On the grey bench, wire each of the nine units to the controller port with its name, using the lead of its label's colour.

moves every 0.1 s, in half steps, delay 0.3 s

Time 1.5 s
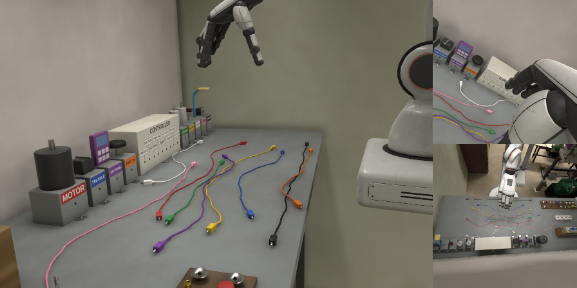C514 R507508511500600499409501542137t521485675i530648677m506649678r482650673l460647646e624428445

hold
Ri499500500m500498500
Ri497500500m500473498r500485502l500497502
Ri494500500m501437479r501441491l502469509
Ri493500499m502422446r502416458l509424494
Rm503443439r503428424l511413455
Rm502476456r501466433l506444432
Rr501494464l502483451
R500500500m500498491l501501480
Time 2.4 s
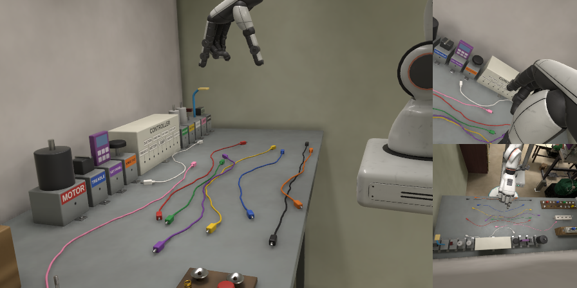C514 R507508511500600499409501542104t521484675i523646677m507574641r484574648l466590651e624428445

Rm500500493r501500497l500502494
Rl501502495 B501496501
B505487504
Rl501500498 B510473508
Rr500501500 B514461512
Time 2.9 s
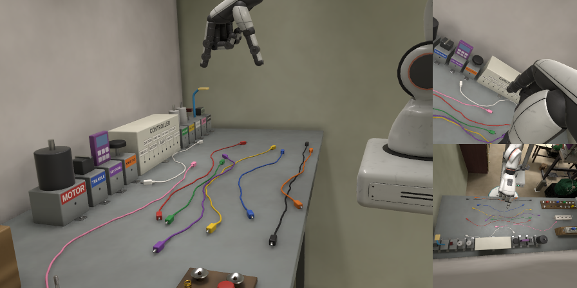C514 R507508511500600499409501542097t521484675i522643678m509561607r486557594l469555587e624428445

B517452515
B520446517
B521443517
B521444517
B519448516
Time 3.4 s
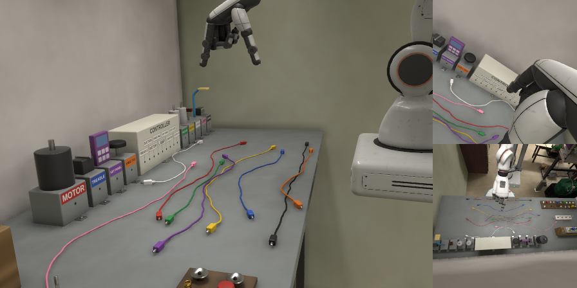C514 R506508526500600499408501538097t521484675i522643678m509562606r486557594l470555585e625428461

B516455514
B512465511
B508477508
B504490503
hold
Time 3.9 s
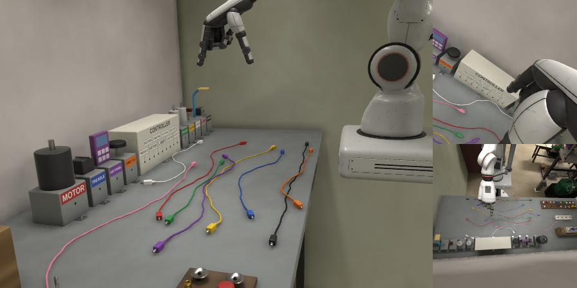C514 R503508549500600499405501532097t521484675i522643678m509562606r486557594l470555585e626428492

hold
R502498499
hold
hold
hold
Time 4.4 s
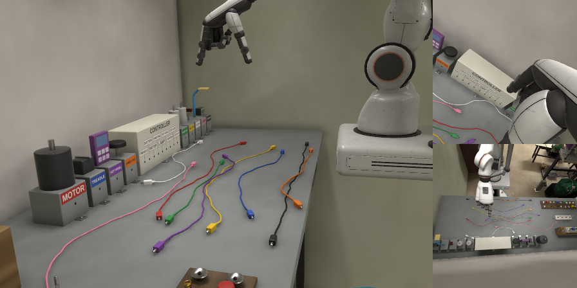C514 R503508551500600499405501532097t521484675i522643678m509562606r486557594l470555585e626428498

hold
R500502500
R500508500e500510500
R502520499e500522500
R503532501e502534499
R503542501e500540500
R500550500e498542501
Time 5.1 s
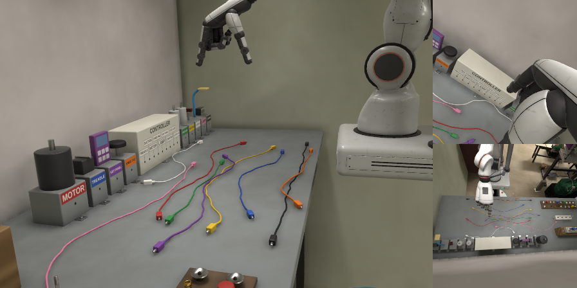C514 R503509552500600499405501532097t521484675i522643678m509562606r486557594l470555585e626428499

R500550500e498542501
R500544500e500542500
R503540501e500542500
R502540499e500540500
R502542499e500540500
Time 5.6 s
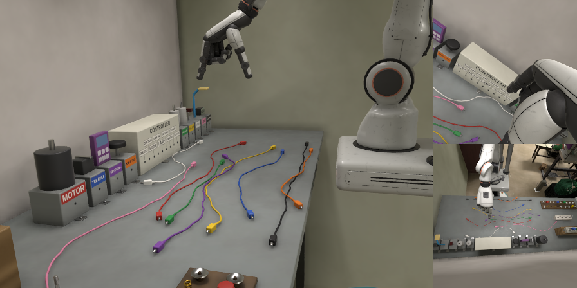C514 R503521552500600499405501532097t521484675i522643678m509562606r486557594l470555585e626438499

R500538500e500540500
R501538502e500542500
R503540501e500542500
R502540499e500542500
R500538500e500542500
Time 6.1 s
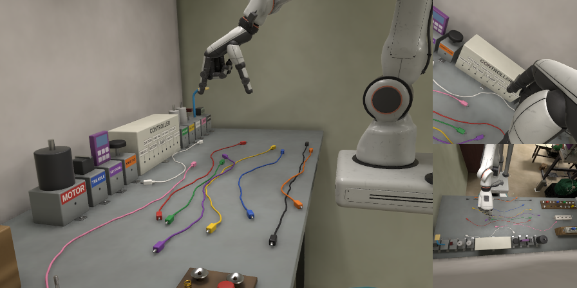C514 R503532552500600499405501532097t521484675i522643678m509562606r486557594l470555585e626450499

R500540500e500542500
R502542499e500542500
R502542499e500542500
R501538502e500542500
R501534502e500542500
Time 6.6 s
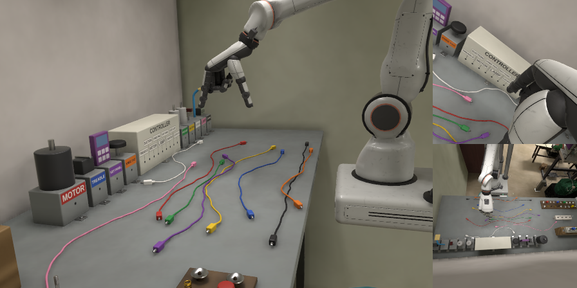C514 R503543552500600499405501532097t521484675i522643678m509562606r486557594l470555585e626461499

R500524500e502538499
R502512499e502522499
hold
hold
hold
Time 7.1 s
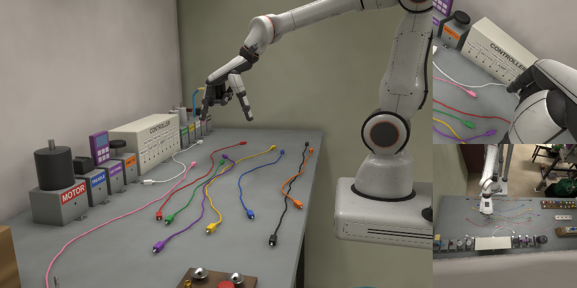C514 R503553552500600499405501532097t521484675i522643678m509562606r486557594l470555585e626472499

hold
Ri499501500
R501502502498506501500t500506501i499496500
R501504502496514501500t500511501i500490500
R501508502495524504500t500514501i500488500
R503512501495530504500t500513500i500489500
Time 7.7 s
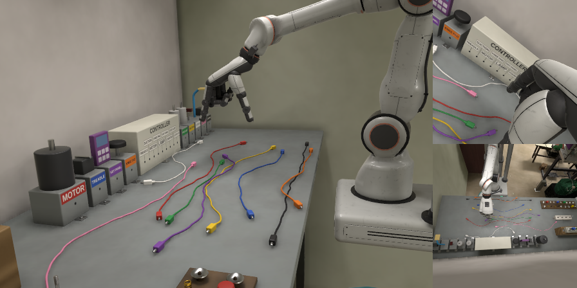C514 R503553552500600499405501532097t521484675i522643678m509562606r486557594l470555585e626473498

R502514499493534505500t500512500i500488500
R501514502494536506500t500513500i500488500
R503516501494536506500t500513500i500489500
R503516501496536506500t500512500i500488495
R502514499496536506500t500510499i500488489
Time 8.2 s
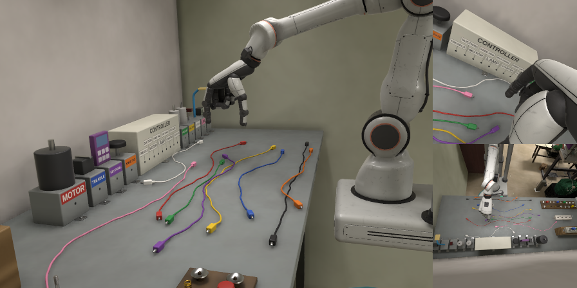C514 R503556552497600494415500553071t522503676i521627678m509562606r486557594l470555585e628473498

R502514499496536506500t500509494i501488482
R500514500494536506500t500510486i502489484
R501514502496536506500t500509484i502490490
R503516501496536508500t500503491i502490496
R502514499496536508500t501505491
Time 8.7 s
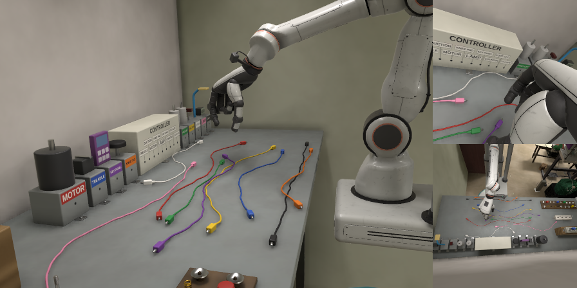C514 R503560552488599492438499578042t522521675i522605667m509562606r486557594l470555585e629473499

R500514500496536508500t502510494i501494500
R500516500498536507500t502511495i500495500
R502516499498536507500t501509498i500496500
R502514499499536509500t501505499
R500514500499536509500t500502500
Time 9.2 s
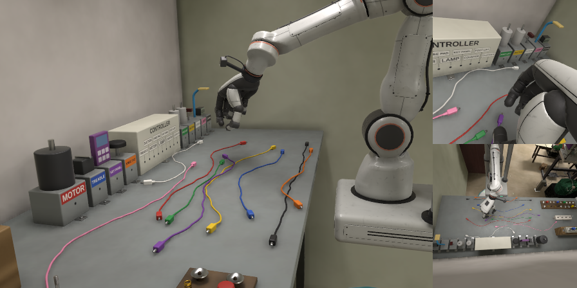C514 R503564552479597493468500595023t523533657i525592657m509562605r486557594l470555585e628473502

R500516500501536508500t500501500
R500516500501536508500t500502500
R500516500501534508500t501502498i501495498m500500499r500500499l500500499
R500514500500534506500t500502500i500499500m500500501r500500501l501500500
R500514500500536506500t500503499i500496498m500500499r500500499l500500499
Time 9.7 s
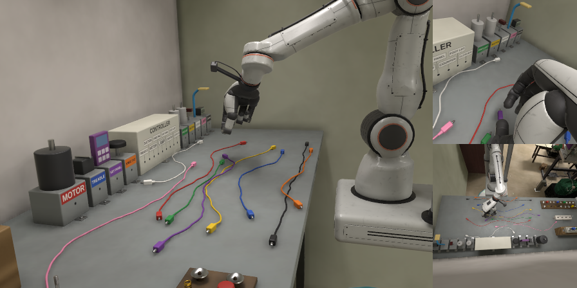C514 R502567552470596500498499600012t524542655i525589657m509562605r486557594l470555585e622472504

R498514501503536508500t500501501i500502501m500500501r500500501l500500501
R500516500503536508500i500501500
R500516500505536507500
R500516500505536507500
R498516501505536507500
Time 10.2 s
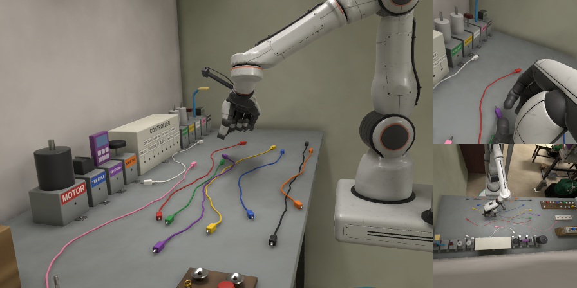C514 R502571553465593514535499594008t524546654i525587656m509561604r486557593l470555584e611472505

R498516501504536505500
R498514501504534505500
R500514500506534506500
R501514502506536506500
R498516501506536504500
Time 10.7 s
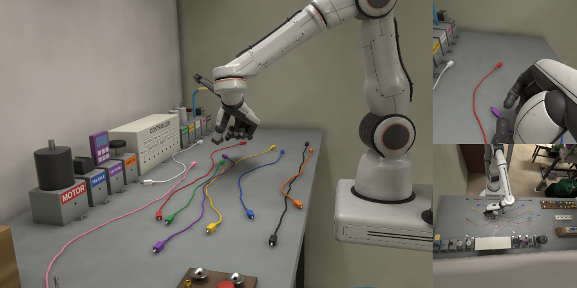C514 R502576554467589531565498576009t525545655i525588656m509561605r486557594l469555585e596473505

R498516501506534504500
R499514503508532504500
R501510502505526502500
R501508502503518501500
hold
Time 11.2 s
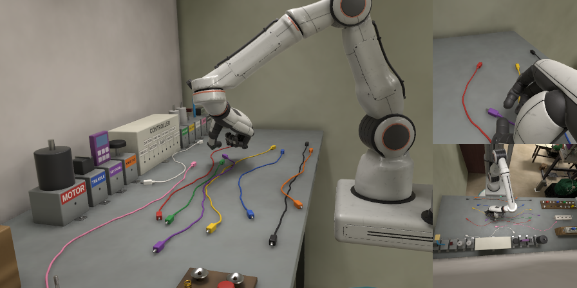C514 R502580554476586546587498550009t525545655i525588656m509561605r486557594l469555585e581477505

R503500501500502500500
hold
hold
hold
hold
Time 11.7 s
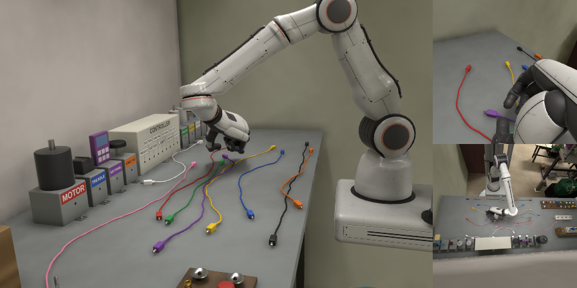C514 R502581555482584552593497537009t525545655i525588656m509561605r486557594l469555585e574480505

R503498501
R503496501
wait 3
R505508513
R507518525
R508528535
R507530540
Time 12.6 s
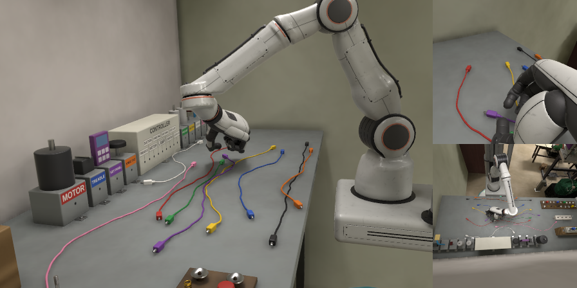C514 R502581555482584551593497537009t525545655i525588656m509561605r486557594l469555585e575480505

R508530529
R505526513
R503522503501502502500
R502518499
R502512499
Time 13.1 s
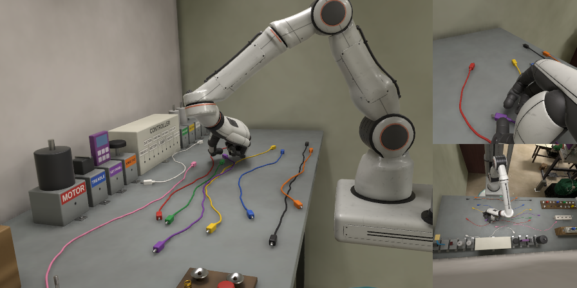C514 R503588563482584551593497537009t525545655i525588656m509561605r486557594l469555585e572482508

hold
hold
Rt499499501
Rt499498501
R503504501
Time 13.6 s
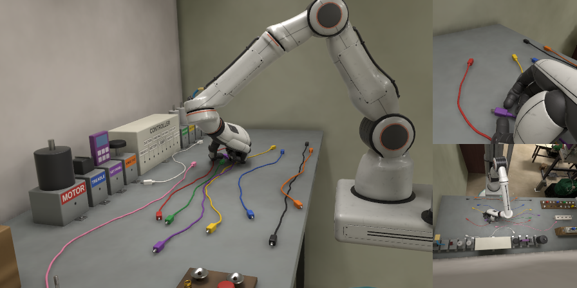C514 R503592564482583552593498536008t525546654i525588656m509561605r486557594l469555585e570483508

R503508501t498498501
R503510501
hold
hold
R499504504499514498500t498503501i500497501
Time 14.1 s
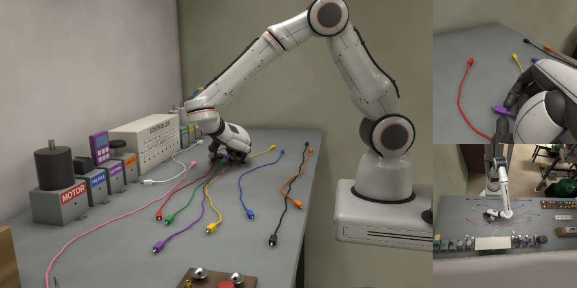C514 R503592564481583552593499536008t525546654i525588656m509561605r486557594l469555585e570483508

R498502507499526498500t499504501i500496501
R496502508499520498500i500495500
Rt500503501i500495500
R503502503i501495500
Rt500502501i501495500
Rt500502499i501496498r500500499l501500499
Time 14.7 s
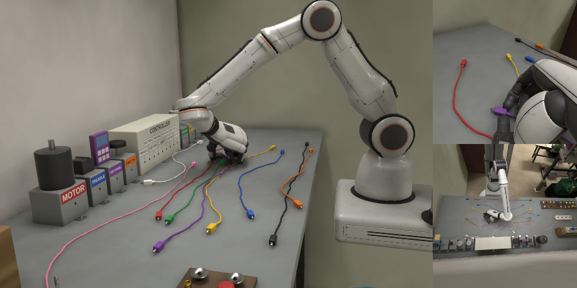C514 R503592564488584553597498525003t525550654i525585657m509561605r486557594l469555585e566485510

Rt501511494i502487493m500501497r500500496l501501497
Rt502520490i504480488m500499495l501501496
Rt502522489i504478487m500500495r500500496l501501496
Rm500500495r500500496l501501496
Rm500500495r500500496
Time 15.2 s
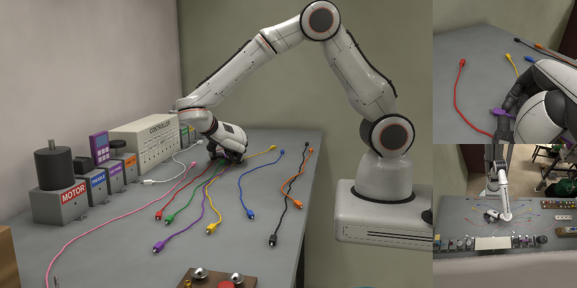C514 R503592564488584553597498524000t525551654i526580656m509561605r486557593l470556584e566485510

Rt502523488i504478486m500500496r500501496l500501497
Rm500500496r500501496l500501497
R503500501m500500496r500501496l500501497
R503488501
R501472497502498499500m500501496r499501496l500501497
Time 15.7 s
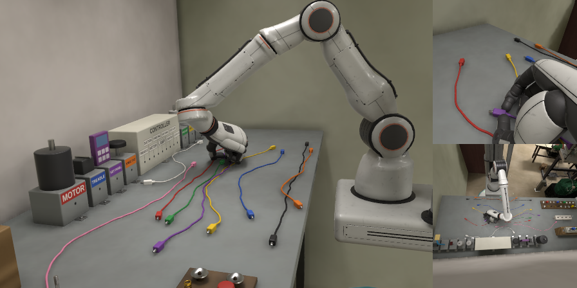C514 R503592564488584553597498524000t525551654i527580657m509561596r486557587l470557578e566485510

R492454482501492502500t503519490i504480488l500501497
R479442463499488503500t502515493i502484491m500501496r500501496l500501497
R465444442499480503500t502511496i502488494m500501497r500502497l500501497
R456454426499474504500t502513495i503487493m500502498l500501499
R450468416499470504500t502515493i503485491r499502500
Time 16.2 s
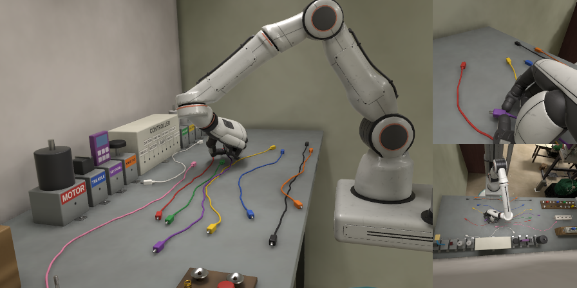C514 R502587563487584553596498527000t524552654i526580657m509562591r486559581l469559573e568484509

R447478413498470505500t503517492i504482490m500501501l501499501
R447486415498470505500t503519490i504480488
R445490413498468507500t504522489i505478486
R447494415496468506500t504523488i505477485
R447492413496468506500
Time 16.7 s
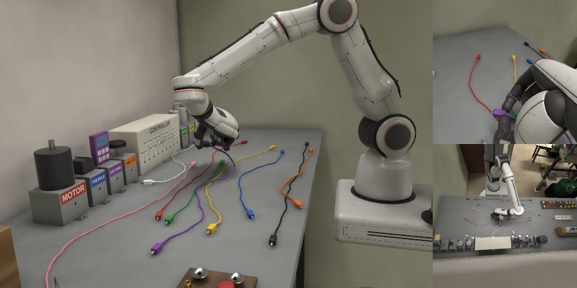C514 R489576543472584547588502548000t524552654i526580657m509564588r486561579l469560572e573481502

R447492413494468506500
R445492413494466506500
R445494413493466505500
R445500415495468504500
R446510417495468504500
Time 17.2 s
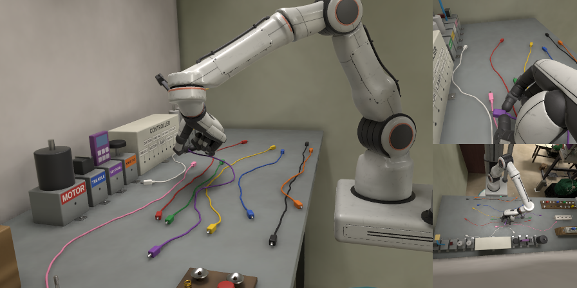C514 R473574518457583535570507571000t524552654i526580657m509564589r485561579l469559572e573482494

R447522419493468505500
R450532435493474505500
R450536454495480504500
R450534477497486503500
R447526495496490501500
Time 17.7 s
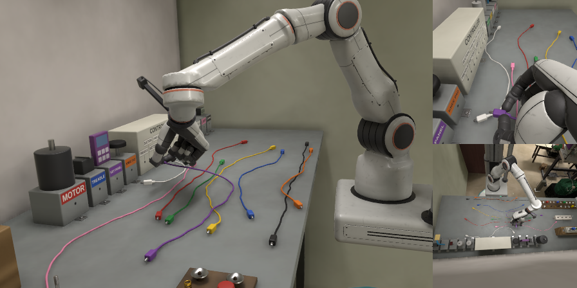C514 R457576494447583517547512588000t524552654i526580657m509564589r485561579l469559572e569485488

R455518509
R467510514
R482504510
Rt503521489i504478486
Rt503517491i504482489m500500499r500501499l500501499
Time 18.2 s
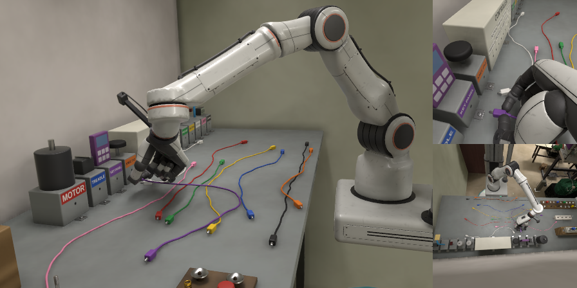C514 R443584488445583509536514592000t524552654i526580657m509564589r485561579l469559572e560492485

Rt502513494i502486492m500501498r500502498l500501498
Rt502510496i502489494m500500498l500501499
R501498502501500502500m500499500r500501500l501500500
R495496504501502502500m500499501r500500501l501499501
R487496506501504502500
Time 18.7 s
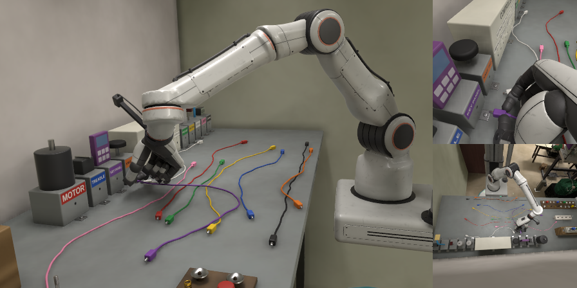C514 R441585489444583508536515592000t524552654i526580657m509565587r486562578l468560571e559493485

R482496510501506502500
R482498510501506502500
R484496508
R486496507499502503500
R487498506
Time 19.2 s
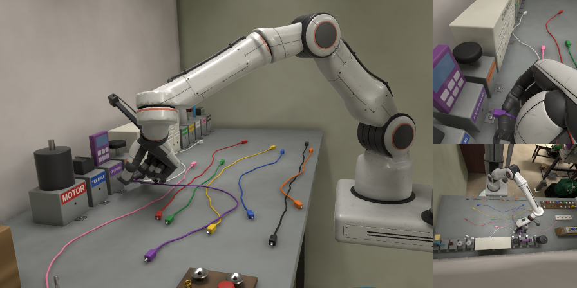C514 R437585490444582511539515591000t524552654i526580657m509564588r486562579l469560571e557495484

R491498505501500502500
R494498502t502511495i502488493m500500501r500499500
Rt503514494i503485492
Rt503516492i503483490
Rt504518491i504481489
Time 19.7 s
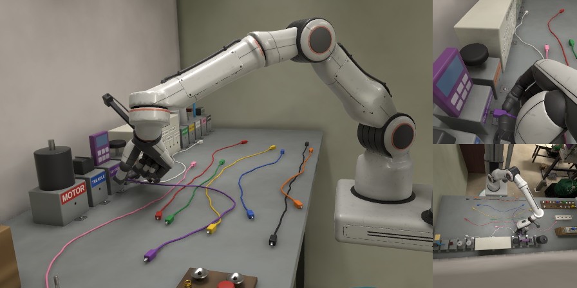C514 R434585491443581512540515590000t523552654i526580657m509564588r486562579l469560571e554497484

Rt504520490i504479487
R499498503498500501500t504523488i505477485
R495498504487500505500
R493496505475500507500
R492496503492498501500
R490496501517498494500
R489498498532500489500
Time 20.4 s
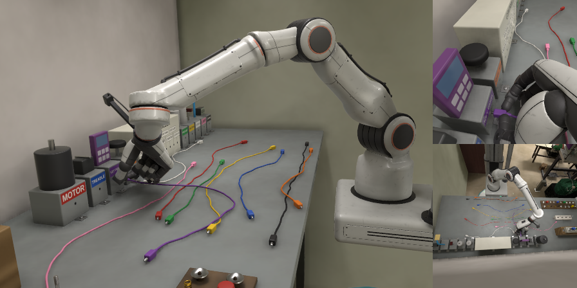C514 R433585492442581509540519590000t523552654i527580657m509564589r486561579l469559572e554497485

R487498498532500489500
R489500499509500497500
R493498505484500508500
R496498506468498511500
R496498506468498511500
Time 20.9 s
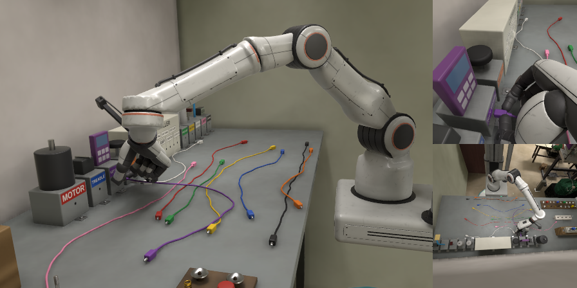C514 R432585492446582518541506591000t523552654i526581657m509564589r486561579l469559572e550502482

R494498502491498503500
R494498500517498494500
R493496498519498493500
hold
hold
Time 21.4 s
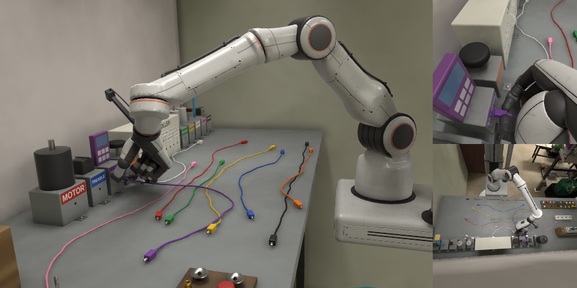C514 R432585492441580505540524588000t523553654i526581657m509564589r486561579l469559572e554497486

R497498503t504518491i504480489
R501498502500500500500t501507497i501492496
Rt501500500i501500500
Rt500499500i500501500
Rt500498500i500502500
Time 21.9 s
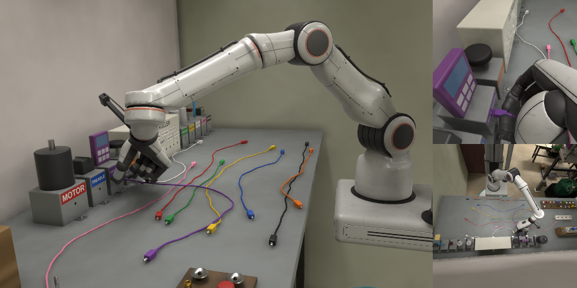C514 R432585492443581512541516590000t522552654i526581657m509564589r486561579l469559572e552499484

Rt500497500i500502500
Rt500497500i500503500
hold
Rt501500500i500502499m500499505r500498503l501498503
Rm500498510r500498505l500498504
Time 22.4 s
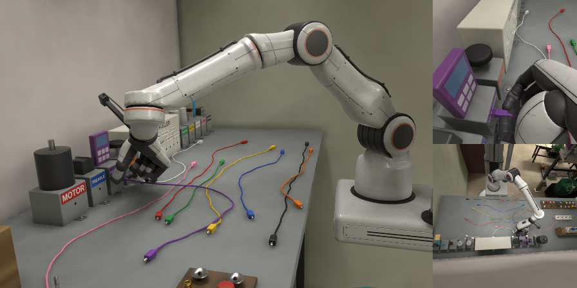C514 R432585492443581512541516590003t522549654i526583658m509564589r486561579l469559572e552499484

Rm500497511r500496507l501497509
Rt501500501m500499510r500498509l500500506
R504496501t501496501i499502500m500500507r500500506l501499503
R511486501t501495501i499504500m500500503r500500506l501500502
R520474504m500501502l501500502
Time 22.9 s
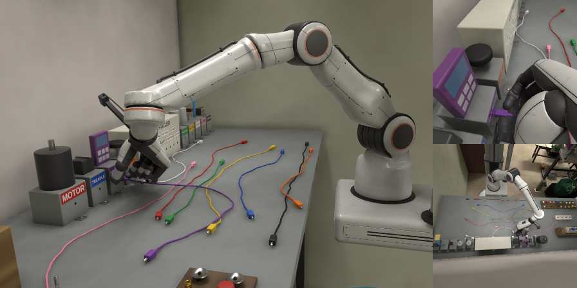C514 R432585492443582512541515590004t523549654i526586657m509561599r486557585l469556578e552499484

R537460510501506502500t500497500l500500502
R556458521502512499500r500500502l500500502
R571460535502518499500l500500502
R578470549501522497500l501500502
R577478564503528497500l501499501
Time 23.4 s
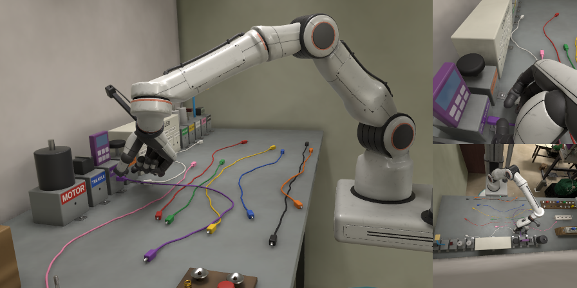C514 R438579493443581514543515589011t524544655i525590657m509562605r486557593l469556582e556495485

R570488575503532497500l501499501
R563496584502534495500
R556498589502536495500
R553500592502536495500
R552502594502536495500
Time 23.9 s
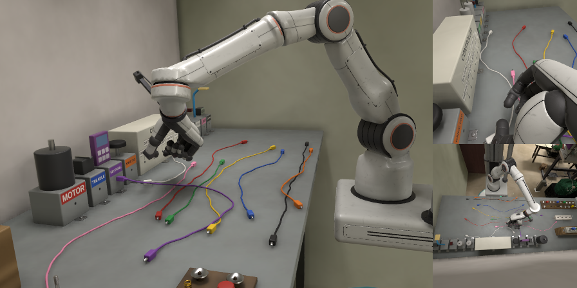C514 R457573509449582527562513577012t524543655i525590657m509562605r486557594l470556584e566486491

R552504594504536494500
R551504592505536496500
R552504594503536497500
R551502592502536495500
R551502592502536495500
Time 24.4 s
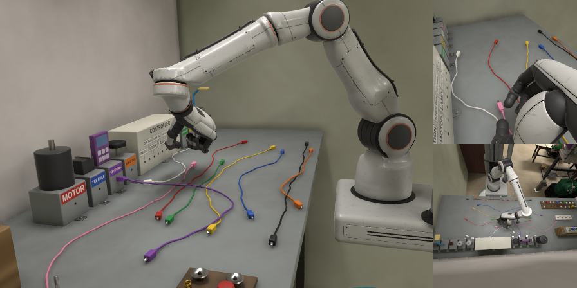C514 R472574534464583543584509554012t524543655i525590657m509562605r486557594l470555584e566485498

R552502594501536496500
R552502594501536496500
R552502594502536495500
R550504595502536495500
R549504593501534496500
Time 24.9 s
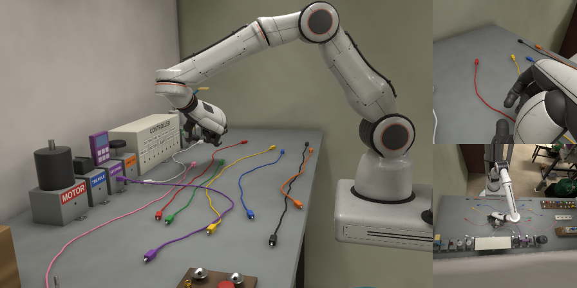C514 R486574559482583552597506524012t524543655i525590657m509562605r486557594l470555584e564486507

R552504594501534496500
R553506592501534496500
R553514592501534496500
R552522588501532496500
R546530577501528496500
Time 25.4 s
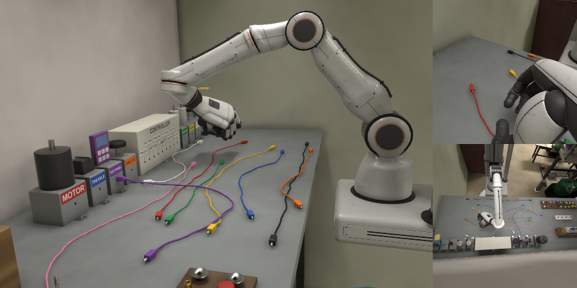C514 R501576585503584555600502492012t524543655i525590657m509562605r486557594l470555584e560491519

R541532564499524496500
R530526545499518498500
R520516527502510499500
R510506509502504499500
R503500503
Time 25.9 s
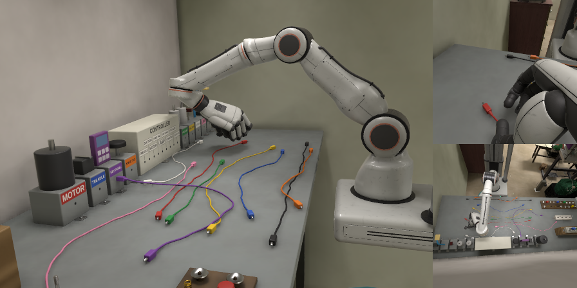C514 R513582604520584550594498467012t524543655i525590657m509562605r486557594l470555584e555499534

hold
hold
R511504507
R522508516
R531514521501502502500
R531518521
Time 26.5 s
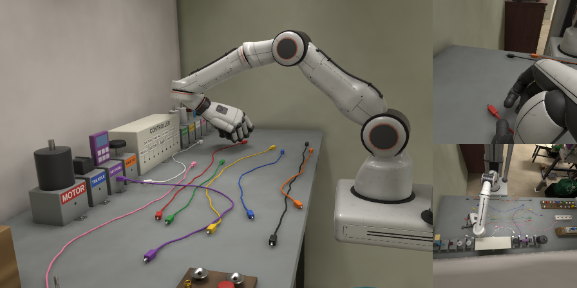C514 R515585608523584550593497462012t524543655i525590657m509562605r486557594l470555584e554502537

R522520516
R511520507
R503520501
R502520499
hold
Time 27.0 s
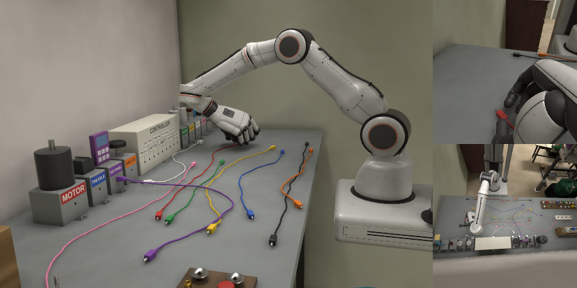C514 R522589613522584550592498462012t524543655i525590657m509562605r486557594l470555584e557500539

hold
R502506499
hold
Rt499502501i500497500
R504502499t499504500i500495500
R504502501
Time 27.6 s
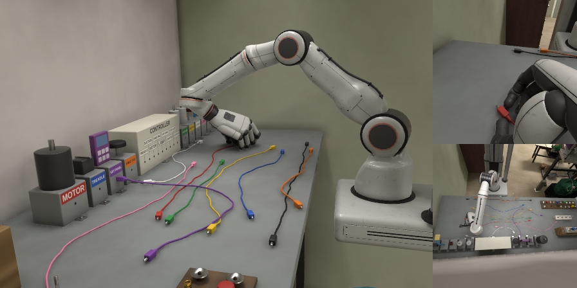C514 R522592613522584550592499462012t525543654i525590656m509562605r486557594l470555584e556501540

Rt499504500i500495500
Ri500495500
R504500499t499502501
Rt499498500i500499500
Rt500506497i501493496m500500498r500500498l500500499
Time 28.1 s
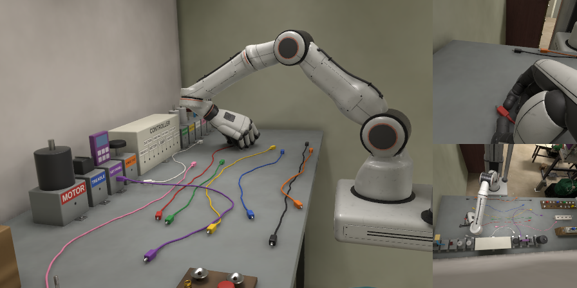C514 R522592613522584550592499462005t525547654i525584656m509562605r486557594l470555584e556501540

Rt501515493i503485492m500499495r500500496l500500496
Rt502522490i504480488l501500496
Rt502515494i503485492m500500495r500500496l501501496
Rt502513496i502487494m500500495r500500496l501501496
Rt502508498i500491496r499500496
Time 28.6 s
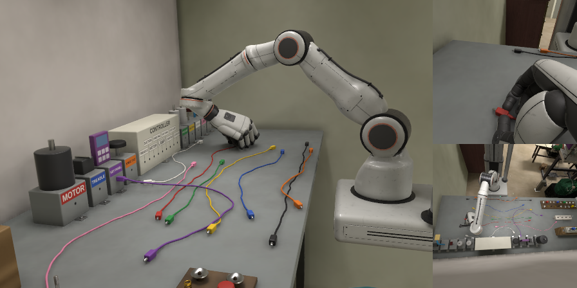C514 R522592613522584550592498462000t524550652i526580655m509562602r486557591l470556582e556501540

Rt502509497i501490495m500500496r499501496l500501497
Rt503511495i502488493m500500496r500501496l500501497
Rt503514494i503486492m500500496r500501496l500501497
Rt503517492i503483490m500501496r500501496l500501497
R502488499t504519491i503481488
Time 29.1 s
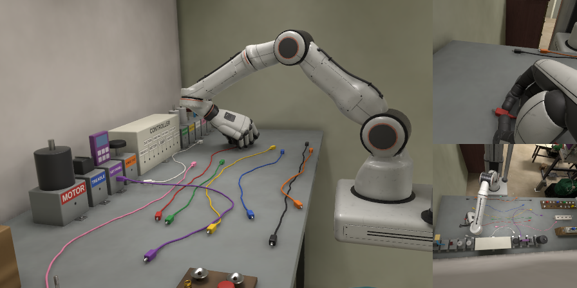C514 R522592613522584550592498462000t524551653i526580656m509562595r486557585l470557577e556501540

R501472496t504520490i503480487m500502498r499502498l500501498
R490454478501494502500t504517492i504483489m500502498r499502498l500501498
R481444456501488502500t504512494i503486492m500501497r500501497l500501498
R468446433503482501500t503508497i502491495m500501497r500502497l500501498
R461458418503476503500t503510496i502489494m500500499r500502499l500501500
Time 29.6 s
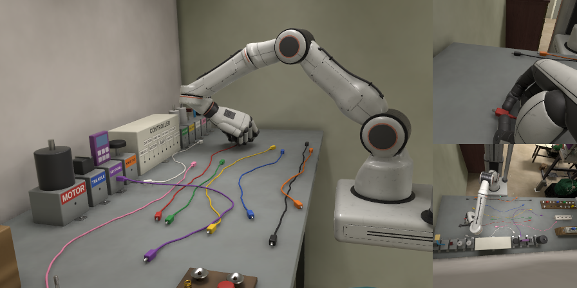C514 R522590613522584550592498462000t524551653i526580656m509563590r486558581l469559573e557500539

R457472407501472504500t503512495i503487493m500500501
R456482403501472504500t503515493i503485491l501500501
R455490406501472504500t503517492i503483490
R455494406499472504500t504519491i503481488
R457494405498472505500t504520490i504480487
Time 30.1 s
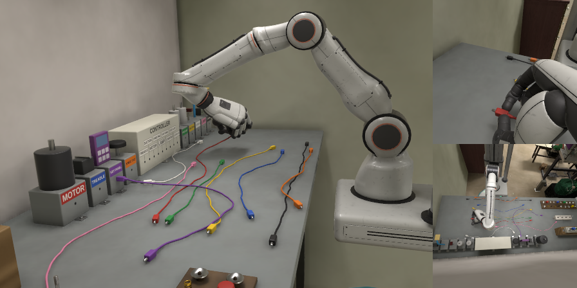C514 R511578592508583555599502483000t525551653i527580656m509564588r486561579l468560571e562490526

R456494403498472507500
R457496405500472506500
R455496406499472504500
R455496406498472505500
R455494408498472505500
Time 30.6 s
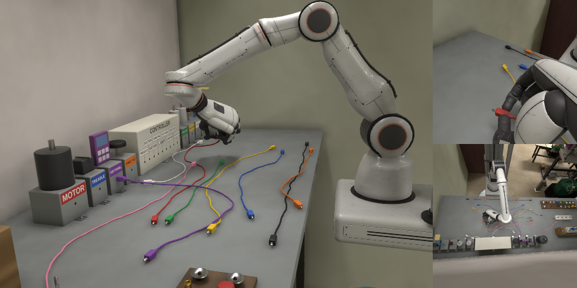C514 R497576566490583555599506509000t524551653i526580656m509564588r486561579l469560572e566485512

R457494407498470507500
R455494408496470508500
R455494408496472506500
R456494409498472505500
R456496409498470505500
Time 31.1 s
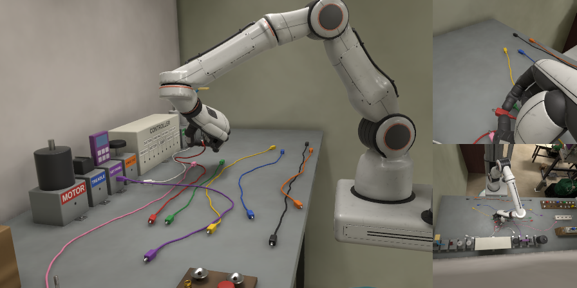C514 R484575540472582550593510535000t524551653i526580656m509564588r486561579l469560572e567484502

R455494408496470506500
R455494408496470506500
R456494409496470506500
R454494410496470506500
R454494410496472506500
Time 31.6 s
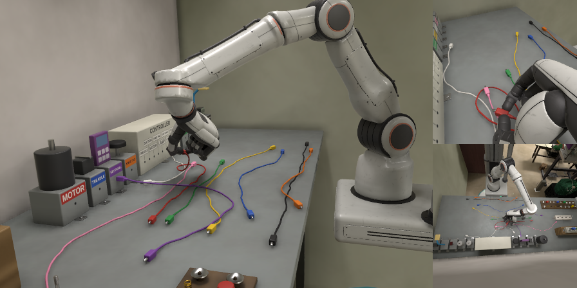C514 R470574514457581539580515558000t524551653i526580656m509564588r486561579l469560572e567485493

R455494412495472504500
R455494412495470504500
R454494410495470504500
R454496410493470505500
R455498412493470505500
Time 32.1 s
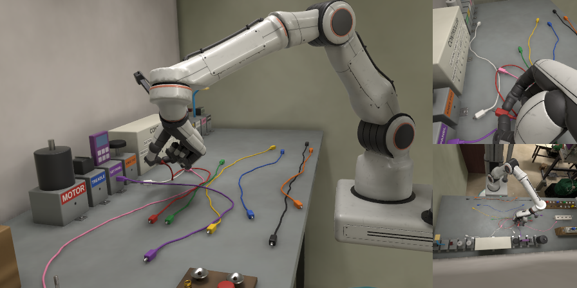C514 R457573488446581524562519576000t524551653i526580656m509564588r486561579l469560572e565488485

R453500413496470506500t505520490
R453510413495470504500
R454522416493472505500
R455532431495476504500
R455536450497480503500
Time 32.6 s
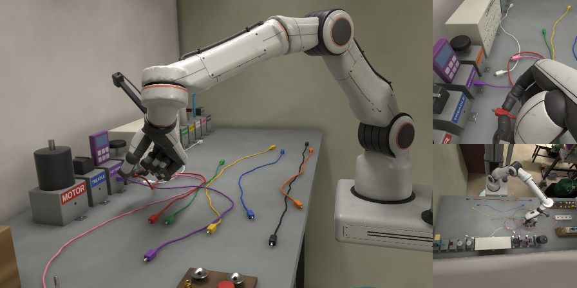C514 R444574462440580506539523589000t525551653i526580656m509564588r486561579l469560572e562494477

R449534475496486501500
R447526495496492501500
R453516510
R465510514
R481502513
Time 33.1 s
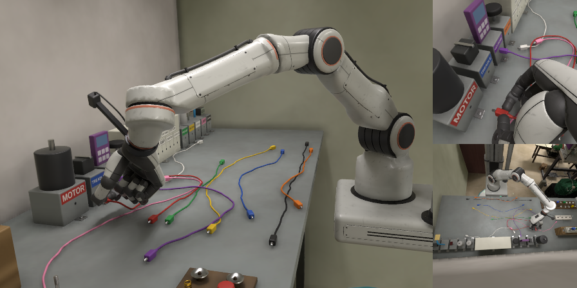C514 R431583447439579493523526594000t525551653i526580656m509564588r486561579l469560572e555503470

R494500506t504517492i504483490
R499496504499500503500t504513494i503486492
Rt503509497i502491495m500500499r499501499
Rt503508497i502492495
Rm499500500
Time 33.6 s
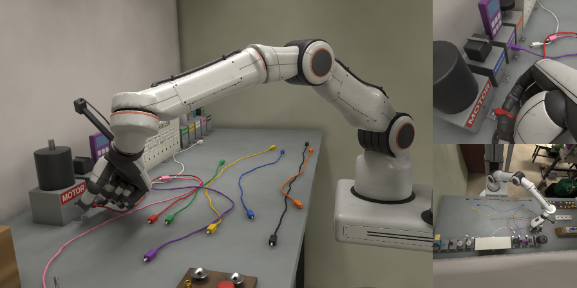C514 R424585448439579492522527594000t526551653i526580656m509564588r486561579l469560572e549509470

Rm500500501
R499496503501498502500
R492498503502496506500r500500501
R489498506502496506500
R486498507502496506500
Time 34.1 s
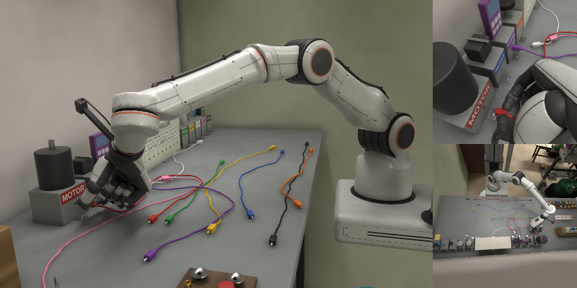C514 R424585449438578492522527594000t526551653i526580656m509564588r485562579l469560571e550509470

R486496507
R488498502
R492496501
Rt502509497i501490495
Rt503511496i502488494
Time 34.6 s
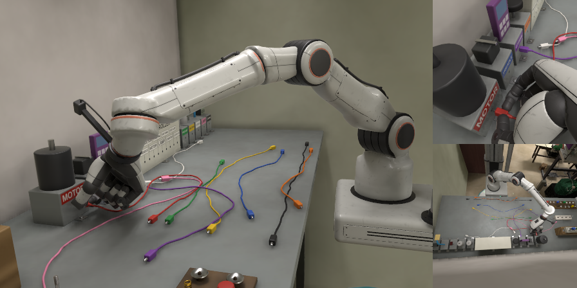C514 R420585450436576491518527595000t526551653i526580656m509564589r485562580l469560572e549510471

Rt504514494i503486492
R498498501t504516493i503484491
R496498501493500505500t504519491i503480488
R494498502479498507500t504520491i504480488
R493496505481498507500
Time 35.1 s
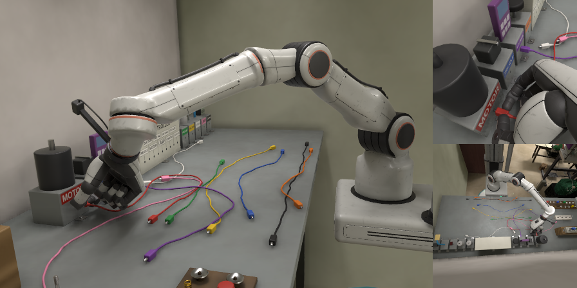C514 R420585450436576491518527595000t526551653i527580656m509564589r485562580l469560572e548511470

R490492501504498501500i503479487
R487496500527498493500
R487496498535498490500
R489498499523500494500
R492498501494500502500
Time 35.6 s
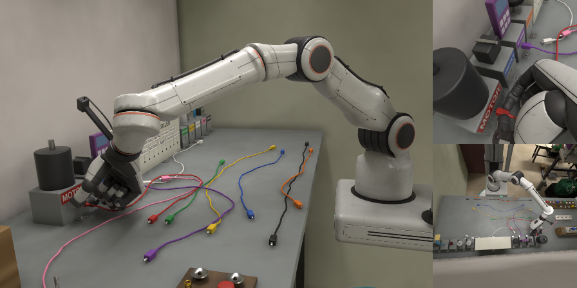C514 R419585450434574488517531594000t525552653i526581656m509564589r485562580l469560572e549508472

R492498503474498509500
R495498504466498512500
R494498502477498508500
R494496500504498499500
R493496498521498493500
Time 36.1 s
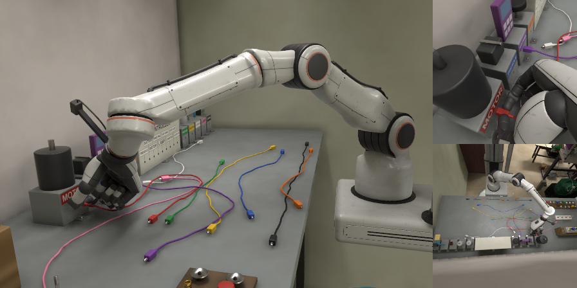C514 R418585450434574489517530594000t525551653i526581656m509564589r485562580l469560572e547512470

hold
hold
hold
R498498501t503511495i502488493
R503496501t500501500i500499500
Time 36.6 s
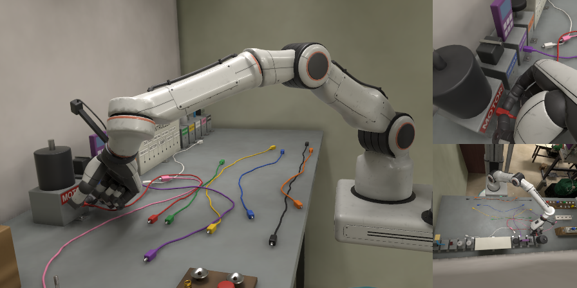C514 R418585450435575490518528594000t525551653i526581656m509564589r485562580l469560572e548511471

R503496501500500500500t500499500i500501500
Rt500498500i500502500
Rt501498500i500502500
hold
Rt500499500
Rt499500500
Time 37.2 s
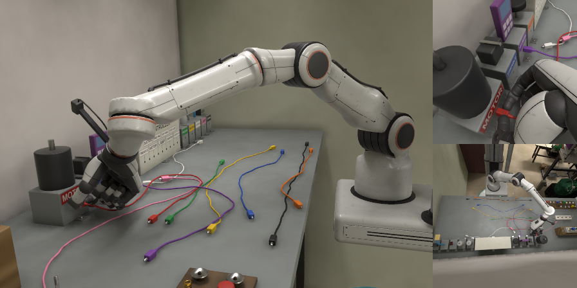C514 R418585450434575491518528594003t525549653i526583656m509564589r485562580l469560572e548511471

Rt500501500m500500501r500500501l500500501
Rt500500501i500502500m500499507r500500504l499499502
Rt500500501m500499508r501497508l500497507
Rm500499508l500498504
R504496501t499497500i499503500m500499507r500500504l502496505
R510486503t499496500i499503500m500499507r499500503l502499505
R520472504500498500500m500499505r499500503l502499505
R538460500502492499500m499500503l500501504
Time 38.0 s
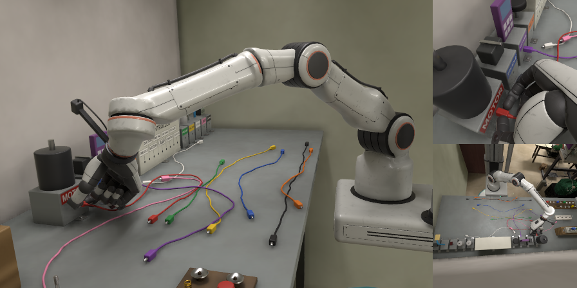C514 R418585450435575490518527595005t525549654i526585657m509563596r486559587l468557577e548511471

R559454492504486499500m499500503r500500502l500500503
R579458483505480496500r500499502
R592466479507474495500
R599480474508468497500r500499502
R601492474509466497500r500499502
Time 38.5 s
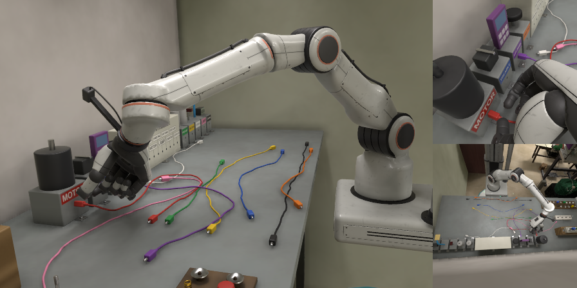C514 R425578449435575488512526596010t524545654i525589657m509562604r485559591l469556583e555501473

R604502470509466497500
R604504470509468497500
R605506472509466497500
R603506473509466497500
R603508473508466499500
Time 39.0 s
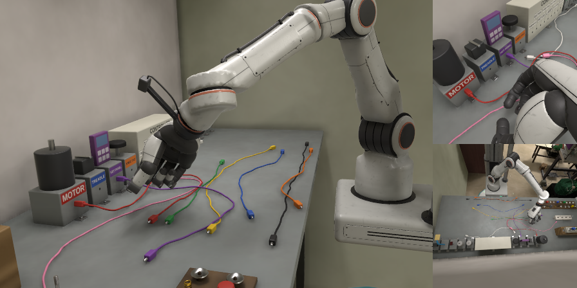C514 R452574442442578475484519597010t524545654i525589657m509561605r486557594l469556584e578483480

R602508471508466499500
R602508471508466499500
R598506472508466499500
R600508472509466501500
R600510472509466501500
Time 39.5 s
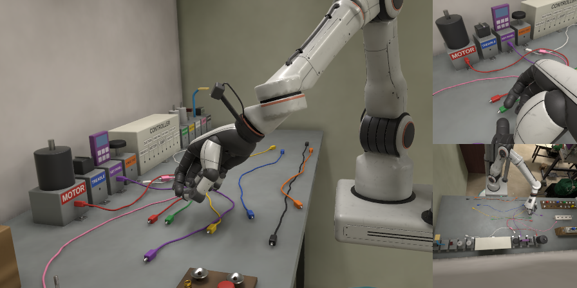C514 R480576433452580466454510588010t524545654i525589657m509561605r486557594l469556584e597474490

R600514470507466502500
R596518471507468502500
R586524474507470502500
R575524478504472501500
R554520484502480499500
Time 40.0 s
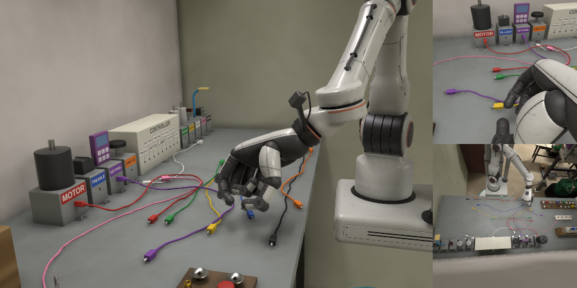C514 R508579425461583459429502570010t524545654i525589657m509561605r486557594l469556584e610472501

R533512491502488499500
R513504495
hold
R501498502
hold
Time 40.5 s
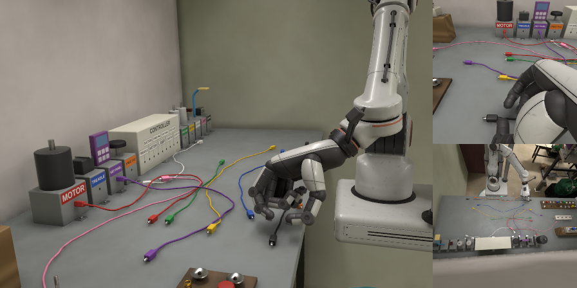C514 R526585419468584456416497554010t524545654i525589657m509561605r486557594l469556584e614472506

R498500501
R490504495
R482510491498498501500
R479516488
R481518488500498500500
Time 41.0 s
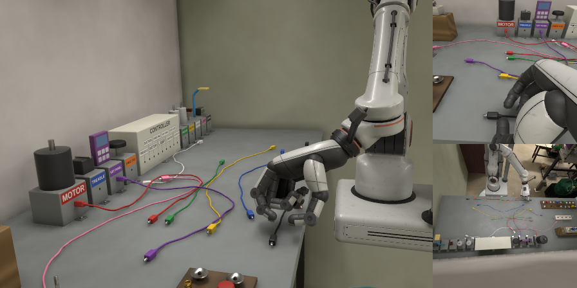C514 R526585419469584456416497554010t524545654i525589657m509561605r486557594l469556584e614472506

R487520492500498500500
R495522498
R501520502
R501516502
R501510502
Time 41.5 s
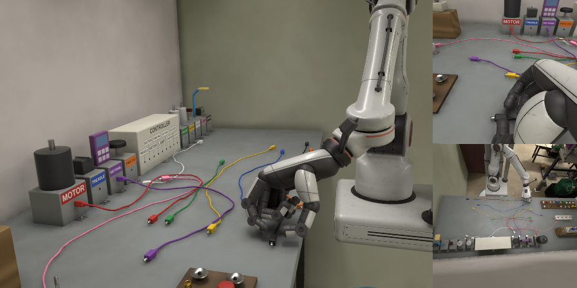C514 R521589416470584455415498552010t524545654i525589657m509561605r486557594l469556584e610472500

hold
hold
R501504502t500504501i501495500
R501502502
Ri500495500
Rt499503501i500495500
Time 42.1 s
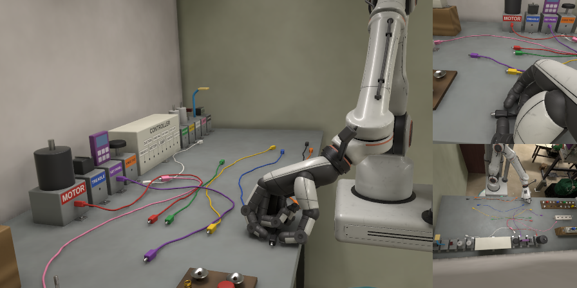C514 R521592415470584454415498552009t525545654i525589657m509561605r486557594l469556584e609472497

R499500503i500495500
Rt499502500i501495500
Rt499499499i500499499
Rt500507496i502492495m500500498r500500498l501500498
Rt501517492i503483490m500500495r500500496l501501496
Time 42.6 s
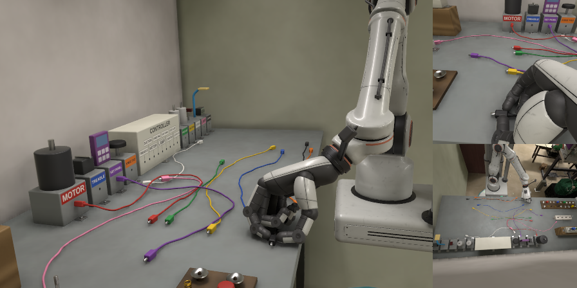C514 R521592415470584454415498552001t525549655i526582657m509561605r486557594l469556584e609472498

Rt502523489i504478487r500500496
Rt501518492i503482491m500500495r500500496l501501496
R501500502t501515494i503486493m500500496r500500496l501501497
Rt500510496i500490495m500500496r500501496l501501497
Rt500511495i499489494m501500496r500501496l500501497
Rt500514494i501486493m501500496r500501496l500501497
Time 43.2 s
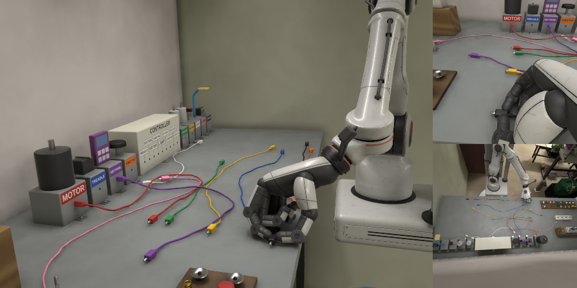C514 R521592416470584454415498552000t526551654i528579656m509562600r486557589l470557580e609472497

Rt501517492i503483491m500500496r500501496l500501497
R499490503t501519490i504481489m500500496r500501496l500501497
R498476505t502522489i505479487m500501496l500501497
R487456517505502496500t502520490i504481489r500501497
R476440534512506492500t501515493i503485492m500501497r499501497l500501497
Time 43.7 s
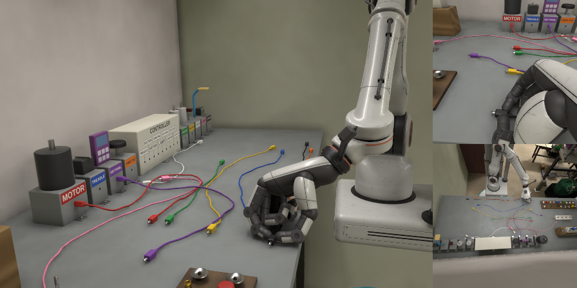C514 R521592416470584454415498552000t526551654i526580657m509562593r486558583l469559575e609472497

R463434551519508487500t500512494i502488493m500502498r499502498
R453434565522510484500t501515493i503485492r499502499l500500499
R453440578522512484500t501517492i503483491m500501500l500499501
R459450590519514487500t502519490i504481489
R469462600513516489500t502522489i504479487
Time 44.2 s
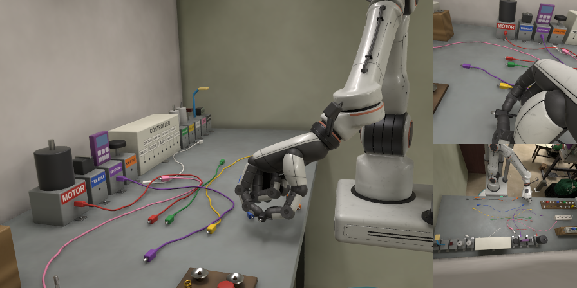C514 R517581423473589462416498555000t525551654i526580657m509563588r486560579l469560571e613472505

R475474606510518492500t503523488i505478486
R483482610507520495500
R490490613503520497500m500500501
R496494616502520499500
R496496618502522499500
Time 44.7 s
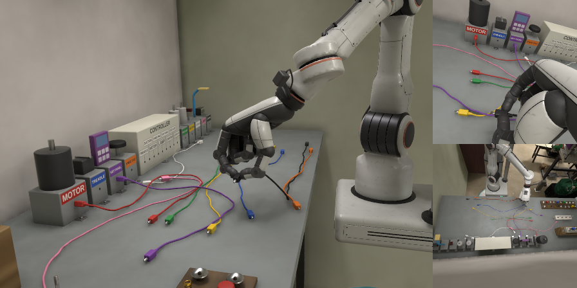C514 R507569447482596478424501565000t525551654i527580657m509564588r485561579l468559572e618472510

R497496615502522499500
R496498616502522499500
R497498615502520499500
R496496616502520499500
R497496615501522497500
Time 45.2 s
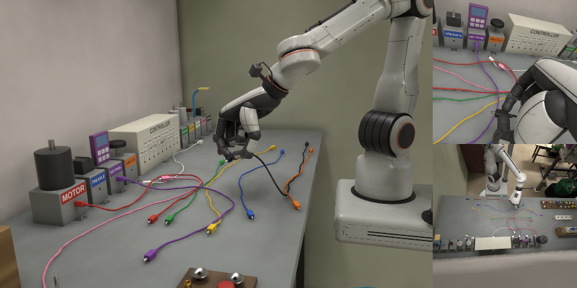C514 R505567477480596481436503577000t525551654i526580657m509564589r485561579l468559572e629473514

R497498613501522497500
R497496613502522499500
R496496616502522499500
R496496618502522499500
R497498613502520499500
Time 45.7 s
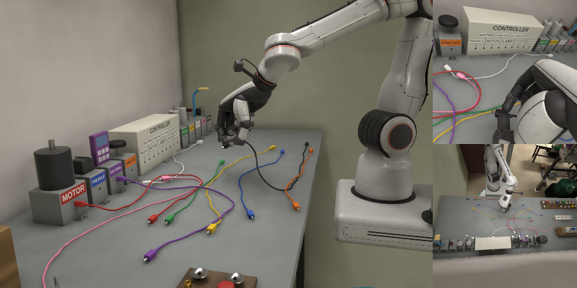C514 R504567508479596483451505587000t525551654i526580657m509564589r485561579l468559572e636475509

R497496615502520499500
R497496615502522499500
R497496613502522499500
R496498616504522499500
R496498616502522499500
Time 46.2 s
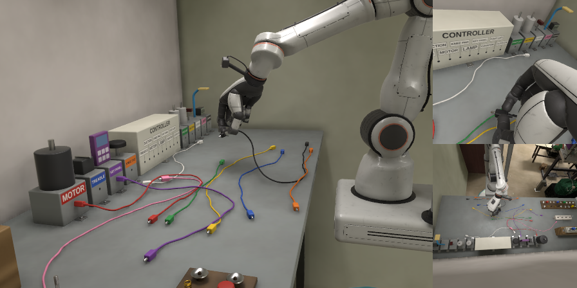C514 R503566538478596485467507594000t525551654i526580657m509564589r485561579l468559572e631473503

R497496613502522499500
R497496613502520499500
R497496615502520499500
R497498615502522499500
R497496615502522499500
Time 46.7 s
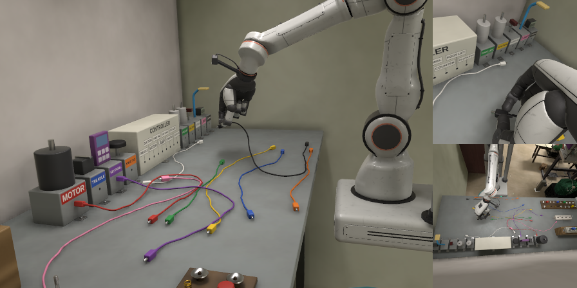C514 R502565568476596488486509599000t525551654i526580657m509564589r485561579l468559572e617472503

R497496613502522499500
R497496613500522500500
R497498613500520500500
R497496613502520499500
R497496615502522499500
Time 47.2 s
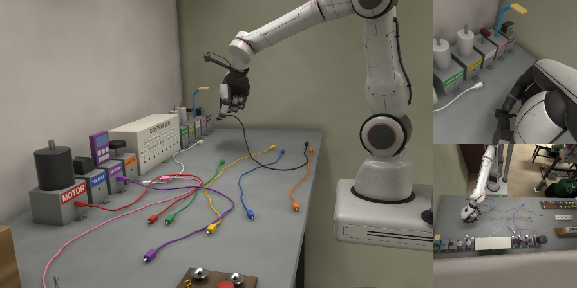C514 R501564599475596491504511599000t525551654i526580657m509564589r485561579l468559572e602473513

R497496613501522502500
R497498613501520502500
R499498614503520501500
R503506613503522503500
R510516609503522508500
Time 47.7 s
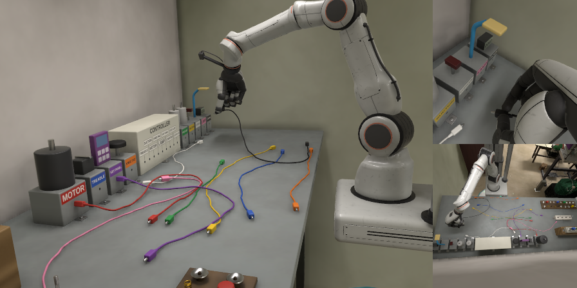C514 R499563629474596493522513597000t525551654i526580657m509564589r485561579l468559572e587479530

R523532598505520515500
R538550584510522524500
R542562566514520527500
R536568549515516526500
R513560538514512523500
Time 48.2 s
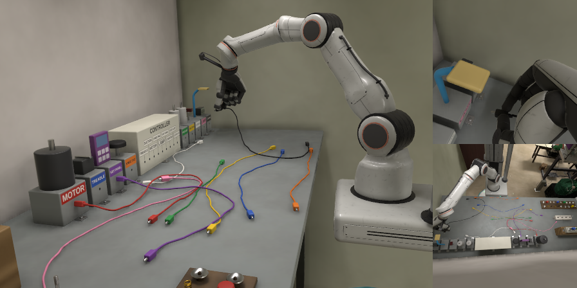C514 R501567658468595498539515591000t525551654i526580657m509564589r485561579l468559572e578490547

R486548528510508516500
R471532521505506509500
R469518513
R479506507l501500500
R492502501t503518490i504482489m500500499r500501499
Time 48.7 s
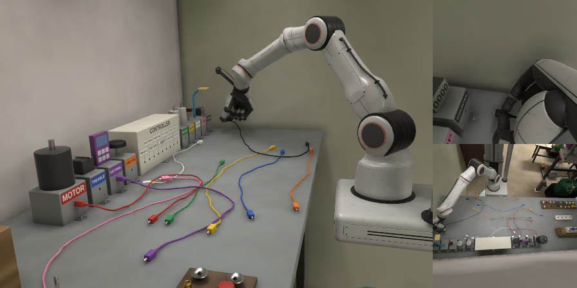C514 R505582673450586512547515587000t525551654i526580657m509564589r485561579l468559572e581492552

Rt502514493i503486492m500501497r500502498l501501499
Rt502510495i502489494m500501498
Rr500500499
Rm500499501r500499501l501499501
R501496497
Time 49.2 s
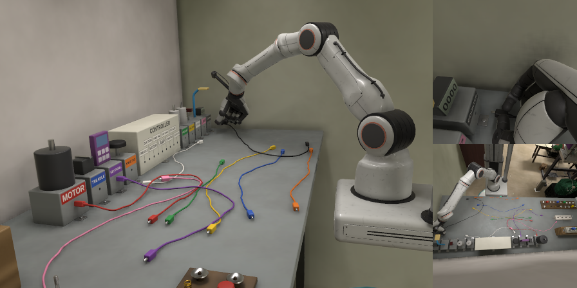C514 R500585675449585513548515587000t525551654i526580657m509565588r485562578l468560571e578496555

R501496496
hold
hold
hold
R494498500500496500500
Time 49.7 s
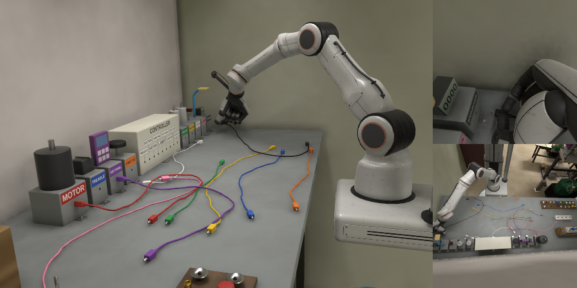C514 R500585675449585514548515587000t526551654i526579657m509564588r486561579l469560572e578495555

R486496503501494502500
R480496505501492502500
R479498505501490502500
R479496505501492502500
R484496503t501512495i502488494m500500501
R486496503i502489494
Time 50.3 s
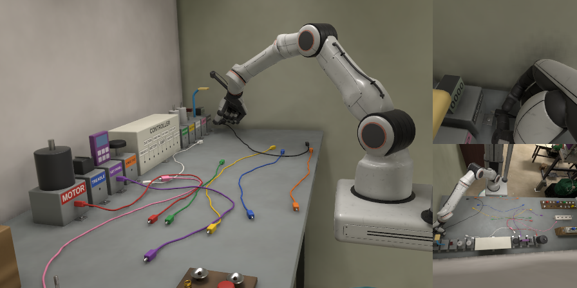C514 R497585675448585512544515588000t526551654i526579657m509564588r486561579l469559572e577497556

R489498499t501511495
R493498498
R496498499t502513494i503487493
Rt502516493i503485492
Rt502518491i503483490
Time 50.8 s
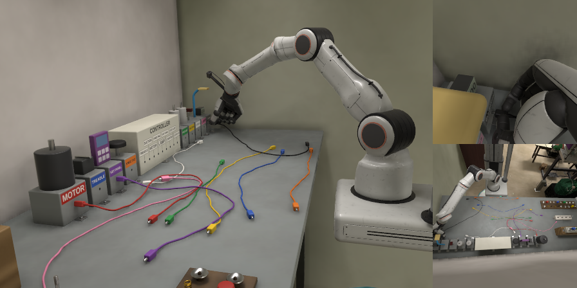C514 R493585677447585510541515590000t525551654i526580657m509564589r486561579l469559572e575499557

Rt502520490i503481489
Rt503522488i504479487
Rt504523487i505478486
Rt503523488
R499498496502498499500
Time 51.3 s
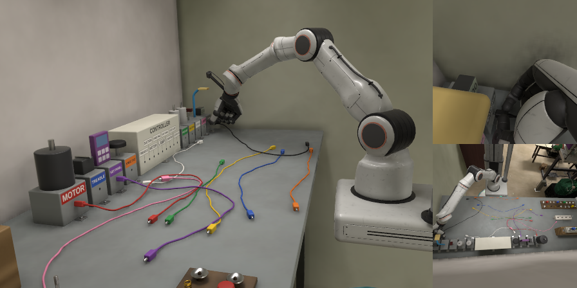C514 R492585677447584510541515590000t525551654i526580657m509564589r486561579l469559572e575500558

R499498498496500501500
R496498501481500507500
R494500502481500507500
R492498501502498499500
R489498498525500492500
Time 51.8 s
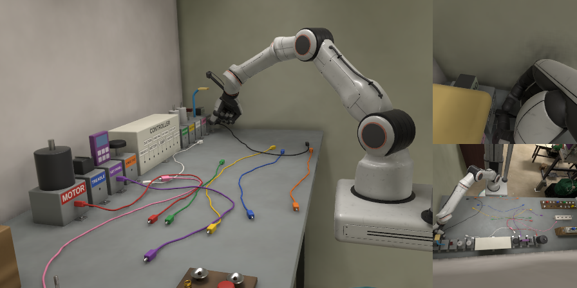C514 R492585677447584509541516590000t525551655i526580657m509564589r486561579l469559572e575500558

R485498494534500488500
R485498494527500493500
R489500498500500500500
R492500501479500505500
R495500504467500509500
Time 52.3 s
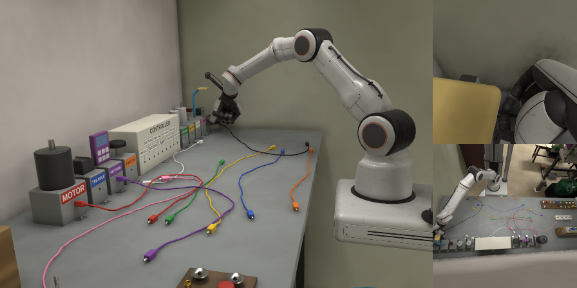C514 R491585677449585515541509591000t524552654i526580657m509564589r486561579l469559572e574499557

R496498501472498510500
R495498498497498503500
R492498496519498493500
R492498494517498494500
Rt506523488
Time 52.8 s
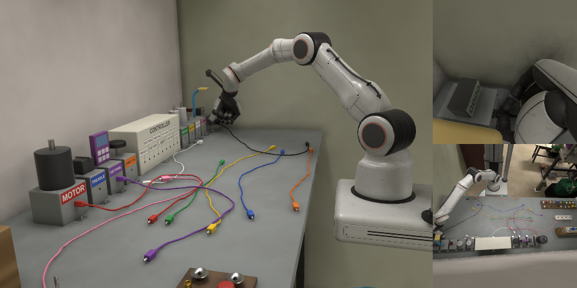C514 R490585677445583503541524588000t524552654i526580657m509564589r486561579l469559572e574503561

R493498498
hold
hold
R501498496
R507498495
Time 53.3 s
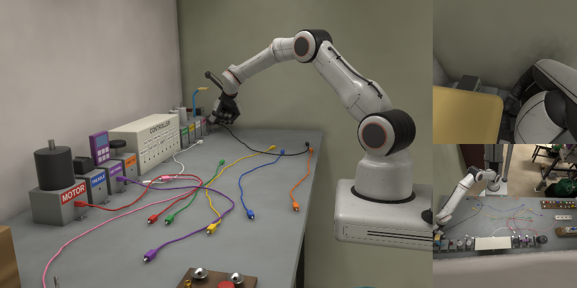C514 R491585677447584510541515590000t524551654i526580657m509564589r486561579l469559572e574501558

R513498494
R517496494
hold
hold
R513496495
R526496491
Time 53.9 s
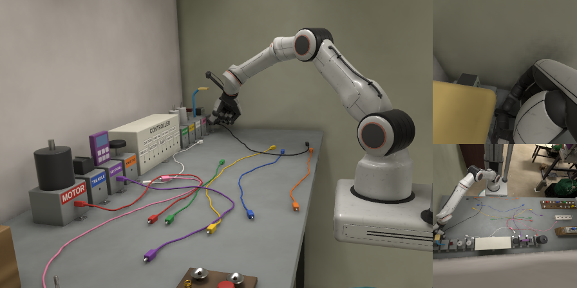C514 R491585676447584510540515590000t527551655i526579657m509564589r486561579l469559572e575499557

R542496488503502501500
R567490479508504499500t499523486
R582480474514506497500
R559492475518506496500
R543518479517506494500
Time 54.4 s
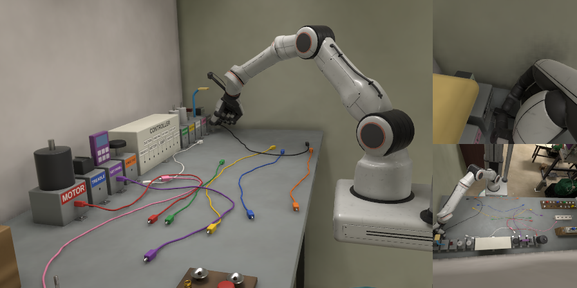C514 R496585675448585511541514590000t529552655i526579657m509564589r486561579l469559572e576498556

R530528483513504495500
R517526488509504497500
R508526493
R503524497
R503516497t500519489i504481488
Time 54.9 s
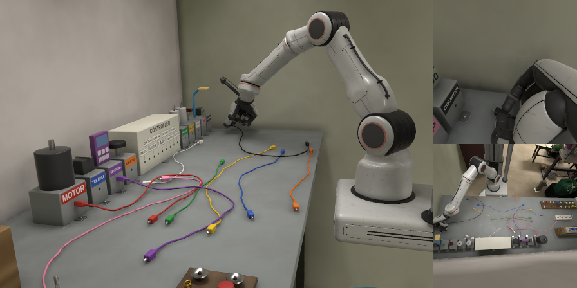C514 R510587671451584525545499589000t528552655i526580657m509564589r486561579l469559572e583488548

Rt499514492i503485491m500501498r499501498l500501499
R501498497t498510494i502489494
Rt499510495m500500499r500501499
Rm500499501l501499501
hold
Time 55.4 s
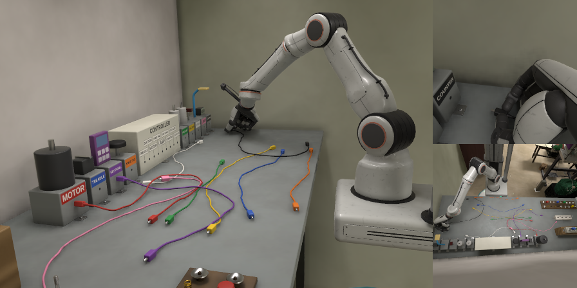C514 R511592671452584526545498589000t527551655i526579657m509565588r485562578l468560571e582489549

Rt500506497i501495497l500500501
Rt500500499i500499500m500501499l500501499
R502496499t500499500i500501500l500501499
Rt500498500i500501500
Rt500498500i500502500
Rt500497500i500503500m500500501r500499501l500499501
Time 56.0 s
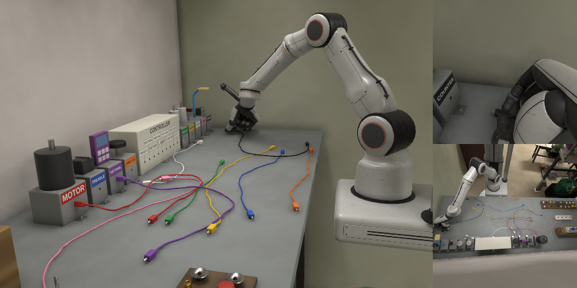C514 R510592671452584526546498589000t526550655i526580657m509564588r486562578l468560571e582489549

Rt499494500i499508499m500498507r500496504l501498505
Rt499496500m500500509r500495506l502497508
Rt498499500m500497511r500498507l502496507
Rt499501500i500501500m499498511r500499505l501499505
Rr500500509l500501504
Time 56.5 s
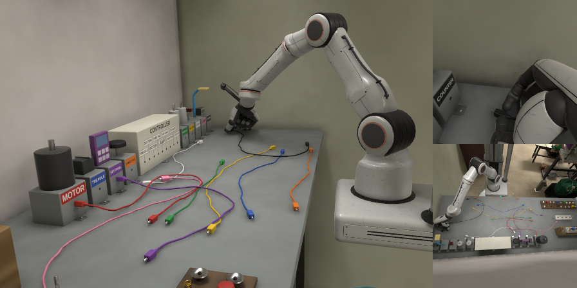C514 R511591671452584526546498589008t526546655i525584657m509564589r486561579l468559572e582489549

Rm500500503l500501504
Rm500501503r500500506
hold
Rl501499501
Rm500500501
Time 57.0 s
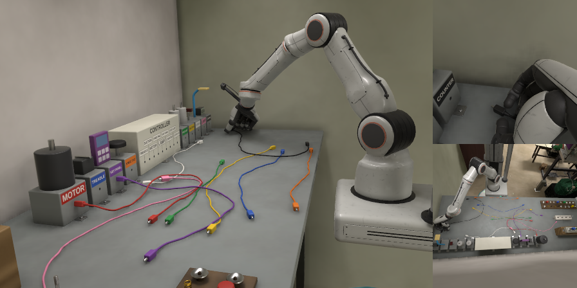C514 R511591671452584526546498589010t525545655i525589657m509561603r486557592l469558581e582489549

hold
Rl501499501
hold
R501492497
R501480497
R507466489
R515458476502498499500
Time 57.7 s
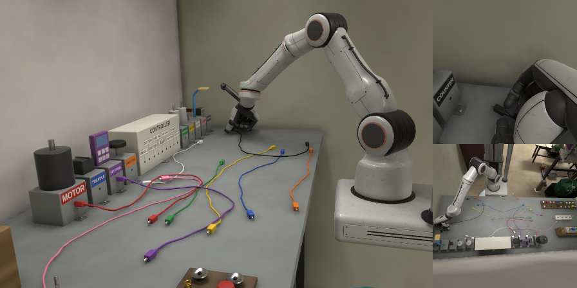C514 R511591671452584526546498589010t525545655i525589657m509562606r486557594l470556584e582489549

R521466468
R520488472
R512504481
hold
hold
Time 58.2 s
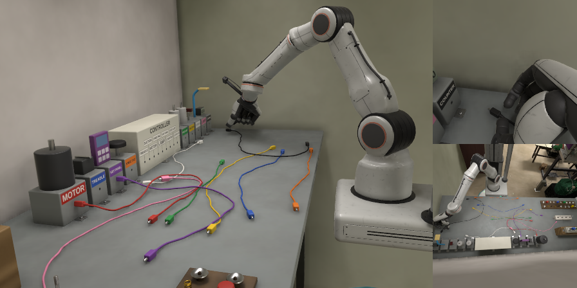C514 R513584667452583527545497589010t525545655i525589657m509562606r486557594l470556584e586485544

hold
hold
R499500504499506498500
R495502510500514500500
R486506520500524500500
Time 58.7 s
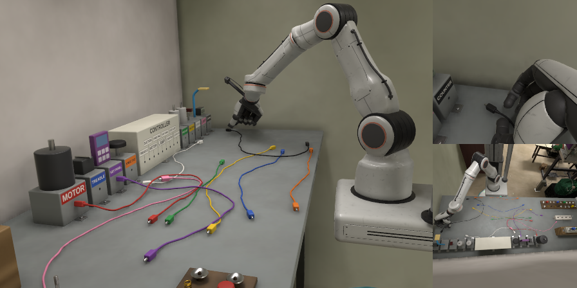C514 R515585664452584527545497589010t525545655i525589657m509562606r486557594l470556584e587484542

R483508529500532500500
R482512527500532500500
R485512524500528500500
R490516514500518500500
R498522505
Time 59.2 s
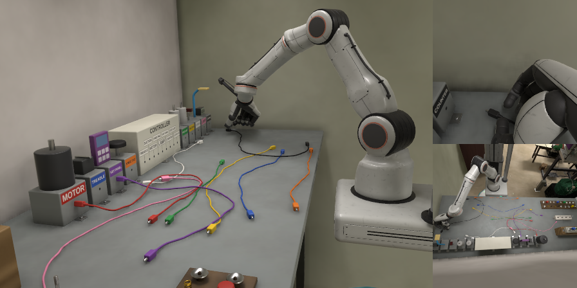C514 R512586669457584534559498581010t525545655i525589657m509562606r486557594l470556584e581488546

R502522499
R502518499
R499510498
hold
hold
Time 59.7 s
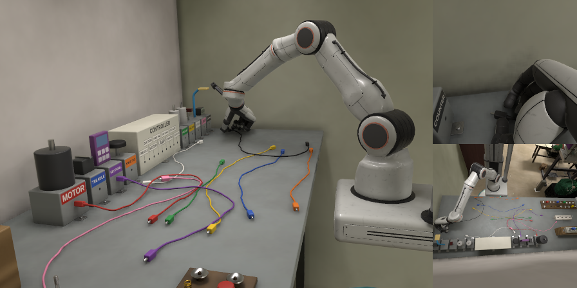C514 R510592673463584539570498572010t525545655i525589657m509562606r486557594l470556584e574495551

R502504499t499499501
Rt499501501i500497500
R502502499t499503501i500495500
hold
Rt499504500i500495500
Ri501495500
Ri501495500
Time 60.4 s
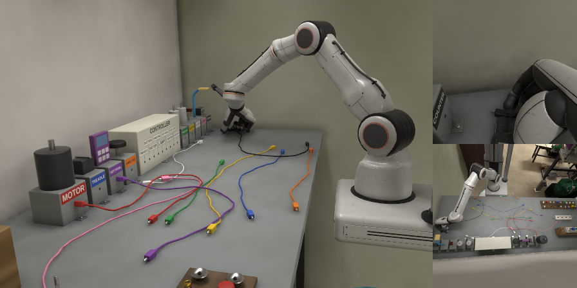C514 R510592673462584539570498572006t525547654i525586657m509562606r486557594l470556584e574495551

Rt499503500i501495500
Rt499502499i500496498m500500499
Rt501511495i502489493m500500496r500500496l500500497
Rt502519490i504482488m500499495
Rt502521489i504480487m500500495r500500496l501501496
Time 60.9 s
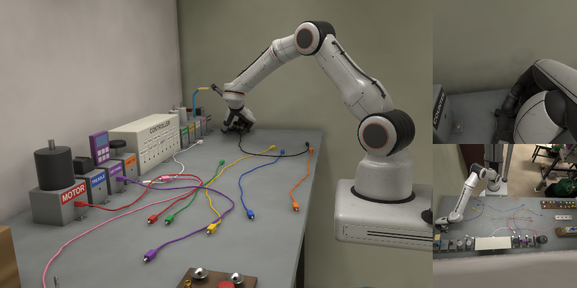C514 R510592673462584539570498572000t525550654i526581657m509562605r486557594l470556584e574495551

Rt502522489i505479488m500500495r500500496l501501496
Rm500500495r500500496
R501498497i504479488m500500496r500500496l500501497
R501488497m500500496r500501496l500501497
R502474499m500500496r500501496l500501497
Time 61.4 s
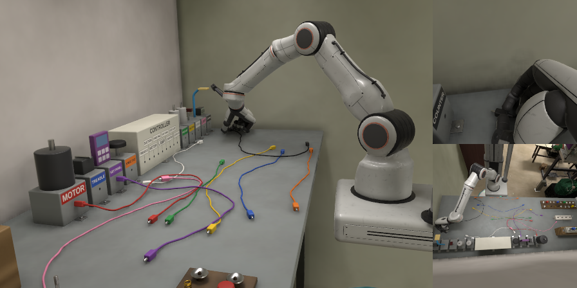C514 R510593673462584539570498572000t526551654i526579656m509562598r486557588l470557579e574495551

R504456499499490503500t501518491i503483490m500500496r499501496l500501497
R503450497496480506500t501514493i502487492m500500496r499501496l500501497
R505458496493474509500t501511495i502490494m500501496r499501496l500501497
R505472496493470509500r500502497
R506482498492468507500t501513494i501487493m500502499l500501499
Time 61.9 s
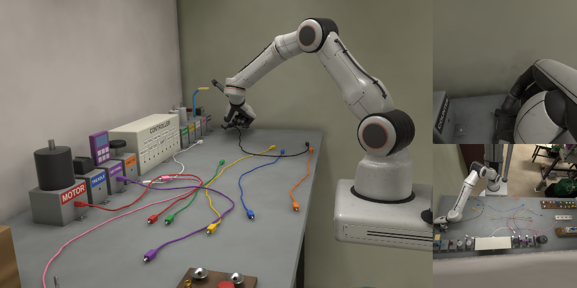C514 R510587673460584536566499575000t525551654i526579657m509562592r486558582l469558574e576493550

R504488499490466508500t502515493i502485492r500502499
R498496501490468508500t502518491i503483490r499502500
R489504506492472507500t503521489i504480487
R474510509496482506500t503522489i503479487
R458514512497490503500t503523488i503478486
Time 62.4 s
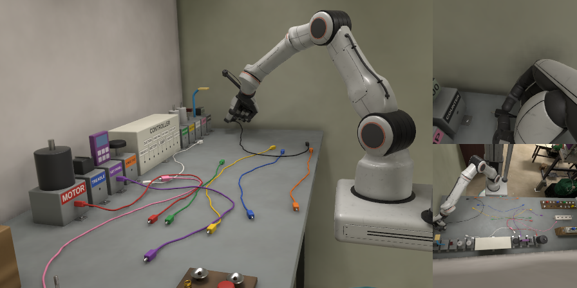C514 R510582672446583516543510590000t525551654i526579657m509564589r486560579l469560572e585488548

R459512510
R469510509t503521490i503479488
R484502503t504523488i504477486
Rt504520490i504480488r500501499
Rt503515493i502484491m500501498r500501498l500500499
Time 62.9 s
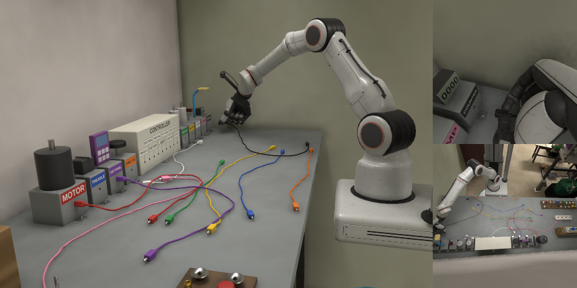C514 R501585674443582506531515594000t524551654i526580657m509564589r485561579l468560572e583493554

Rt503511495i502488494
Ri502489494m500500499
Rm500500501r500500501
hold
R496496499500504500500
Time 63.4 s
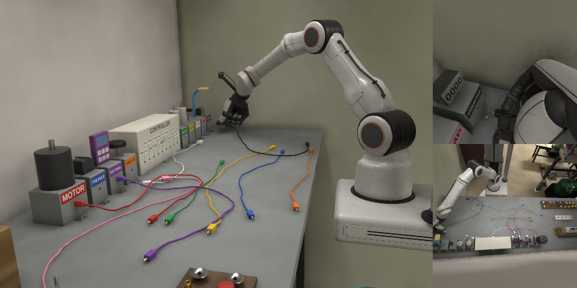C514 R499585674443582506531515594000t525551654i527579657m509565587r486562578l468560571e581494555

R489496499500508500500
R481494500500510500500m500499501l501500501
R479494501500512500500t502511495
R480494503500512500500
R482496504t502513494i503488493
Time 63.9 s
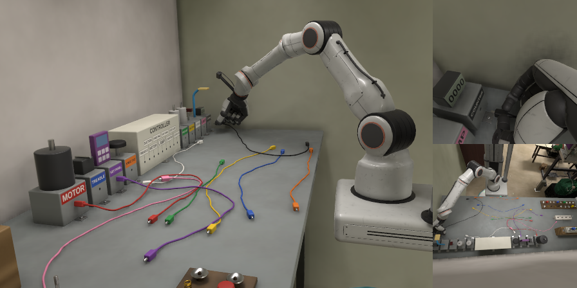C514 R498585675443582508535515593000t525551654i526579657m509565588r486562579l468560571e580495555

R486496503t502515493i503485492
R487496500t502513494i502487493m500501499
R491498499t502511495i501489494
Rt503514494i503486493
Rt504516493i503484491m500500501
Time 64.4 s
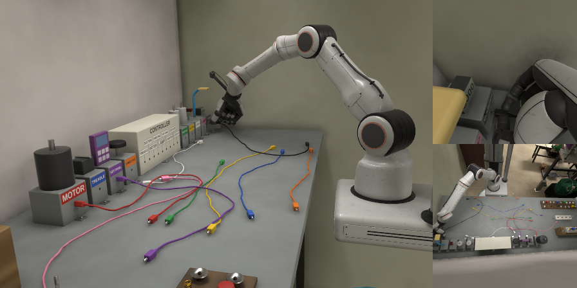C514 R493584676444582512541515590000t525551654i526579657m509564589r486562579l468560572e577497556

Rt504518491i504482489
R495498498500500500500t505521489i505479487
R494498500490502501500t505523488i505477486
R491496503475502502500
R488496502487500498500
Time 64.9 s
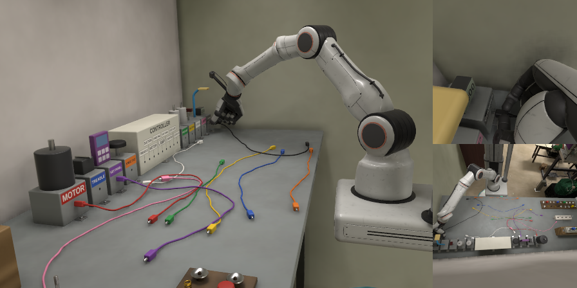C514 R493584676443582512541515590000t524551654i526580657m509565589r486562579l468560572e576498557

R487494498512500492500
R487492494529500486500
R485492494535500484500
R486494496514500493500
R489496499489500504500
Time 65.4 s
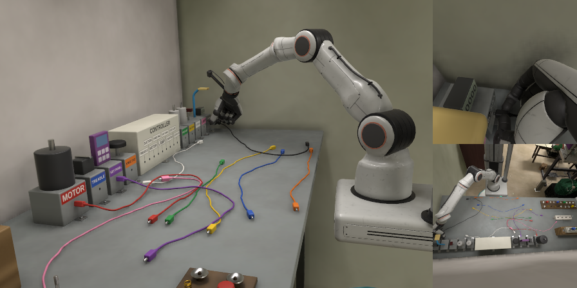C514 R492585677447584510543516589000t524552654i526580657m509565589r486562579l468560572e575500558

R493496505472500510500
R495496504466500512500
R494494500485498505500
R492494496513498495500
R492494494521498493500
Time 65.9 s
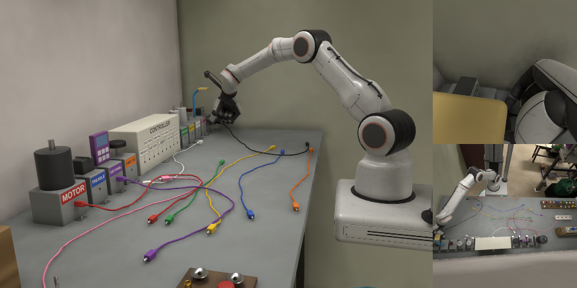C514 R491585677447585508544519588000t523552654i526580657m509565589r486562579l468560572e573501558

hold
hold
R494496500487500505500
R492496501477500508500
R491496499494498502500
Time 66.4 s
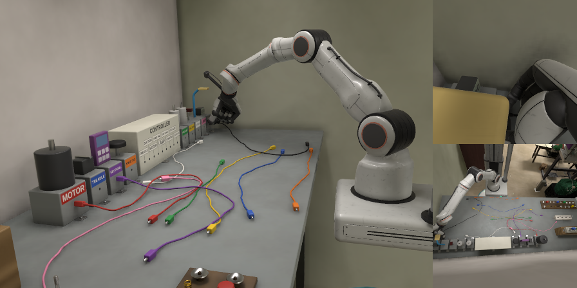C514 R491584677449585511544515589000t524552654i526580658m509565589r486562579l468560572e573501558

R490494497519498493500
R488494496535498490500t507522489i505477485
R485496494533498491500
R486494496508500497500
R489494499483500506500
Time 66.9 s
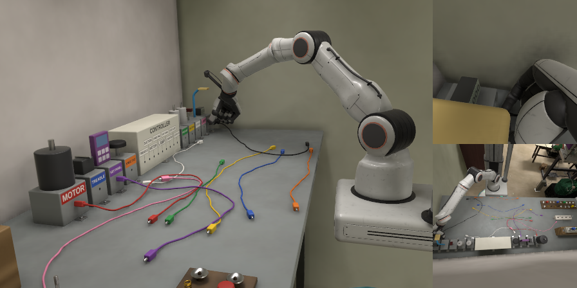C514 R491585677449585512544514589000t523552654i526580658m509565589r486562579l468560572e573501559

R490494501481498507500
Rt504522488
hold
R489494498
R489494498498498501500
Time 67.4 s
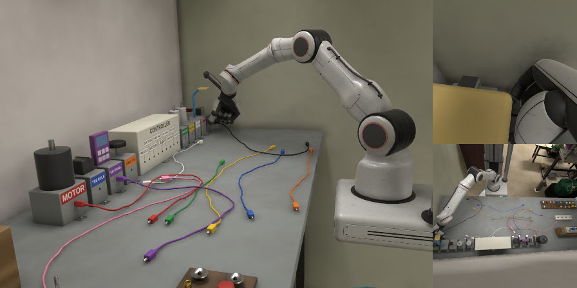C514 R491585677448585512544515589000t524552654i526580657m509565589r486562579l468560572e573501558

R491494499487498505500
R492494501479498507500
R491494499496498501500
R490494497519498493500
R490494495532498489500
R489494493533498491500
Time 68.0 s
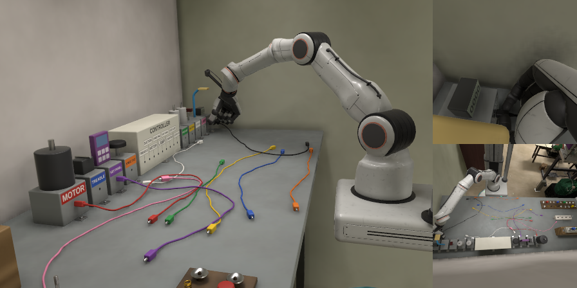C514 R490585677446584504543523587000t523552654i526580657m509565589r486562579l468560572e573503560

R490494497508500497500
R492494501483500506500
R492494501483498506500
hold
hold
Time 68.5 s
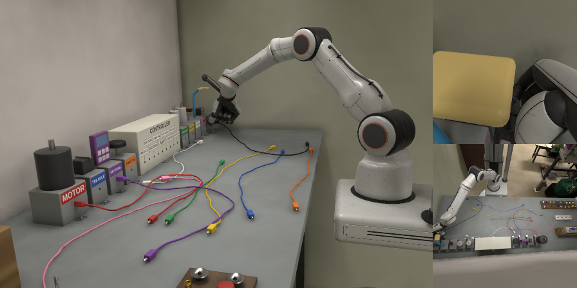C514 R491585677451585519545506589000t523552654i526580657m509565589r486562579l468560572e573500556

R492494501484498503500
R492494501475498507500
R491494499494498502500
R490494497521498495500
R490494495535498490500
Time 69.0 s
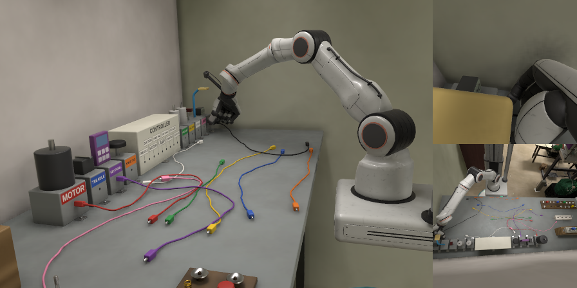C514 R491585677448585509544518588000t523552654i526580657m509565589r486562579l468560572e573502559

R487494494530498490500
R489494498506498498500
R490494501483498506500
R492494501483498506500
hold
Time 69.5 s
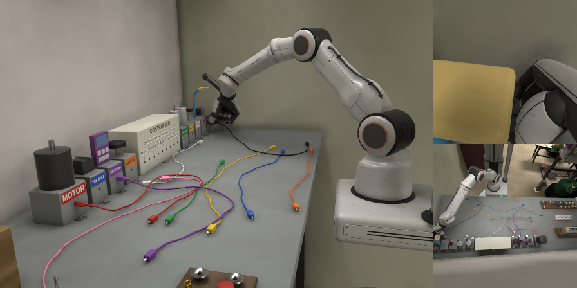C514 R491585677451585519544505590000t523552654i526580657m509565589r486562579l468560572e573499556

hold
R492494501487498505500
R492494501475498507500
R491494499494498502500
R490492497521498493500
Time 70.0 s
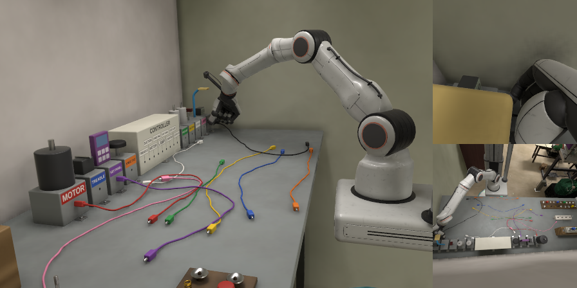C514 R491585677448585512544514589000t523552654i526580657m509565589r486562579l468560572e573501558

R490492495534498488500
R490492495531498491500
R490492497508498499500
R492494501483500506500
R492494501482498504500
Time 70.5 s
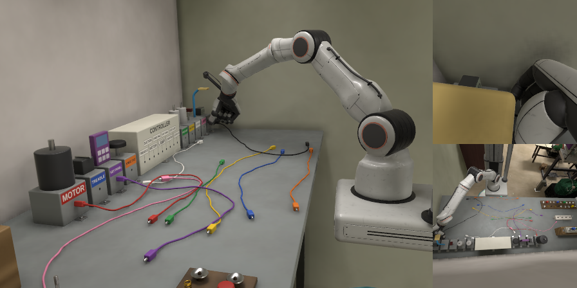C514 R491585677450585515544510589000t523552653i526580657m509565589r486562579l468560572e573500557

R491492499492498503500
hold
hold
R495496498t504517492i504482489
R499498498t501506498i501493497
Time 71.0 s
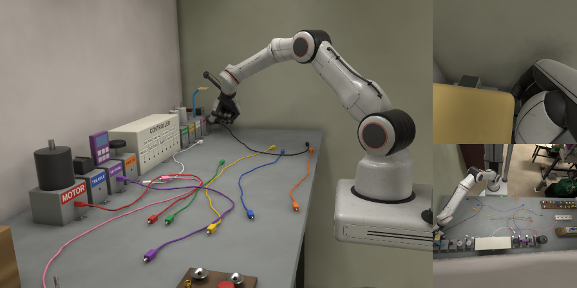C514 R491585677449585512544514589000t523552654i526580657m509565589r486562579l468560572e573501558

R499498498500500500500t500499500i500501500
R499498498t500499500
R499500496500500500500t500498500i500502500
Rt500498500i500502500
R499498498t500497500i499503500
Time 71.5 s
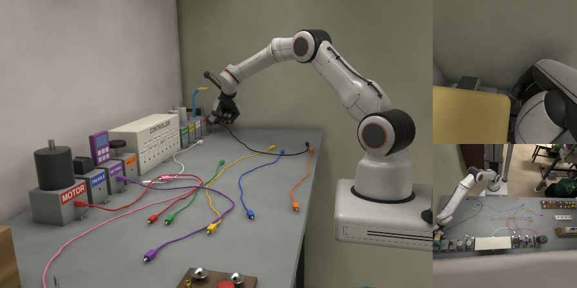C514 R491585677448585512544514589000t523551654i526580658m509565589r486562579l468560572e573501558

hold
Rt501499500i500503500m500499502r500499502l500499502
Rt501501500i500502499m500499508r500500505l502496504
Ri500501499m500499508r500498506l500499505
Rm500500509r500497510l502497508
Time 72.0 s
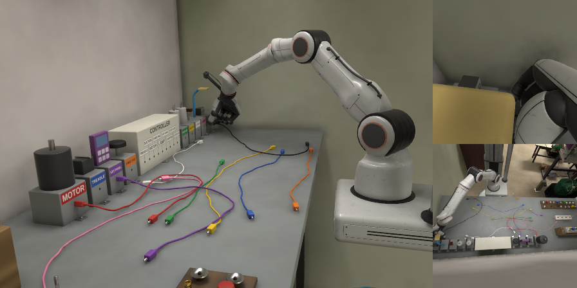C514 R490585677448585512544515589006t522548654i525585658m509565589r486562579l468560572e573501558

R501496497t501500501i500499500m500500504l501499505
R506492498m500500503r500500504l501500503
R509484497m499500503r500500503l500500502
R518474496l500500502
R520470497m500500503l500500502
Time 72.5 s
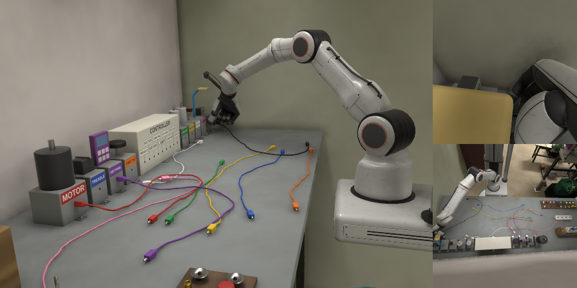C514 R491585677448585512544515589005t524549654i525586657m509563600r486558591l470556581e573501558

R518474498m500500503r500499502l501500502
R514482497r500499501
R508490497m500499502
R504496499
hold
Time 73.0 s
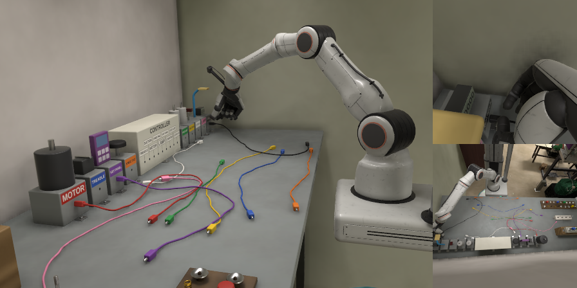C514 R494579677448585512544514589005t524548655i525586657m509563604r486558594l470556583e576498556

hold
R507494485t500503500i500497500
R512488466502498499500t500503499i500497499
R520478440504496499500t501510496i502490495m500500497r500500497l500500498
R524476418506496498500t500500499i500498499m500500501r499500500l500500501
R520478398506494500500t501506497i501492497m500500498r500500498l500500499
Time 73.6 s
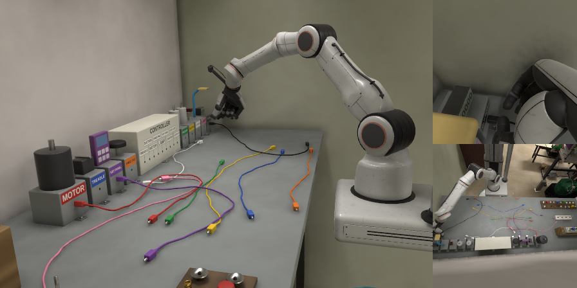C514 R495579677448585512544515589004t524548655i525586657m509562605r486557594l470556584e577496555

R508482389506492498500t499497502i499503502m500500502r500500502l500500502
R496488389505494496500t500503499i500497499m500500499r500500499l501500499
R481494390508494497500t499496502i499504502m500501502r500500501l501500501
R469502392506492498500t500497502
R459508394506490498500t500497502
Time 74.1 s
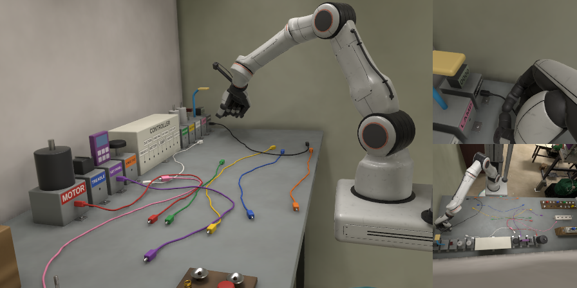C514 R500573654448584515540509591000t525555652i526578654m509561603r486557593l469556583e586482538

R450516403506492498500i500501501
R441524410506492498500
R435532423504492499500
R437538435504494499500
R453528455502496499500
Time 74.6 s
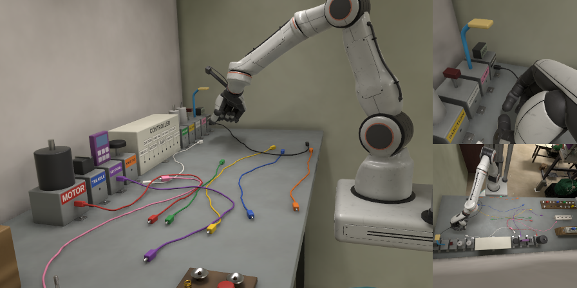C514 R491574626449584518535501594000t524552655i526582656m509562605r486557594l470556584e589477524

R469518473
R488506489501498502500
R497502497
R502498499
hold
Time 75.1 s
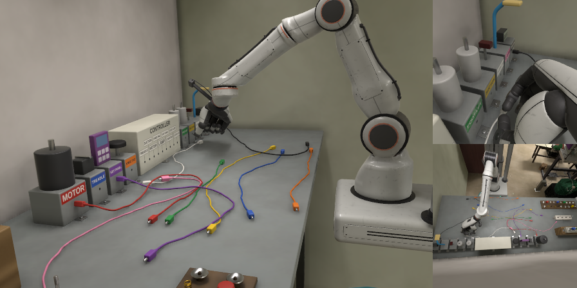C514 R477582611449584519531497595000t524552655i526582657m509562605r486557594l470556584e582479523

hold
hold
hold
R503498501
hold
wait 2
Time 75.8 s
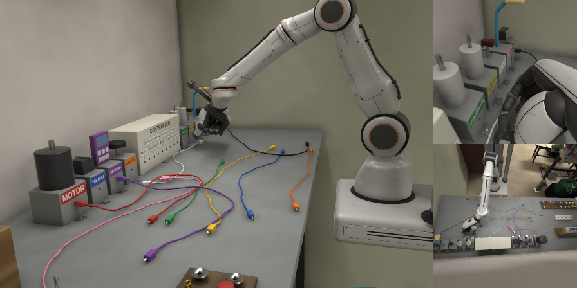C514 R477582611449584519530497595000t524552655i526582657m509562605r486557594l470556584e581479523

R496504506
R487510513
R479516520
R473520526
R478522522500500500500
R487520513
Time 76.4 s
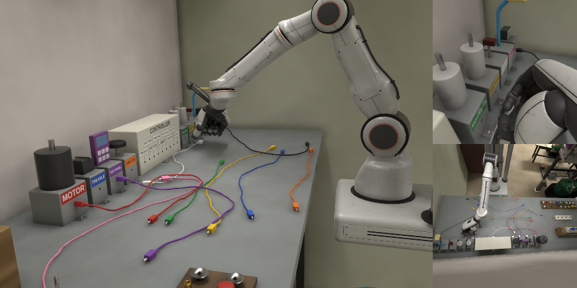C514 R475584613449584519530497595000t524552655i526582657m509562605r486557594l470556584e580480524

R495518504
R500518500
R502518499
R502514499
R502508499
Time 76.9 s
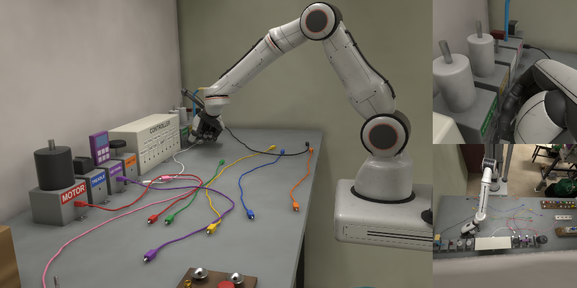C514 R470590617449584518530497595000t524552655i526582657m509562605r486557594l470556584e573484528

hold
hold
R512502498m499499500
R521500495t499499501
R533498491500500500500
R538498487
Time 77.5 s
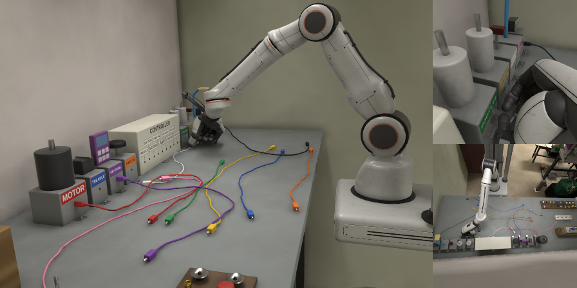C514 R470592617449584518530498595000t525552654i526582657m509562605r486557594l470556584e572485529

R540498486
R540500488
R540500488
R540500486
R538500487t498499501
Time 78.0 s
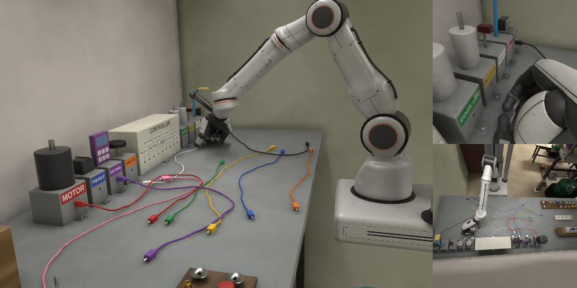C514 R478592615449584518530497595000t525552655i526582657m508561605r486557594l470556584e577482527

R538500489
R535500490t498499500
R526500491
R515502495
hold
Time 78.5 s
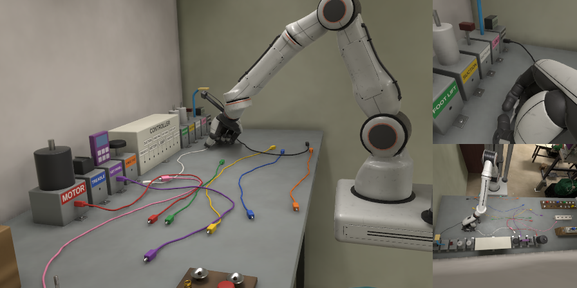C514 R488592612449584519530497595000t525552655i526582657m508561605r486557594l470556584e584478523

hold
hold
R500488500t498493501i499506500
R500474500500504500500t498490501i499507500
R500458500500514500500t500492500
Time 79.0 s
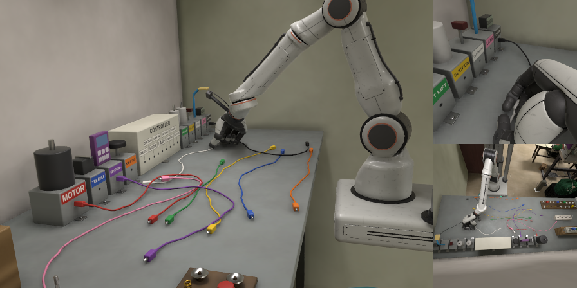C514 R492592610449584518530498595000t525552654i526582657m508561605r486557594l470556584e587477522

R501456497500526500500t501498500
R502462495500532500500
R502470493500534500500t501502500
R500476494500536500500
R500482494500536500500
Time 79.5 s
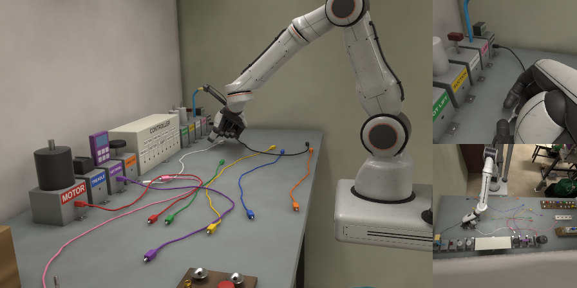C514 R492585611451584524540498592011t523543655i525588657m508561605r486557594l470556584e588476520

R501488496500536500500
R501490496500536500500
R501492496500536500500
R501496496500536500500
R501500496500536500500
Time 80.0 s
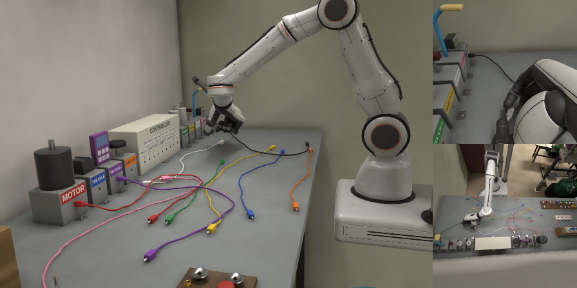C514 R493579610461584538567498574009t524545655i525589657m508561605r486557594l470556584e581479520

R501502496500536500500
R501506496500534500500
R502510495500534500500
R503512497500536500500
R501514497500536500500
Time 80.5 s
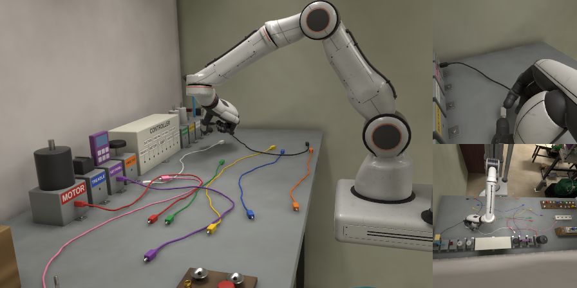C514 R494578609476584549588498547009t524545655i525589657m508561605r486557594l470556584e570485523

R501518497500534500500
R501520497502532499500
R502516499502524499500
R502510499500516500500
hold
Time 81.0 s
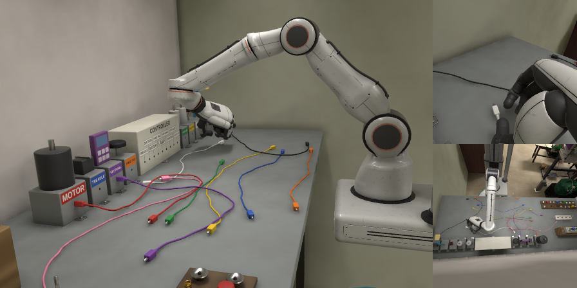C514 R495582608493584554599498516009t524545655i525589657m508561605r486557594l470556584e557495528

R502500499500502500500
hold
hold
R505500507501506502500
R510504516499514503500
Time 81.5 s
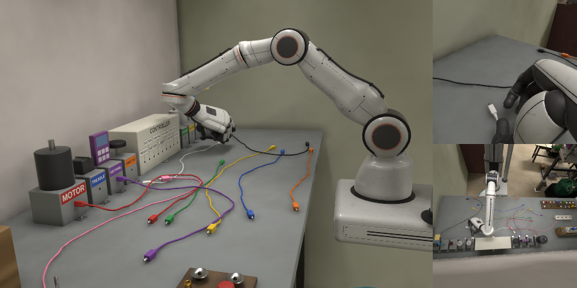C514 R496585608501584555600497502009t524545655i525589657m508561605r486557594l470556584e552501530

R516508528498522501500
R521512537500528500500
R517520530500522500500
R512524517500512500500
R514518504501506502500
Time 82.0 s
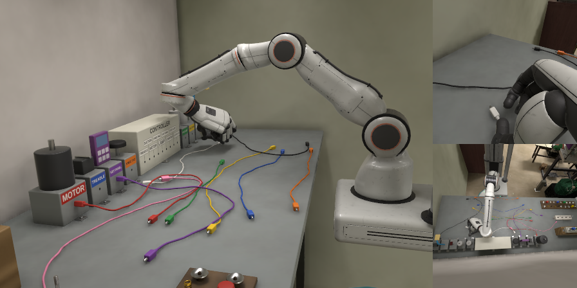C514 R497586611506584554600498492009t524545655i525589657m508561605r486557594l470556584e550504534

R521508499
R524502496
R523502494
R516508497
R509514497
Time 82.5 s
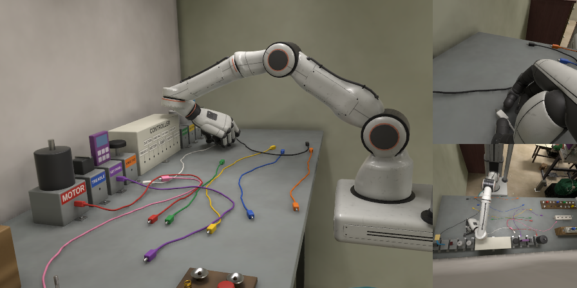C514 R502591615512584553598498480009t525545655i525589657m508561605r486557594l470556584e549509538

R506514498t499500500
hold
Rt497500501
Rt496501502
Rt497499502i500497500
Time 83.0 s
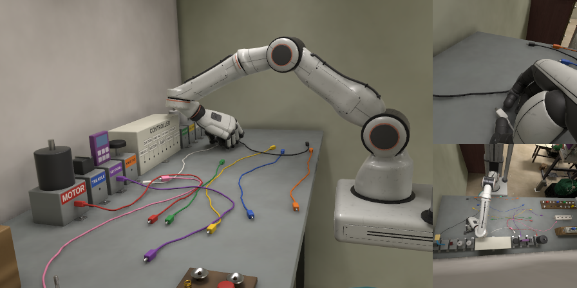C514 R505592614511584553598499481010t527544654i525589657m508561605r486557594l470556584e551506537

R504504499499500498500i500495500
R501500497t498499501i500495500
Ri500494500
Ri500494499m500501501
Ri501494499
Ri501494500
Ri501498500
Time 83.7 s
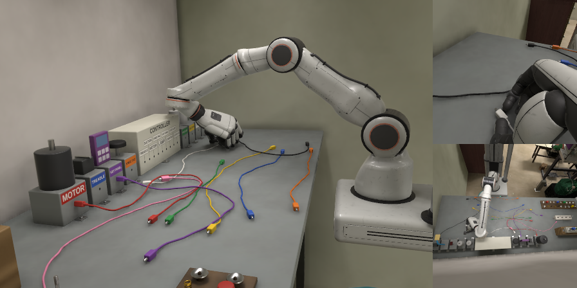C514 R505591614512584553598499480008t526544654i525584657m508561605r486557594l470556584e550506537

Rt499509497i501493495m500500498r500500498l500500499
Rt500518493i503485490m500499495r500500496l500500496
R502502499t501524490i504480487r500500496l501500496
Rm500500495r500500496l501501496
Rt502522490i503480488m500500495r500500496l501501496
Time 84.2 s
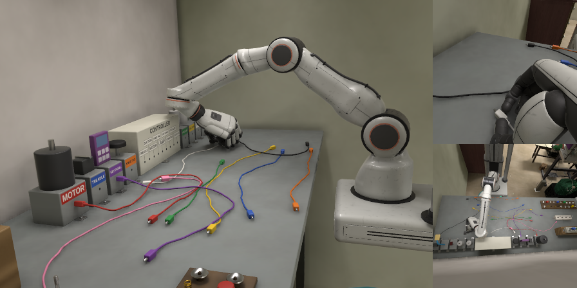C514 R505591614512584553598499480005t526544654i526579657m509562605r486557593l470556584e550506537

Rt503522490r500501496
Rm500500496r500501496l500501497
Rm500500496r500501496l500501497
hold
R502502499m500500496r500501496l500501497
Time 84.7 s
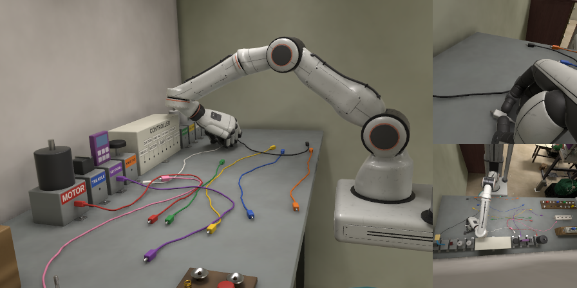C514 R505591614512584553598499480000t525548654i527577656m509561597r486557587l470557578e550506537

R503490501
R503474501500496500500t503522489m500501497r499502498l500501498
R501456508501486502500
R498448513501474502500m500502498r499502499
R500452517501468502500
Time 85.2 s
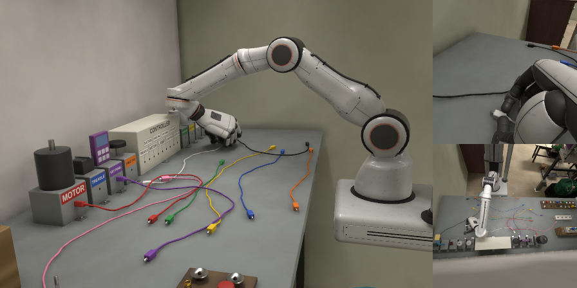C514 R505591614512584553598498481000t525548654i527577656m509561591r486558581l469559573e551506537

R498458520501464504500
R498464520499464504500
R498470520499464504500
R499476522499464504500
R499480522499464503500
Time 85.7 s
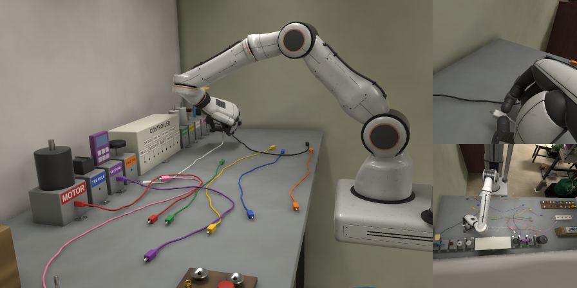C514 R504579618497584554600500504000t525548654i527577656m509563589r486560580l469559573e560495533

R498484520499464503500
R498488520499464504500
R499492522499464504500t504522488m500501500r500501499
R499494522497462503500
R500496523497462503500
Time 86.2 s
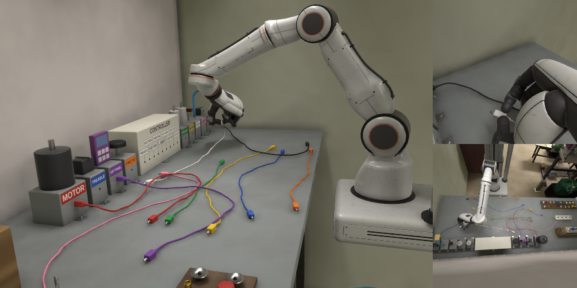C514 R502574624477584549593504537000t525548654i527577656m509563589r486560580l469559573e572485528

R499498522498464505500
R499502522498464505500
R500504523499464503500
R500508523499462503500
R499512522497464503500
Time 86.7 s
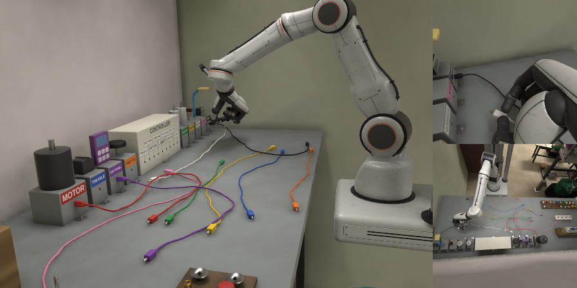C514 R499573629459584535574508566001t525548654i527577656m509564589r486561580l469559572e582480526

R500514523496464501500
R496518525496464501500t505523488i503480487
R488524527497464503500
R481524530497466503500
R470524529498474501500
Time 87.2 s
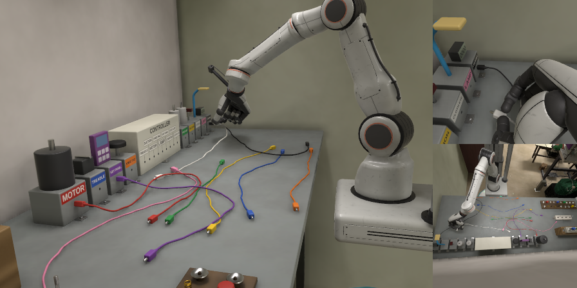C514 R498576634449584517547512587001t525548654i527577656m509564589r486561580l469559572e588478528

R460520526500484500500
R460516518501492502500
R470510510
R483504506
hold
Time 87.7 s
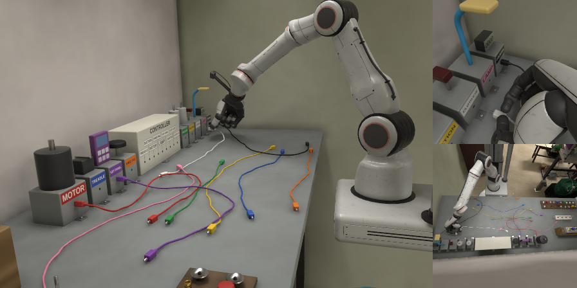C514 R491583640446584500522515596000t526549654i528577657m509564589r486561580l469559572e584482537

hold
hold
hold
hold
hold
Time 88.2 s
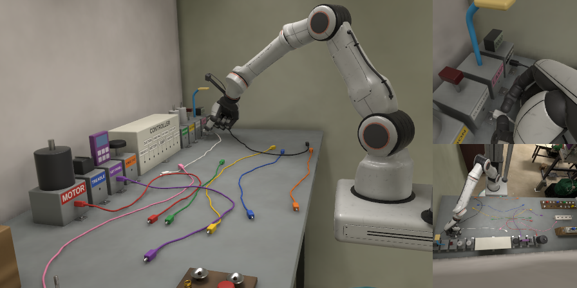C514 R486585642445583499521515597000t526549654i528577657m509564589r486561580l469559572e582485540

R496496499499502496500
R489496499497506492500
R485494501497506492500
R486498503
R488498502499500498500
R489498499
R491498499
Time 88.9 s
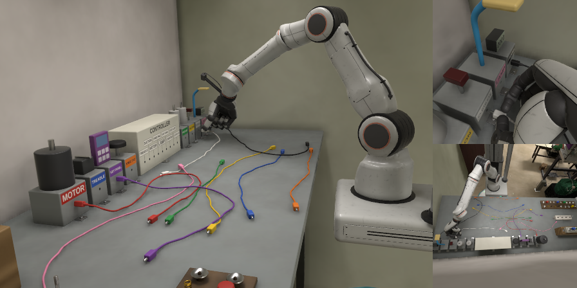C514 R484584642448586500525515596000t526549654i528577657m509564589r486561580l469559572e579486540

Rt505522488i503480487
hold
hold
hold
Ri504481488
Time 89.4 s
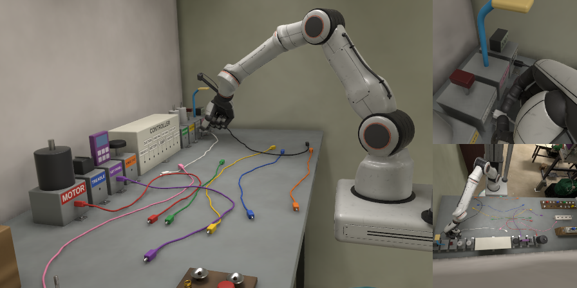C514 R482585643449586499525515596000t526549654i527577657m509564589r486561580l469559572e578487541

hold
hold
R499498504485498501500
R496498506473496501500
R491498503492496494500
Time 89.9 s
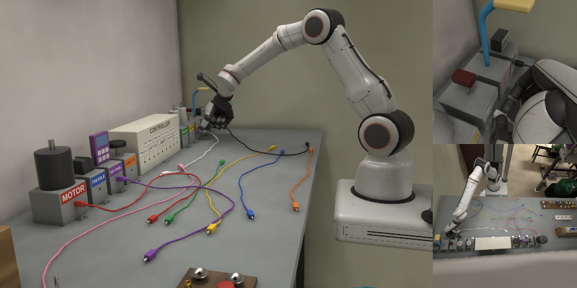C514 R482584643449586499525515596001t529549654i526577656m509564589r486561580l469559572e578487541

R487496500517494488500
R486494496532494483500
R484496497531496485500
R489498499507498495500
R493500505480500505500
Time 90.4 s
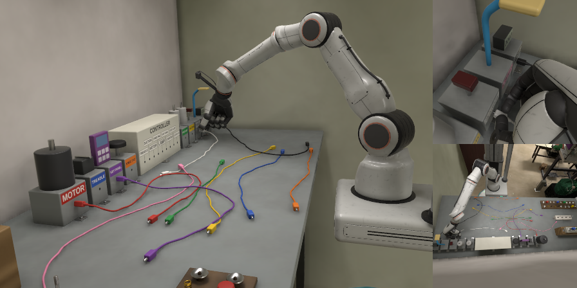C514 R481584643453588494523519596001t528549654i526577656m509564589r486561580l469559572e576489543

R496502506467500509500
R496502506468500511500
R494500502492500503500
R493498498517498494500
R492498494519498493500
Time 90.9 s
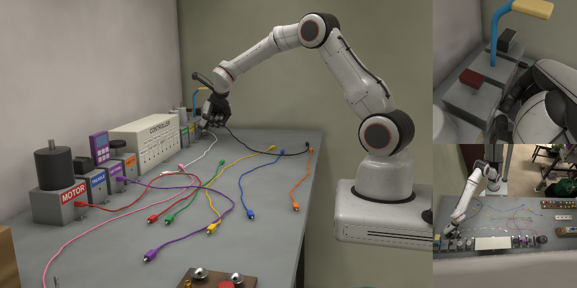C514 R481584643455589492522519596000t529549654i526577656m509564589r486561580l469559572e575490544

hold
hold
hold
R497500499t501512495i502490495
R500498500t500499500i500499500
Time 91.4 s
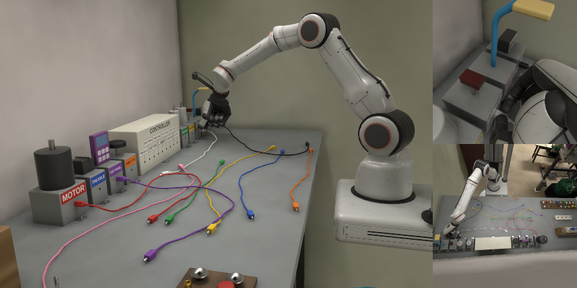C514 R481584643456590495521516596001t529549654i526577656m509564589r486561580l469559572e575490544

R502498499i500501500
Rt500498500i500502500
Rt500497500i500503500
Rt500497500i499503500
Ri499504500
Rt499500500i499506500m500499505r500498503l501498503
Rt497503500m500498510r500496505l500499505
Rm500497511r500497509l501496506
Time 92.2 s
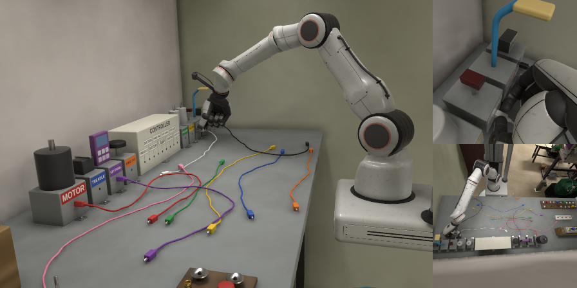C514 R480584643456590495521516596005t529546654i526580657m509564589r486561580l469559572e575490544

Rt497502500m500499509r500499505l501498507
Rm500500506r500500504l500500504
R502496499t498498500i499503500r500500503l500501504
R506486498t498497500m500500503r500500503l501500503
R514472493i500502500r500500503l501500502
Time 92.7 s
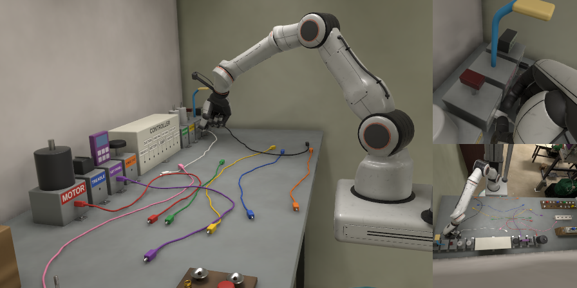C514 R481584643456590495521516596006t526547654i525586657m509561599r486557587l469556578e575490544

R528460476501494502500t500499500r500500503l501499502
R539458453503488501500
R541464429503482501500r500500502
R536472409503476501500
R522484399503472503500
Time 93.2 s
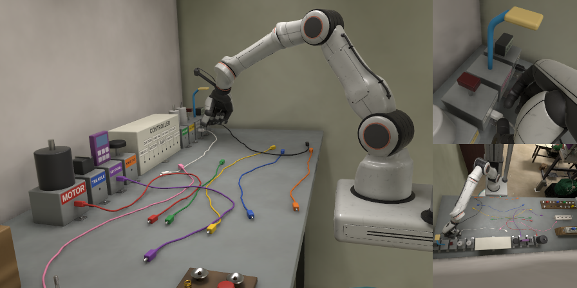C514 R483579641456590494519516597010t524544654i525589657m509561605r486557592l470556584e579486541

R502490396503470503500
R485496395503468503500
R475496397503466503500
R469500397501466504500
R467500397501466504500
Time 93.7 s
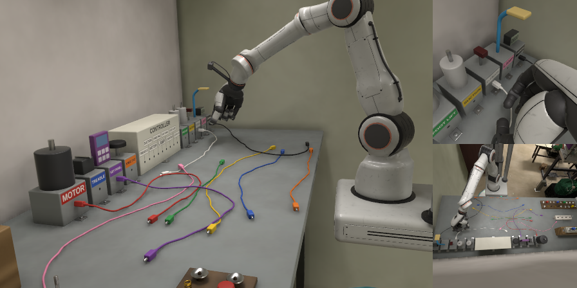C514 R490573618456589489498512599009t524545654i525589657m509561605r486557594l470555585e593476525

R467500397502466506500
R467498397502466506500
R466498395500466506500
R466500395500466506500
R465500398500466506500
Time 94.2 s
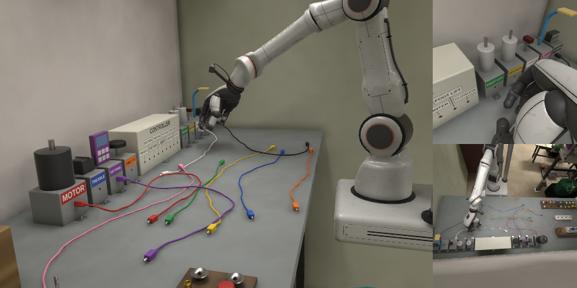C514 R483573590458588479467507594009t524545654i525589657m509561605r486557594l470555585e599473516

R465500398498466507500
R466502395498466507500
R465506398498466507500
R465516400498466507500
R467528405498468507500
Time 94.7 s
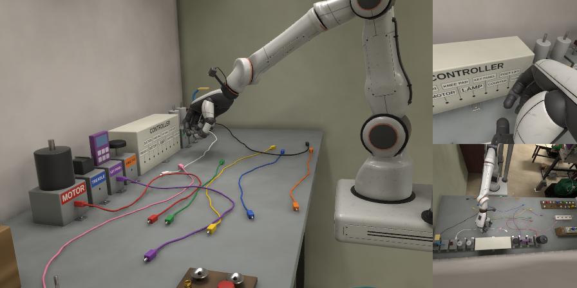C514 R474573562462587468440503580009t524545654i525589657m509561605r486557594l470555585e602472512

R471540415498472507500
R476542430496476506500
R483536451497484503500
R490522470497490503500
R495508487
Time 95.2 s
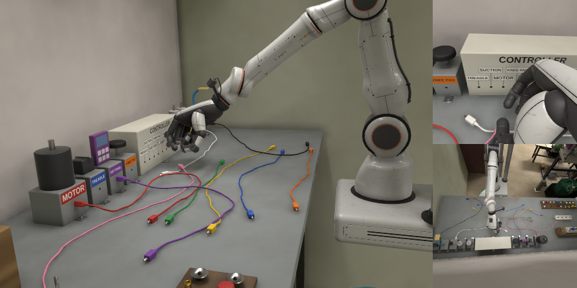C514 R465579536468585459420499559009t524545654i525589657m509561605r486557594l470555585e596473512

R499502496499498503500
hold
hold
R508484497
R519470493
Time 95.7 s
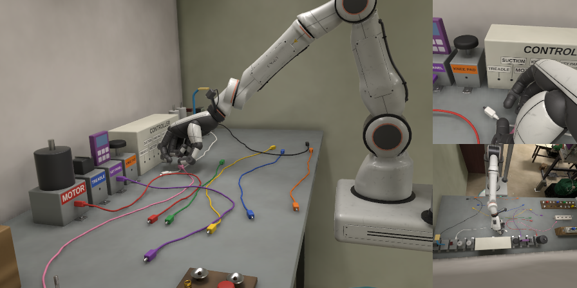C514 R463585528470584455415498552009t524545654i525589657m509561605r486557594l470555585e591475514

R533460478496502495500
R542458462492502488500
R541470452490502482500
R537494449488504477500
R535508448488508472500
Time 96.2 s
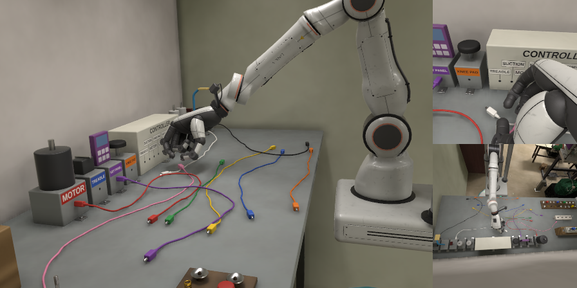C514 R466580526471584454415499553009t524545654i525589657m509561605r486557594l470555585e597473511

R537506453490512472500
R536502462494514470500
R535500473498520471500
R533498484504524473500
R528496497510528480500
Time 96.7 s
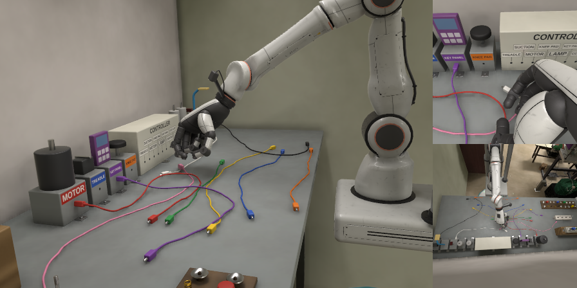C514 R477577512484583447421521558009t524545654i525589657m509561605r486557594l470555585e606472507

R520498508514530485500
R510498516516532492500
R500498523518532498500
R491498524519530506500
R483500523519528512500
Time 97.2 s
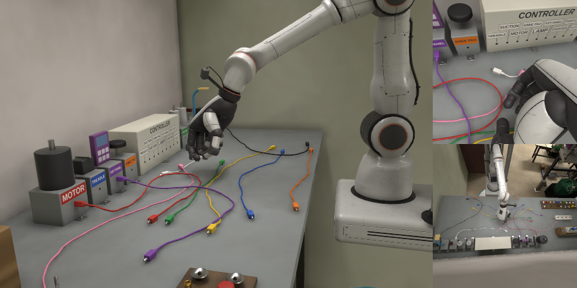C514 R486578509489588454443533575009t524545654i525589657m509561605r486557594l470555585e610472506

R475498519517526519500
R468496517517524524500
R464494512515522526500
R460498507512520530500
R454516507510514528500
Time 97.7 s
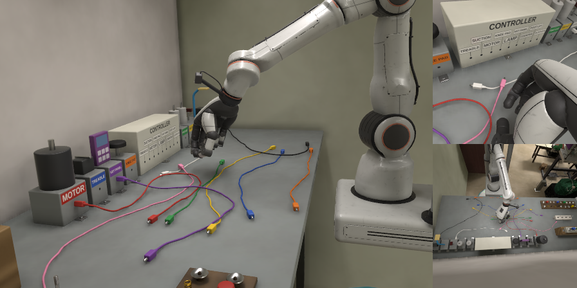C514 R482577517472592474465516592009t524545654i525589657m509561605r486557594l470555585e610472505

R448538509508510523500
R460544507
R476536504502502506500
R491516503
hold
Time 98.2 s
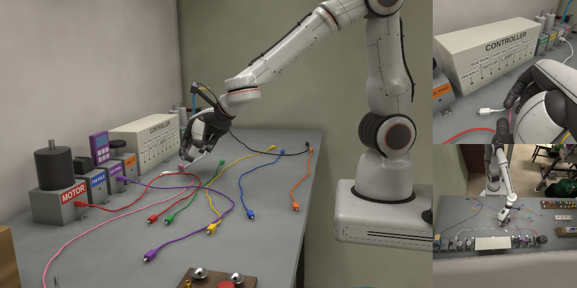C514 R469580521448585490478499598009t524545654i525589657m509561605r486557594l470555585e600473504

hold
hold
R495502504500496500500
R487504506500490500500
R476506510500482500500
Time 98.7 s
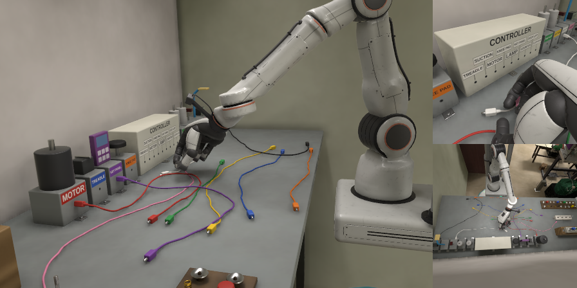C514 R465585521446584491479497598009t524545654i525589657m509561605r486557594l470555585e594474504

R469508513500476500500
R471512514500478500500
R481514511498486501500
R491518505499492503500
R498520501501496502500
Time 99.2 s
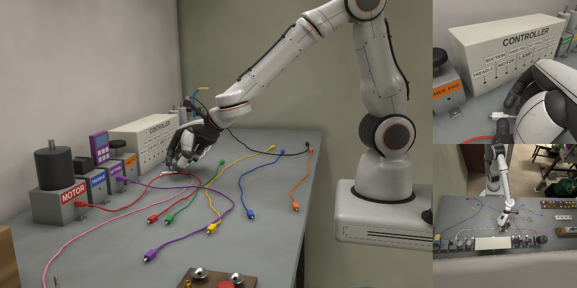C514 R459587523449584483465497594009t524545654i525589657m509561605r486557594l470555585e591474505

R502520499
R502524499
R503524497
hold
hold
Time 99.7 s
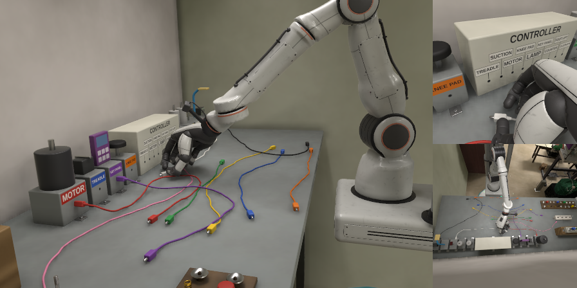C514 R457590525450585481459496591009t524545654i525589657m509561605r486558595l470555585e587475506

hold
R498504494r501499499
R502490495
R520478495
R538468500
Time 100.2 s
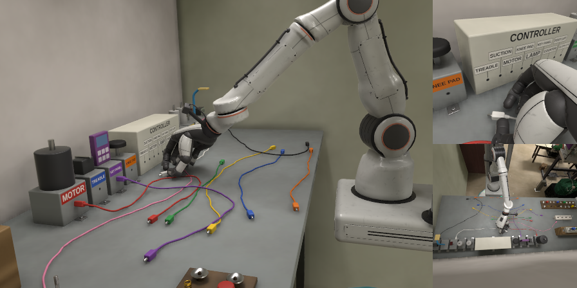C514 R458591525451586483460495591009t524545654i525589657m509561605r486558595l470555585e587475506

R542472500
R534482501
R520492502r499501500
hold
hold
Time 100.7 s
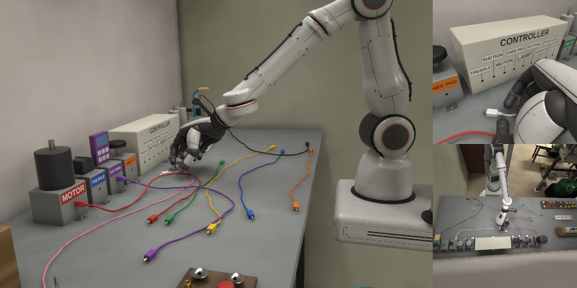C514 R464585524449584481460497592009t524545654i525589657m509561605r486557594l470555585e596473506

hold
hold
hold
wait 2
R491500499500502500500
R477504495500504500500
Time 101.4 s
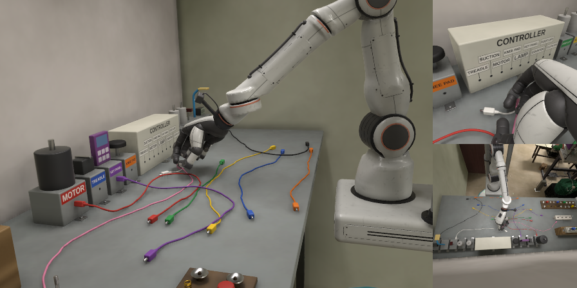C514 R466585524449584480460497592009t524545654i525589657m509561605r486557594l470555585e598473506

R461508492500506500500
R452512491500508500500
R459512491500506500500
R472514493501504502500
R486516496
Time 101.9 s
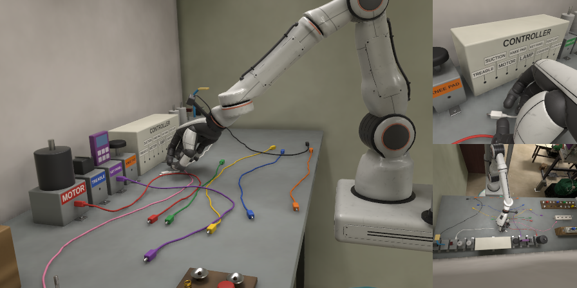C514 R461586523449584482463498593009t524545654i525589657m509561605r486557594l470555585e593474505

R496520499
R500520500
R504522501
hold
R504520501r501500501
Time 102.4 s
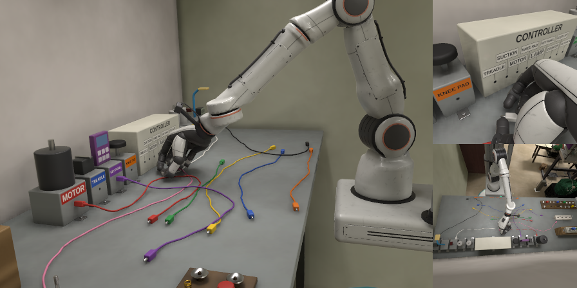C514 R453590522448584484465496594009t524545654i525589657m509561605r485557593l470555585e584476505

R504518501492502503500
hold
hold
Rr502501500
hold
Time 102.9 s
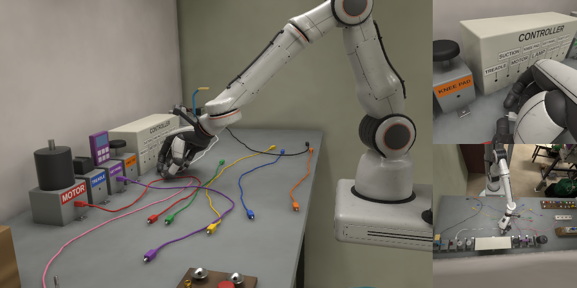C514 R453591522450585486465495593009t524545654i525589657m509561605r485557594l470555585e583477504

R505514502
R505508502
R508504506
R514502510
R517500513
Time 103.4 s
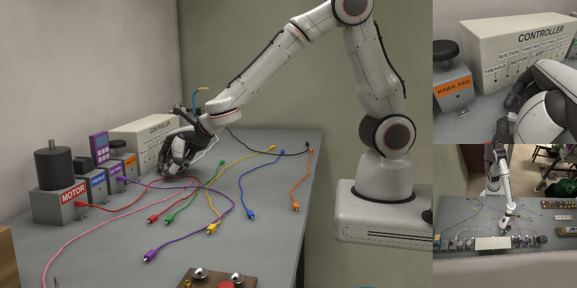C514 R454591522450586486465495593009t524545654i525589657m509561605r487557594l470555585e583477504

R517502511
R511502509r499500500
hold
hold
hold
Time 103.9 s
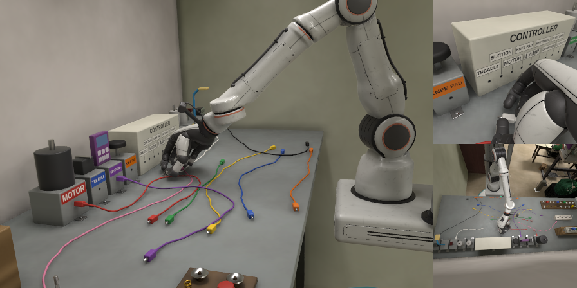C514 R456590524449585484465497594009t524545654i525589657m509561605r487557594l470555585e586476505

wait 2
R503490501r499500500
R507478502
R524472502
R542476500
R542486500500500500500r501500500
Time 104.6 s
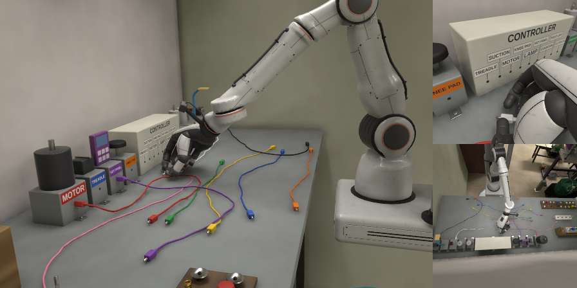C514 R457590524449584484466497594009t524545654i525589657m509561605r486557594l470555585e587476505

R532494502
R518498502
R506498500
hold
hold
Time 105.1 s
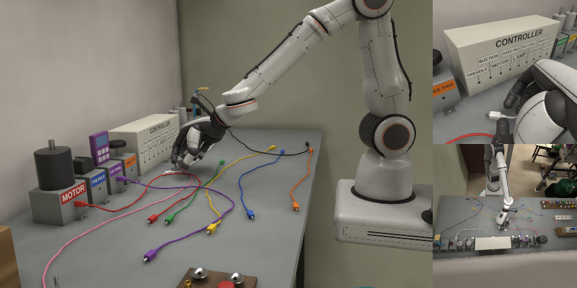C514 R465585524448584484466497594009t524545654i525589657m509561605r486557594l470555585e596473505

R500494500500506500500t500499500i499501499
R501488496502514499500
R499484490501524497500i500501500
R497484484501532496500t500499500
R496496482500538494500
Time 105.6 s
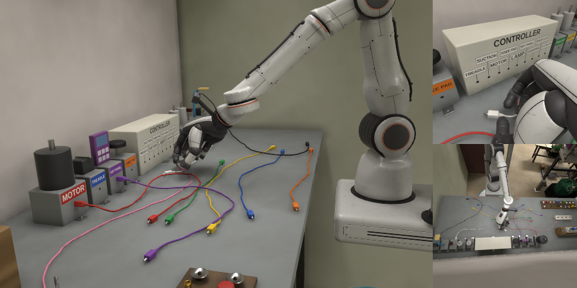C514 R465585524448584484468497595010t524545654i525589657m509561605r486557594l470555585e597473505

R497510484501536496500
R498516488501528496500
R499512492499518498500
R501506496499510498500
hold
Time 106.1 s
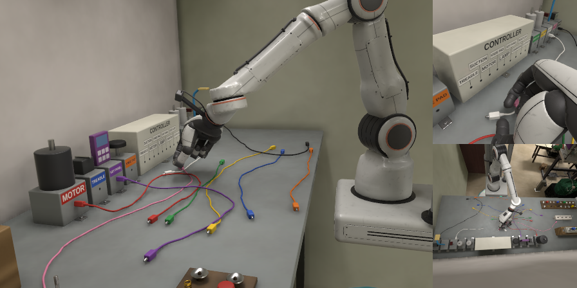C514 R465583521449586500496497600011t524543654i525590657m509561605r486557594l470555585e589475502

R501498502
hold
R501500502
R493502509499502503500
R484506516499504503500
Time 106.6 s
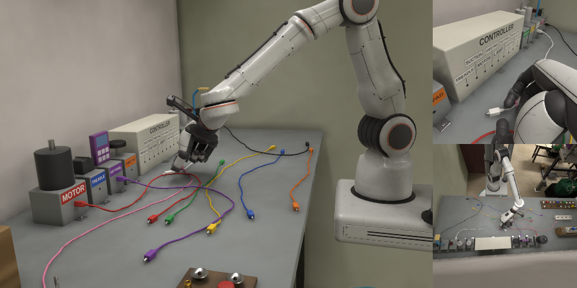C514 R464585520451587505505497600011t524543654i525590657m509561605r486557594l470555585e584476500

R479514520500506500500
R479518518500506500500
R486522513
R494520506
R501520502
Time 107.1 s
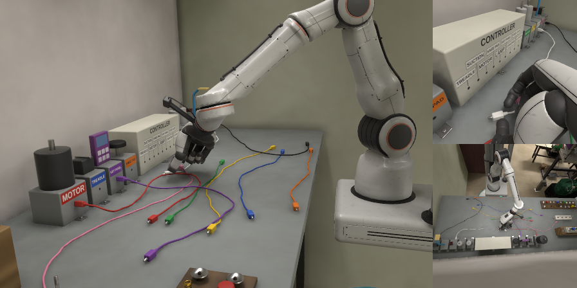C514 R461587523450586506508498600011t524543654i525590657m509561605r486557594l470555585e581478500

R503516501
R503510501
R503506501
Rm500500501
Rt499499501i499500500
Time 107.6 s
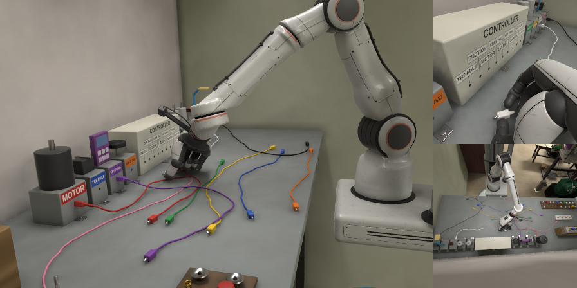C514 R459592525450586507509498600011t525544654i525590657m509561605r486557594l470555585e576480500

Rt500502501i500497500
R503504501t499504501i500495500
R503502501
Rt499504501i500495500
Rt500502499i501496498m500501499
Rt500511495i502488494m500500496r499500497l500501497
Rt502520490i504480489m500499495r500500496l501500496
Rt502521490i504480489m500500495r500500496l501501496
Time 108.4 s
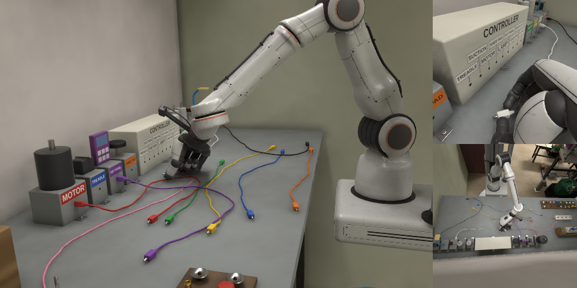C514 R459592524450586506509498600006t525546655i525586657m509561606r486557594l470555585e576480500

Rt502520491i504481490m500500495r500500496l501501496
Rm500500495r500500496l501501496
Rt501521490i504480489m500500496r500500496
Rt501521489i504479488m500500496r500501496l500501497
Rt501522489m500500496r500501496l500501497
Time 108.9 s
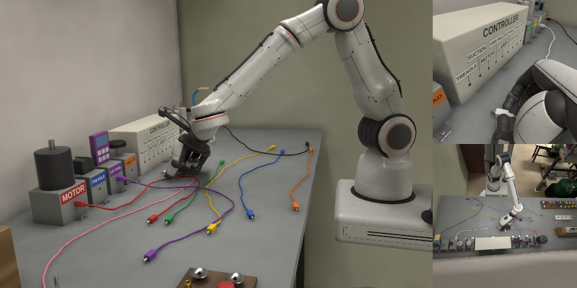C514 R459593525450586507509497600000t526551653i526581655m509562599r486557589l470556580e576480500

Ri504478488m500500496r499501496l500501497
Ri503478487m500501496r499501497l500501497
hold
Rt502523488m500502498r500502498l500501498
hold
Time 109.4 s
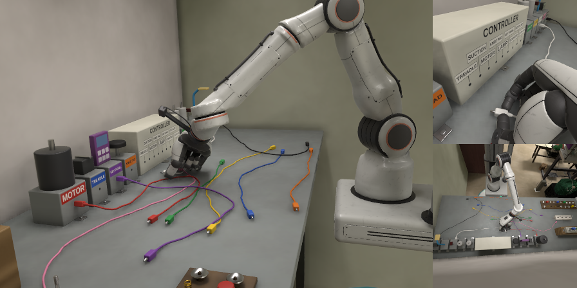C514 R459593525450586507509498600000t526552654i527580656m509562593r486558583l470558575e576480500

R503492501
R503478503r499502499
R507456514498504501500t502520490i504480489m500500499
R514440529498506501500t501516492i503483491m500501497r499502498l500501499
R523436549496508499500t501511495i503487494r500502498l500501498
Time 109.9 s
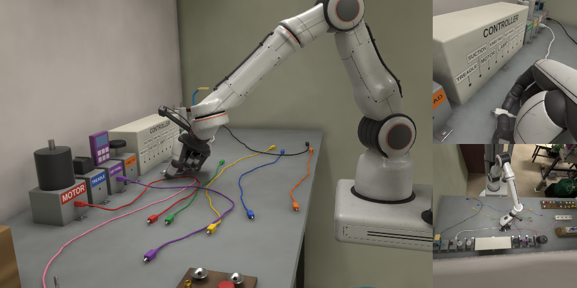C514 R459592525450586507509498600000t525552654i526580657m509564589r486560580l469559572e576480500

R532438567495512498500i502488494m500500499l500500499
R534448581493514498500t500511495m500500501
R534464588493514498500t500513494i502487493r500500501l501499501
R535478594492516496500t500512494m500500501l501500501
R533488596492516496500i502488494
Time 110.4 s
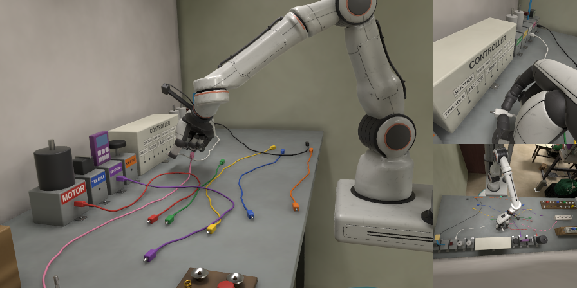C514 R463578535451587507515501599000t526552655i527580657m509565587r486562578l468560571e585476503

R532498599493516498500i502487493
R530506598493518498500i502488494
R528518594495518498500t501514493i503486492m500500501r500499500
R525528591496516499500t501517492i503483491
R515534580496512499500t501519490i503481489
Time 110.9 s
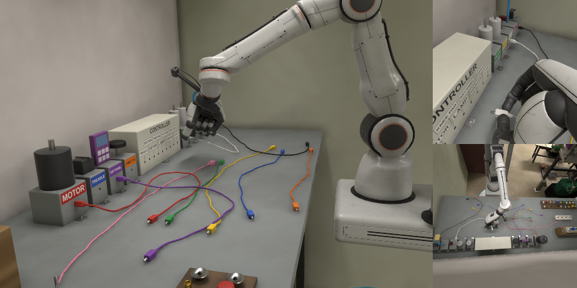C514 R472573560454588506529508595000t525551655i526580657m509564588r486562579l469560572e591474509

R499536566496510499500t502521489i505479488
R481532549t502523487i504477486
R465526533500504500500
R463516521
R468510511
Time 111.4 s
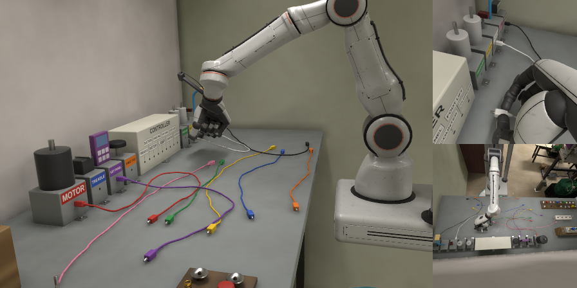C514 R477581582456589506541514590000t526552655i528580657m509564589r486561579l469560572e584477515

R482502504t502523488i504478486
R494500500t501520489i503480488
Rt501518490i503482489m500500499r499501499
Rt501514493i503486492
Rt500511495i502489494
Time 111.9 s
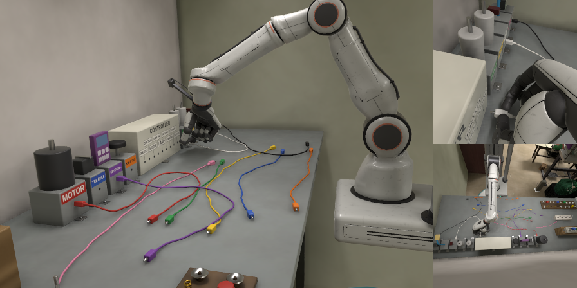C514 R468585588456590506542514590000t526552655i527580657m509564589r486561579l469560572e575481519

hold
R501498502501502502500
R497498503502502506500
R491498503503502508500
R489496504502504506500
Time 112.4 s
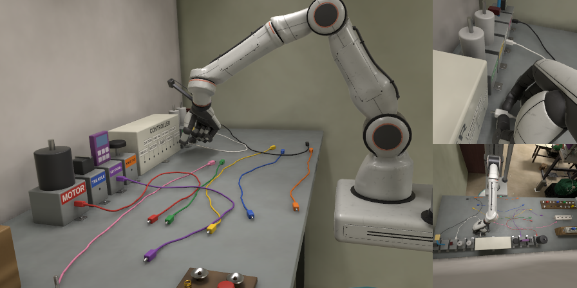C514 R468585588456590507542514590000t525551655i526580657m509564588r485562579l469560572e575481519

R489496504501502504500
R491498503
R492500503
Rt501512494i503488493m500500501
Rt502514493i503485492r500499500
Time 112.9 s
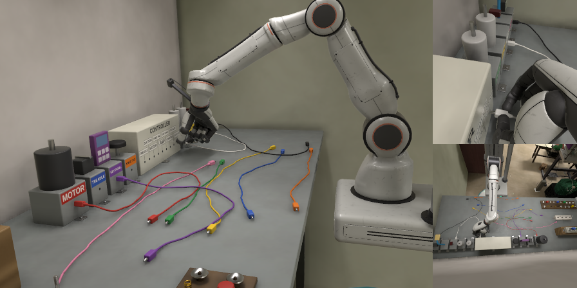C514 R465585589452587509544514589000t525551655i526580657m509564588r485562579l468560572e573482520

Rt502517491i503483490
Rt502519490i503481489
R496498501496500501500t503522488i505478486
R495498504480502505500t503523488i505477486
R493498505480502505500
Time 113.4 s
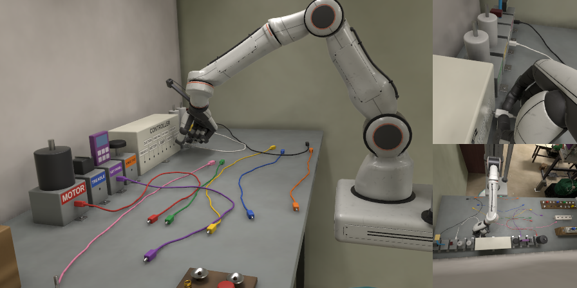C514 R465585589452587509544515589000t524551655i526580657m509564589r485561579l468560572e573482520

R492498503503500497500
R489500499524500490500
R487500498533502486500
R487500498525502492500
R490500501498502501500
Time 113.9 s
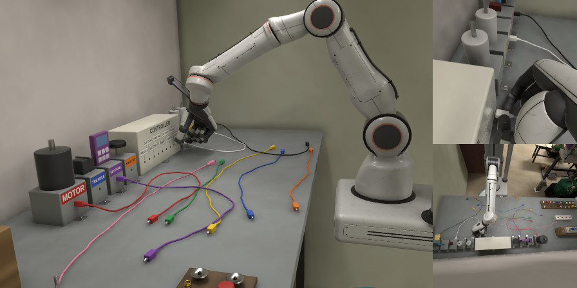C514 R464585589451587504545521587000t524552654i526580657m509564589r485561579l468560572e573483521

R495500504475500507500
R498500505465498510500
R498500505475498507500
R496500501502498499500
R496500499519500493500
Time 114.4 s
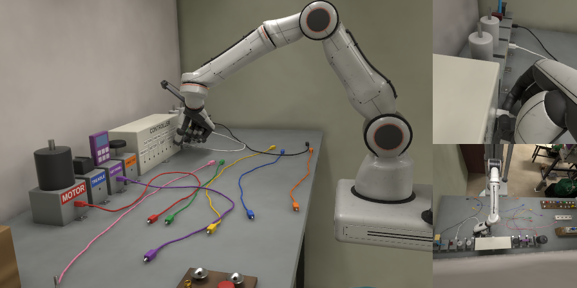C514 R463585590454588511547513587000t524552654i526580657m509564589r485561579l468560572e570484520

R495500498515500495500
hold
hold
R500500500t504520490i504480488
R502498499t502509496i502491495
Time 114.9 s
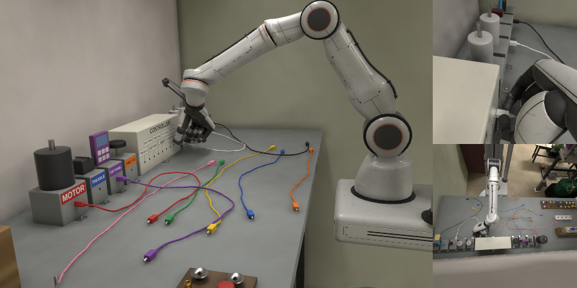C514 R463585590454588510546515587000t524552654i526580657m509564589r485561579l468560572e570484520

R502498499500502500500t500499500i499500500
Ri499501500
Rt499498500i499502500
Rt500498500i500502500
Rt500497500i500503500
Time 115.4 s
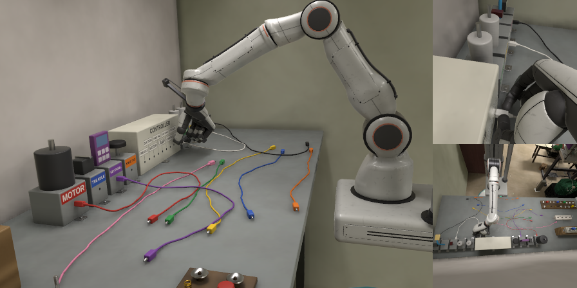C514 R463585590454588510547514587000t525551655i526581657m509564589r485561579l468560572e570484520

hold
Rt500499500i500502500m500499502r500499501l500499501
Rm500499507r500498506l501498505
Ri500500499m500497511r501498505l501497508
Rm500498511r501498509l500498505
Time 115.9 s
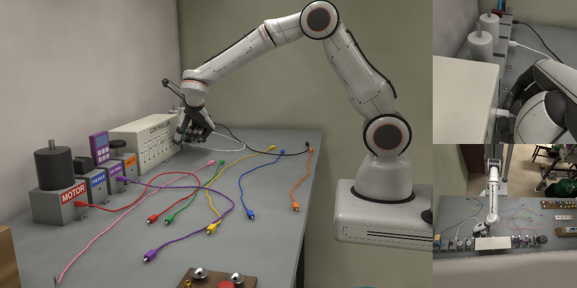C514 R463585590454588510547514587006t524548655i525585657m509564589r485561579l468560572e570484520

R504496501t500498500i499502499m500500503r500499506l502497505
R509486501t500496500i499504500m500500503r499500505l502498504
R514474497501502502500m500500503r499500503
R528462484503510501500m500499505r500500503l500500502
R539458467504518499500m500500503l500500502
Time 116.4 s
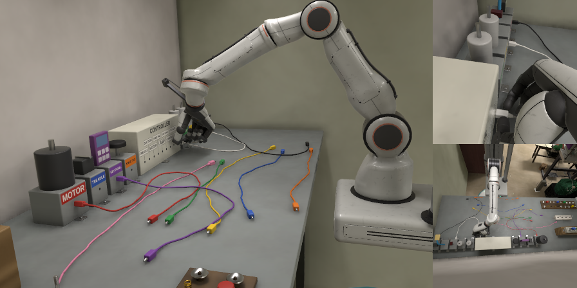C514 R463585590454588510547514587006t524547655i525586656m509562600r486558589l470555580e570484520

R545464453504526499500r500499502
R544474445504532499500l500501502
R537482443506536498500
R525488445506536498500
R516494448504536499500
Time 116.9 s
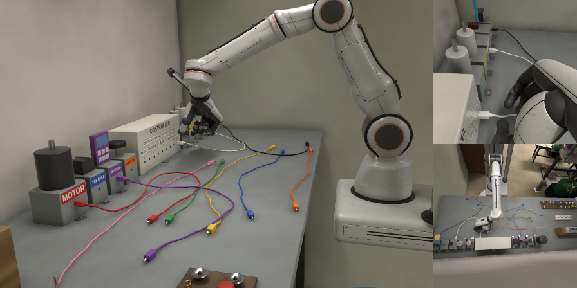C514 R472575583456588520560512579011t524543655i525590657m509561605r486557593l470555584e577480516

R513498451503536497500
R509500452503536497500
R505502452503536497500
R503502454505536496500
R505504452503536497500
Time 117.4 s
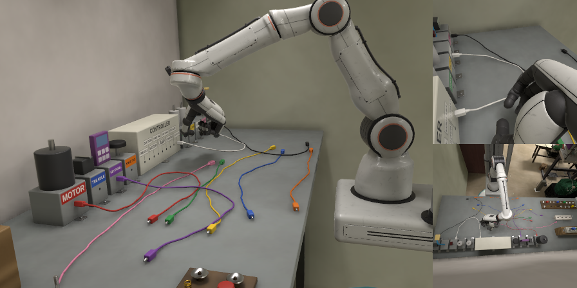C514 R479573569467587537583508556011t524544655i525590657m509561605r486557594l469555585e573481511

R505506454503536497500
R505508452503536497500
R505512454503536497500
R507516453503536497500
R509524452502536495500
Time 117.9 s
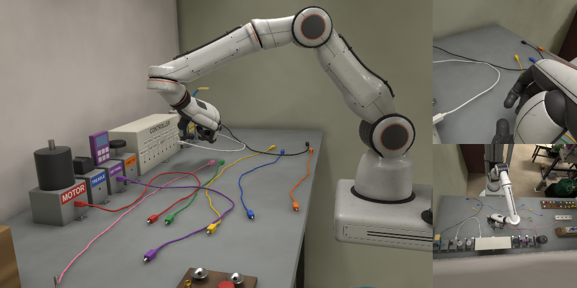C514 R480573557484586549597504525011t524544655i525590657m509561605r486557594l469555585e560489508

R512530454502536495500
R512536456502534495500
R513538457501530496500
R510530469501522497500
R509518482499514498500
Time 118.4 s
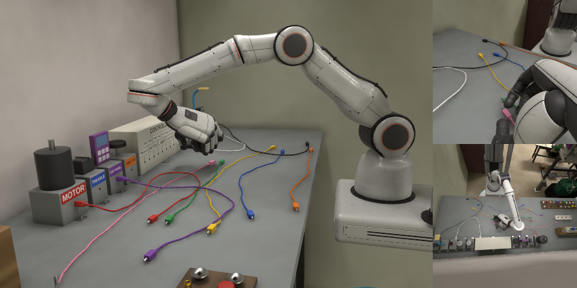C514 R484579544505584554600499492011t524544655i525590657m509561605r486557594l469555585e548500506

R506508492
R504504499498502501500
R503500501
hold
R503498503
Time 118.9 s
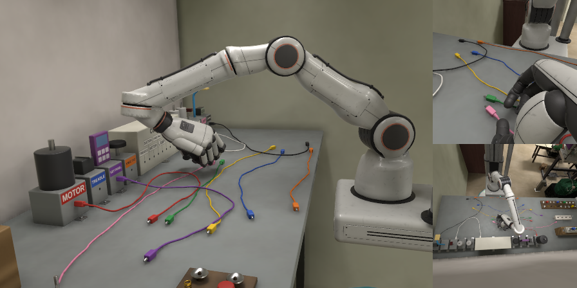C514 R486585538514584553597497478011t524544655i525590657m509561605r486557594l469555585e543506506

R508502512
R512508523500502500500
R517512532
R520516533
R514520523
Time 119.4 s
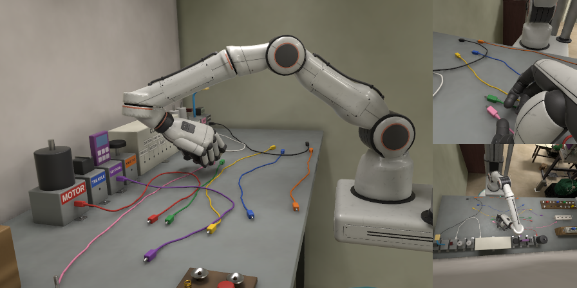C514 R487585540514584553597497478011t524544655i525590657m509561605r486557594l469555585e543506507

R506522511
R504522505
R503518501
R503510501
hold
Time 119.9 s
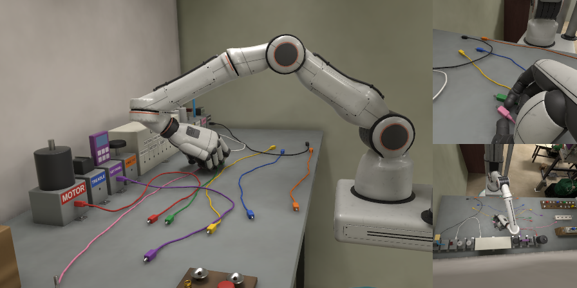C514 R489591546515584553597497477011t524544655i525590657m509561605r486557594l469555585e544505509

Rt499500501
hold
Rt499502501i500498501
R506504504t499504501i500496501
R508502506i500495500
R508502506t499504500i501495500
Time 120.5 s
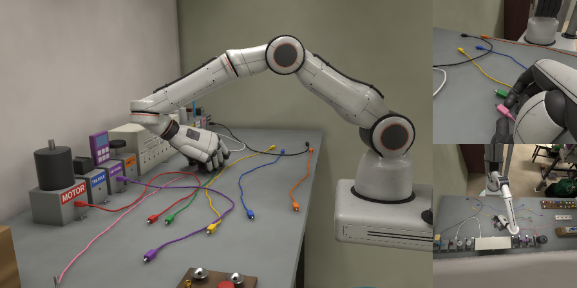C514 R489592546515584553597498477010t525544654i525588656m509561605r486557594l469555585e543505509

Rt499503500i501495500
Ri500495500
Rt500502499i501496498
Rt501512494i502488493m500501497r500501497l501501497
Rt502521490i504480488m500500495r500500496l501501496
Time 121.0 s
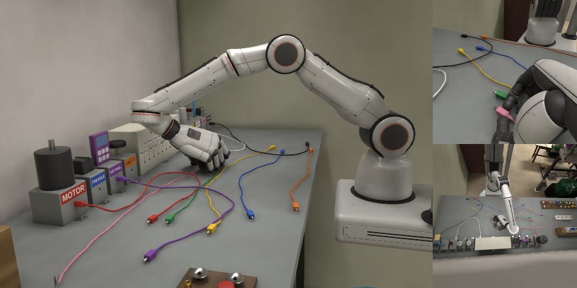C514 R490592546515584553597497477003t525548655i526583657m509561605r486557594l469555585e544505510

Rt503522489i504479488r500500496
Rm500500495r500500496l501501496
Rt504521490i503479487m500500496r500500496
Rm500500496r500501496l501501497
Ri504478487m500500496r500501496l500501497
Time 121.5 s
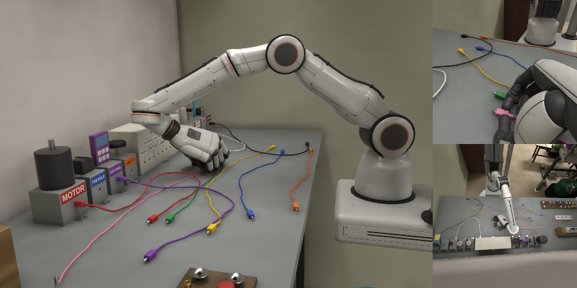C514 R490592546515584552597497477000t524551653i527580656m509561600r486557590l470556581e544505510

Rt504522489m500500496r500501496l500501497
Rm500500496r500501496l500501497
Rm500501496r500501496l500501497
R501500502
R501490504m500502498r499502498l500501498
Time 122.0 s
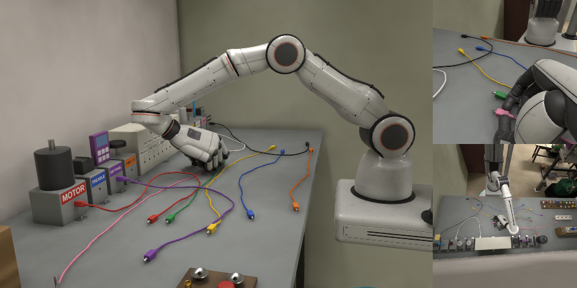C514 R490592546515584553597497477000t523551654i526580657m509562594r486558584l470558576e544505510

R502474506
R505452520501492502500t504521490i504479487m500501499r499502499
R509440537501484504500t504516492i504483490m500501498r500502498l500500499
R513440561502476506500t503512495i502487493m500501497r500502497l500501498
R514448578502470506500t503511495m500501498r500501498l500500499
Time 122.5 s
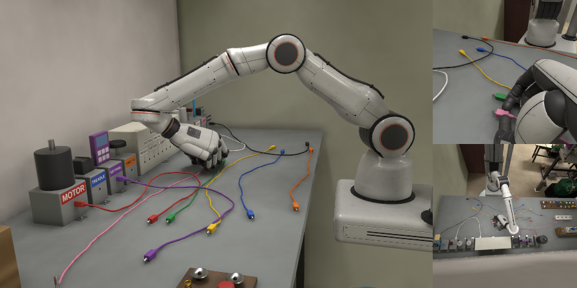C514 R490590547515584552597497477000t523551654i526580657m509564590r486560580l469560573e544504510

R514462588502466506500t503513493i495486491m499500500
R514476588502464506500t505516492i502483489m500499501r500500501l501499501
R514486590502464506500t505519491i504482489m500499502
R516492590501464508500t505521489i504480487
R514494590501464508500t505522488i504479486
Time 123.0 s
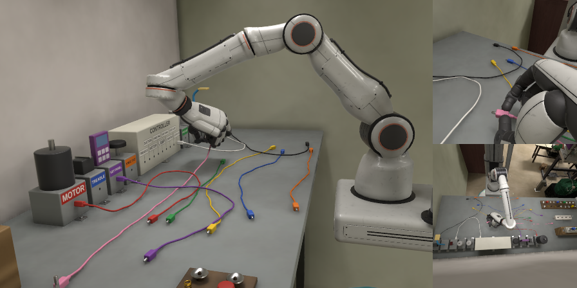C514 R492576564498584554600502500000t523551654i526580657m509565587r486562578l468560571e557492512

R515494592500464506500
R515494592500464506500t505522489i503479486
R517494592498464507500
R517494592498462507500
R515494592498462507500
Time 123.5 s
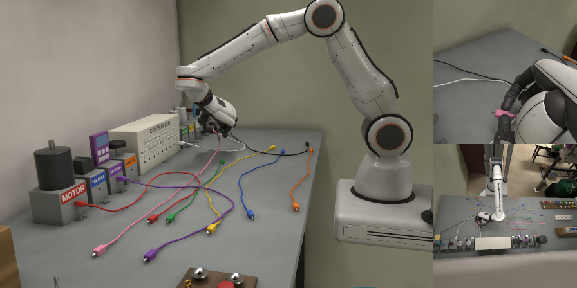C514 R494574588475583550594509534000t523552653i528579657m509564589r486561579l468560572e572482516

R516496590498464507500
R517494592498464507500
R516494594496464506500
R516494594496464506500
R516498594496466506500
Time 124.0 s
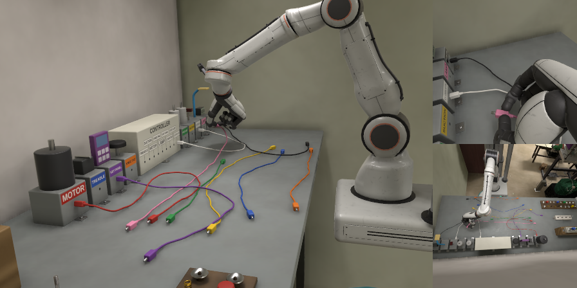C514 R496574612454582535576516563000t523551654i527580657m509564589r486561579l468560572e585477520

R515504592496466506500
R512510585498468505500
R513516580498470505500
R508522573499474503500
R501530570499478503500
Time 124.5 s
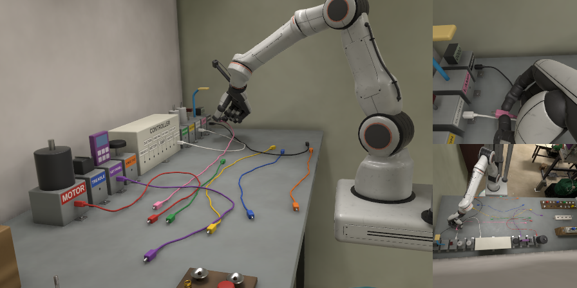C514 R498574633443581515553522582000t523551654i527580657m509564589r486561579l468560572e590478529

R486536558499482503500
R471532546499488503500
R462524530
R463514517
R471508508501500502500
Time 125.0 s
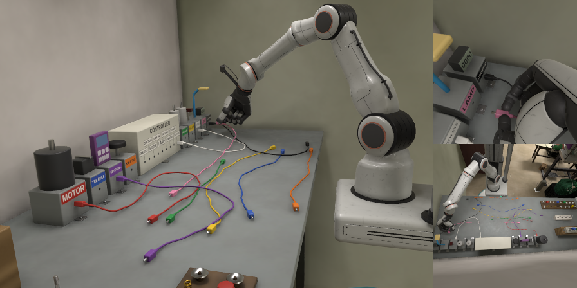C514 R498581653439579495528527592000t523551654i527580657m509564589r486561579l468560572e586485544

R487502505t506521489i504480487
R498500501t505519490i503482488
Rt505515493i503486491m500501499r499501499l500500499
Rt503511495i502490494m500501498
Rt502510496i501491495m500500499
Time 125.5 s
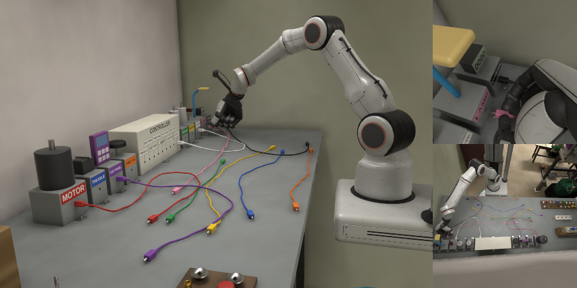C514 R490585659439579493525528593000t523551654i526580657m509564589r486561579l468560572e581491551

Rl501500500
R501496496
Rm500500501r500499501l501500501
hold
R501498497
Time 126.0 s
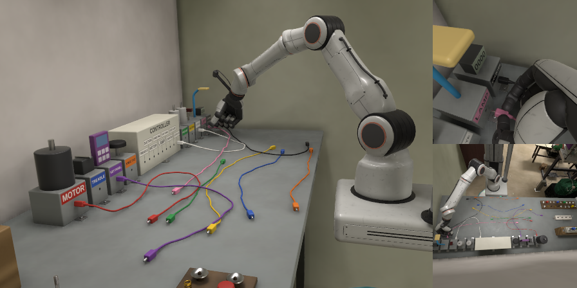C514 R490585659438579493526528593000t525551654i526580657m509564588r485562578l468560571e581491551

hold
hold
R497496499501502497500
R492496501500504494500
R487496500
R488496502499502496500t502511495i502490495
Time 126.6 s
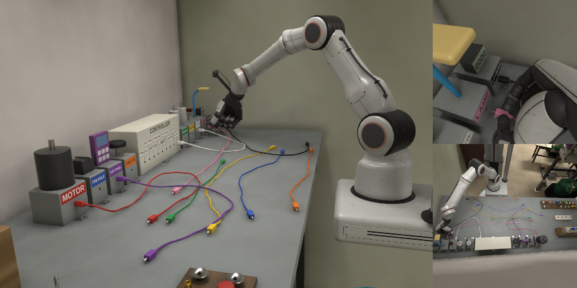C514 R490585658439579494526528593000t525551654i526580657m509564588r485561579l468560572e581491551

R490498501i502489494
R489498499t501510495i501491495
R489498499498500501500t502512495i502489494
R489498499494500502500t503515493i503486492
R489498499497500499500t503517492i503484491
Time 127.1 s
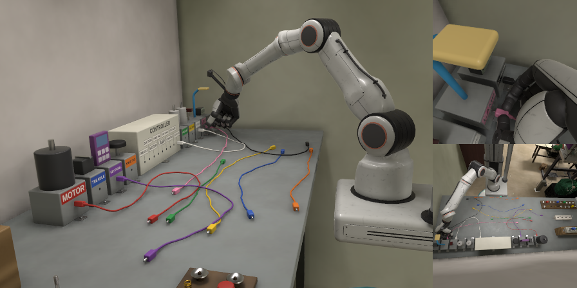C514 R487585659441581494529528592000t525551654i527579656m509564588r485561579l468560572e578493552

R489496499505498496500t504519491i503482489
R488496496517498494500t504521490i503480488
R485496494526498491500t506522489i505479487
R488498496511500496500
R489498499485500505500i505478487
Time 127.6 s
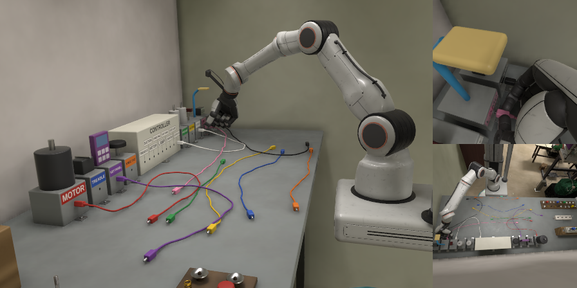C514 R486585660443582495529527592000t523551653i526580657m509564588r485561579l468560572e577494553

R492500501477500506500
R491498499485498505500
R493498498496498501500
R492498496504498499500
R492498496506498498500
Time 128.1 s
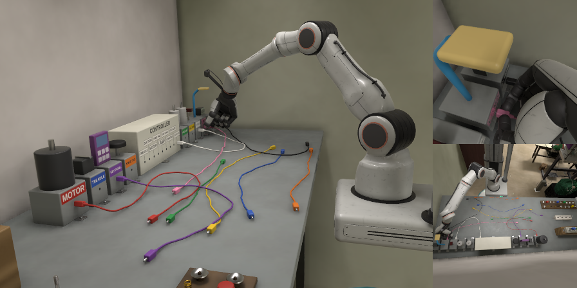C514 R485585660443582493530529591000t523551654i526580657m509564588r485561579l468560572e576495553

hold
R492498496
hold
R492498496500500500500
R492498496496500501500
R490498497494502500500
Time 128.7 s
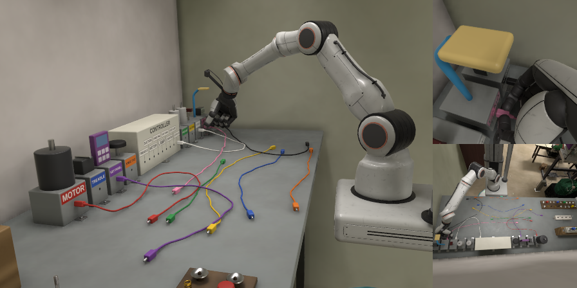C514 R485585660443582494529527592000t524551654i526580657m509564588r485561579l468560572e576495553

R490498497497502499500
R490498497506500498500
R490498495517500494500
R489498493526502491500
R490498495511502496500
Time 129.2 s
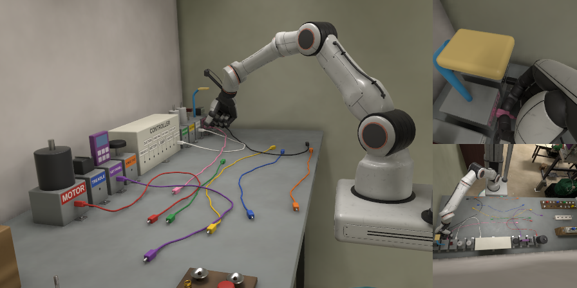C514 R485585660443582493531529591000t524551654i526580657m509564588r485561579l468560572e576495553

R491500499486500503500
R492500501480498505500
R491500499491498503500
hold
hold
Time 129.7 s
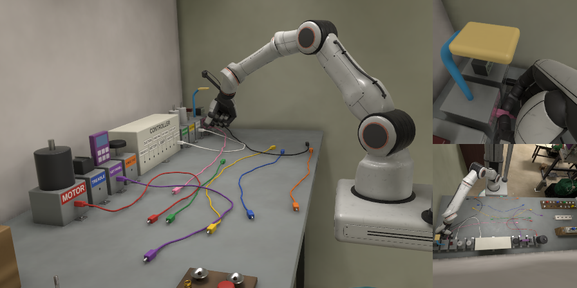C514 R485585660445583497532525591000t523551654i526580657m509564588r485561579l468560572e575494551

R497498497t503513494i503486493
R499498498502500499500t500502499i500497499
R501498497t500499500i500501500
Rt500498500i500502500
Rt500498500i500502500
Rt500497500i500502500
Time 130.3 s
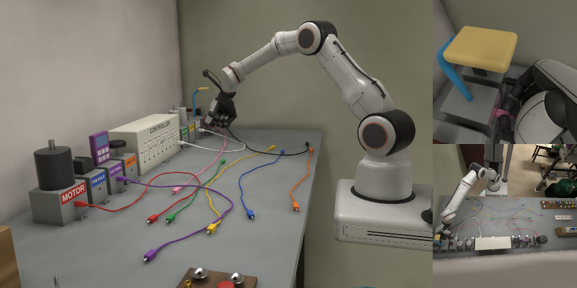C514 R485585660444583496532526591000t524551654i526580657m509564588r485561579l468560572e576495552

Ri499502500
Rt500499500
Rt500501500i499502500m500499504r500499502l500499502
Ri500501500m500499508r501495505l502496504
Rt501500501m500499508r500499507l501498506
Rm500500509r500499505l502497505
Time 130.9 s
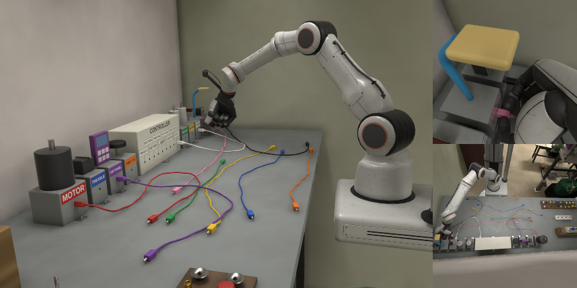C514 R485585659444583496532526591006t523548654i525584657m509564589r485561579l468560572e576495552

R502494499t501497500i500502499m500502505r500502507l501499507
R508484499t500497500i499503499m500500503
R518472496500502500500t500497500m499500503r500500503l501500505
R531462479500508500500r500499502
R542456456502514499500m500500503r500499502l500500502
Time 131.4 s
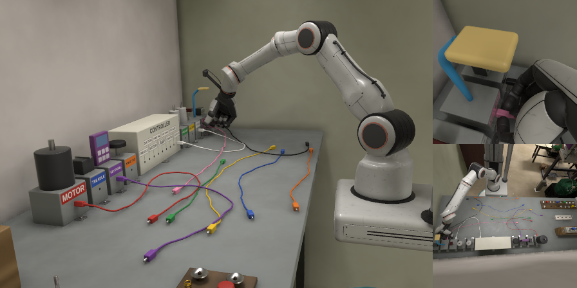C514 R485584660444583496532526591007t524547654i525586657m509564600r486559589l470555581e576495552

R545460427504520499500m500499502r500499502
R542470407506528498500m500499502r500499502
R527482395505532496500m500499502
R515490395505534496500
R503498398504536494500
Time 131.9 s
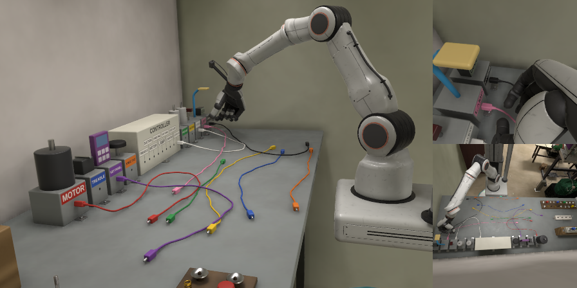C514 R495575649444583505543524587010t524545655i525589656m509562604r486558593l469555585e583485542

R496502398504538494500
R491504401504536494500
R491506400502536495500
R489506402502536495500
R491506400502538495500
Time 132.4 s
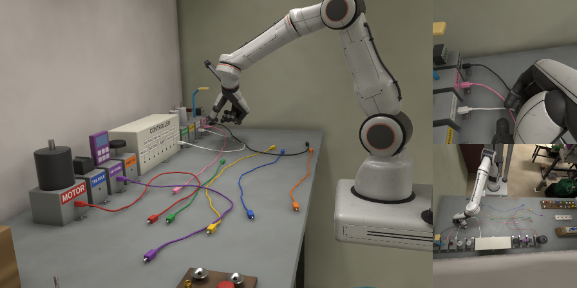C514 R498573623452583528571518569010t524544655i525589656m509562605r486557594l469555585e587478525

R491506400502536493500
R491506401502536493500
R489506402502536493500
R489506402500538494500
R489506402500538494500
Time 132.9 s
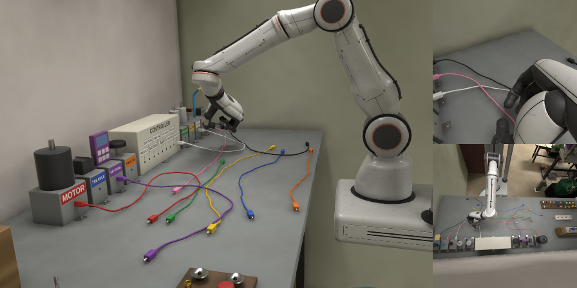C514 R496574598469584545590511542010t524545655i525589656m509562605r486557594l469555585e579479519

R492508403500536494500
R492508403500536494500
R491510401500538494500
R495518405500536494500
R496526404499536492500
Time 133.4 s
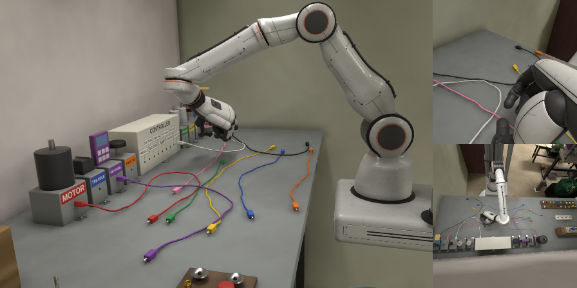C514 R495575572491584554600505508010t524545655i525589656m509562605r486557594l469555585e565486514

R497532412498534494500
R499536424498530494500
R503530448499520496500
R502520468497512499500
R502508487
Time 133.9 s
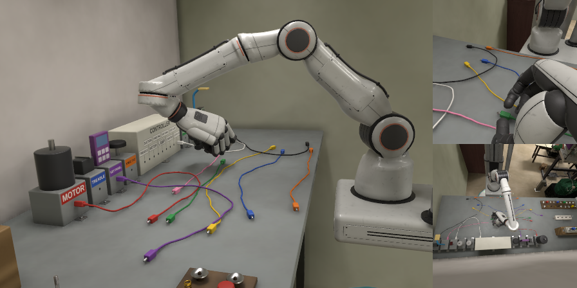C514 R494581547514583553597499476010t524545655i525589656m509562605r486557594l469555585e551497510

R501502497
R502500499
hold
hold
R503498501
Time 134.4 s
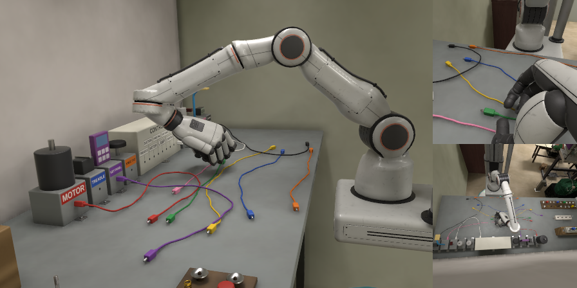C514 R495585541519583552595498468010t524545655i525589656m509562605r486557594l469555585e547501509

R503498503
hold
R503500503
hold
R503498501
hold
R506500506
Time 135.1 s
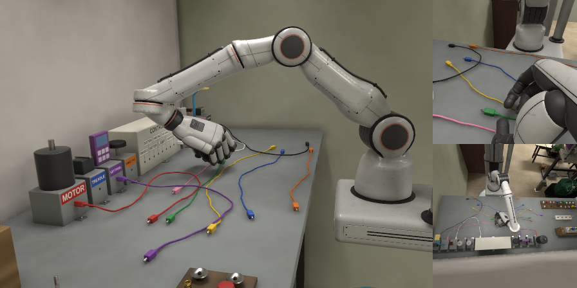C514 R495585541519584551595498469010t524545655i525589656m509562605r486557594l469555585e547500509

R516504516
R523510524
R527516529
R523520524
R515520514
R506520506
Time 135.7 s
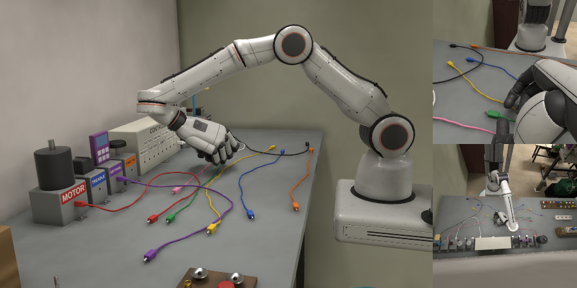C514 R498586544519584551595498469010t524545655i525589656m509562605r486557594l469555585e549499510

R503520501
R502516499
hold
hold
R503502501t499502501i500498501
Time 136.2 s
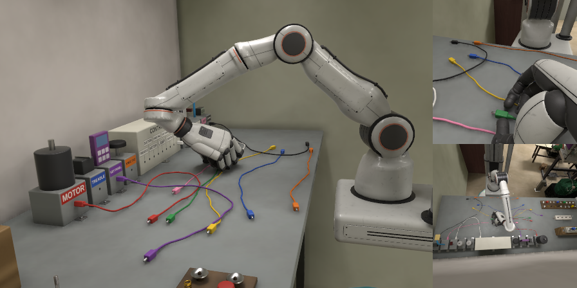C514 R501592548519584551595498469010t525545654i525589656m509562605r486557594l469555585e549499512

Rt499504501i501496501
Ri501495500
Rt499504500i501495500
R504502501i500495500
Rt498503500i500495500
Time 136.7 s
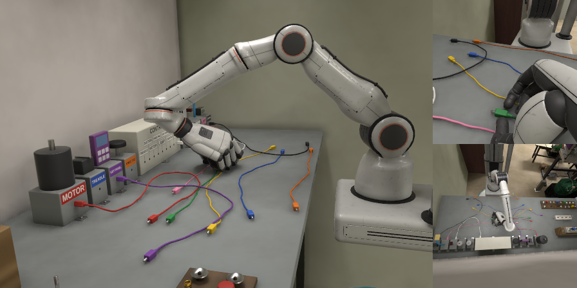C514 R500592547519584551595498469008t526546655i525587657m509562605r486557594l470555585e549499512

Rt498503500i500495500
Rt499499500i500499500
Rt500508496i502491495m500500498r500500498l501500498
Rt501517491i504483490m500499495r500500496l501501496
Rt502524488i505478486r500500496
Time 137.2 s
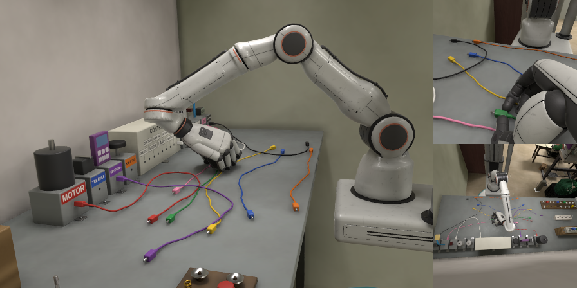C514 R500592547519584551595498469001t526549655i526581657m509562605r486557594l470555585e549499512

Ri502479487m500500495r500500496l501501496
Rm500500495r500500496l501501496
Rr500500496
Rt502524488i504478486m500500496r500501496l500501497
R501498502m500500496r500501496l500500497
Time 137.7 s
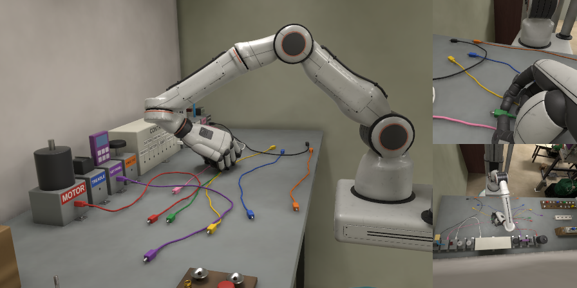C514 R501592547519584551595498469000t526550654i527579656m509561600r486557589l470556581e549499512

R501486504
R502470506500496500500m500501496r499501496l500501497
R500452519500486500500t502520490i503481488m500501496l500501497
R495444534501476502500t501516493i502484491m500501496r499501496l500501497
R492448545501468504500t501512495i501487494m500501497r500501497l500501498
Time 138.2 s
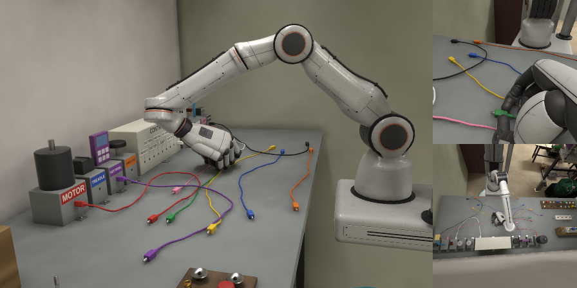C514 R501591548519584551595498469000t525551654i527579657m509561593r487558583l470557575e549499512

R492460551501464504500t502515493i503485492m500502498r500502498
R493470553501462504500t502513494i503487493l500501499
R492478551499462504500t502515493i503485491m500501500r499502500l500501500
R492484551499462504500t502517492i503483490m500500501
R491488554499462504500t503520490i504481488
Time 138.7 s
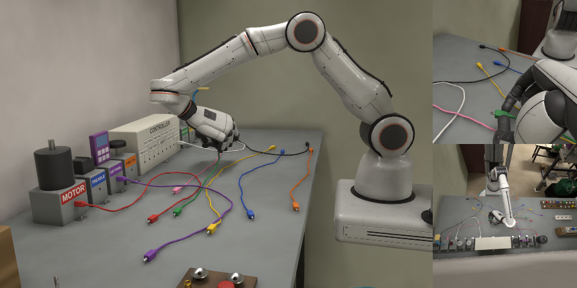C514 R498579557504584554600500492000t524550655i526579657m509563588r486559579l469559572e558491511

R491490554499462504500t503522489i503479487l501499501
R491490554499460504500t503524487i499478485
R493492553499460504500
R494492555498462505500
R493492553498462505500t504524487
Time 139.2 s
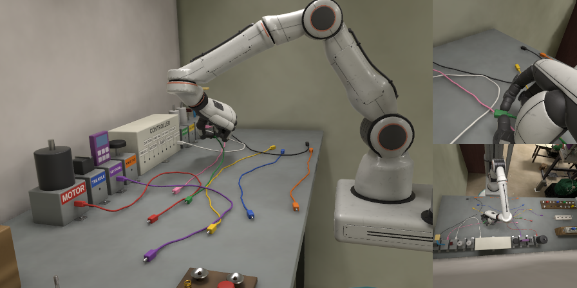C514 R494575571482585550596504527000t524551655i527579657m509564588r485561579l468560572e569483512

R493494553497462503500
R494498555497462503500
R492502556497462503500
R491510554497462503500
R491520554497462503500
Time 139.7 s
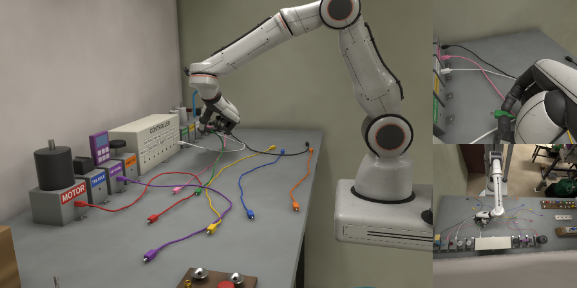C514 R490574586463585537580509559000t524551655i526579658m509564588r485561579l469559572e581478514

R485530554497464503500
R477534550497468503500
R466532543499478503500
R459526533499488503500
R458520521
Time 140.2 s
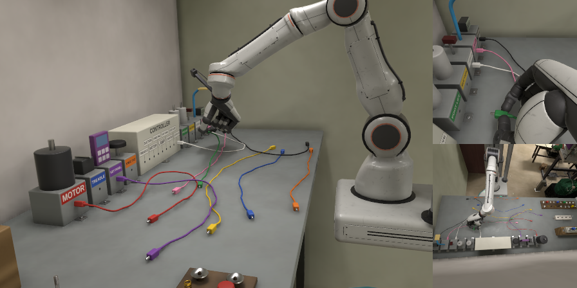C514 R486578599451585519554513583000t524551655i526579658m509564588r485561579l469559572e587476518

R467512514
R481504507
R494500502
Rt504522489i504478486
Rt503518491i503482489m500501499r500501499l500501499
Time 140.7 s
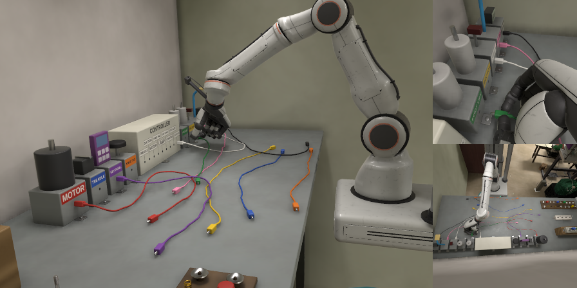C514 R476585607449585512545515588000t524551655i526579658m509564588r485561579l469559572e579481524

Rt503514494i502486492m500501498r500502498l500501498
Rt502511495i501489493m500501499r500501499l500501499
R501498497l501500500
R501498497500498500500m500499501l501499501
hold
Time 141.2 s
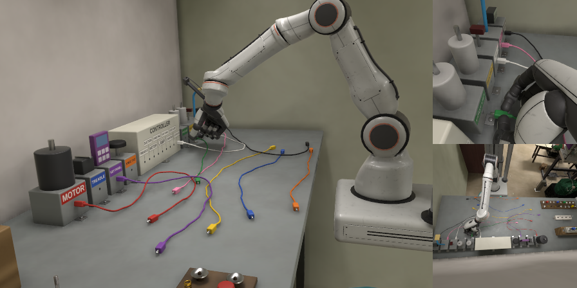C514 R475585607448585512545515588000t524551655i527579658m509565588r485562578l468560571e578481524

hold
R497496503501496504500
R491496505502494506500
R489496506502494506500
R489496504501496504500
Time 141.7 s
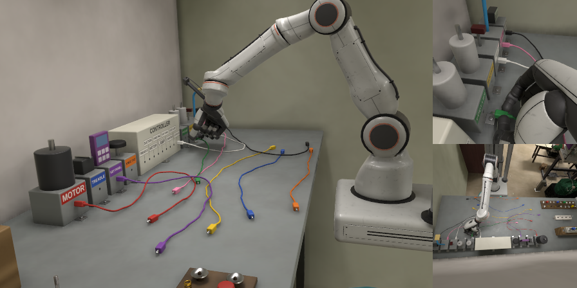C514 R475585607448585512544515589000t524550655i526579657m509564588r486562578l468560571e578481524

R489496504
R489498504499500503500
R491500503487500505500
R491498505477500506500t503514494i503486492m500500501r500499501
R491496503494498500500t503516493i503484491l501500501
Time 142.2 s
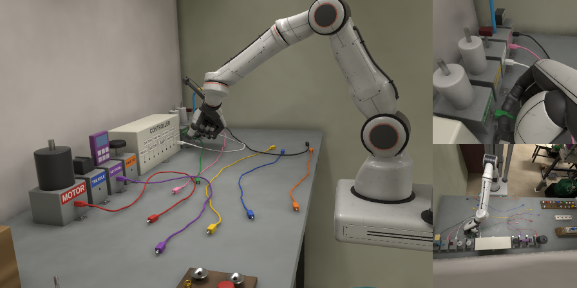C514 R471585608445583510540515590000t524550655i526579657m509564588r486562578l468560571e577481525

R489496499519498493500t504518491i504482489
R488498496532498489500t505520490i505480488
R486498496532500489500t505522489i505478486
R489498498508500497500t505523488i505477485
R492500501481500507500
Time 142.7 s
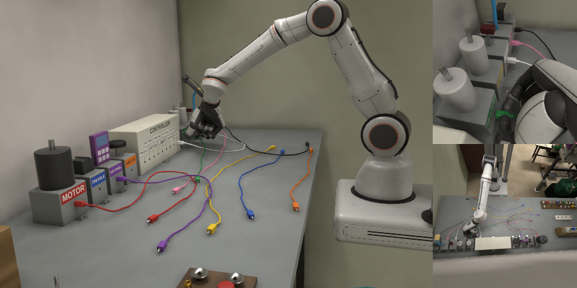C514 R470585609445583508540518590000t523551654i526579657m509564589r486561579l469559572e576482526

R495500504468500511500
R495498504470498510500
R494498500492498503500
R493496498517498494500
R492496496519498493500
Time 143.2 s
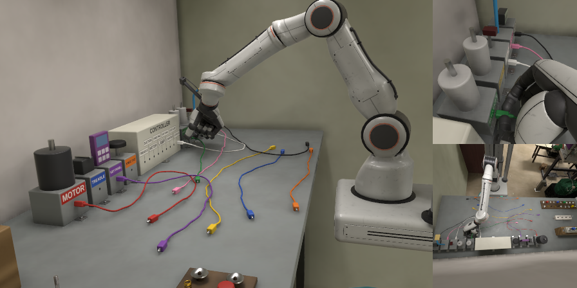C514 R469585609446583510540515590000t523551654i526579657m509564589r486561580l469559572e576482526

hold
R493498498
hold
Rt504518492i504482490
R497498499t501506498i501493497
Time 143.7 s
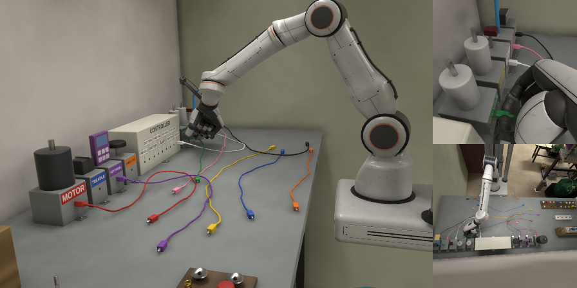C514 R469585609446583510540515591000t523551654i526579657m509564589r486561580l469559572e576482526

R502498499500500500500t500499500i501500500
Ri500501500
Rt500498500i500502500
Rt500498500i500502500
Rt500497500i500503500
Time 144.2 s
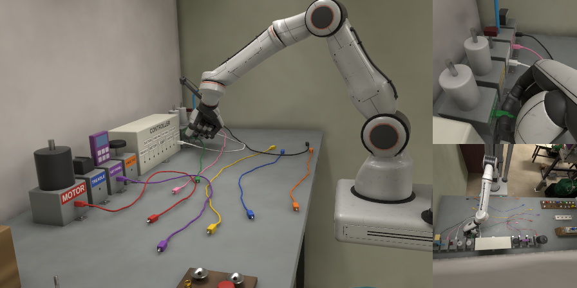C514 R469585609446583510540515591001t523550655i526580658m509564589r486561580l469559572e576482526

Rt500497500
Rt500499500i499503499m500499504r500499502l500499502
Rt501501500m500499508r500500505l500500504
Rm500499508r500498505l501498505
Rm500500509r500497509l501497508
Rt501501500m500502505
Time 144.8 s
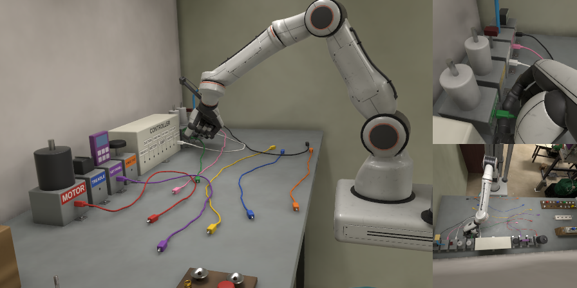C514 R469585609446583510540515591007t523546654i525585657m509563591r486560581l468559573e576482526

Rt501503500i501497500m500499508r500498508l501498507
Rt501505500i501495500
Rr500500503l501500502
Rt500499500i500495500
Rt500499499i500499499
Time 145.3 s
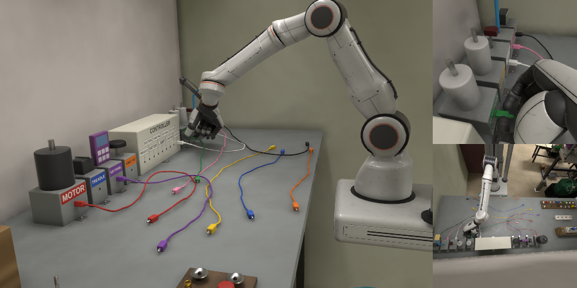C514 R469585609446583510540515591004t524549654i526584657m509562603r486557592l469555584e576482526

Rt501508496i501492495m500500498r500500498l500500498
Rt502518492i503485491m500499495r500500496l501500496
Rt503524488i504480488r500500496l501501496
Rt503522489m500500495r500500496l501501496
Rt503523488i504479488m500500495r500500496l501501496
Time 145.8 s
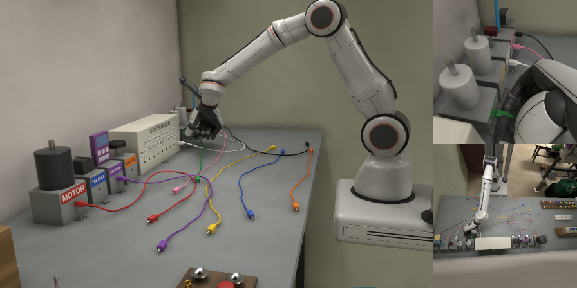C514 R469585609446584510540515591000t524550654i526580656m509561604r486557593l470555584e576482526

Rr500500496
Rm500500496r500501496l500501497
Rm500500496r500501496l500501497
hold
Rm500500496r499501496l500501497
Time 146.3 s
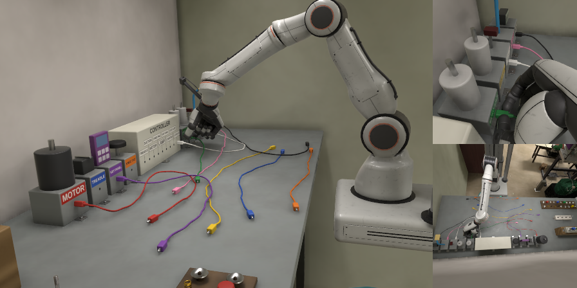C514 R469585609446584510540515591000t524551654i526580656m509561597r486557586l470557578e576482526

hold
Rm500501497r499502498l500501498
R503498501498500501500
R501500502485502505500m500502499r500502499l500501499
R497500503477506508500
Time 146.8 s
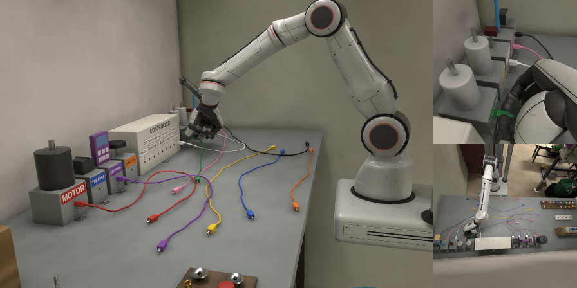C514 R469585609446584510540515591000t524551654i526580656m509561591r486558581l469558573e576482526

R494498500494506502500m500502499r500502499
R492500496519504493500
R490500495532504489500
R488500496532504489500
R489500499508504499500
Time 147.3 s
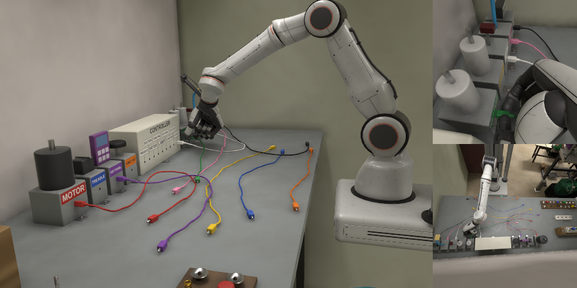C514 R469585609445583507543521588000t523552654i526580657m509564589r486561580l469560572e576483527

R492500503483502506500
R492500503483500506500
R492500503492498503500
hold
hold
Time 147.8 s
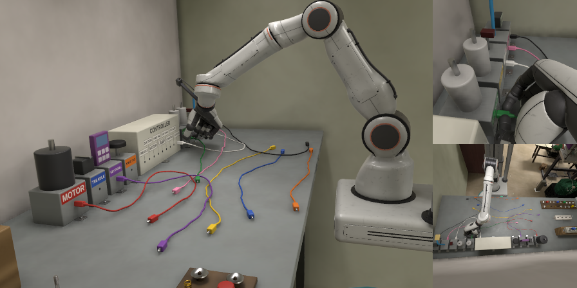C514 R469585609447584515546513588000t523552654i526580657m509564589r486561580l469560572e573484525

R496498499t504517492i503484491
R502498499500500500500t501506497i501494497
Rt500499500i500501500
Rt500498500
Rt500498500i500502500
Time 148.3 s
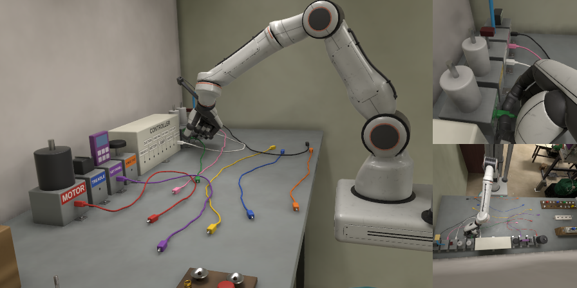C514 R469585609447583514546515588000t523552654i526580657m509564589r486561580l469560572e574483526

Rt500498500i500502500
Rt500498500i500503500
Rt500498500
Rt500499500i499502500m500499505r500498503l501498503
Rt501500500m500498510r500496505l501497504
Rm500497511r500497509l501497508
Rm499499510r500500506l500499505
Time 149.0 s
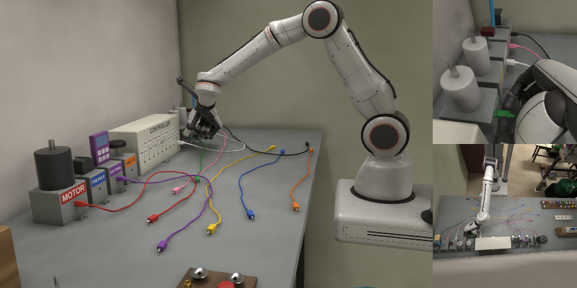C514 R468585609447584514546515588005t523548654i526584657m509564589r486561580l469560572e574483526

R504496499t501499501i500501500m499500503r500500504l501499504
R508484499m500500503r500500503l501500502
R516470497m500501503r500500503l501500502
R525454487498494494500r500500503l500500503
R531442474496490489500r500500503
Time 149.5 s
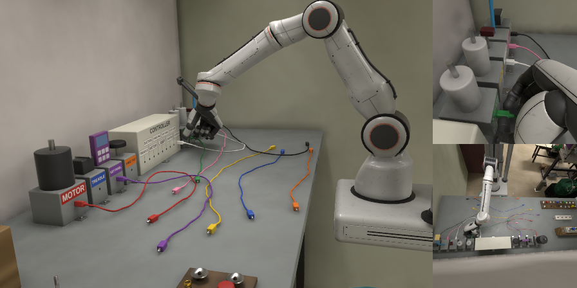C514 R469585609447584514546515588005t524548654i525586657m509561602r486558589l469556580e574483526

R535430460494484483500m500500501l500500502
R537426447493480479500r500499502
R537430434492474477500l501500501
R531442426495470479500
R524458418499466484500
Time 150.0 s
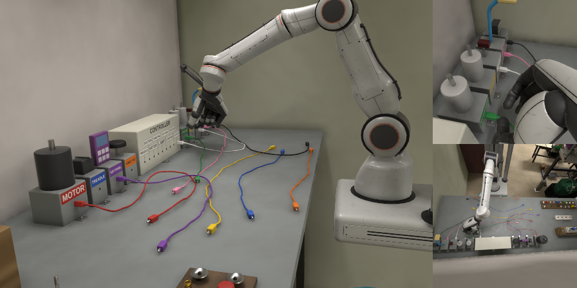C514 R475572603452587508541514590007t524547655i525587657m509562605r486558593l469556584e583478521

R517474409499464490500
R511490409500462494500
R506500407501462496500
R504504408501462497500
R504504408502462499500
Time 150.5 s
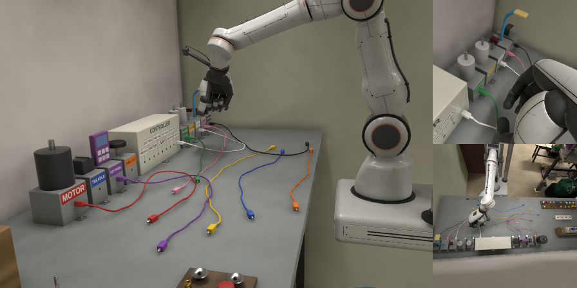C514 R483559582466594495516511598007t524547655i525587657m509562605r486557594l470556584e597473512

R505504410501462502500
R504504408501460502500
R502504408501460502500
R502504408500462500500
R502504408500462500500
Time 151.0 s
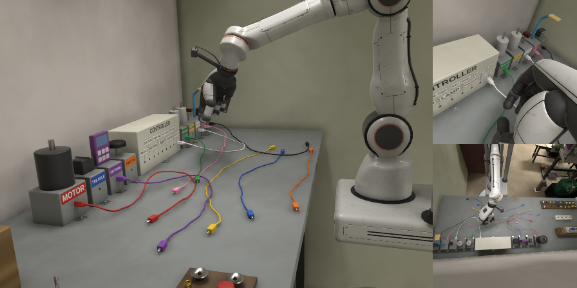C514 R485559557471595487482508598007t524547655i525587657m509562605r486557594l470556584e610472506

R502504408501462502500
R503504410501462502500
R503504410499462503500
R503504410499462503500
R502504408499462503500
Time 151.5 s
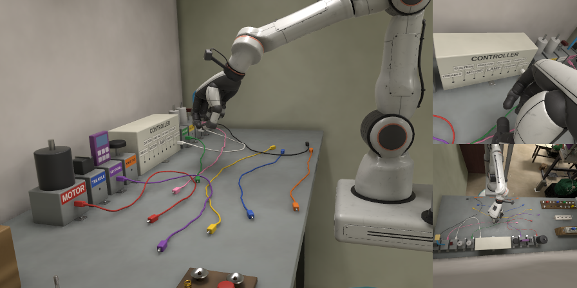C514 R485561532476595480449505586007t524547655i525587657m509562605r486557594l470556584e620472504

R502506408499462503500
R500504409499462503500
R502504406499462503500
R502504408499462503500
R502506408497462503500
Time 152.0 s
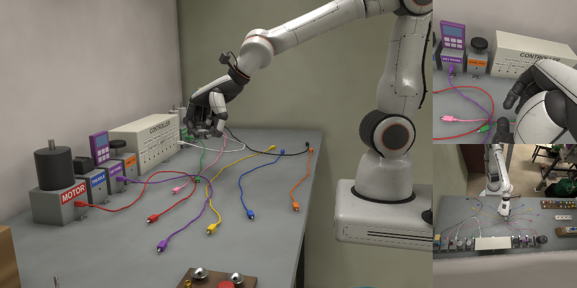C514 R486562508483595474422503563007t524547655i525587657m509562605r486557594l470556584e625472505

R502508408497462503500
R502518408493462505500
R502528415489466506500
R502534432485472505500
R503536448482478504500
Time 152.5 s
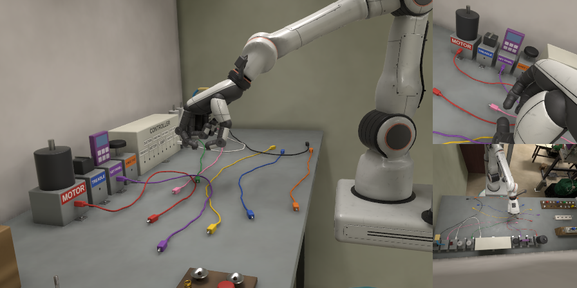C514 R487564482491595471405500532007t524547655i525587657m509562605r486557594l470556584e624472507

R503536459482482504500
R504538463484484501500
R502536470484488501500
R504538473482488502500
R502536476484490501500
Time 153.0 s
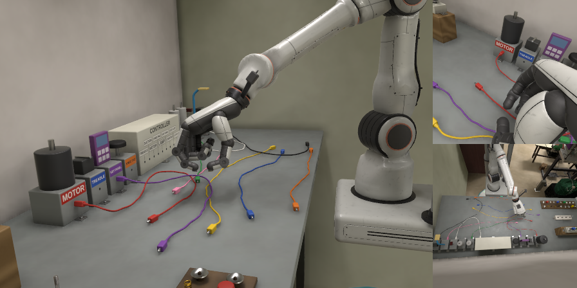C514 R488573464496591459400499507007t524547655i525587657m509562605r486557594l470556584e616472506

R502528480487494500500
R502516489492496501500
R501506497
R501500502
hold
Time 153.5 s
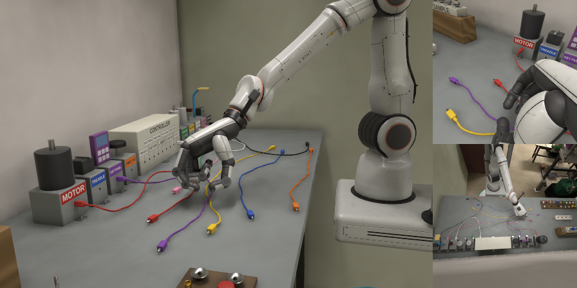C514 R488582456500585448400498497007t524547655i525587657m509562605r486557594l470556585e606472505

hold
R498506488498500501500
R493516475
R491524467
R489526468
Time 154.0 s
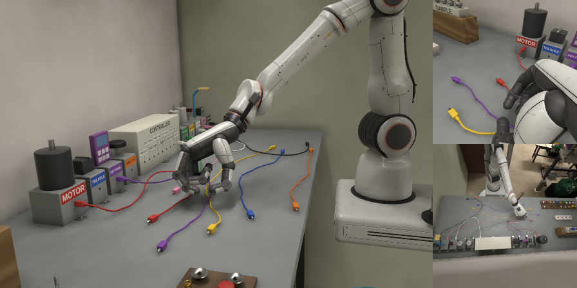C514 R488582455500584446400498496007t524547655i525587657m509562605r486557594l470556585e605472504

R492526477
R497524491
R501522497498500501500
R503520501
R501510502
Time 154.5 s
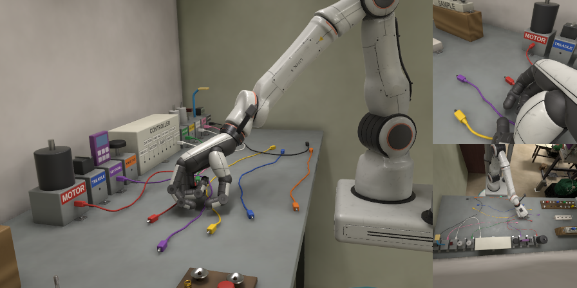C514 R486589448500584446400498496007t524547655i525587657m509562605r486557594l470556585e597473502

hold
hold
R503504501t498504501i500495500
R503502501
Ri500495500
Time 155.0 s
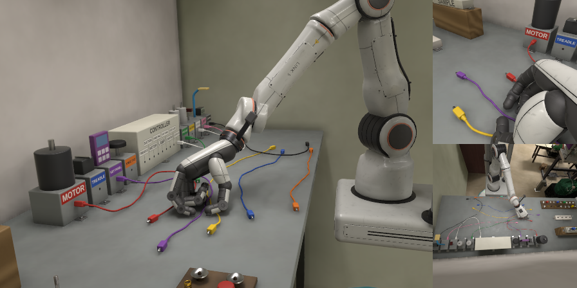C514 R486592447500583445400498496006t526547654i525586657m509562605r486557594l470556585e594473502

R500502500t499503500i501495500
Ri501495500
Rt499503500i501495500
Rt498503500i500495500
Rt498504501i500495500
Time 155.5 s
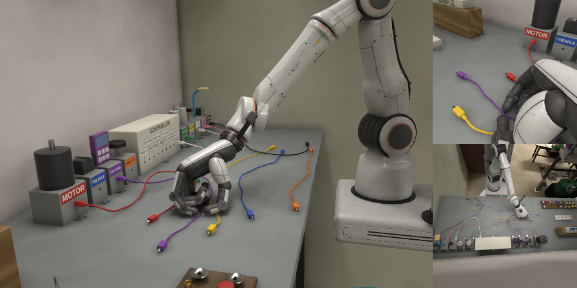C514 R486592447500584445400498496000t526550654i526581657m509562605r486557594l470556585e595473502

Rt498504500i500495499
Ri501495499
Rt499504500
hold
Rt498504500
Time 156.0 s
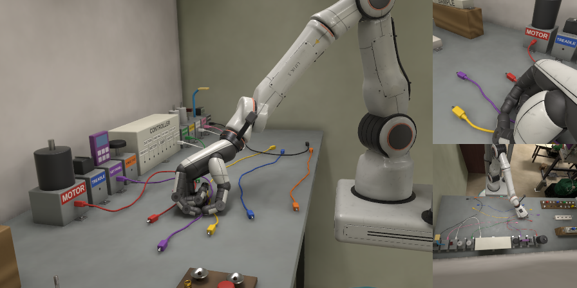C514 R486592447500584445400498496000t526554654i526574657m509562605r486557594l470556585e595473502

Rt498500500i500498499
R501492502t499504498i501495497m500500498r500500498l500500499
R501478502t499507496i501492495m500499495r500500496l500500496
R500464500t500509496i502491494r500500496l501500496
R501462502t499507497i501493496m500500495r500500496l501501496
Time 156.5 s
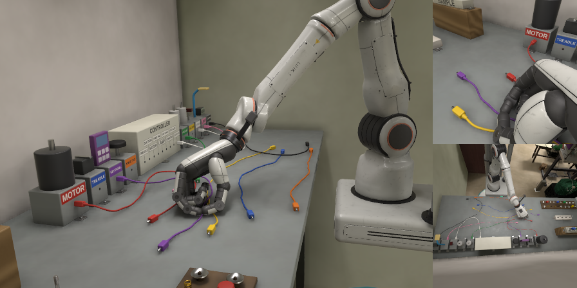C514 R486592447500584445400498496000t526555655i527573657m509562605r486557594l470556585e595473502

R501474502t500508496i502492495m500500495r500500496l501501496
R501488502r500500496
Rt499505497i501494496m500500496r500501496l500501497
Rt499504498i500495497m500500496r500501496l500501497
Rm500500496r500501496l500501497
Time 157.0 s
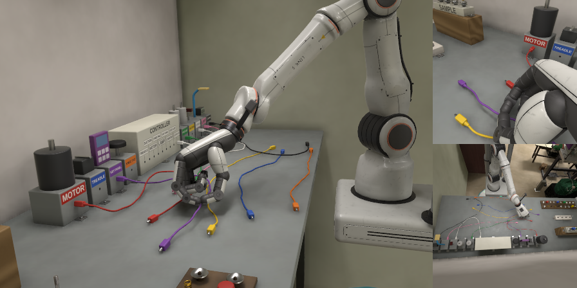C514 R485585447500584445400497496000t526556655i527573657m509561598r486557589l470557579e600473503

R503498501m500501497r499501497l500501497
R505498509m500502498r499502498
R507498521m500502498r499502498l500501499
R511498532
R511498537r500502499
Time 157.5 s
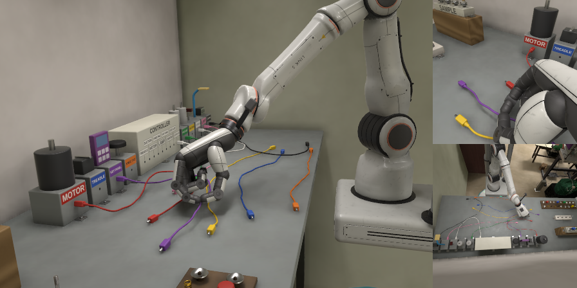C514 R485585447500584445400498496000t526555655i527573657m509562592r486558583l470558574e600473503

R515498543
R518500557
R520498565
R521498567t499505497i501494496r500500499
R522500564t500506497i502493496m500500499l500500499
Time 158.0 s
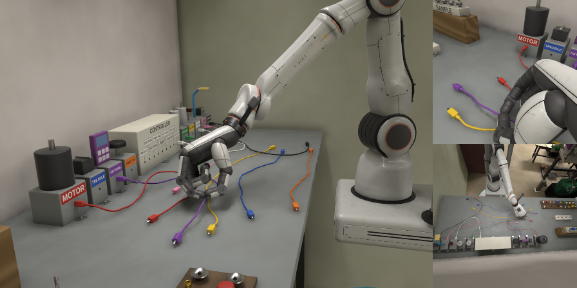C514 R488585455500584445400497496000t526555655i527573657m509564590r486560581l469559573e603472504

R521500567t500507497i502492495
R521500567t500508496r499501499
R521498567t499509496i501491494
R521500567i501490493
R521500567i502490494
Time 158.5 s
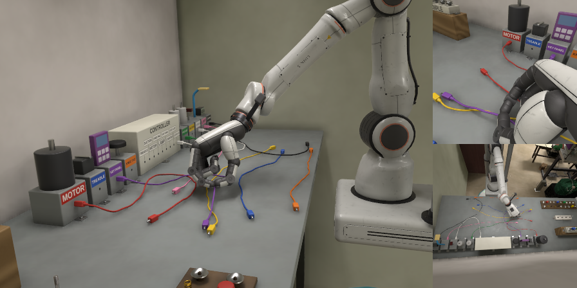C514 R493584473499583445400497496000t526555655i527572657m509564590r486560580l469559573e608472506

R521500567501500497500
R521500567
R521500567t499509495
R520500565
R520500565
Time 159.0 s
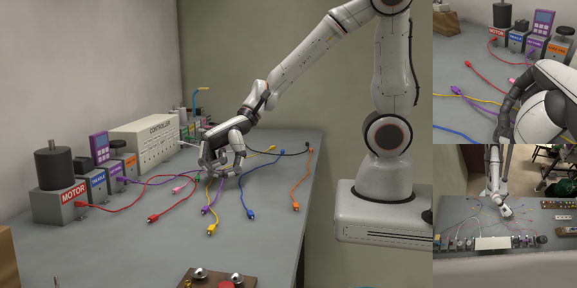C514 R499584490499583445400497497000t527556655i529572657m509563589r485561580l469559572e610472506

R518500566
R519500567
R521498567
R520500565
R519500567
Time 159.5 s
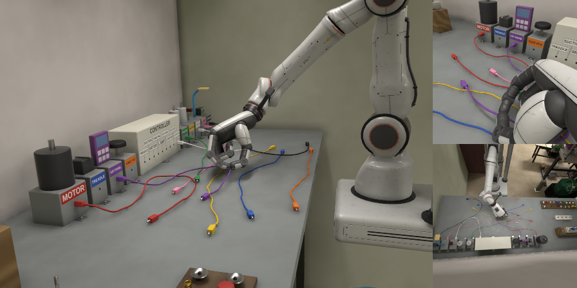C514 R504584508499583445400497497000t527556655i529572657m509563589r485561580l469559572e609472508

R519500567
R520502565
R520510563
R518522559
R514530548
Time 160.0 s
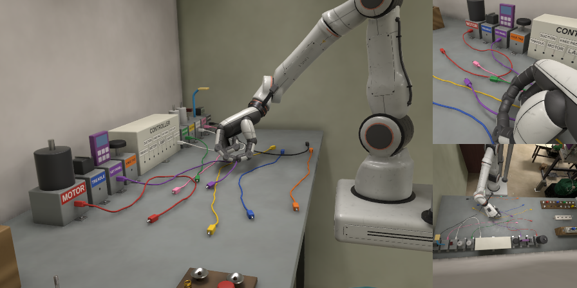C514 R510584526499583445400497497000t527556655i529572657m509563589r485561580l469559572e605472512

R509532533
R506524517
hold
Rt498508496i499491494
R499500498t498505497i499494496m500501499
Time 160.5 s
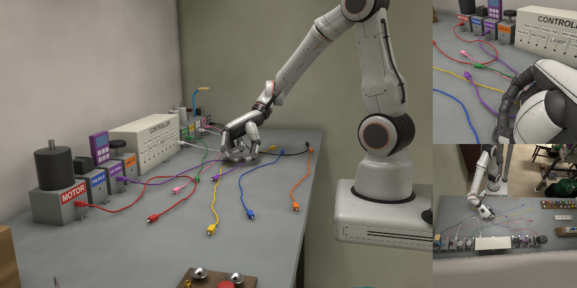C514 R514590540499583445400497497000t527556655i529572657m509563589r485561580l469559572e599474521

R500500500502500499500t498504498m500501500
Ri501495497
Rm500500501l501500501
Rm500499501
Rm500499501r500500501
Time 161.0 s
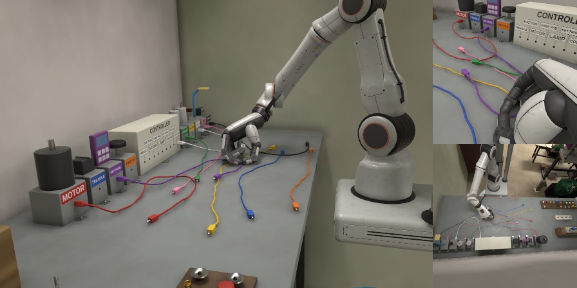C514 R514592541500584445400498497000t526555655i527572657m509564589r485561580l469559572e599474522

Rt499500499i500502498m500498504r500499502l501499502
Rt499493499i499511499m500499506r500497508l501497507
Rt499490500i498515499m499499513r500497511l501497509
Rt499490500i498513500l500498505
Rr500499506l500500502
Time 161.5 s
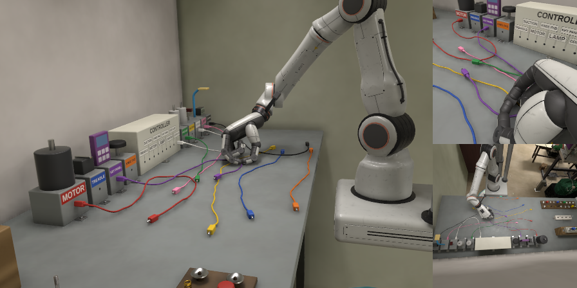C514 R514591541500584446400498497000t526555655i527573657m510563591r485561581l469559573e599474522

Rt500498500m500500503l501500503
Rm500500502l501500502
Rl501500502
Rl501500502
hold
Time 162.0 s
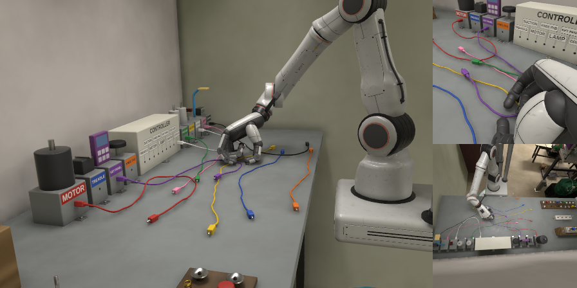C514 R514591541500584446400498497010t524545654i525589656m509562604r486557593l469556583e599474522

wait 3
R499486498
R496472495
R479456482
R462450469
R442454454
R430464446
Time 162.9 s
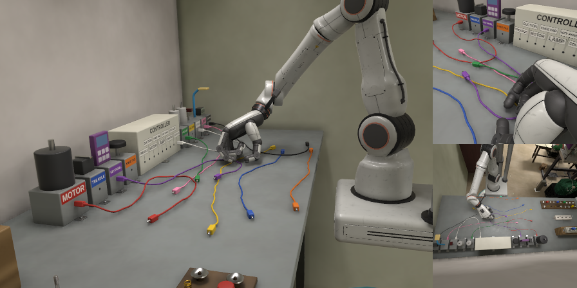C514 R514589540500584445400498497010t525545654i525589656m509562605r486557594l470556585e600474520

R424482439
R424500439499500503500
R430518444
R439528451
R459526466
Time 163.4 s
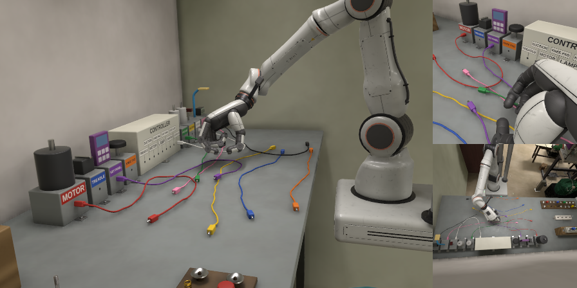C514 R498579528501584446400499496010t525545654i525589656m509562605r486557594l470556585e600473515

R474518479
R489508493
hold
hold
hold
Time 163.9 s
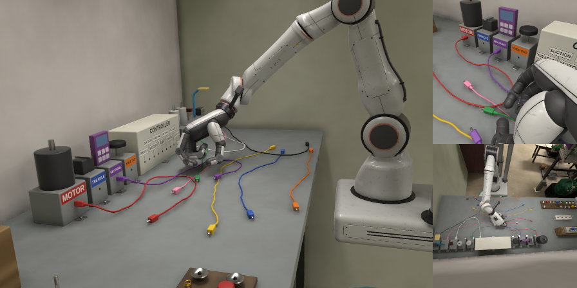C514 R484584517501584445400499495010t525545654i525589656m509562605r486557594l470556585e591475517

R501498497500506500500t500497500i500503500
R502500493500514500500
R502500489501524502500
R502500487501530502500
R502500487501534502500i499500500
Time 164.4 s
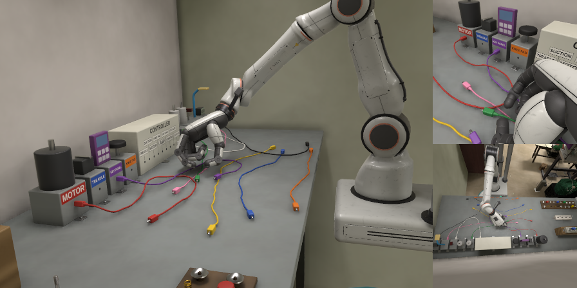C514 R483585516500584445400498498010t525544654i525589656m509562605r486557594l470556585e591475517

R501502485500536500500
R503502484502538499500
R503500484503538501500
R503500484501536502500
R501500485501536502500
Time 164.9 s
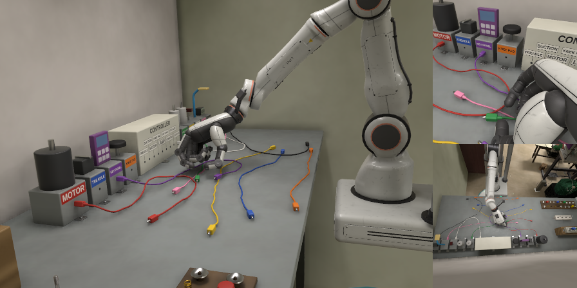C514 R482586513484584447403498525014t524542654i524592656m509562605r486557594l470556585e601473511

R499500485503530501500
R502502489502522499500
R504502492499516498500
R501500496500512500500
R499502496500506500500
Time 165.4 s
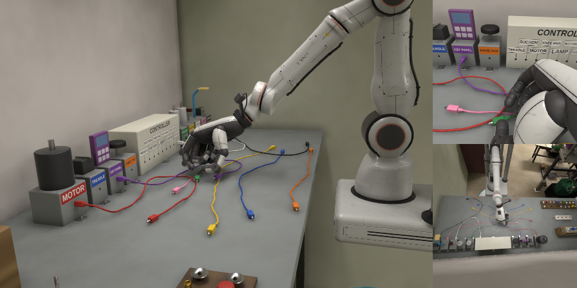C514 R481586510467584456417496555014t525542654i524592656m509562605r486557594l470556585e611472506

R501504497
hold
hold
hold
hold
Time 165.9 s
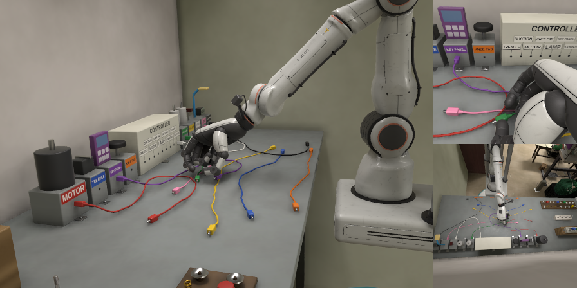C514 R481587508465584459422498563014t525542654i524592656m509562605r486557594l470556585e612472505

hold
hold
R499498503
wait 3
R501500502501498502500t500503500i500497500
R501502502499492503500t500503499i500498499l500500499
R501504502498486501500t501510497i502491497m500500497r500500497l500500497
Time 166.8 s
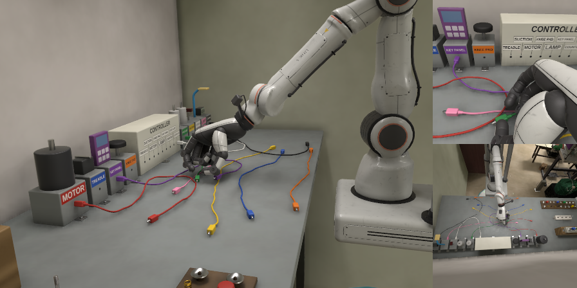C514 R481587509464584459422497563014t525542654i524592656m509562605r486557594l470556585e612472505

R501506502496480501500t500500499i500498500m500500501r501500500l500499500
R501506502496482501500t500507498i501492497m500500498r500500498l501500498
R503504501498486501500t499497502i499502502m500500502r500500502l501500502
Rt500504499i501494498m500500499r500500499l500501499
R503500501t499496502i499503502m500500502r500500502l500500502
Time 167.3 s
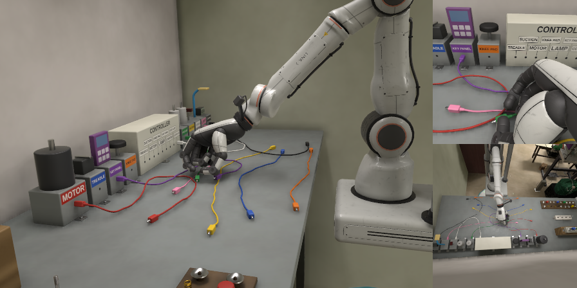C514 R481588508467583455416497555004t525548652i526586655m509562603r486557592l469556583e609472506

Rt500497501l500500501
Ri499504502
hold
hold
hold
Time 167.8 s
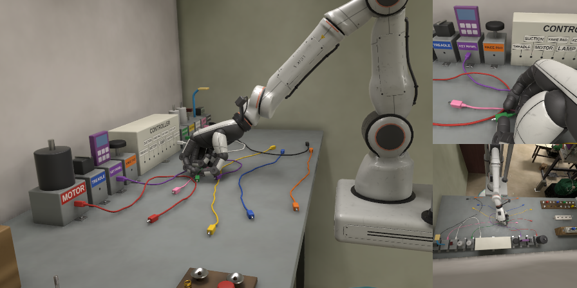C514 R481588508470583452413497550006t524547654i525586656m509561605r486557594l470556585e607472507

R500508500
R502516499
R504514499
R508510497t499499501
Rt497499501
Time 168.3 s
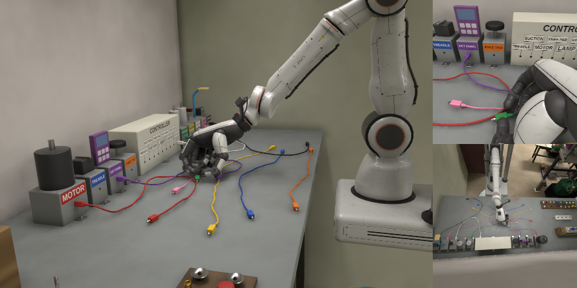C514 R481589508470583452413497550008t525545654i525588657m509561605r486557594l470556585e607472507

R506508498
R504506499501498502500t495497502
R504506501
Rt494496502
Rt493496501
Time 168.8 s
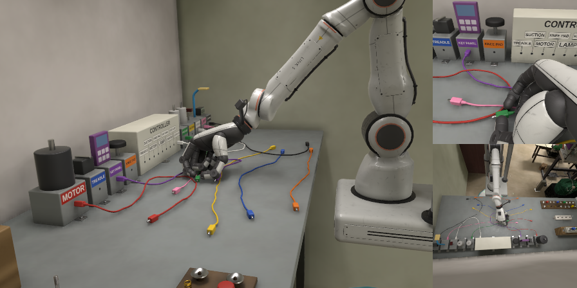C514 R481591508471583452413498550006t528547654i525588657m509561605r486557594l470556585e606472507

R506506500t494500501i500498500
Rt497505500i501495500
Ri501495500
Rt497505500i500499500
Rt498506497i501493497m500500499r500500498l501500499
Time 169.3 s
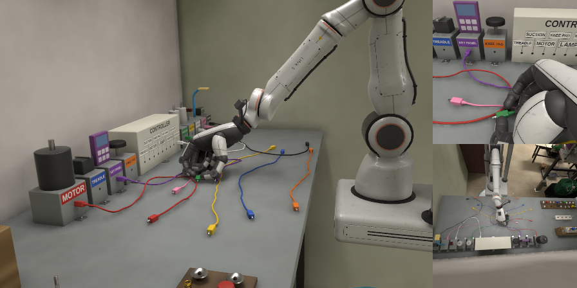C514 R481591508471583452413499550007t527547655i525587657m509561605r486557594l470556585e605472507

Rt499515492i503485492m500500496r500500496l501500496
Rt500523487i505478487m500499495r500500496
Rt499523488i504480488m500500495r500500496l501501496
Ri504481489m500500495r500500496l501501496
Ri504481489m500500495r500500496
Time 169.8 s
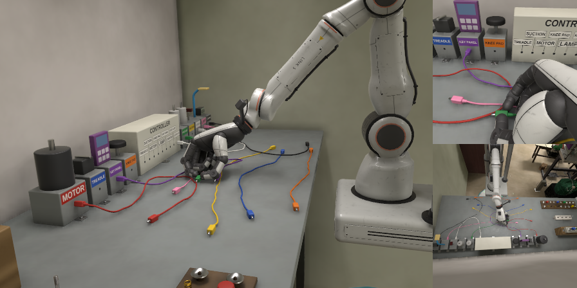C514 R482591507471583452413499550000t529551654i526581656m509561604r486557592l470556583e606472507

Rt499523488i504480489m500500496r500501496l500501497
Rm500500496r500501496l500501497
Rt499524487i504480488m500500496r500501496l500501497
hold
Ri504480488m500501497r499501497l500501497
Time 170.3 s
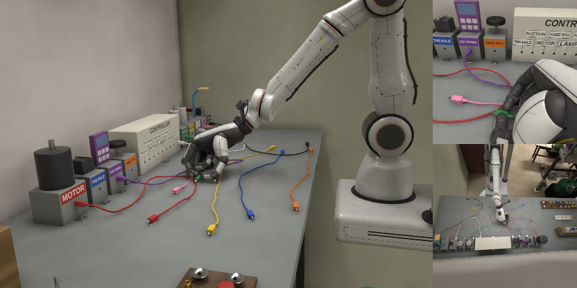C514 R482591508471583452413498549000t529552655i526580656m509561596r486557586l470557578e606472507

hold
hold
Rm500502498r500502499l500501499
hold
hold
Rr499502499
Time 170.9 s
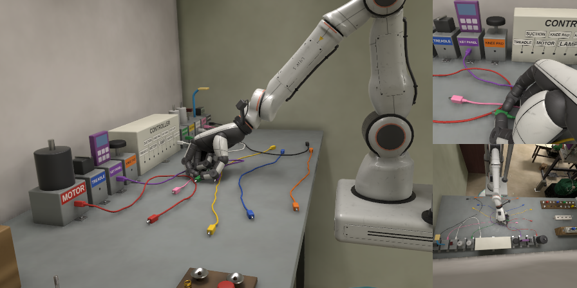C514 R482591508471583452413498549000t530551655i526580656m509563589r486559580l469559572e606472507

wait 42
R501490502
R503472501
R510450499
R521436495t498520489i504482490r500501499
R526442491499500498500t498516492i503486493m500501499r500501498l500500499
R525464487495500491500t498517491i503485492m500500499r500501499
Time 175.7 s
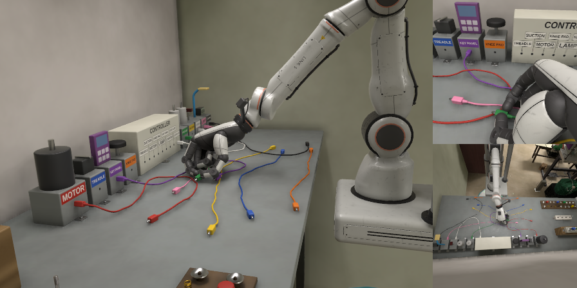C514 R482589508471583452413498549000t529552655i526580656m509564589r485561579l469560572e608472507

R523482486494502487500t499520489i504483489
R523488488493502486500t500522488i504480488m500500501l501500501
R525492487492502482500t501524486i503478486m500500501r500500501
R530498488492504475500i501477486
R532504489490506472500
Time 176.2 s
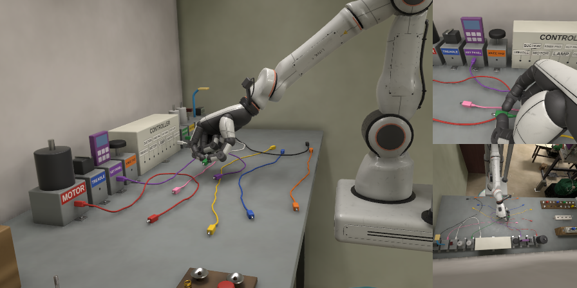C514 R489577505474583450414503550000t527552655i527580657m509564588r486562578l468560571e622472503

R536506494493510468500t505524487
R539506501496514465500
R540502512500518464500
R541500520503520467500
R540500529509522470500
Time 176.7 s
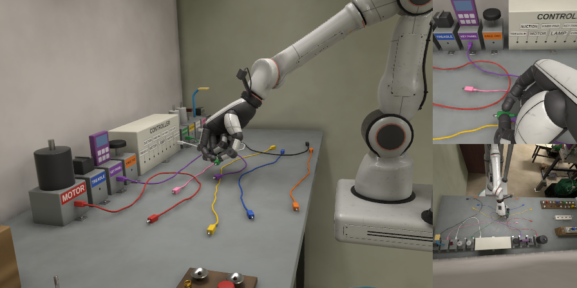C514 R498577502489583445420525554000t523553655i526581658m509564589r486562579l469560572e625472503

R536498536512524473500
R530498545515524476500
R525498553518524479500t507524486i505477484
R520498559521526482500
R518500564525526485500
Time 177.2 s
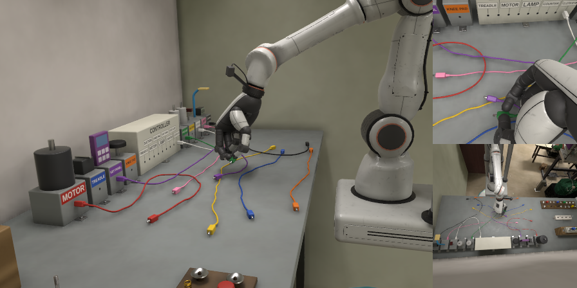C514 R509577510502586449443543570000t524553655i526581658m509564589r486562579l469560572e626472503

R512500566526526489500
R506500568527526493500
R500500568527524497500
R496498567528524501500
R491500565529524505500i505478486
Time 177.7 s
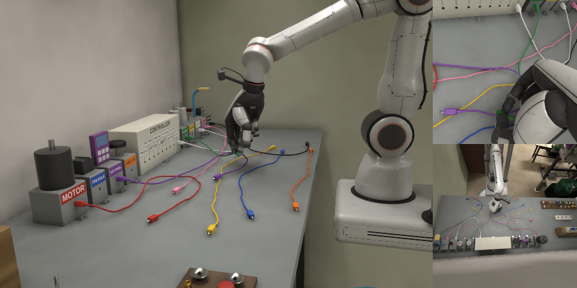C514 R514577527503594465468534589000t528552656i526580657m509564589r486562579l469560572e623472503

R484500565530522507500
R479502562531520510500
R476502559531520515500
R472502554530516519500
R470500553529514522500
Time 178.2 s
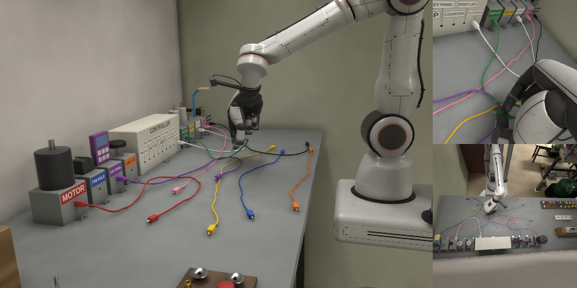C514 R512577547496599489490510599000t528552656i526580657m509564589r486562579l469560572e618472505

R466498548527512524500
R462496543527512524500
R459494535526508527500
R457492530523506530500
R457490528523504530500
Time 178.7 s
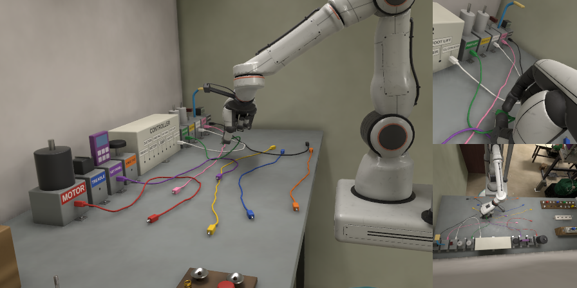C514 R504577562481597514505486599000t529553656i526580657m509564589r486562579l469560572e610472506

R452490525524502532500
R447498525524500532500
R443512524521498529500
R442534522515500520500
R446550521508500510500
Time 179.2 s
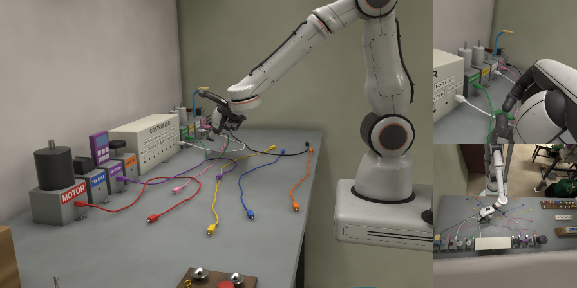C514 R490573573456581539518466592000t529553656i526580657m509564589r486562579l469560572e598473507

R447546518
R449534518
R458520514
R470512512t500525485
R486504507
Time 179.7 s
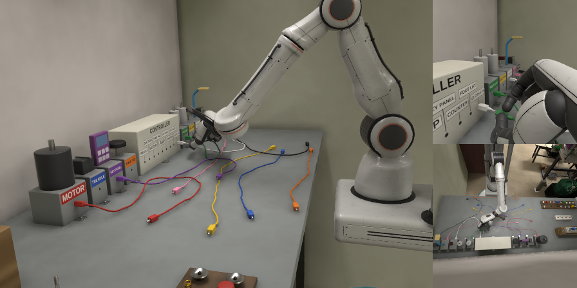C514 R473581580444569547523459588000t529553656i526580657m509564589r486562579l469560572e577479510

Rt499523486i504479487
Rt499519489i504483490m500500499r500500498l500500499
Rt498515492i503487493m500501498r499501497l500501498
Rt498512494i498489494r499501498l500500499
Rm500499500
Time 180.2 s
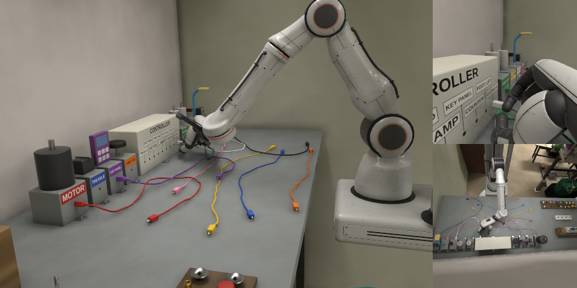C514 R466584582445569547523459588000t529553656i526580657m509564589r486562579l469560572e570483512

Rm500499501r500499501l501499501
R504500499
hold
hold
hold
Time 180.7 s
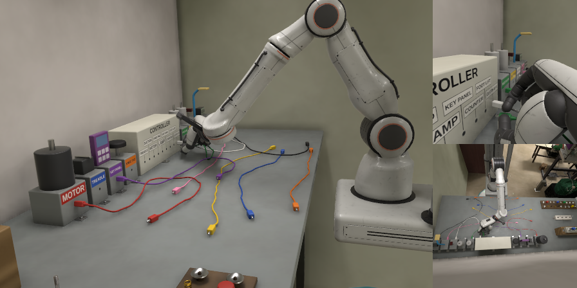C514 R466584582445569547523459588000t523553656i526581658m509564588r485562578l468560571e570483512

hold
R514498497
R528496490498500501500
R541490477494502500500
R546484467485504499500
R535482460476504498500t503515492i503486492m500500501r500500501l501500501
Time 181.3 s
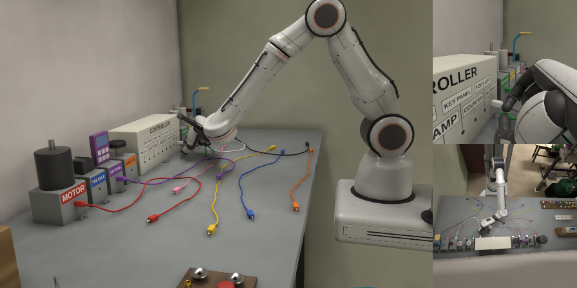C514 R467584582445569547523459588000t523553656i526580658m509564588r485561579l468559571e571482512

R519486456470506498500t503518491i503483491
R505498454465506497500t504520489i504481489
R498510456463504498500t504522488i504479487
R498518463470502498500t504525486i505477485
R500524470476502498500t505526485i505476484
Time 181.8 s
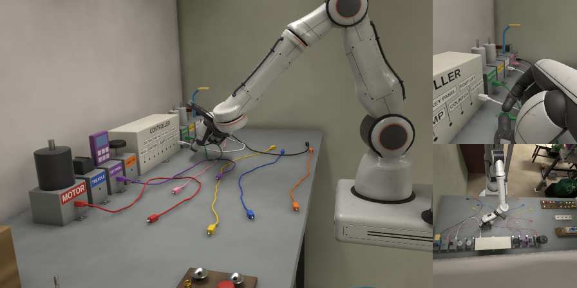C514 R476581572446576537526473593000t523553656i526580658m509564589r486561579l468559572e583477509

R502526480485500499500
R503524490491500499500
R503522497t505524486i505477486r500500499
R502518499t504520489i504481489m500500499r500501498l500501499
R502512499t503516492i503485492m500501498l500501498
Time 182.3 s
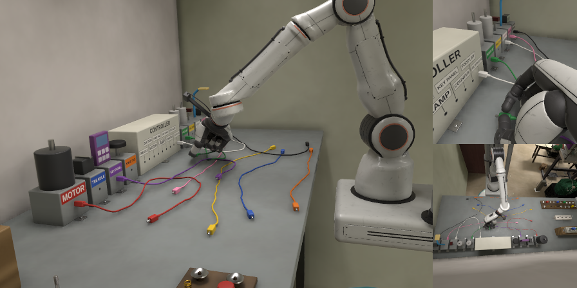C514 R476587562448583520529495596000t523553656i526580658m509564589r486561580l468559572e586476508

Rt502517491i503484491m500500499l500500499
Rt502520489i504482489
Rt502522488i504480488r500500501l501499501
Rt503524486i505478486m500500501
Rt503526485i505476485
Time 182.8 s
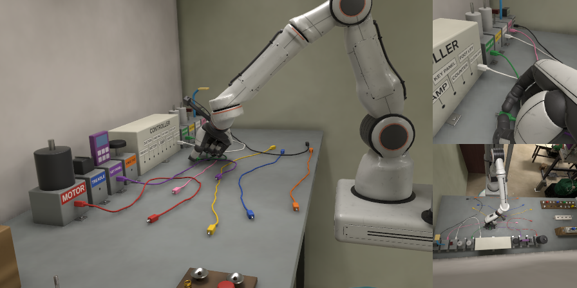C514 R476590561448584518529497596000t525553656i526580658m509565587r486562578l468560571e584476508

Rt502522487i503480487m500499503r500499502l501499502
Rt501508494i502493494m500498509r500496505l502497504
Rt499495499i499505498m500499510r500495509l501497510
Rt500492500i498508499m500500509r500498508l501498510
Rt500490501i498509500m500500509r500499507
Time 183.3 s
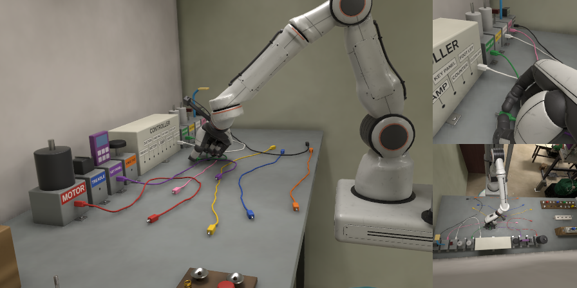C514 R476590561448584518529497596000t525553656i526580658m509564589r486561579l468559572e584476508

Rt499494500i498508501m500500503r500500506l501499503
Rt500498500m499500503r500500506l501500502
Rt500501500i500500501m499500502r500500506
Rt500501500i500498500l500500501
Ri500497500r500500501
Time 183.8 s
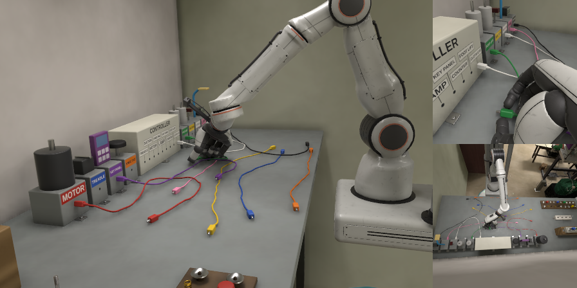C514 R476591561448584518529497596011t525544655i525590656m509562603r486557591l470556583e584476508

Rm500500501
hold
Rr499500498
hold
hold
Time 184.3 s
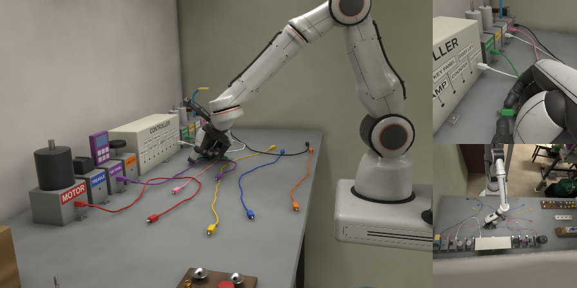C514 R476591561448584518529497596010t524545655i525590657m508562605r486557596l470555585e584476508

Rr500501499
Rr500501499
R503498501498498501500r501501499
R503498503498494501500
R506500506500486500500r500500499
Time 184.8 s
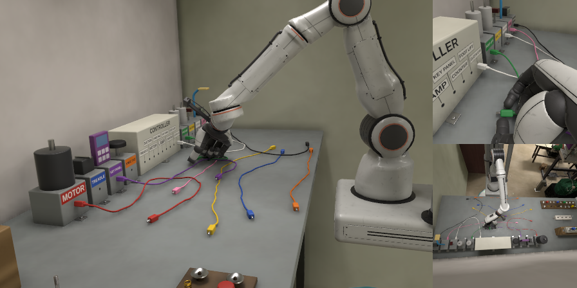C514 R476591561448584518529497596010t524545655i525590657m509562605r485557595l469555585e584476508

R511500509500476500500
R517502511500470500500r500499499
R514506510500474500500
R510510505500484500500
R505506502500492500500
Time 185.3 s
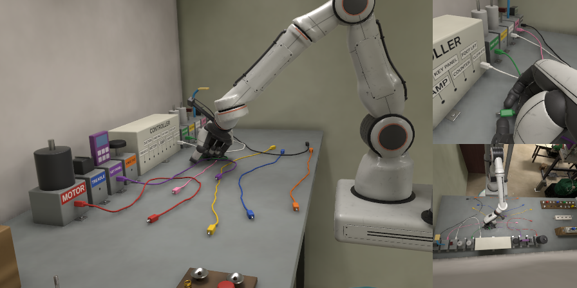C514 R477591562447584512519498598010t524545655i525590657m509562605r486558594l469555585e588475509

Rr500500501l501500500
hold
Rt498500500
hold
Ri500498499
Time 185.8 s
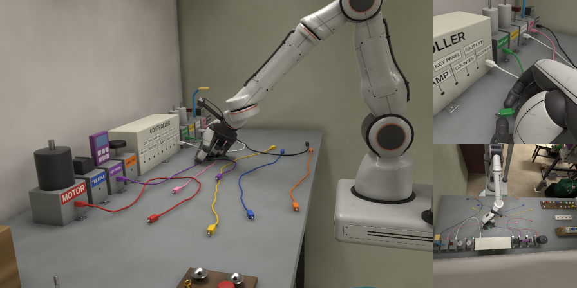C514 R478592563446584504505498600010t526545654i525589657m509562605r486557593l470555585e592474510

R503504501500494500500
R505504502500486500500t497500500r499500501
R508502504501474502500i500499500l500501500
R510500503501466502500t497499501
R510500503498464501500t497499501i500500501r500501501
R510498503500464500500
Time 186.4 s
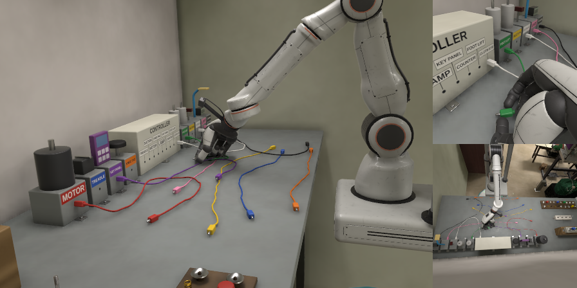C514 R478592563446584502500498600009t526545654i525589656m509562605r486557594l470555585e593474510

R509498501500470500500l501500500
R506496500499480498500i500499499
R504496499499490498500
Rr500500499
Rl500499500
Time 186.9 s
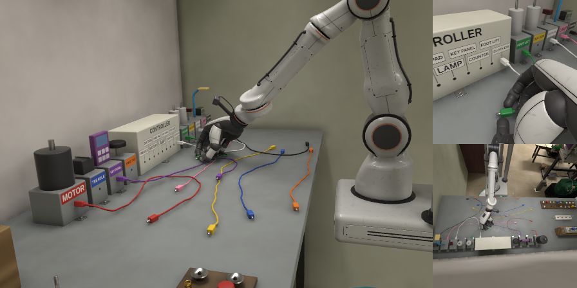C514 R480592563448584485469498595009t524545654i525589657m509562605r486557595l470556585e599473511

Rt500499501
hold
hold
R500500500t501505499i500495500
Rt501506499
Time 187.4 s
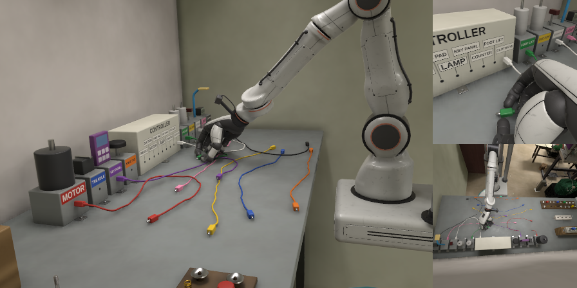C514 R481592563450585483465499594010t523545655i525589657m509562605r486557594l470555585e600473511

Ri500495500
R500500500i501495500
Rt500502500i500498500
Rt501506497i502492496m500500498r500500498l500501498
Rt502515492i503483490m500500495r500500496l501500496
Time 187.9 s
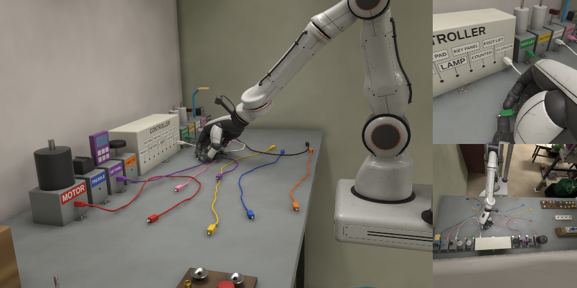C514 R481592563450585483465499594004t524549655i525585657m509562605r486557594l470555585e599473512

Rt503522488i505477486r500500496l501501496
Rt501518491i503482491m500500495r500500496l501501496
Rt500514494i502487494m500500496r500500496l501501496
Rt500510496i502491496m500500496r500501496
Ri502490496m500500496r500501496l500501497
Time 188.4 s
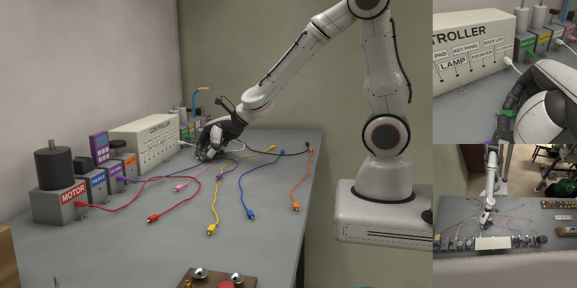C514 R480592563450585483465498594000t526551654i526581655m509562601r486557590l470556581e599473512

Rm500500496r500501496l500501497
Rm500500496r500501496l500501497
Rt499509496i501492496m500500498r500500498l500500499
R502496499t499503498i500498498m500500503r500499503l501498503
Rt498496500i499506500m500500505r500499506l501498508
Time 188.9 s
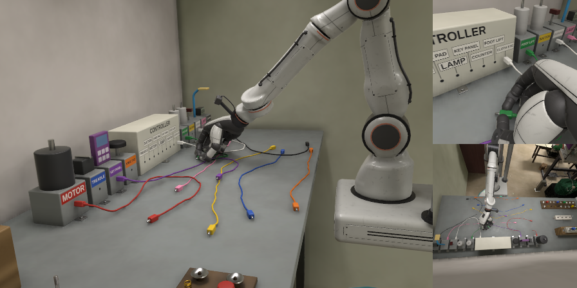C514 R480592563450585483465498594000t526551655i526580656m509562594r486558585l470558576e599473512

Rt498494500i499508500m500500512l500500506
Rt499494500i499508500r500500503l500500505
Ri500504500r500500503l500500503
Rt500499500r500500504l500500503
Ri500499500m500500501r499500504l500499503
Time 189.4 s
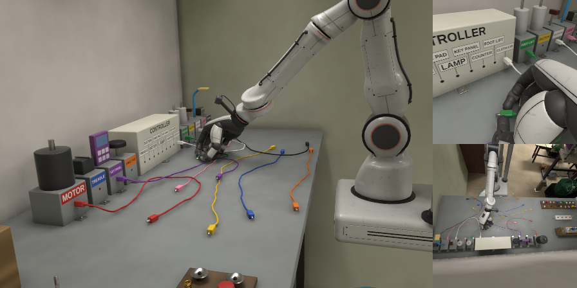C514 R480592562449584483465498594005t525548655i525585656m509562598r486557588l470556581e599473512

Rr499500505l501499503
hold
Rr500501503
hold
Rl500500499
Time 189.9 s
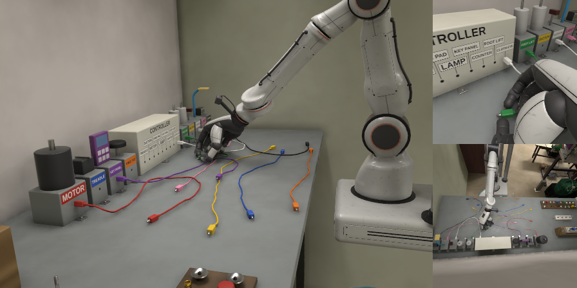C514 R481592562449585483465498594010t524545655i525589656m509561605r486557594l470555586e599473512

Rr500500499
R501496502
R503488501501498502500l500501499
R503476501r500500499
R504474501501498497500r500500499
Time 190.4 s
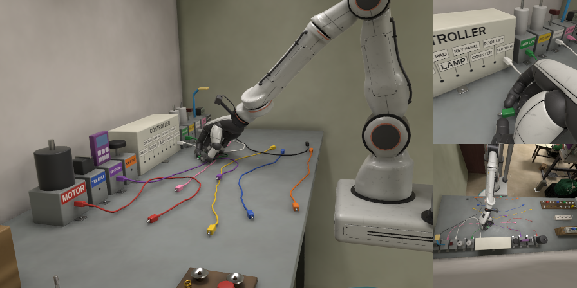C514 R481592563450585483465498594010t524545655i525589656m509561605r486557596l470555586e599473512

R503482501502498495500r500500499
hold
hold
hold
hold
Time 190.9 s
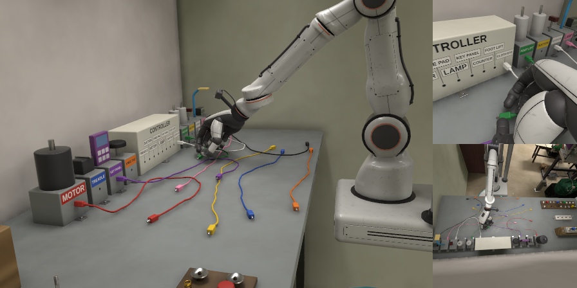C514 R481587563451586483464498593010t524545655i525589656m509561605r486557595l470556585e603472510

R501496502503500497500
R501496504507498491500
R501494504512498485500
R501494504516498480500
R499492504517498477500
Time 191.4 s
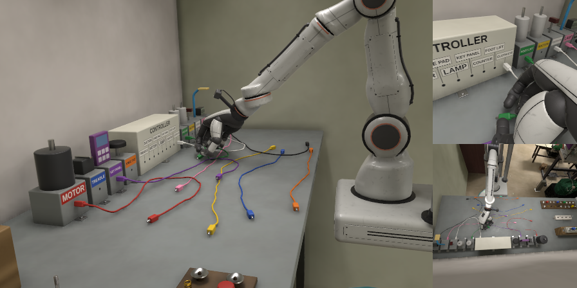C514 R481587563453587485464497593010t524545655i525589656m509561605r486557594l470556585e603472510

R500494506517498477500
R501494504515498482500
R503496501511498488500
R503498501
hold
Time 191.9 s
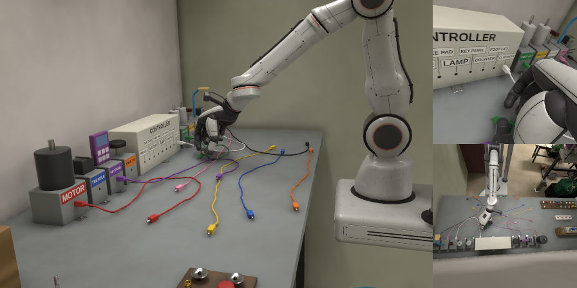C514 R482586565470595497461491592010t524545655i525589656m509561605r486557594l470556585e600473510

R501498502500500500500
hold
hold
R500498500499504496500
R500498500497510492500
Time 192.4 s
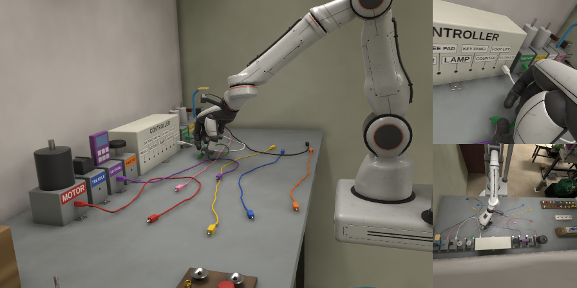C514 R482586566474597500460489591010t524545655i525589656m509561605r486557594l470556585e599473510

R498500501494516487500
R498500501492520484500
R497502499489522481500
R495502498488522479500
R496502499486522479500
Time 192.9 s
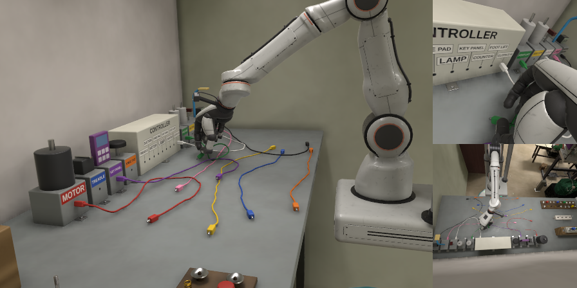C514 R483586566481598499468495595010t524545655i525589656m509561605r486557594l470556585e597473510

R498500501486522479500
R498500501485522480500
R498500501485522482500
R498500501487516487500
R500500500491510493500
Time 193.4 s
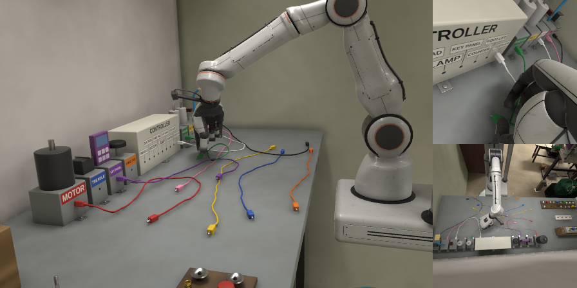C514 R482587565499599489489511599010t524545655i525589656m509561605r486557594l470556585e585477513

hold
hold
hold
R502498499504504499500
R501498497508508499500
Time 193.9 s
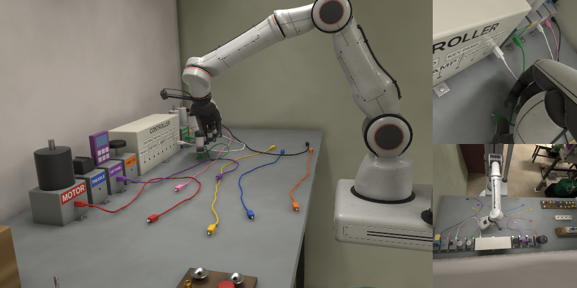C514 R482587564505598480501519598010t524545655i525589656m509561605r486557594l470556585e576480516

R502500493515514501500
R503500490520518502500
R502502489519516500500
R506504492515514499500
R509508495508508499500
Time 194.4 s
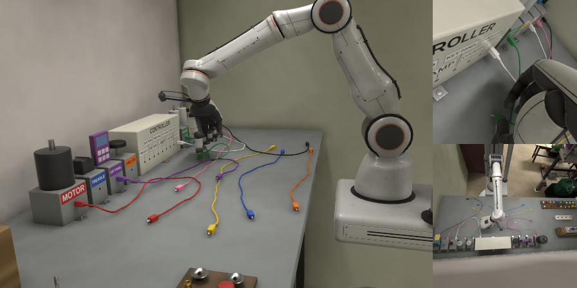C514 R482587563504599488509512599010t524545655i525589656m509561605r486557594l470556585e576480515

R509512497
R506508500
R504502501
hold
hold
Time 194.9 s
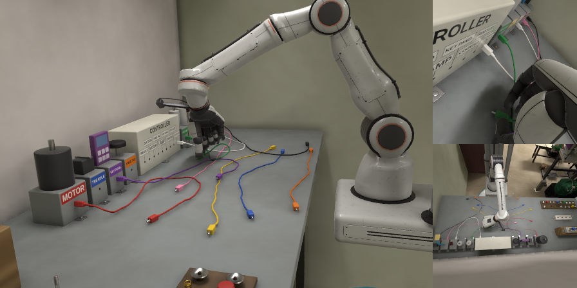C514 R483590562504600497517502599010t524545655i525589656m509561605r486557594l470556585e573481513

hold
Rt500502500i500497500
Rt500505500i500495500
hold
Ri501495500
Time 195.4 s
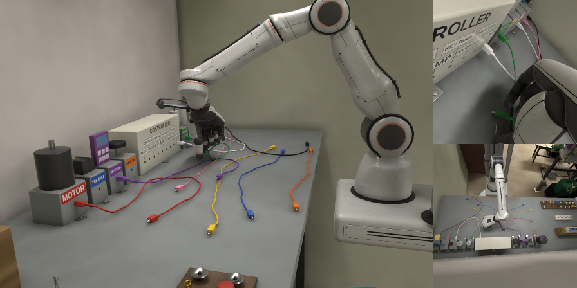C514 R484590562504600497517502599010t524545655i525589656m509561605r486557594l470556585e573481513

Rt500502500i501495500
Rt500502500i501495500
Rt500503500i500495500
Rt501506497i501493496m500500498r500500498l500500498
Rt502515492i503485491m500500496r500500496l500500496
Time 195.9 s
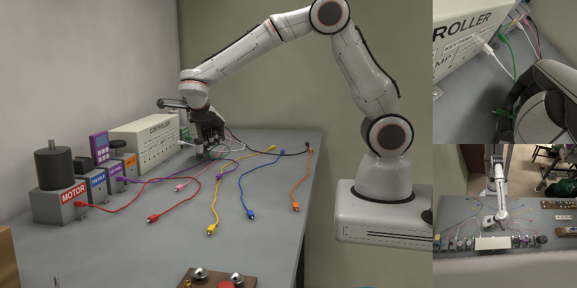C514 R484590562504600497517502599001t524550655i526582657m509561605r486557594l470556585e573481513

Rt503522487i504480486m500500495r500500496l501500496
Rm500500495r500500496l501501496
Rt503522488i503478487m500500495r500500496l501501496
Rm500500496r500500496
Rt504521489m500500496r500501496l500501497
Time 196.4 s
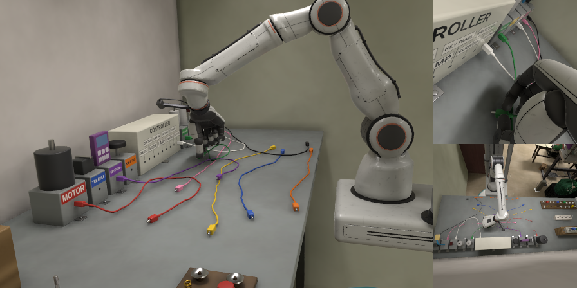C514 R484590562504600497517502599000t524552654i528580656m509562601r486557591l470556581e573481513

Rm500500496r500501496l500501497
hold
Rm500500496r500501496l500501497
hold
Rm500501497r500501497l500501498
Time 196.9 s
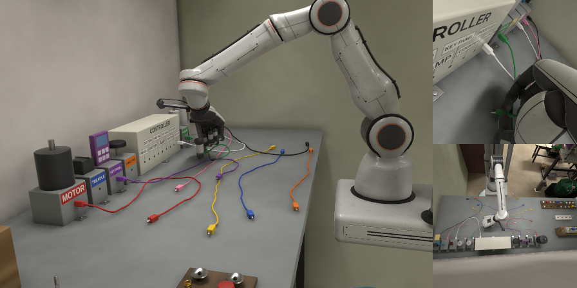C514 R484590562504600497517502599000t523552654i527580657m509562594r486558584l470558576e573481513

Rm500502498r499502498
hold
R502496499
R503484501r500502499
R503470501503502503500
R500458506510504509500
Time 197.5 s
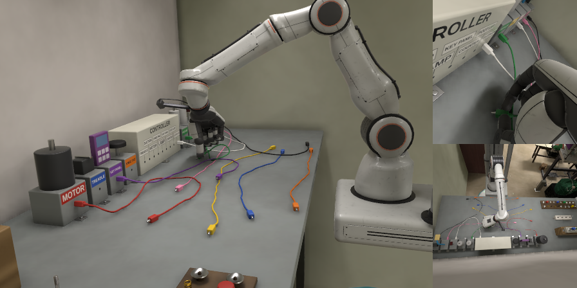C514 R484590562504600497517502599000t523552654i527580657m509564589r486560580l469559573e573481513

R498452511517508518500
R495460516520510521500
R494472519523510524500
R494484519525510523500
R494490519527510524500
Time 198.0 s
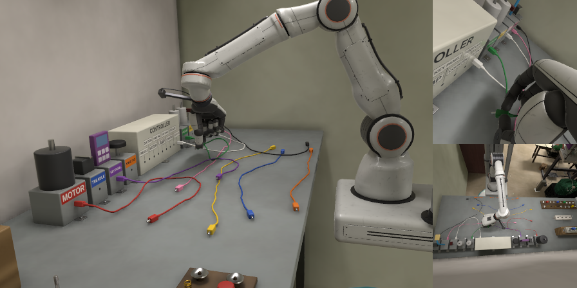C514 R483581565495600506521495598000t523552654i527580657m509564589r486561580l469559573e578479511

R494496519529508522500
R494502519529506522500t506522489
R494508519529506522500
R492514520531504521500
R486520522530504519500
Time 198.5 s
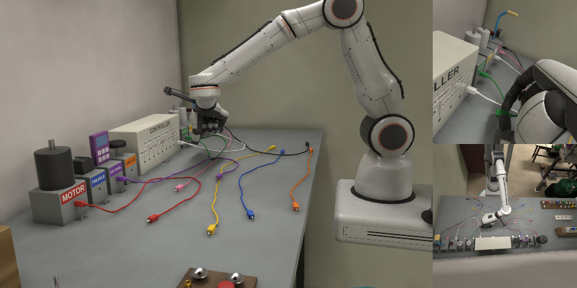C514 R479577571476592531532478592000t523552654i527580657m509564589r486561580l469559573e580478509

R477526525527502516500
R465526523517502511500
R458522519511502507500t504523488i504477486
R461514516
R470510512
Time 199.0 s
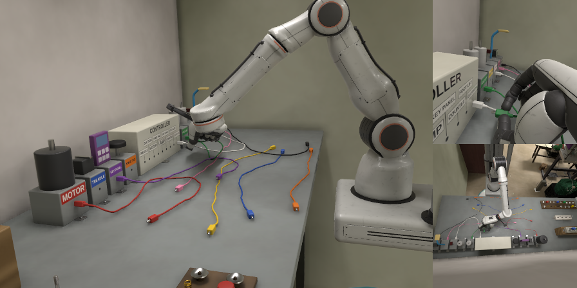C514 R474581579463576553539461583000t524552654i527580657m509564589r486561580l469559573e571482509

R484502508
hold
hold
hold
R496496501499496498500
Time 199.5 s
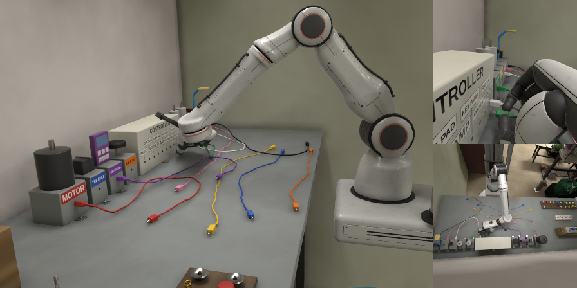C514 R466585582462574556541459582000t523552654i526580657m509564589r486561580l469559573e561488510

R492494503497494497500
R489494504497494497500
R489496504499496496500
R489498504
R491500503
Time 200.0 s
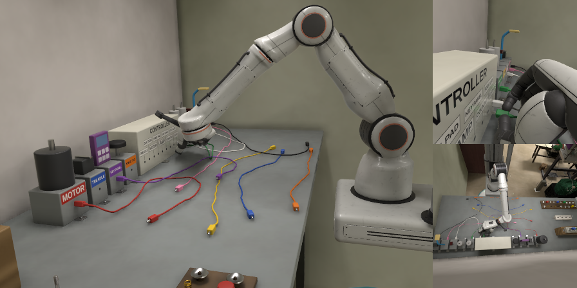C514 R464584582461575554538460583000t523552654i526580657m509564589r486561580l469559573e562488511

R494500502
hold
hold
R494498500514498497500
R491500499525498493500
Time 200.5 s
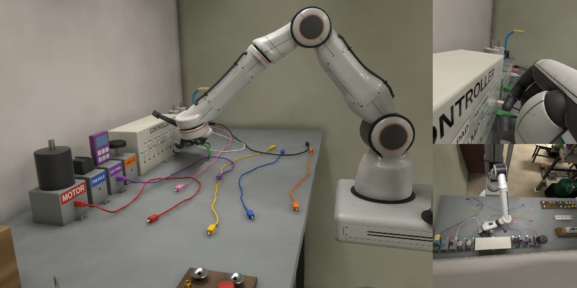C514 R462584583462576553537459584000t523552654i526580657m509564589r486561580l469559573e560489511

R489500499508500497500
R491498503485500505500
R491498505496500501500
R490500501521500493500
R490504497534498488500
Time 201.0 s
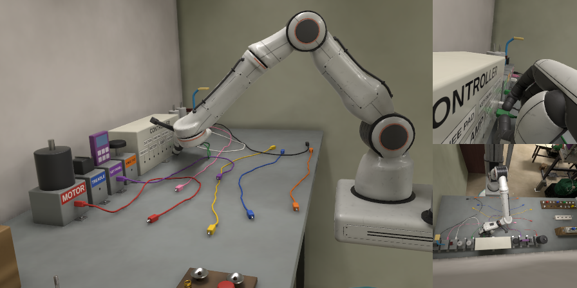C514 R461584583463573558536454581000t523552654i526580657m509564589r486561580l469559573e557491510

R492504496530498490500
R494502500506500498500
R495500504481500507500
R498496505468498511500
R497496503465498510500
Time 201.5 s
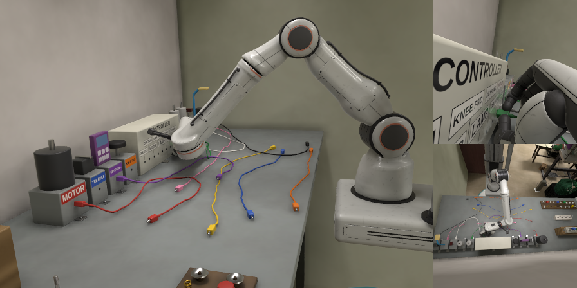C514 R461584584467565569532439573000t523552654i526581657m509564589r486561580l469559573e553495510

R496498501479500505500
hold
hold
R496500499513498495500
R493502498529496492500
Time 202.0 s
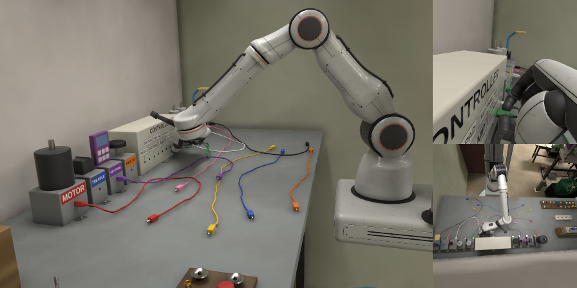C514 R460584583462575554537459584000t523552654i526581657m509564589r486561580l469559573e559490511

R493504498537496491500
R493504498532496493500
R492502501508496499500
R493500505481498507500
R494500506468498511500
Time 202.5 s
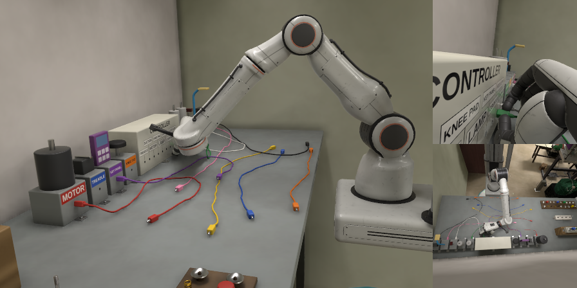C514 R460584584464567565533444576000t523552654i526581657m509564589r486561580l469559573e555494510

R494500506465498510500
R493500505477498506500
hold
hold
R498500501i505476486
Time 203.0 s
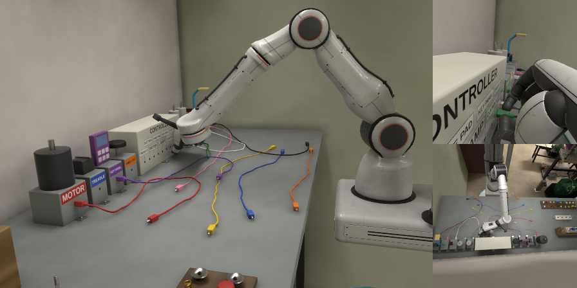C514 R460584584458574554535459584000t523552654i526580657m509564589r486561580l469559573e559490511

R502498499501498502500t504517492i504483490m500499503r500499502l501499502
Rt502505497i501495496m500499508r500496505l502496505
R500498500500500500500t500497500i499504499m500496512r500497508l501497510
Rt500495501i496506500m500498511
Ri498505500m500500509r500499504l500500506
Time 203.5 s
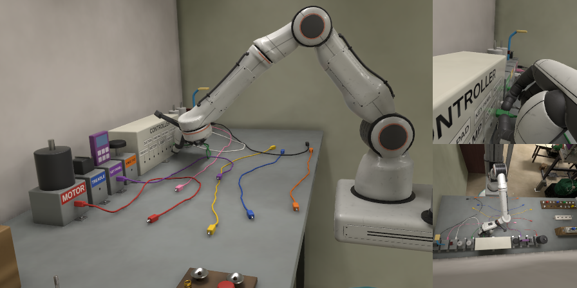C514 R461584583457574552535460585000t525553654i529580657m509563591r486560581l469559574e561489512

Rt500497500i498503500m500501503r500500503
Rt500499500i499500500m500501502r500500503l501500503
Ri500499500r500500503
Rr500500503l501500502
Rt500501500r500500503
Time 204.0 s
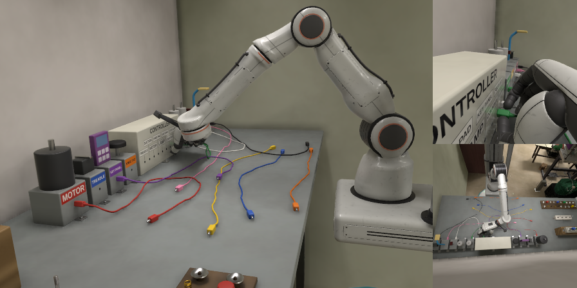C514 R460584583458574552535460585005t524548655i525587657m509561604r486557589l470556583e561489511

Rr500500502
R504496501t500497500i500502500l500500499
R507486495
R515474488498502501500
R533464484498508501500
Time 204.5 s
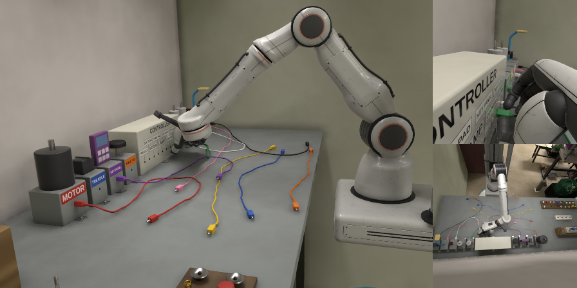C514 R460584583458574552535460585005t524548655i525586657m509561605r486557594l470556586e561489511

R555458487496514501500
R576462493494522502500
R593470500492530501500
R599482506490534501500
R600492508491536503500
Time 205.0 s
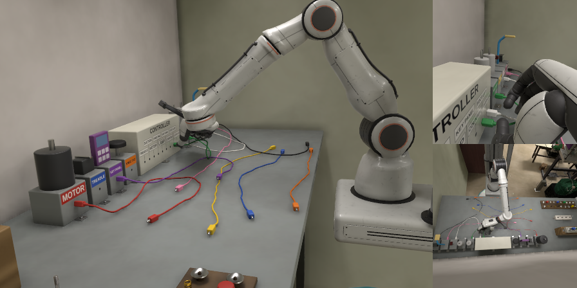C514 R469576581461575554541462583009t524545655i525588657m509561605r486557594l470555585e567484510

R600500508491536503500
R600504508491538503500
R598506508491538503500
R598506508491538505500
R601508510491538505500
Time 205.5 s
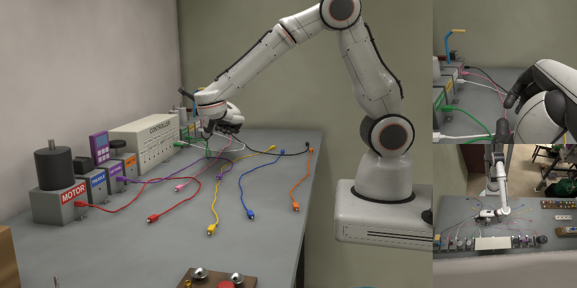C514 R496573582475578557566471569009t524545655i525588657m509561605r486557594l470555585e578479509

R599506510491538505500
R599506510493538505500
R600506508493536505500
R600506508494538506500
R601508510494538508500
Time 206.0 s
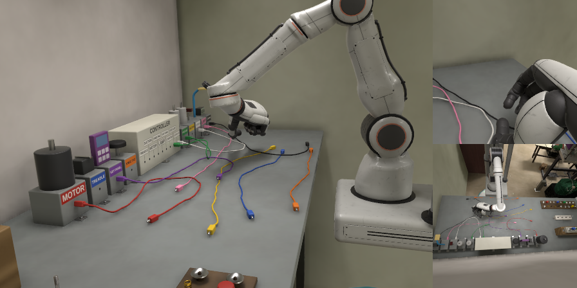C514 R523575584490582557587480545009t524545655i525588657m509561605r486557594l470555585e587476511

R601508510494538508500
R601508510494538508500
R601512510496538508500
R598518508496536508500
R591522507496534508500
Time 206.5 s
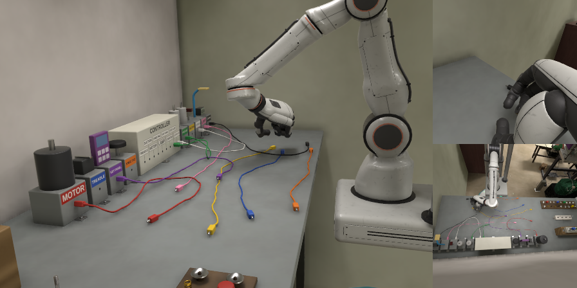C514 R550578586501584553598489515009t524545655i525588657m509561605r486557594l470555585e597473511

R577524507498528505500
R554520504499520503500
R535512503501514502500
R517504500
R504502501499502498500
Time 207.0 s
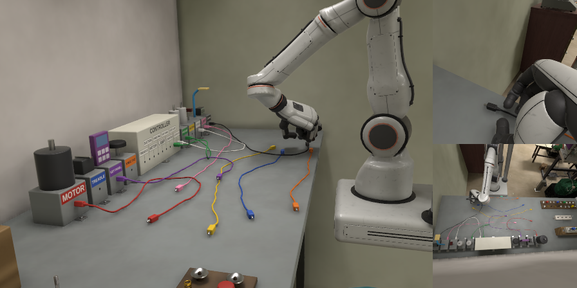C514 R574583587510586549599497486009t524545655i525588657m509561605r486557594l470555585e605472510

R500500500
hold
hold
hold
hold
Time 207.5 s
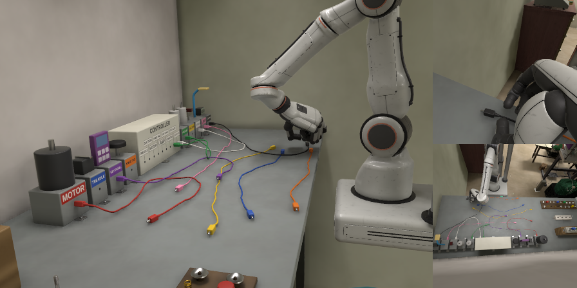C514 R577584587512586549598497482009t524545655i525588657m509561605r486557594l470555585e605472511

R500500500
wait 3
R506504511
R514510523
R519516530
R520518527501502502500
R513522519
R507522508
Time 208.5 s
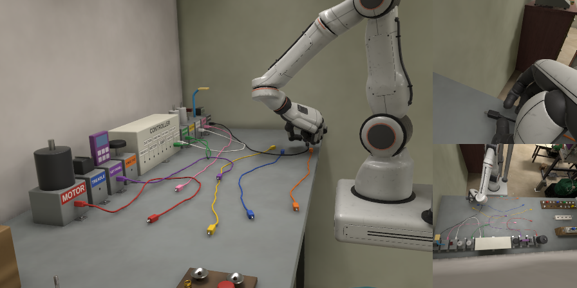C514 R578586591512586549598497482009t524545655i525588657m509561605r486557594l470555585e604472512

R501522502
R500520500
hold
hold
hold
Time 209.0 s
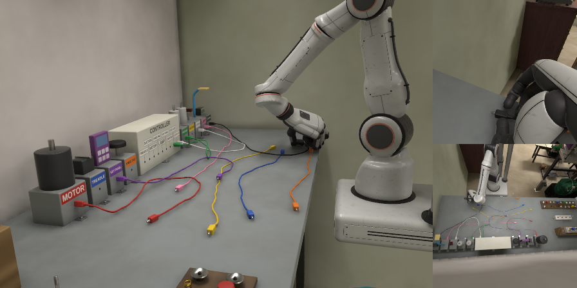C514 R581592594512587549598497481009t524545655i525588657m509561605r486557594l470556584e601473515

R500504500t499504500i500497500
R500500500t499506500i500495500
Ri500495500
Ri501494500
Rt501502500i501494500
Rt500498500i500499499
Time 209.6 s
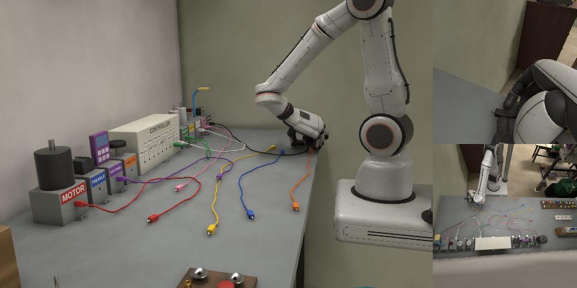C514 R581592594511587547598498481005t524548655i525586657m509561605r486557594l470556584e601473515

Rt501506496i501493495m500500498r500500498l500500499
Rt502515492i503485491m500500496r500500496l500500496
Rt503522488i504480488m500500495
R500500500t503521490m500500495r500500496l501501496
Rt503522489i503479488m500500495r499500496l501501496
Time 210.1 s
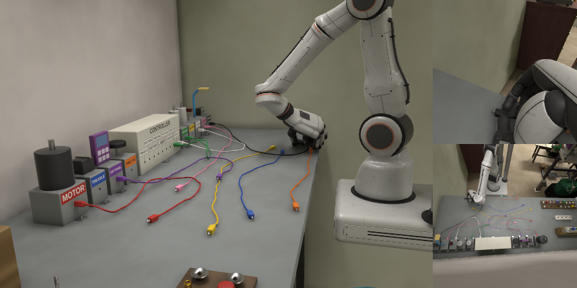C514 R581592594511587548598498481000t524550654i526581656m509561605r486557593l470556584e601473515

Rm500500496r499500496
R500500500500500500500t503517492i502482490m500500496r500501496l500501497
Rt502515493i501485491m500500496r500501496l500501497
Rm500500496r500501496l500501497
R500496500t502511495i502489494m500500496r499501496l500501497
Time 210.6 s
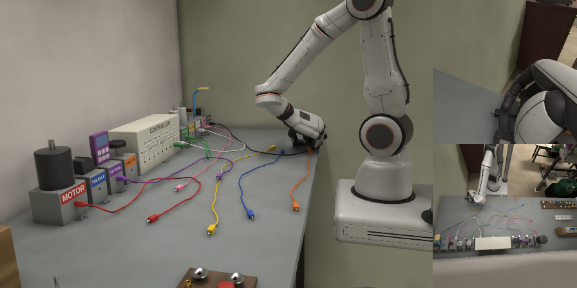C514 R581592594511587549598498481000t524552654i528580656m509562597r486557587l470557578e601473515

R500484500t502509496i501490495m500501496r500501497l500501497
R495470498500498500500r500502498
R474456492501490497500m500502498r500502498l500501499
R447448489500482494500t502511495i502489494r499502499
R422454482501474489500t503513494i503487493r499502499
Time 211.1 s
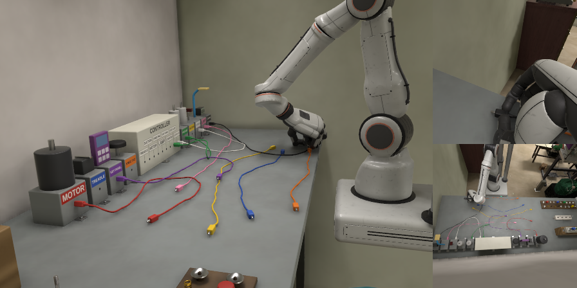C514 R580591594511587549598498481000t524552654i526580657m509562591r486558581l469559573e602473514

R404466478501466489500t503515492i503485491
R397480476502464489500t503518491i503483490
R396486475502464489500t503520490i503481488
R394492475502462489500t504522488i505479487
R394492475503462490500
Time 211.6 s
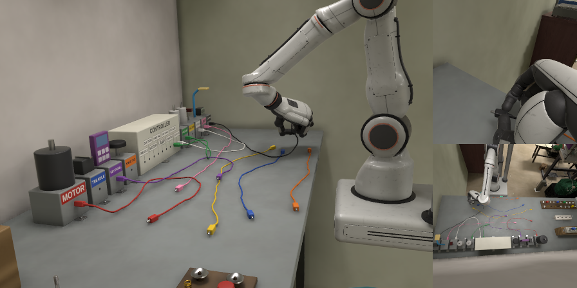C514 R564579590507586550600491501000t524552654i526580657m509564589r486561579l469560572e602472511

R392494476503462490500
R394494475506462492500
R394494475506460492500
R394494475506460492500
R397494476506462492500
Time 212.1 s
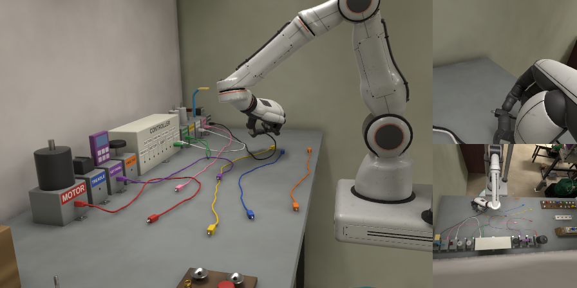C514 R536576584499585553592480533000t524552654i526580657m509564589r485561579l469560572e591475512

R397494476508462493500
R394496475509460495500
R397500476509462495500
R397512478509462495500
R400524480509462495500
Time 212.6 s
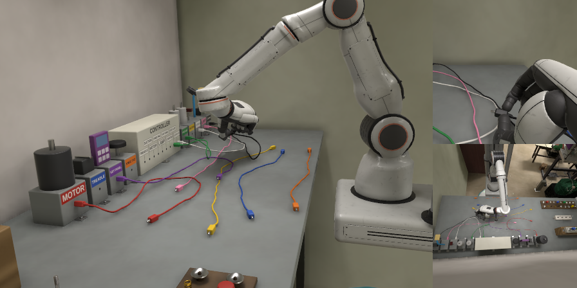C514 R507574578488582556574469560000t524552654i526580657m509564589r485561579l469560572e579478509

R414532485508470497500
R425532492504478501500
R437528503503484501500
R444522509
R453518512501496502500
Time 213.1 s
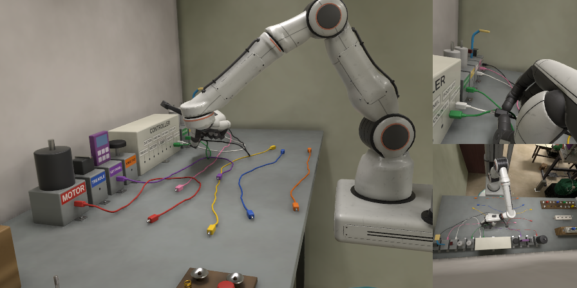C514 R479578572476579557550460577000t524552654i526580657m509564589r485561579l469560572e567484506

R466512512
R484504508
R495500504t503520490i504480488
Rt503516492i503484491m500501499r500501498l500500499
Rt502511494i502488493m500501498l500501498
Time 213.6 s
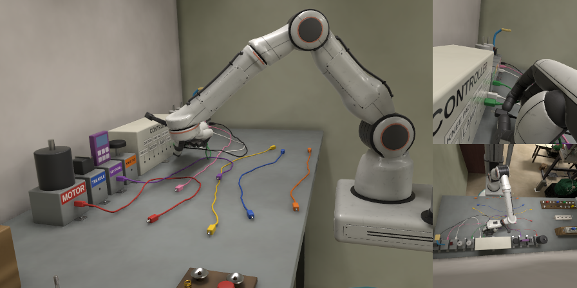C514 R465585574472578556544459580000t524552654i526580657m509564589r485561579l469560572e557491507

Rt502509496i502490495m500501499l500500499
R503498501500498500500
R501498502500494500500m500500501r500500501l501499501
R499498503500490500500
R495496504498486501500
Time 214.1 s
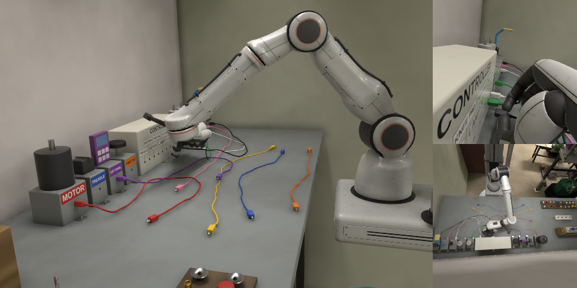C514 R464585574471578556544459580000t524551654i526580657m509565587r486562578l468560571e557492507

R496496506498486501500
R494496506500490500500t502511495i501489494m500499501
R491498505t502509496i501491495
R491500503
R492500503
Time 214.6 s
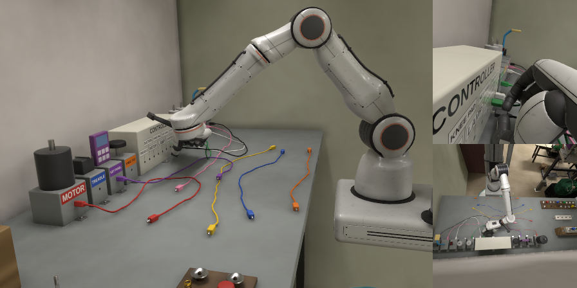C514 R462585575466578552536459584000t525551654i527580657m509565588r486562579l468559572e560489508

R494498502t502511495i502489494
Rt502513494i502487493
Rt503515493i503485492
Rt503517491i503483490
Rt504520490i504481489
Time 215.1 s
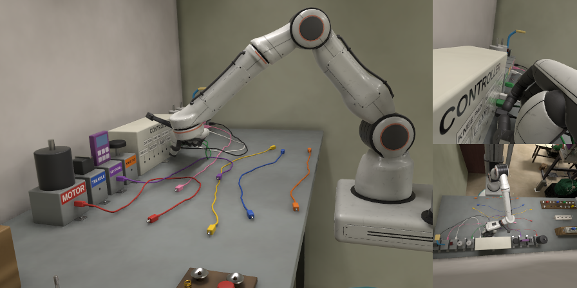C514 R460585575465578552535459584000t524551654i526580656m509564589r486562579l468559572e559490508

R498500501502500499500t504522489i505479487
R496500501513500495500
R492500501523498492500
R491500503506498498500
R491500503485498505500
R489498506496498499500
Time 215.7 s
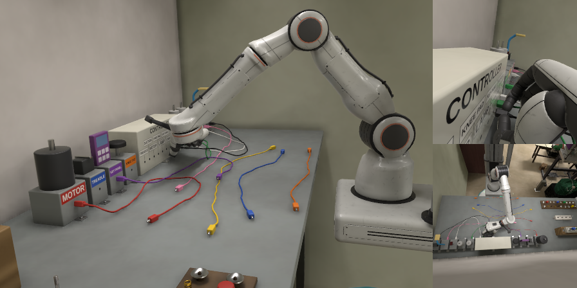C514 R460585576467575557533453582000t524552654i526580656m509564589r486562579l468559572e558491508

R488502502520500491500
R489504499534500488500
R491504499530500490500
R494502502508500497500
R495500504481500507500
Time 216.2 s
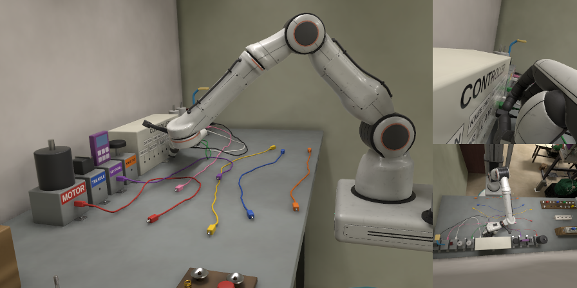C514 R459584576469572562531447579000t524552654i526580656m509564589r486562579l468559572e555493508

R496500506468498511500
R496500506465498510500
R495500504477500506500
hold
hold
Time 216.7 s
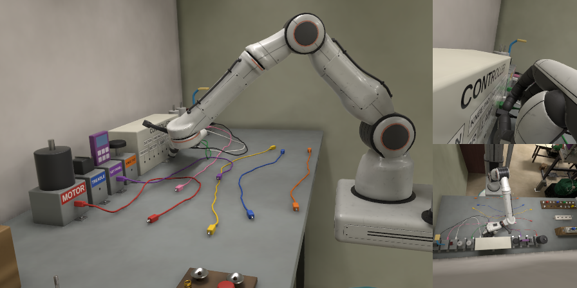C514 R459584576466575556532453582000t524552654i526581656m509564589r486562579l468559572e555493508

R499500503t504516492i504483491
R503500501t501506497i501494497
Rt499500500i499500500
R498498501t498498500i497502500
R500498500500500500500t500498500i499502500
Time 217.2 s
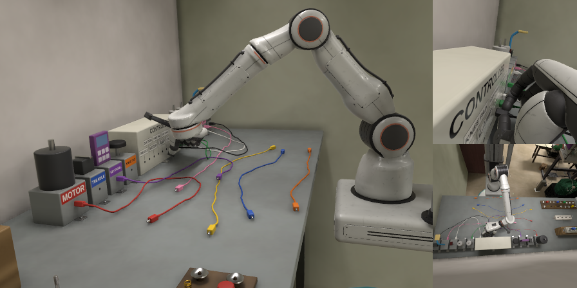C514 R459585576465578551534459585000t525552654i529580657m509564589r486562579l468559572e558490509

Rt500497500i499502500
R503500501i499502500
Rt500499500i499502500
Rm500500501r500500501l500500501
Ri500501500m500499507r500499502l500499502
Rm500499508r500499502
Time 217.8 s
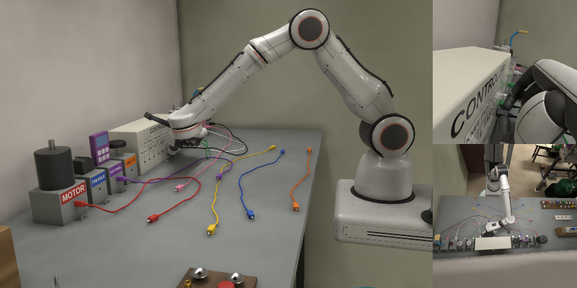C514 R458585576465578551533459585004t523548654i525584657m509564589r486562579l468559572e559490509

Ri500501500m500499506r500499502l500499502
Rr500499502l501500502
Rr500499503l501500502
Rl501500502
R503496501r500499503l500499502
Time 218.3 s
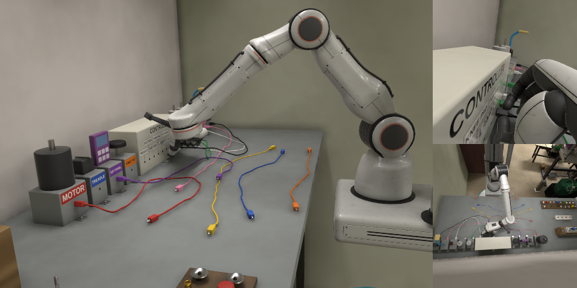C514 R459585576465578551533459585004t523548654i525585656m509562597r486560582l468558574e559490509

hold
Rm500500501r500499502l501499502
Rm500500503r500498504l502498504
Rt501500501r500499506l501499505
R505492496t501497501i500503500m500500503r500499506l501499505
R509480490m499500503r500500503
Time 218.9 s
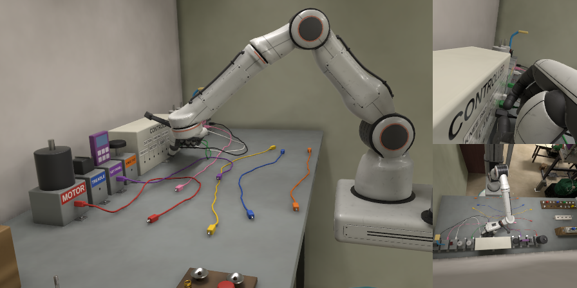C514 R459584576465578551533459585005t523548654i525585656m509562597r486558586l469557578e559490509

R515462482497496497500t500497500m499500503r500500502l500500502
R525444474495492493500m500500503
R535430467492488488500m500500503l500500501
R544420462488484483500m500500503r500500501
R547422458487478481500
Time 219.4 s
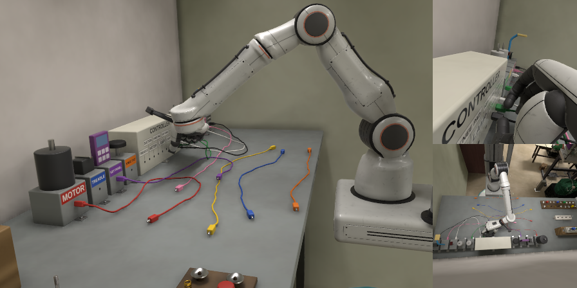C514 R461579573465580550531460586009t524545655i525588657m509562602r486557593l470556584e562488508

R547436458488472483500
R543456458488468485500
R539472459490466491500
R535486460490464495500
R531496462490464497500
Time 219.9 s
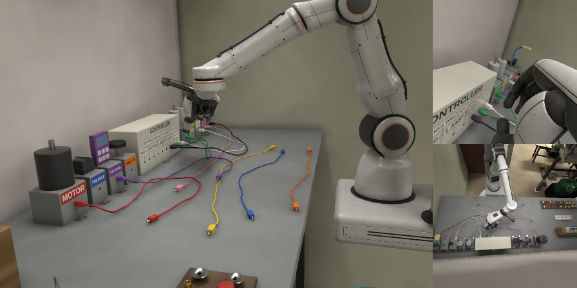C514 R472561561469589535507466594010t524545655i525589657m509562605r486557594l470556584e586476506

R527502463490464497500
R527504463490464497500
R527504463489464498500
R526504464489464498500
R526504466490462497500
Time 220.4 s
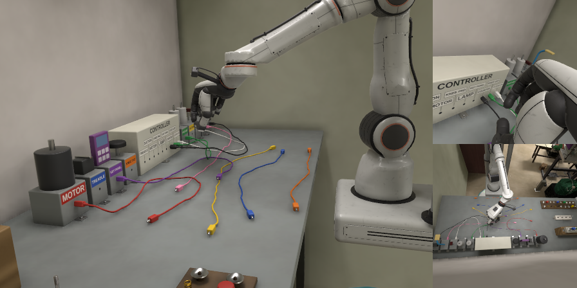C514 R480560549465592516474474593010t524545655i525589657m509562605r486557594l470556584e610472505

R526506464490462497500
R524506466492464496500
R521504469492468496500
R520504472492472496500
R517508475492474496500
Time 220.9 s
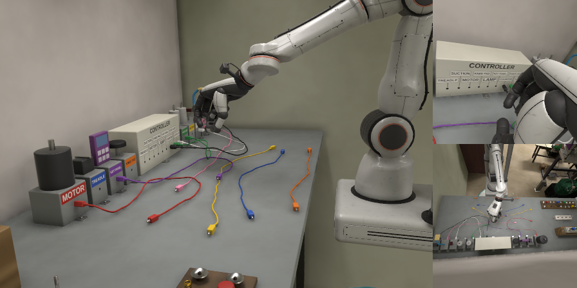C514 R487562538465594496442482580010t524545655i525589657m509562605r486557594l470556584e627473504

R516512478492478496500
R514512480493480498500
R514516480491480499500
R513520483491480499500
R513522483491482499500
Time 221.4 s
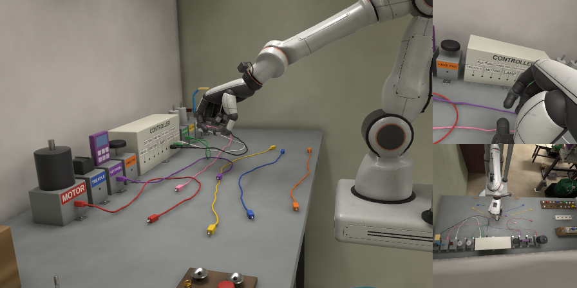C514 R492564530471594483424488564010t524545655i525589657m509562605r486557594l470556584e633474501

R513522483489482499500
R513526483487482500500
R512532481488482502500
R514536480488482502500
R516542480484480501500
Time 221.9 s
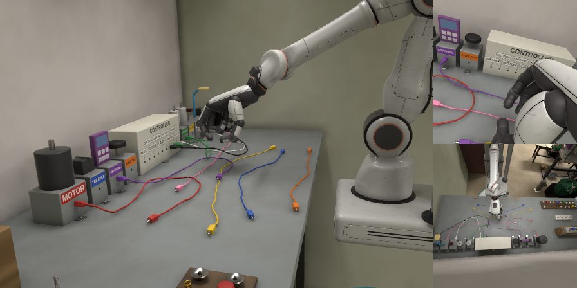C514 R496569524475592471414493550010t524545655i525589657m509562605r486557594l470556584e633474499

R517550477480478503500
R516552480480480503500
R512540485485484501500
R507522491492490501500
hold
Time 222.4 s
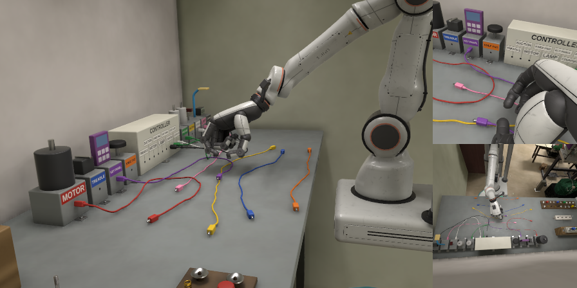C514 R500580517480587454406497534010t524545655i525589657m509562605r486557594l470556584e624472500

hold
hold
R492504490
R484510478
R478516472
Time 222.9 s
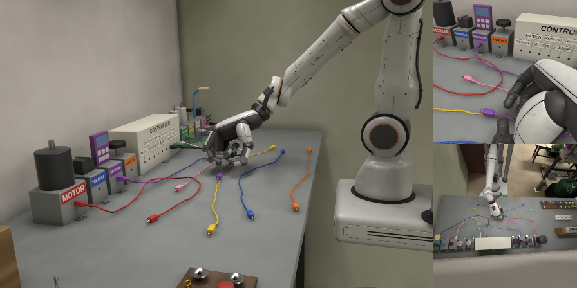C514 R501584515482584449404498529010t524545655i525589657m509562605r486557594l470556584e617472503

R477518470498502501500
R484522478
R495522491
R500522500
R500520500
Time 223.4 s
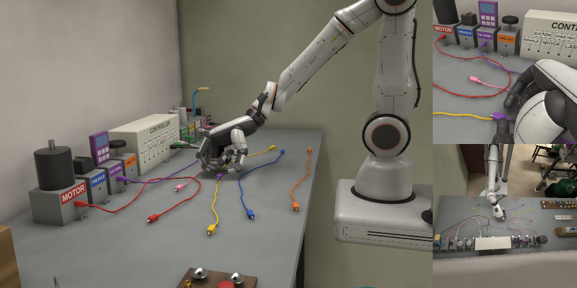C514 R496588509483584448404498529010t524545655i525589657m509562605r486557594l470556584e614472505

hold
R502508499i499500500
hold
Rt498500502
R502506499t499501501i500498500
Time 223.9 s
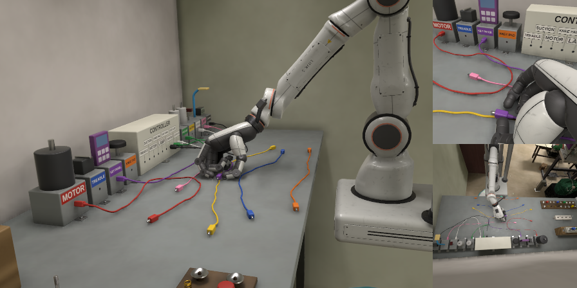C514 R496592509482583448405498530009t525545653i525589656m509562605r486557594l470556584e610472507

R503502501t499504501i500496500
R503496501
Ri501495500
R500496500500500500500t499503500i500495500
Rt500503500i501495500
R501498502t500503500i500495500
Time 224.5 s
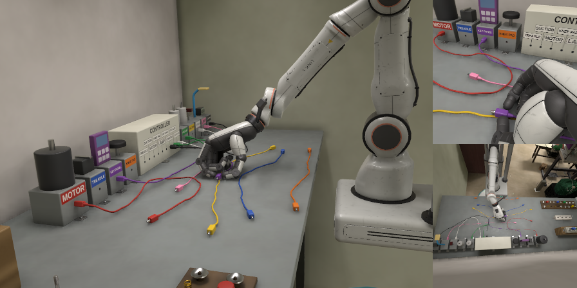C514 R496592509482584448405498530004t525548654i525586656m509562605r486557594l470556584e610472507

Rt501502498i501496498
Rt501511494i502489493m500500497r500500497l501500497
Rt503519489i504482488m500500495r500500496l501501496
Rt503521489i504481489r500500496
Rt503522489i504481490m500500495r500500496l501501496
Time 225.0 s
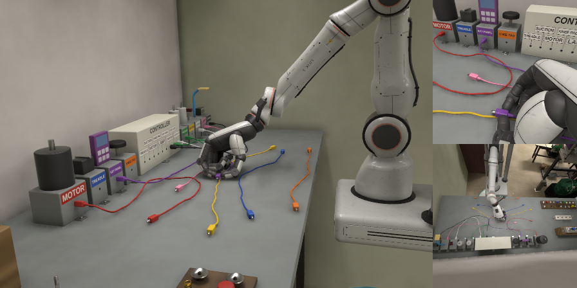C514 R496591509482584448405498530000t524550654i526581657m509562605r486557594l470556584e610472506

Rm500500496r500500496
Rm500500496r499500496l500501497
Rm500500496r499501496l500501497
Ri504480489m500500496r500501496l500501497
R500500500m500500496r500501496l500501497
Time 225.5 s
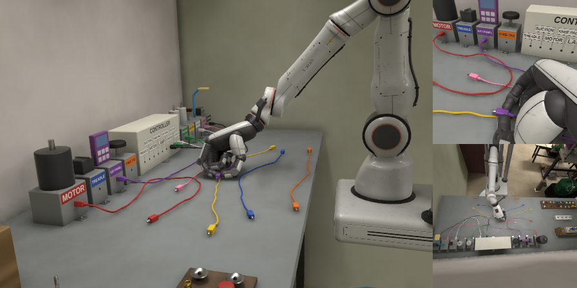C514 R496591509482584448405498530000t524551654i526579655m509562597r486557587l470557578e610472506

Rm500500496r500501496l500501497
hold
Rm500501497r499502498l500501498
hold
hold
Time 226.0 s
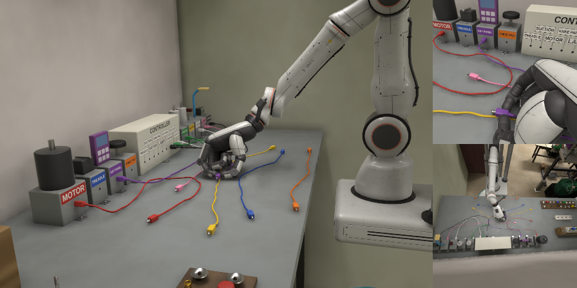C514 R496592509482584448405498530000t524551654i527579656m509562591r486558581l469559573e610472507

R500484500m500501500r500502499
R499466503503502501500
R497446510508510499500
R495434516513516500500
R492438520515518499500
R493454517514516497500
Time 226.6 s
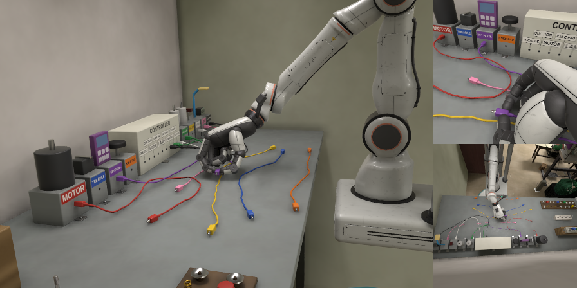C514 R495587509481584450405498531000t524551654i527579656m509564589r486561579l469560572e613472505

R493460515512516498500
R493462515511516501500
R493466515511514501500t504522488
R494474513508514499500
R494476515508514499500
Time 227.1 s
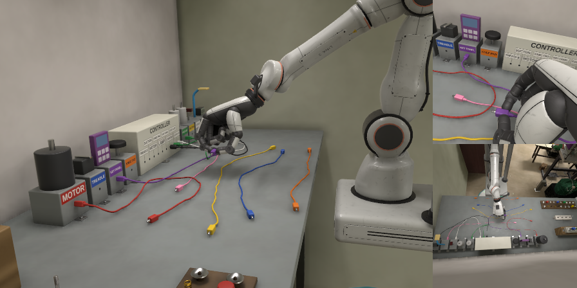C514 R493574515476590463411494546000t524551654i527579656m509564589r486561579l469560572e628473501

R494476515508514499500
R493478515506516500500
R491482518506518500500
R492482520506520500500
R492482520506520500500
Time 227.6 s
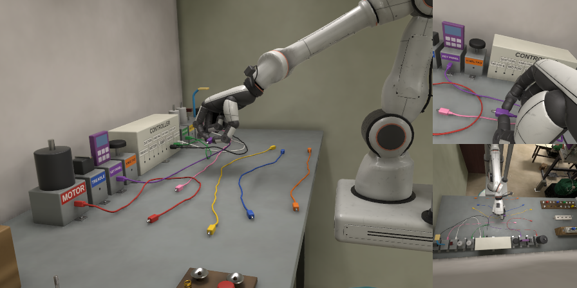C514 R491567519472592474418491556000t525551654i527579656m509564589r486561579l469560572e633474501

R490484525507524502500
R487488530507528502500
R486488534508532504500
R485490537508536506500
R483492537508538506500
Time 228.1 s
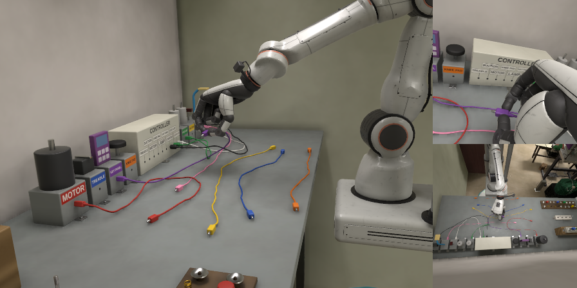C514 R488563525467593485431487571000t525551654i527579656m509564589r486561579l469560572e633474503

R481494538508536504500
R482494540508538504500
R482494540508538506500
R481496538510538503500
R483498537510538503500
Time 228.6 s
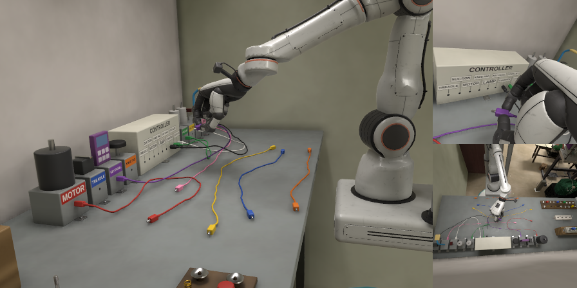C514 R484560536461592503458479588000t525551654i527579656m509564589r486561579l469560572e624472505

R484502539510538503500
R482508540510538503500
R482520540510536505500
R482536540510536509500
R485554541511534513500
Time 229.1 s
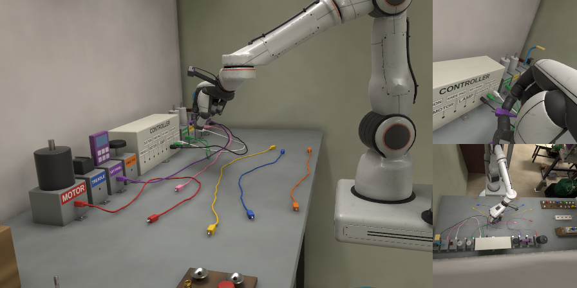C514 R479559548462589524491471595000t525551654i527579656m509564589r486561579l469560572e608472505

R482572540512530517500
R479578537513526519500
R477572531512518517500
R471556527510512511500t504523487i503481489
R464544523507510508500
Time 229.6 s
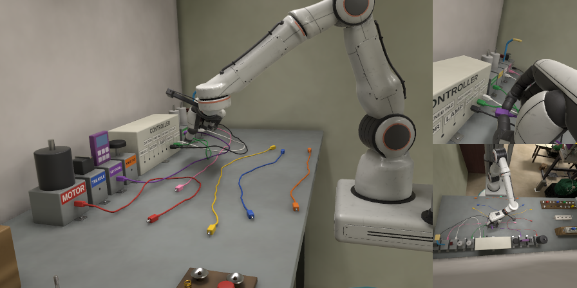C514 R473572559463582544524463590000t525551654i527579656m509564589r486561579l469560572e584477504

R460530520504506505500
R465518514
R475508508
R491500503
R499498503
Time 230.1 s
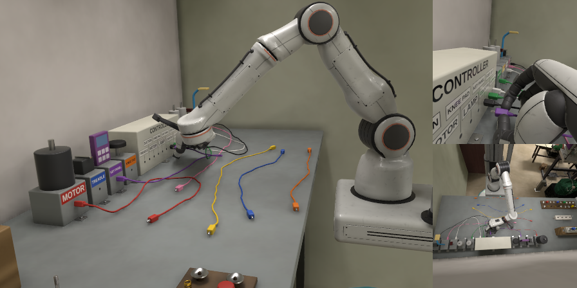C514 R463584566461575553536459584000t525552654i529579656m509564589r486561579l469560572e563487505

hold
R503498501
hold
hold
hold
R504496501
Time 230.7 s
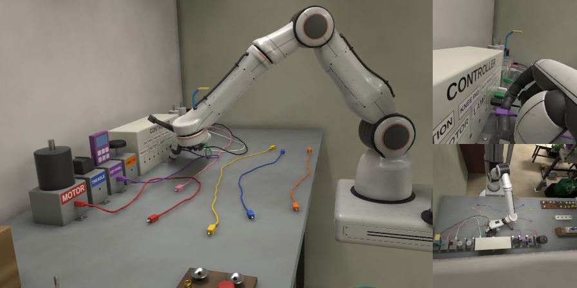C514 R461585567461575553536459584000t525552654i529579656m509564589r486561579l469560572e560489505

hold
Rt505523487
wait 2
R497500503501502504500
R491502505503506508500
R489502504502506506500
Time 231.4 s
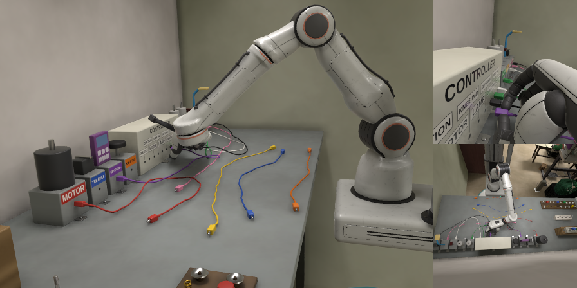C514 R461585567461575553536459584000t525552654i529579656m509564589r486561579l469560572e560489505

R489500504
R489500504501500502500
R491500505503500501500
R489498504515500495500
R488498502523500492500
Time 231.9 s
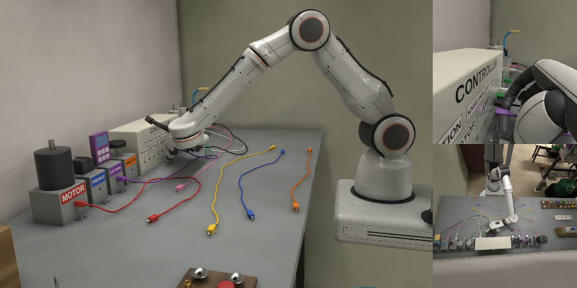C514 R458585568460573555540460582000t525552654i529579656m509564589r486561579l469560572e557491505

R489498499506500498500
R488498502485500505500
R489496504496500499500t506522487
R488498502520500491500
R489500499534500488500
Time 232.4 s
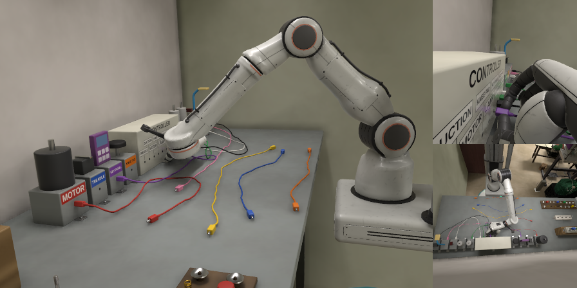C514 R457586569463569562539451578000t525552654i528580656m509564589r486561579l469560572e553495504

R490500501530498490500
R492500503508498497500
R493500505481500507500
R495498504468500511500
R494498502467500509500
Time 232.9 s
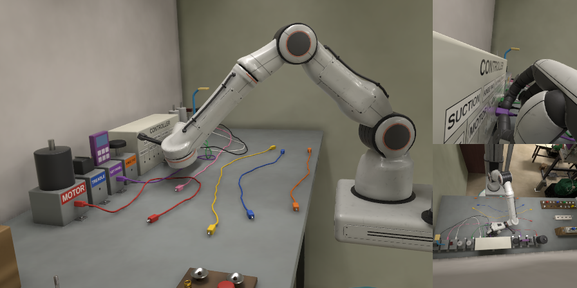C514 R456585569466563570537440571000t525552654i528580656m509564589r486561579l469560572e548499503

R494498502479500505500
hold
hold
R498500501t506517491i501484491
R500500500500500500500t502506498i500494498
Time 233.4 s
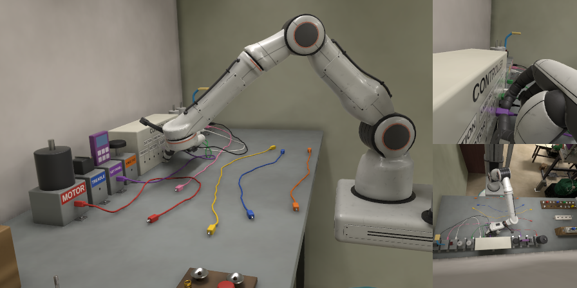C514 R456585569462573556541459581000t525552654i529580656m509564589r486561579l469560572e554493505

R500500500t500499500i499500500
Rt499499500i499501500
Rt500498500i500502500
Rt500498500i500502500
hold
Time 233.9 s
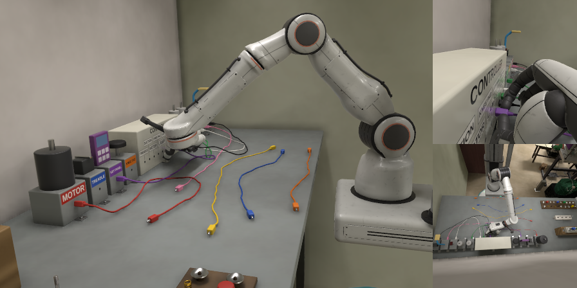C514 R456585569461573556541459582000t525551654i529580656m509564589r486561579l469560572e555493505

Ri500501500
R503498501
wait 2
R506486494t500497500i499504500m500499505r500498503l501498503
R513472487i499505501m500499508r500498505l500498505
R521454476497496497500t500497500i497504500m500499508r501495507l500497508
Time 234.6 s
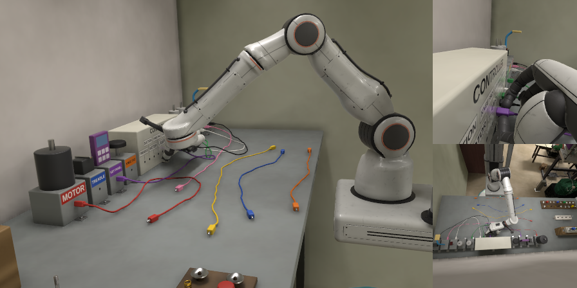C514 R456586569462574556541459582004t525549654i529584656m509564589r486561579l469560572e555493505

R527442467493490492500i497502500m500500509r500498508l500498507
R535426460489486487500t500499501m500499508r500500506l501500504
R540418457487482481500m500499506r499501505l501500502
R541422452487476481500m500500503r500500503l501500502
R534438450488472483500r500500503
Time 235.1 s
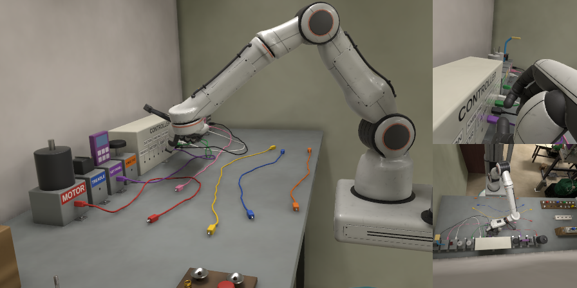C514 R460575563462577552535460585009t524545654i525589656m509562600r486557588l469556581e563487504

R525454451488470485500m500500501l500500502
R520468455490468489500r500500502l500499502
R515482457489464493500
R510490456490464497500l501499501
R507496459490464497500
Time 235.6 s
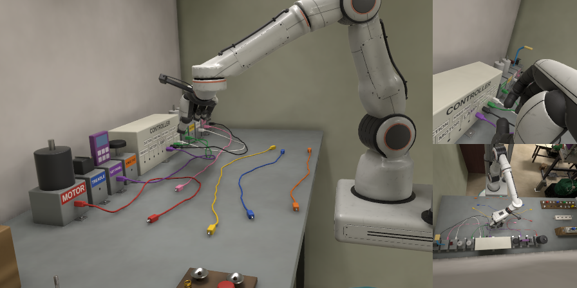C514 R469559548464587534507467594009t524545655i525589656m509562605r486558593l469556583e587475503

R505500460490464497500
R503498461490464497500
R503500461490462497500
R503500461492464496500
R505500460492464496500
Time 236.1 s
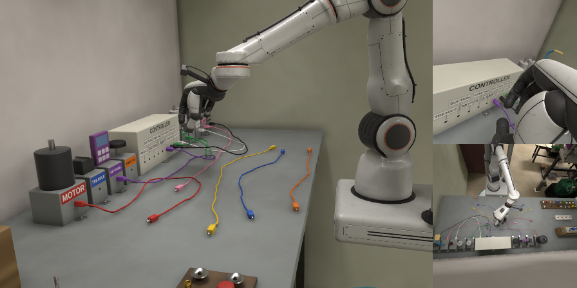C514 R470558536460591514474474593009t524545655i525589656m509562605r486557594l470555585e604472505

R505500460492462494500
R503500461492462494500
R501500461494464494500
R501504461494466494500
R503508465492468496500
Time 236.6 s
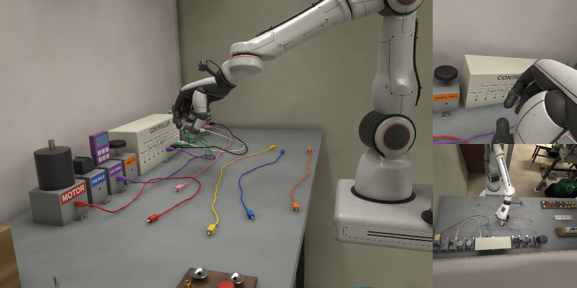C514 R471559523463593494442482580009t524545655i525589656m509562605r486557594l470555585e615472505

R504514469490470497500
R504518473491474499500
R503522478492478501500
R502524482492480501500
R502524482491482499500
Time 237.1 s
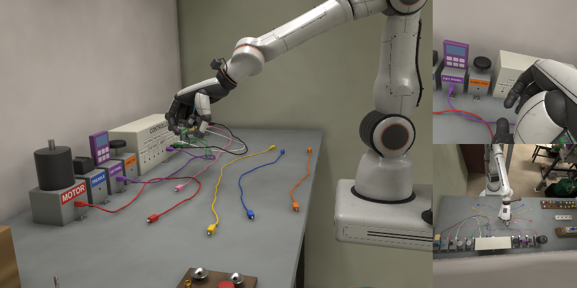C514 R472561512471593478420490559009t524545655i525589656m509562605r486557594l470555585e617472505

R503526484491484499500
R506530485489486499500
R506532485490488501500
R504532486490488501500
R504532486490486501500
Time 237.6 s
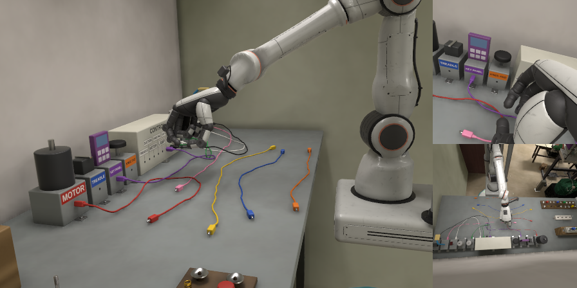C514 R473568506476591467411493545009t524545655i525589656m509562605r486557594l470555585e614472505

R506536485487486500500
R507544483487484500500
R506546481485484501500
R504536486488488502500
R503526490492492501500
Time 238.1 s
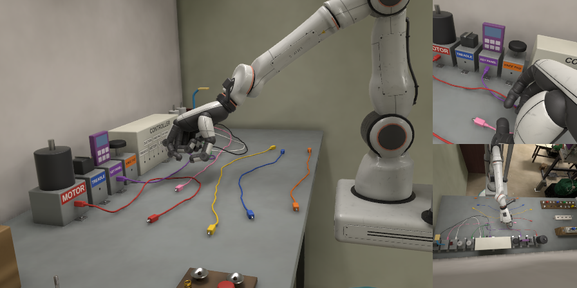C514 R474577501481588456406497534009t524545655i525589656m509562605r486557594l470555585e608472506

R502512495496494501500
R502502499498498501500
R502498499
hold
hold
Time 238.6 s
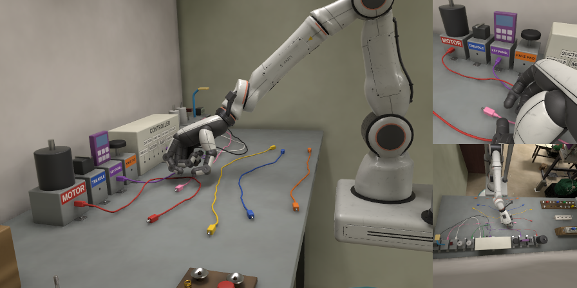C514 R475585498484584448403498525009t524545655i525589656m509562605r486557594l470555585e599473509

hold
R494502489
R486508479
R479516471
R479518471501502502500
R486522479
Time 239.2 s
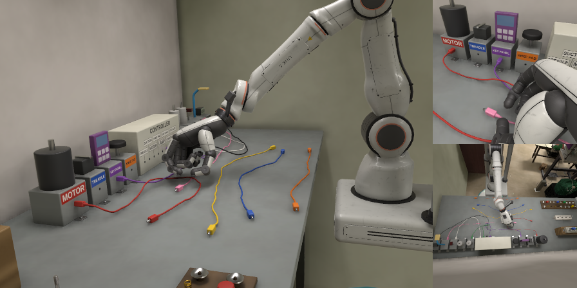C514 R474585496484584448403498526009t524545655i525589656m509562605r486557594l470555585e599473509

R495522491
R500522500
R503516501
R503510501
hold
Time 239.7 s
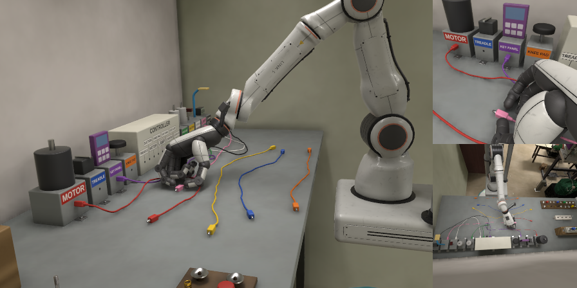C514 R470591491484584448404498526009t524545655i525589656m509562605r486557594l470555585e592474508

Rt498499501
hold
Rt498501501i500498500
R502502499t498504501i500496501
R502500499
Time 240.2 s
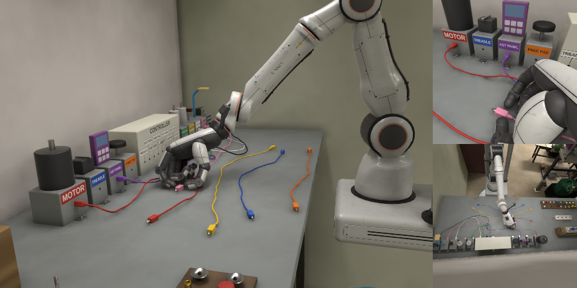C514 R470592491484584448404498526009t526545654i525589656m509562605r486557594l470555585e591474509

Ri501495500
Rt499503500i501494500
Ri501494500
Rt499503500i500495500
Rt499503498i500495497r500500499
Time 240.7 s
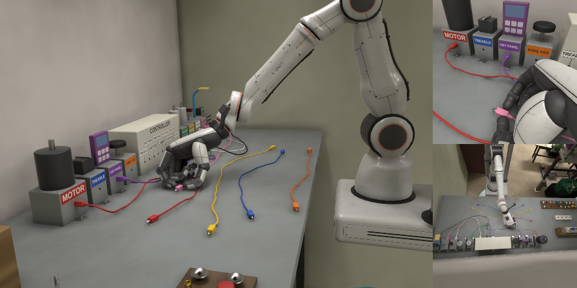C514 R470592491484584448404498526003t525548655i526584657m509561605r486557594l470555585e591474509

Rt500513494i502487492m500500496r500500496l500501497
Rt502521489i505479487m500499495l501500496
Rt503523489i505478487r500500496l501501496
Rm500500495r500500496l501501496
Rm500500495r500500496
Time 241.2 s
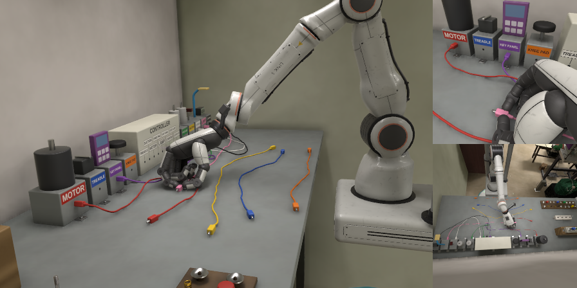C514 R470592491483584448404497527000t525550654i526579656m509562603r486557592l470556583e591474509

R503498501i505478486r500500496l501501497
R503486501m500500496r500501496l500501497
R504468501t502522489i504479487m500500496r499501496l500501497
R514442497t502518492i504483490m500500496r499501496l500501497
R526428491499500498500t501513494i502487493m500500496r499501496l500501497
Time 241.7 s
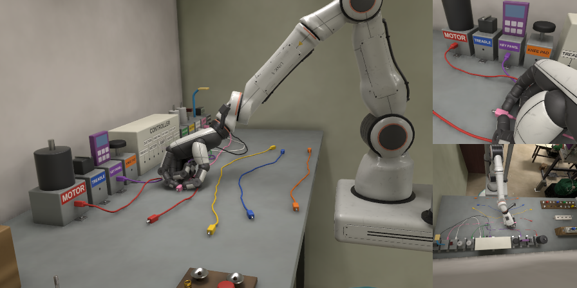C514 R470592491484584448404498526000t525551654i526579657m509561596r486557586l470557578e591474509

R537442483497500491500t501512495m500501496r500501496l500501497
R541464477493500481500t502514494i503485492m500502498r500502498
R544480474492500475500t503518492i504482490m500502499r500502499l500501499
R545492476491502469500t503520490i504480488m500502500r499502499
R544502481492504465500t504522489i505478486r499502499
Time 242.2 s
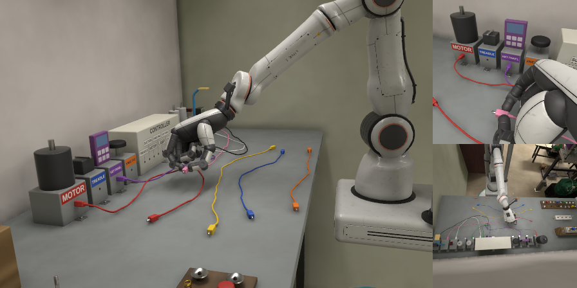C514 R476578488487584447404502527000t524551654i526579657m510562589r486559580l469559573e604472507

R544504487496508463500t504523488i505477485
R545502495500512462500r500501500
R542500505504514463500
R541498513507514466500
R539498520510516469500
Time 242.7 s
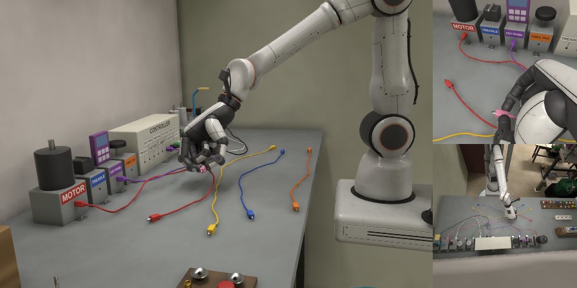C514 R489577483507581442410531532000t524551654i526579657m509564589r485561579l469560572e609472506

R536498530513520470500
R531498536518522473500
R526498540519522474500
R523498543520522478500
R519498548523522481500
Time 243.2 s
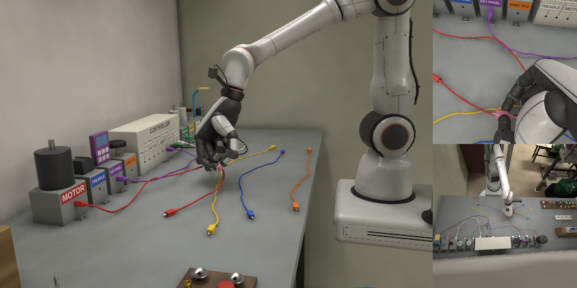C514 R499577487520581445427550547000t524551654i526579657m509564589r486561579l469560572e610472506

R516498552525524485500
R511500556526524489500
R506500559527524493500
R501498559528524495500
R499498558528526497500
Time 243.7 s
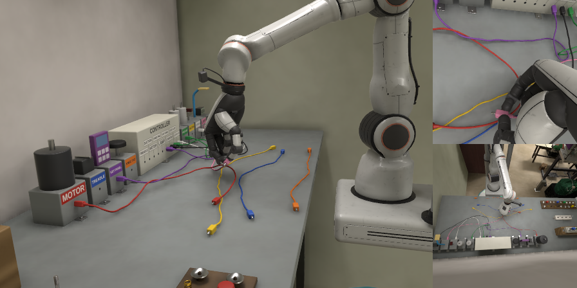C514 R505577501522587457452548573000t524551654i526579657m509564589r486561579l469560572e609472505

R494500557530526500500
R490500556529524505500
R487500555528522507500
R485500554529522509500
R480500553530522513500
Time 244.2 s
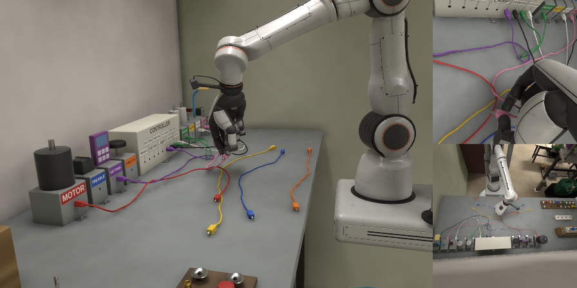C514 R504577518515596475473528592000t524551654i526579657m509564589r486561579l469560572e606472505

R477500550529520516500
R475500549529518517500
R473498545528518520500
R472496541527516522500
R469496538526514525500
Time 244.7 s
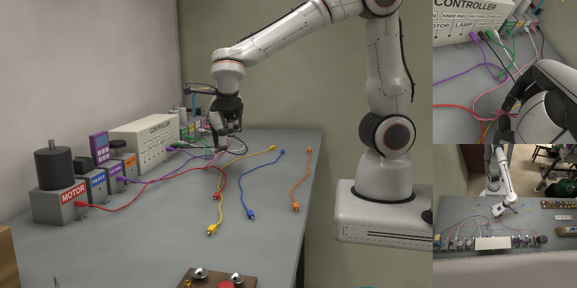C514 R498577533501600498491502600000t524551654i526579657m509564589r486561579l469560572e601472505

R467494535524512526500
R468492530522510528500
R465490527523510530500
R464490525523508530500
R460494526523506530500
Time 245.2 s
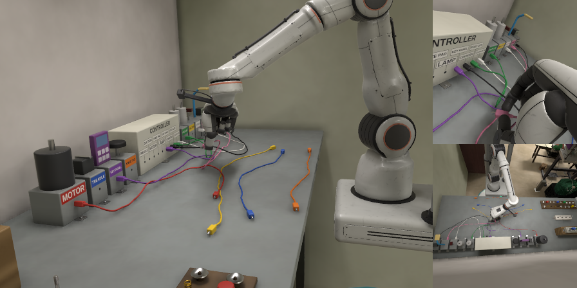C514 R488575545481596522507478597000t524551654i526579657m509564589r486561579l469560572e595473504

R455504528524506528500t504521490i504479487
R450518526520504523500t505523488i505477485
R446538523513502514500
R450548521
R450542520503500503500
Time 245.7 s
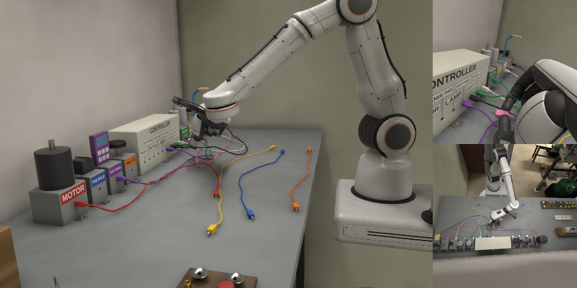C514 R475574554460581543521462590000t524551654i526579657m509564589r486561579l469560572e585476503

R453526518
R460514514
R474508509
Rt505522489i505478486
R501498502t504520490i504480487
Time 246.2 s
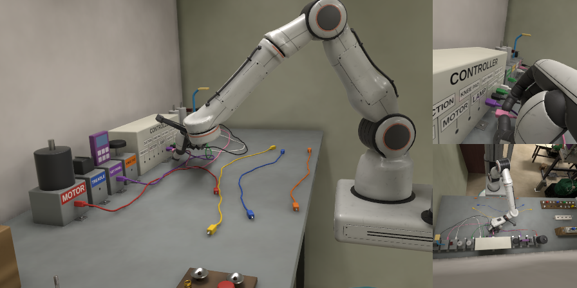C514 R461584559457577547523459588000t524551654i526580657m509564589r486561579l469560572e567484503

Rt504515492i504484490m500501498r500501498l500500499
Rt503511495i502488493
Rt502510496m500500499r500501499
Rt502510496
hold
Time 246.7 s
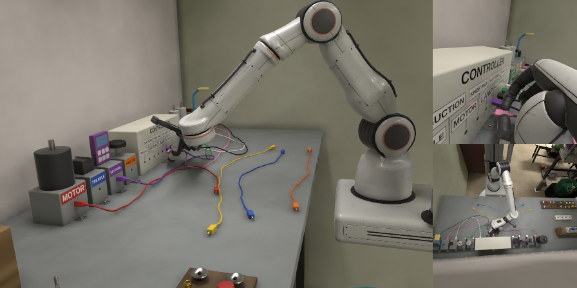C514 R459584560457577547523459588000t525552654i531579657m509565588r486562578l468560571e564486503

hold
R496498501499504504500
R491498503501506508500i502489494m500500501r499499501l501500501
R489498504
R489498506501504504500
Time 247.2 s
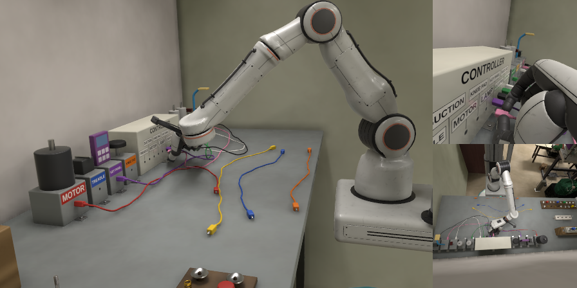C514 R459584560456577547523459588000t525551654i526579657m510564588r486562578l468560571e564486503

R489498504
R491500503501500502500
R494498502t502512495i502488494
Rt503514494i503486492
Rt503517492i503483490
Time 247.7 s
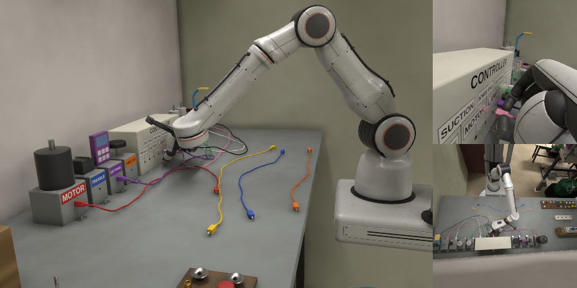C514 R455584561455575549529459587000t525551654i526579657m509564588r485561579l468560572e560489503

Rt504519491i504481489
Rt504521489i505479487
R498498501502500499500t504523488i505477486
R494500500513498495500
R492502501523498494500
R490502501506498500500
R489500504486496507500
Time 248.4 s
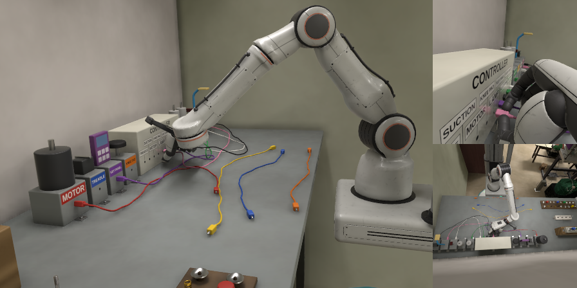C514 R455584561455574550528459587000t525551654i526579657m509564588r485561579l468560572e560489503

R489498504497496503500
R490502501521498495500
R489504499535498490500
R492504501532498489500
R492502503508498497500
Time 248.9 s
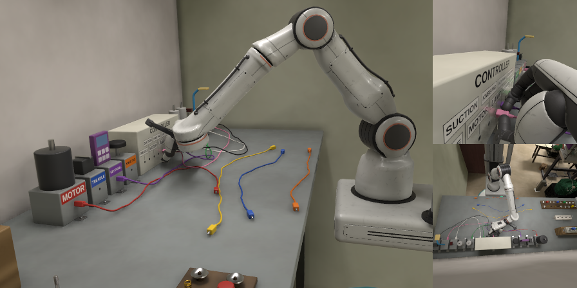C514 R454584562454571552527455585000t524551654i526580657m509564588r485561579l468560572e558490503

R493500505481500507500
R494500506467500509500
R494500506465498510500
R493500505477498506500
hold
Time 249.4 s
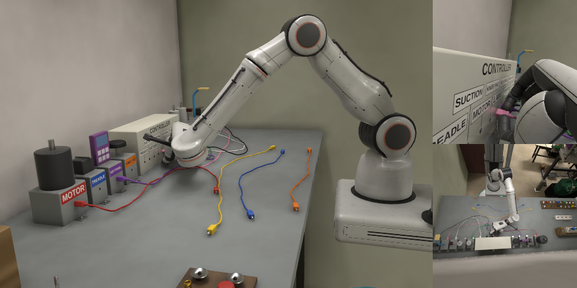C514 R453584562456566560525445579000t524551654i526580657m509564588r485561579l468560572e555493502

hold
R496500501t503517492i504482490
R501498502498500501500t501506498i501493497
Rt500499500i500501500l500500501
R501498502500500500500t500498500l500500501
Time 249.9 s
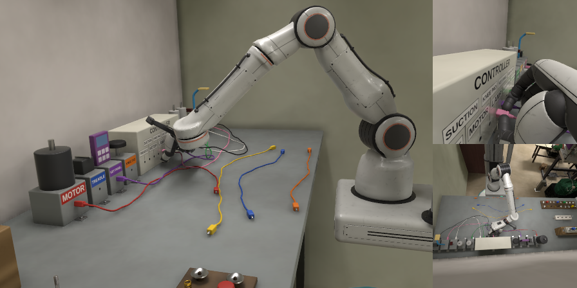C514 R453584561452573549528460587000t524551654i526580657m509564588r485561579l468560572e560489504

Rt500498500i500502500l501500500
Rt501498500i500502500l501500500
Rt500497500i499503500
hold
Rt500499500i500503500m500499505r500498503l501498503
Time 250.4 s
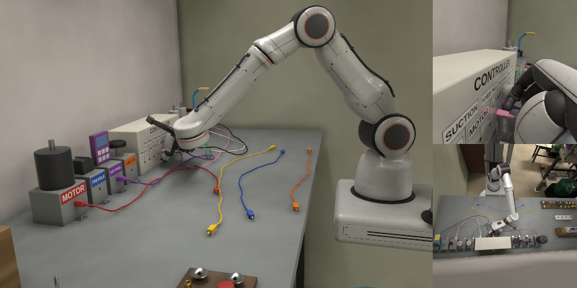C514 R453584561452573549528460587003t524549654i526582657m509564588r485561579l468560572e560489504

Rt500502500i500503500
Rt500502500i499504500m500499504r500499502l501499502
R503498501i499504500r500500501
R504496501t500498500i499506500m500499502r500500503l501500502
R509488495t500497500i499506500m500499506r500500505l500500504
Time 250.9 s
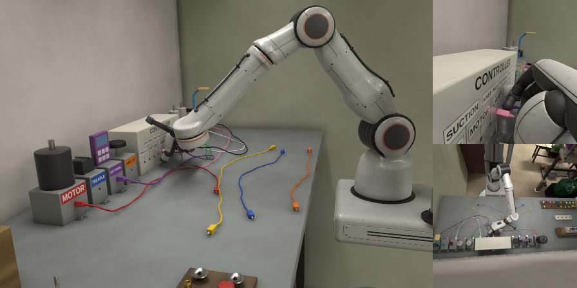C514 R453584561452573549528460587005t524547654i526584657m509563593r485559582l468558575e560489504

R515476488500502500500i499503500m499500508r500500505l500500504
R533462486498508501500i500499500m499500508r500501505l500500504
R552458486496514501500m500500506r500500503
R573460492494522502500m500500503r500500503l501500502
R587468500492530501500m500500502l501500502
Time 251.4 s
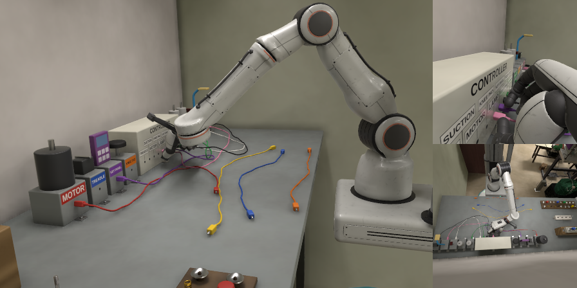C514 R455581560453573549529460587010t524546654i524591657m509562600r485559587l468558579e562488503

R595482505492534501500r500499502
R596492507492536503500l501499501
R591500507491538503500m500500501r500499502l501499501
R591502507491538503500
R592506508492538503500r500499502l501499501
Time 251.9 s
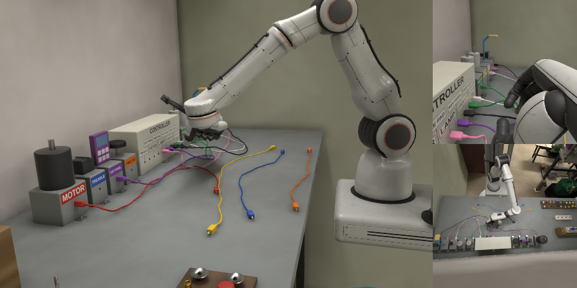C514 R477573559464575555550466580010t524545654i525589657m509562604r485559591l469558582e573481502

R594506510492538503500l501499501
R592506508493538505500
R592506508493538505500l500500501
R592508508493538505500
R592506509494538506500
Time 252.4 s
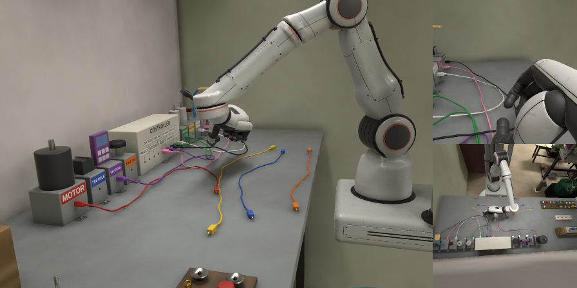C514 R503574561479578559575474561009t524545654i525589657m509561605r486557594l470556584e579478504

R592506508494538506500
R592506508494538506500
R592506508496538506500
R592506508496536506500
R592508510496536508500
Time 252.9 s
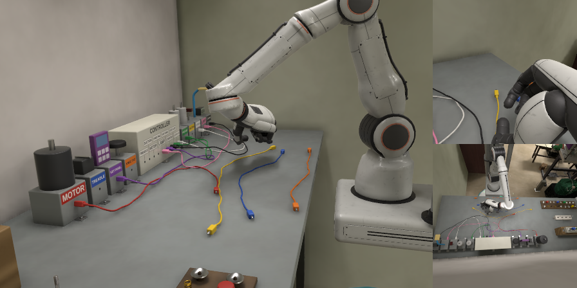C514 R527576562494581559593483534009t524545654i525589657m509561605r486557594l469556585e587475506

R594508510496538508500
R592512508498538507500
R590516509498536507500
R584520509498534507500
R574522506498530505500
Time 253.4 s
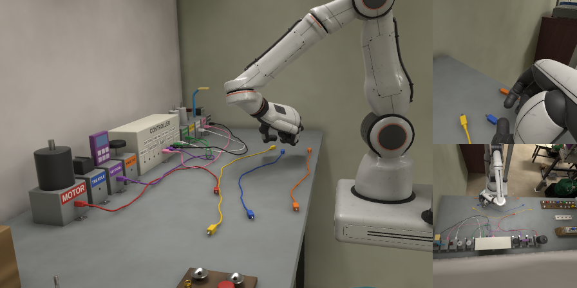C514 R553578564506583556600491502009t524545654i525589657m509561605r486557594l469556585e599473508

R552518503499522503500
R532510502501514502500
R513504502
hold
hold
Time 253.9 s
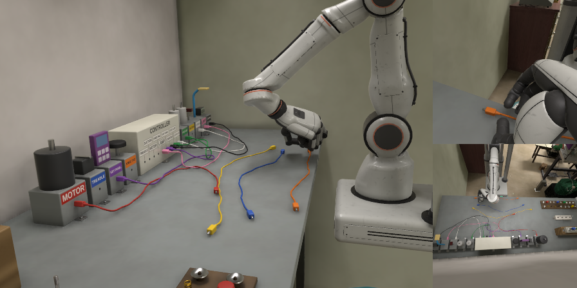C514 R572583565515584552597497476009t524545654i525589657m509561605r486557594l469556585e606472508

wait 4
R500500500
hold
hold
R508506512
R516510522
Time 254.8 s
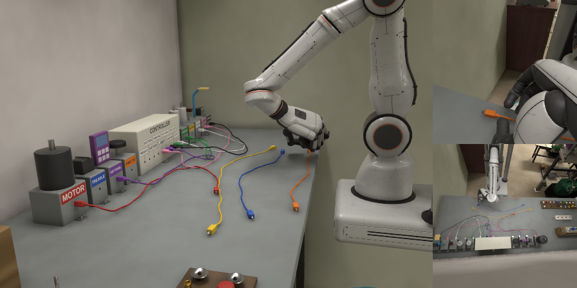C514 R573584565516584552597497475009t524545654i525589657m509561605r486557594l469556585e607472508

R521516529
R520518527500502500500
R515522518
R507524508
R503524501
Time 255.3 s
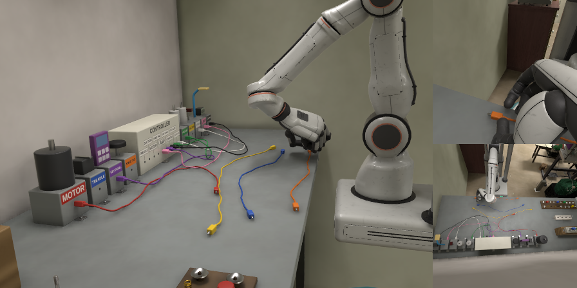C514 R576587570516584552597497475009t524545654i525589657m509561605r486557594l469556585e606472508

R500518500
R502510499
hold
R503504501498500501500t499499501i500499500
hold
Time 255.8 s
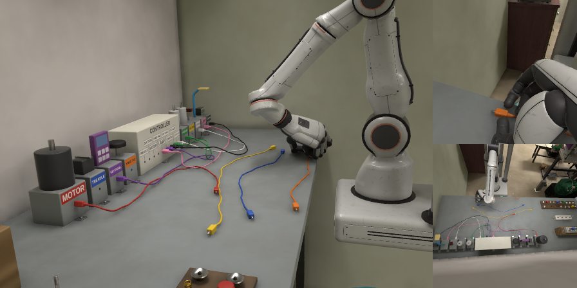C514 R577592572517584552596497474009t525546654i525589656m509561605r486557594l469556585e602472510

Rt499501501i500497500
R501502502t499503501i500495500
hold
R503502501t499503501i500495500
Rt499503501i500495500
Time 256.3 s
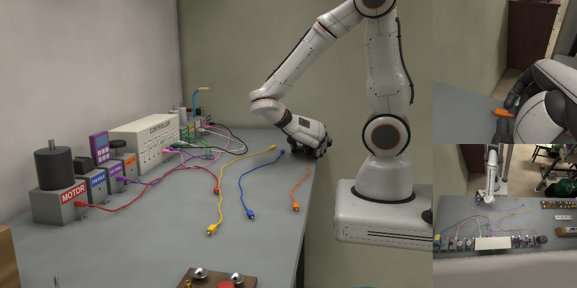C514 R577592572516584552597498474008t525546654i525588656m509561605r486557594l469556585e603472510

hold
Rt499503500i501495500
Rt499499500i500499500
Rt500507496i502492495m500500498r500500498l501500498
R502502499t501516492i503485490m500500495r500500496l501500496
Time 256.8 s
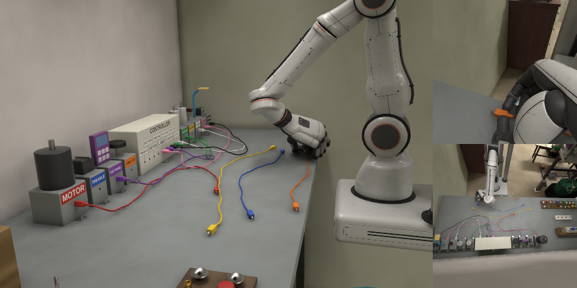C514 R577592572516584552597498474001t525549655i526582657m509561605r486557594l469556585e603472510

Rt502522489i504480487r500500496
Rm500500495r500500496l501501496
Rt502522489i504479488m500500496r500500496l501501496
R502498499t502520491i503481490m500500496r500501496
R500486500t501515493i502485492m500500496r500501496l500501497
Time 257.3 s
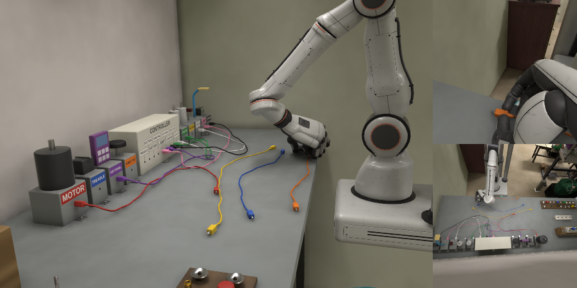C514 R577592572516584552597497474000t526551653i527580656m509562600r486557590l470556581e602472510

R494470500500498500500t501512495i502488494m500500496r500501496l500501497
R473454495501490497500t501509496i502491495m500500496r500501496l500501497
R452448489500480494500t501510495i502489494m500500496r500501496l500501497
R426454483499472492500t501513494i502487493m500501496r500501496l500501497
R409464481501466489500t502515493i503485492r500501497l500501498
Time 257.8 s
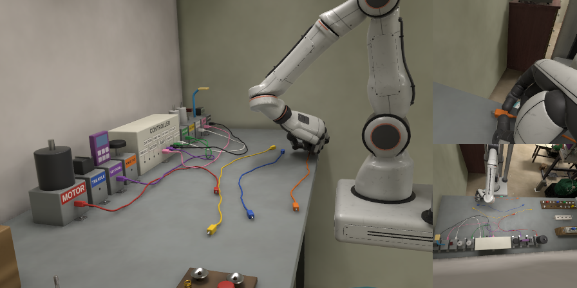C514 R576588572515584552597497475000t525551654i526579657m509562594r486558584l469558576e605472509

R401478477502462489500t502518491i503483490m500502498r499502498
R401486477503462490500t502520490i503481488r499502499
R404490478503462490500t503521489i501479487
R404494478503462490500
R404494478504462492500
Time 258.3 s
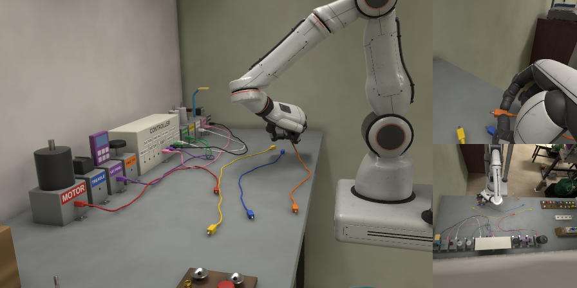C514 R554578567507583555599489504000t525551654i531579657m509563589r486560579l469559572e601472508

R402494479504460492500
R404494478504460492500
R404494478504462492500
R404492478506462494500
R404492478506460494500
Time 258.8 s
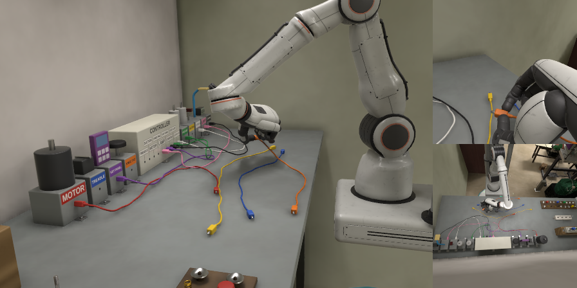C514 R527576561496581558591479537000t525551654i526579657m509564589r485561579l469559572e588475506

R404494478507460495500
R404494480507460495500
R404496480509460495500
R404500480509460495500
R404512478509460497500
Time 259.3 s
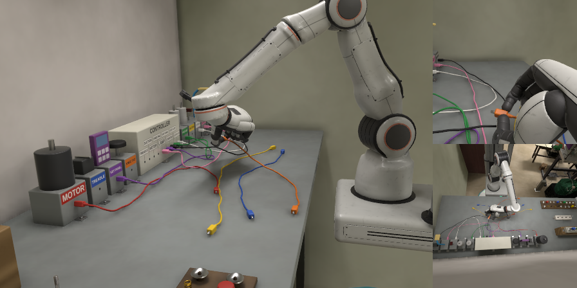C514 R500574555482579558571470563000t525551654i526579657m509564589r485561579l469559572e578479502

R406522480508462499500
R417530486506470500500
R428532495504476501500
R437528503502484499500
R444522509502490499500
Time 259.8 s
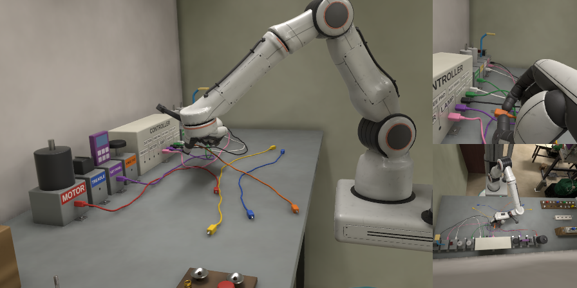C514 R474577550466576556545461580000t525551654i526579657m509564589r485561579l469559572e569483499

R453516512501494502500
R468512511
R484504508
Rt503520489i504481487
Rt502516492i503484491m500501499r500502498l500501499
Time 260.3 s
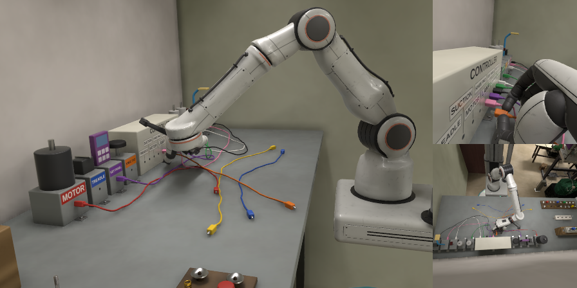C514 R458584552462575554537459584000t525551654i526579657m509564589r485561579l469559572e558491499

R502498499t501511494i502488493m500501498l500501498
Rt501509496i502491495l500500499
Rm500499500
R501498502500496500500r500500501l501499501
R499498503500492500500
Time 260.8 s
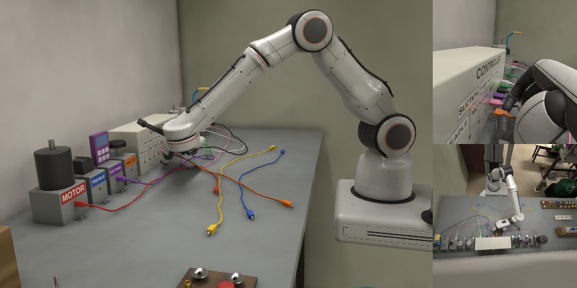C514 R456584552461575553536459584000t526551654i526579657m509565587r486562578l468560571e557492499

R496496506500488500500
R494496506500488500500
R493496505500492500500
R492500503
R491500503
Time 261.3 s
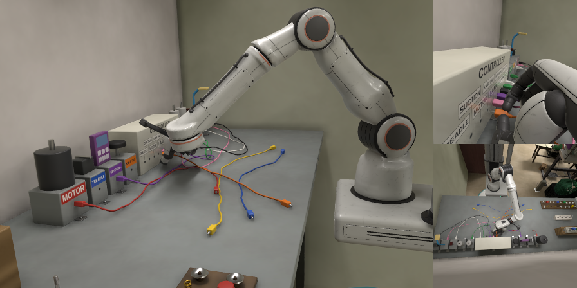C514 R455584552458575551531459586000t526551654i527579657m509564588r486562579l469559572e558491499

R491500503503500501500
R490498501514500497500t502512495i502488494m500500501r499499500
R487500500523500492500t503514494i502486492
R486500503505500496500t504516493i503484491
R485500505484500503500t504518491i503482489
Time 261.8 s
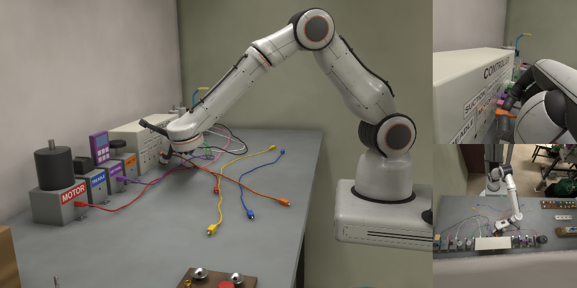C514 R453584553457574551529457586000t524551654i526580656m509564588r486562579l469559572e558491500

R485498505496500499500t503520490i504479488
R482500502520498491500t503520490i500479487
R485506499534500488500
R490506497530500490500i503478486
R494504500508500497500
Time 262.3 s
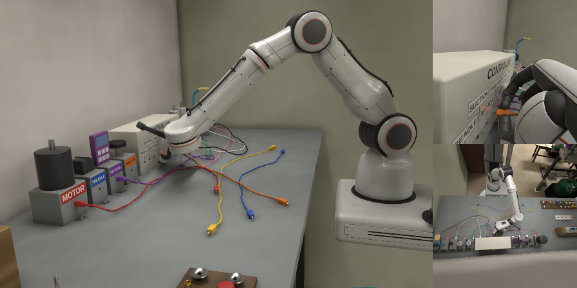C514 R452584554459573555528452583000t523552653i529580656m509564589r485561579l468559572e556492499

R495502504481500507500
R496500506467498509500
R496500506465498510500
R497500503477500506500
hold
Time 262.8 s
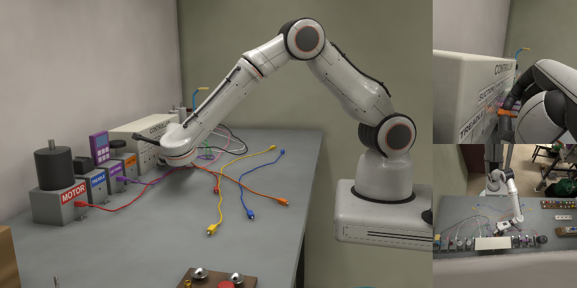C514 R451584554461569562527445579000t523552653i526581656m509564589r485561579l468559572e552496498

hold
R496500501
hold
Rt503520490i505477486
hold
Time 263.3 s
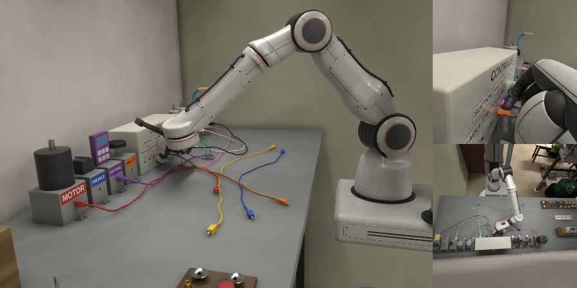C514 R451584553457576550530460587000t523552653i526580656m509564589r485561579l468559572e557492500

R496502501508496497500
R494504500524494496500
R494506500534494495500t502520490
R492506501539492495500
R492506501523492500500
R492506503494494508500
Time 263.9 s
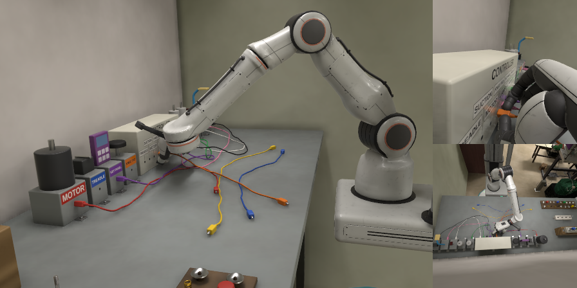C514 R451584554458572554527453584000t523552653i526580656m509564589r485561579l468559572e555493499

R493502505474494511500
R493502505466496512500
R493502505471498508500
hold
hold
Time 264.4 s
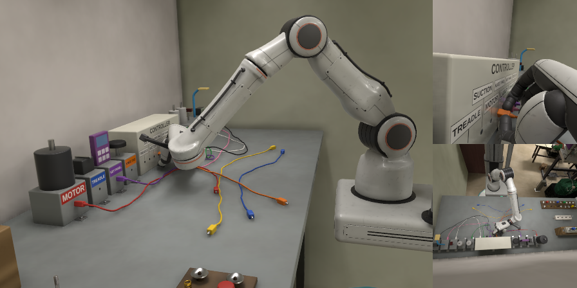C514 R450584554453565560525445580000t522552653i526580656m509564589r485561579l468559572e554494499

R492502501497498499500t502520490
hold
hold
R496500501500500500500t501510495i503487493
R500498500t501500500i500499500l500500501
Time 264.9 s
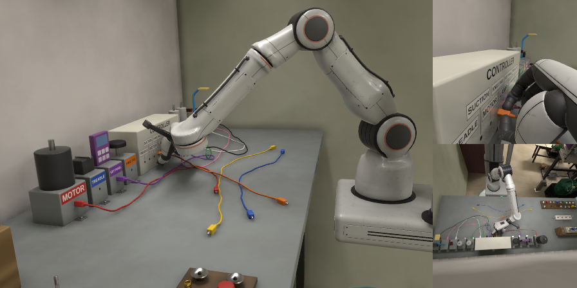C514 R450585554449571549527459587000t522552653i526580656m509564589r485561579l468559572e558491501

R502498499t500499500i500501500l500500501
Rt500498500i499502500l501500500
R500500500t500498500i500502500l501500500
Rt500498500i500502500
hold
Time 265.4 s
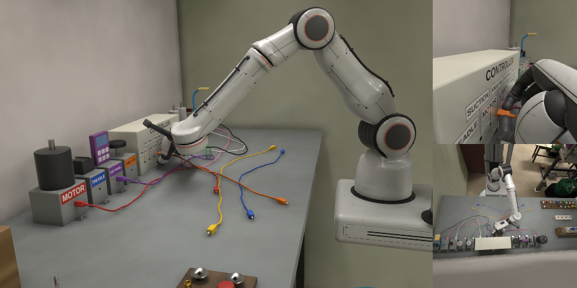C514 R450584554449571549527459587001t522551654i526581657m509564589r485561579l468559572e559490501

hold
Rt500501500
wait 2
Rr501500500l500500499
hold
R504496501t500499500
Ri499501500m500499504r500499502l501498503
Rt501499501m500498509r500495505l501498504
Rt502499501i500501500m500498512r500497509l502497509
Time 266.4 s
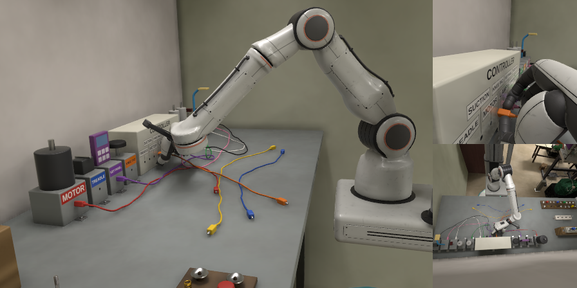C514 R450585554449571548526459587004t522549654i526584657m509564589r486561579l468559571e559490501

Rm500499510r500499505
R503496501t501498500i500503500r500499504
R509486495t500497500m500500503r500500503l501500502
R514472487499498498500t500497500m500501503r500498504l500500503
R524454477498496494500r500500503
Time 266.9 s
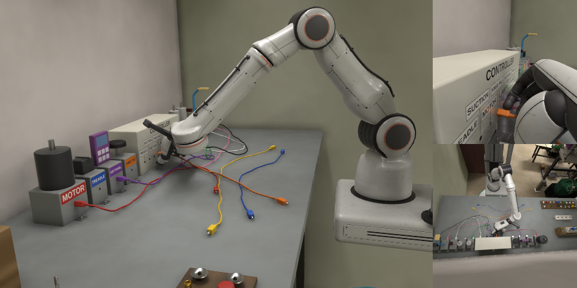C514 R450584554449571548526459587005t524548655i525585657m509561601r486558587l469556580e559490501

R533438472494492489500r500500503l500500503
R543424466490486482500
R546418461488482479500r500501502
R547426458488476479500
R545442459491470480500
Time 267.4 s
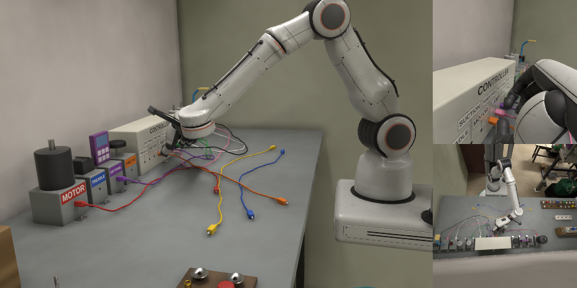C514 R456574548451575544520460590010t524545654i525588657m509562605r486556592l469556584e568484500

R543462460490466484500
R539478459492464488500
R535492460490464491500
R533498461491464493500
R531502462492464494500
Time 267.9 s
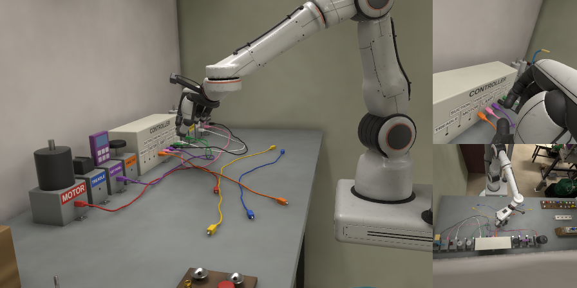C514 R468559535456586525489468594010t524545654i525588657m509562605r486557593l469556584e595473503

R529504462492462494500
R530506464492462494500
R530506464492462494500
R529506462491462493500
R530506464493464492500
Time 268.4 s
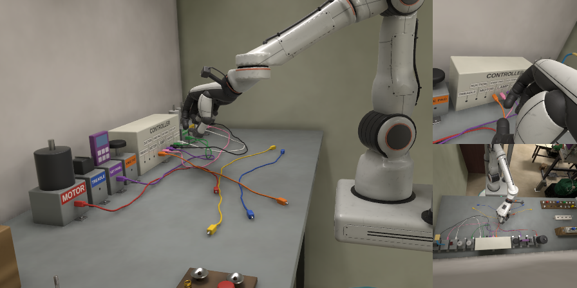C514 R476560523457590504456475586010t524545654i525588657m509562605r486557593l469556585e615472506

R528506465493464492500
R526506466495466491500
R522506471495470493500
R519510475494474496500
R516510478494476496500
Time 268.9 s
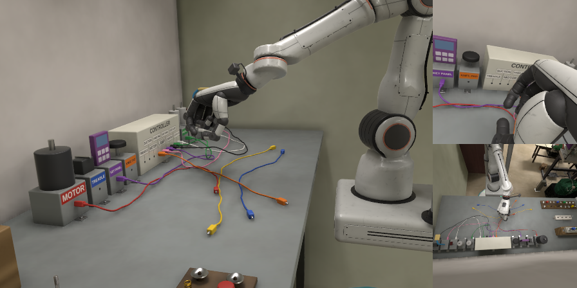C514 R484562512465592485428484567010t524545654i525588657m509562605r486557593l469556585e629473506

R516514478494476496500
R515518482492480496500
R516520484491482499500
R513520483491482499500
R513524483491482499500
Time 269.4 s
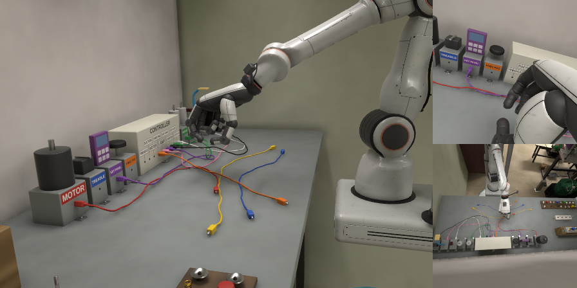C514 R489565504474593474413489548010t524545654i525588657m509562605r486557593l469556585e634474504

R514528485490484497500
R514528485489486498500
R512528485489486499500
R513532483489484499500
R515542482485480499500
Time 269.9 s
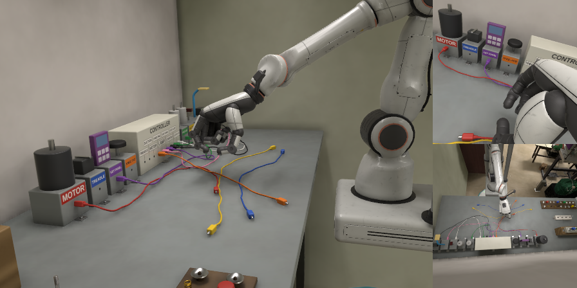C514 R493571499480591463406494535010t524545654i525588657m509562605r486557593l469556585e632474503

R517546481483480500500
R514538485485484501500
R511526488489488499500
R504514494
R502504499
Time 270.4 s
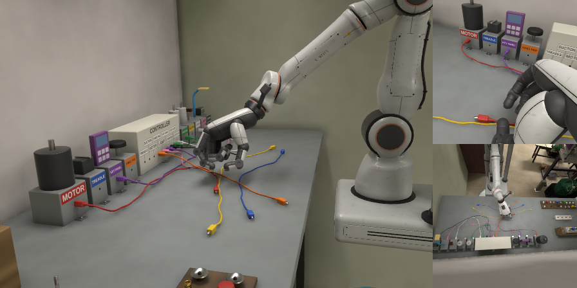C514 R497581493487586450402497520010t524545654i525588657m509562605r486557593l469556585e623472503

hold
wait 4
R500500500
hold
hold
hold
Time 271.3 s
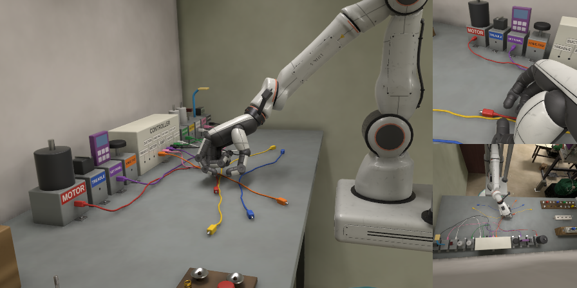C514 R498584492490584446401498516010t524545654i525588657m509562605r486557593l469556585e618472504

R494502489500496500500
R488508477501492502500
R483514468501490502500
R482518466498490501500
R487522475498492501500
R494524489
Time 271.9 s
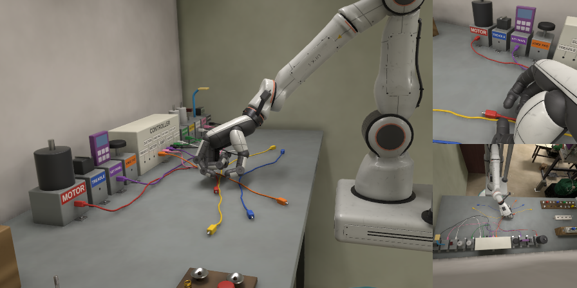C514 R497585490491584446401498513010t524545654i525588657m509562605r486557593l469556585e616472505

R499522498
R503520501
hold
R503506501
hold
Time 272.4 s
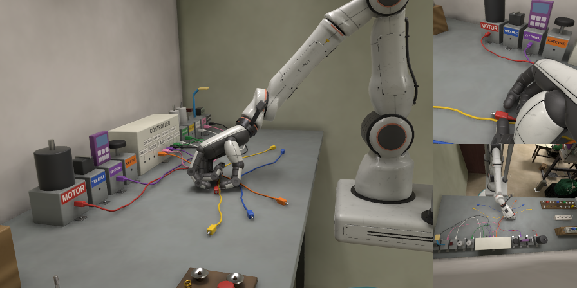C514 R494591484494584446400498507010t524545654i525588657m509562605r486557593l469556585e607472507

Ri499501500
R500504500t499501501i500497500
R500498500t499504501i500495500
R502494499
R502492499i501495500
Rt500503500i501495500
Rt500503500i501495500
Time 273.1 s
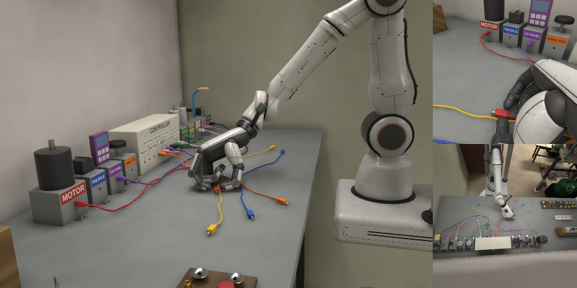C514 R494592484494584446400498508007t525546654i525586657m509562605r486557593l469556585e606472507

Rt500499500i500499500
Rt501508496i501491495m499500499r499500498l501500498
Rt502517491i503483490m500499495r500500496l501501496
Rt503524488i505478487r500500496
Rm500500495r500500496l501501496
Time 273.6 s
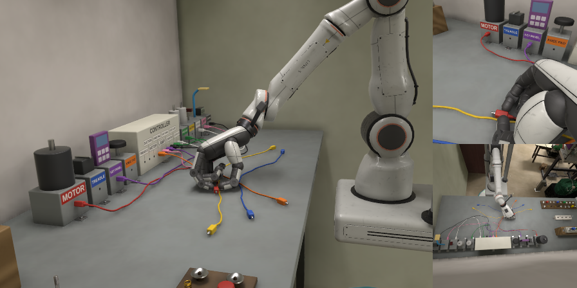C514 R494591484494584446400497508001t525549655i526581657m509562605r486557593l469556585e607472506

Ri505478487m500500495r500500496l501501497
Ri505478486r500500496l501501497
Rm500500496r500501496l500501497
Rt503524488i505477486m500500496r500501496l500500497
Rm500500496r499501496l500500497
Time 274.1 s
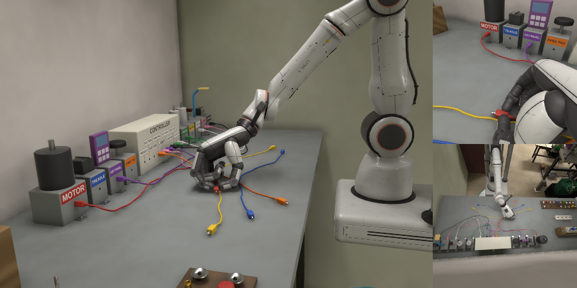C514 R494591484494584446400497508000t524551654i526579657m509562598r486557588l470557579e607472507

R501486502m500500496r499501496l500501497
R499472503503502501500
R496452508507508502500i505476485m500502498r500502498l500501498
R494438515513516502500
R493440517513518502500
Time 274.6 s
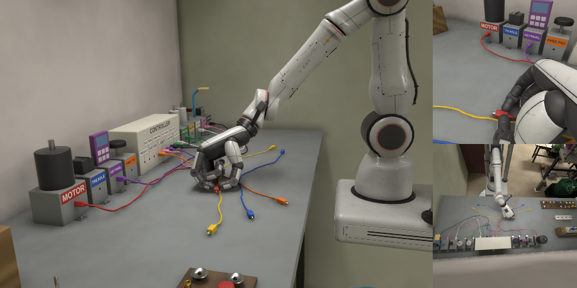C514 R494590484494584446400497508000t524551655i526580658m509562592r486558582l470558574e608472506

R493452517513518502500t504524487m500501499r499502499
R493460515513516500500
R493462515513516500500
R492470513511514501500
R492474513509514501500
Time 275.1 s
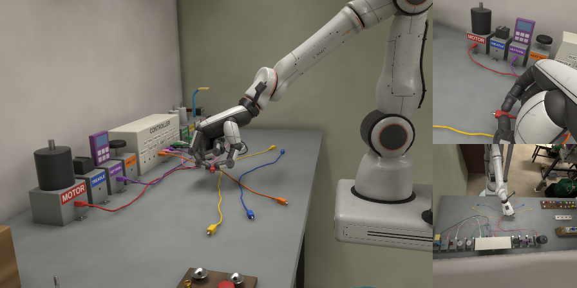C514 R492577488486588455402495520000t524551655i526579658m509564590r486560580l469559572e623472504

R494478513506514500500
R494478513507514502500
R494480515507516502500
R493480517506518500500
R491482518506518500500
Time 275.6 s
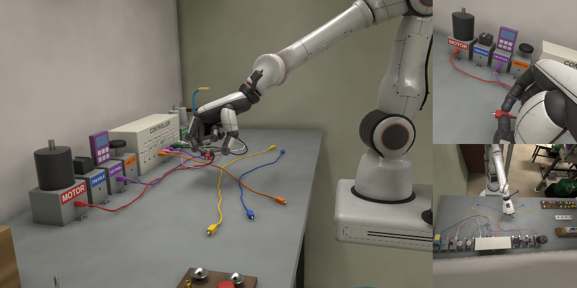C514 R490569492480592466406492533000t524551655i526579658m509564589r485561579l469559572e630473505

R492484520507520502500
R489486523507524502500
R486486528507528502500
R485488531506532504500
R484490533506534506500
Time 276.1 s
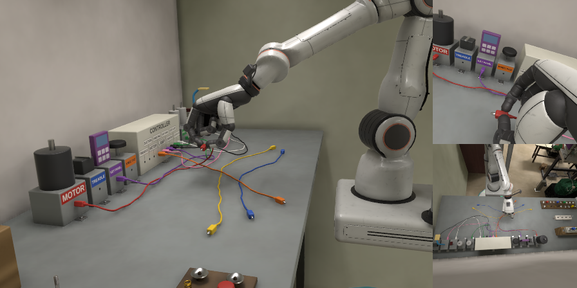C514 R487565497475593475413489548000t524551655i526579658m509564589r485561579l469559572e631473506

R483492536506536506500
R483494536506536504500
R483496536506538504500
R483496536508538504500
R482496534508536504500
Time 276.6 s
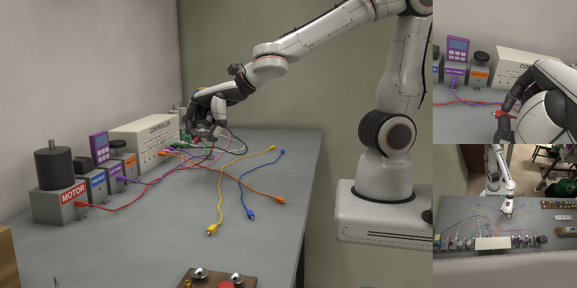C514 R482561506465593489431483570000t524551655i526579658m509564589r485561579l469559572e627473507

R482496534508538504500
R483496536507538502500
R483496536509536501500
R481498536509536501500
R481500536507538502500
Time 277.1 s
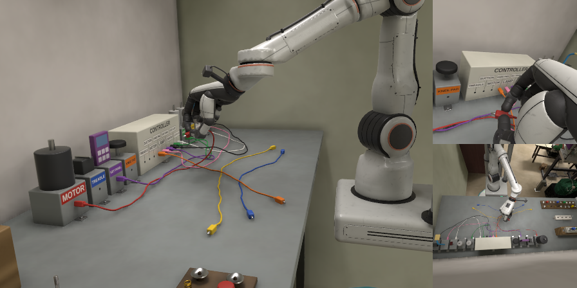C514 R477559516460592507459476588000t524552655i526579658m509564589r485561579l469559572e614472506

R483506536507538502500
R483514536508536504500
R483528537509536507500
R481540538510534511500
R481558536512530515500
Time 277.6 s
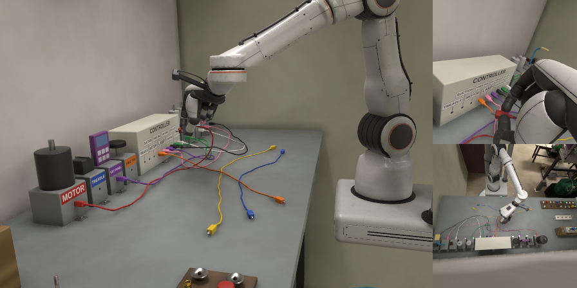C514 R472559526464590526491469595000t524552655i526579658m509564589r485561579l469559572e596473501

R480572534512528517500
R477572531510522518500
R472562529510516516500
R469546526508510510500
R461536522504508505500
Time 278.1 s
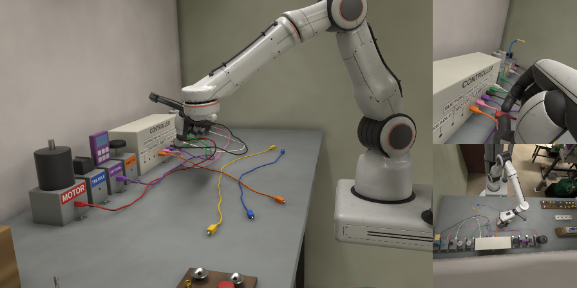C514 R466571537465583544523462590000t524552655i526579658m509564589r485561579l469559572e574481497

R462522517501504504500
R469514513
R482504508
hold
hold
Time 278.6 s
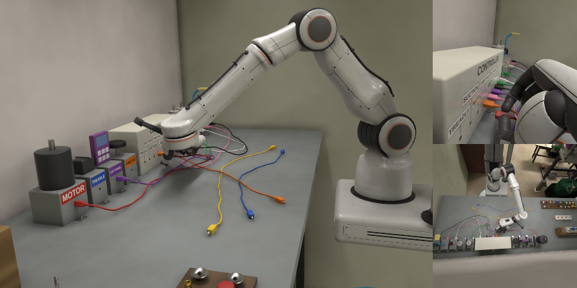C514 R456583544463577553536459584000t524552655i526579658m509564589r485561579l469559572e557492496

R503498501
hold
R510498499
R523498494
R538492483496500501500
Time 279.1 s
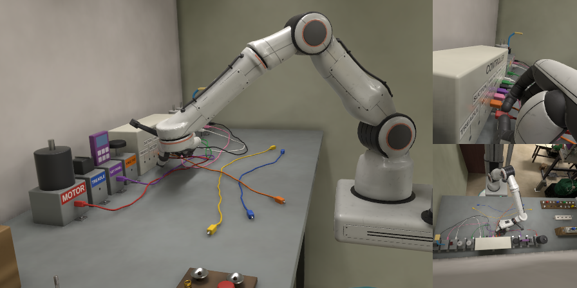C514 R454584545463577552535460584000t524552655i526579658m509564589r485561579l469559572e556493496

R549484470491502503500
R544478457481502507500
R531480449472504512500
R520494447468504511500
R514510449468504511500
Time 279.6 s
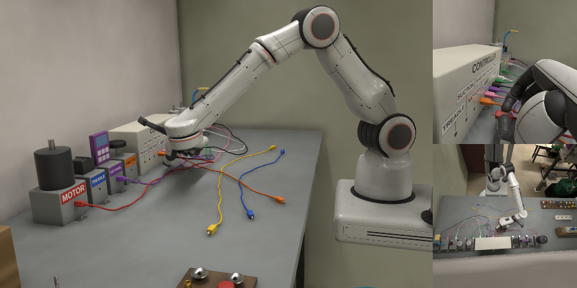C514 R461583541462577550536463585000t524552655i526579658m509564589r485561579l469559572e561489495

R511522458472504510500
R510528467477502508500
R507528478485500505500
R507524489
R505520496496500499500
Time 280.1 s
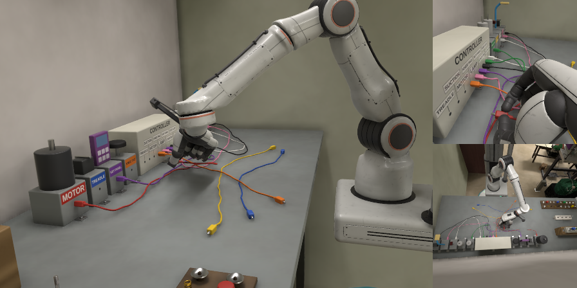C514 R466583526454583531542489590000t524552655i526579658m509564589r485561579l469559572e571483495

R502518499
R502514499
hold
hold
hold
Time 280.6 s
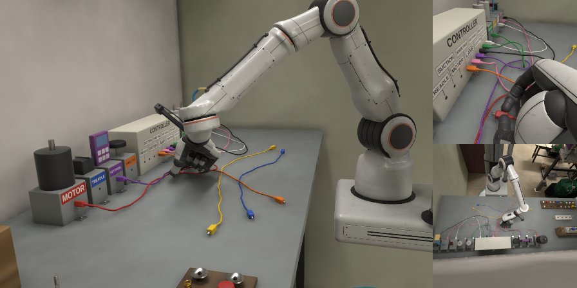C514 R466590523452584526543497590000t524552655i526579658m509564589r485561579l469559572e571483495

Rt503516492i503483490
Rt501504498i501496498
R503498501t500499500i500501500
Rt499498500i498502500
Rt499497500i499502500
Rt500497500i499502500
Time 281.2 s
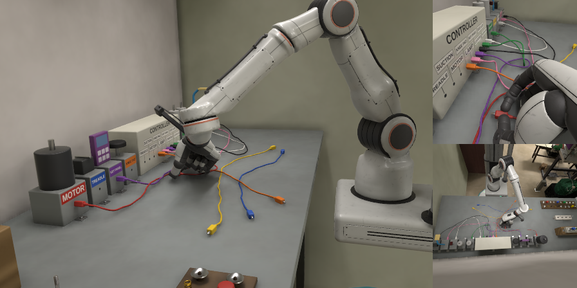C514 R466591522452584525543497590000t524552655i528579658m509564589r485561579l469559572e570483495

Rt500493500i499508499m500499504r500499502l500499502
Ri499508499m500499508r501495505l501496504
Rt500496500i499505499m500499508r500497508l500499506
Rt501500500m499500509r500499505l501499504
Rm499499508r500500504l501500503
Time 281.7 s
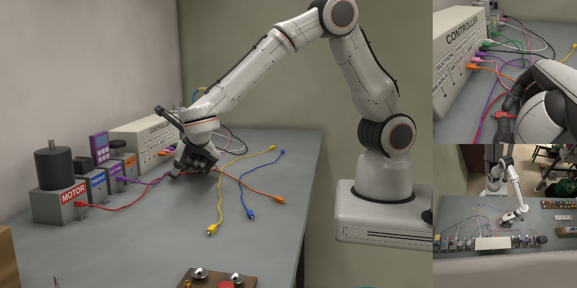C514 R466591522452584525543497590006t524547655i526584658m509564590r485561580l469559573e570483495

Rm500500503r500500503l500501504
Rt500501500m500500503l500501504
Rm500500503r500500503l500500502
Rm500500503r500500503l501499502
Rm500500502r500500503
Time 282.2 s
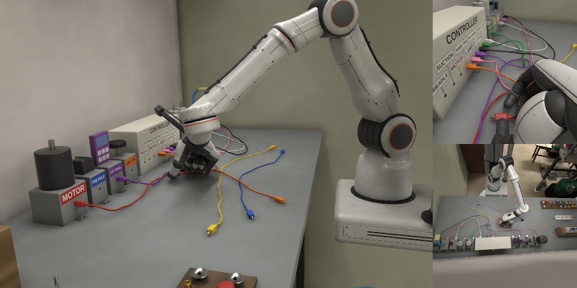C514 R466591522452584525543497590011t525544655i525589657m509562602r486557588l469557580e570483495

Rm500500501r500500503
Rl501499501
hold
R501498502498498501500l501499501
R501500502498494501500
R503500501501490502500
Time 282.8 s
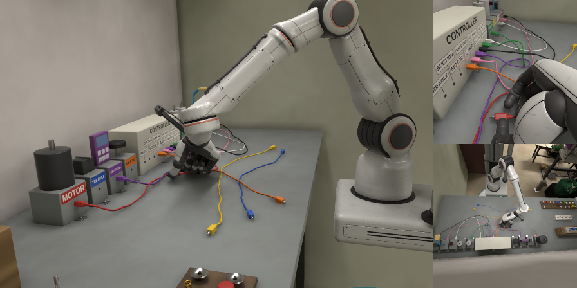C514 R466591522452584525543497590010t524544655i525589657m509562605r486557594l470556584e570483495

R503500503501482502500
R503500503500474500500
R503500503500472500500
R503502501499476503500
R503504501498484501500
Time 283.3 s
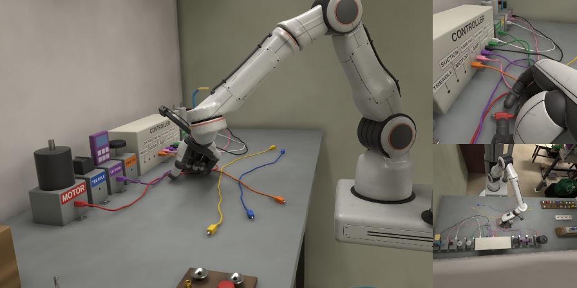C514 R466591522449584520533498594010t524544655i525589657m509562605r486557594l470555584e573482496

R503506501500490500500
hold
hold
Ri500499500
R503504501500500500500
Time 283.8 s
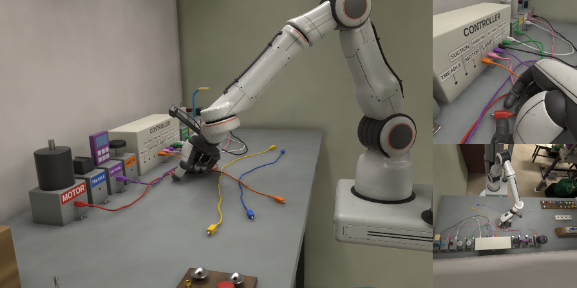C514 R466592522446584511516498599010t525545654i525589657m509562605r486557594l470555584e579479498

R503504501500496500500t498500501
R503502501500488500500
R503502503500480500500
R504500505500474500500t497499501i499500500
R504500505500472500500
R503500503500474500500
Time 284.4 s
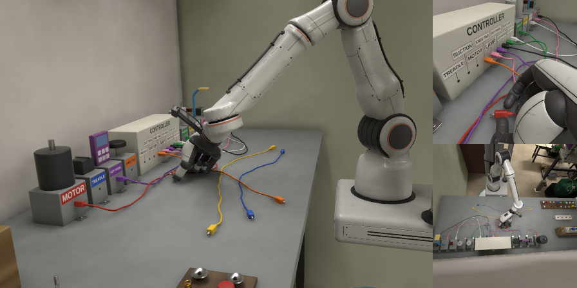C514 R466592522446584507510498599008t526546655i525588657m509562605r486557594l470555584e581478499

R503498503500480500500t497498500
R504500501502486499500
hold
R503500501
hold
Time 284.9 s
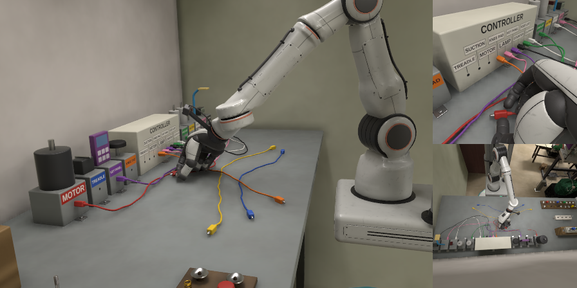C514 R466592522446584495488499599009t524545655i525589657m509562605r486557594l470555584e587475502

Rt499499501
hold
Rt500504501i500496500
R501502502t501505500i501495500
Ri501495500
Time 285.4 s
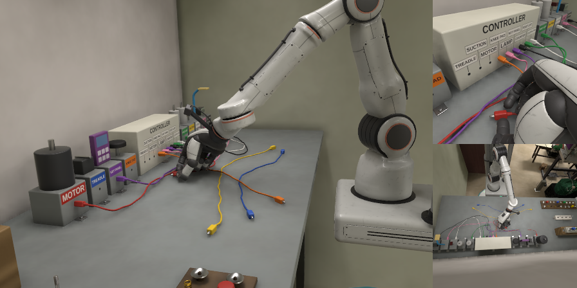C514 R466592522446584494487498599010t524545654i525589657m509562605r486557594l470555584e588475502

Rt500503500i501494500
R501502502t500499499i500498499
Rt501509496i502490495m500500497r500500497l500500498
Rt502518491i503483490m500499495r500500496l500500496
Rt502523489i504479488r500500496l501501496
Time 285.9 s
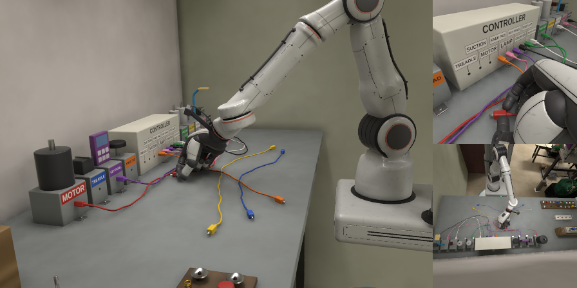C514 R466592522446584494487498599003t525549655i526583657m509562605r486557594l470555584e588475502

Rm500500495r500500496l501501496
Rt502522489m500500495r500500496l501501496
Ri504480489r500500496
Rt502523488m500500496r500501496l500501497
Rm500500496r500501496l500501497
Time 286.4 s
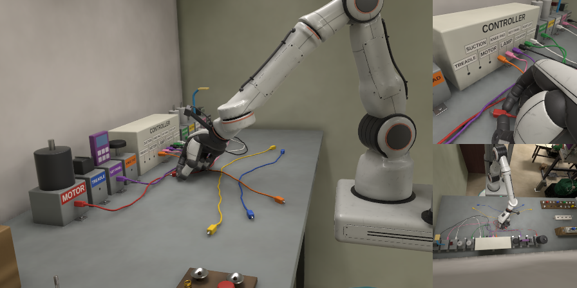C514 R466592522446584494487498599000t526550654i526579655m509561599r486557588l470556579e588475502

hold
Rt502524488i504479488m500501496r499501497l500501497
hold
R501496502r499502498l500501498
R501482502t502524487i504478487m500502498r500502498l500501499
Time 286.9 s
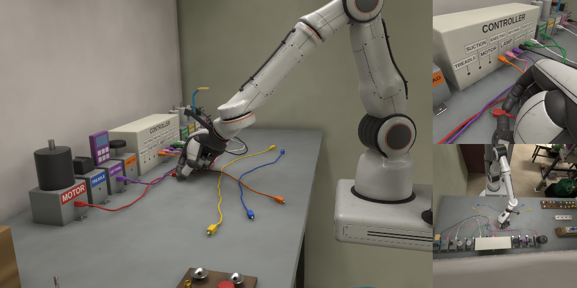C514 R466592522446584494487498599000t526551655i526579656m509561593r486558583l470558575e588475502

R499464504503504501500t501521489i503480489l500501499
R500446513508512504500t501517492i503484492m500501497r500502497l500501498
R499440522514520504500t500513494i502488494m500501498l500501498
R499448528520526502500t501515493i501486493r499502498l500500499
R498464530522528503500t501518491i499484491m500500501r499501500l501500501
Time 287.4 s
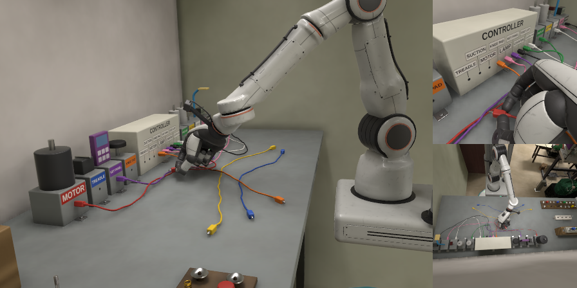C514 R466587522445584497489497599000t526551655i527579656m509564589r486560580l469559572e590475502

R498478530522530503500t502520489i502482489
R497488533523530500500t502522488i504480488r500500501
R497498533523530500500t503524486i505478486
R495512534523530500500
R488524532523528498500
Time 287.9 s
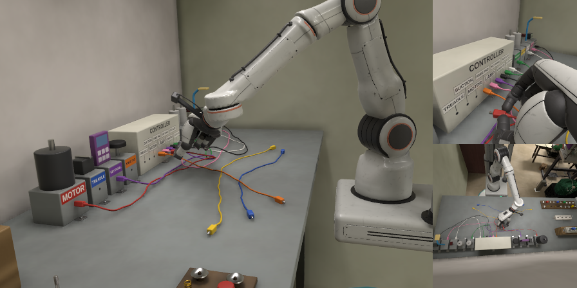C514 R466577531446581525513479597000t525551655i526579657m509564588r485562579l469560571e586476500

R477532531520524497500l500499500
R464530529512516498500
R458524525506508498500
R463514517
R476508510
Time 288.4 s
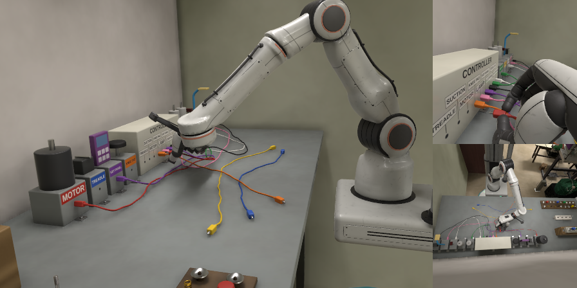C514 R462581541458575551534461585000t525551655i526579657m509564588r486561579l468560572e566486496

R489502506501498502500
Rt501521488i504480488
Rt500517491i503484491m500501499r500501498l501501499
Rt500513494i503488494m500501498
Rt500512494i502489494m500500499r500501499
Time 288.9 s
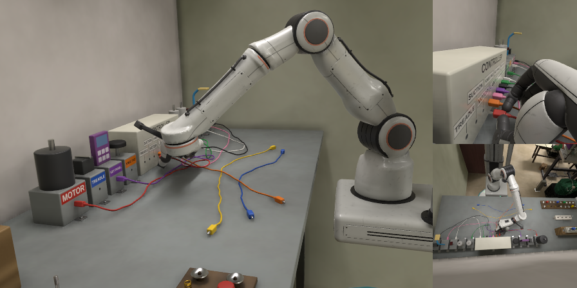C514 R455585544459574553536459584000t525551655i526579657m509564588r486561579l468559572e556493496

Rm500499501l501500501
R503496501
hold
Rr500499501
hold
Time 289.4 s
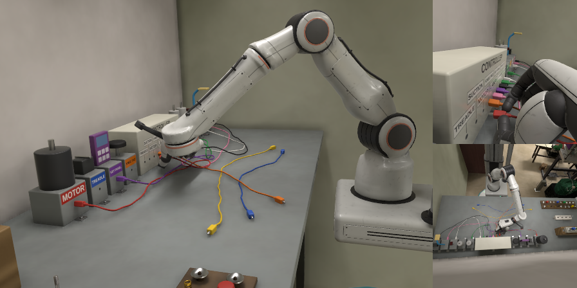C514 R455584544459574553536459584000t524551655i526579657m509564588r486562578l469560571e557492496

hold
R500498500501504504500
R496498501502506506500
R492498503503508508500
R492496503503510509500
R492498503503506508500
R491498503
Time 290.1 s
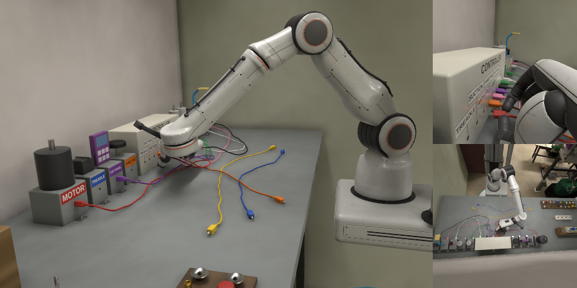C514 R454584544458573555538460583000t524551655i526579657m509564588r486561579l469560572e555493495

R491498505t500511495i503488494
R491498503502500499500
R490500501513500495500t500512494i502487493
R490500501523500492500t501515493i502485492
R491500503506500498500t502517492i503483490
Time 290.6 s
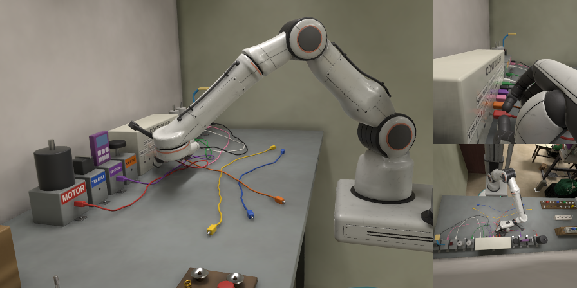C514 R451584545458570558544460580000t523551655i526579657m509564588r486561579l469560572e552497495

R491500505484500503500t502519490i504480488
R489498504496500499500t502520489
R489500499520500491500t504522488i497480488
R494504500534500488500i502477486
R496504501532498489500t507522489i504476485
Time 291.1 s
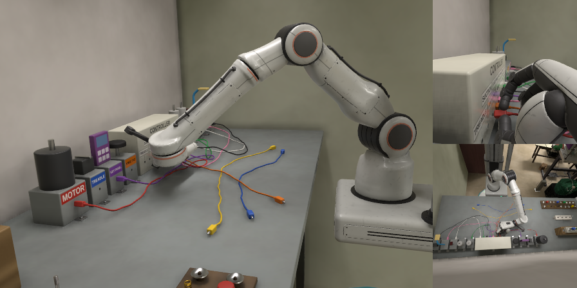C514 R450584546460569561544457578000t522552654i534578656m509564588r486561579l469560572e550499495

R497502503508498497500
R498500505481500507500
R498498507468500511500
R498498507465500510500
R498498505477500506500
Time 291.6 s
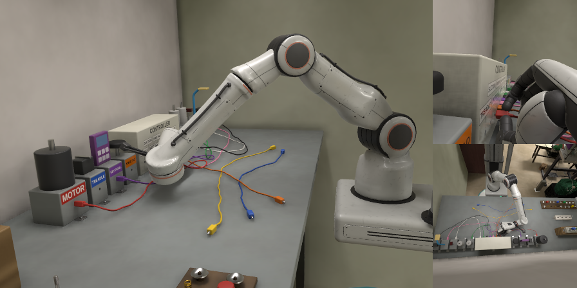C514 R449584546464560572540441570000t520552654i526580657m509564588r486561579l469560572e545505492

hold
hold
R496502501513496495500
R494504502530494494500
R494506502538496493500
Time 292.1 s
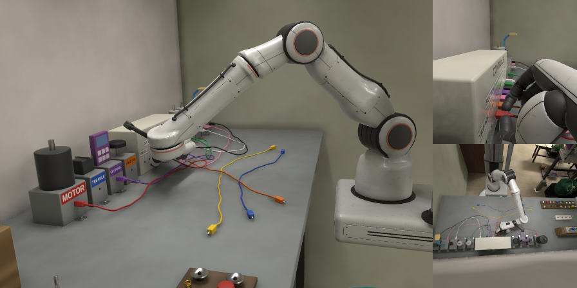C514 R449584546459570558545460580000t520552654i527580657m509564588r486561579l469560572e550498495

R492506503534496495500
R493504505507496502500
R494502506482496510500
R494498508468496511500
R494500506465498510500
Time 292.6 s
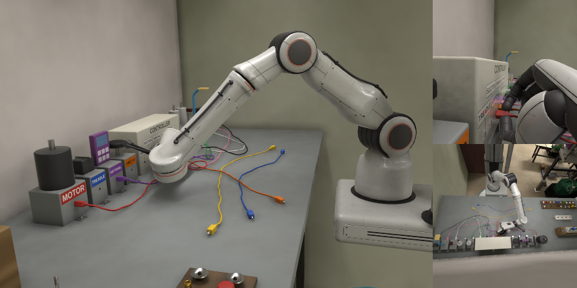C514 R449584546460557571540441570000t520552654i527580657m509564588r486561579l469560572e545505492

R493500505477500506500
R493500505
hold
hold
R499500503t504512495i502487493
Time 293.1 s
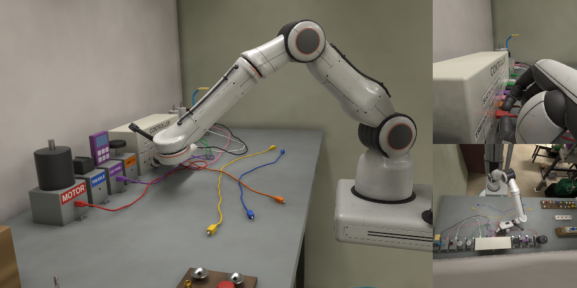C514 R449584546453567558544461581000t520552654i527580657m509564588r486561579l469560572e551498495

R503500501500500500500t499500500i500499500
Rt500499500i500501500
Rt500498500i500502500
Rt500498500i500502500
Rt500497500i500502500
Rt500496500i500503500
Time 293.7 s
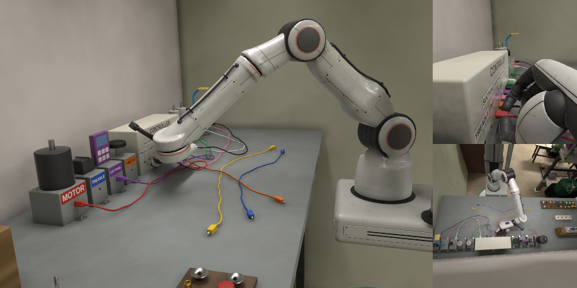C514 R449584546453567558544461581001t520551655i526581657m509564588r486561579l469560572e551497495

R503498501t500498500
Rt501500500i499502500m500499505r500498503l501498503
Rt503501500m500497510r500496505l500498505
Rm500498512r500497509l501497508
Rm500500509r500500506
R504496499t501498500i499503499r500500505l501499505
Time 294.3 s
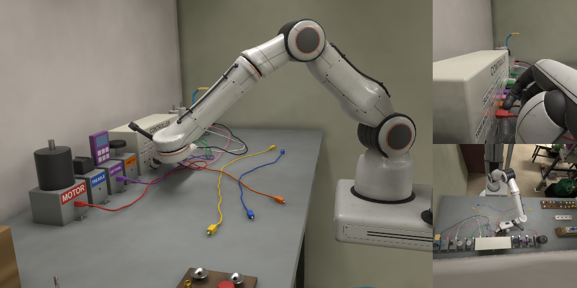C514 R449584546454567558544461581006t521547655i526585657m509563591r486560581l469559573e551497495

R508486493t501497500i499504499m500500503r500500503l501499504
R516474484t501497500m500500503r500500503
R527462469498494501500i500501500r500500503l500500502
R539458453496486501500m500500502r500500503l500500502
R550460436494478500500r500499502
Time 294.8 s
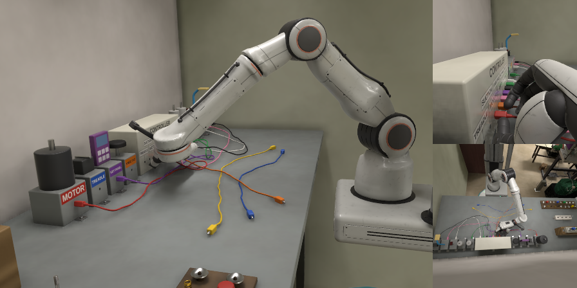C514 R450583545453567557543461581009t524546655i525588656m509562603r486558590l470556582e552497495

R555468422491472499500
R553478416491466499500
R548490418490464497500
R542498420490464497500
R539502417488464496500
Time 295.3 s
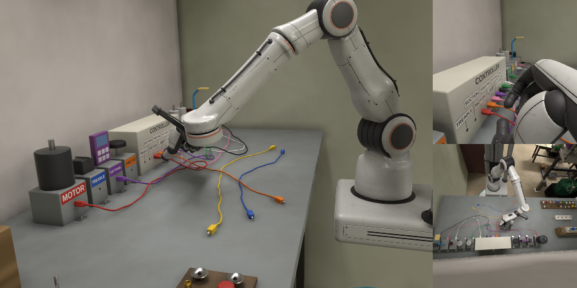C514 R461573528444570544527465590010t524544654i525589656m509562605r486557594l470556585e569484493

R535504418490464495500
R533504419490462495500
R534506421489462493500
R535506418489462493500
R533504419491462493500
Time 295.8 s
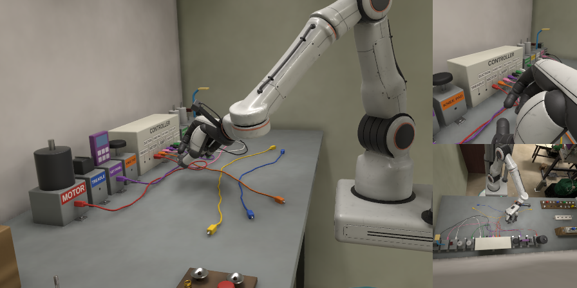C514 R470574504435574518495472596010t524544655i525589656m509562605r486557594l470556585e590475495

R532504421493462492500
R532504421492462490500
R531504419492462490500
R531504419492460490500
R529504420493462492500
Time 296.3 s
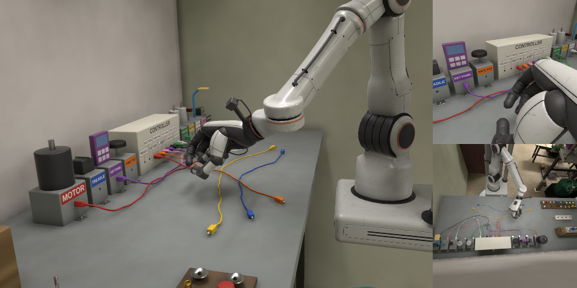C514 R479576480438578491461480590010t524545655i525589656m509562605r486557594l470556585e604472500

R529504420495462491500
R531508419496460489500
R530510422496462489500
R530514422497462491500
R529518424497464491500
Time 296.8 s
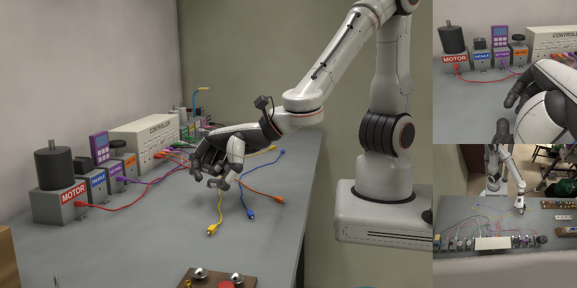C514 R489578457452581467432489572010t524545655i525589656m509562605r486557594l470556585e613472505

R526520434497468491500
R519516451498476494500
R512510473499486496500
R504504488
hold
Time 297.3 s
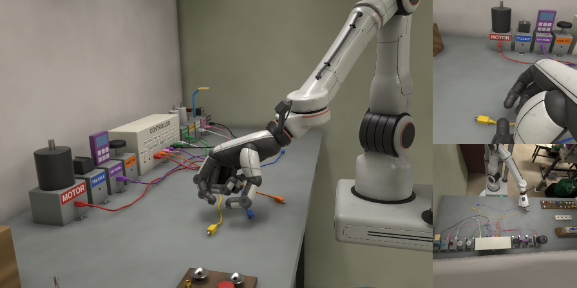C514 R497583436471584454412496548010t524545655i525589656m509562605r486557594l470556585e613472505

hold
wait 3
R499498503
hold
hold
hold
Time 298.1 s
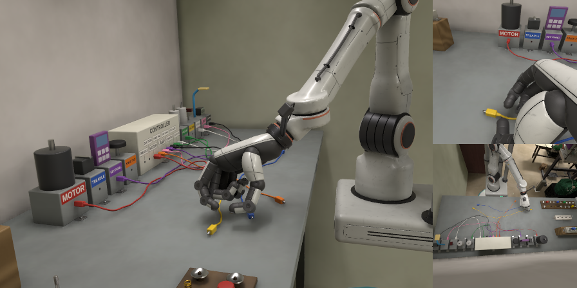C514 R498584433474584452410498544010t524545655i525589656m509562605r486557594l470556585e612472504

R492504494
R481510488498498501500
R474518481
R476518481
R485522486
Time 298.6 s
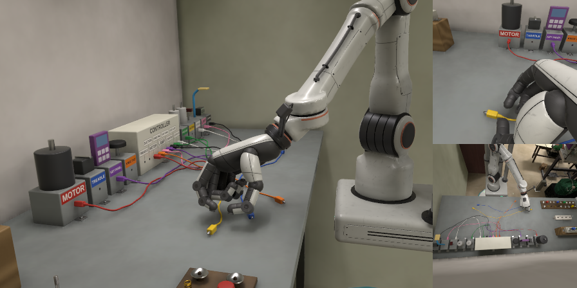C514 R497585432474584452410498544010t524545655i525589656m509562605r486557594l470556585e611472504

R494522496
R501520502
R501516502
R501510502
hold
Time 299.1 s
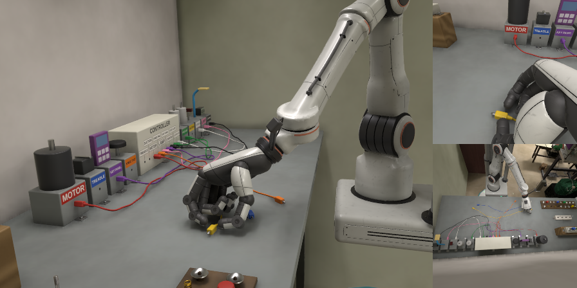C514 R492591429475584451410498543010t524545655i525589656m509562605r486557594l470556585e603473497

hold
Rt499502501i500497500
R500500500t499504501i500495500
hold
Rt499504500i500495500
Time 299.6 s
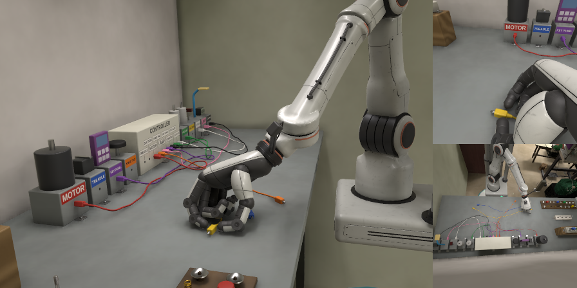C514 R492592429475584451410498543010t525545654i525589656m509562605r486557594l470556585e601473496

Ri500495500
Rt499503500i500495500
Rt499503500i500495500
Rt500503499i501496498l500500499
Rt501512495i503487493m500500496r500501497l500500497
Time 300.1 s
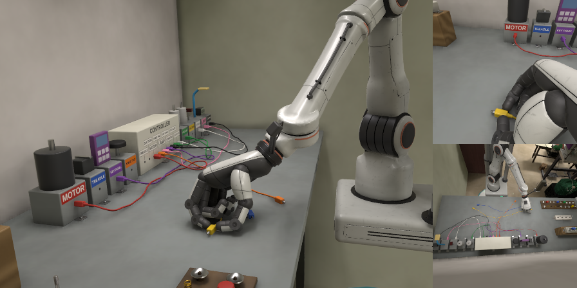C514 R492592429475584451410498544002t525549654i526582657m509562605r486557594l470556585e601473496

Rt502521489i504479487m500499495r500500496l501500496
Rt502523488i504478486r500500496l501501496
Rm500500495r500500496l501501496
Rm500500495r499500496l501501496
R503496501r499500496
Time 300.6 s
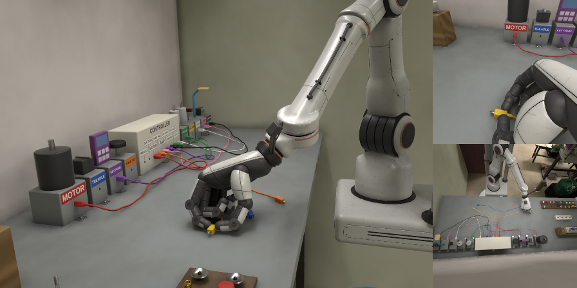C514 R492592429475584451410498543000t525551654i528579656m509561601r486557590l470556582e601473496

R501486504i503478486m500500496r500501496l500501497
R500470506501502502500t502521489i503479487m500500496r500501496l500501497
R494452525501510504500t502517492i502483490m500500496r500501496l500501497
R490446544501520504500t501513495i501487493m500500496r500501496l500501497
R484452565502528506500t501511495i501488494m500501496r500501496l500501497
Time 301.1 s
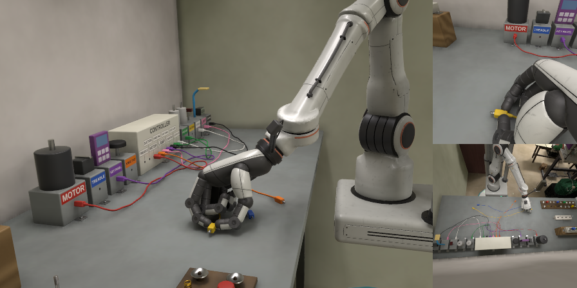C514 R492590429474584452410498544000t525551654i527579657m509561595r486558584l470558576e602473497

R480464577505534507500t502514494i502486492m500502498r499502498
R477478582505536509500t502516492i503483490m500502499r499502499l500501499
R477484582505538509500t503519491i504481489m500502500r499502499
R478490584506538506500t503521489i504479487
R477492582506538506500t504523488i505477486r500501500
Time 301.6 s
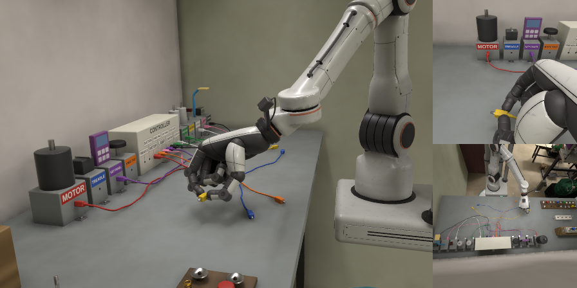C514 R488579445460583461423492563000t524551654i526580657m509563589r486559579l469559572e609472503

R477494582509538507500
R477494582509538507500
R476492582508538506500
R476494582508538506500
R476494584510540505500
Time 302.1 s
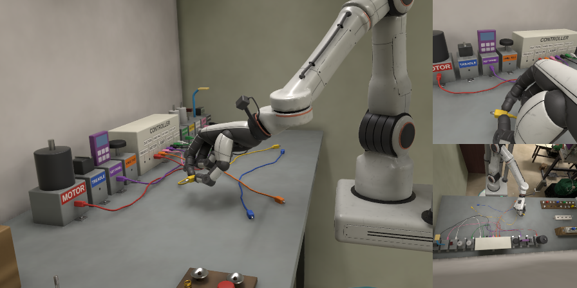C514 R481576467445582482448484584000t524551654i526579657m509564589r486561579l469560572e607472501

R476494584510540505500
R476492582510538505500
R476494582512538504500
R476494582511538502500
R476494582511538502500
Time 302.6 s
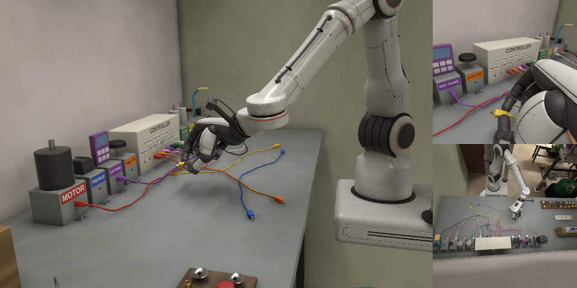C514 R474574491440580508480476595000t524551654i526579657m509564589r486561579l469560572e598473497

R476498584511538502500
R474504585511538501500
R474514585511538501500
R473526581511538501500
R471534569511530501500
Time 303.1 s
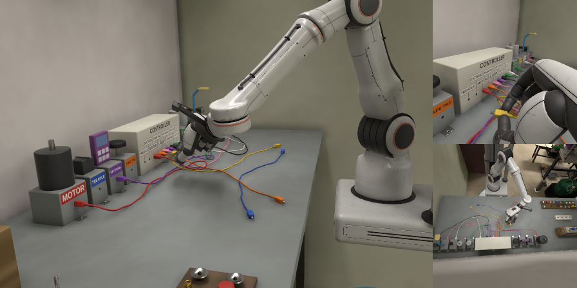C514 R468573514447577535513467594000t524551654i526579657m509564589r486561579l469560572e583478493

R467536558508522499500
R463530545504514501500
R456524532503508501500
R460516520
R470508512
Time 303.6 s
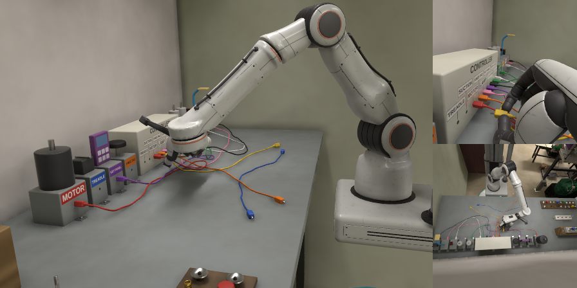C514 R460581533460575553537460584000t524551654i526579657m509564589r486561579l469560572e562489492

R486502507
R497500503t502519490i504481488m500500499r500501499
Rt502516493i503484491m500501498r499502498l500501499
Rt502511495i502488493
Rr500500499
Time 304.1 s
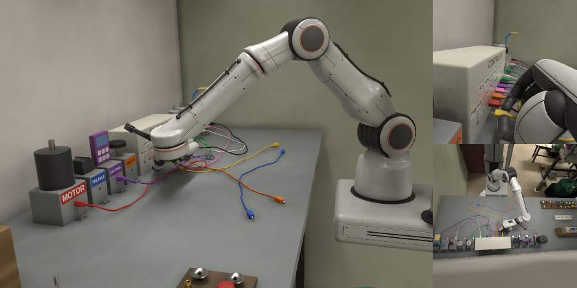C514 R452585537461574555540459582000t524551654i526579657m509564589r486561579l469560572e553496492

Ri502488494m500499501l501499501
hold
R504498499
hold
Rr499500501
hold
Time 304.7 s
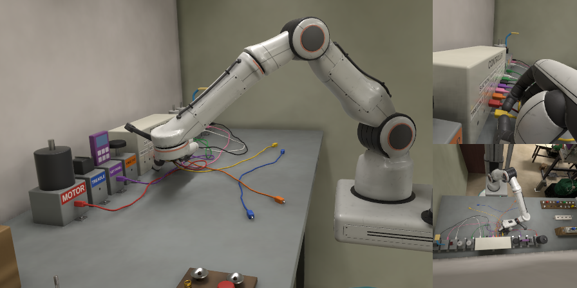C514 R452585537461574555539460583000t524551654i526579657m509564588r486561578l468560571e553496492

hold
R495496504501500502500
R489496506502500506500
R487496506
R489498506
R489498506501498502500
R491500503503498501500
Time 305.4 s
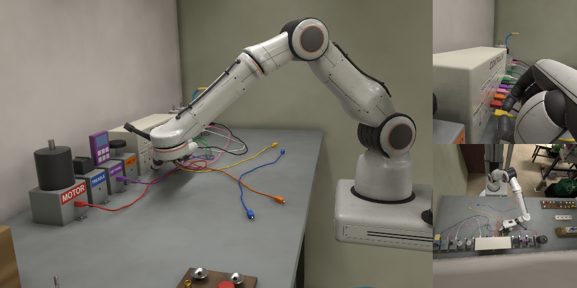C514 R451584538460573555540460582000t524551654i526579657m509564588r485561579l468560572e552497492

R490498501515500495500t502512495i503487493m500500501
R490500501523500492500t503515493i503484491
R489500504506500498500t504517492i504482490
R489498506484500503500t504519491i504480488
R489498506496500499500t504521490i505478487
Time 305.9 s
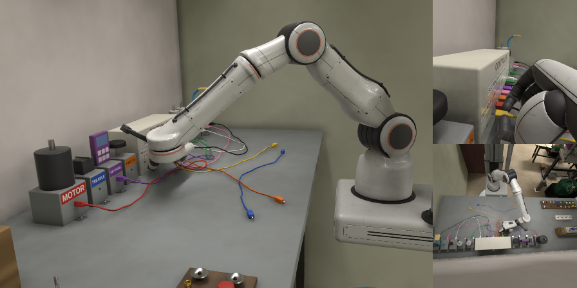C514 R448584538460571559539456580000t523551654i526580657m509564588r485561579l468560572e550500492

R489500504520500491500t505523488i505476485
R488504502534500488500
R492504501531500491500
R495502504508500499500
R496500506481500507500
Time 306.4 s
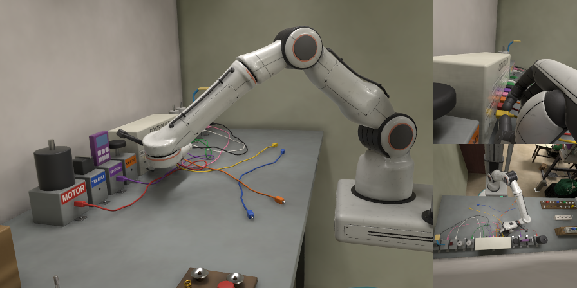C514 R447584539463568563538450578000t522552654i526580657m509564589r485561579l468560572e547503491

R496498508467500509500
R496498508465500510500
R498498505477498506500
hold
hold
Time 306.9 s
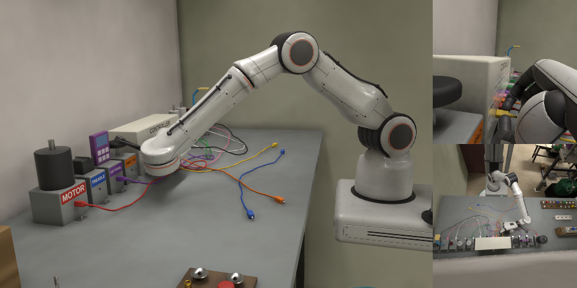C514 R446584539462568563539450577000t523552654i526580657m509564589r485561579l468560572e547503491

R499498503
R501498502500502500500t504517492i503483489m500499504r500499502l501498503
Rt502506497i500496495m500499508r500498506l501499505
R501498502500500500500t501497500i499505499m500497512r501495510l501497510
Rt501496501i499506500m499499508r500497511l501498506
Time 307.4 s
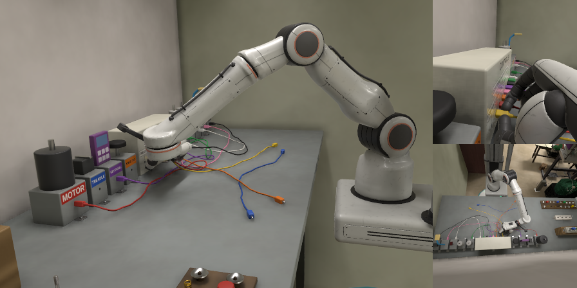C514 R446584539460573556540459582000t523552654i526580657m509564589r485561579l468560572e550499492

Rt501496501
R503498501t502497501m500500503r500501504l500500502
Rt501499500m500500503r500501502
Rm500500503l501500502
Rt499501500i500499500m500501503r500500501l501500502
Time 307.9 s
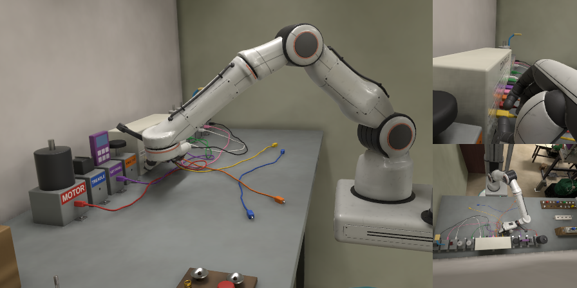C514 R446584539460573556541459582005t524548655i525586657m509562601r486557592l469556581e549500492

hold
Rl500499501
R504496501t500497500i500502499
R507486495
R514474491500502500500
R533462491498508501500
R552458499496516501500
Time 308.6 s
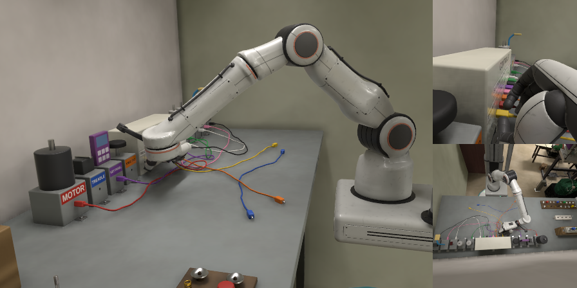C514 R446584539460573556541459582005t524548655i525586657m509562605r486557594l469556584e549500492

R572462511494524502500
R580470523494532502500
R579480532494536502500i500501500
R570490537492538503500
R565498541493538505500
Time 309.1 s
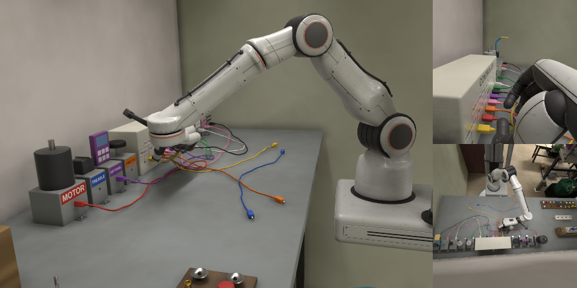C514 R457576538465574558549462578009t524545655i525588656m509562606r486557594l469555584e556494493

R563500542495538504500
R561502542495538504500
R557504542495538504500
R559504543495538504500
R559504543496538506500
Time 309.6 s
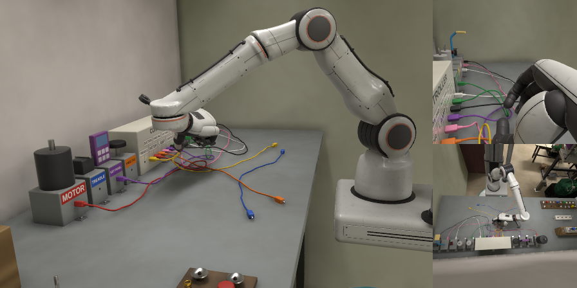C514 R477573547482576562574468560010t524545655i525589656m509562606r486557594l469555584e558491497

R559504543496538506500
R557504542496536506500
R557506542496536508500
R557504544496536508500
R557504544498538505500
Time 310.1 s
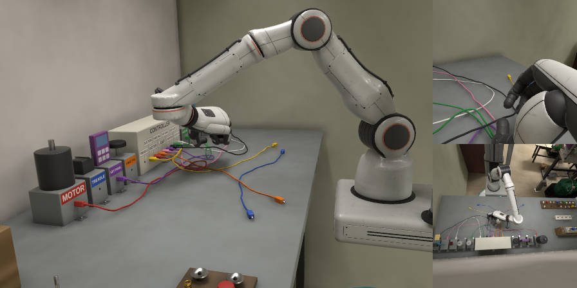C514 R493574558500579562591475532010t524545655i525589656m509562606r486557594l469555584e558491505

R557504542498536507500
R557504542498536507500
R559504541498536507500
R557504542498536507500
R559504541500536506500
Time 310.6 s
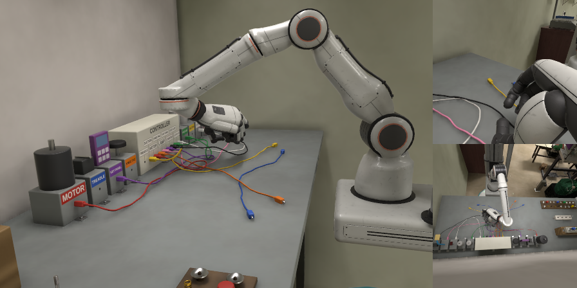C514 R508576569514581557598482501010t524545655i525589656m509562606r486557594l469555584e560490513

R559506541501536508500
R559508541501536508500
R559512541503536508500
R559516541502534506500
R558518539502532506500
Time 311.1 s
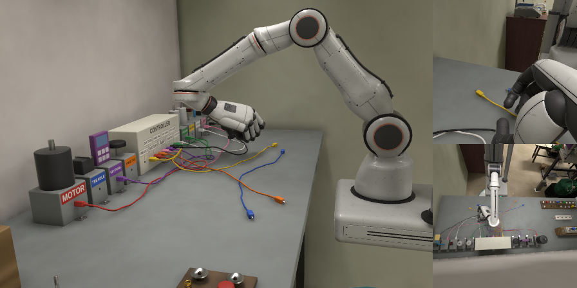C514 R523578578526582551595488471010t524545655i525589656m509562606r486557594l469555584e564489523

R554520534502530506500
R540516524502522506500
R524510515501512504500
R512502504501506502500
hold
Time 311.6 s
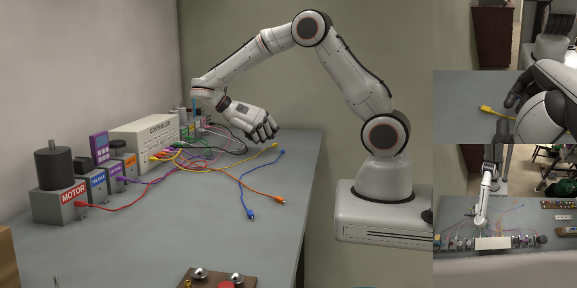C514 R540583590536583542580496440010t524545655i525589656m509562606r486557594l469555584e568489532

hold
hold
hold
R513504506
R523508511
R530514513500502500500
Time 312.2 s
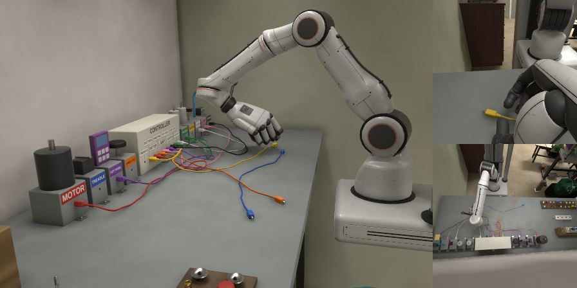C514 R543584591537584540576497435010t524545655i525589656m509562606r486557594l469555584e569489534

R530518513
R522522509
R511522502
R504520501
R502518499
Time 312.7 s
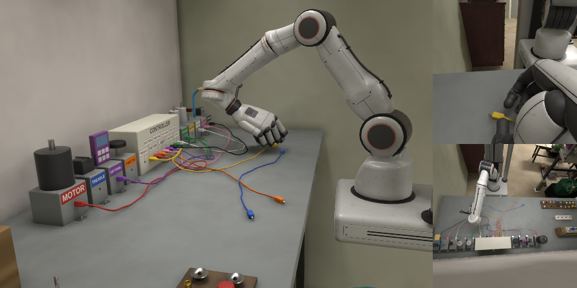C514 R548587594538584540575497434010t524545655i525589656m509562606r486557594l469555584e570488535

R502510499
hold
hold
Rt499504501i500496501
R502500499
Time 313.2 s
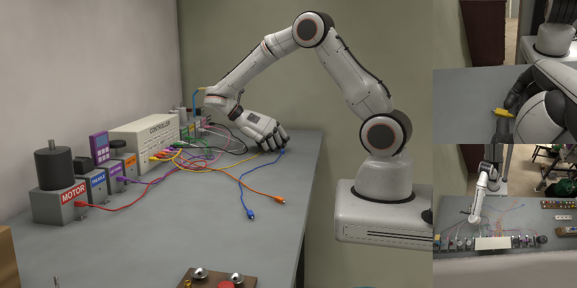C514 R549592595538584540575497434009t525545654i525589656m509562606r486557594l469555584e570489536

Ri500495500
Rt499503500i501495500
Ri501495500
Rt499503500i501495500
Rt499498500i500499499
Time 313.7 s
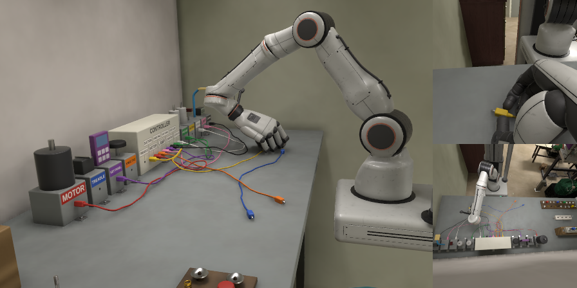C514 R549592595537584540575497434004t525549655i525584657m509562605r486557594l469555584e570489536

Rt500507496i501491495m500500498r500500498l501500499
Rt501516492i503483490m500499495r500500496l501501496
Rt502523489i504478487r500500496
Rt502520491i504481489m500500495r500500496l501501496
Rt502523489i504479487m500500495r500500496l501501497
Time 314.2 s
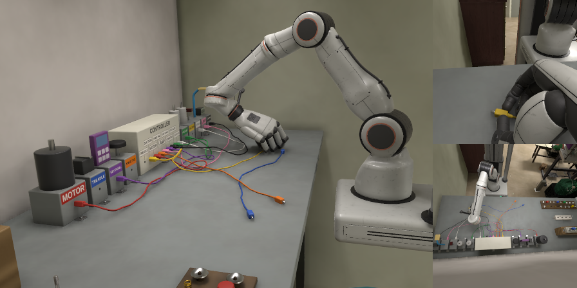C514 R549592595538584540575497434000t525550653i526580656m509562604r486557593l470556584e570489536

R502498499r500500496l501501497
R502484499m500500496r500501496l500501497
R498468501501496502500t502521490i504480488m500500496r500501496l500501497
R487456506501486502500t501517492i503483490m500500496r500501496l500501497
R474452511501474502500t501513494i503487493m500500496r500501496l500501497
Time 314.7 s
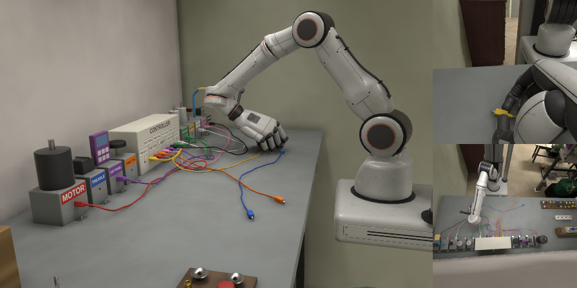C514 R549592595538584539575497434000t525551654i526580656m509561597r486557587l470557578e570489536

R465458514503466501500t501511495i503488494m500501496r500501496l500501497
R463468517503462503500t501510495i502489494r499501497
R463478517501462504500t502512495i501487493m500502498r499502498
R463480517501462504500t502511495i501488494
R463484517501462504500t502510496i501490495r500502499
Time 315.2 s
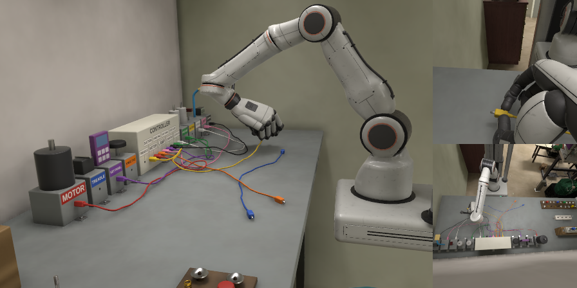C514 R543581598527584547588499452000t524551654i528579657m509562590r486559581l469559573e573485531

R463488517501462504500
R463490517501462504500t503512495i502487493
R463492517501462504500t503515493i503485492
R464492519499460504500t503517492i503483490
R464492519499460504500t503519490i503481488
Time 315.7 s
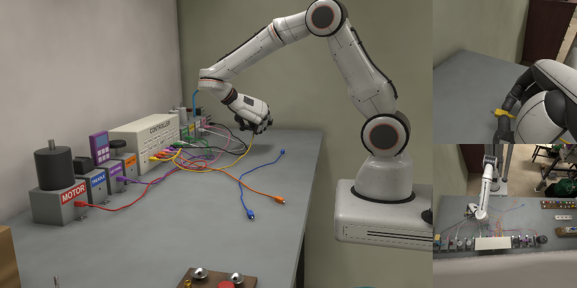C514 R531577603506585553599502485000t524551654i526579657m509564589r486561579l469559572e576482526

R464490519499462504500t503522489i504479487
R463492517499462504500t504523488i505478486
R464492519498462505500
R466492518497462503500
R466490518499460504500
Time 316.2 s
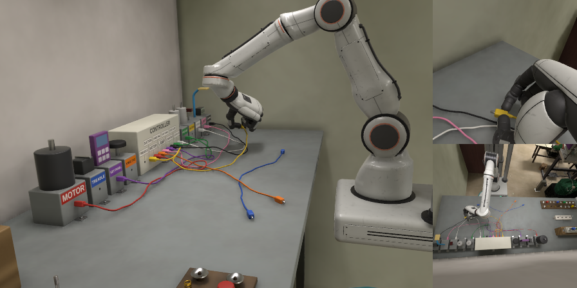C514 R519576609484585550598505521000t524551654i526579657m509564589r486561579l469559572e581479522

R464492519499460504500
R465492521497462503500
R465496521497462503500
R465500521497462503500
R465506521497462503500
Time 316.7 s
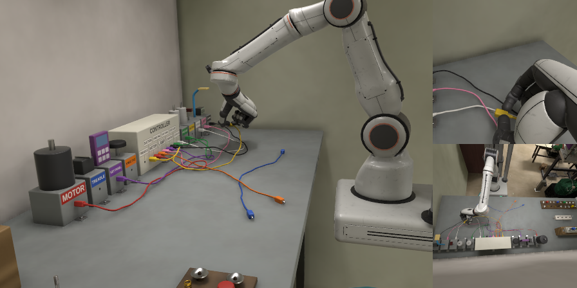C514 R508574613465585539583509555000t524551654i526579657m509564589r486561579l469559572e587477520

R465512523497462503500
R465520523497462503500
R459526523497464503500
R455528522499470503500
R451526523499480503500
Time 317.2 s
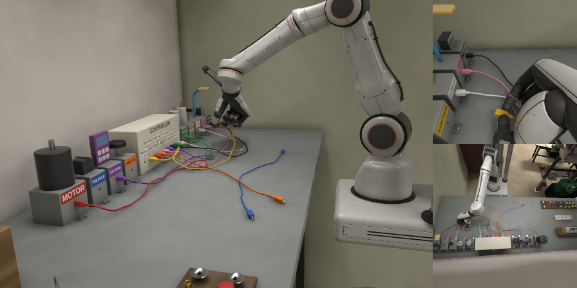C514 R497577618453586521559512580000t524551654i526579657m509564589r486561579l469559572e589476522

R448524522499486503500
R455518518
R468510511
R483502506
R496500501t504519490i504482489m500501499r499501499
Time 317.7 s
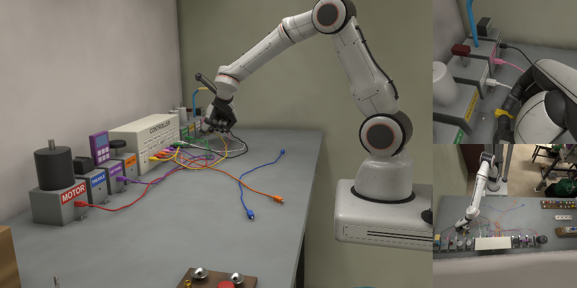C514 R483584623449586508540515591000t524551654i526579657m509564589r486561579l469559572e582480529

Rt503515493i503486492m500501498r499502498l500501499
Rt502510495i502490494
R500498500r500501499
R496496501500494500500m500500501
R492496503499490498500
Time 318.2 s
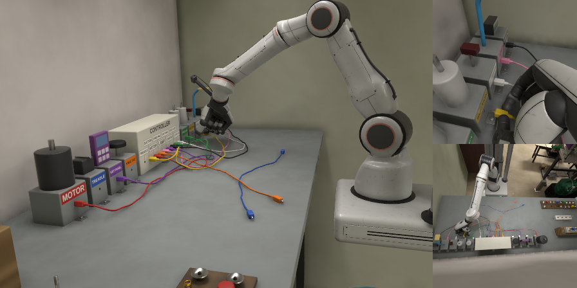C514 R480585624448585509540515590000t525551654i526579657m509565587r485562578l469560571e578483531

R491496503499490498500i502490495r500500501l501499501
R489496504
R488498502500498500500
R490498501
R494498500t502512495i502489494m500499501
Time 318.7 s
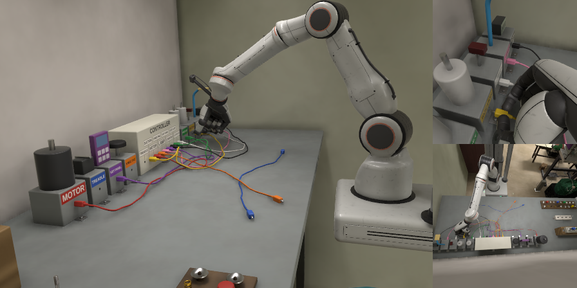C514 R478585625449586505534515593000t525551654i526579657m509565588r486562578l469560571e578483532

R496498499t503514494i503487493
Rt503516492i503485491
Rt504518491i503482490
Rt504520490i503480488
Rt504522488i503478486
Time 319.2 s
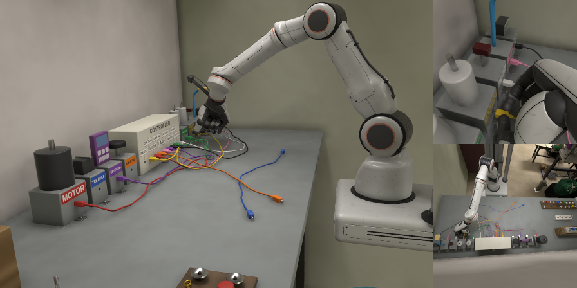C514 R476585625449586505534515593000t524551654i527579657m509564589r486562579l469560572e577484533

Rt504521489
hold
R497500499494500502500t505522489
R496500499482500508500
R492500501484500510500
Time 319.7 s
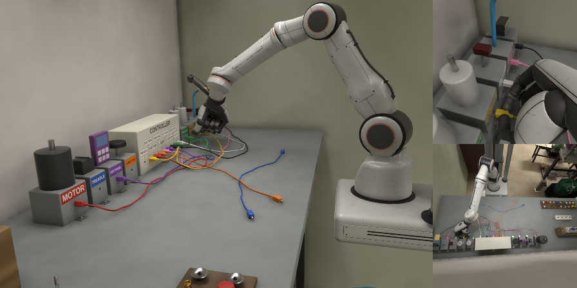C514 R476585625449586505534515593000t524552654i527580657m509564589r486562579l469560572e577484533

R489500499507500502500
R488500496528502495500
R485500494535502492500
R486500496524500496500
R489500499497500503500
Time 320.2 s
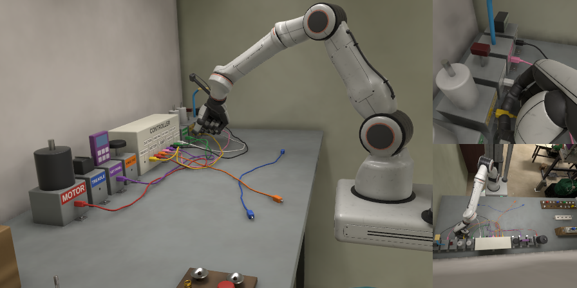C514 R475585626446584504535518592000t524552654i527580657m509564589r486562579l469560572e577484534

R494500500474500509500
R494500502466500512500
R494500502477498508500
R494500500504498499500
R490498497519498493500
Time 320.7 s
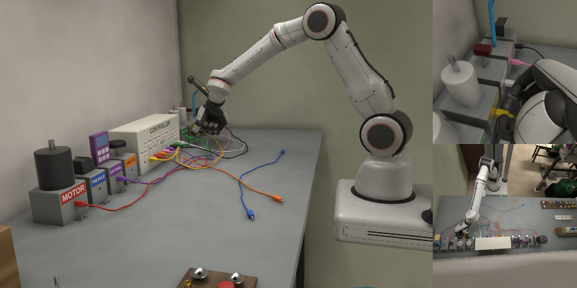C514 R474585626445583505536518592000t524552654i527580657m509564589r486562579l469560572e576484533

R490498497515498495500
hold
hold
R496498499t505518491i503482489
R500498500t502507497i501493496
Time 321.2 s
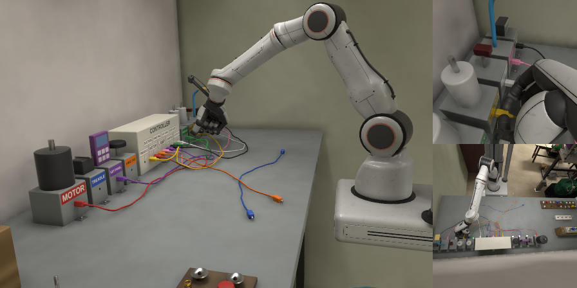C514 R474585626446584507535515592000t524552654i527580657m509564589r486562579l469560572e576484533

Rt501500500i501500500
Rt500499500i501501500
Rt500498500i501502500
Rt500498500i500502500
Rt500497500i500503500
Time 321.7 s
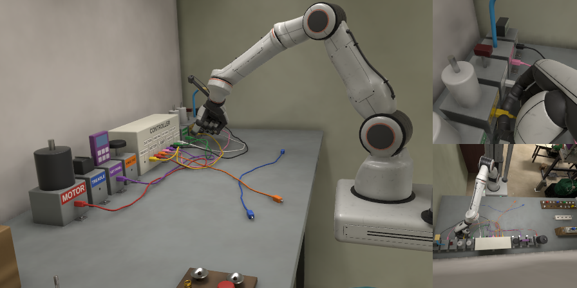C514 R474585626446584507535515593000t524551654i526581657m509564589r486562579l469560572e576484533

hold
R504498499t500499500i499503500m500499504r500499502l500499502
Rt500501500m500498509r500495505l501496504
Rm500497511r500498506l500498506
Rm500499510r500498510l502497506
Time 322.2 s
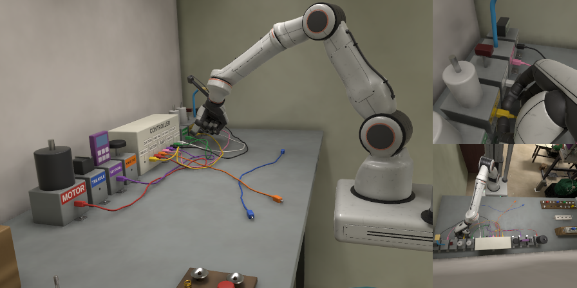C514 R474585626446584507535515593006t524547654i527584657m509564589r486562579l469560572e576484533

R502496499t500497500i499502499m499500507r500499508l501499508
R508486499i499503499m499501505r500499507
R518472496500504500500i499502500
R535458484502510499500r500500502l500500502
R549452470502518499500
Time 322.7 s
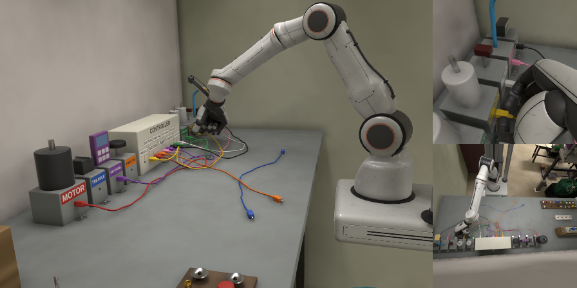C514 R475585626446584507535515593006t524547654i525587657m509561603r486557591l470555582e576484533

R561460456502526499500
R566474446504534499500
R565486442503538497500
R563494442503538497500
R559502444502538495500
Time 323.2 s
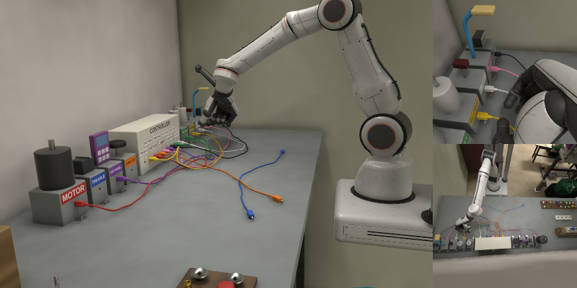C514 R487574619448583517549513586009t524545654i525589657m509562605r486557593l469555585e585478525

R557506444502538495500
R553508446501538496500
R555508445501538496500
R555508445501538496500
R556510447501538496500
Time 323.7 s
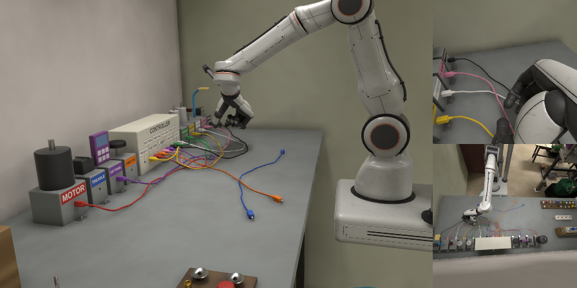C514 R503574605459584537576509564009t524545654i525589657m509562605r486557593l469555585e590475517

R556510447501540496500
R556510447500538494500
R555510445500538494500
R556510447500540494500
R556510447500540494500
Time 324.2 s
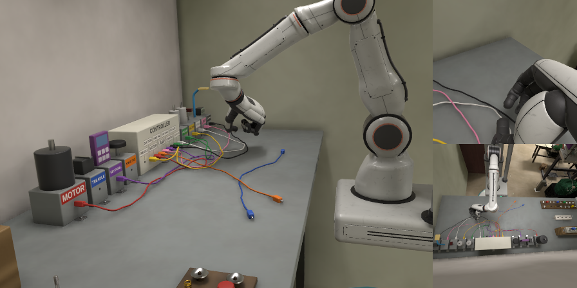C514 R519576591477584550594506533009t524545654i525589657m509562605r486557593l469555585e590475514

R556512447498538494500
R558516446498538494500
R558520448498540494500
R555522451499538496500
R549524458499534496500
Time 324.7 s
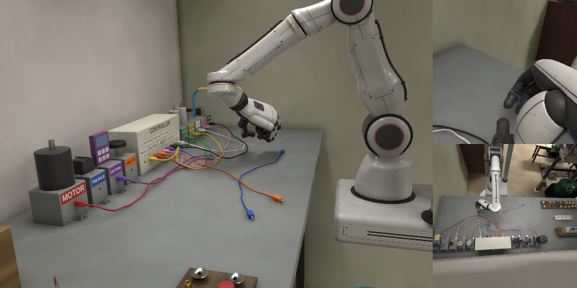C514 R535578577500584555600501499009t524545654i525589657m509562605r486557593l469555585e588475513

R538520468499524496500
R523514480497516497500
R511506490
hold
hold
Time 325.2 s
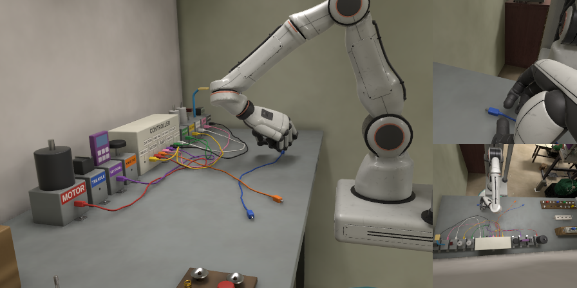C514 R548583565517583552596498472009t524545654i525589657m509562605r486557593l469555585e586476513

hold
R502500499
R503500501
R510504509
R517510519
R524516526
R524520528
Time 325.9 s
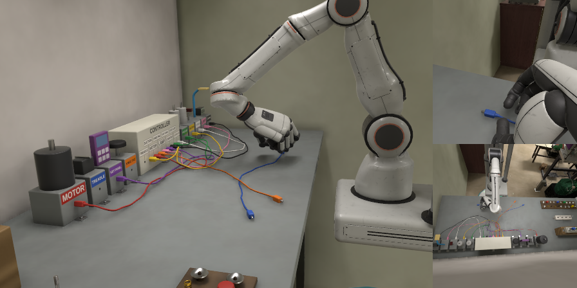C514 R549584565519584551595497469009t524545654i525589657m509562605r486557593l469555585e586476513

R517520518503500501500
R509522507
R503522501500500500500
R500520500
hold
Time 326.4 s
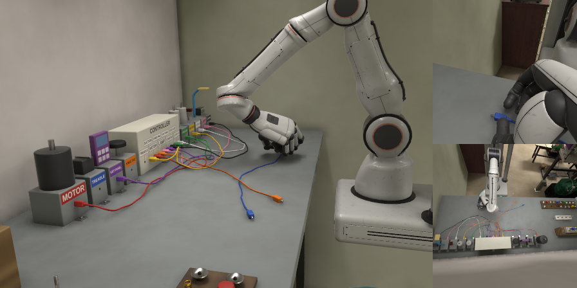C514 R553589571519584551595498469009t524545654i525589657m509562605r486557593l469555585e586476515

R502504499
Rt499499501
hold
Rt499502501i500497500
R503502501t499504501i500495500
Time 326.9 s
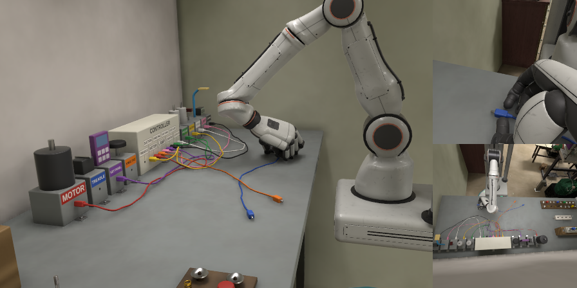C514 R554592571519584551595498469009t525545654i525588656m509562605r486557593l469555585e584477516

R503500501
Rt499504500i500495500
Rt499503500i501495500
Ri500495500
Rt499503501i500495500
Rt500502499i501496498l501500499
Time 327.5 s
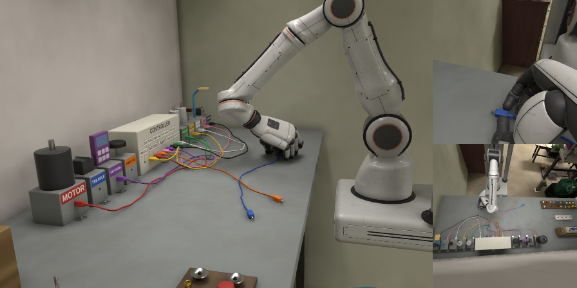C514 R554592571519584551595498469003t525549654i525583657m509561605r486557593l469555585e584477516

Rt501511494i503488493m500500497r500500497l501501497
Rt502519489i504481487m500500495r500500496l501501496
Rt502519490i503481488r500500496l501501496
Rt501516493i502484491m500500495r500500496l501501496
Rt501511496i500488494m500500496r500500496
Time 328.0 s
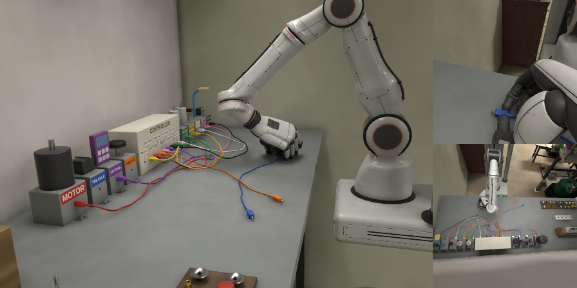C514 R554592571519584551595498469000t525551654i527580656m509562603r486557592l470556583e584477516

Rt501509497i499490495m501500496r500501496l501501497
R500496500i499490495m501500496r500501496l500501497
R499484498m500500496r499501496l500501497
R495470498500498500500m500500496r499501496l500501497
R479456488501490497500m500501496r499501496l500501497
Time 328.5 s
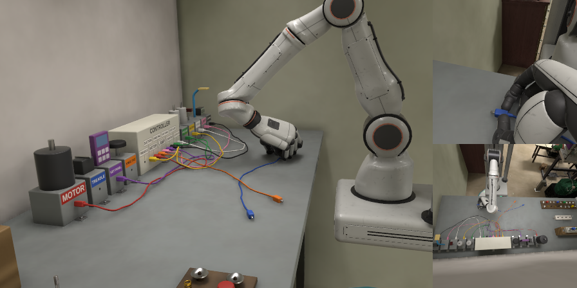C514 R554592571519584551595497469000t525551654i527580657m509562596r486558586l470557577e584477516

R459448478500482494500t501511495i502489494
R438454467499472492500t502513494i503487493m500502498r500502498l500501498
R426466462501466489500t502515492i503485491
R421478460502464489500t503518491i504482490m500501499r500502499
R419484460503464490500t503520490i504480488
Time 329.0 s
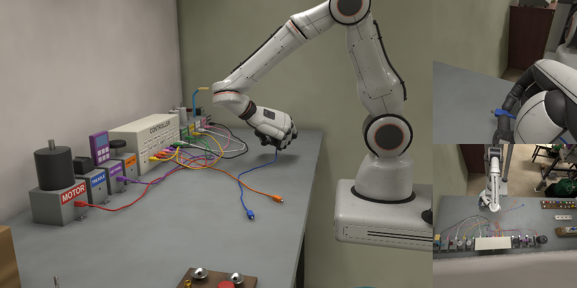C514 R547582567516584552598495479000t525551654i526580657m509563590r486559580l469559573e587476513

R418490459503464490500t503522489i504479487
R419492456503462490500i505479487
R420494458503462490500t503522488
R421494460504462492500
R421494460504462492500
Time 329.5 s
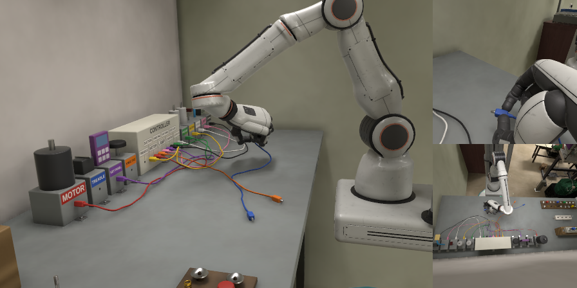C514 R525577557506582557598485512000t525552654i527580657m509564589r486561579l469560572e579478508

R421492460506462492500
R421492460506462494500
R421492462506462494500
R421492462506462494500
R421494460507462495500
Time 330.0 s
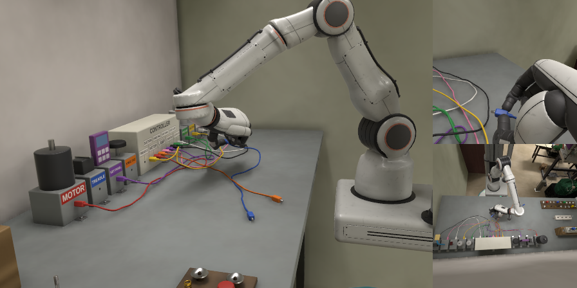C514 R502575546493580560587475543000t525552654i526580657m509564589r486561579l469560572e570483501

R423496461507462495500
R421502462509462495500
R421514462509462497500
R424526463508462497500
R430532474506468498500
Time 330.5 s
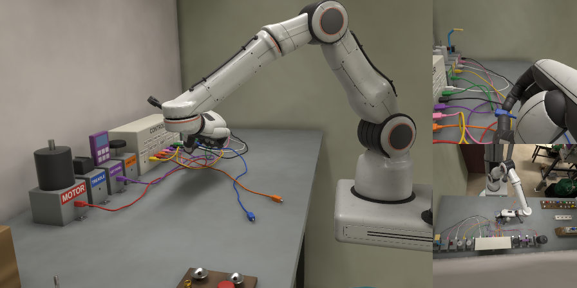C514 R479574535478577560565466568000t525552654i526580657m509564589r486561579l469560572e564487494

R438534485504478501500
R442530497503484501500
R445524506500490500500
R456514513
R469510513
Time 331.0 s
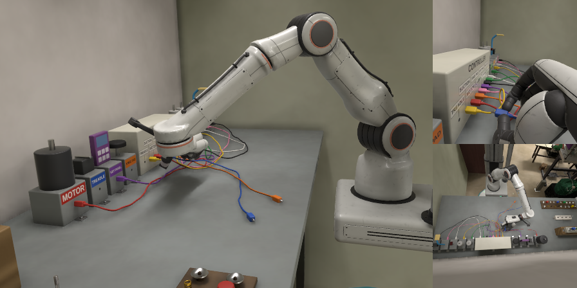C514 R459581527465574557545460580000t525552654i526580657m509564589r486561579l469560572e556494488

R484504508501498502500
Rt503520489i504480488
Rt503518491i504482490m500500499
Rt503514493i503486492m500501498r499502498l500501499
Rt502509496i502490495
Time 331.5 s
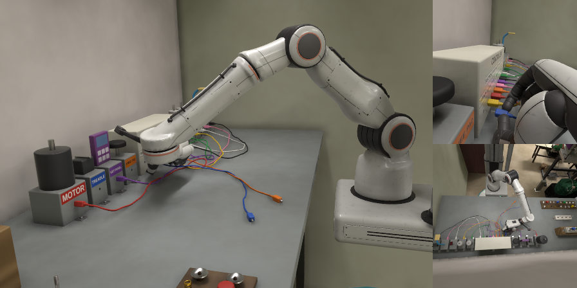C514 R450585529464574556542459581000t525552654i526580657m509564589r486561579l469560572e550501488

R501498502r500501499
R499498503498496501500m500500501l501499501
R497498503498492501500
R495496504500488500500
R491496503500486500500
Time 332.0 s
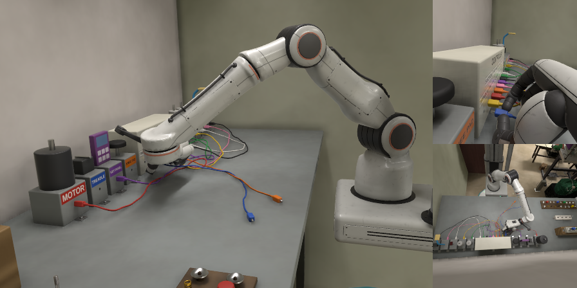C514 R449585529463574556542459581000t525551654i526580657m509565587r486562578l468561571e550500488

R491496505500490500500
R491496505
R491500503
R491500503502500499500
R490500501513500495500t502512494i502488493m500499501r499499501
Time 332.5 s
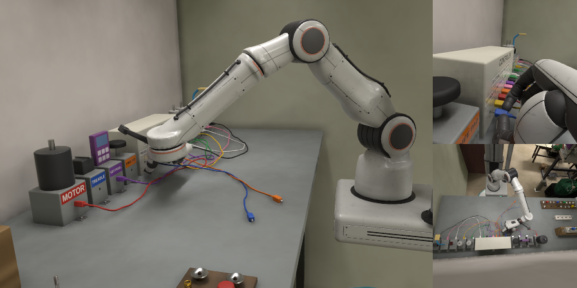C514 R447584530458574552534460585000t525551654i526580657m509565588r486562579l469560572e552498490

R490500501523500492500t502514493i502485492
R490500501506500498500t503516492i503483490
R491498505485500505500t503518491i504481490
R491498505496500501500t503521489i504479488
R489500504520500491500t504522489i505478487
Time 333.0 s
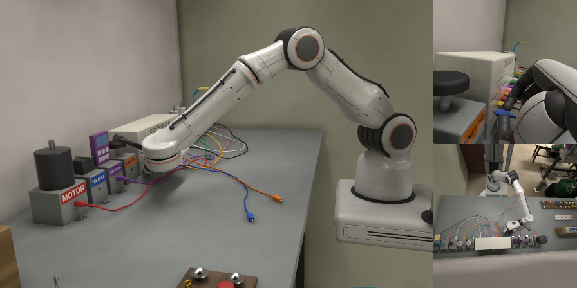C514 R445585531461571559533451581000t525552654i526580657m509564589r485561579l469559572e548502488

R489504499533500486500
R492502501530500490500t504521489
R494502502506500500500
R496500506481500507500
R496498506467498509500
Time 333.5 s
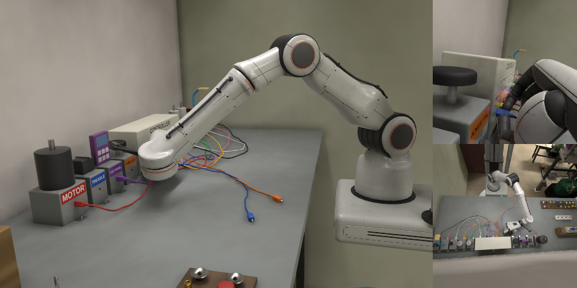C514 R444584531464566566531442575000t525552654i526580657m509564589r485561579l469559572e545506487

R496498506465498510500
R497498503479500505500
hold
R496500501497500499500
hold
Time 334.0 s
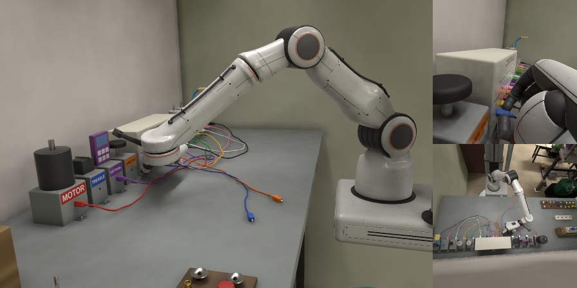C514 R444585531459574553534458584000t524552654i526580657m509564589r485561579l469559572e549501489

R496500501502500499500
R494500500514496497500
R494502500527494493500
R494504500535494492500
R492504501533494493500
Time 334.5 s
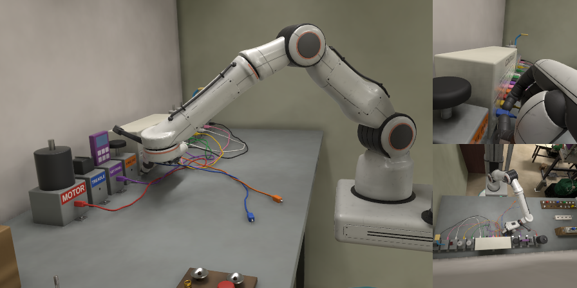C514 R444584531459574553534458584000t524552654i526580657m509564589r485561579l469559572e550500490

R492502503509494501500
R494502506482494508500
R494500506468494511500
R494500506467498509500
R491500505479500505500
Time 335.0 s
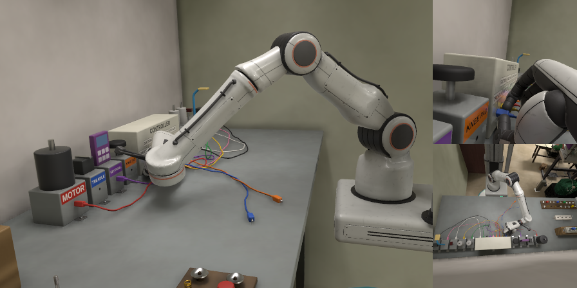C514 R444584532457565563528443577000t524552654i526581657m509564589r485561579l469559572e546505487

hold
hold
R496500501498498501500t504516492i504483490
R501498502t501506497i501494497
R501498502500500500500t499499500i499500500l500500501
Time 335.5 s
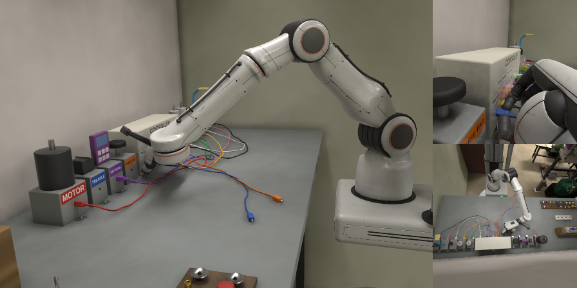C514 R444585531453572551530459586000t525552654i526580657m509564589r485561579l469559572e552498490

Rt498498500i495502500l500500501
R500498500t499498500i498502500l501500500
Rt500498500i499503500l501500499
Rt501498500
Ri500502500
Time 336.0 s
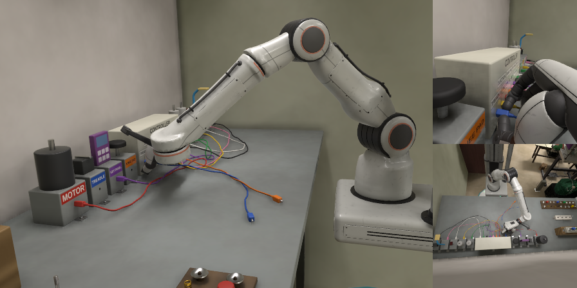C514 R444584531452572550530460586002t524550654i526582657m509564589r485561580l468559573e552497490

Rt500500501i500502500m500499505r500499502l501498503
Rm500498507l501498505
Rm500499506r500499502l501498505
Rr500499502l501500502
R503496501t500498499i499504500m500500502r500498503l501500502
R507486495t500497500i499505501m500500503r501497505l501500502
R515470488t500497500i499506501m499501505r501497505
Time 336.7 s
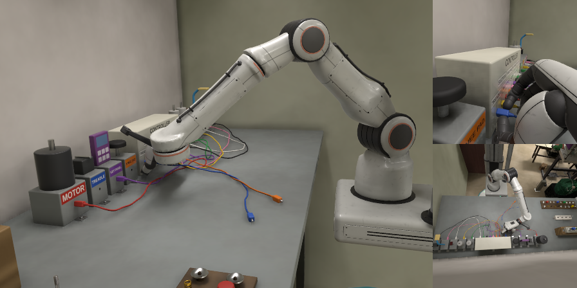C514 R444585531452572550530460586004t524548655i525585656m509562595r485560582l469557576e552497490

R527448480i500501500m499501505r501498505l500500502
R538436481497500499500t500499500m500500503r500500503l500500502
R552444486492500488500t500499500m500500503r500500503l500500502
R562462496488498477500m500500503r500500503l500500502
R562484502485498469500r500500503l500500502
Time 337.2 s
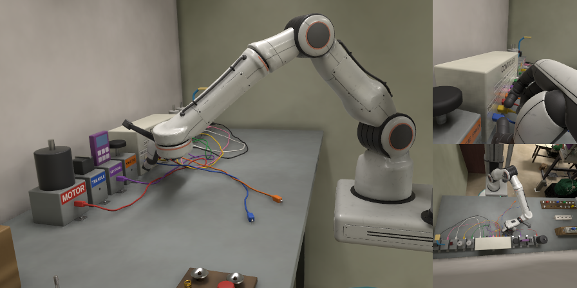C514 R446579529452572550530460586010t524546654i525590657m509563601r486556588l469557579e556494490

R557500506484498467500m500500502r499501502l500500502
R553510507484496465500
R551512508486496465500r500501501l501499501
R551512508488496464500m500500501l501499501
R551512506488496464500l501499501
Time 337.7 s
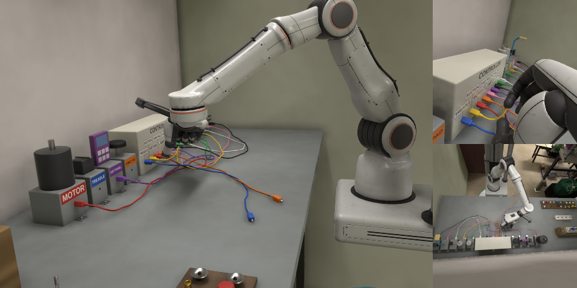C514 R462572526467585541521464591010t524545654i525590657m509562604r486556593l469557582e570483494

R551510501486494465500l501499501
R554508498484492465500
R554504496481492469500
R555502494479492469500
R554500490479490469500
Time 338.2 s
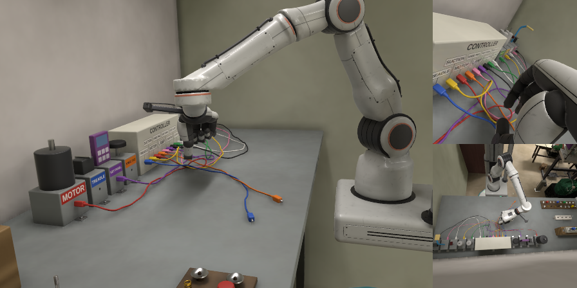C514 R477576526496596528505472596010t524545654i525590657m509562605r486557594l470556584e575480497

R552500486478488472500
R552498484476488472500
R552498484476486472500
R551498482476486474500
R548498481477484476500
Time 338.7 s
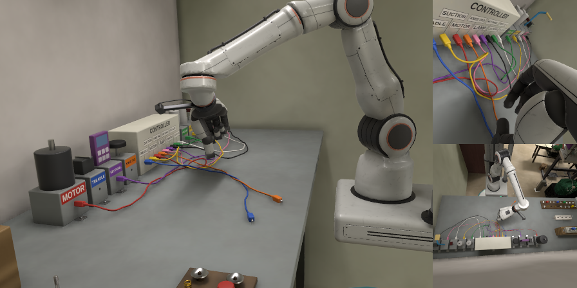C514 R493577523522597510490492599010t524545654i525589657m509562605r486557594l470555584e582477500

R547498482475482477500
R546500480475482477500
R545500478474480481500
R544500474471480484500
R542498475469480485500
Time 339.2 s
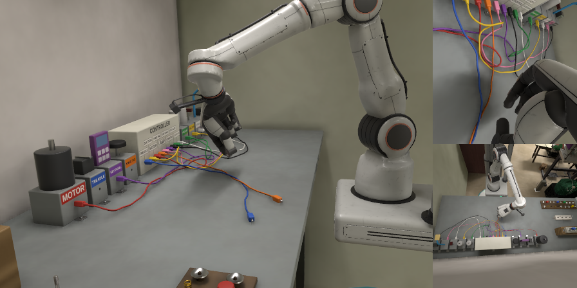C514 R507577517544590494477518596010t524545654i525589657m509562605r486557594l470555584e588475502

R540498474470480487500
R540498474470482487500
R539500472472482486500
R537500472471480489500
R535500473470478493500
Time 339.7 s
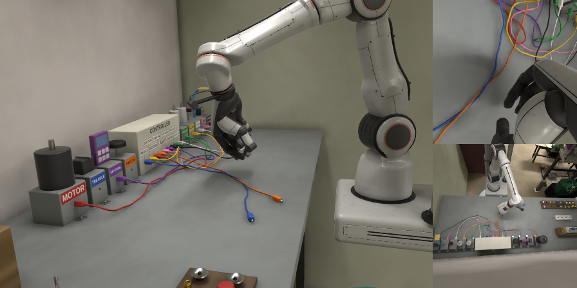C514 R519576509559579482464546581010t524545654i525589657m509562605r486557594l470555584e594474504

R533500472472478497500
R531500472470478500500
R527500474472478503500
R523500475471478508500
R521500476470480506500
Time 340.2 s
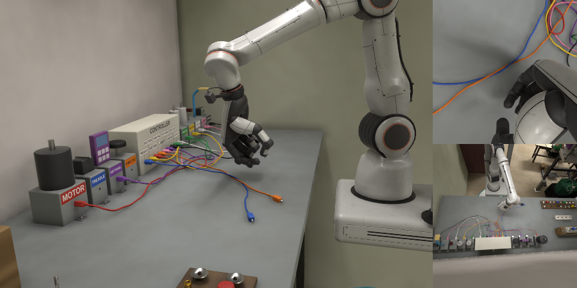C514 R529576500570567475455569557010t524545654i525589657m509562605r486557594l470555584e599473505

R521500476470480504500
R522502473468480500500
R522500471468478500500
R519500470472478505500
R516500471474478511500
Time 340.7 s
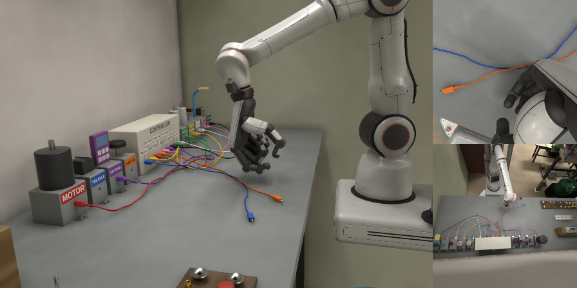C514 R536576493573562472443578525010t524545654i525589657m509562605r486557594l470555584e606472505

R512498475474480517500
R507498478475482519500
R505498479476482521500
R506500481475482519500
R504500482473482520500
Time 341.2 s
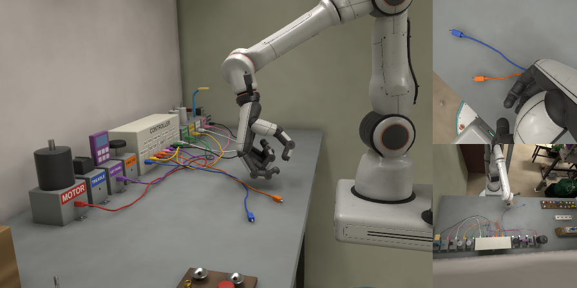C514 R540576485575561473435576491010t524545654i525589657m509562605r486557594l470555584e609472506

R502500482473482520500
R500498483475482519500
R497496484478482522500
R493494486479484524500
R494492487479486526500
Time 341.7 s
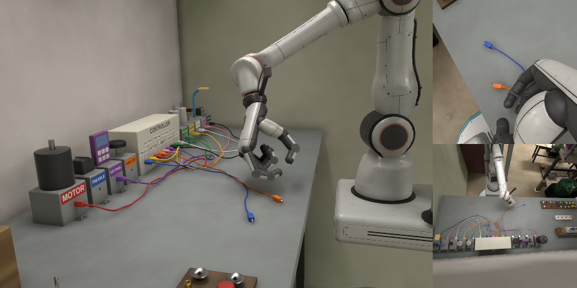C514 R541576479568567470427557462010t524545654i525589657m509562605r486557594l470555584e613472505

R492492488481486530500
R490494489483488531500
R486498490483488531500
R484504491483490529500
R475520496484492527500
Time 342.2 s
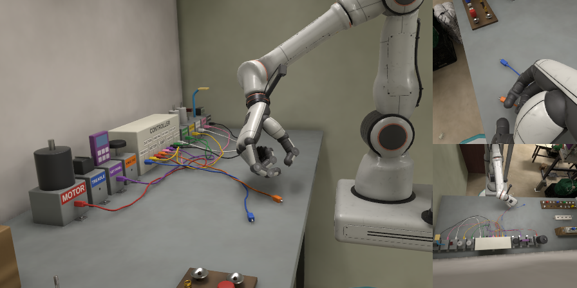C514 R538575474555576467424529441010t524545654i525589657m509562605r486557594l470555584e616472505

R468536500486492522500
R472540503492496513500i500499500
R481532507
R491516505
hold
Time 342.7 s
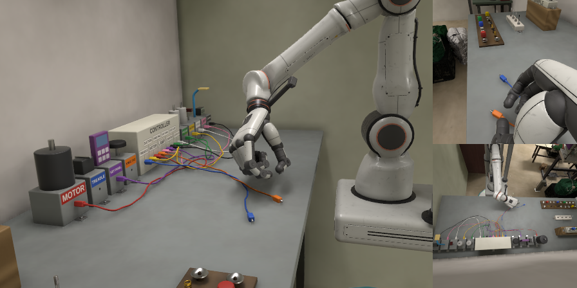C514 R531579472538583460427500432010t524545654i525589657m509562605r486557594l470555584e612472506

hold
hold
R506504487
R512510475499500503500
R516514467
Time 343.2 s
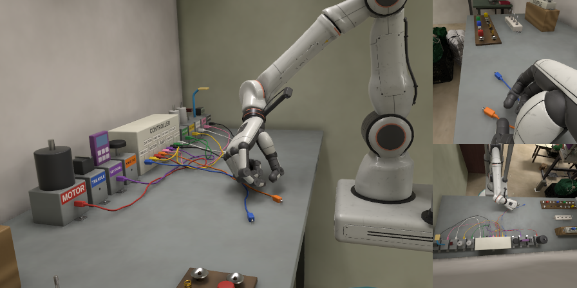C514 R528584473536584459427498432010t524545654i525589657m509562605r486557594l470555584e607472507

R516518467
R511522477
R507524489
R502522499
R503518501
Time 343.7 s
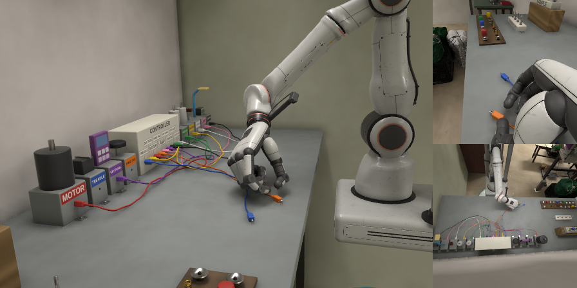C514 R530587466535584459427497432010t524545654i525589657m509562605r486557594l470555584e608472506

R501510502
hold
R502506499t499500501
hold
Rt499502501i500497500
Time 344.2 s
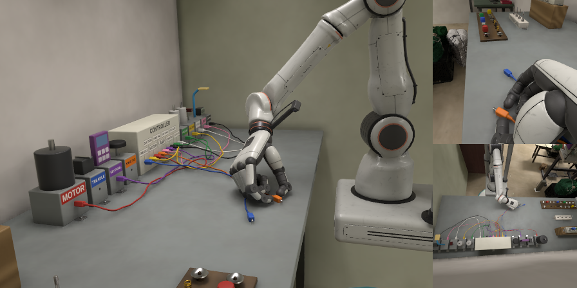C514 R531592465535584458427497432010t525545654i525589657m509562605r486557594l470555584e605472507

R502502499t499504501i501495500
R502498499
R502498499i500495500
Rt499503500i500495500
Rt499503500i500495500
Rt499499500i500499500
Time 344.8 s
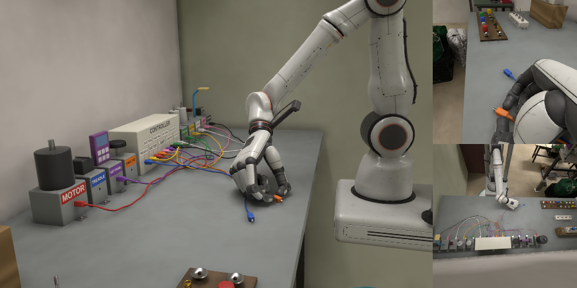C514 R531591465535584459427497432004t525548655i526584657m509562605r486557594l470555584e605472506

Rt500507496i501492495m500500498r500500498l500500499
Rt502515492i503485491m500499495r500500496l500500496
Rt502517491i503484490l501500496
Rt502513495i502488494m500500495r500500496l501501496
Rt502509497i502491496m500500495r500500496l501501496
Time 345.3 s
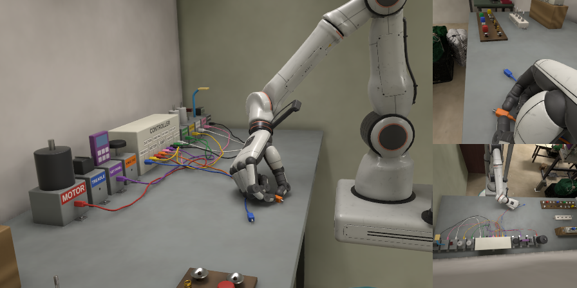C514 R531592465535584459427497432000t524550654i526580656m509562604r486557593l470555584e605472506

Rr499500496
R501496502m500500496r499501496l500501497
R501484502m500500496r500501496l500501497
R499470503500504500500
R490452508500512500500m500500496r500501496l500501497
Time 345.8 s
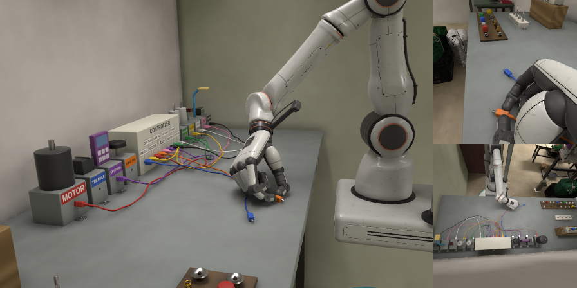C514 R531592465535584458427497432000t524551654i526580656m509561597r486557586l470557577e605472506

R479440514502522499500t502510496i501490495m500501497
R470438519501530497500t502513494i502487493m500501497r499501497l500501498
R467444522501534497500t503515493i503485492m500502498r499502498l500501499
R465458523501536497500t503517492i503483490
R465468523501536497500t503520491i503481489r500502499
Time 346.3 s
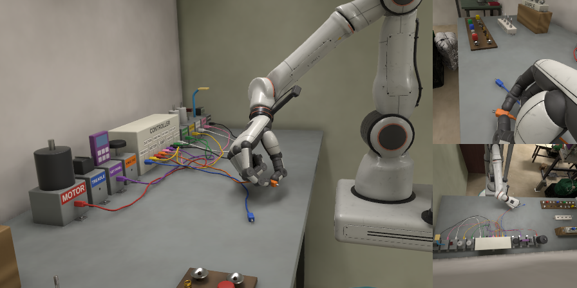C514 R527580467530584455419498441000t524551654i526580656m509562591r486558581l469558573e615472505

R467476522500536500500t504521490i501480487r500502499
R465482521500538500500i499480487
R465490521501538497500
R467494520501538497500t505521489
R467496520502538499500
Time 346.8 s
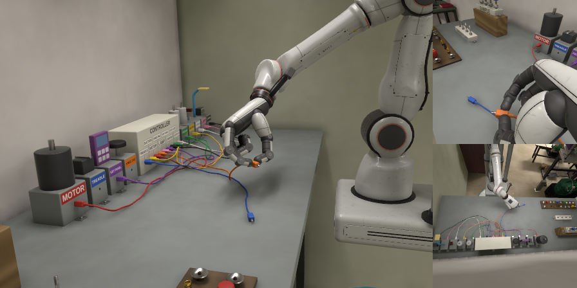C514 R517571472516583447404500472000t523551654i527579657m509564589r486561579l469559572e627473503

R467496520502538499500
R465496521502538499500
R465496521500536500500
R467496520500536500500
R467496520501536497500
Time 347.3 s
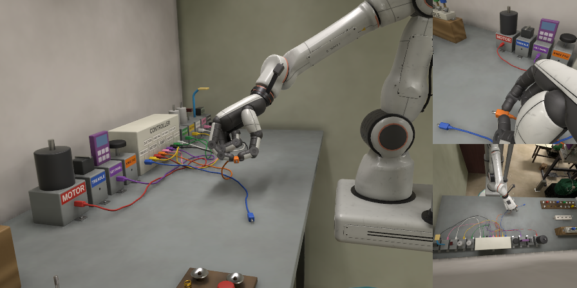C514 R507569477499583445400504507000t524551654i526579657m509564589r486561579l469559572e633474502

R470496517502534499500
R471498514500530500500
R475498515500528500500
R477498514500524500500
R479496512500522500500
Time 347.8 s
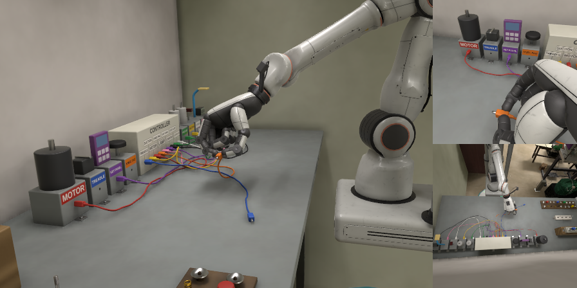C514 R497568482483583447408506538000t524551654i526579657m509564589r486561579l469559572e635474504

R479498512499524498500
R479498512499524498500
R477498512499524498500
R477496512500526500500
R474496515500530500500
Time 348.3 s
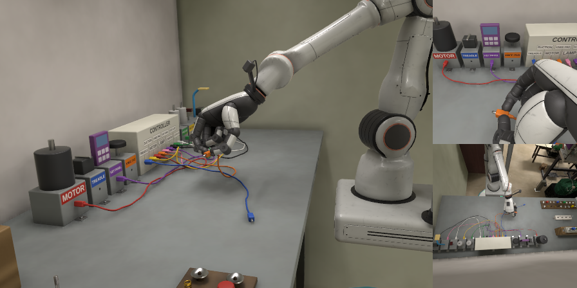C514 R490568486473583451419507558000t524551654i526579657m509564589r486561579l469559572e632474506

R470496519497532499500
R467496520497534499500
R464494519500536500500
R462494519500538500500
R462494519497540499500
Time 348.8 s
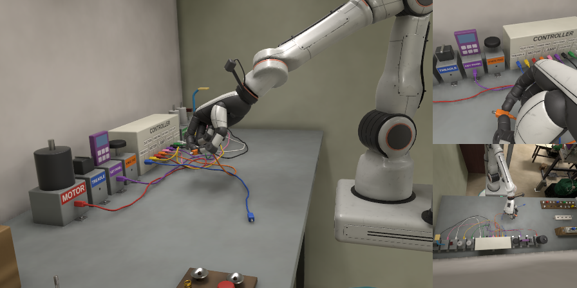C514 R482567490462583459437509577000t524551654i526579657m509564589r486561579l469559572e626472507

R464496519497538499500t505522488
R466498518498536501500
R464502519498538501500
R464506519498538501500
R463514517498536501500
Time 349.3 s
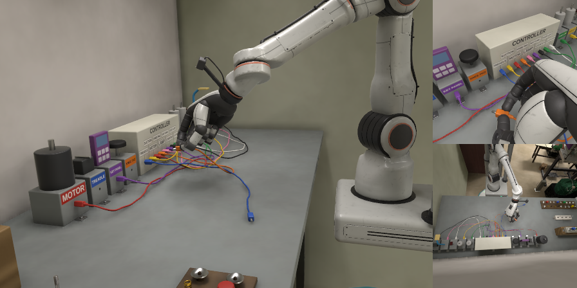C514 R471566496451583473468511594000t525551654i526579657m509564589r486561579l469559572e612472505

R464522519498536501500
R464536519498536501500
R463546517496536501500
R460550518498532501500
R458546519498526501500
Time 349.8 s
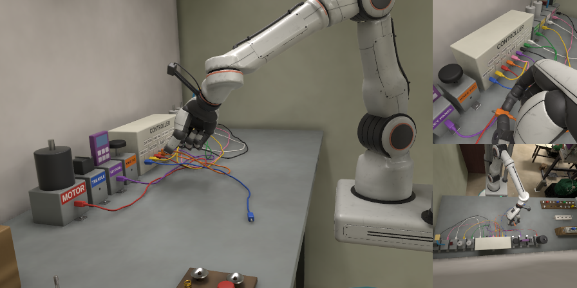C514 R461570502444582490502513599000t526551654i526579657m509564589r486561579l469559572e594474500

R454538520499518503500
R452530521499510503500
R459518516500504500500
R469510513
R483502506
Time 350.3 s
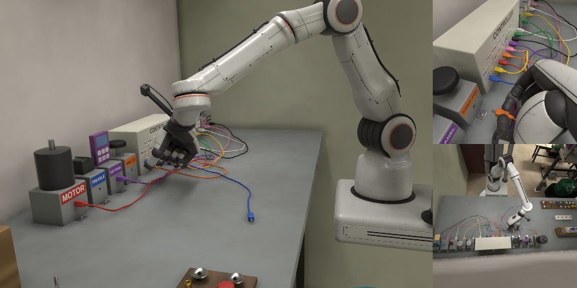C514 R449582507443582503526515595000t526551654i526579657m509564589r486561579l469559572e573482495

R495500504
hold
hold
R503496501
hold
hold
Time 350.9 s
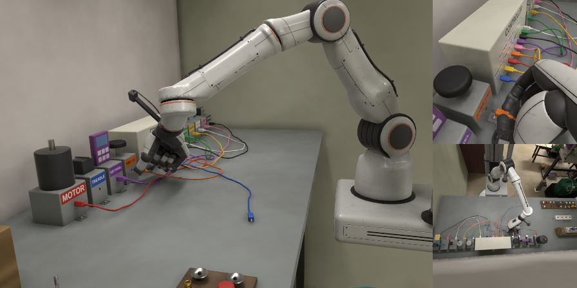C514 R442585509443582503527515595000t526551654i526579657m509564589r486561579l469559572e566486495

R499496503499500503500
R493496505499500504500
R489496506
R489498506501500502500
R491498503
R492498501
R492498503491500503500
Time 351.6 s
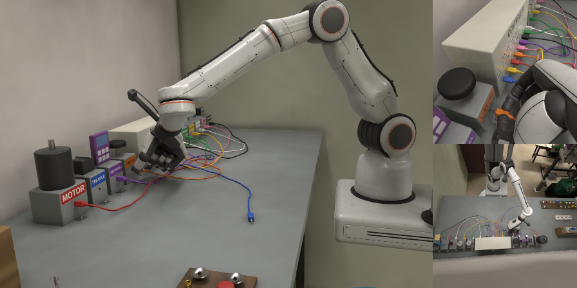C514 R440585510442581503527515595000t526551654i526579657m509564589r486561579l469559572e565486495

R491496505477500506500
R489494506484498503500
R491494503511498496500
R489496498530498490500
R488498496534500488500
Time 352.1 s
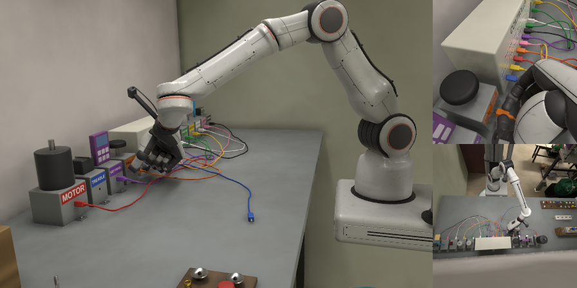C514 R438585510440580496527525593000t526551654i526579657m509564589r486561579l469559572e565486496

R489498499517500494500
R492500503489500504500
R496498506472498510500
R496498506466498512500
R497496503481498507500
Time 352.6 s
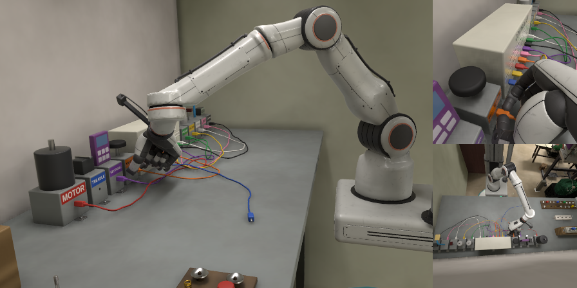C514 R437585511445583510527507596000t526551654i526580656m509564589r486561579l469559572e560490493

R496496499509498497500
R495496498521500493500
R495496498t503521489
hold
hold
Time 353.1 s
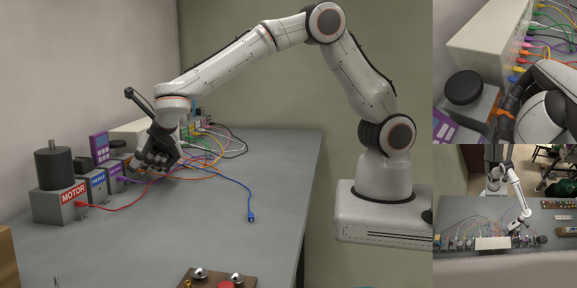C514 R437585511442581500526518595000t526551654i526580657m509564589r486561579l469559572e563487496

R498496501t502515493i503485491
R502496499501500502500t501504498i501495498
Rt500499500i500501500
R502496499t500498500
Rt500498500i500502500
Rt501498500i500502500
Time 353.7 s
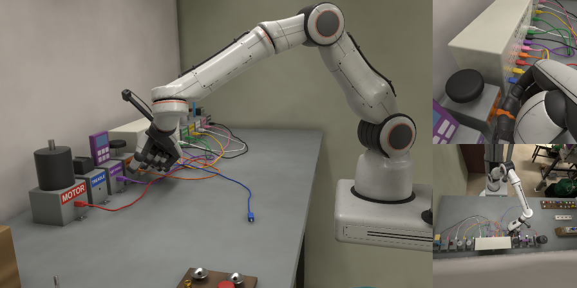C514 R437585511442581503527515595000t526551654i526580657m509564589r486561579l469559572e562488495

Rt500498500
R503498501t500499500i500502499
hold
Rt500501500i499500500
Rt499501500i499501500m500498507r500498506l501498505
Rm500499508r500498505l500498504
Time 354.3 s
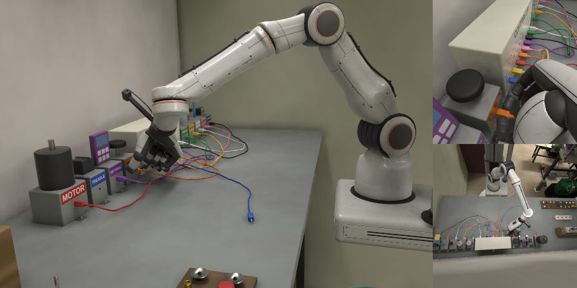C514 R437584511442581503527515595005t526547654i526584656m509564589r486561579l469559572e562488495

R504496501t499498500i500503500m500500508r500497510l501497508
R509486501t499497500i499504500m500500504r500499506l500499505
R517472500499498498500i500503500m500500503r500500505l500500504
R532462493497490492500m500500503r500500503l501500502
R543460485497482486500m500500503r500500503l501500502
R546462480498476482500m500500503l501500502
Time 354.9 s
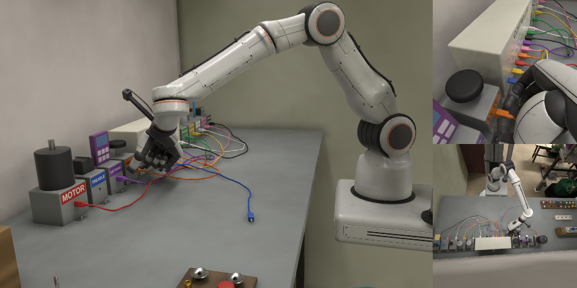C514 R438584511442581503527515595007t525547654i525587657m509563598r486558589l469556580e563488495

R543472477498472477500m499500503r500499502l500500502
R542482475501470478500m499500503
R543486472500468483500m500500503l501499501
R545490470502466487500l501499501
R542492469503464490500
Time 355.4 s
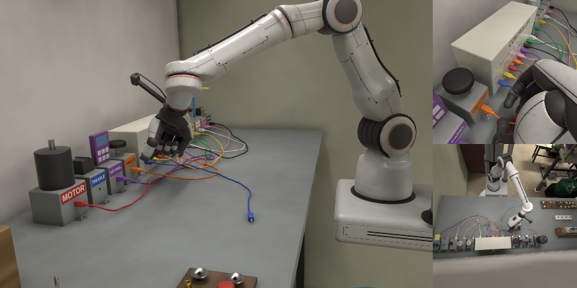C514 R448575506454588493512514598009t524545654i525589657m509562602r486558593l470556583e574481497

R540496469504464494500
R540498469503464497500
R542502469502464499500
R540502469502464499500
R540502469502462499500
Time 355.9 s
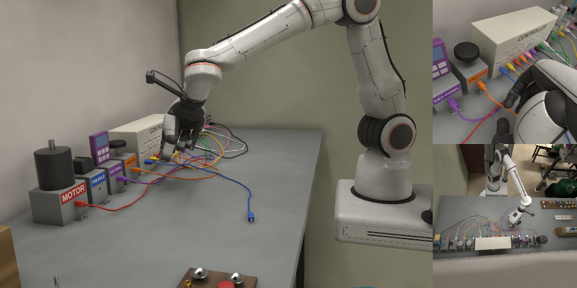C514 R460573497468593483481511598009t524545654i525589657m509562605r486557594l470555585e586476499

R538502470503462501500
R540502469503464501500
R539502467501464502500
R538504468501464502500
R538504470501464502500
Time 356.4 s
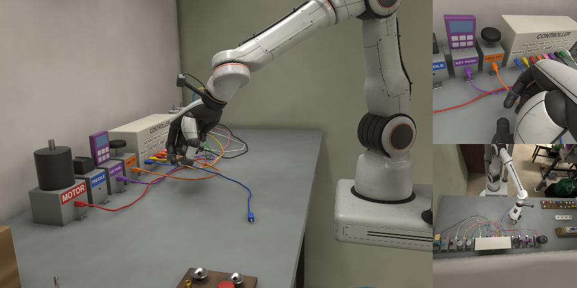C514 R471575487475594476449508585009t524545654i525589657m509562605r486557594l470555585e600473502

R538502468501464502500
R538502468501464502500
R539504467502462499500
R539504467500462500500
R538502468501464502500
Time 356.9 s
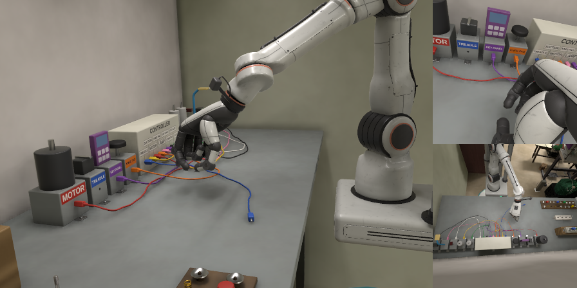C514 R481576478483594471423505564009t524545654i525589657m509562605r486557594l470555585e611472505

R538502468501464502500
R538504468499462503500
R538506468499462503500
R534504471498466501500
R531504472496470501500
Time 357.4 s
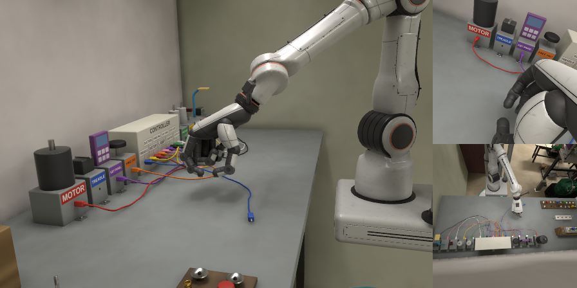C514 R492577469492595469406503534009t524545654i525589657m509562605r486557594l470555585e620472507

R529506475494472500500
R528508478492474501500
R526506476490474501500
R526508478487476500500
R526512478484476497500
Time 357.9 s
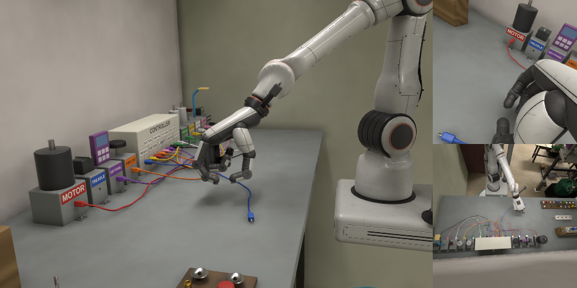C514 R501579461500594467400501503009t524545654i525589657m509562605r486557594l470555585e624472508

R526514476482474498500
R528516476478472497500
R526514476477476495500
R518510483482482496500
R511504490489488498500
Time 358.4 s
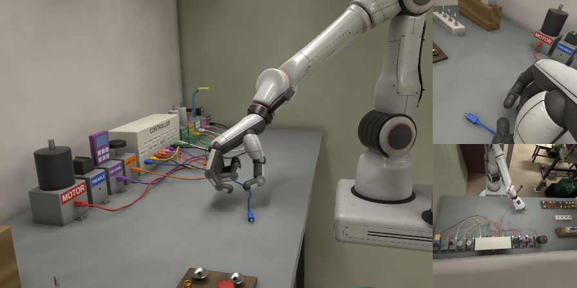C514 R508581455507591459402500482009t524545654i525589657m509562605r486557594l470555585e622472507

R505500496493494498500
hold
hold
hold
R502504489
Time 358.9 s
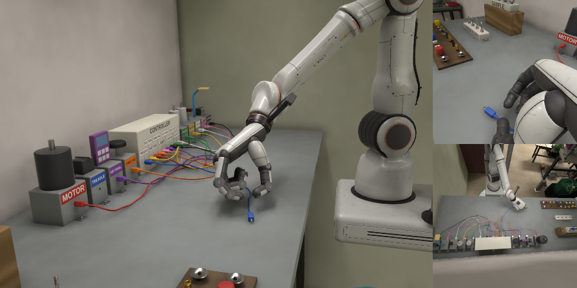C514 R513584449517584449406498465009t524545654i525589657m509562605r486557594l470555585e614472505

R502510474
R503516465500502500500
R503518465
R503522478
R501522491
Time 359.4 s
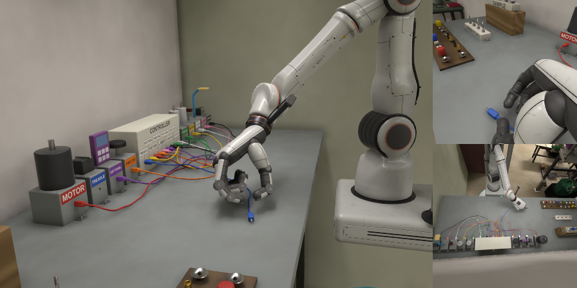C514 R513585446517584448406498465009t524545654i525589657m509562605r486557594l470555585e613472505

R501522497
R501518502
R501510502
hold
Rt499499501
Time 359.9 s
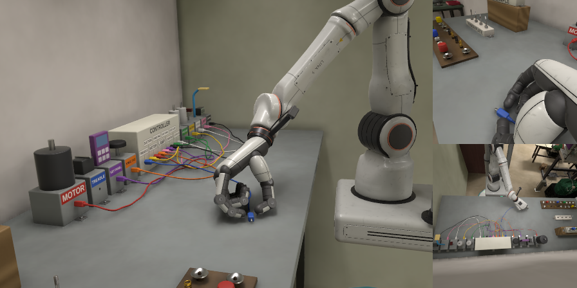C514 R514591441517584448406498466009t524545654i525589657m509562605r486557594l470555585e608472504

hold
Rt499501501i500497500
R501502502t499504501i500495500
R503500501
Ri500495500
Rt499503500i501495500
R501500502
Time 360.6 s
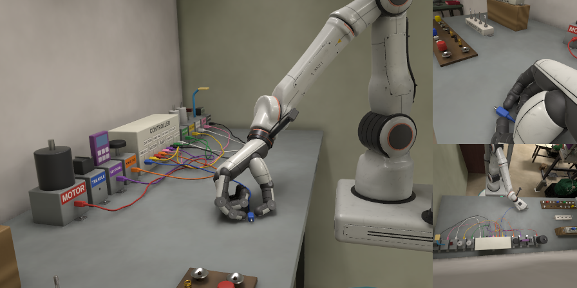C514 R513592441517584448406498466008t525546654i525586656m509562605r486557594l470555585e607472504

Rt500502499i501497498
Rt501510495i502489494m500500496r500501497l500501497
Rt502519490i504482488r500500496l501500496
Rt502515492i503485491m500500495r500500496l501501496
Rt502511496i499488494m500500495r500500496l501501496
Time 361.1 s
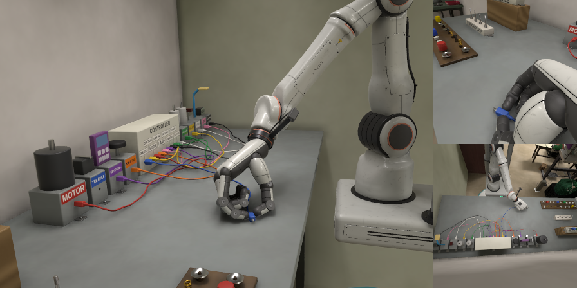C514 R514592441517584448406498466002t525549654i526582657m509562605r486557594l470555585e607472504

Rt502508498i492492496r500500496l501501496
Rm500500496r500500496
Rt503508497m500500496r500501496l500501497
Rt503511496i502488494m500500496r499501496l500501497
Rt503512495i502487493m500500496r499501496l500501497
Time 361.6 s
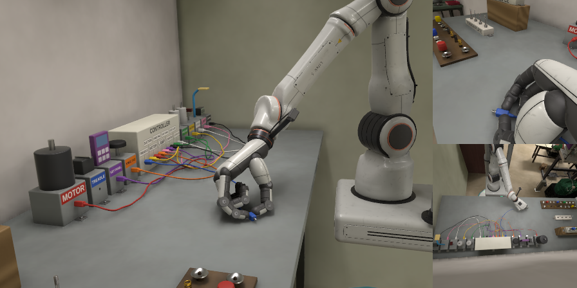C514 R513592441517584448406498466000t524552653i526580656m509562597r486557587l470557578e607472504

R500488500t503509496i502490494m500500496r499501496l500501497
R498472501500502500500t503512495i502487493m500501496
R493450505505508502500t503509497i502490495r500502498l500501498
R486436507511516502500t503511496i502489494m500502498r500502499l500501499
R482434508514518504500t504514494i503486492r500502499
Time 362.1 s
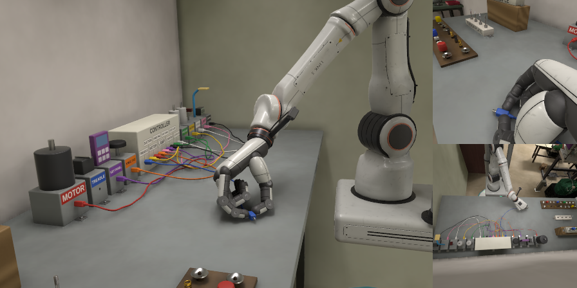C514 R513590441517584448406498466000t524551653i526580656m509562591r486558581l469558573e608472504

R482446508513518502500t504516492i504484490r499502499
R483454506513516502500t504518491i504482489
R481456507513518502500t504521490i503479487
R481462507511518501500
R479466507511518501500t505521489
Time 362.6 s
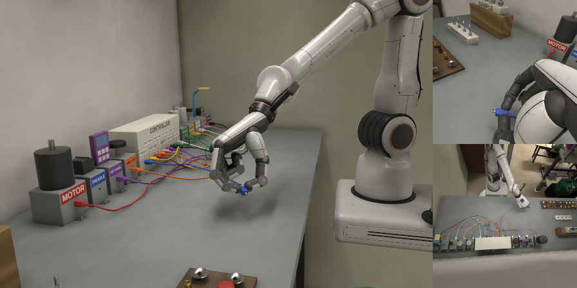C514 R509576443509589455402499480000t525552653i530580656m509564588r486561579l469560572e621472508

R477466508511520501500
R476470510508524499500
R472474512508528497500
R467478514505532496500
R463484515505536496500
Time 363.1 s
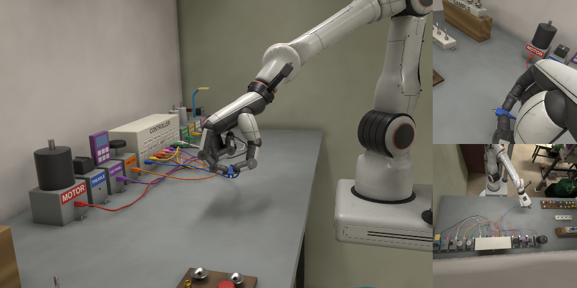C514 R503567445501593464400500498000t525551654i526580656m509564588r485561579l469560572e625473510

R460490518503538497500
R460492518501538497500
R462496517499540498500
R461496516499540498500
R461496516499538498500
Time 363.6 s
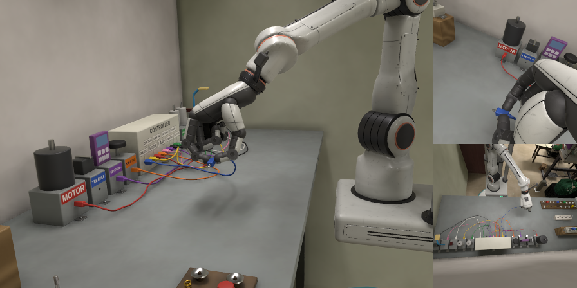C514 R493562449493594468404503529000t526551654i526580656m509564588r485561579l469560572e620472509

R462496517499538496500
R462498517499538496500
R461498516499538498500
R461498516499540498500
R461496516499538498500
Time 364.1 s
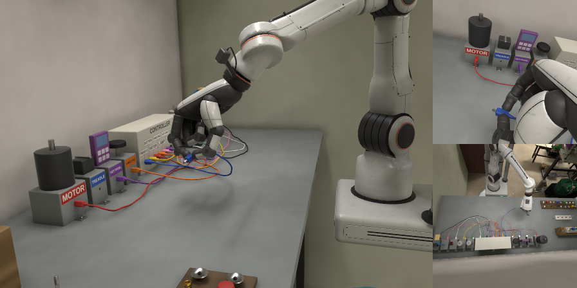C514 R481561454484594470421506561000t526551654i526580656m509564588r485561579l469560572e610472504

R461496516499538498500
R461496516497538499500
R461496516497538499500
R459494516497538499500
R459496516497538499500
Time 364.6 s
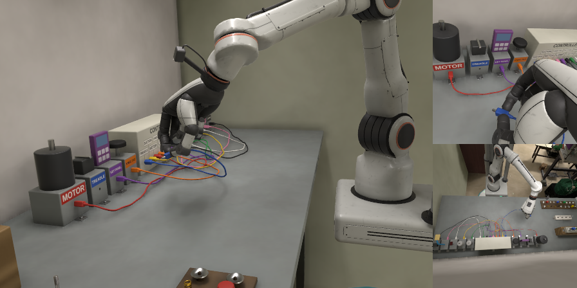C514 R470560458476594476448508585000t526551654i526580656m509564588r485561579l469560572e596474496

R461500516498538501500
R461506516497538503500
R462514513496538506500
R463526515497536510500
R466538512498534513500
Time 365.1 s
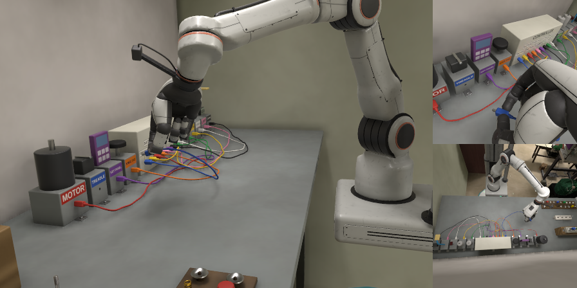C514 R458559462469594484481511598000t526551654i526580656m509564588r485561579l469560572e581479489

R468548511497532516500
R468560511498532520500
R467564514501528521500
R466560512502524518500
R462548513503518514500
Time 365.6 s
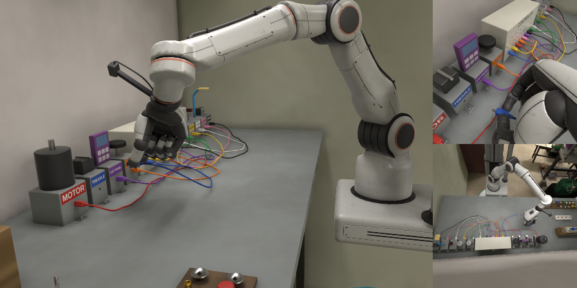C514 R447569466456589493513514598000t526551654i526580656m509564588r485561579l469560572e568487483

R457536515501512508500
R457526515500508506500
R463516515
R476506510
R489500506t503520490i504481488
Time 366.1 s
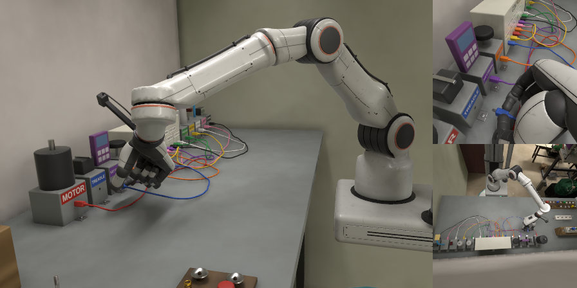C514 R435583470445583504530515594000t526551654i526580656m509564588r485561579l469560572e556498478

Rt503518491i504483489
Rt503513493i503486492m500500499r500501498l500500499
Rt502509496i502490495
Rt502508496i502491495r500501499
R503496501501498502500l501500501
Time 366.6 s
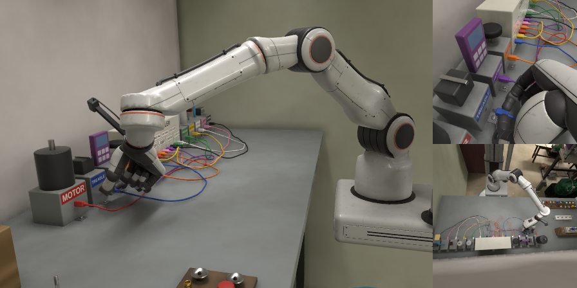C514 R430585472444583505530515594000t526551654i526580656m509564588r485561579l469560572e552503477

R501496502501494502500
R496496501501490504500
R493498505502488506500m500500501r500500501
R493498505502490506500
R493496505501494504500t502510496i501490495
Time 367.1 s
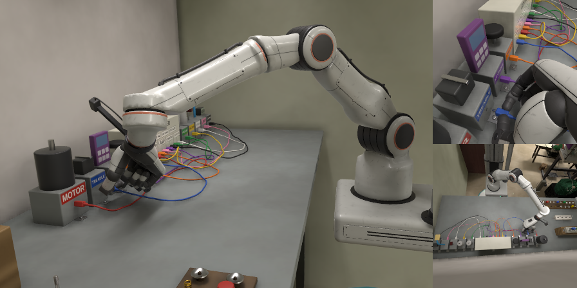C514 R430585472443582503527515595000t526551654i526580656m509564587r486562578l468560572e552502477

R491496503t502509496i501491495
R491498503
R492500503492500503500
R491496505481500507500t503511495i502489494
R489496506484500503500t503513495i503487493
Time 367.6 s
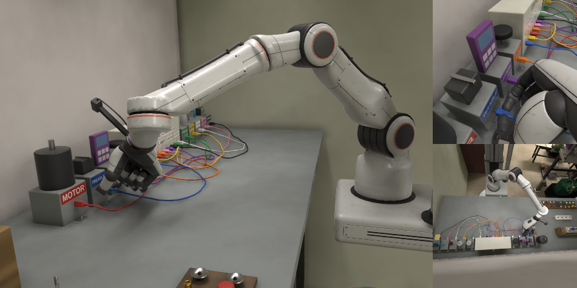C514 R427585472440580501521514597000t525551654i526580656m509564588r486561579l468560572e553500478

R487496505503498497500t504516494i503484492
R487498500522498490500t504518492i504482490
R489496498532498489500t504520491i504480489
R489498499523500492500t504521490i504479488
R490498501496500501500
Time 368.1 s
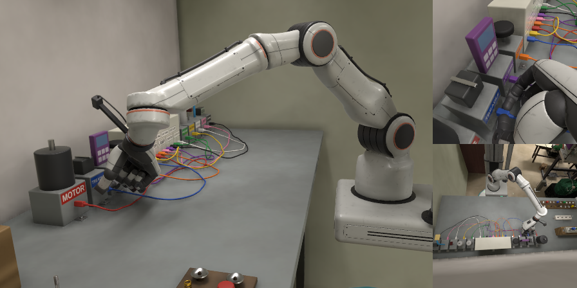C514 R426585473440580498521518596000t525551653i526580656m509564588r486561579l468560572e553500480

R492498503475498508500
R495496504468498511500t504520490i503478487
R494494502479498507500
R493494498504498499500
R495494498517498494500
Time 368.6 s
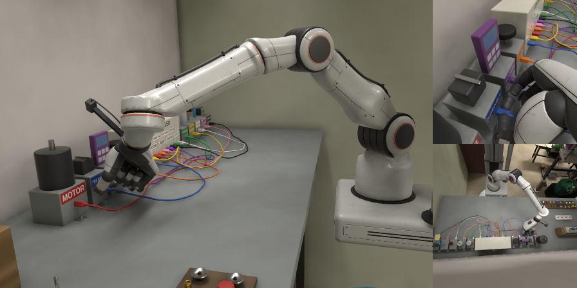C514 R425585473441580499521517596000t525552654i528581656m509564588r486561579l468560572e551503478

R495494498511498496500
R495496498504498499500
hold
hold
R498496501t502511495i501487493
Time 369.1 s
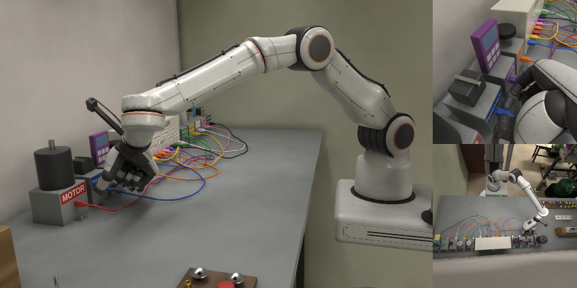C514 R425585473441581500521515596000t525552654i527581657m509564588r486561579l468560572e551502479

R503496501500500500500t500501500i500498500
Rt500499500i500501500
Rt500498500i501502500
Rt500498499i500502499
Rt500498500i500502500
hold
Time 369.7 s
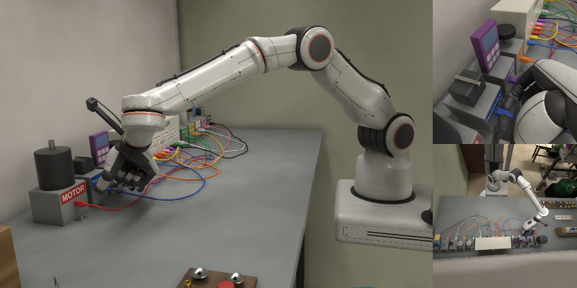C514 R425585473441581500522515596001t525551654i526582657m509564588r486561579l468560572e552502479

Rt501500500
Rt500500501i500501500m500499505r500498503l501498503
Ri499501500m500499508r500496505l500498505
Rt499499501m500499508r500497509l501497508
Rm499500509r500500506l501499505
R504496501m499499508r500499504
R509486501m500500503r500500503l501500502
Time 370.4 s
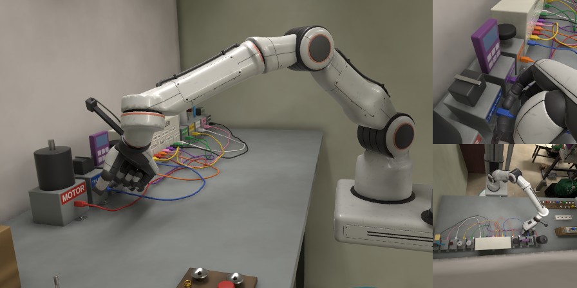C514 R425585473441581500521515597005t525549654i526585657m509563593r486559582l469558575e551502479

R516476499m500500503r500500503l500500502
R529464486m500500503r500500503l500500502
R540456469502502499500m500500503r500500503l500500502
R550458449506502498500m500499502
R557466432505504496500r500499502l501499502
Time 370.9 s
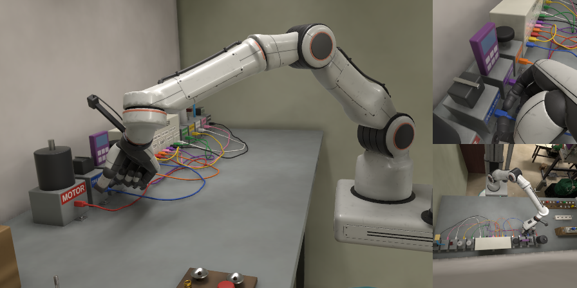C514 R427583473441581500521515597005t525548655i526586657m509563602r486558590l469557581e553500479

R560476422505504496500
R557482419507504495500
R557490415507506495500
R557496413507506495500
R555496415507504495500
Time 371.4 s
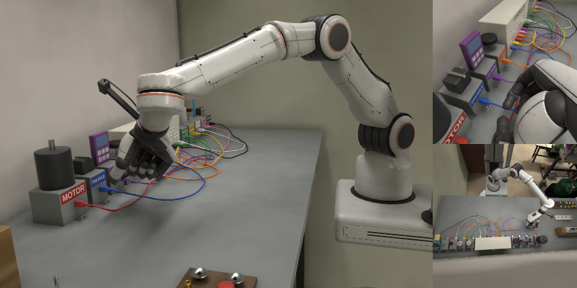C514 R440573458443582504524511597005t525548655i526586657m509562605r486557594l470556584e560496474

R555494420508504497500
R554492422506504498500
R548492431505504496500
R536492450
R523496469501502497500
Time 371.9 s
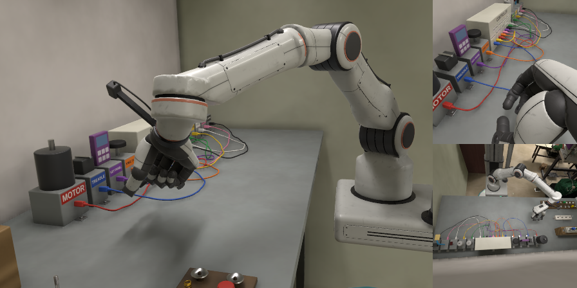C514 R455571436446583513528503596005t525548655i526586657m509562605r486557594l470556584e562502461

hold
R503498497
R501498502
hold
hold
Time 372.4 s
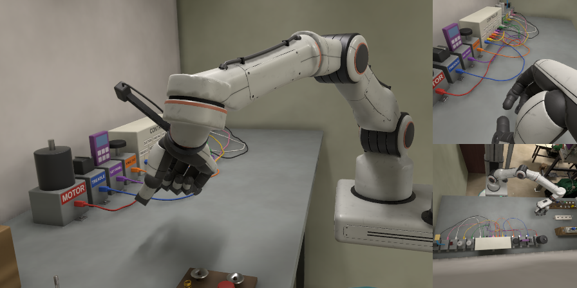C514 R463570424448584516530500595005t525548655i526586657m509562605r486557594l470556584e563508454

hold
hold
hold
hold
hold
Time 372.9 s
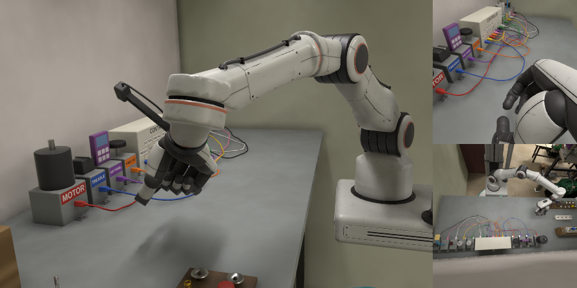C514 R463570424448584516530500595005t525548655i526586657m509562605r486557594l470556584e563508454

hold
hold
hold
hold
hold
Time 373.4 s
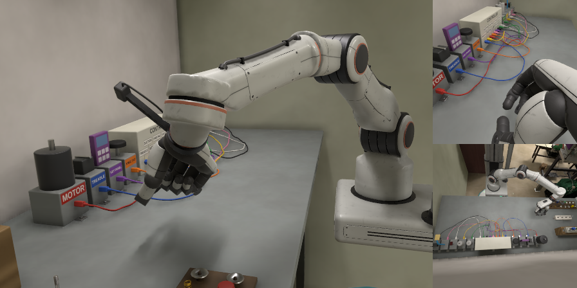C514 R463570424448584516530500595005t525548655i526586657m509562605r486557594l470556584e563508454

done
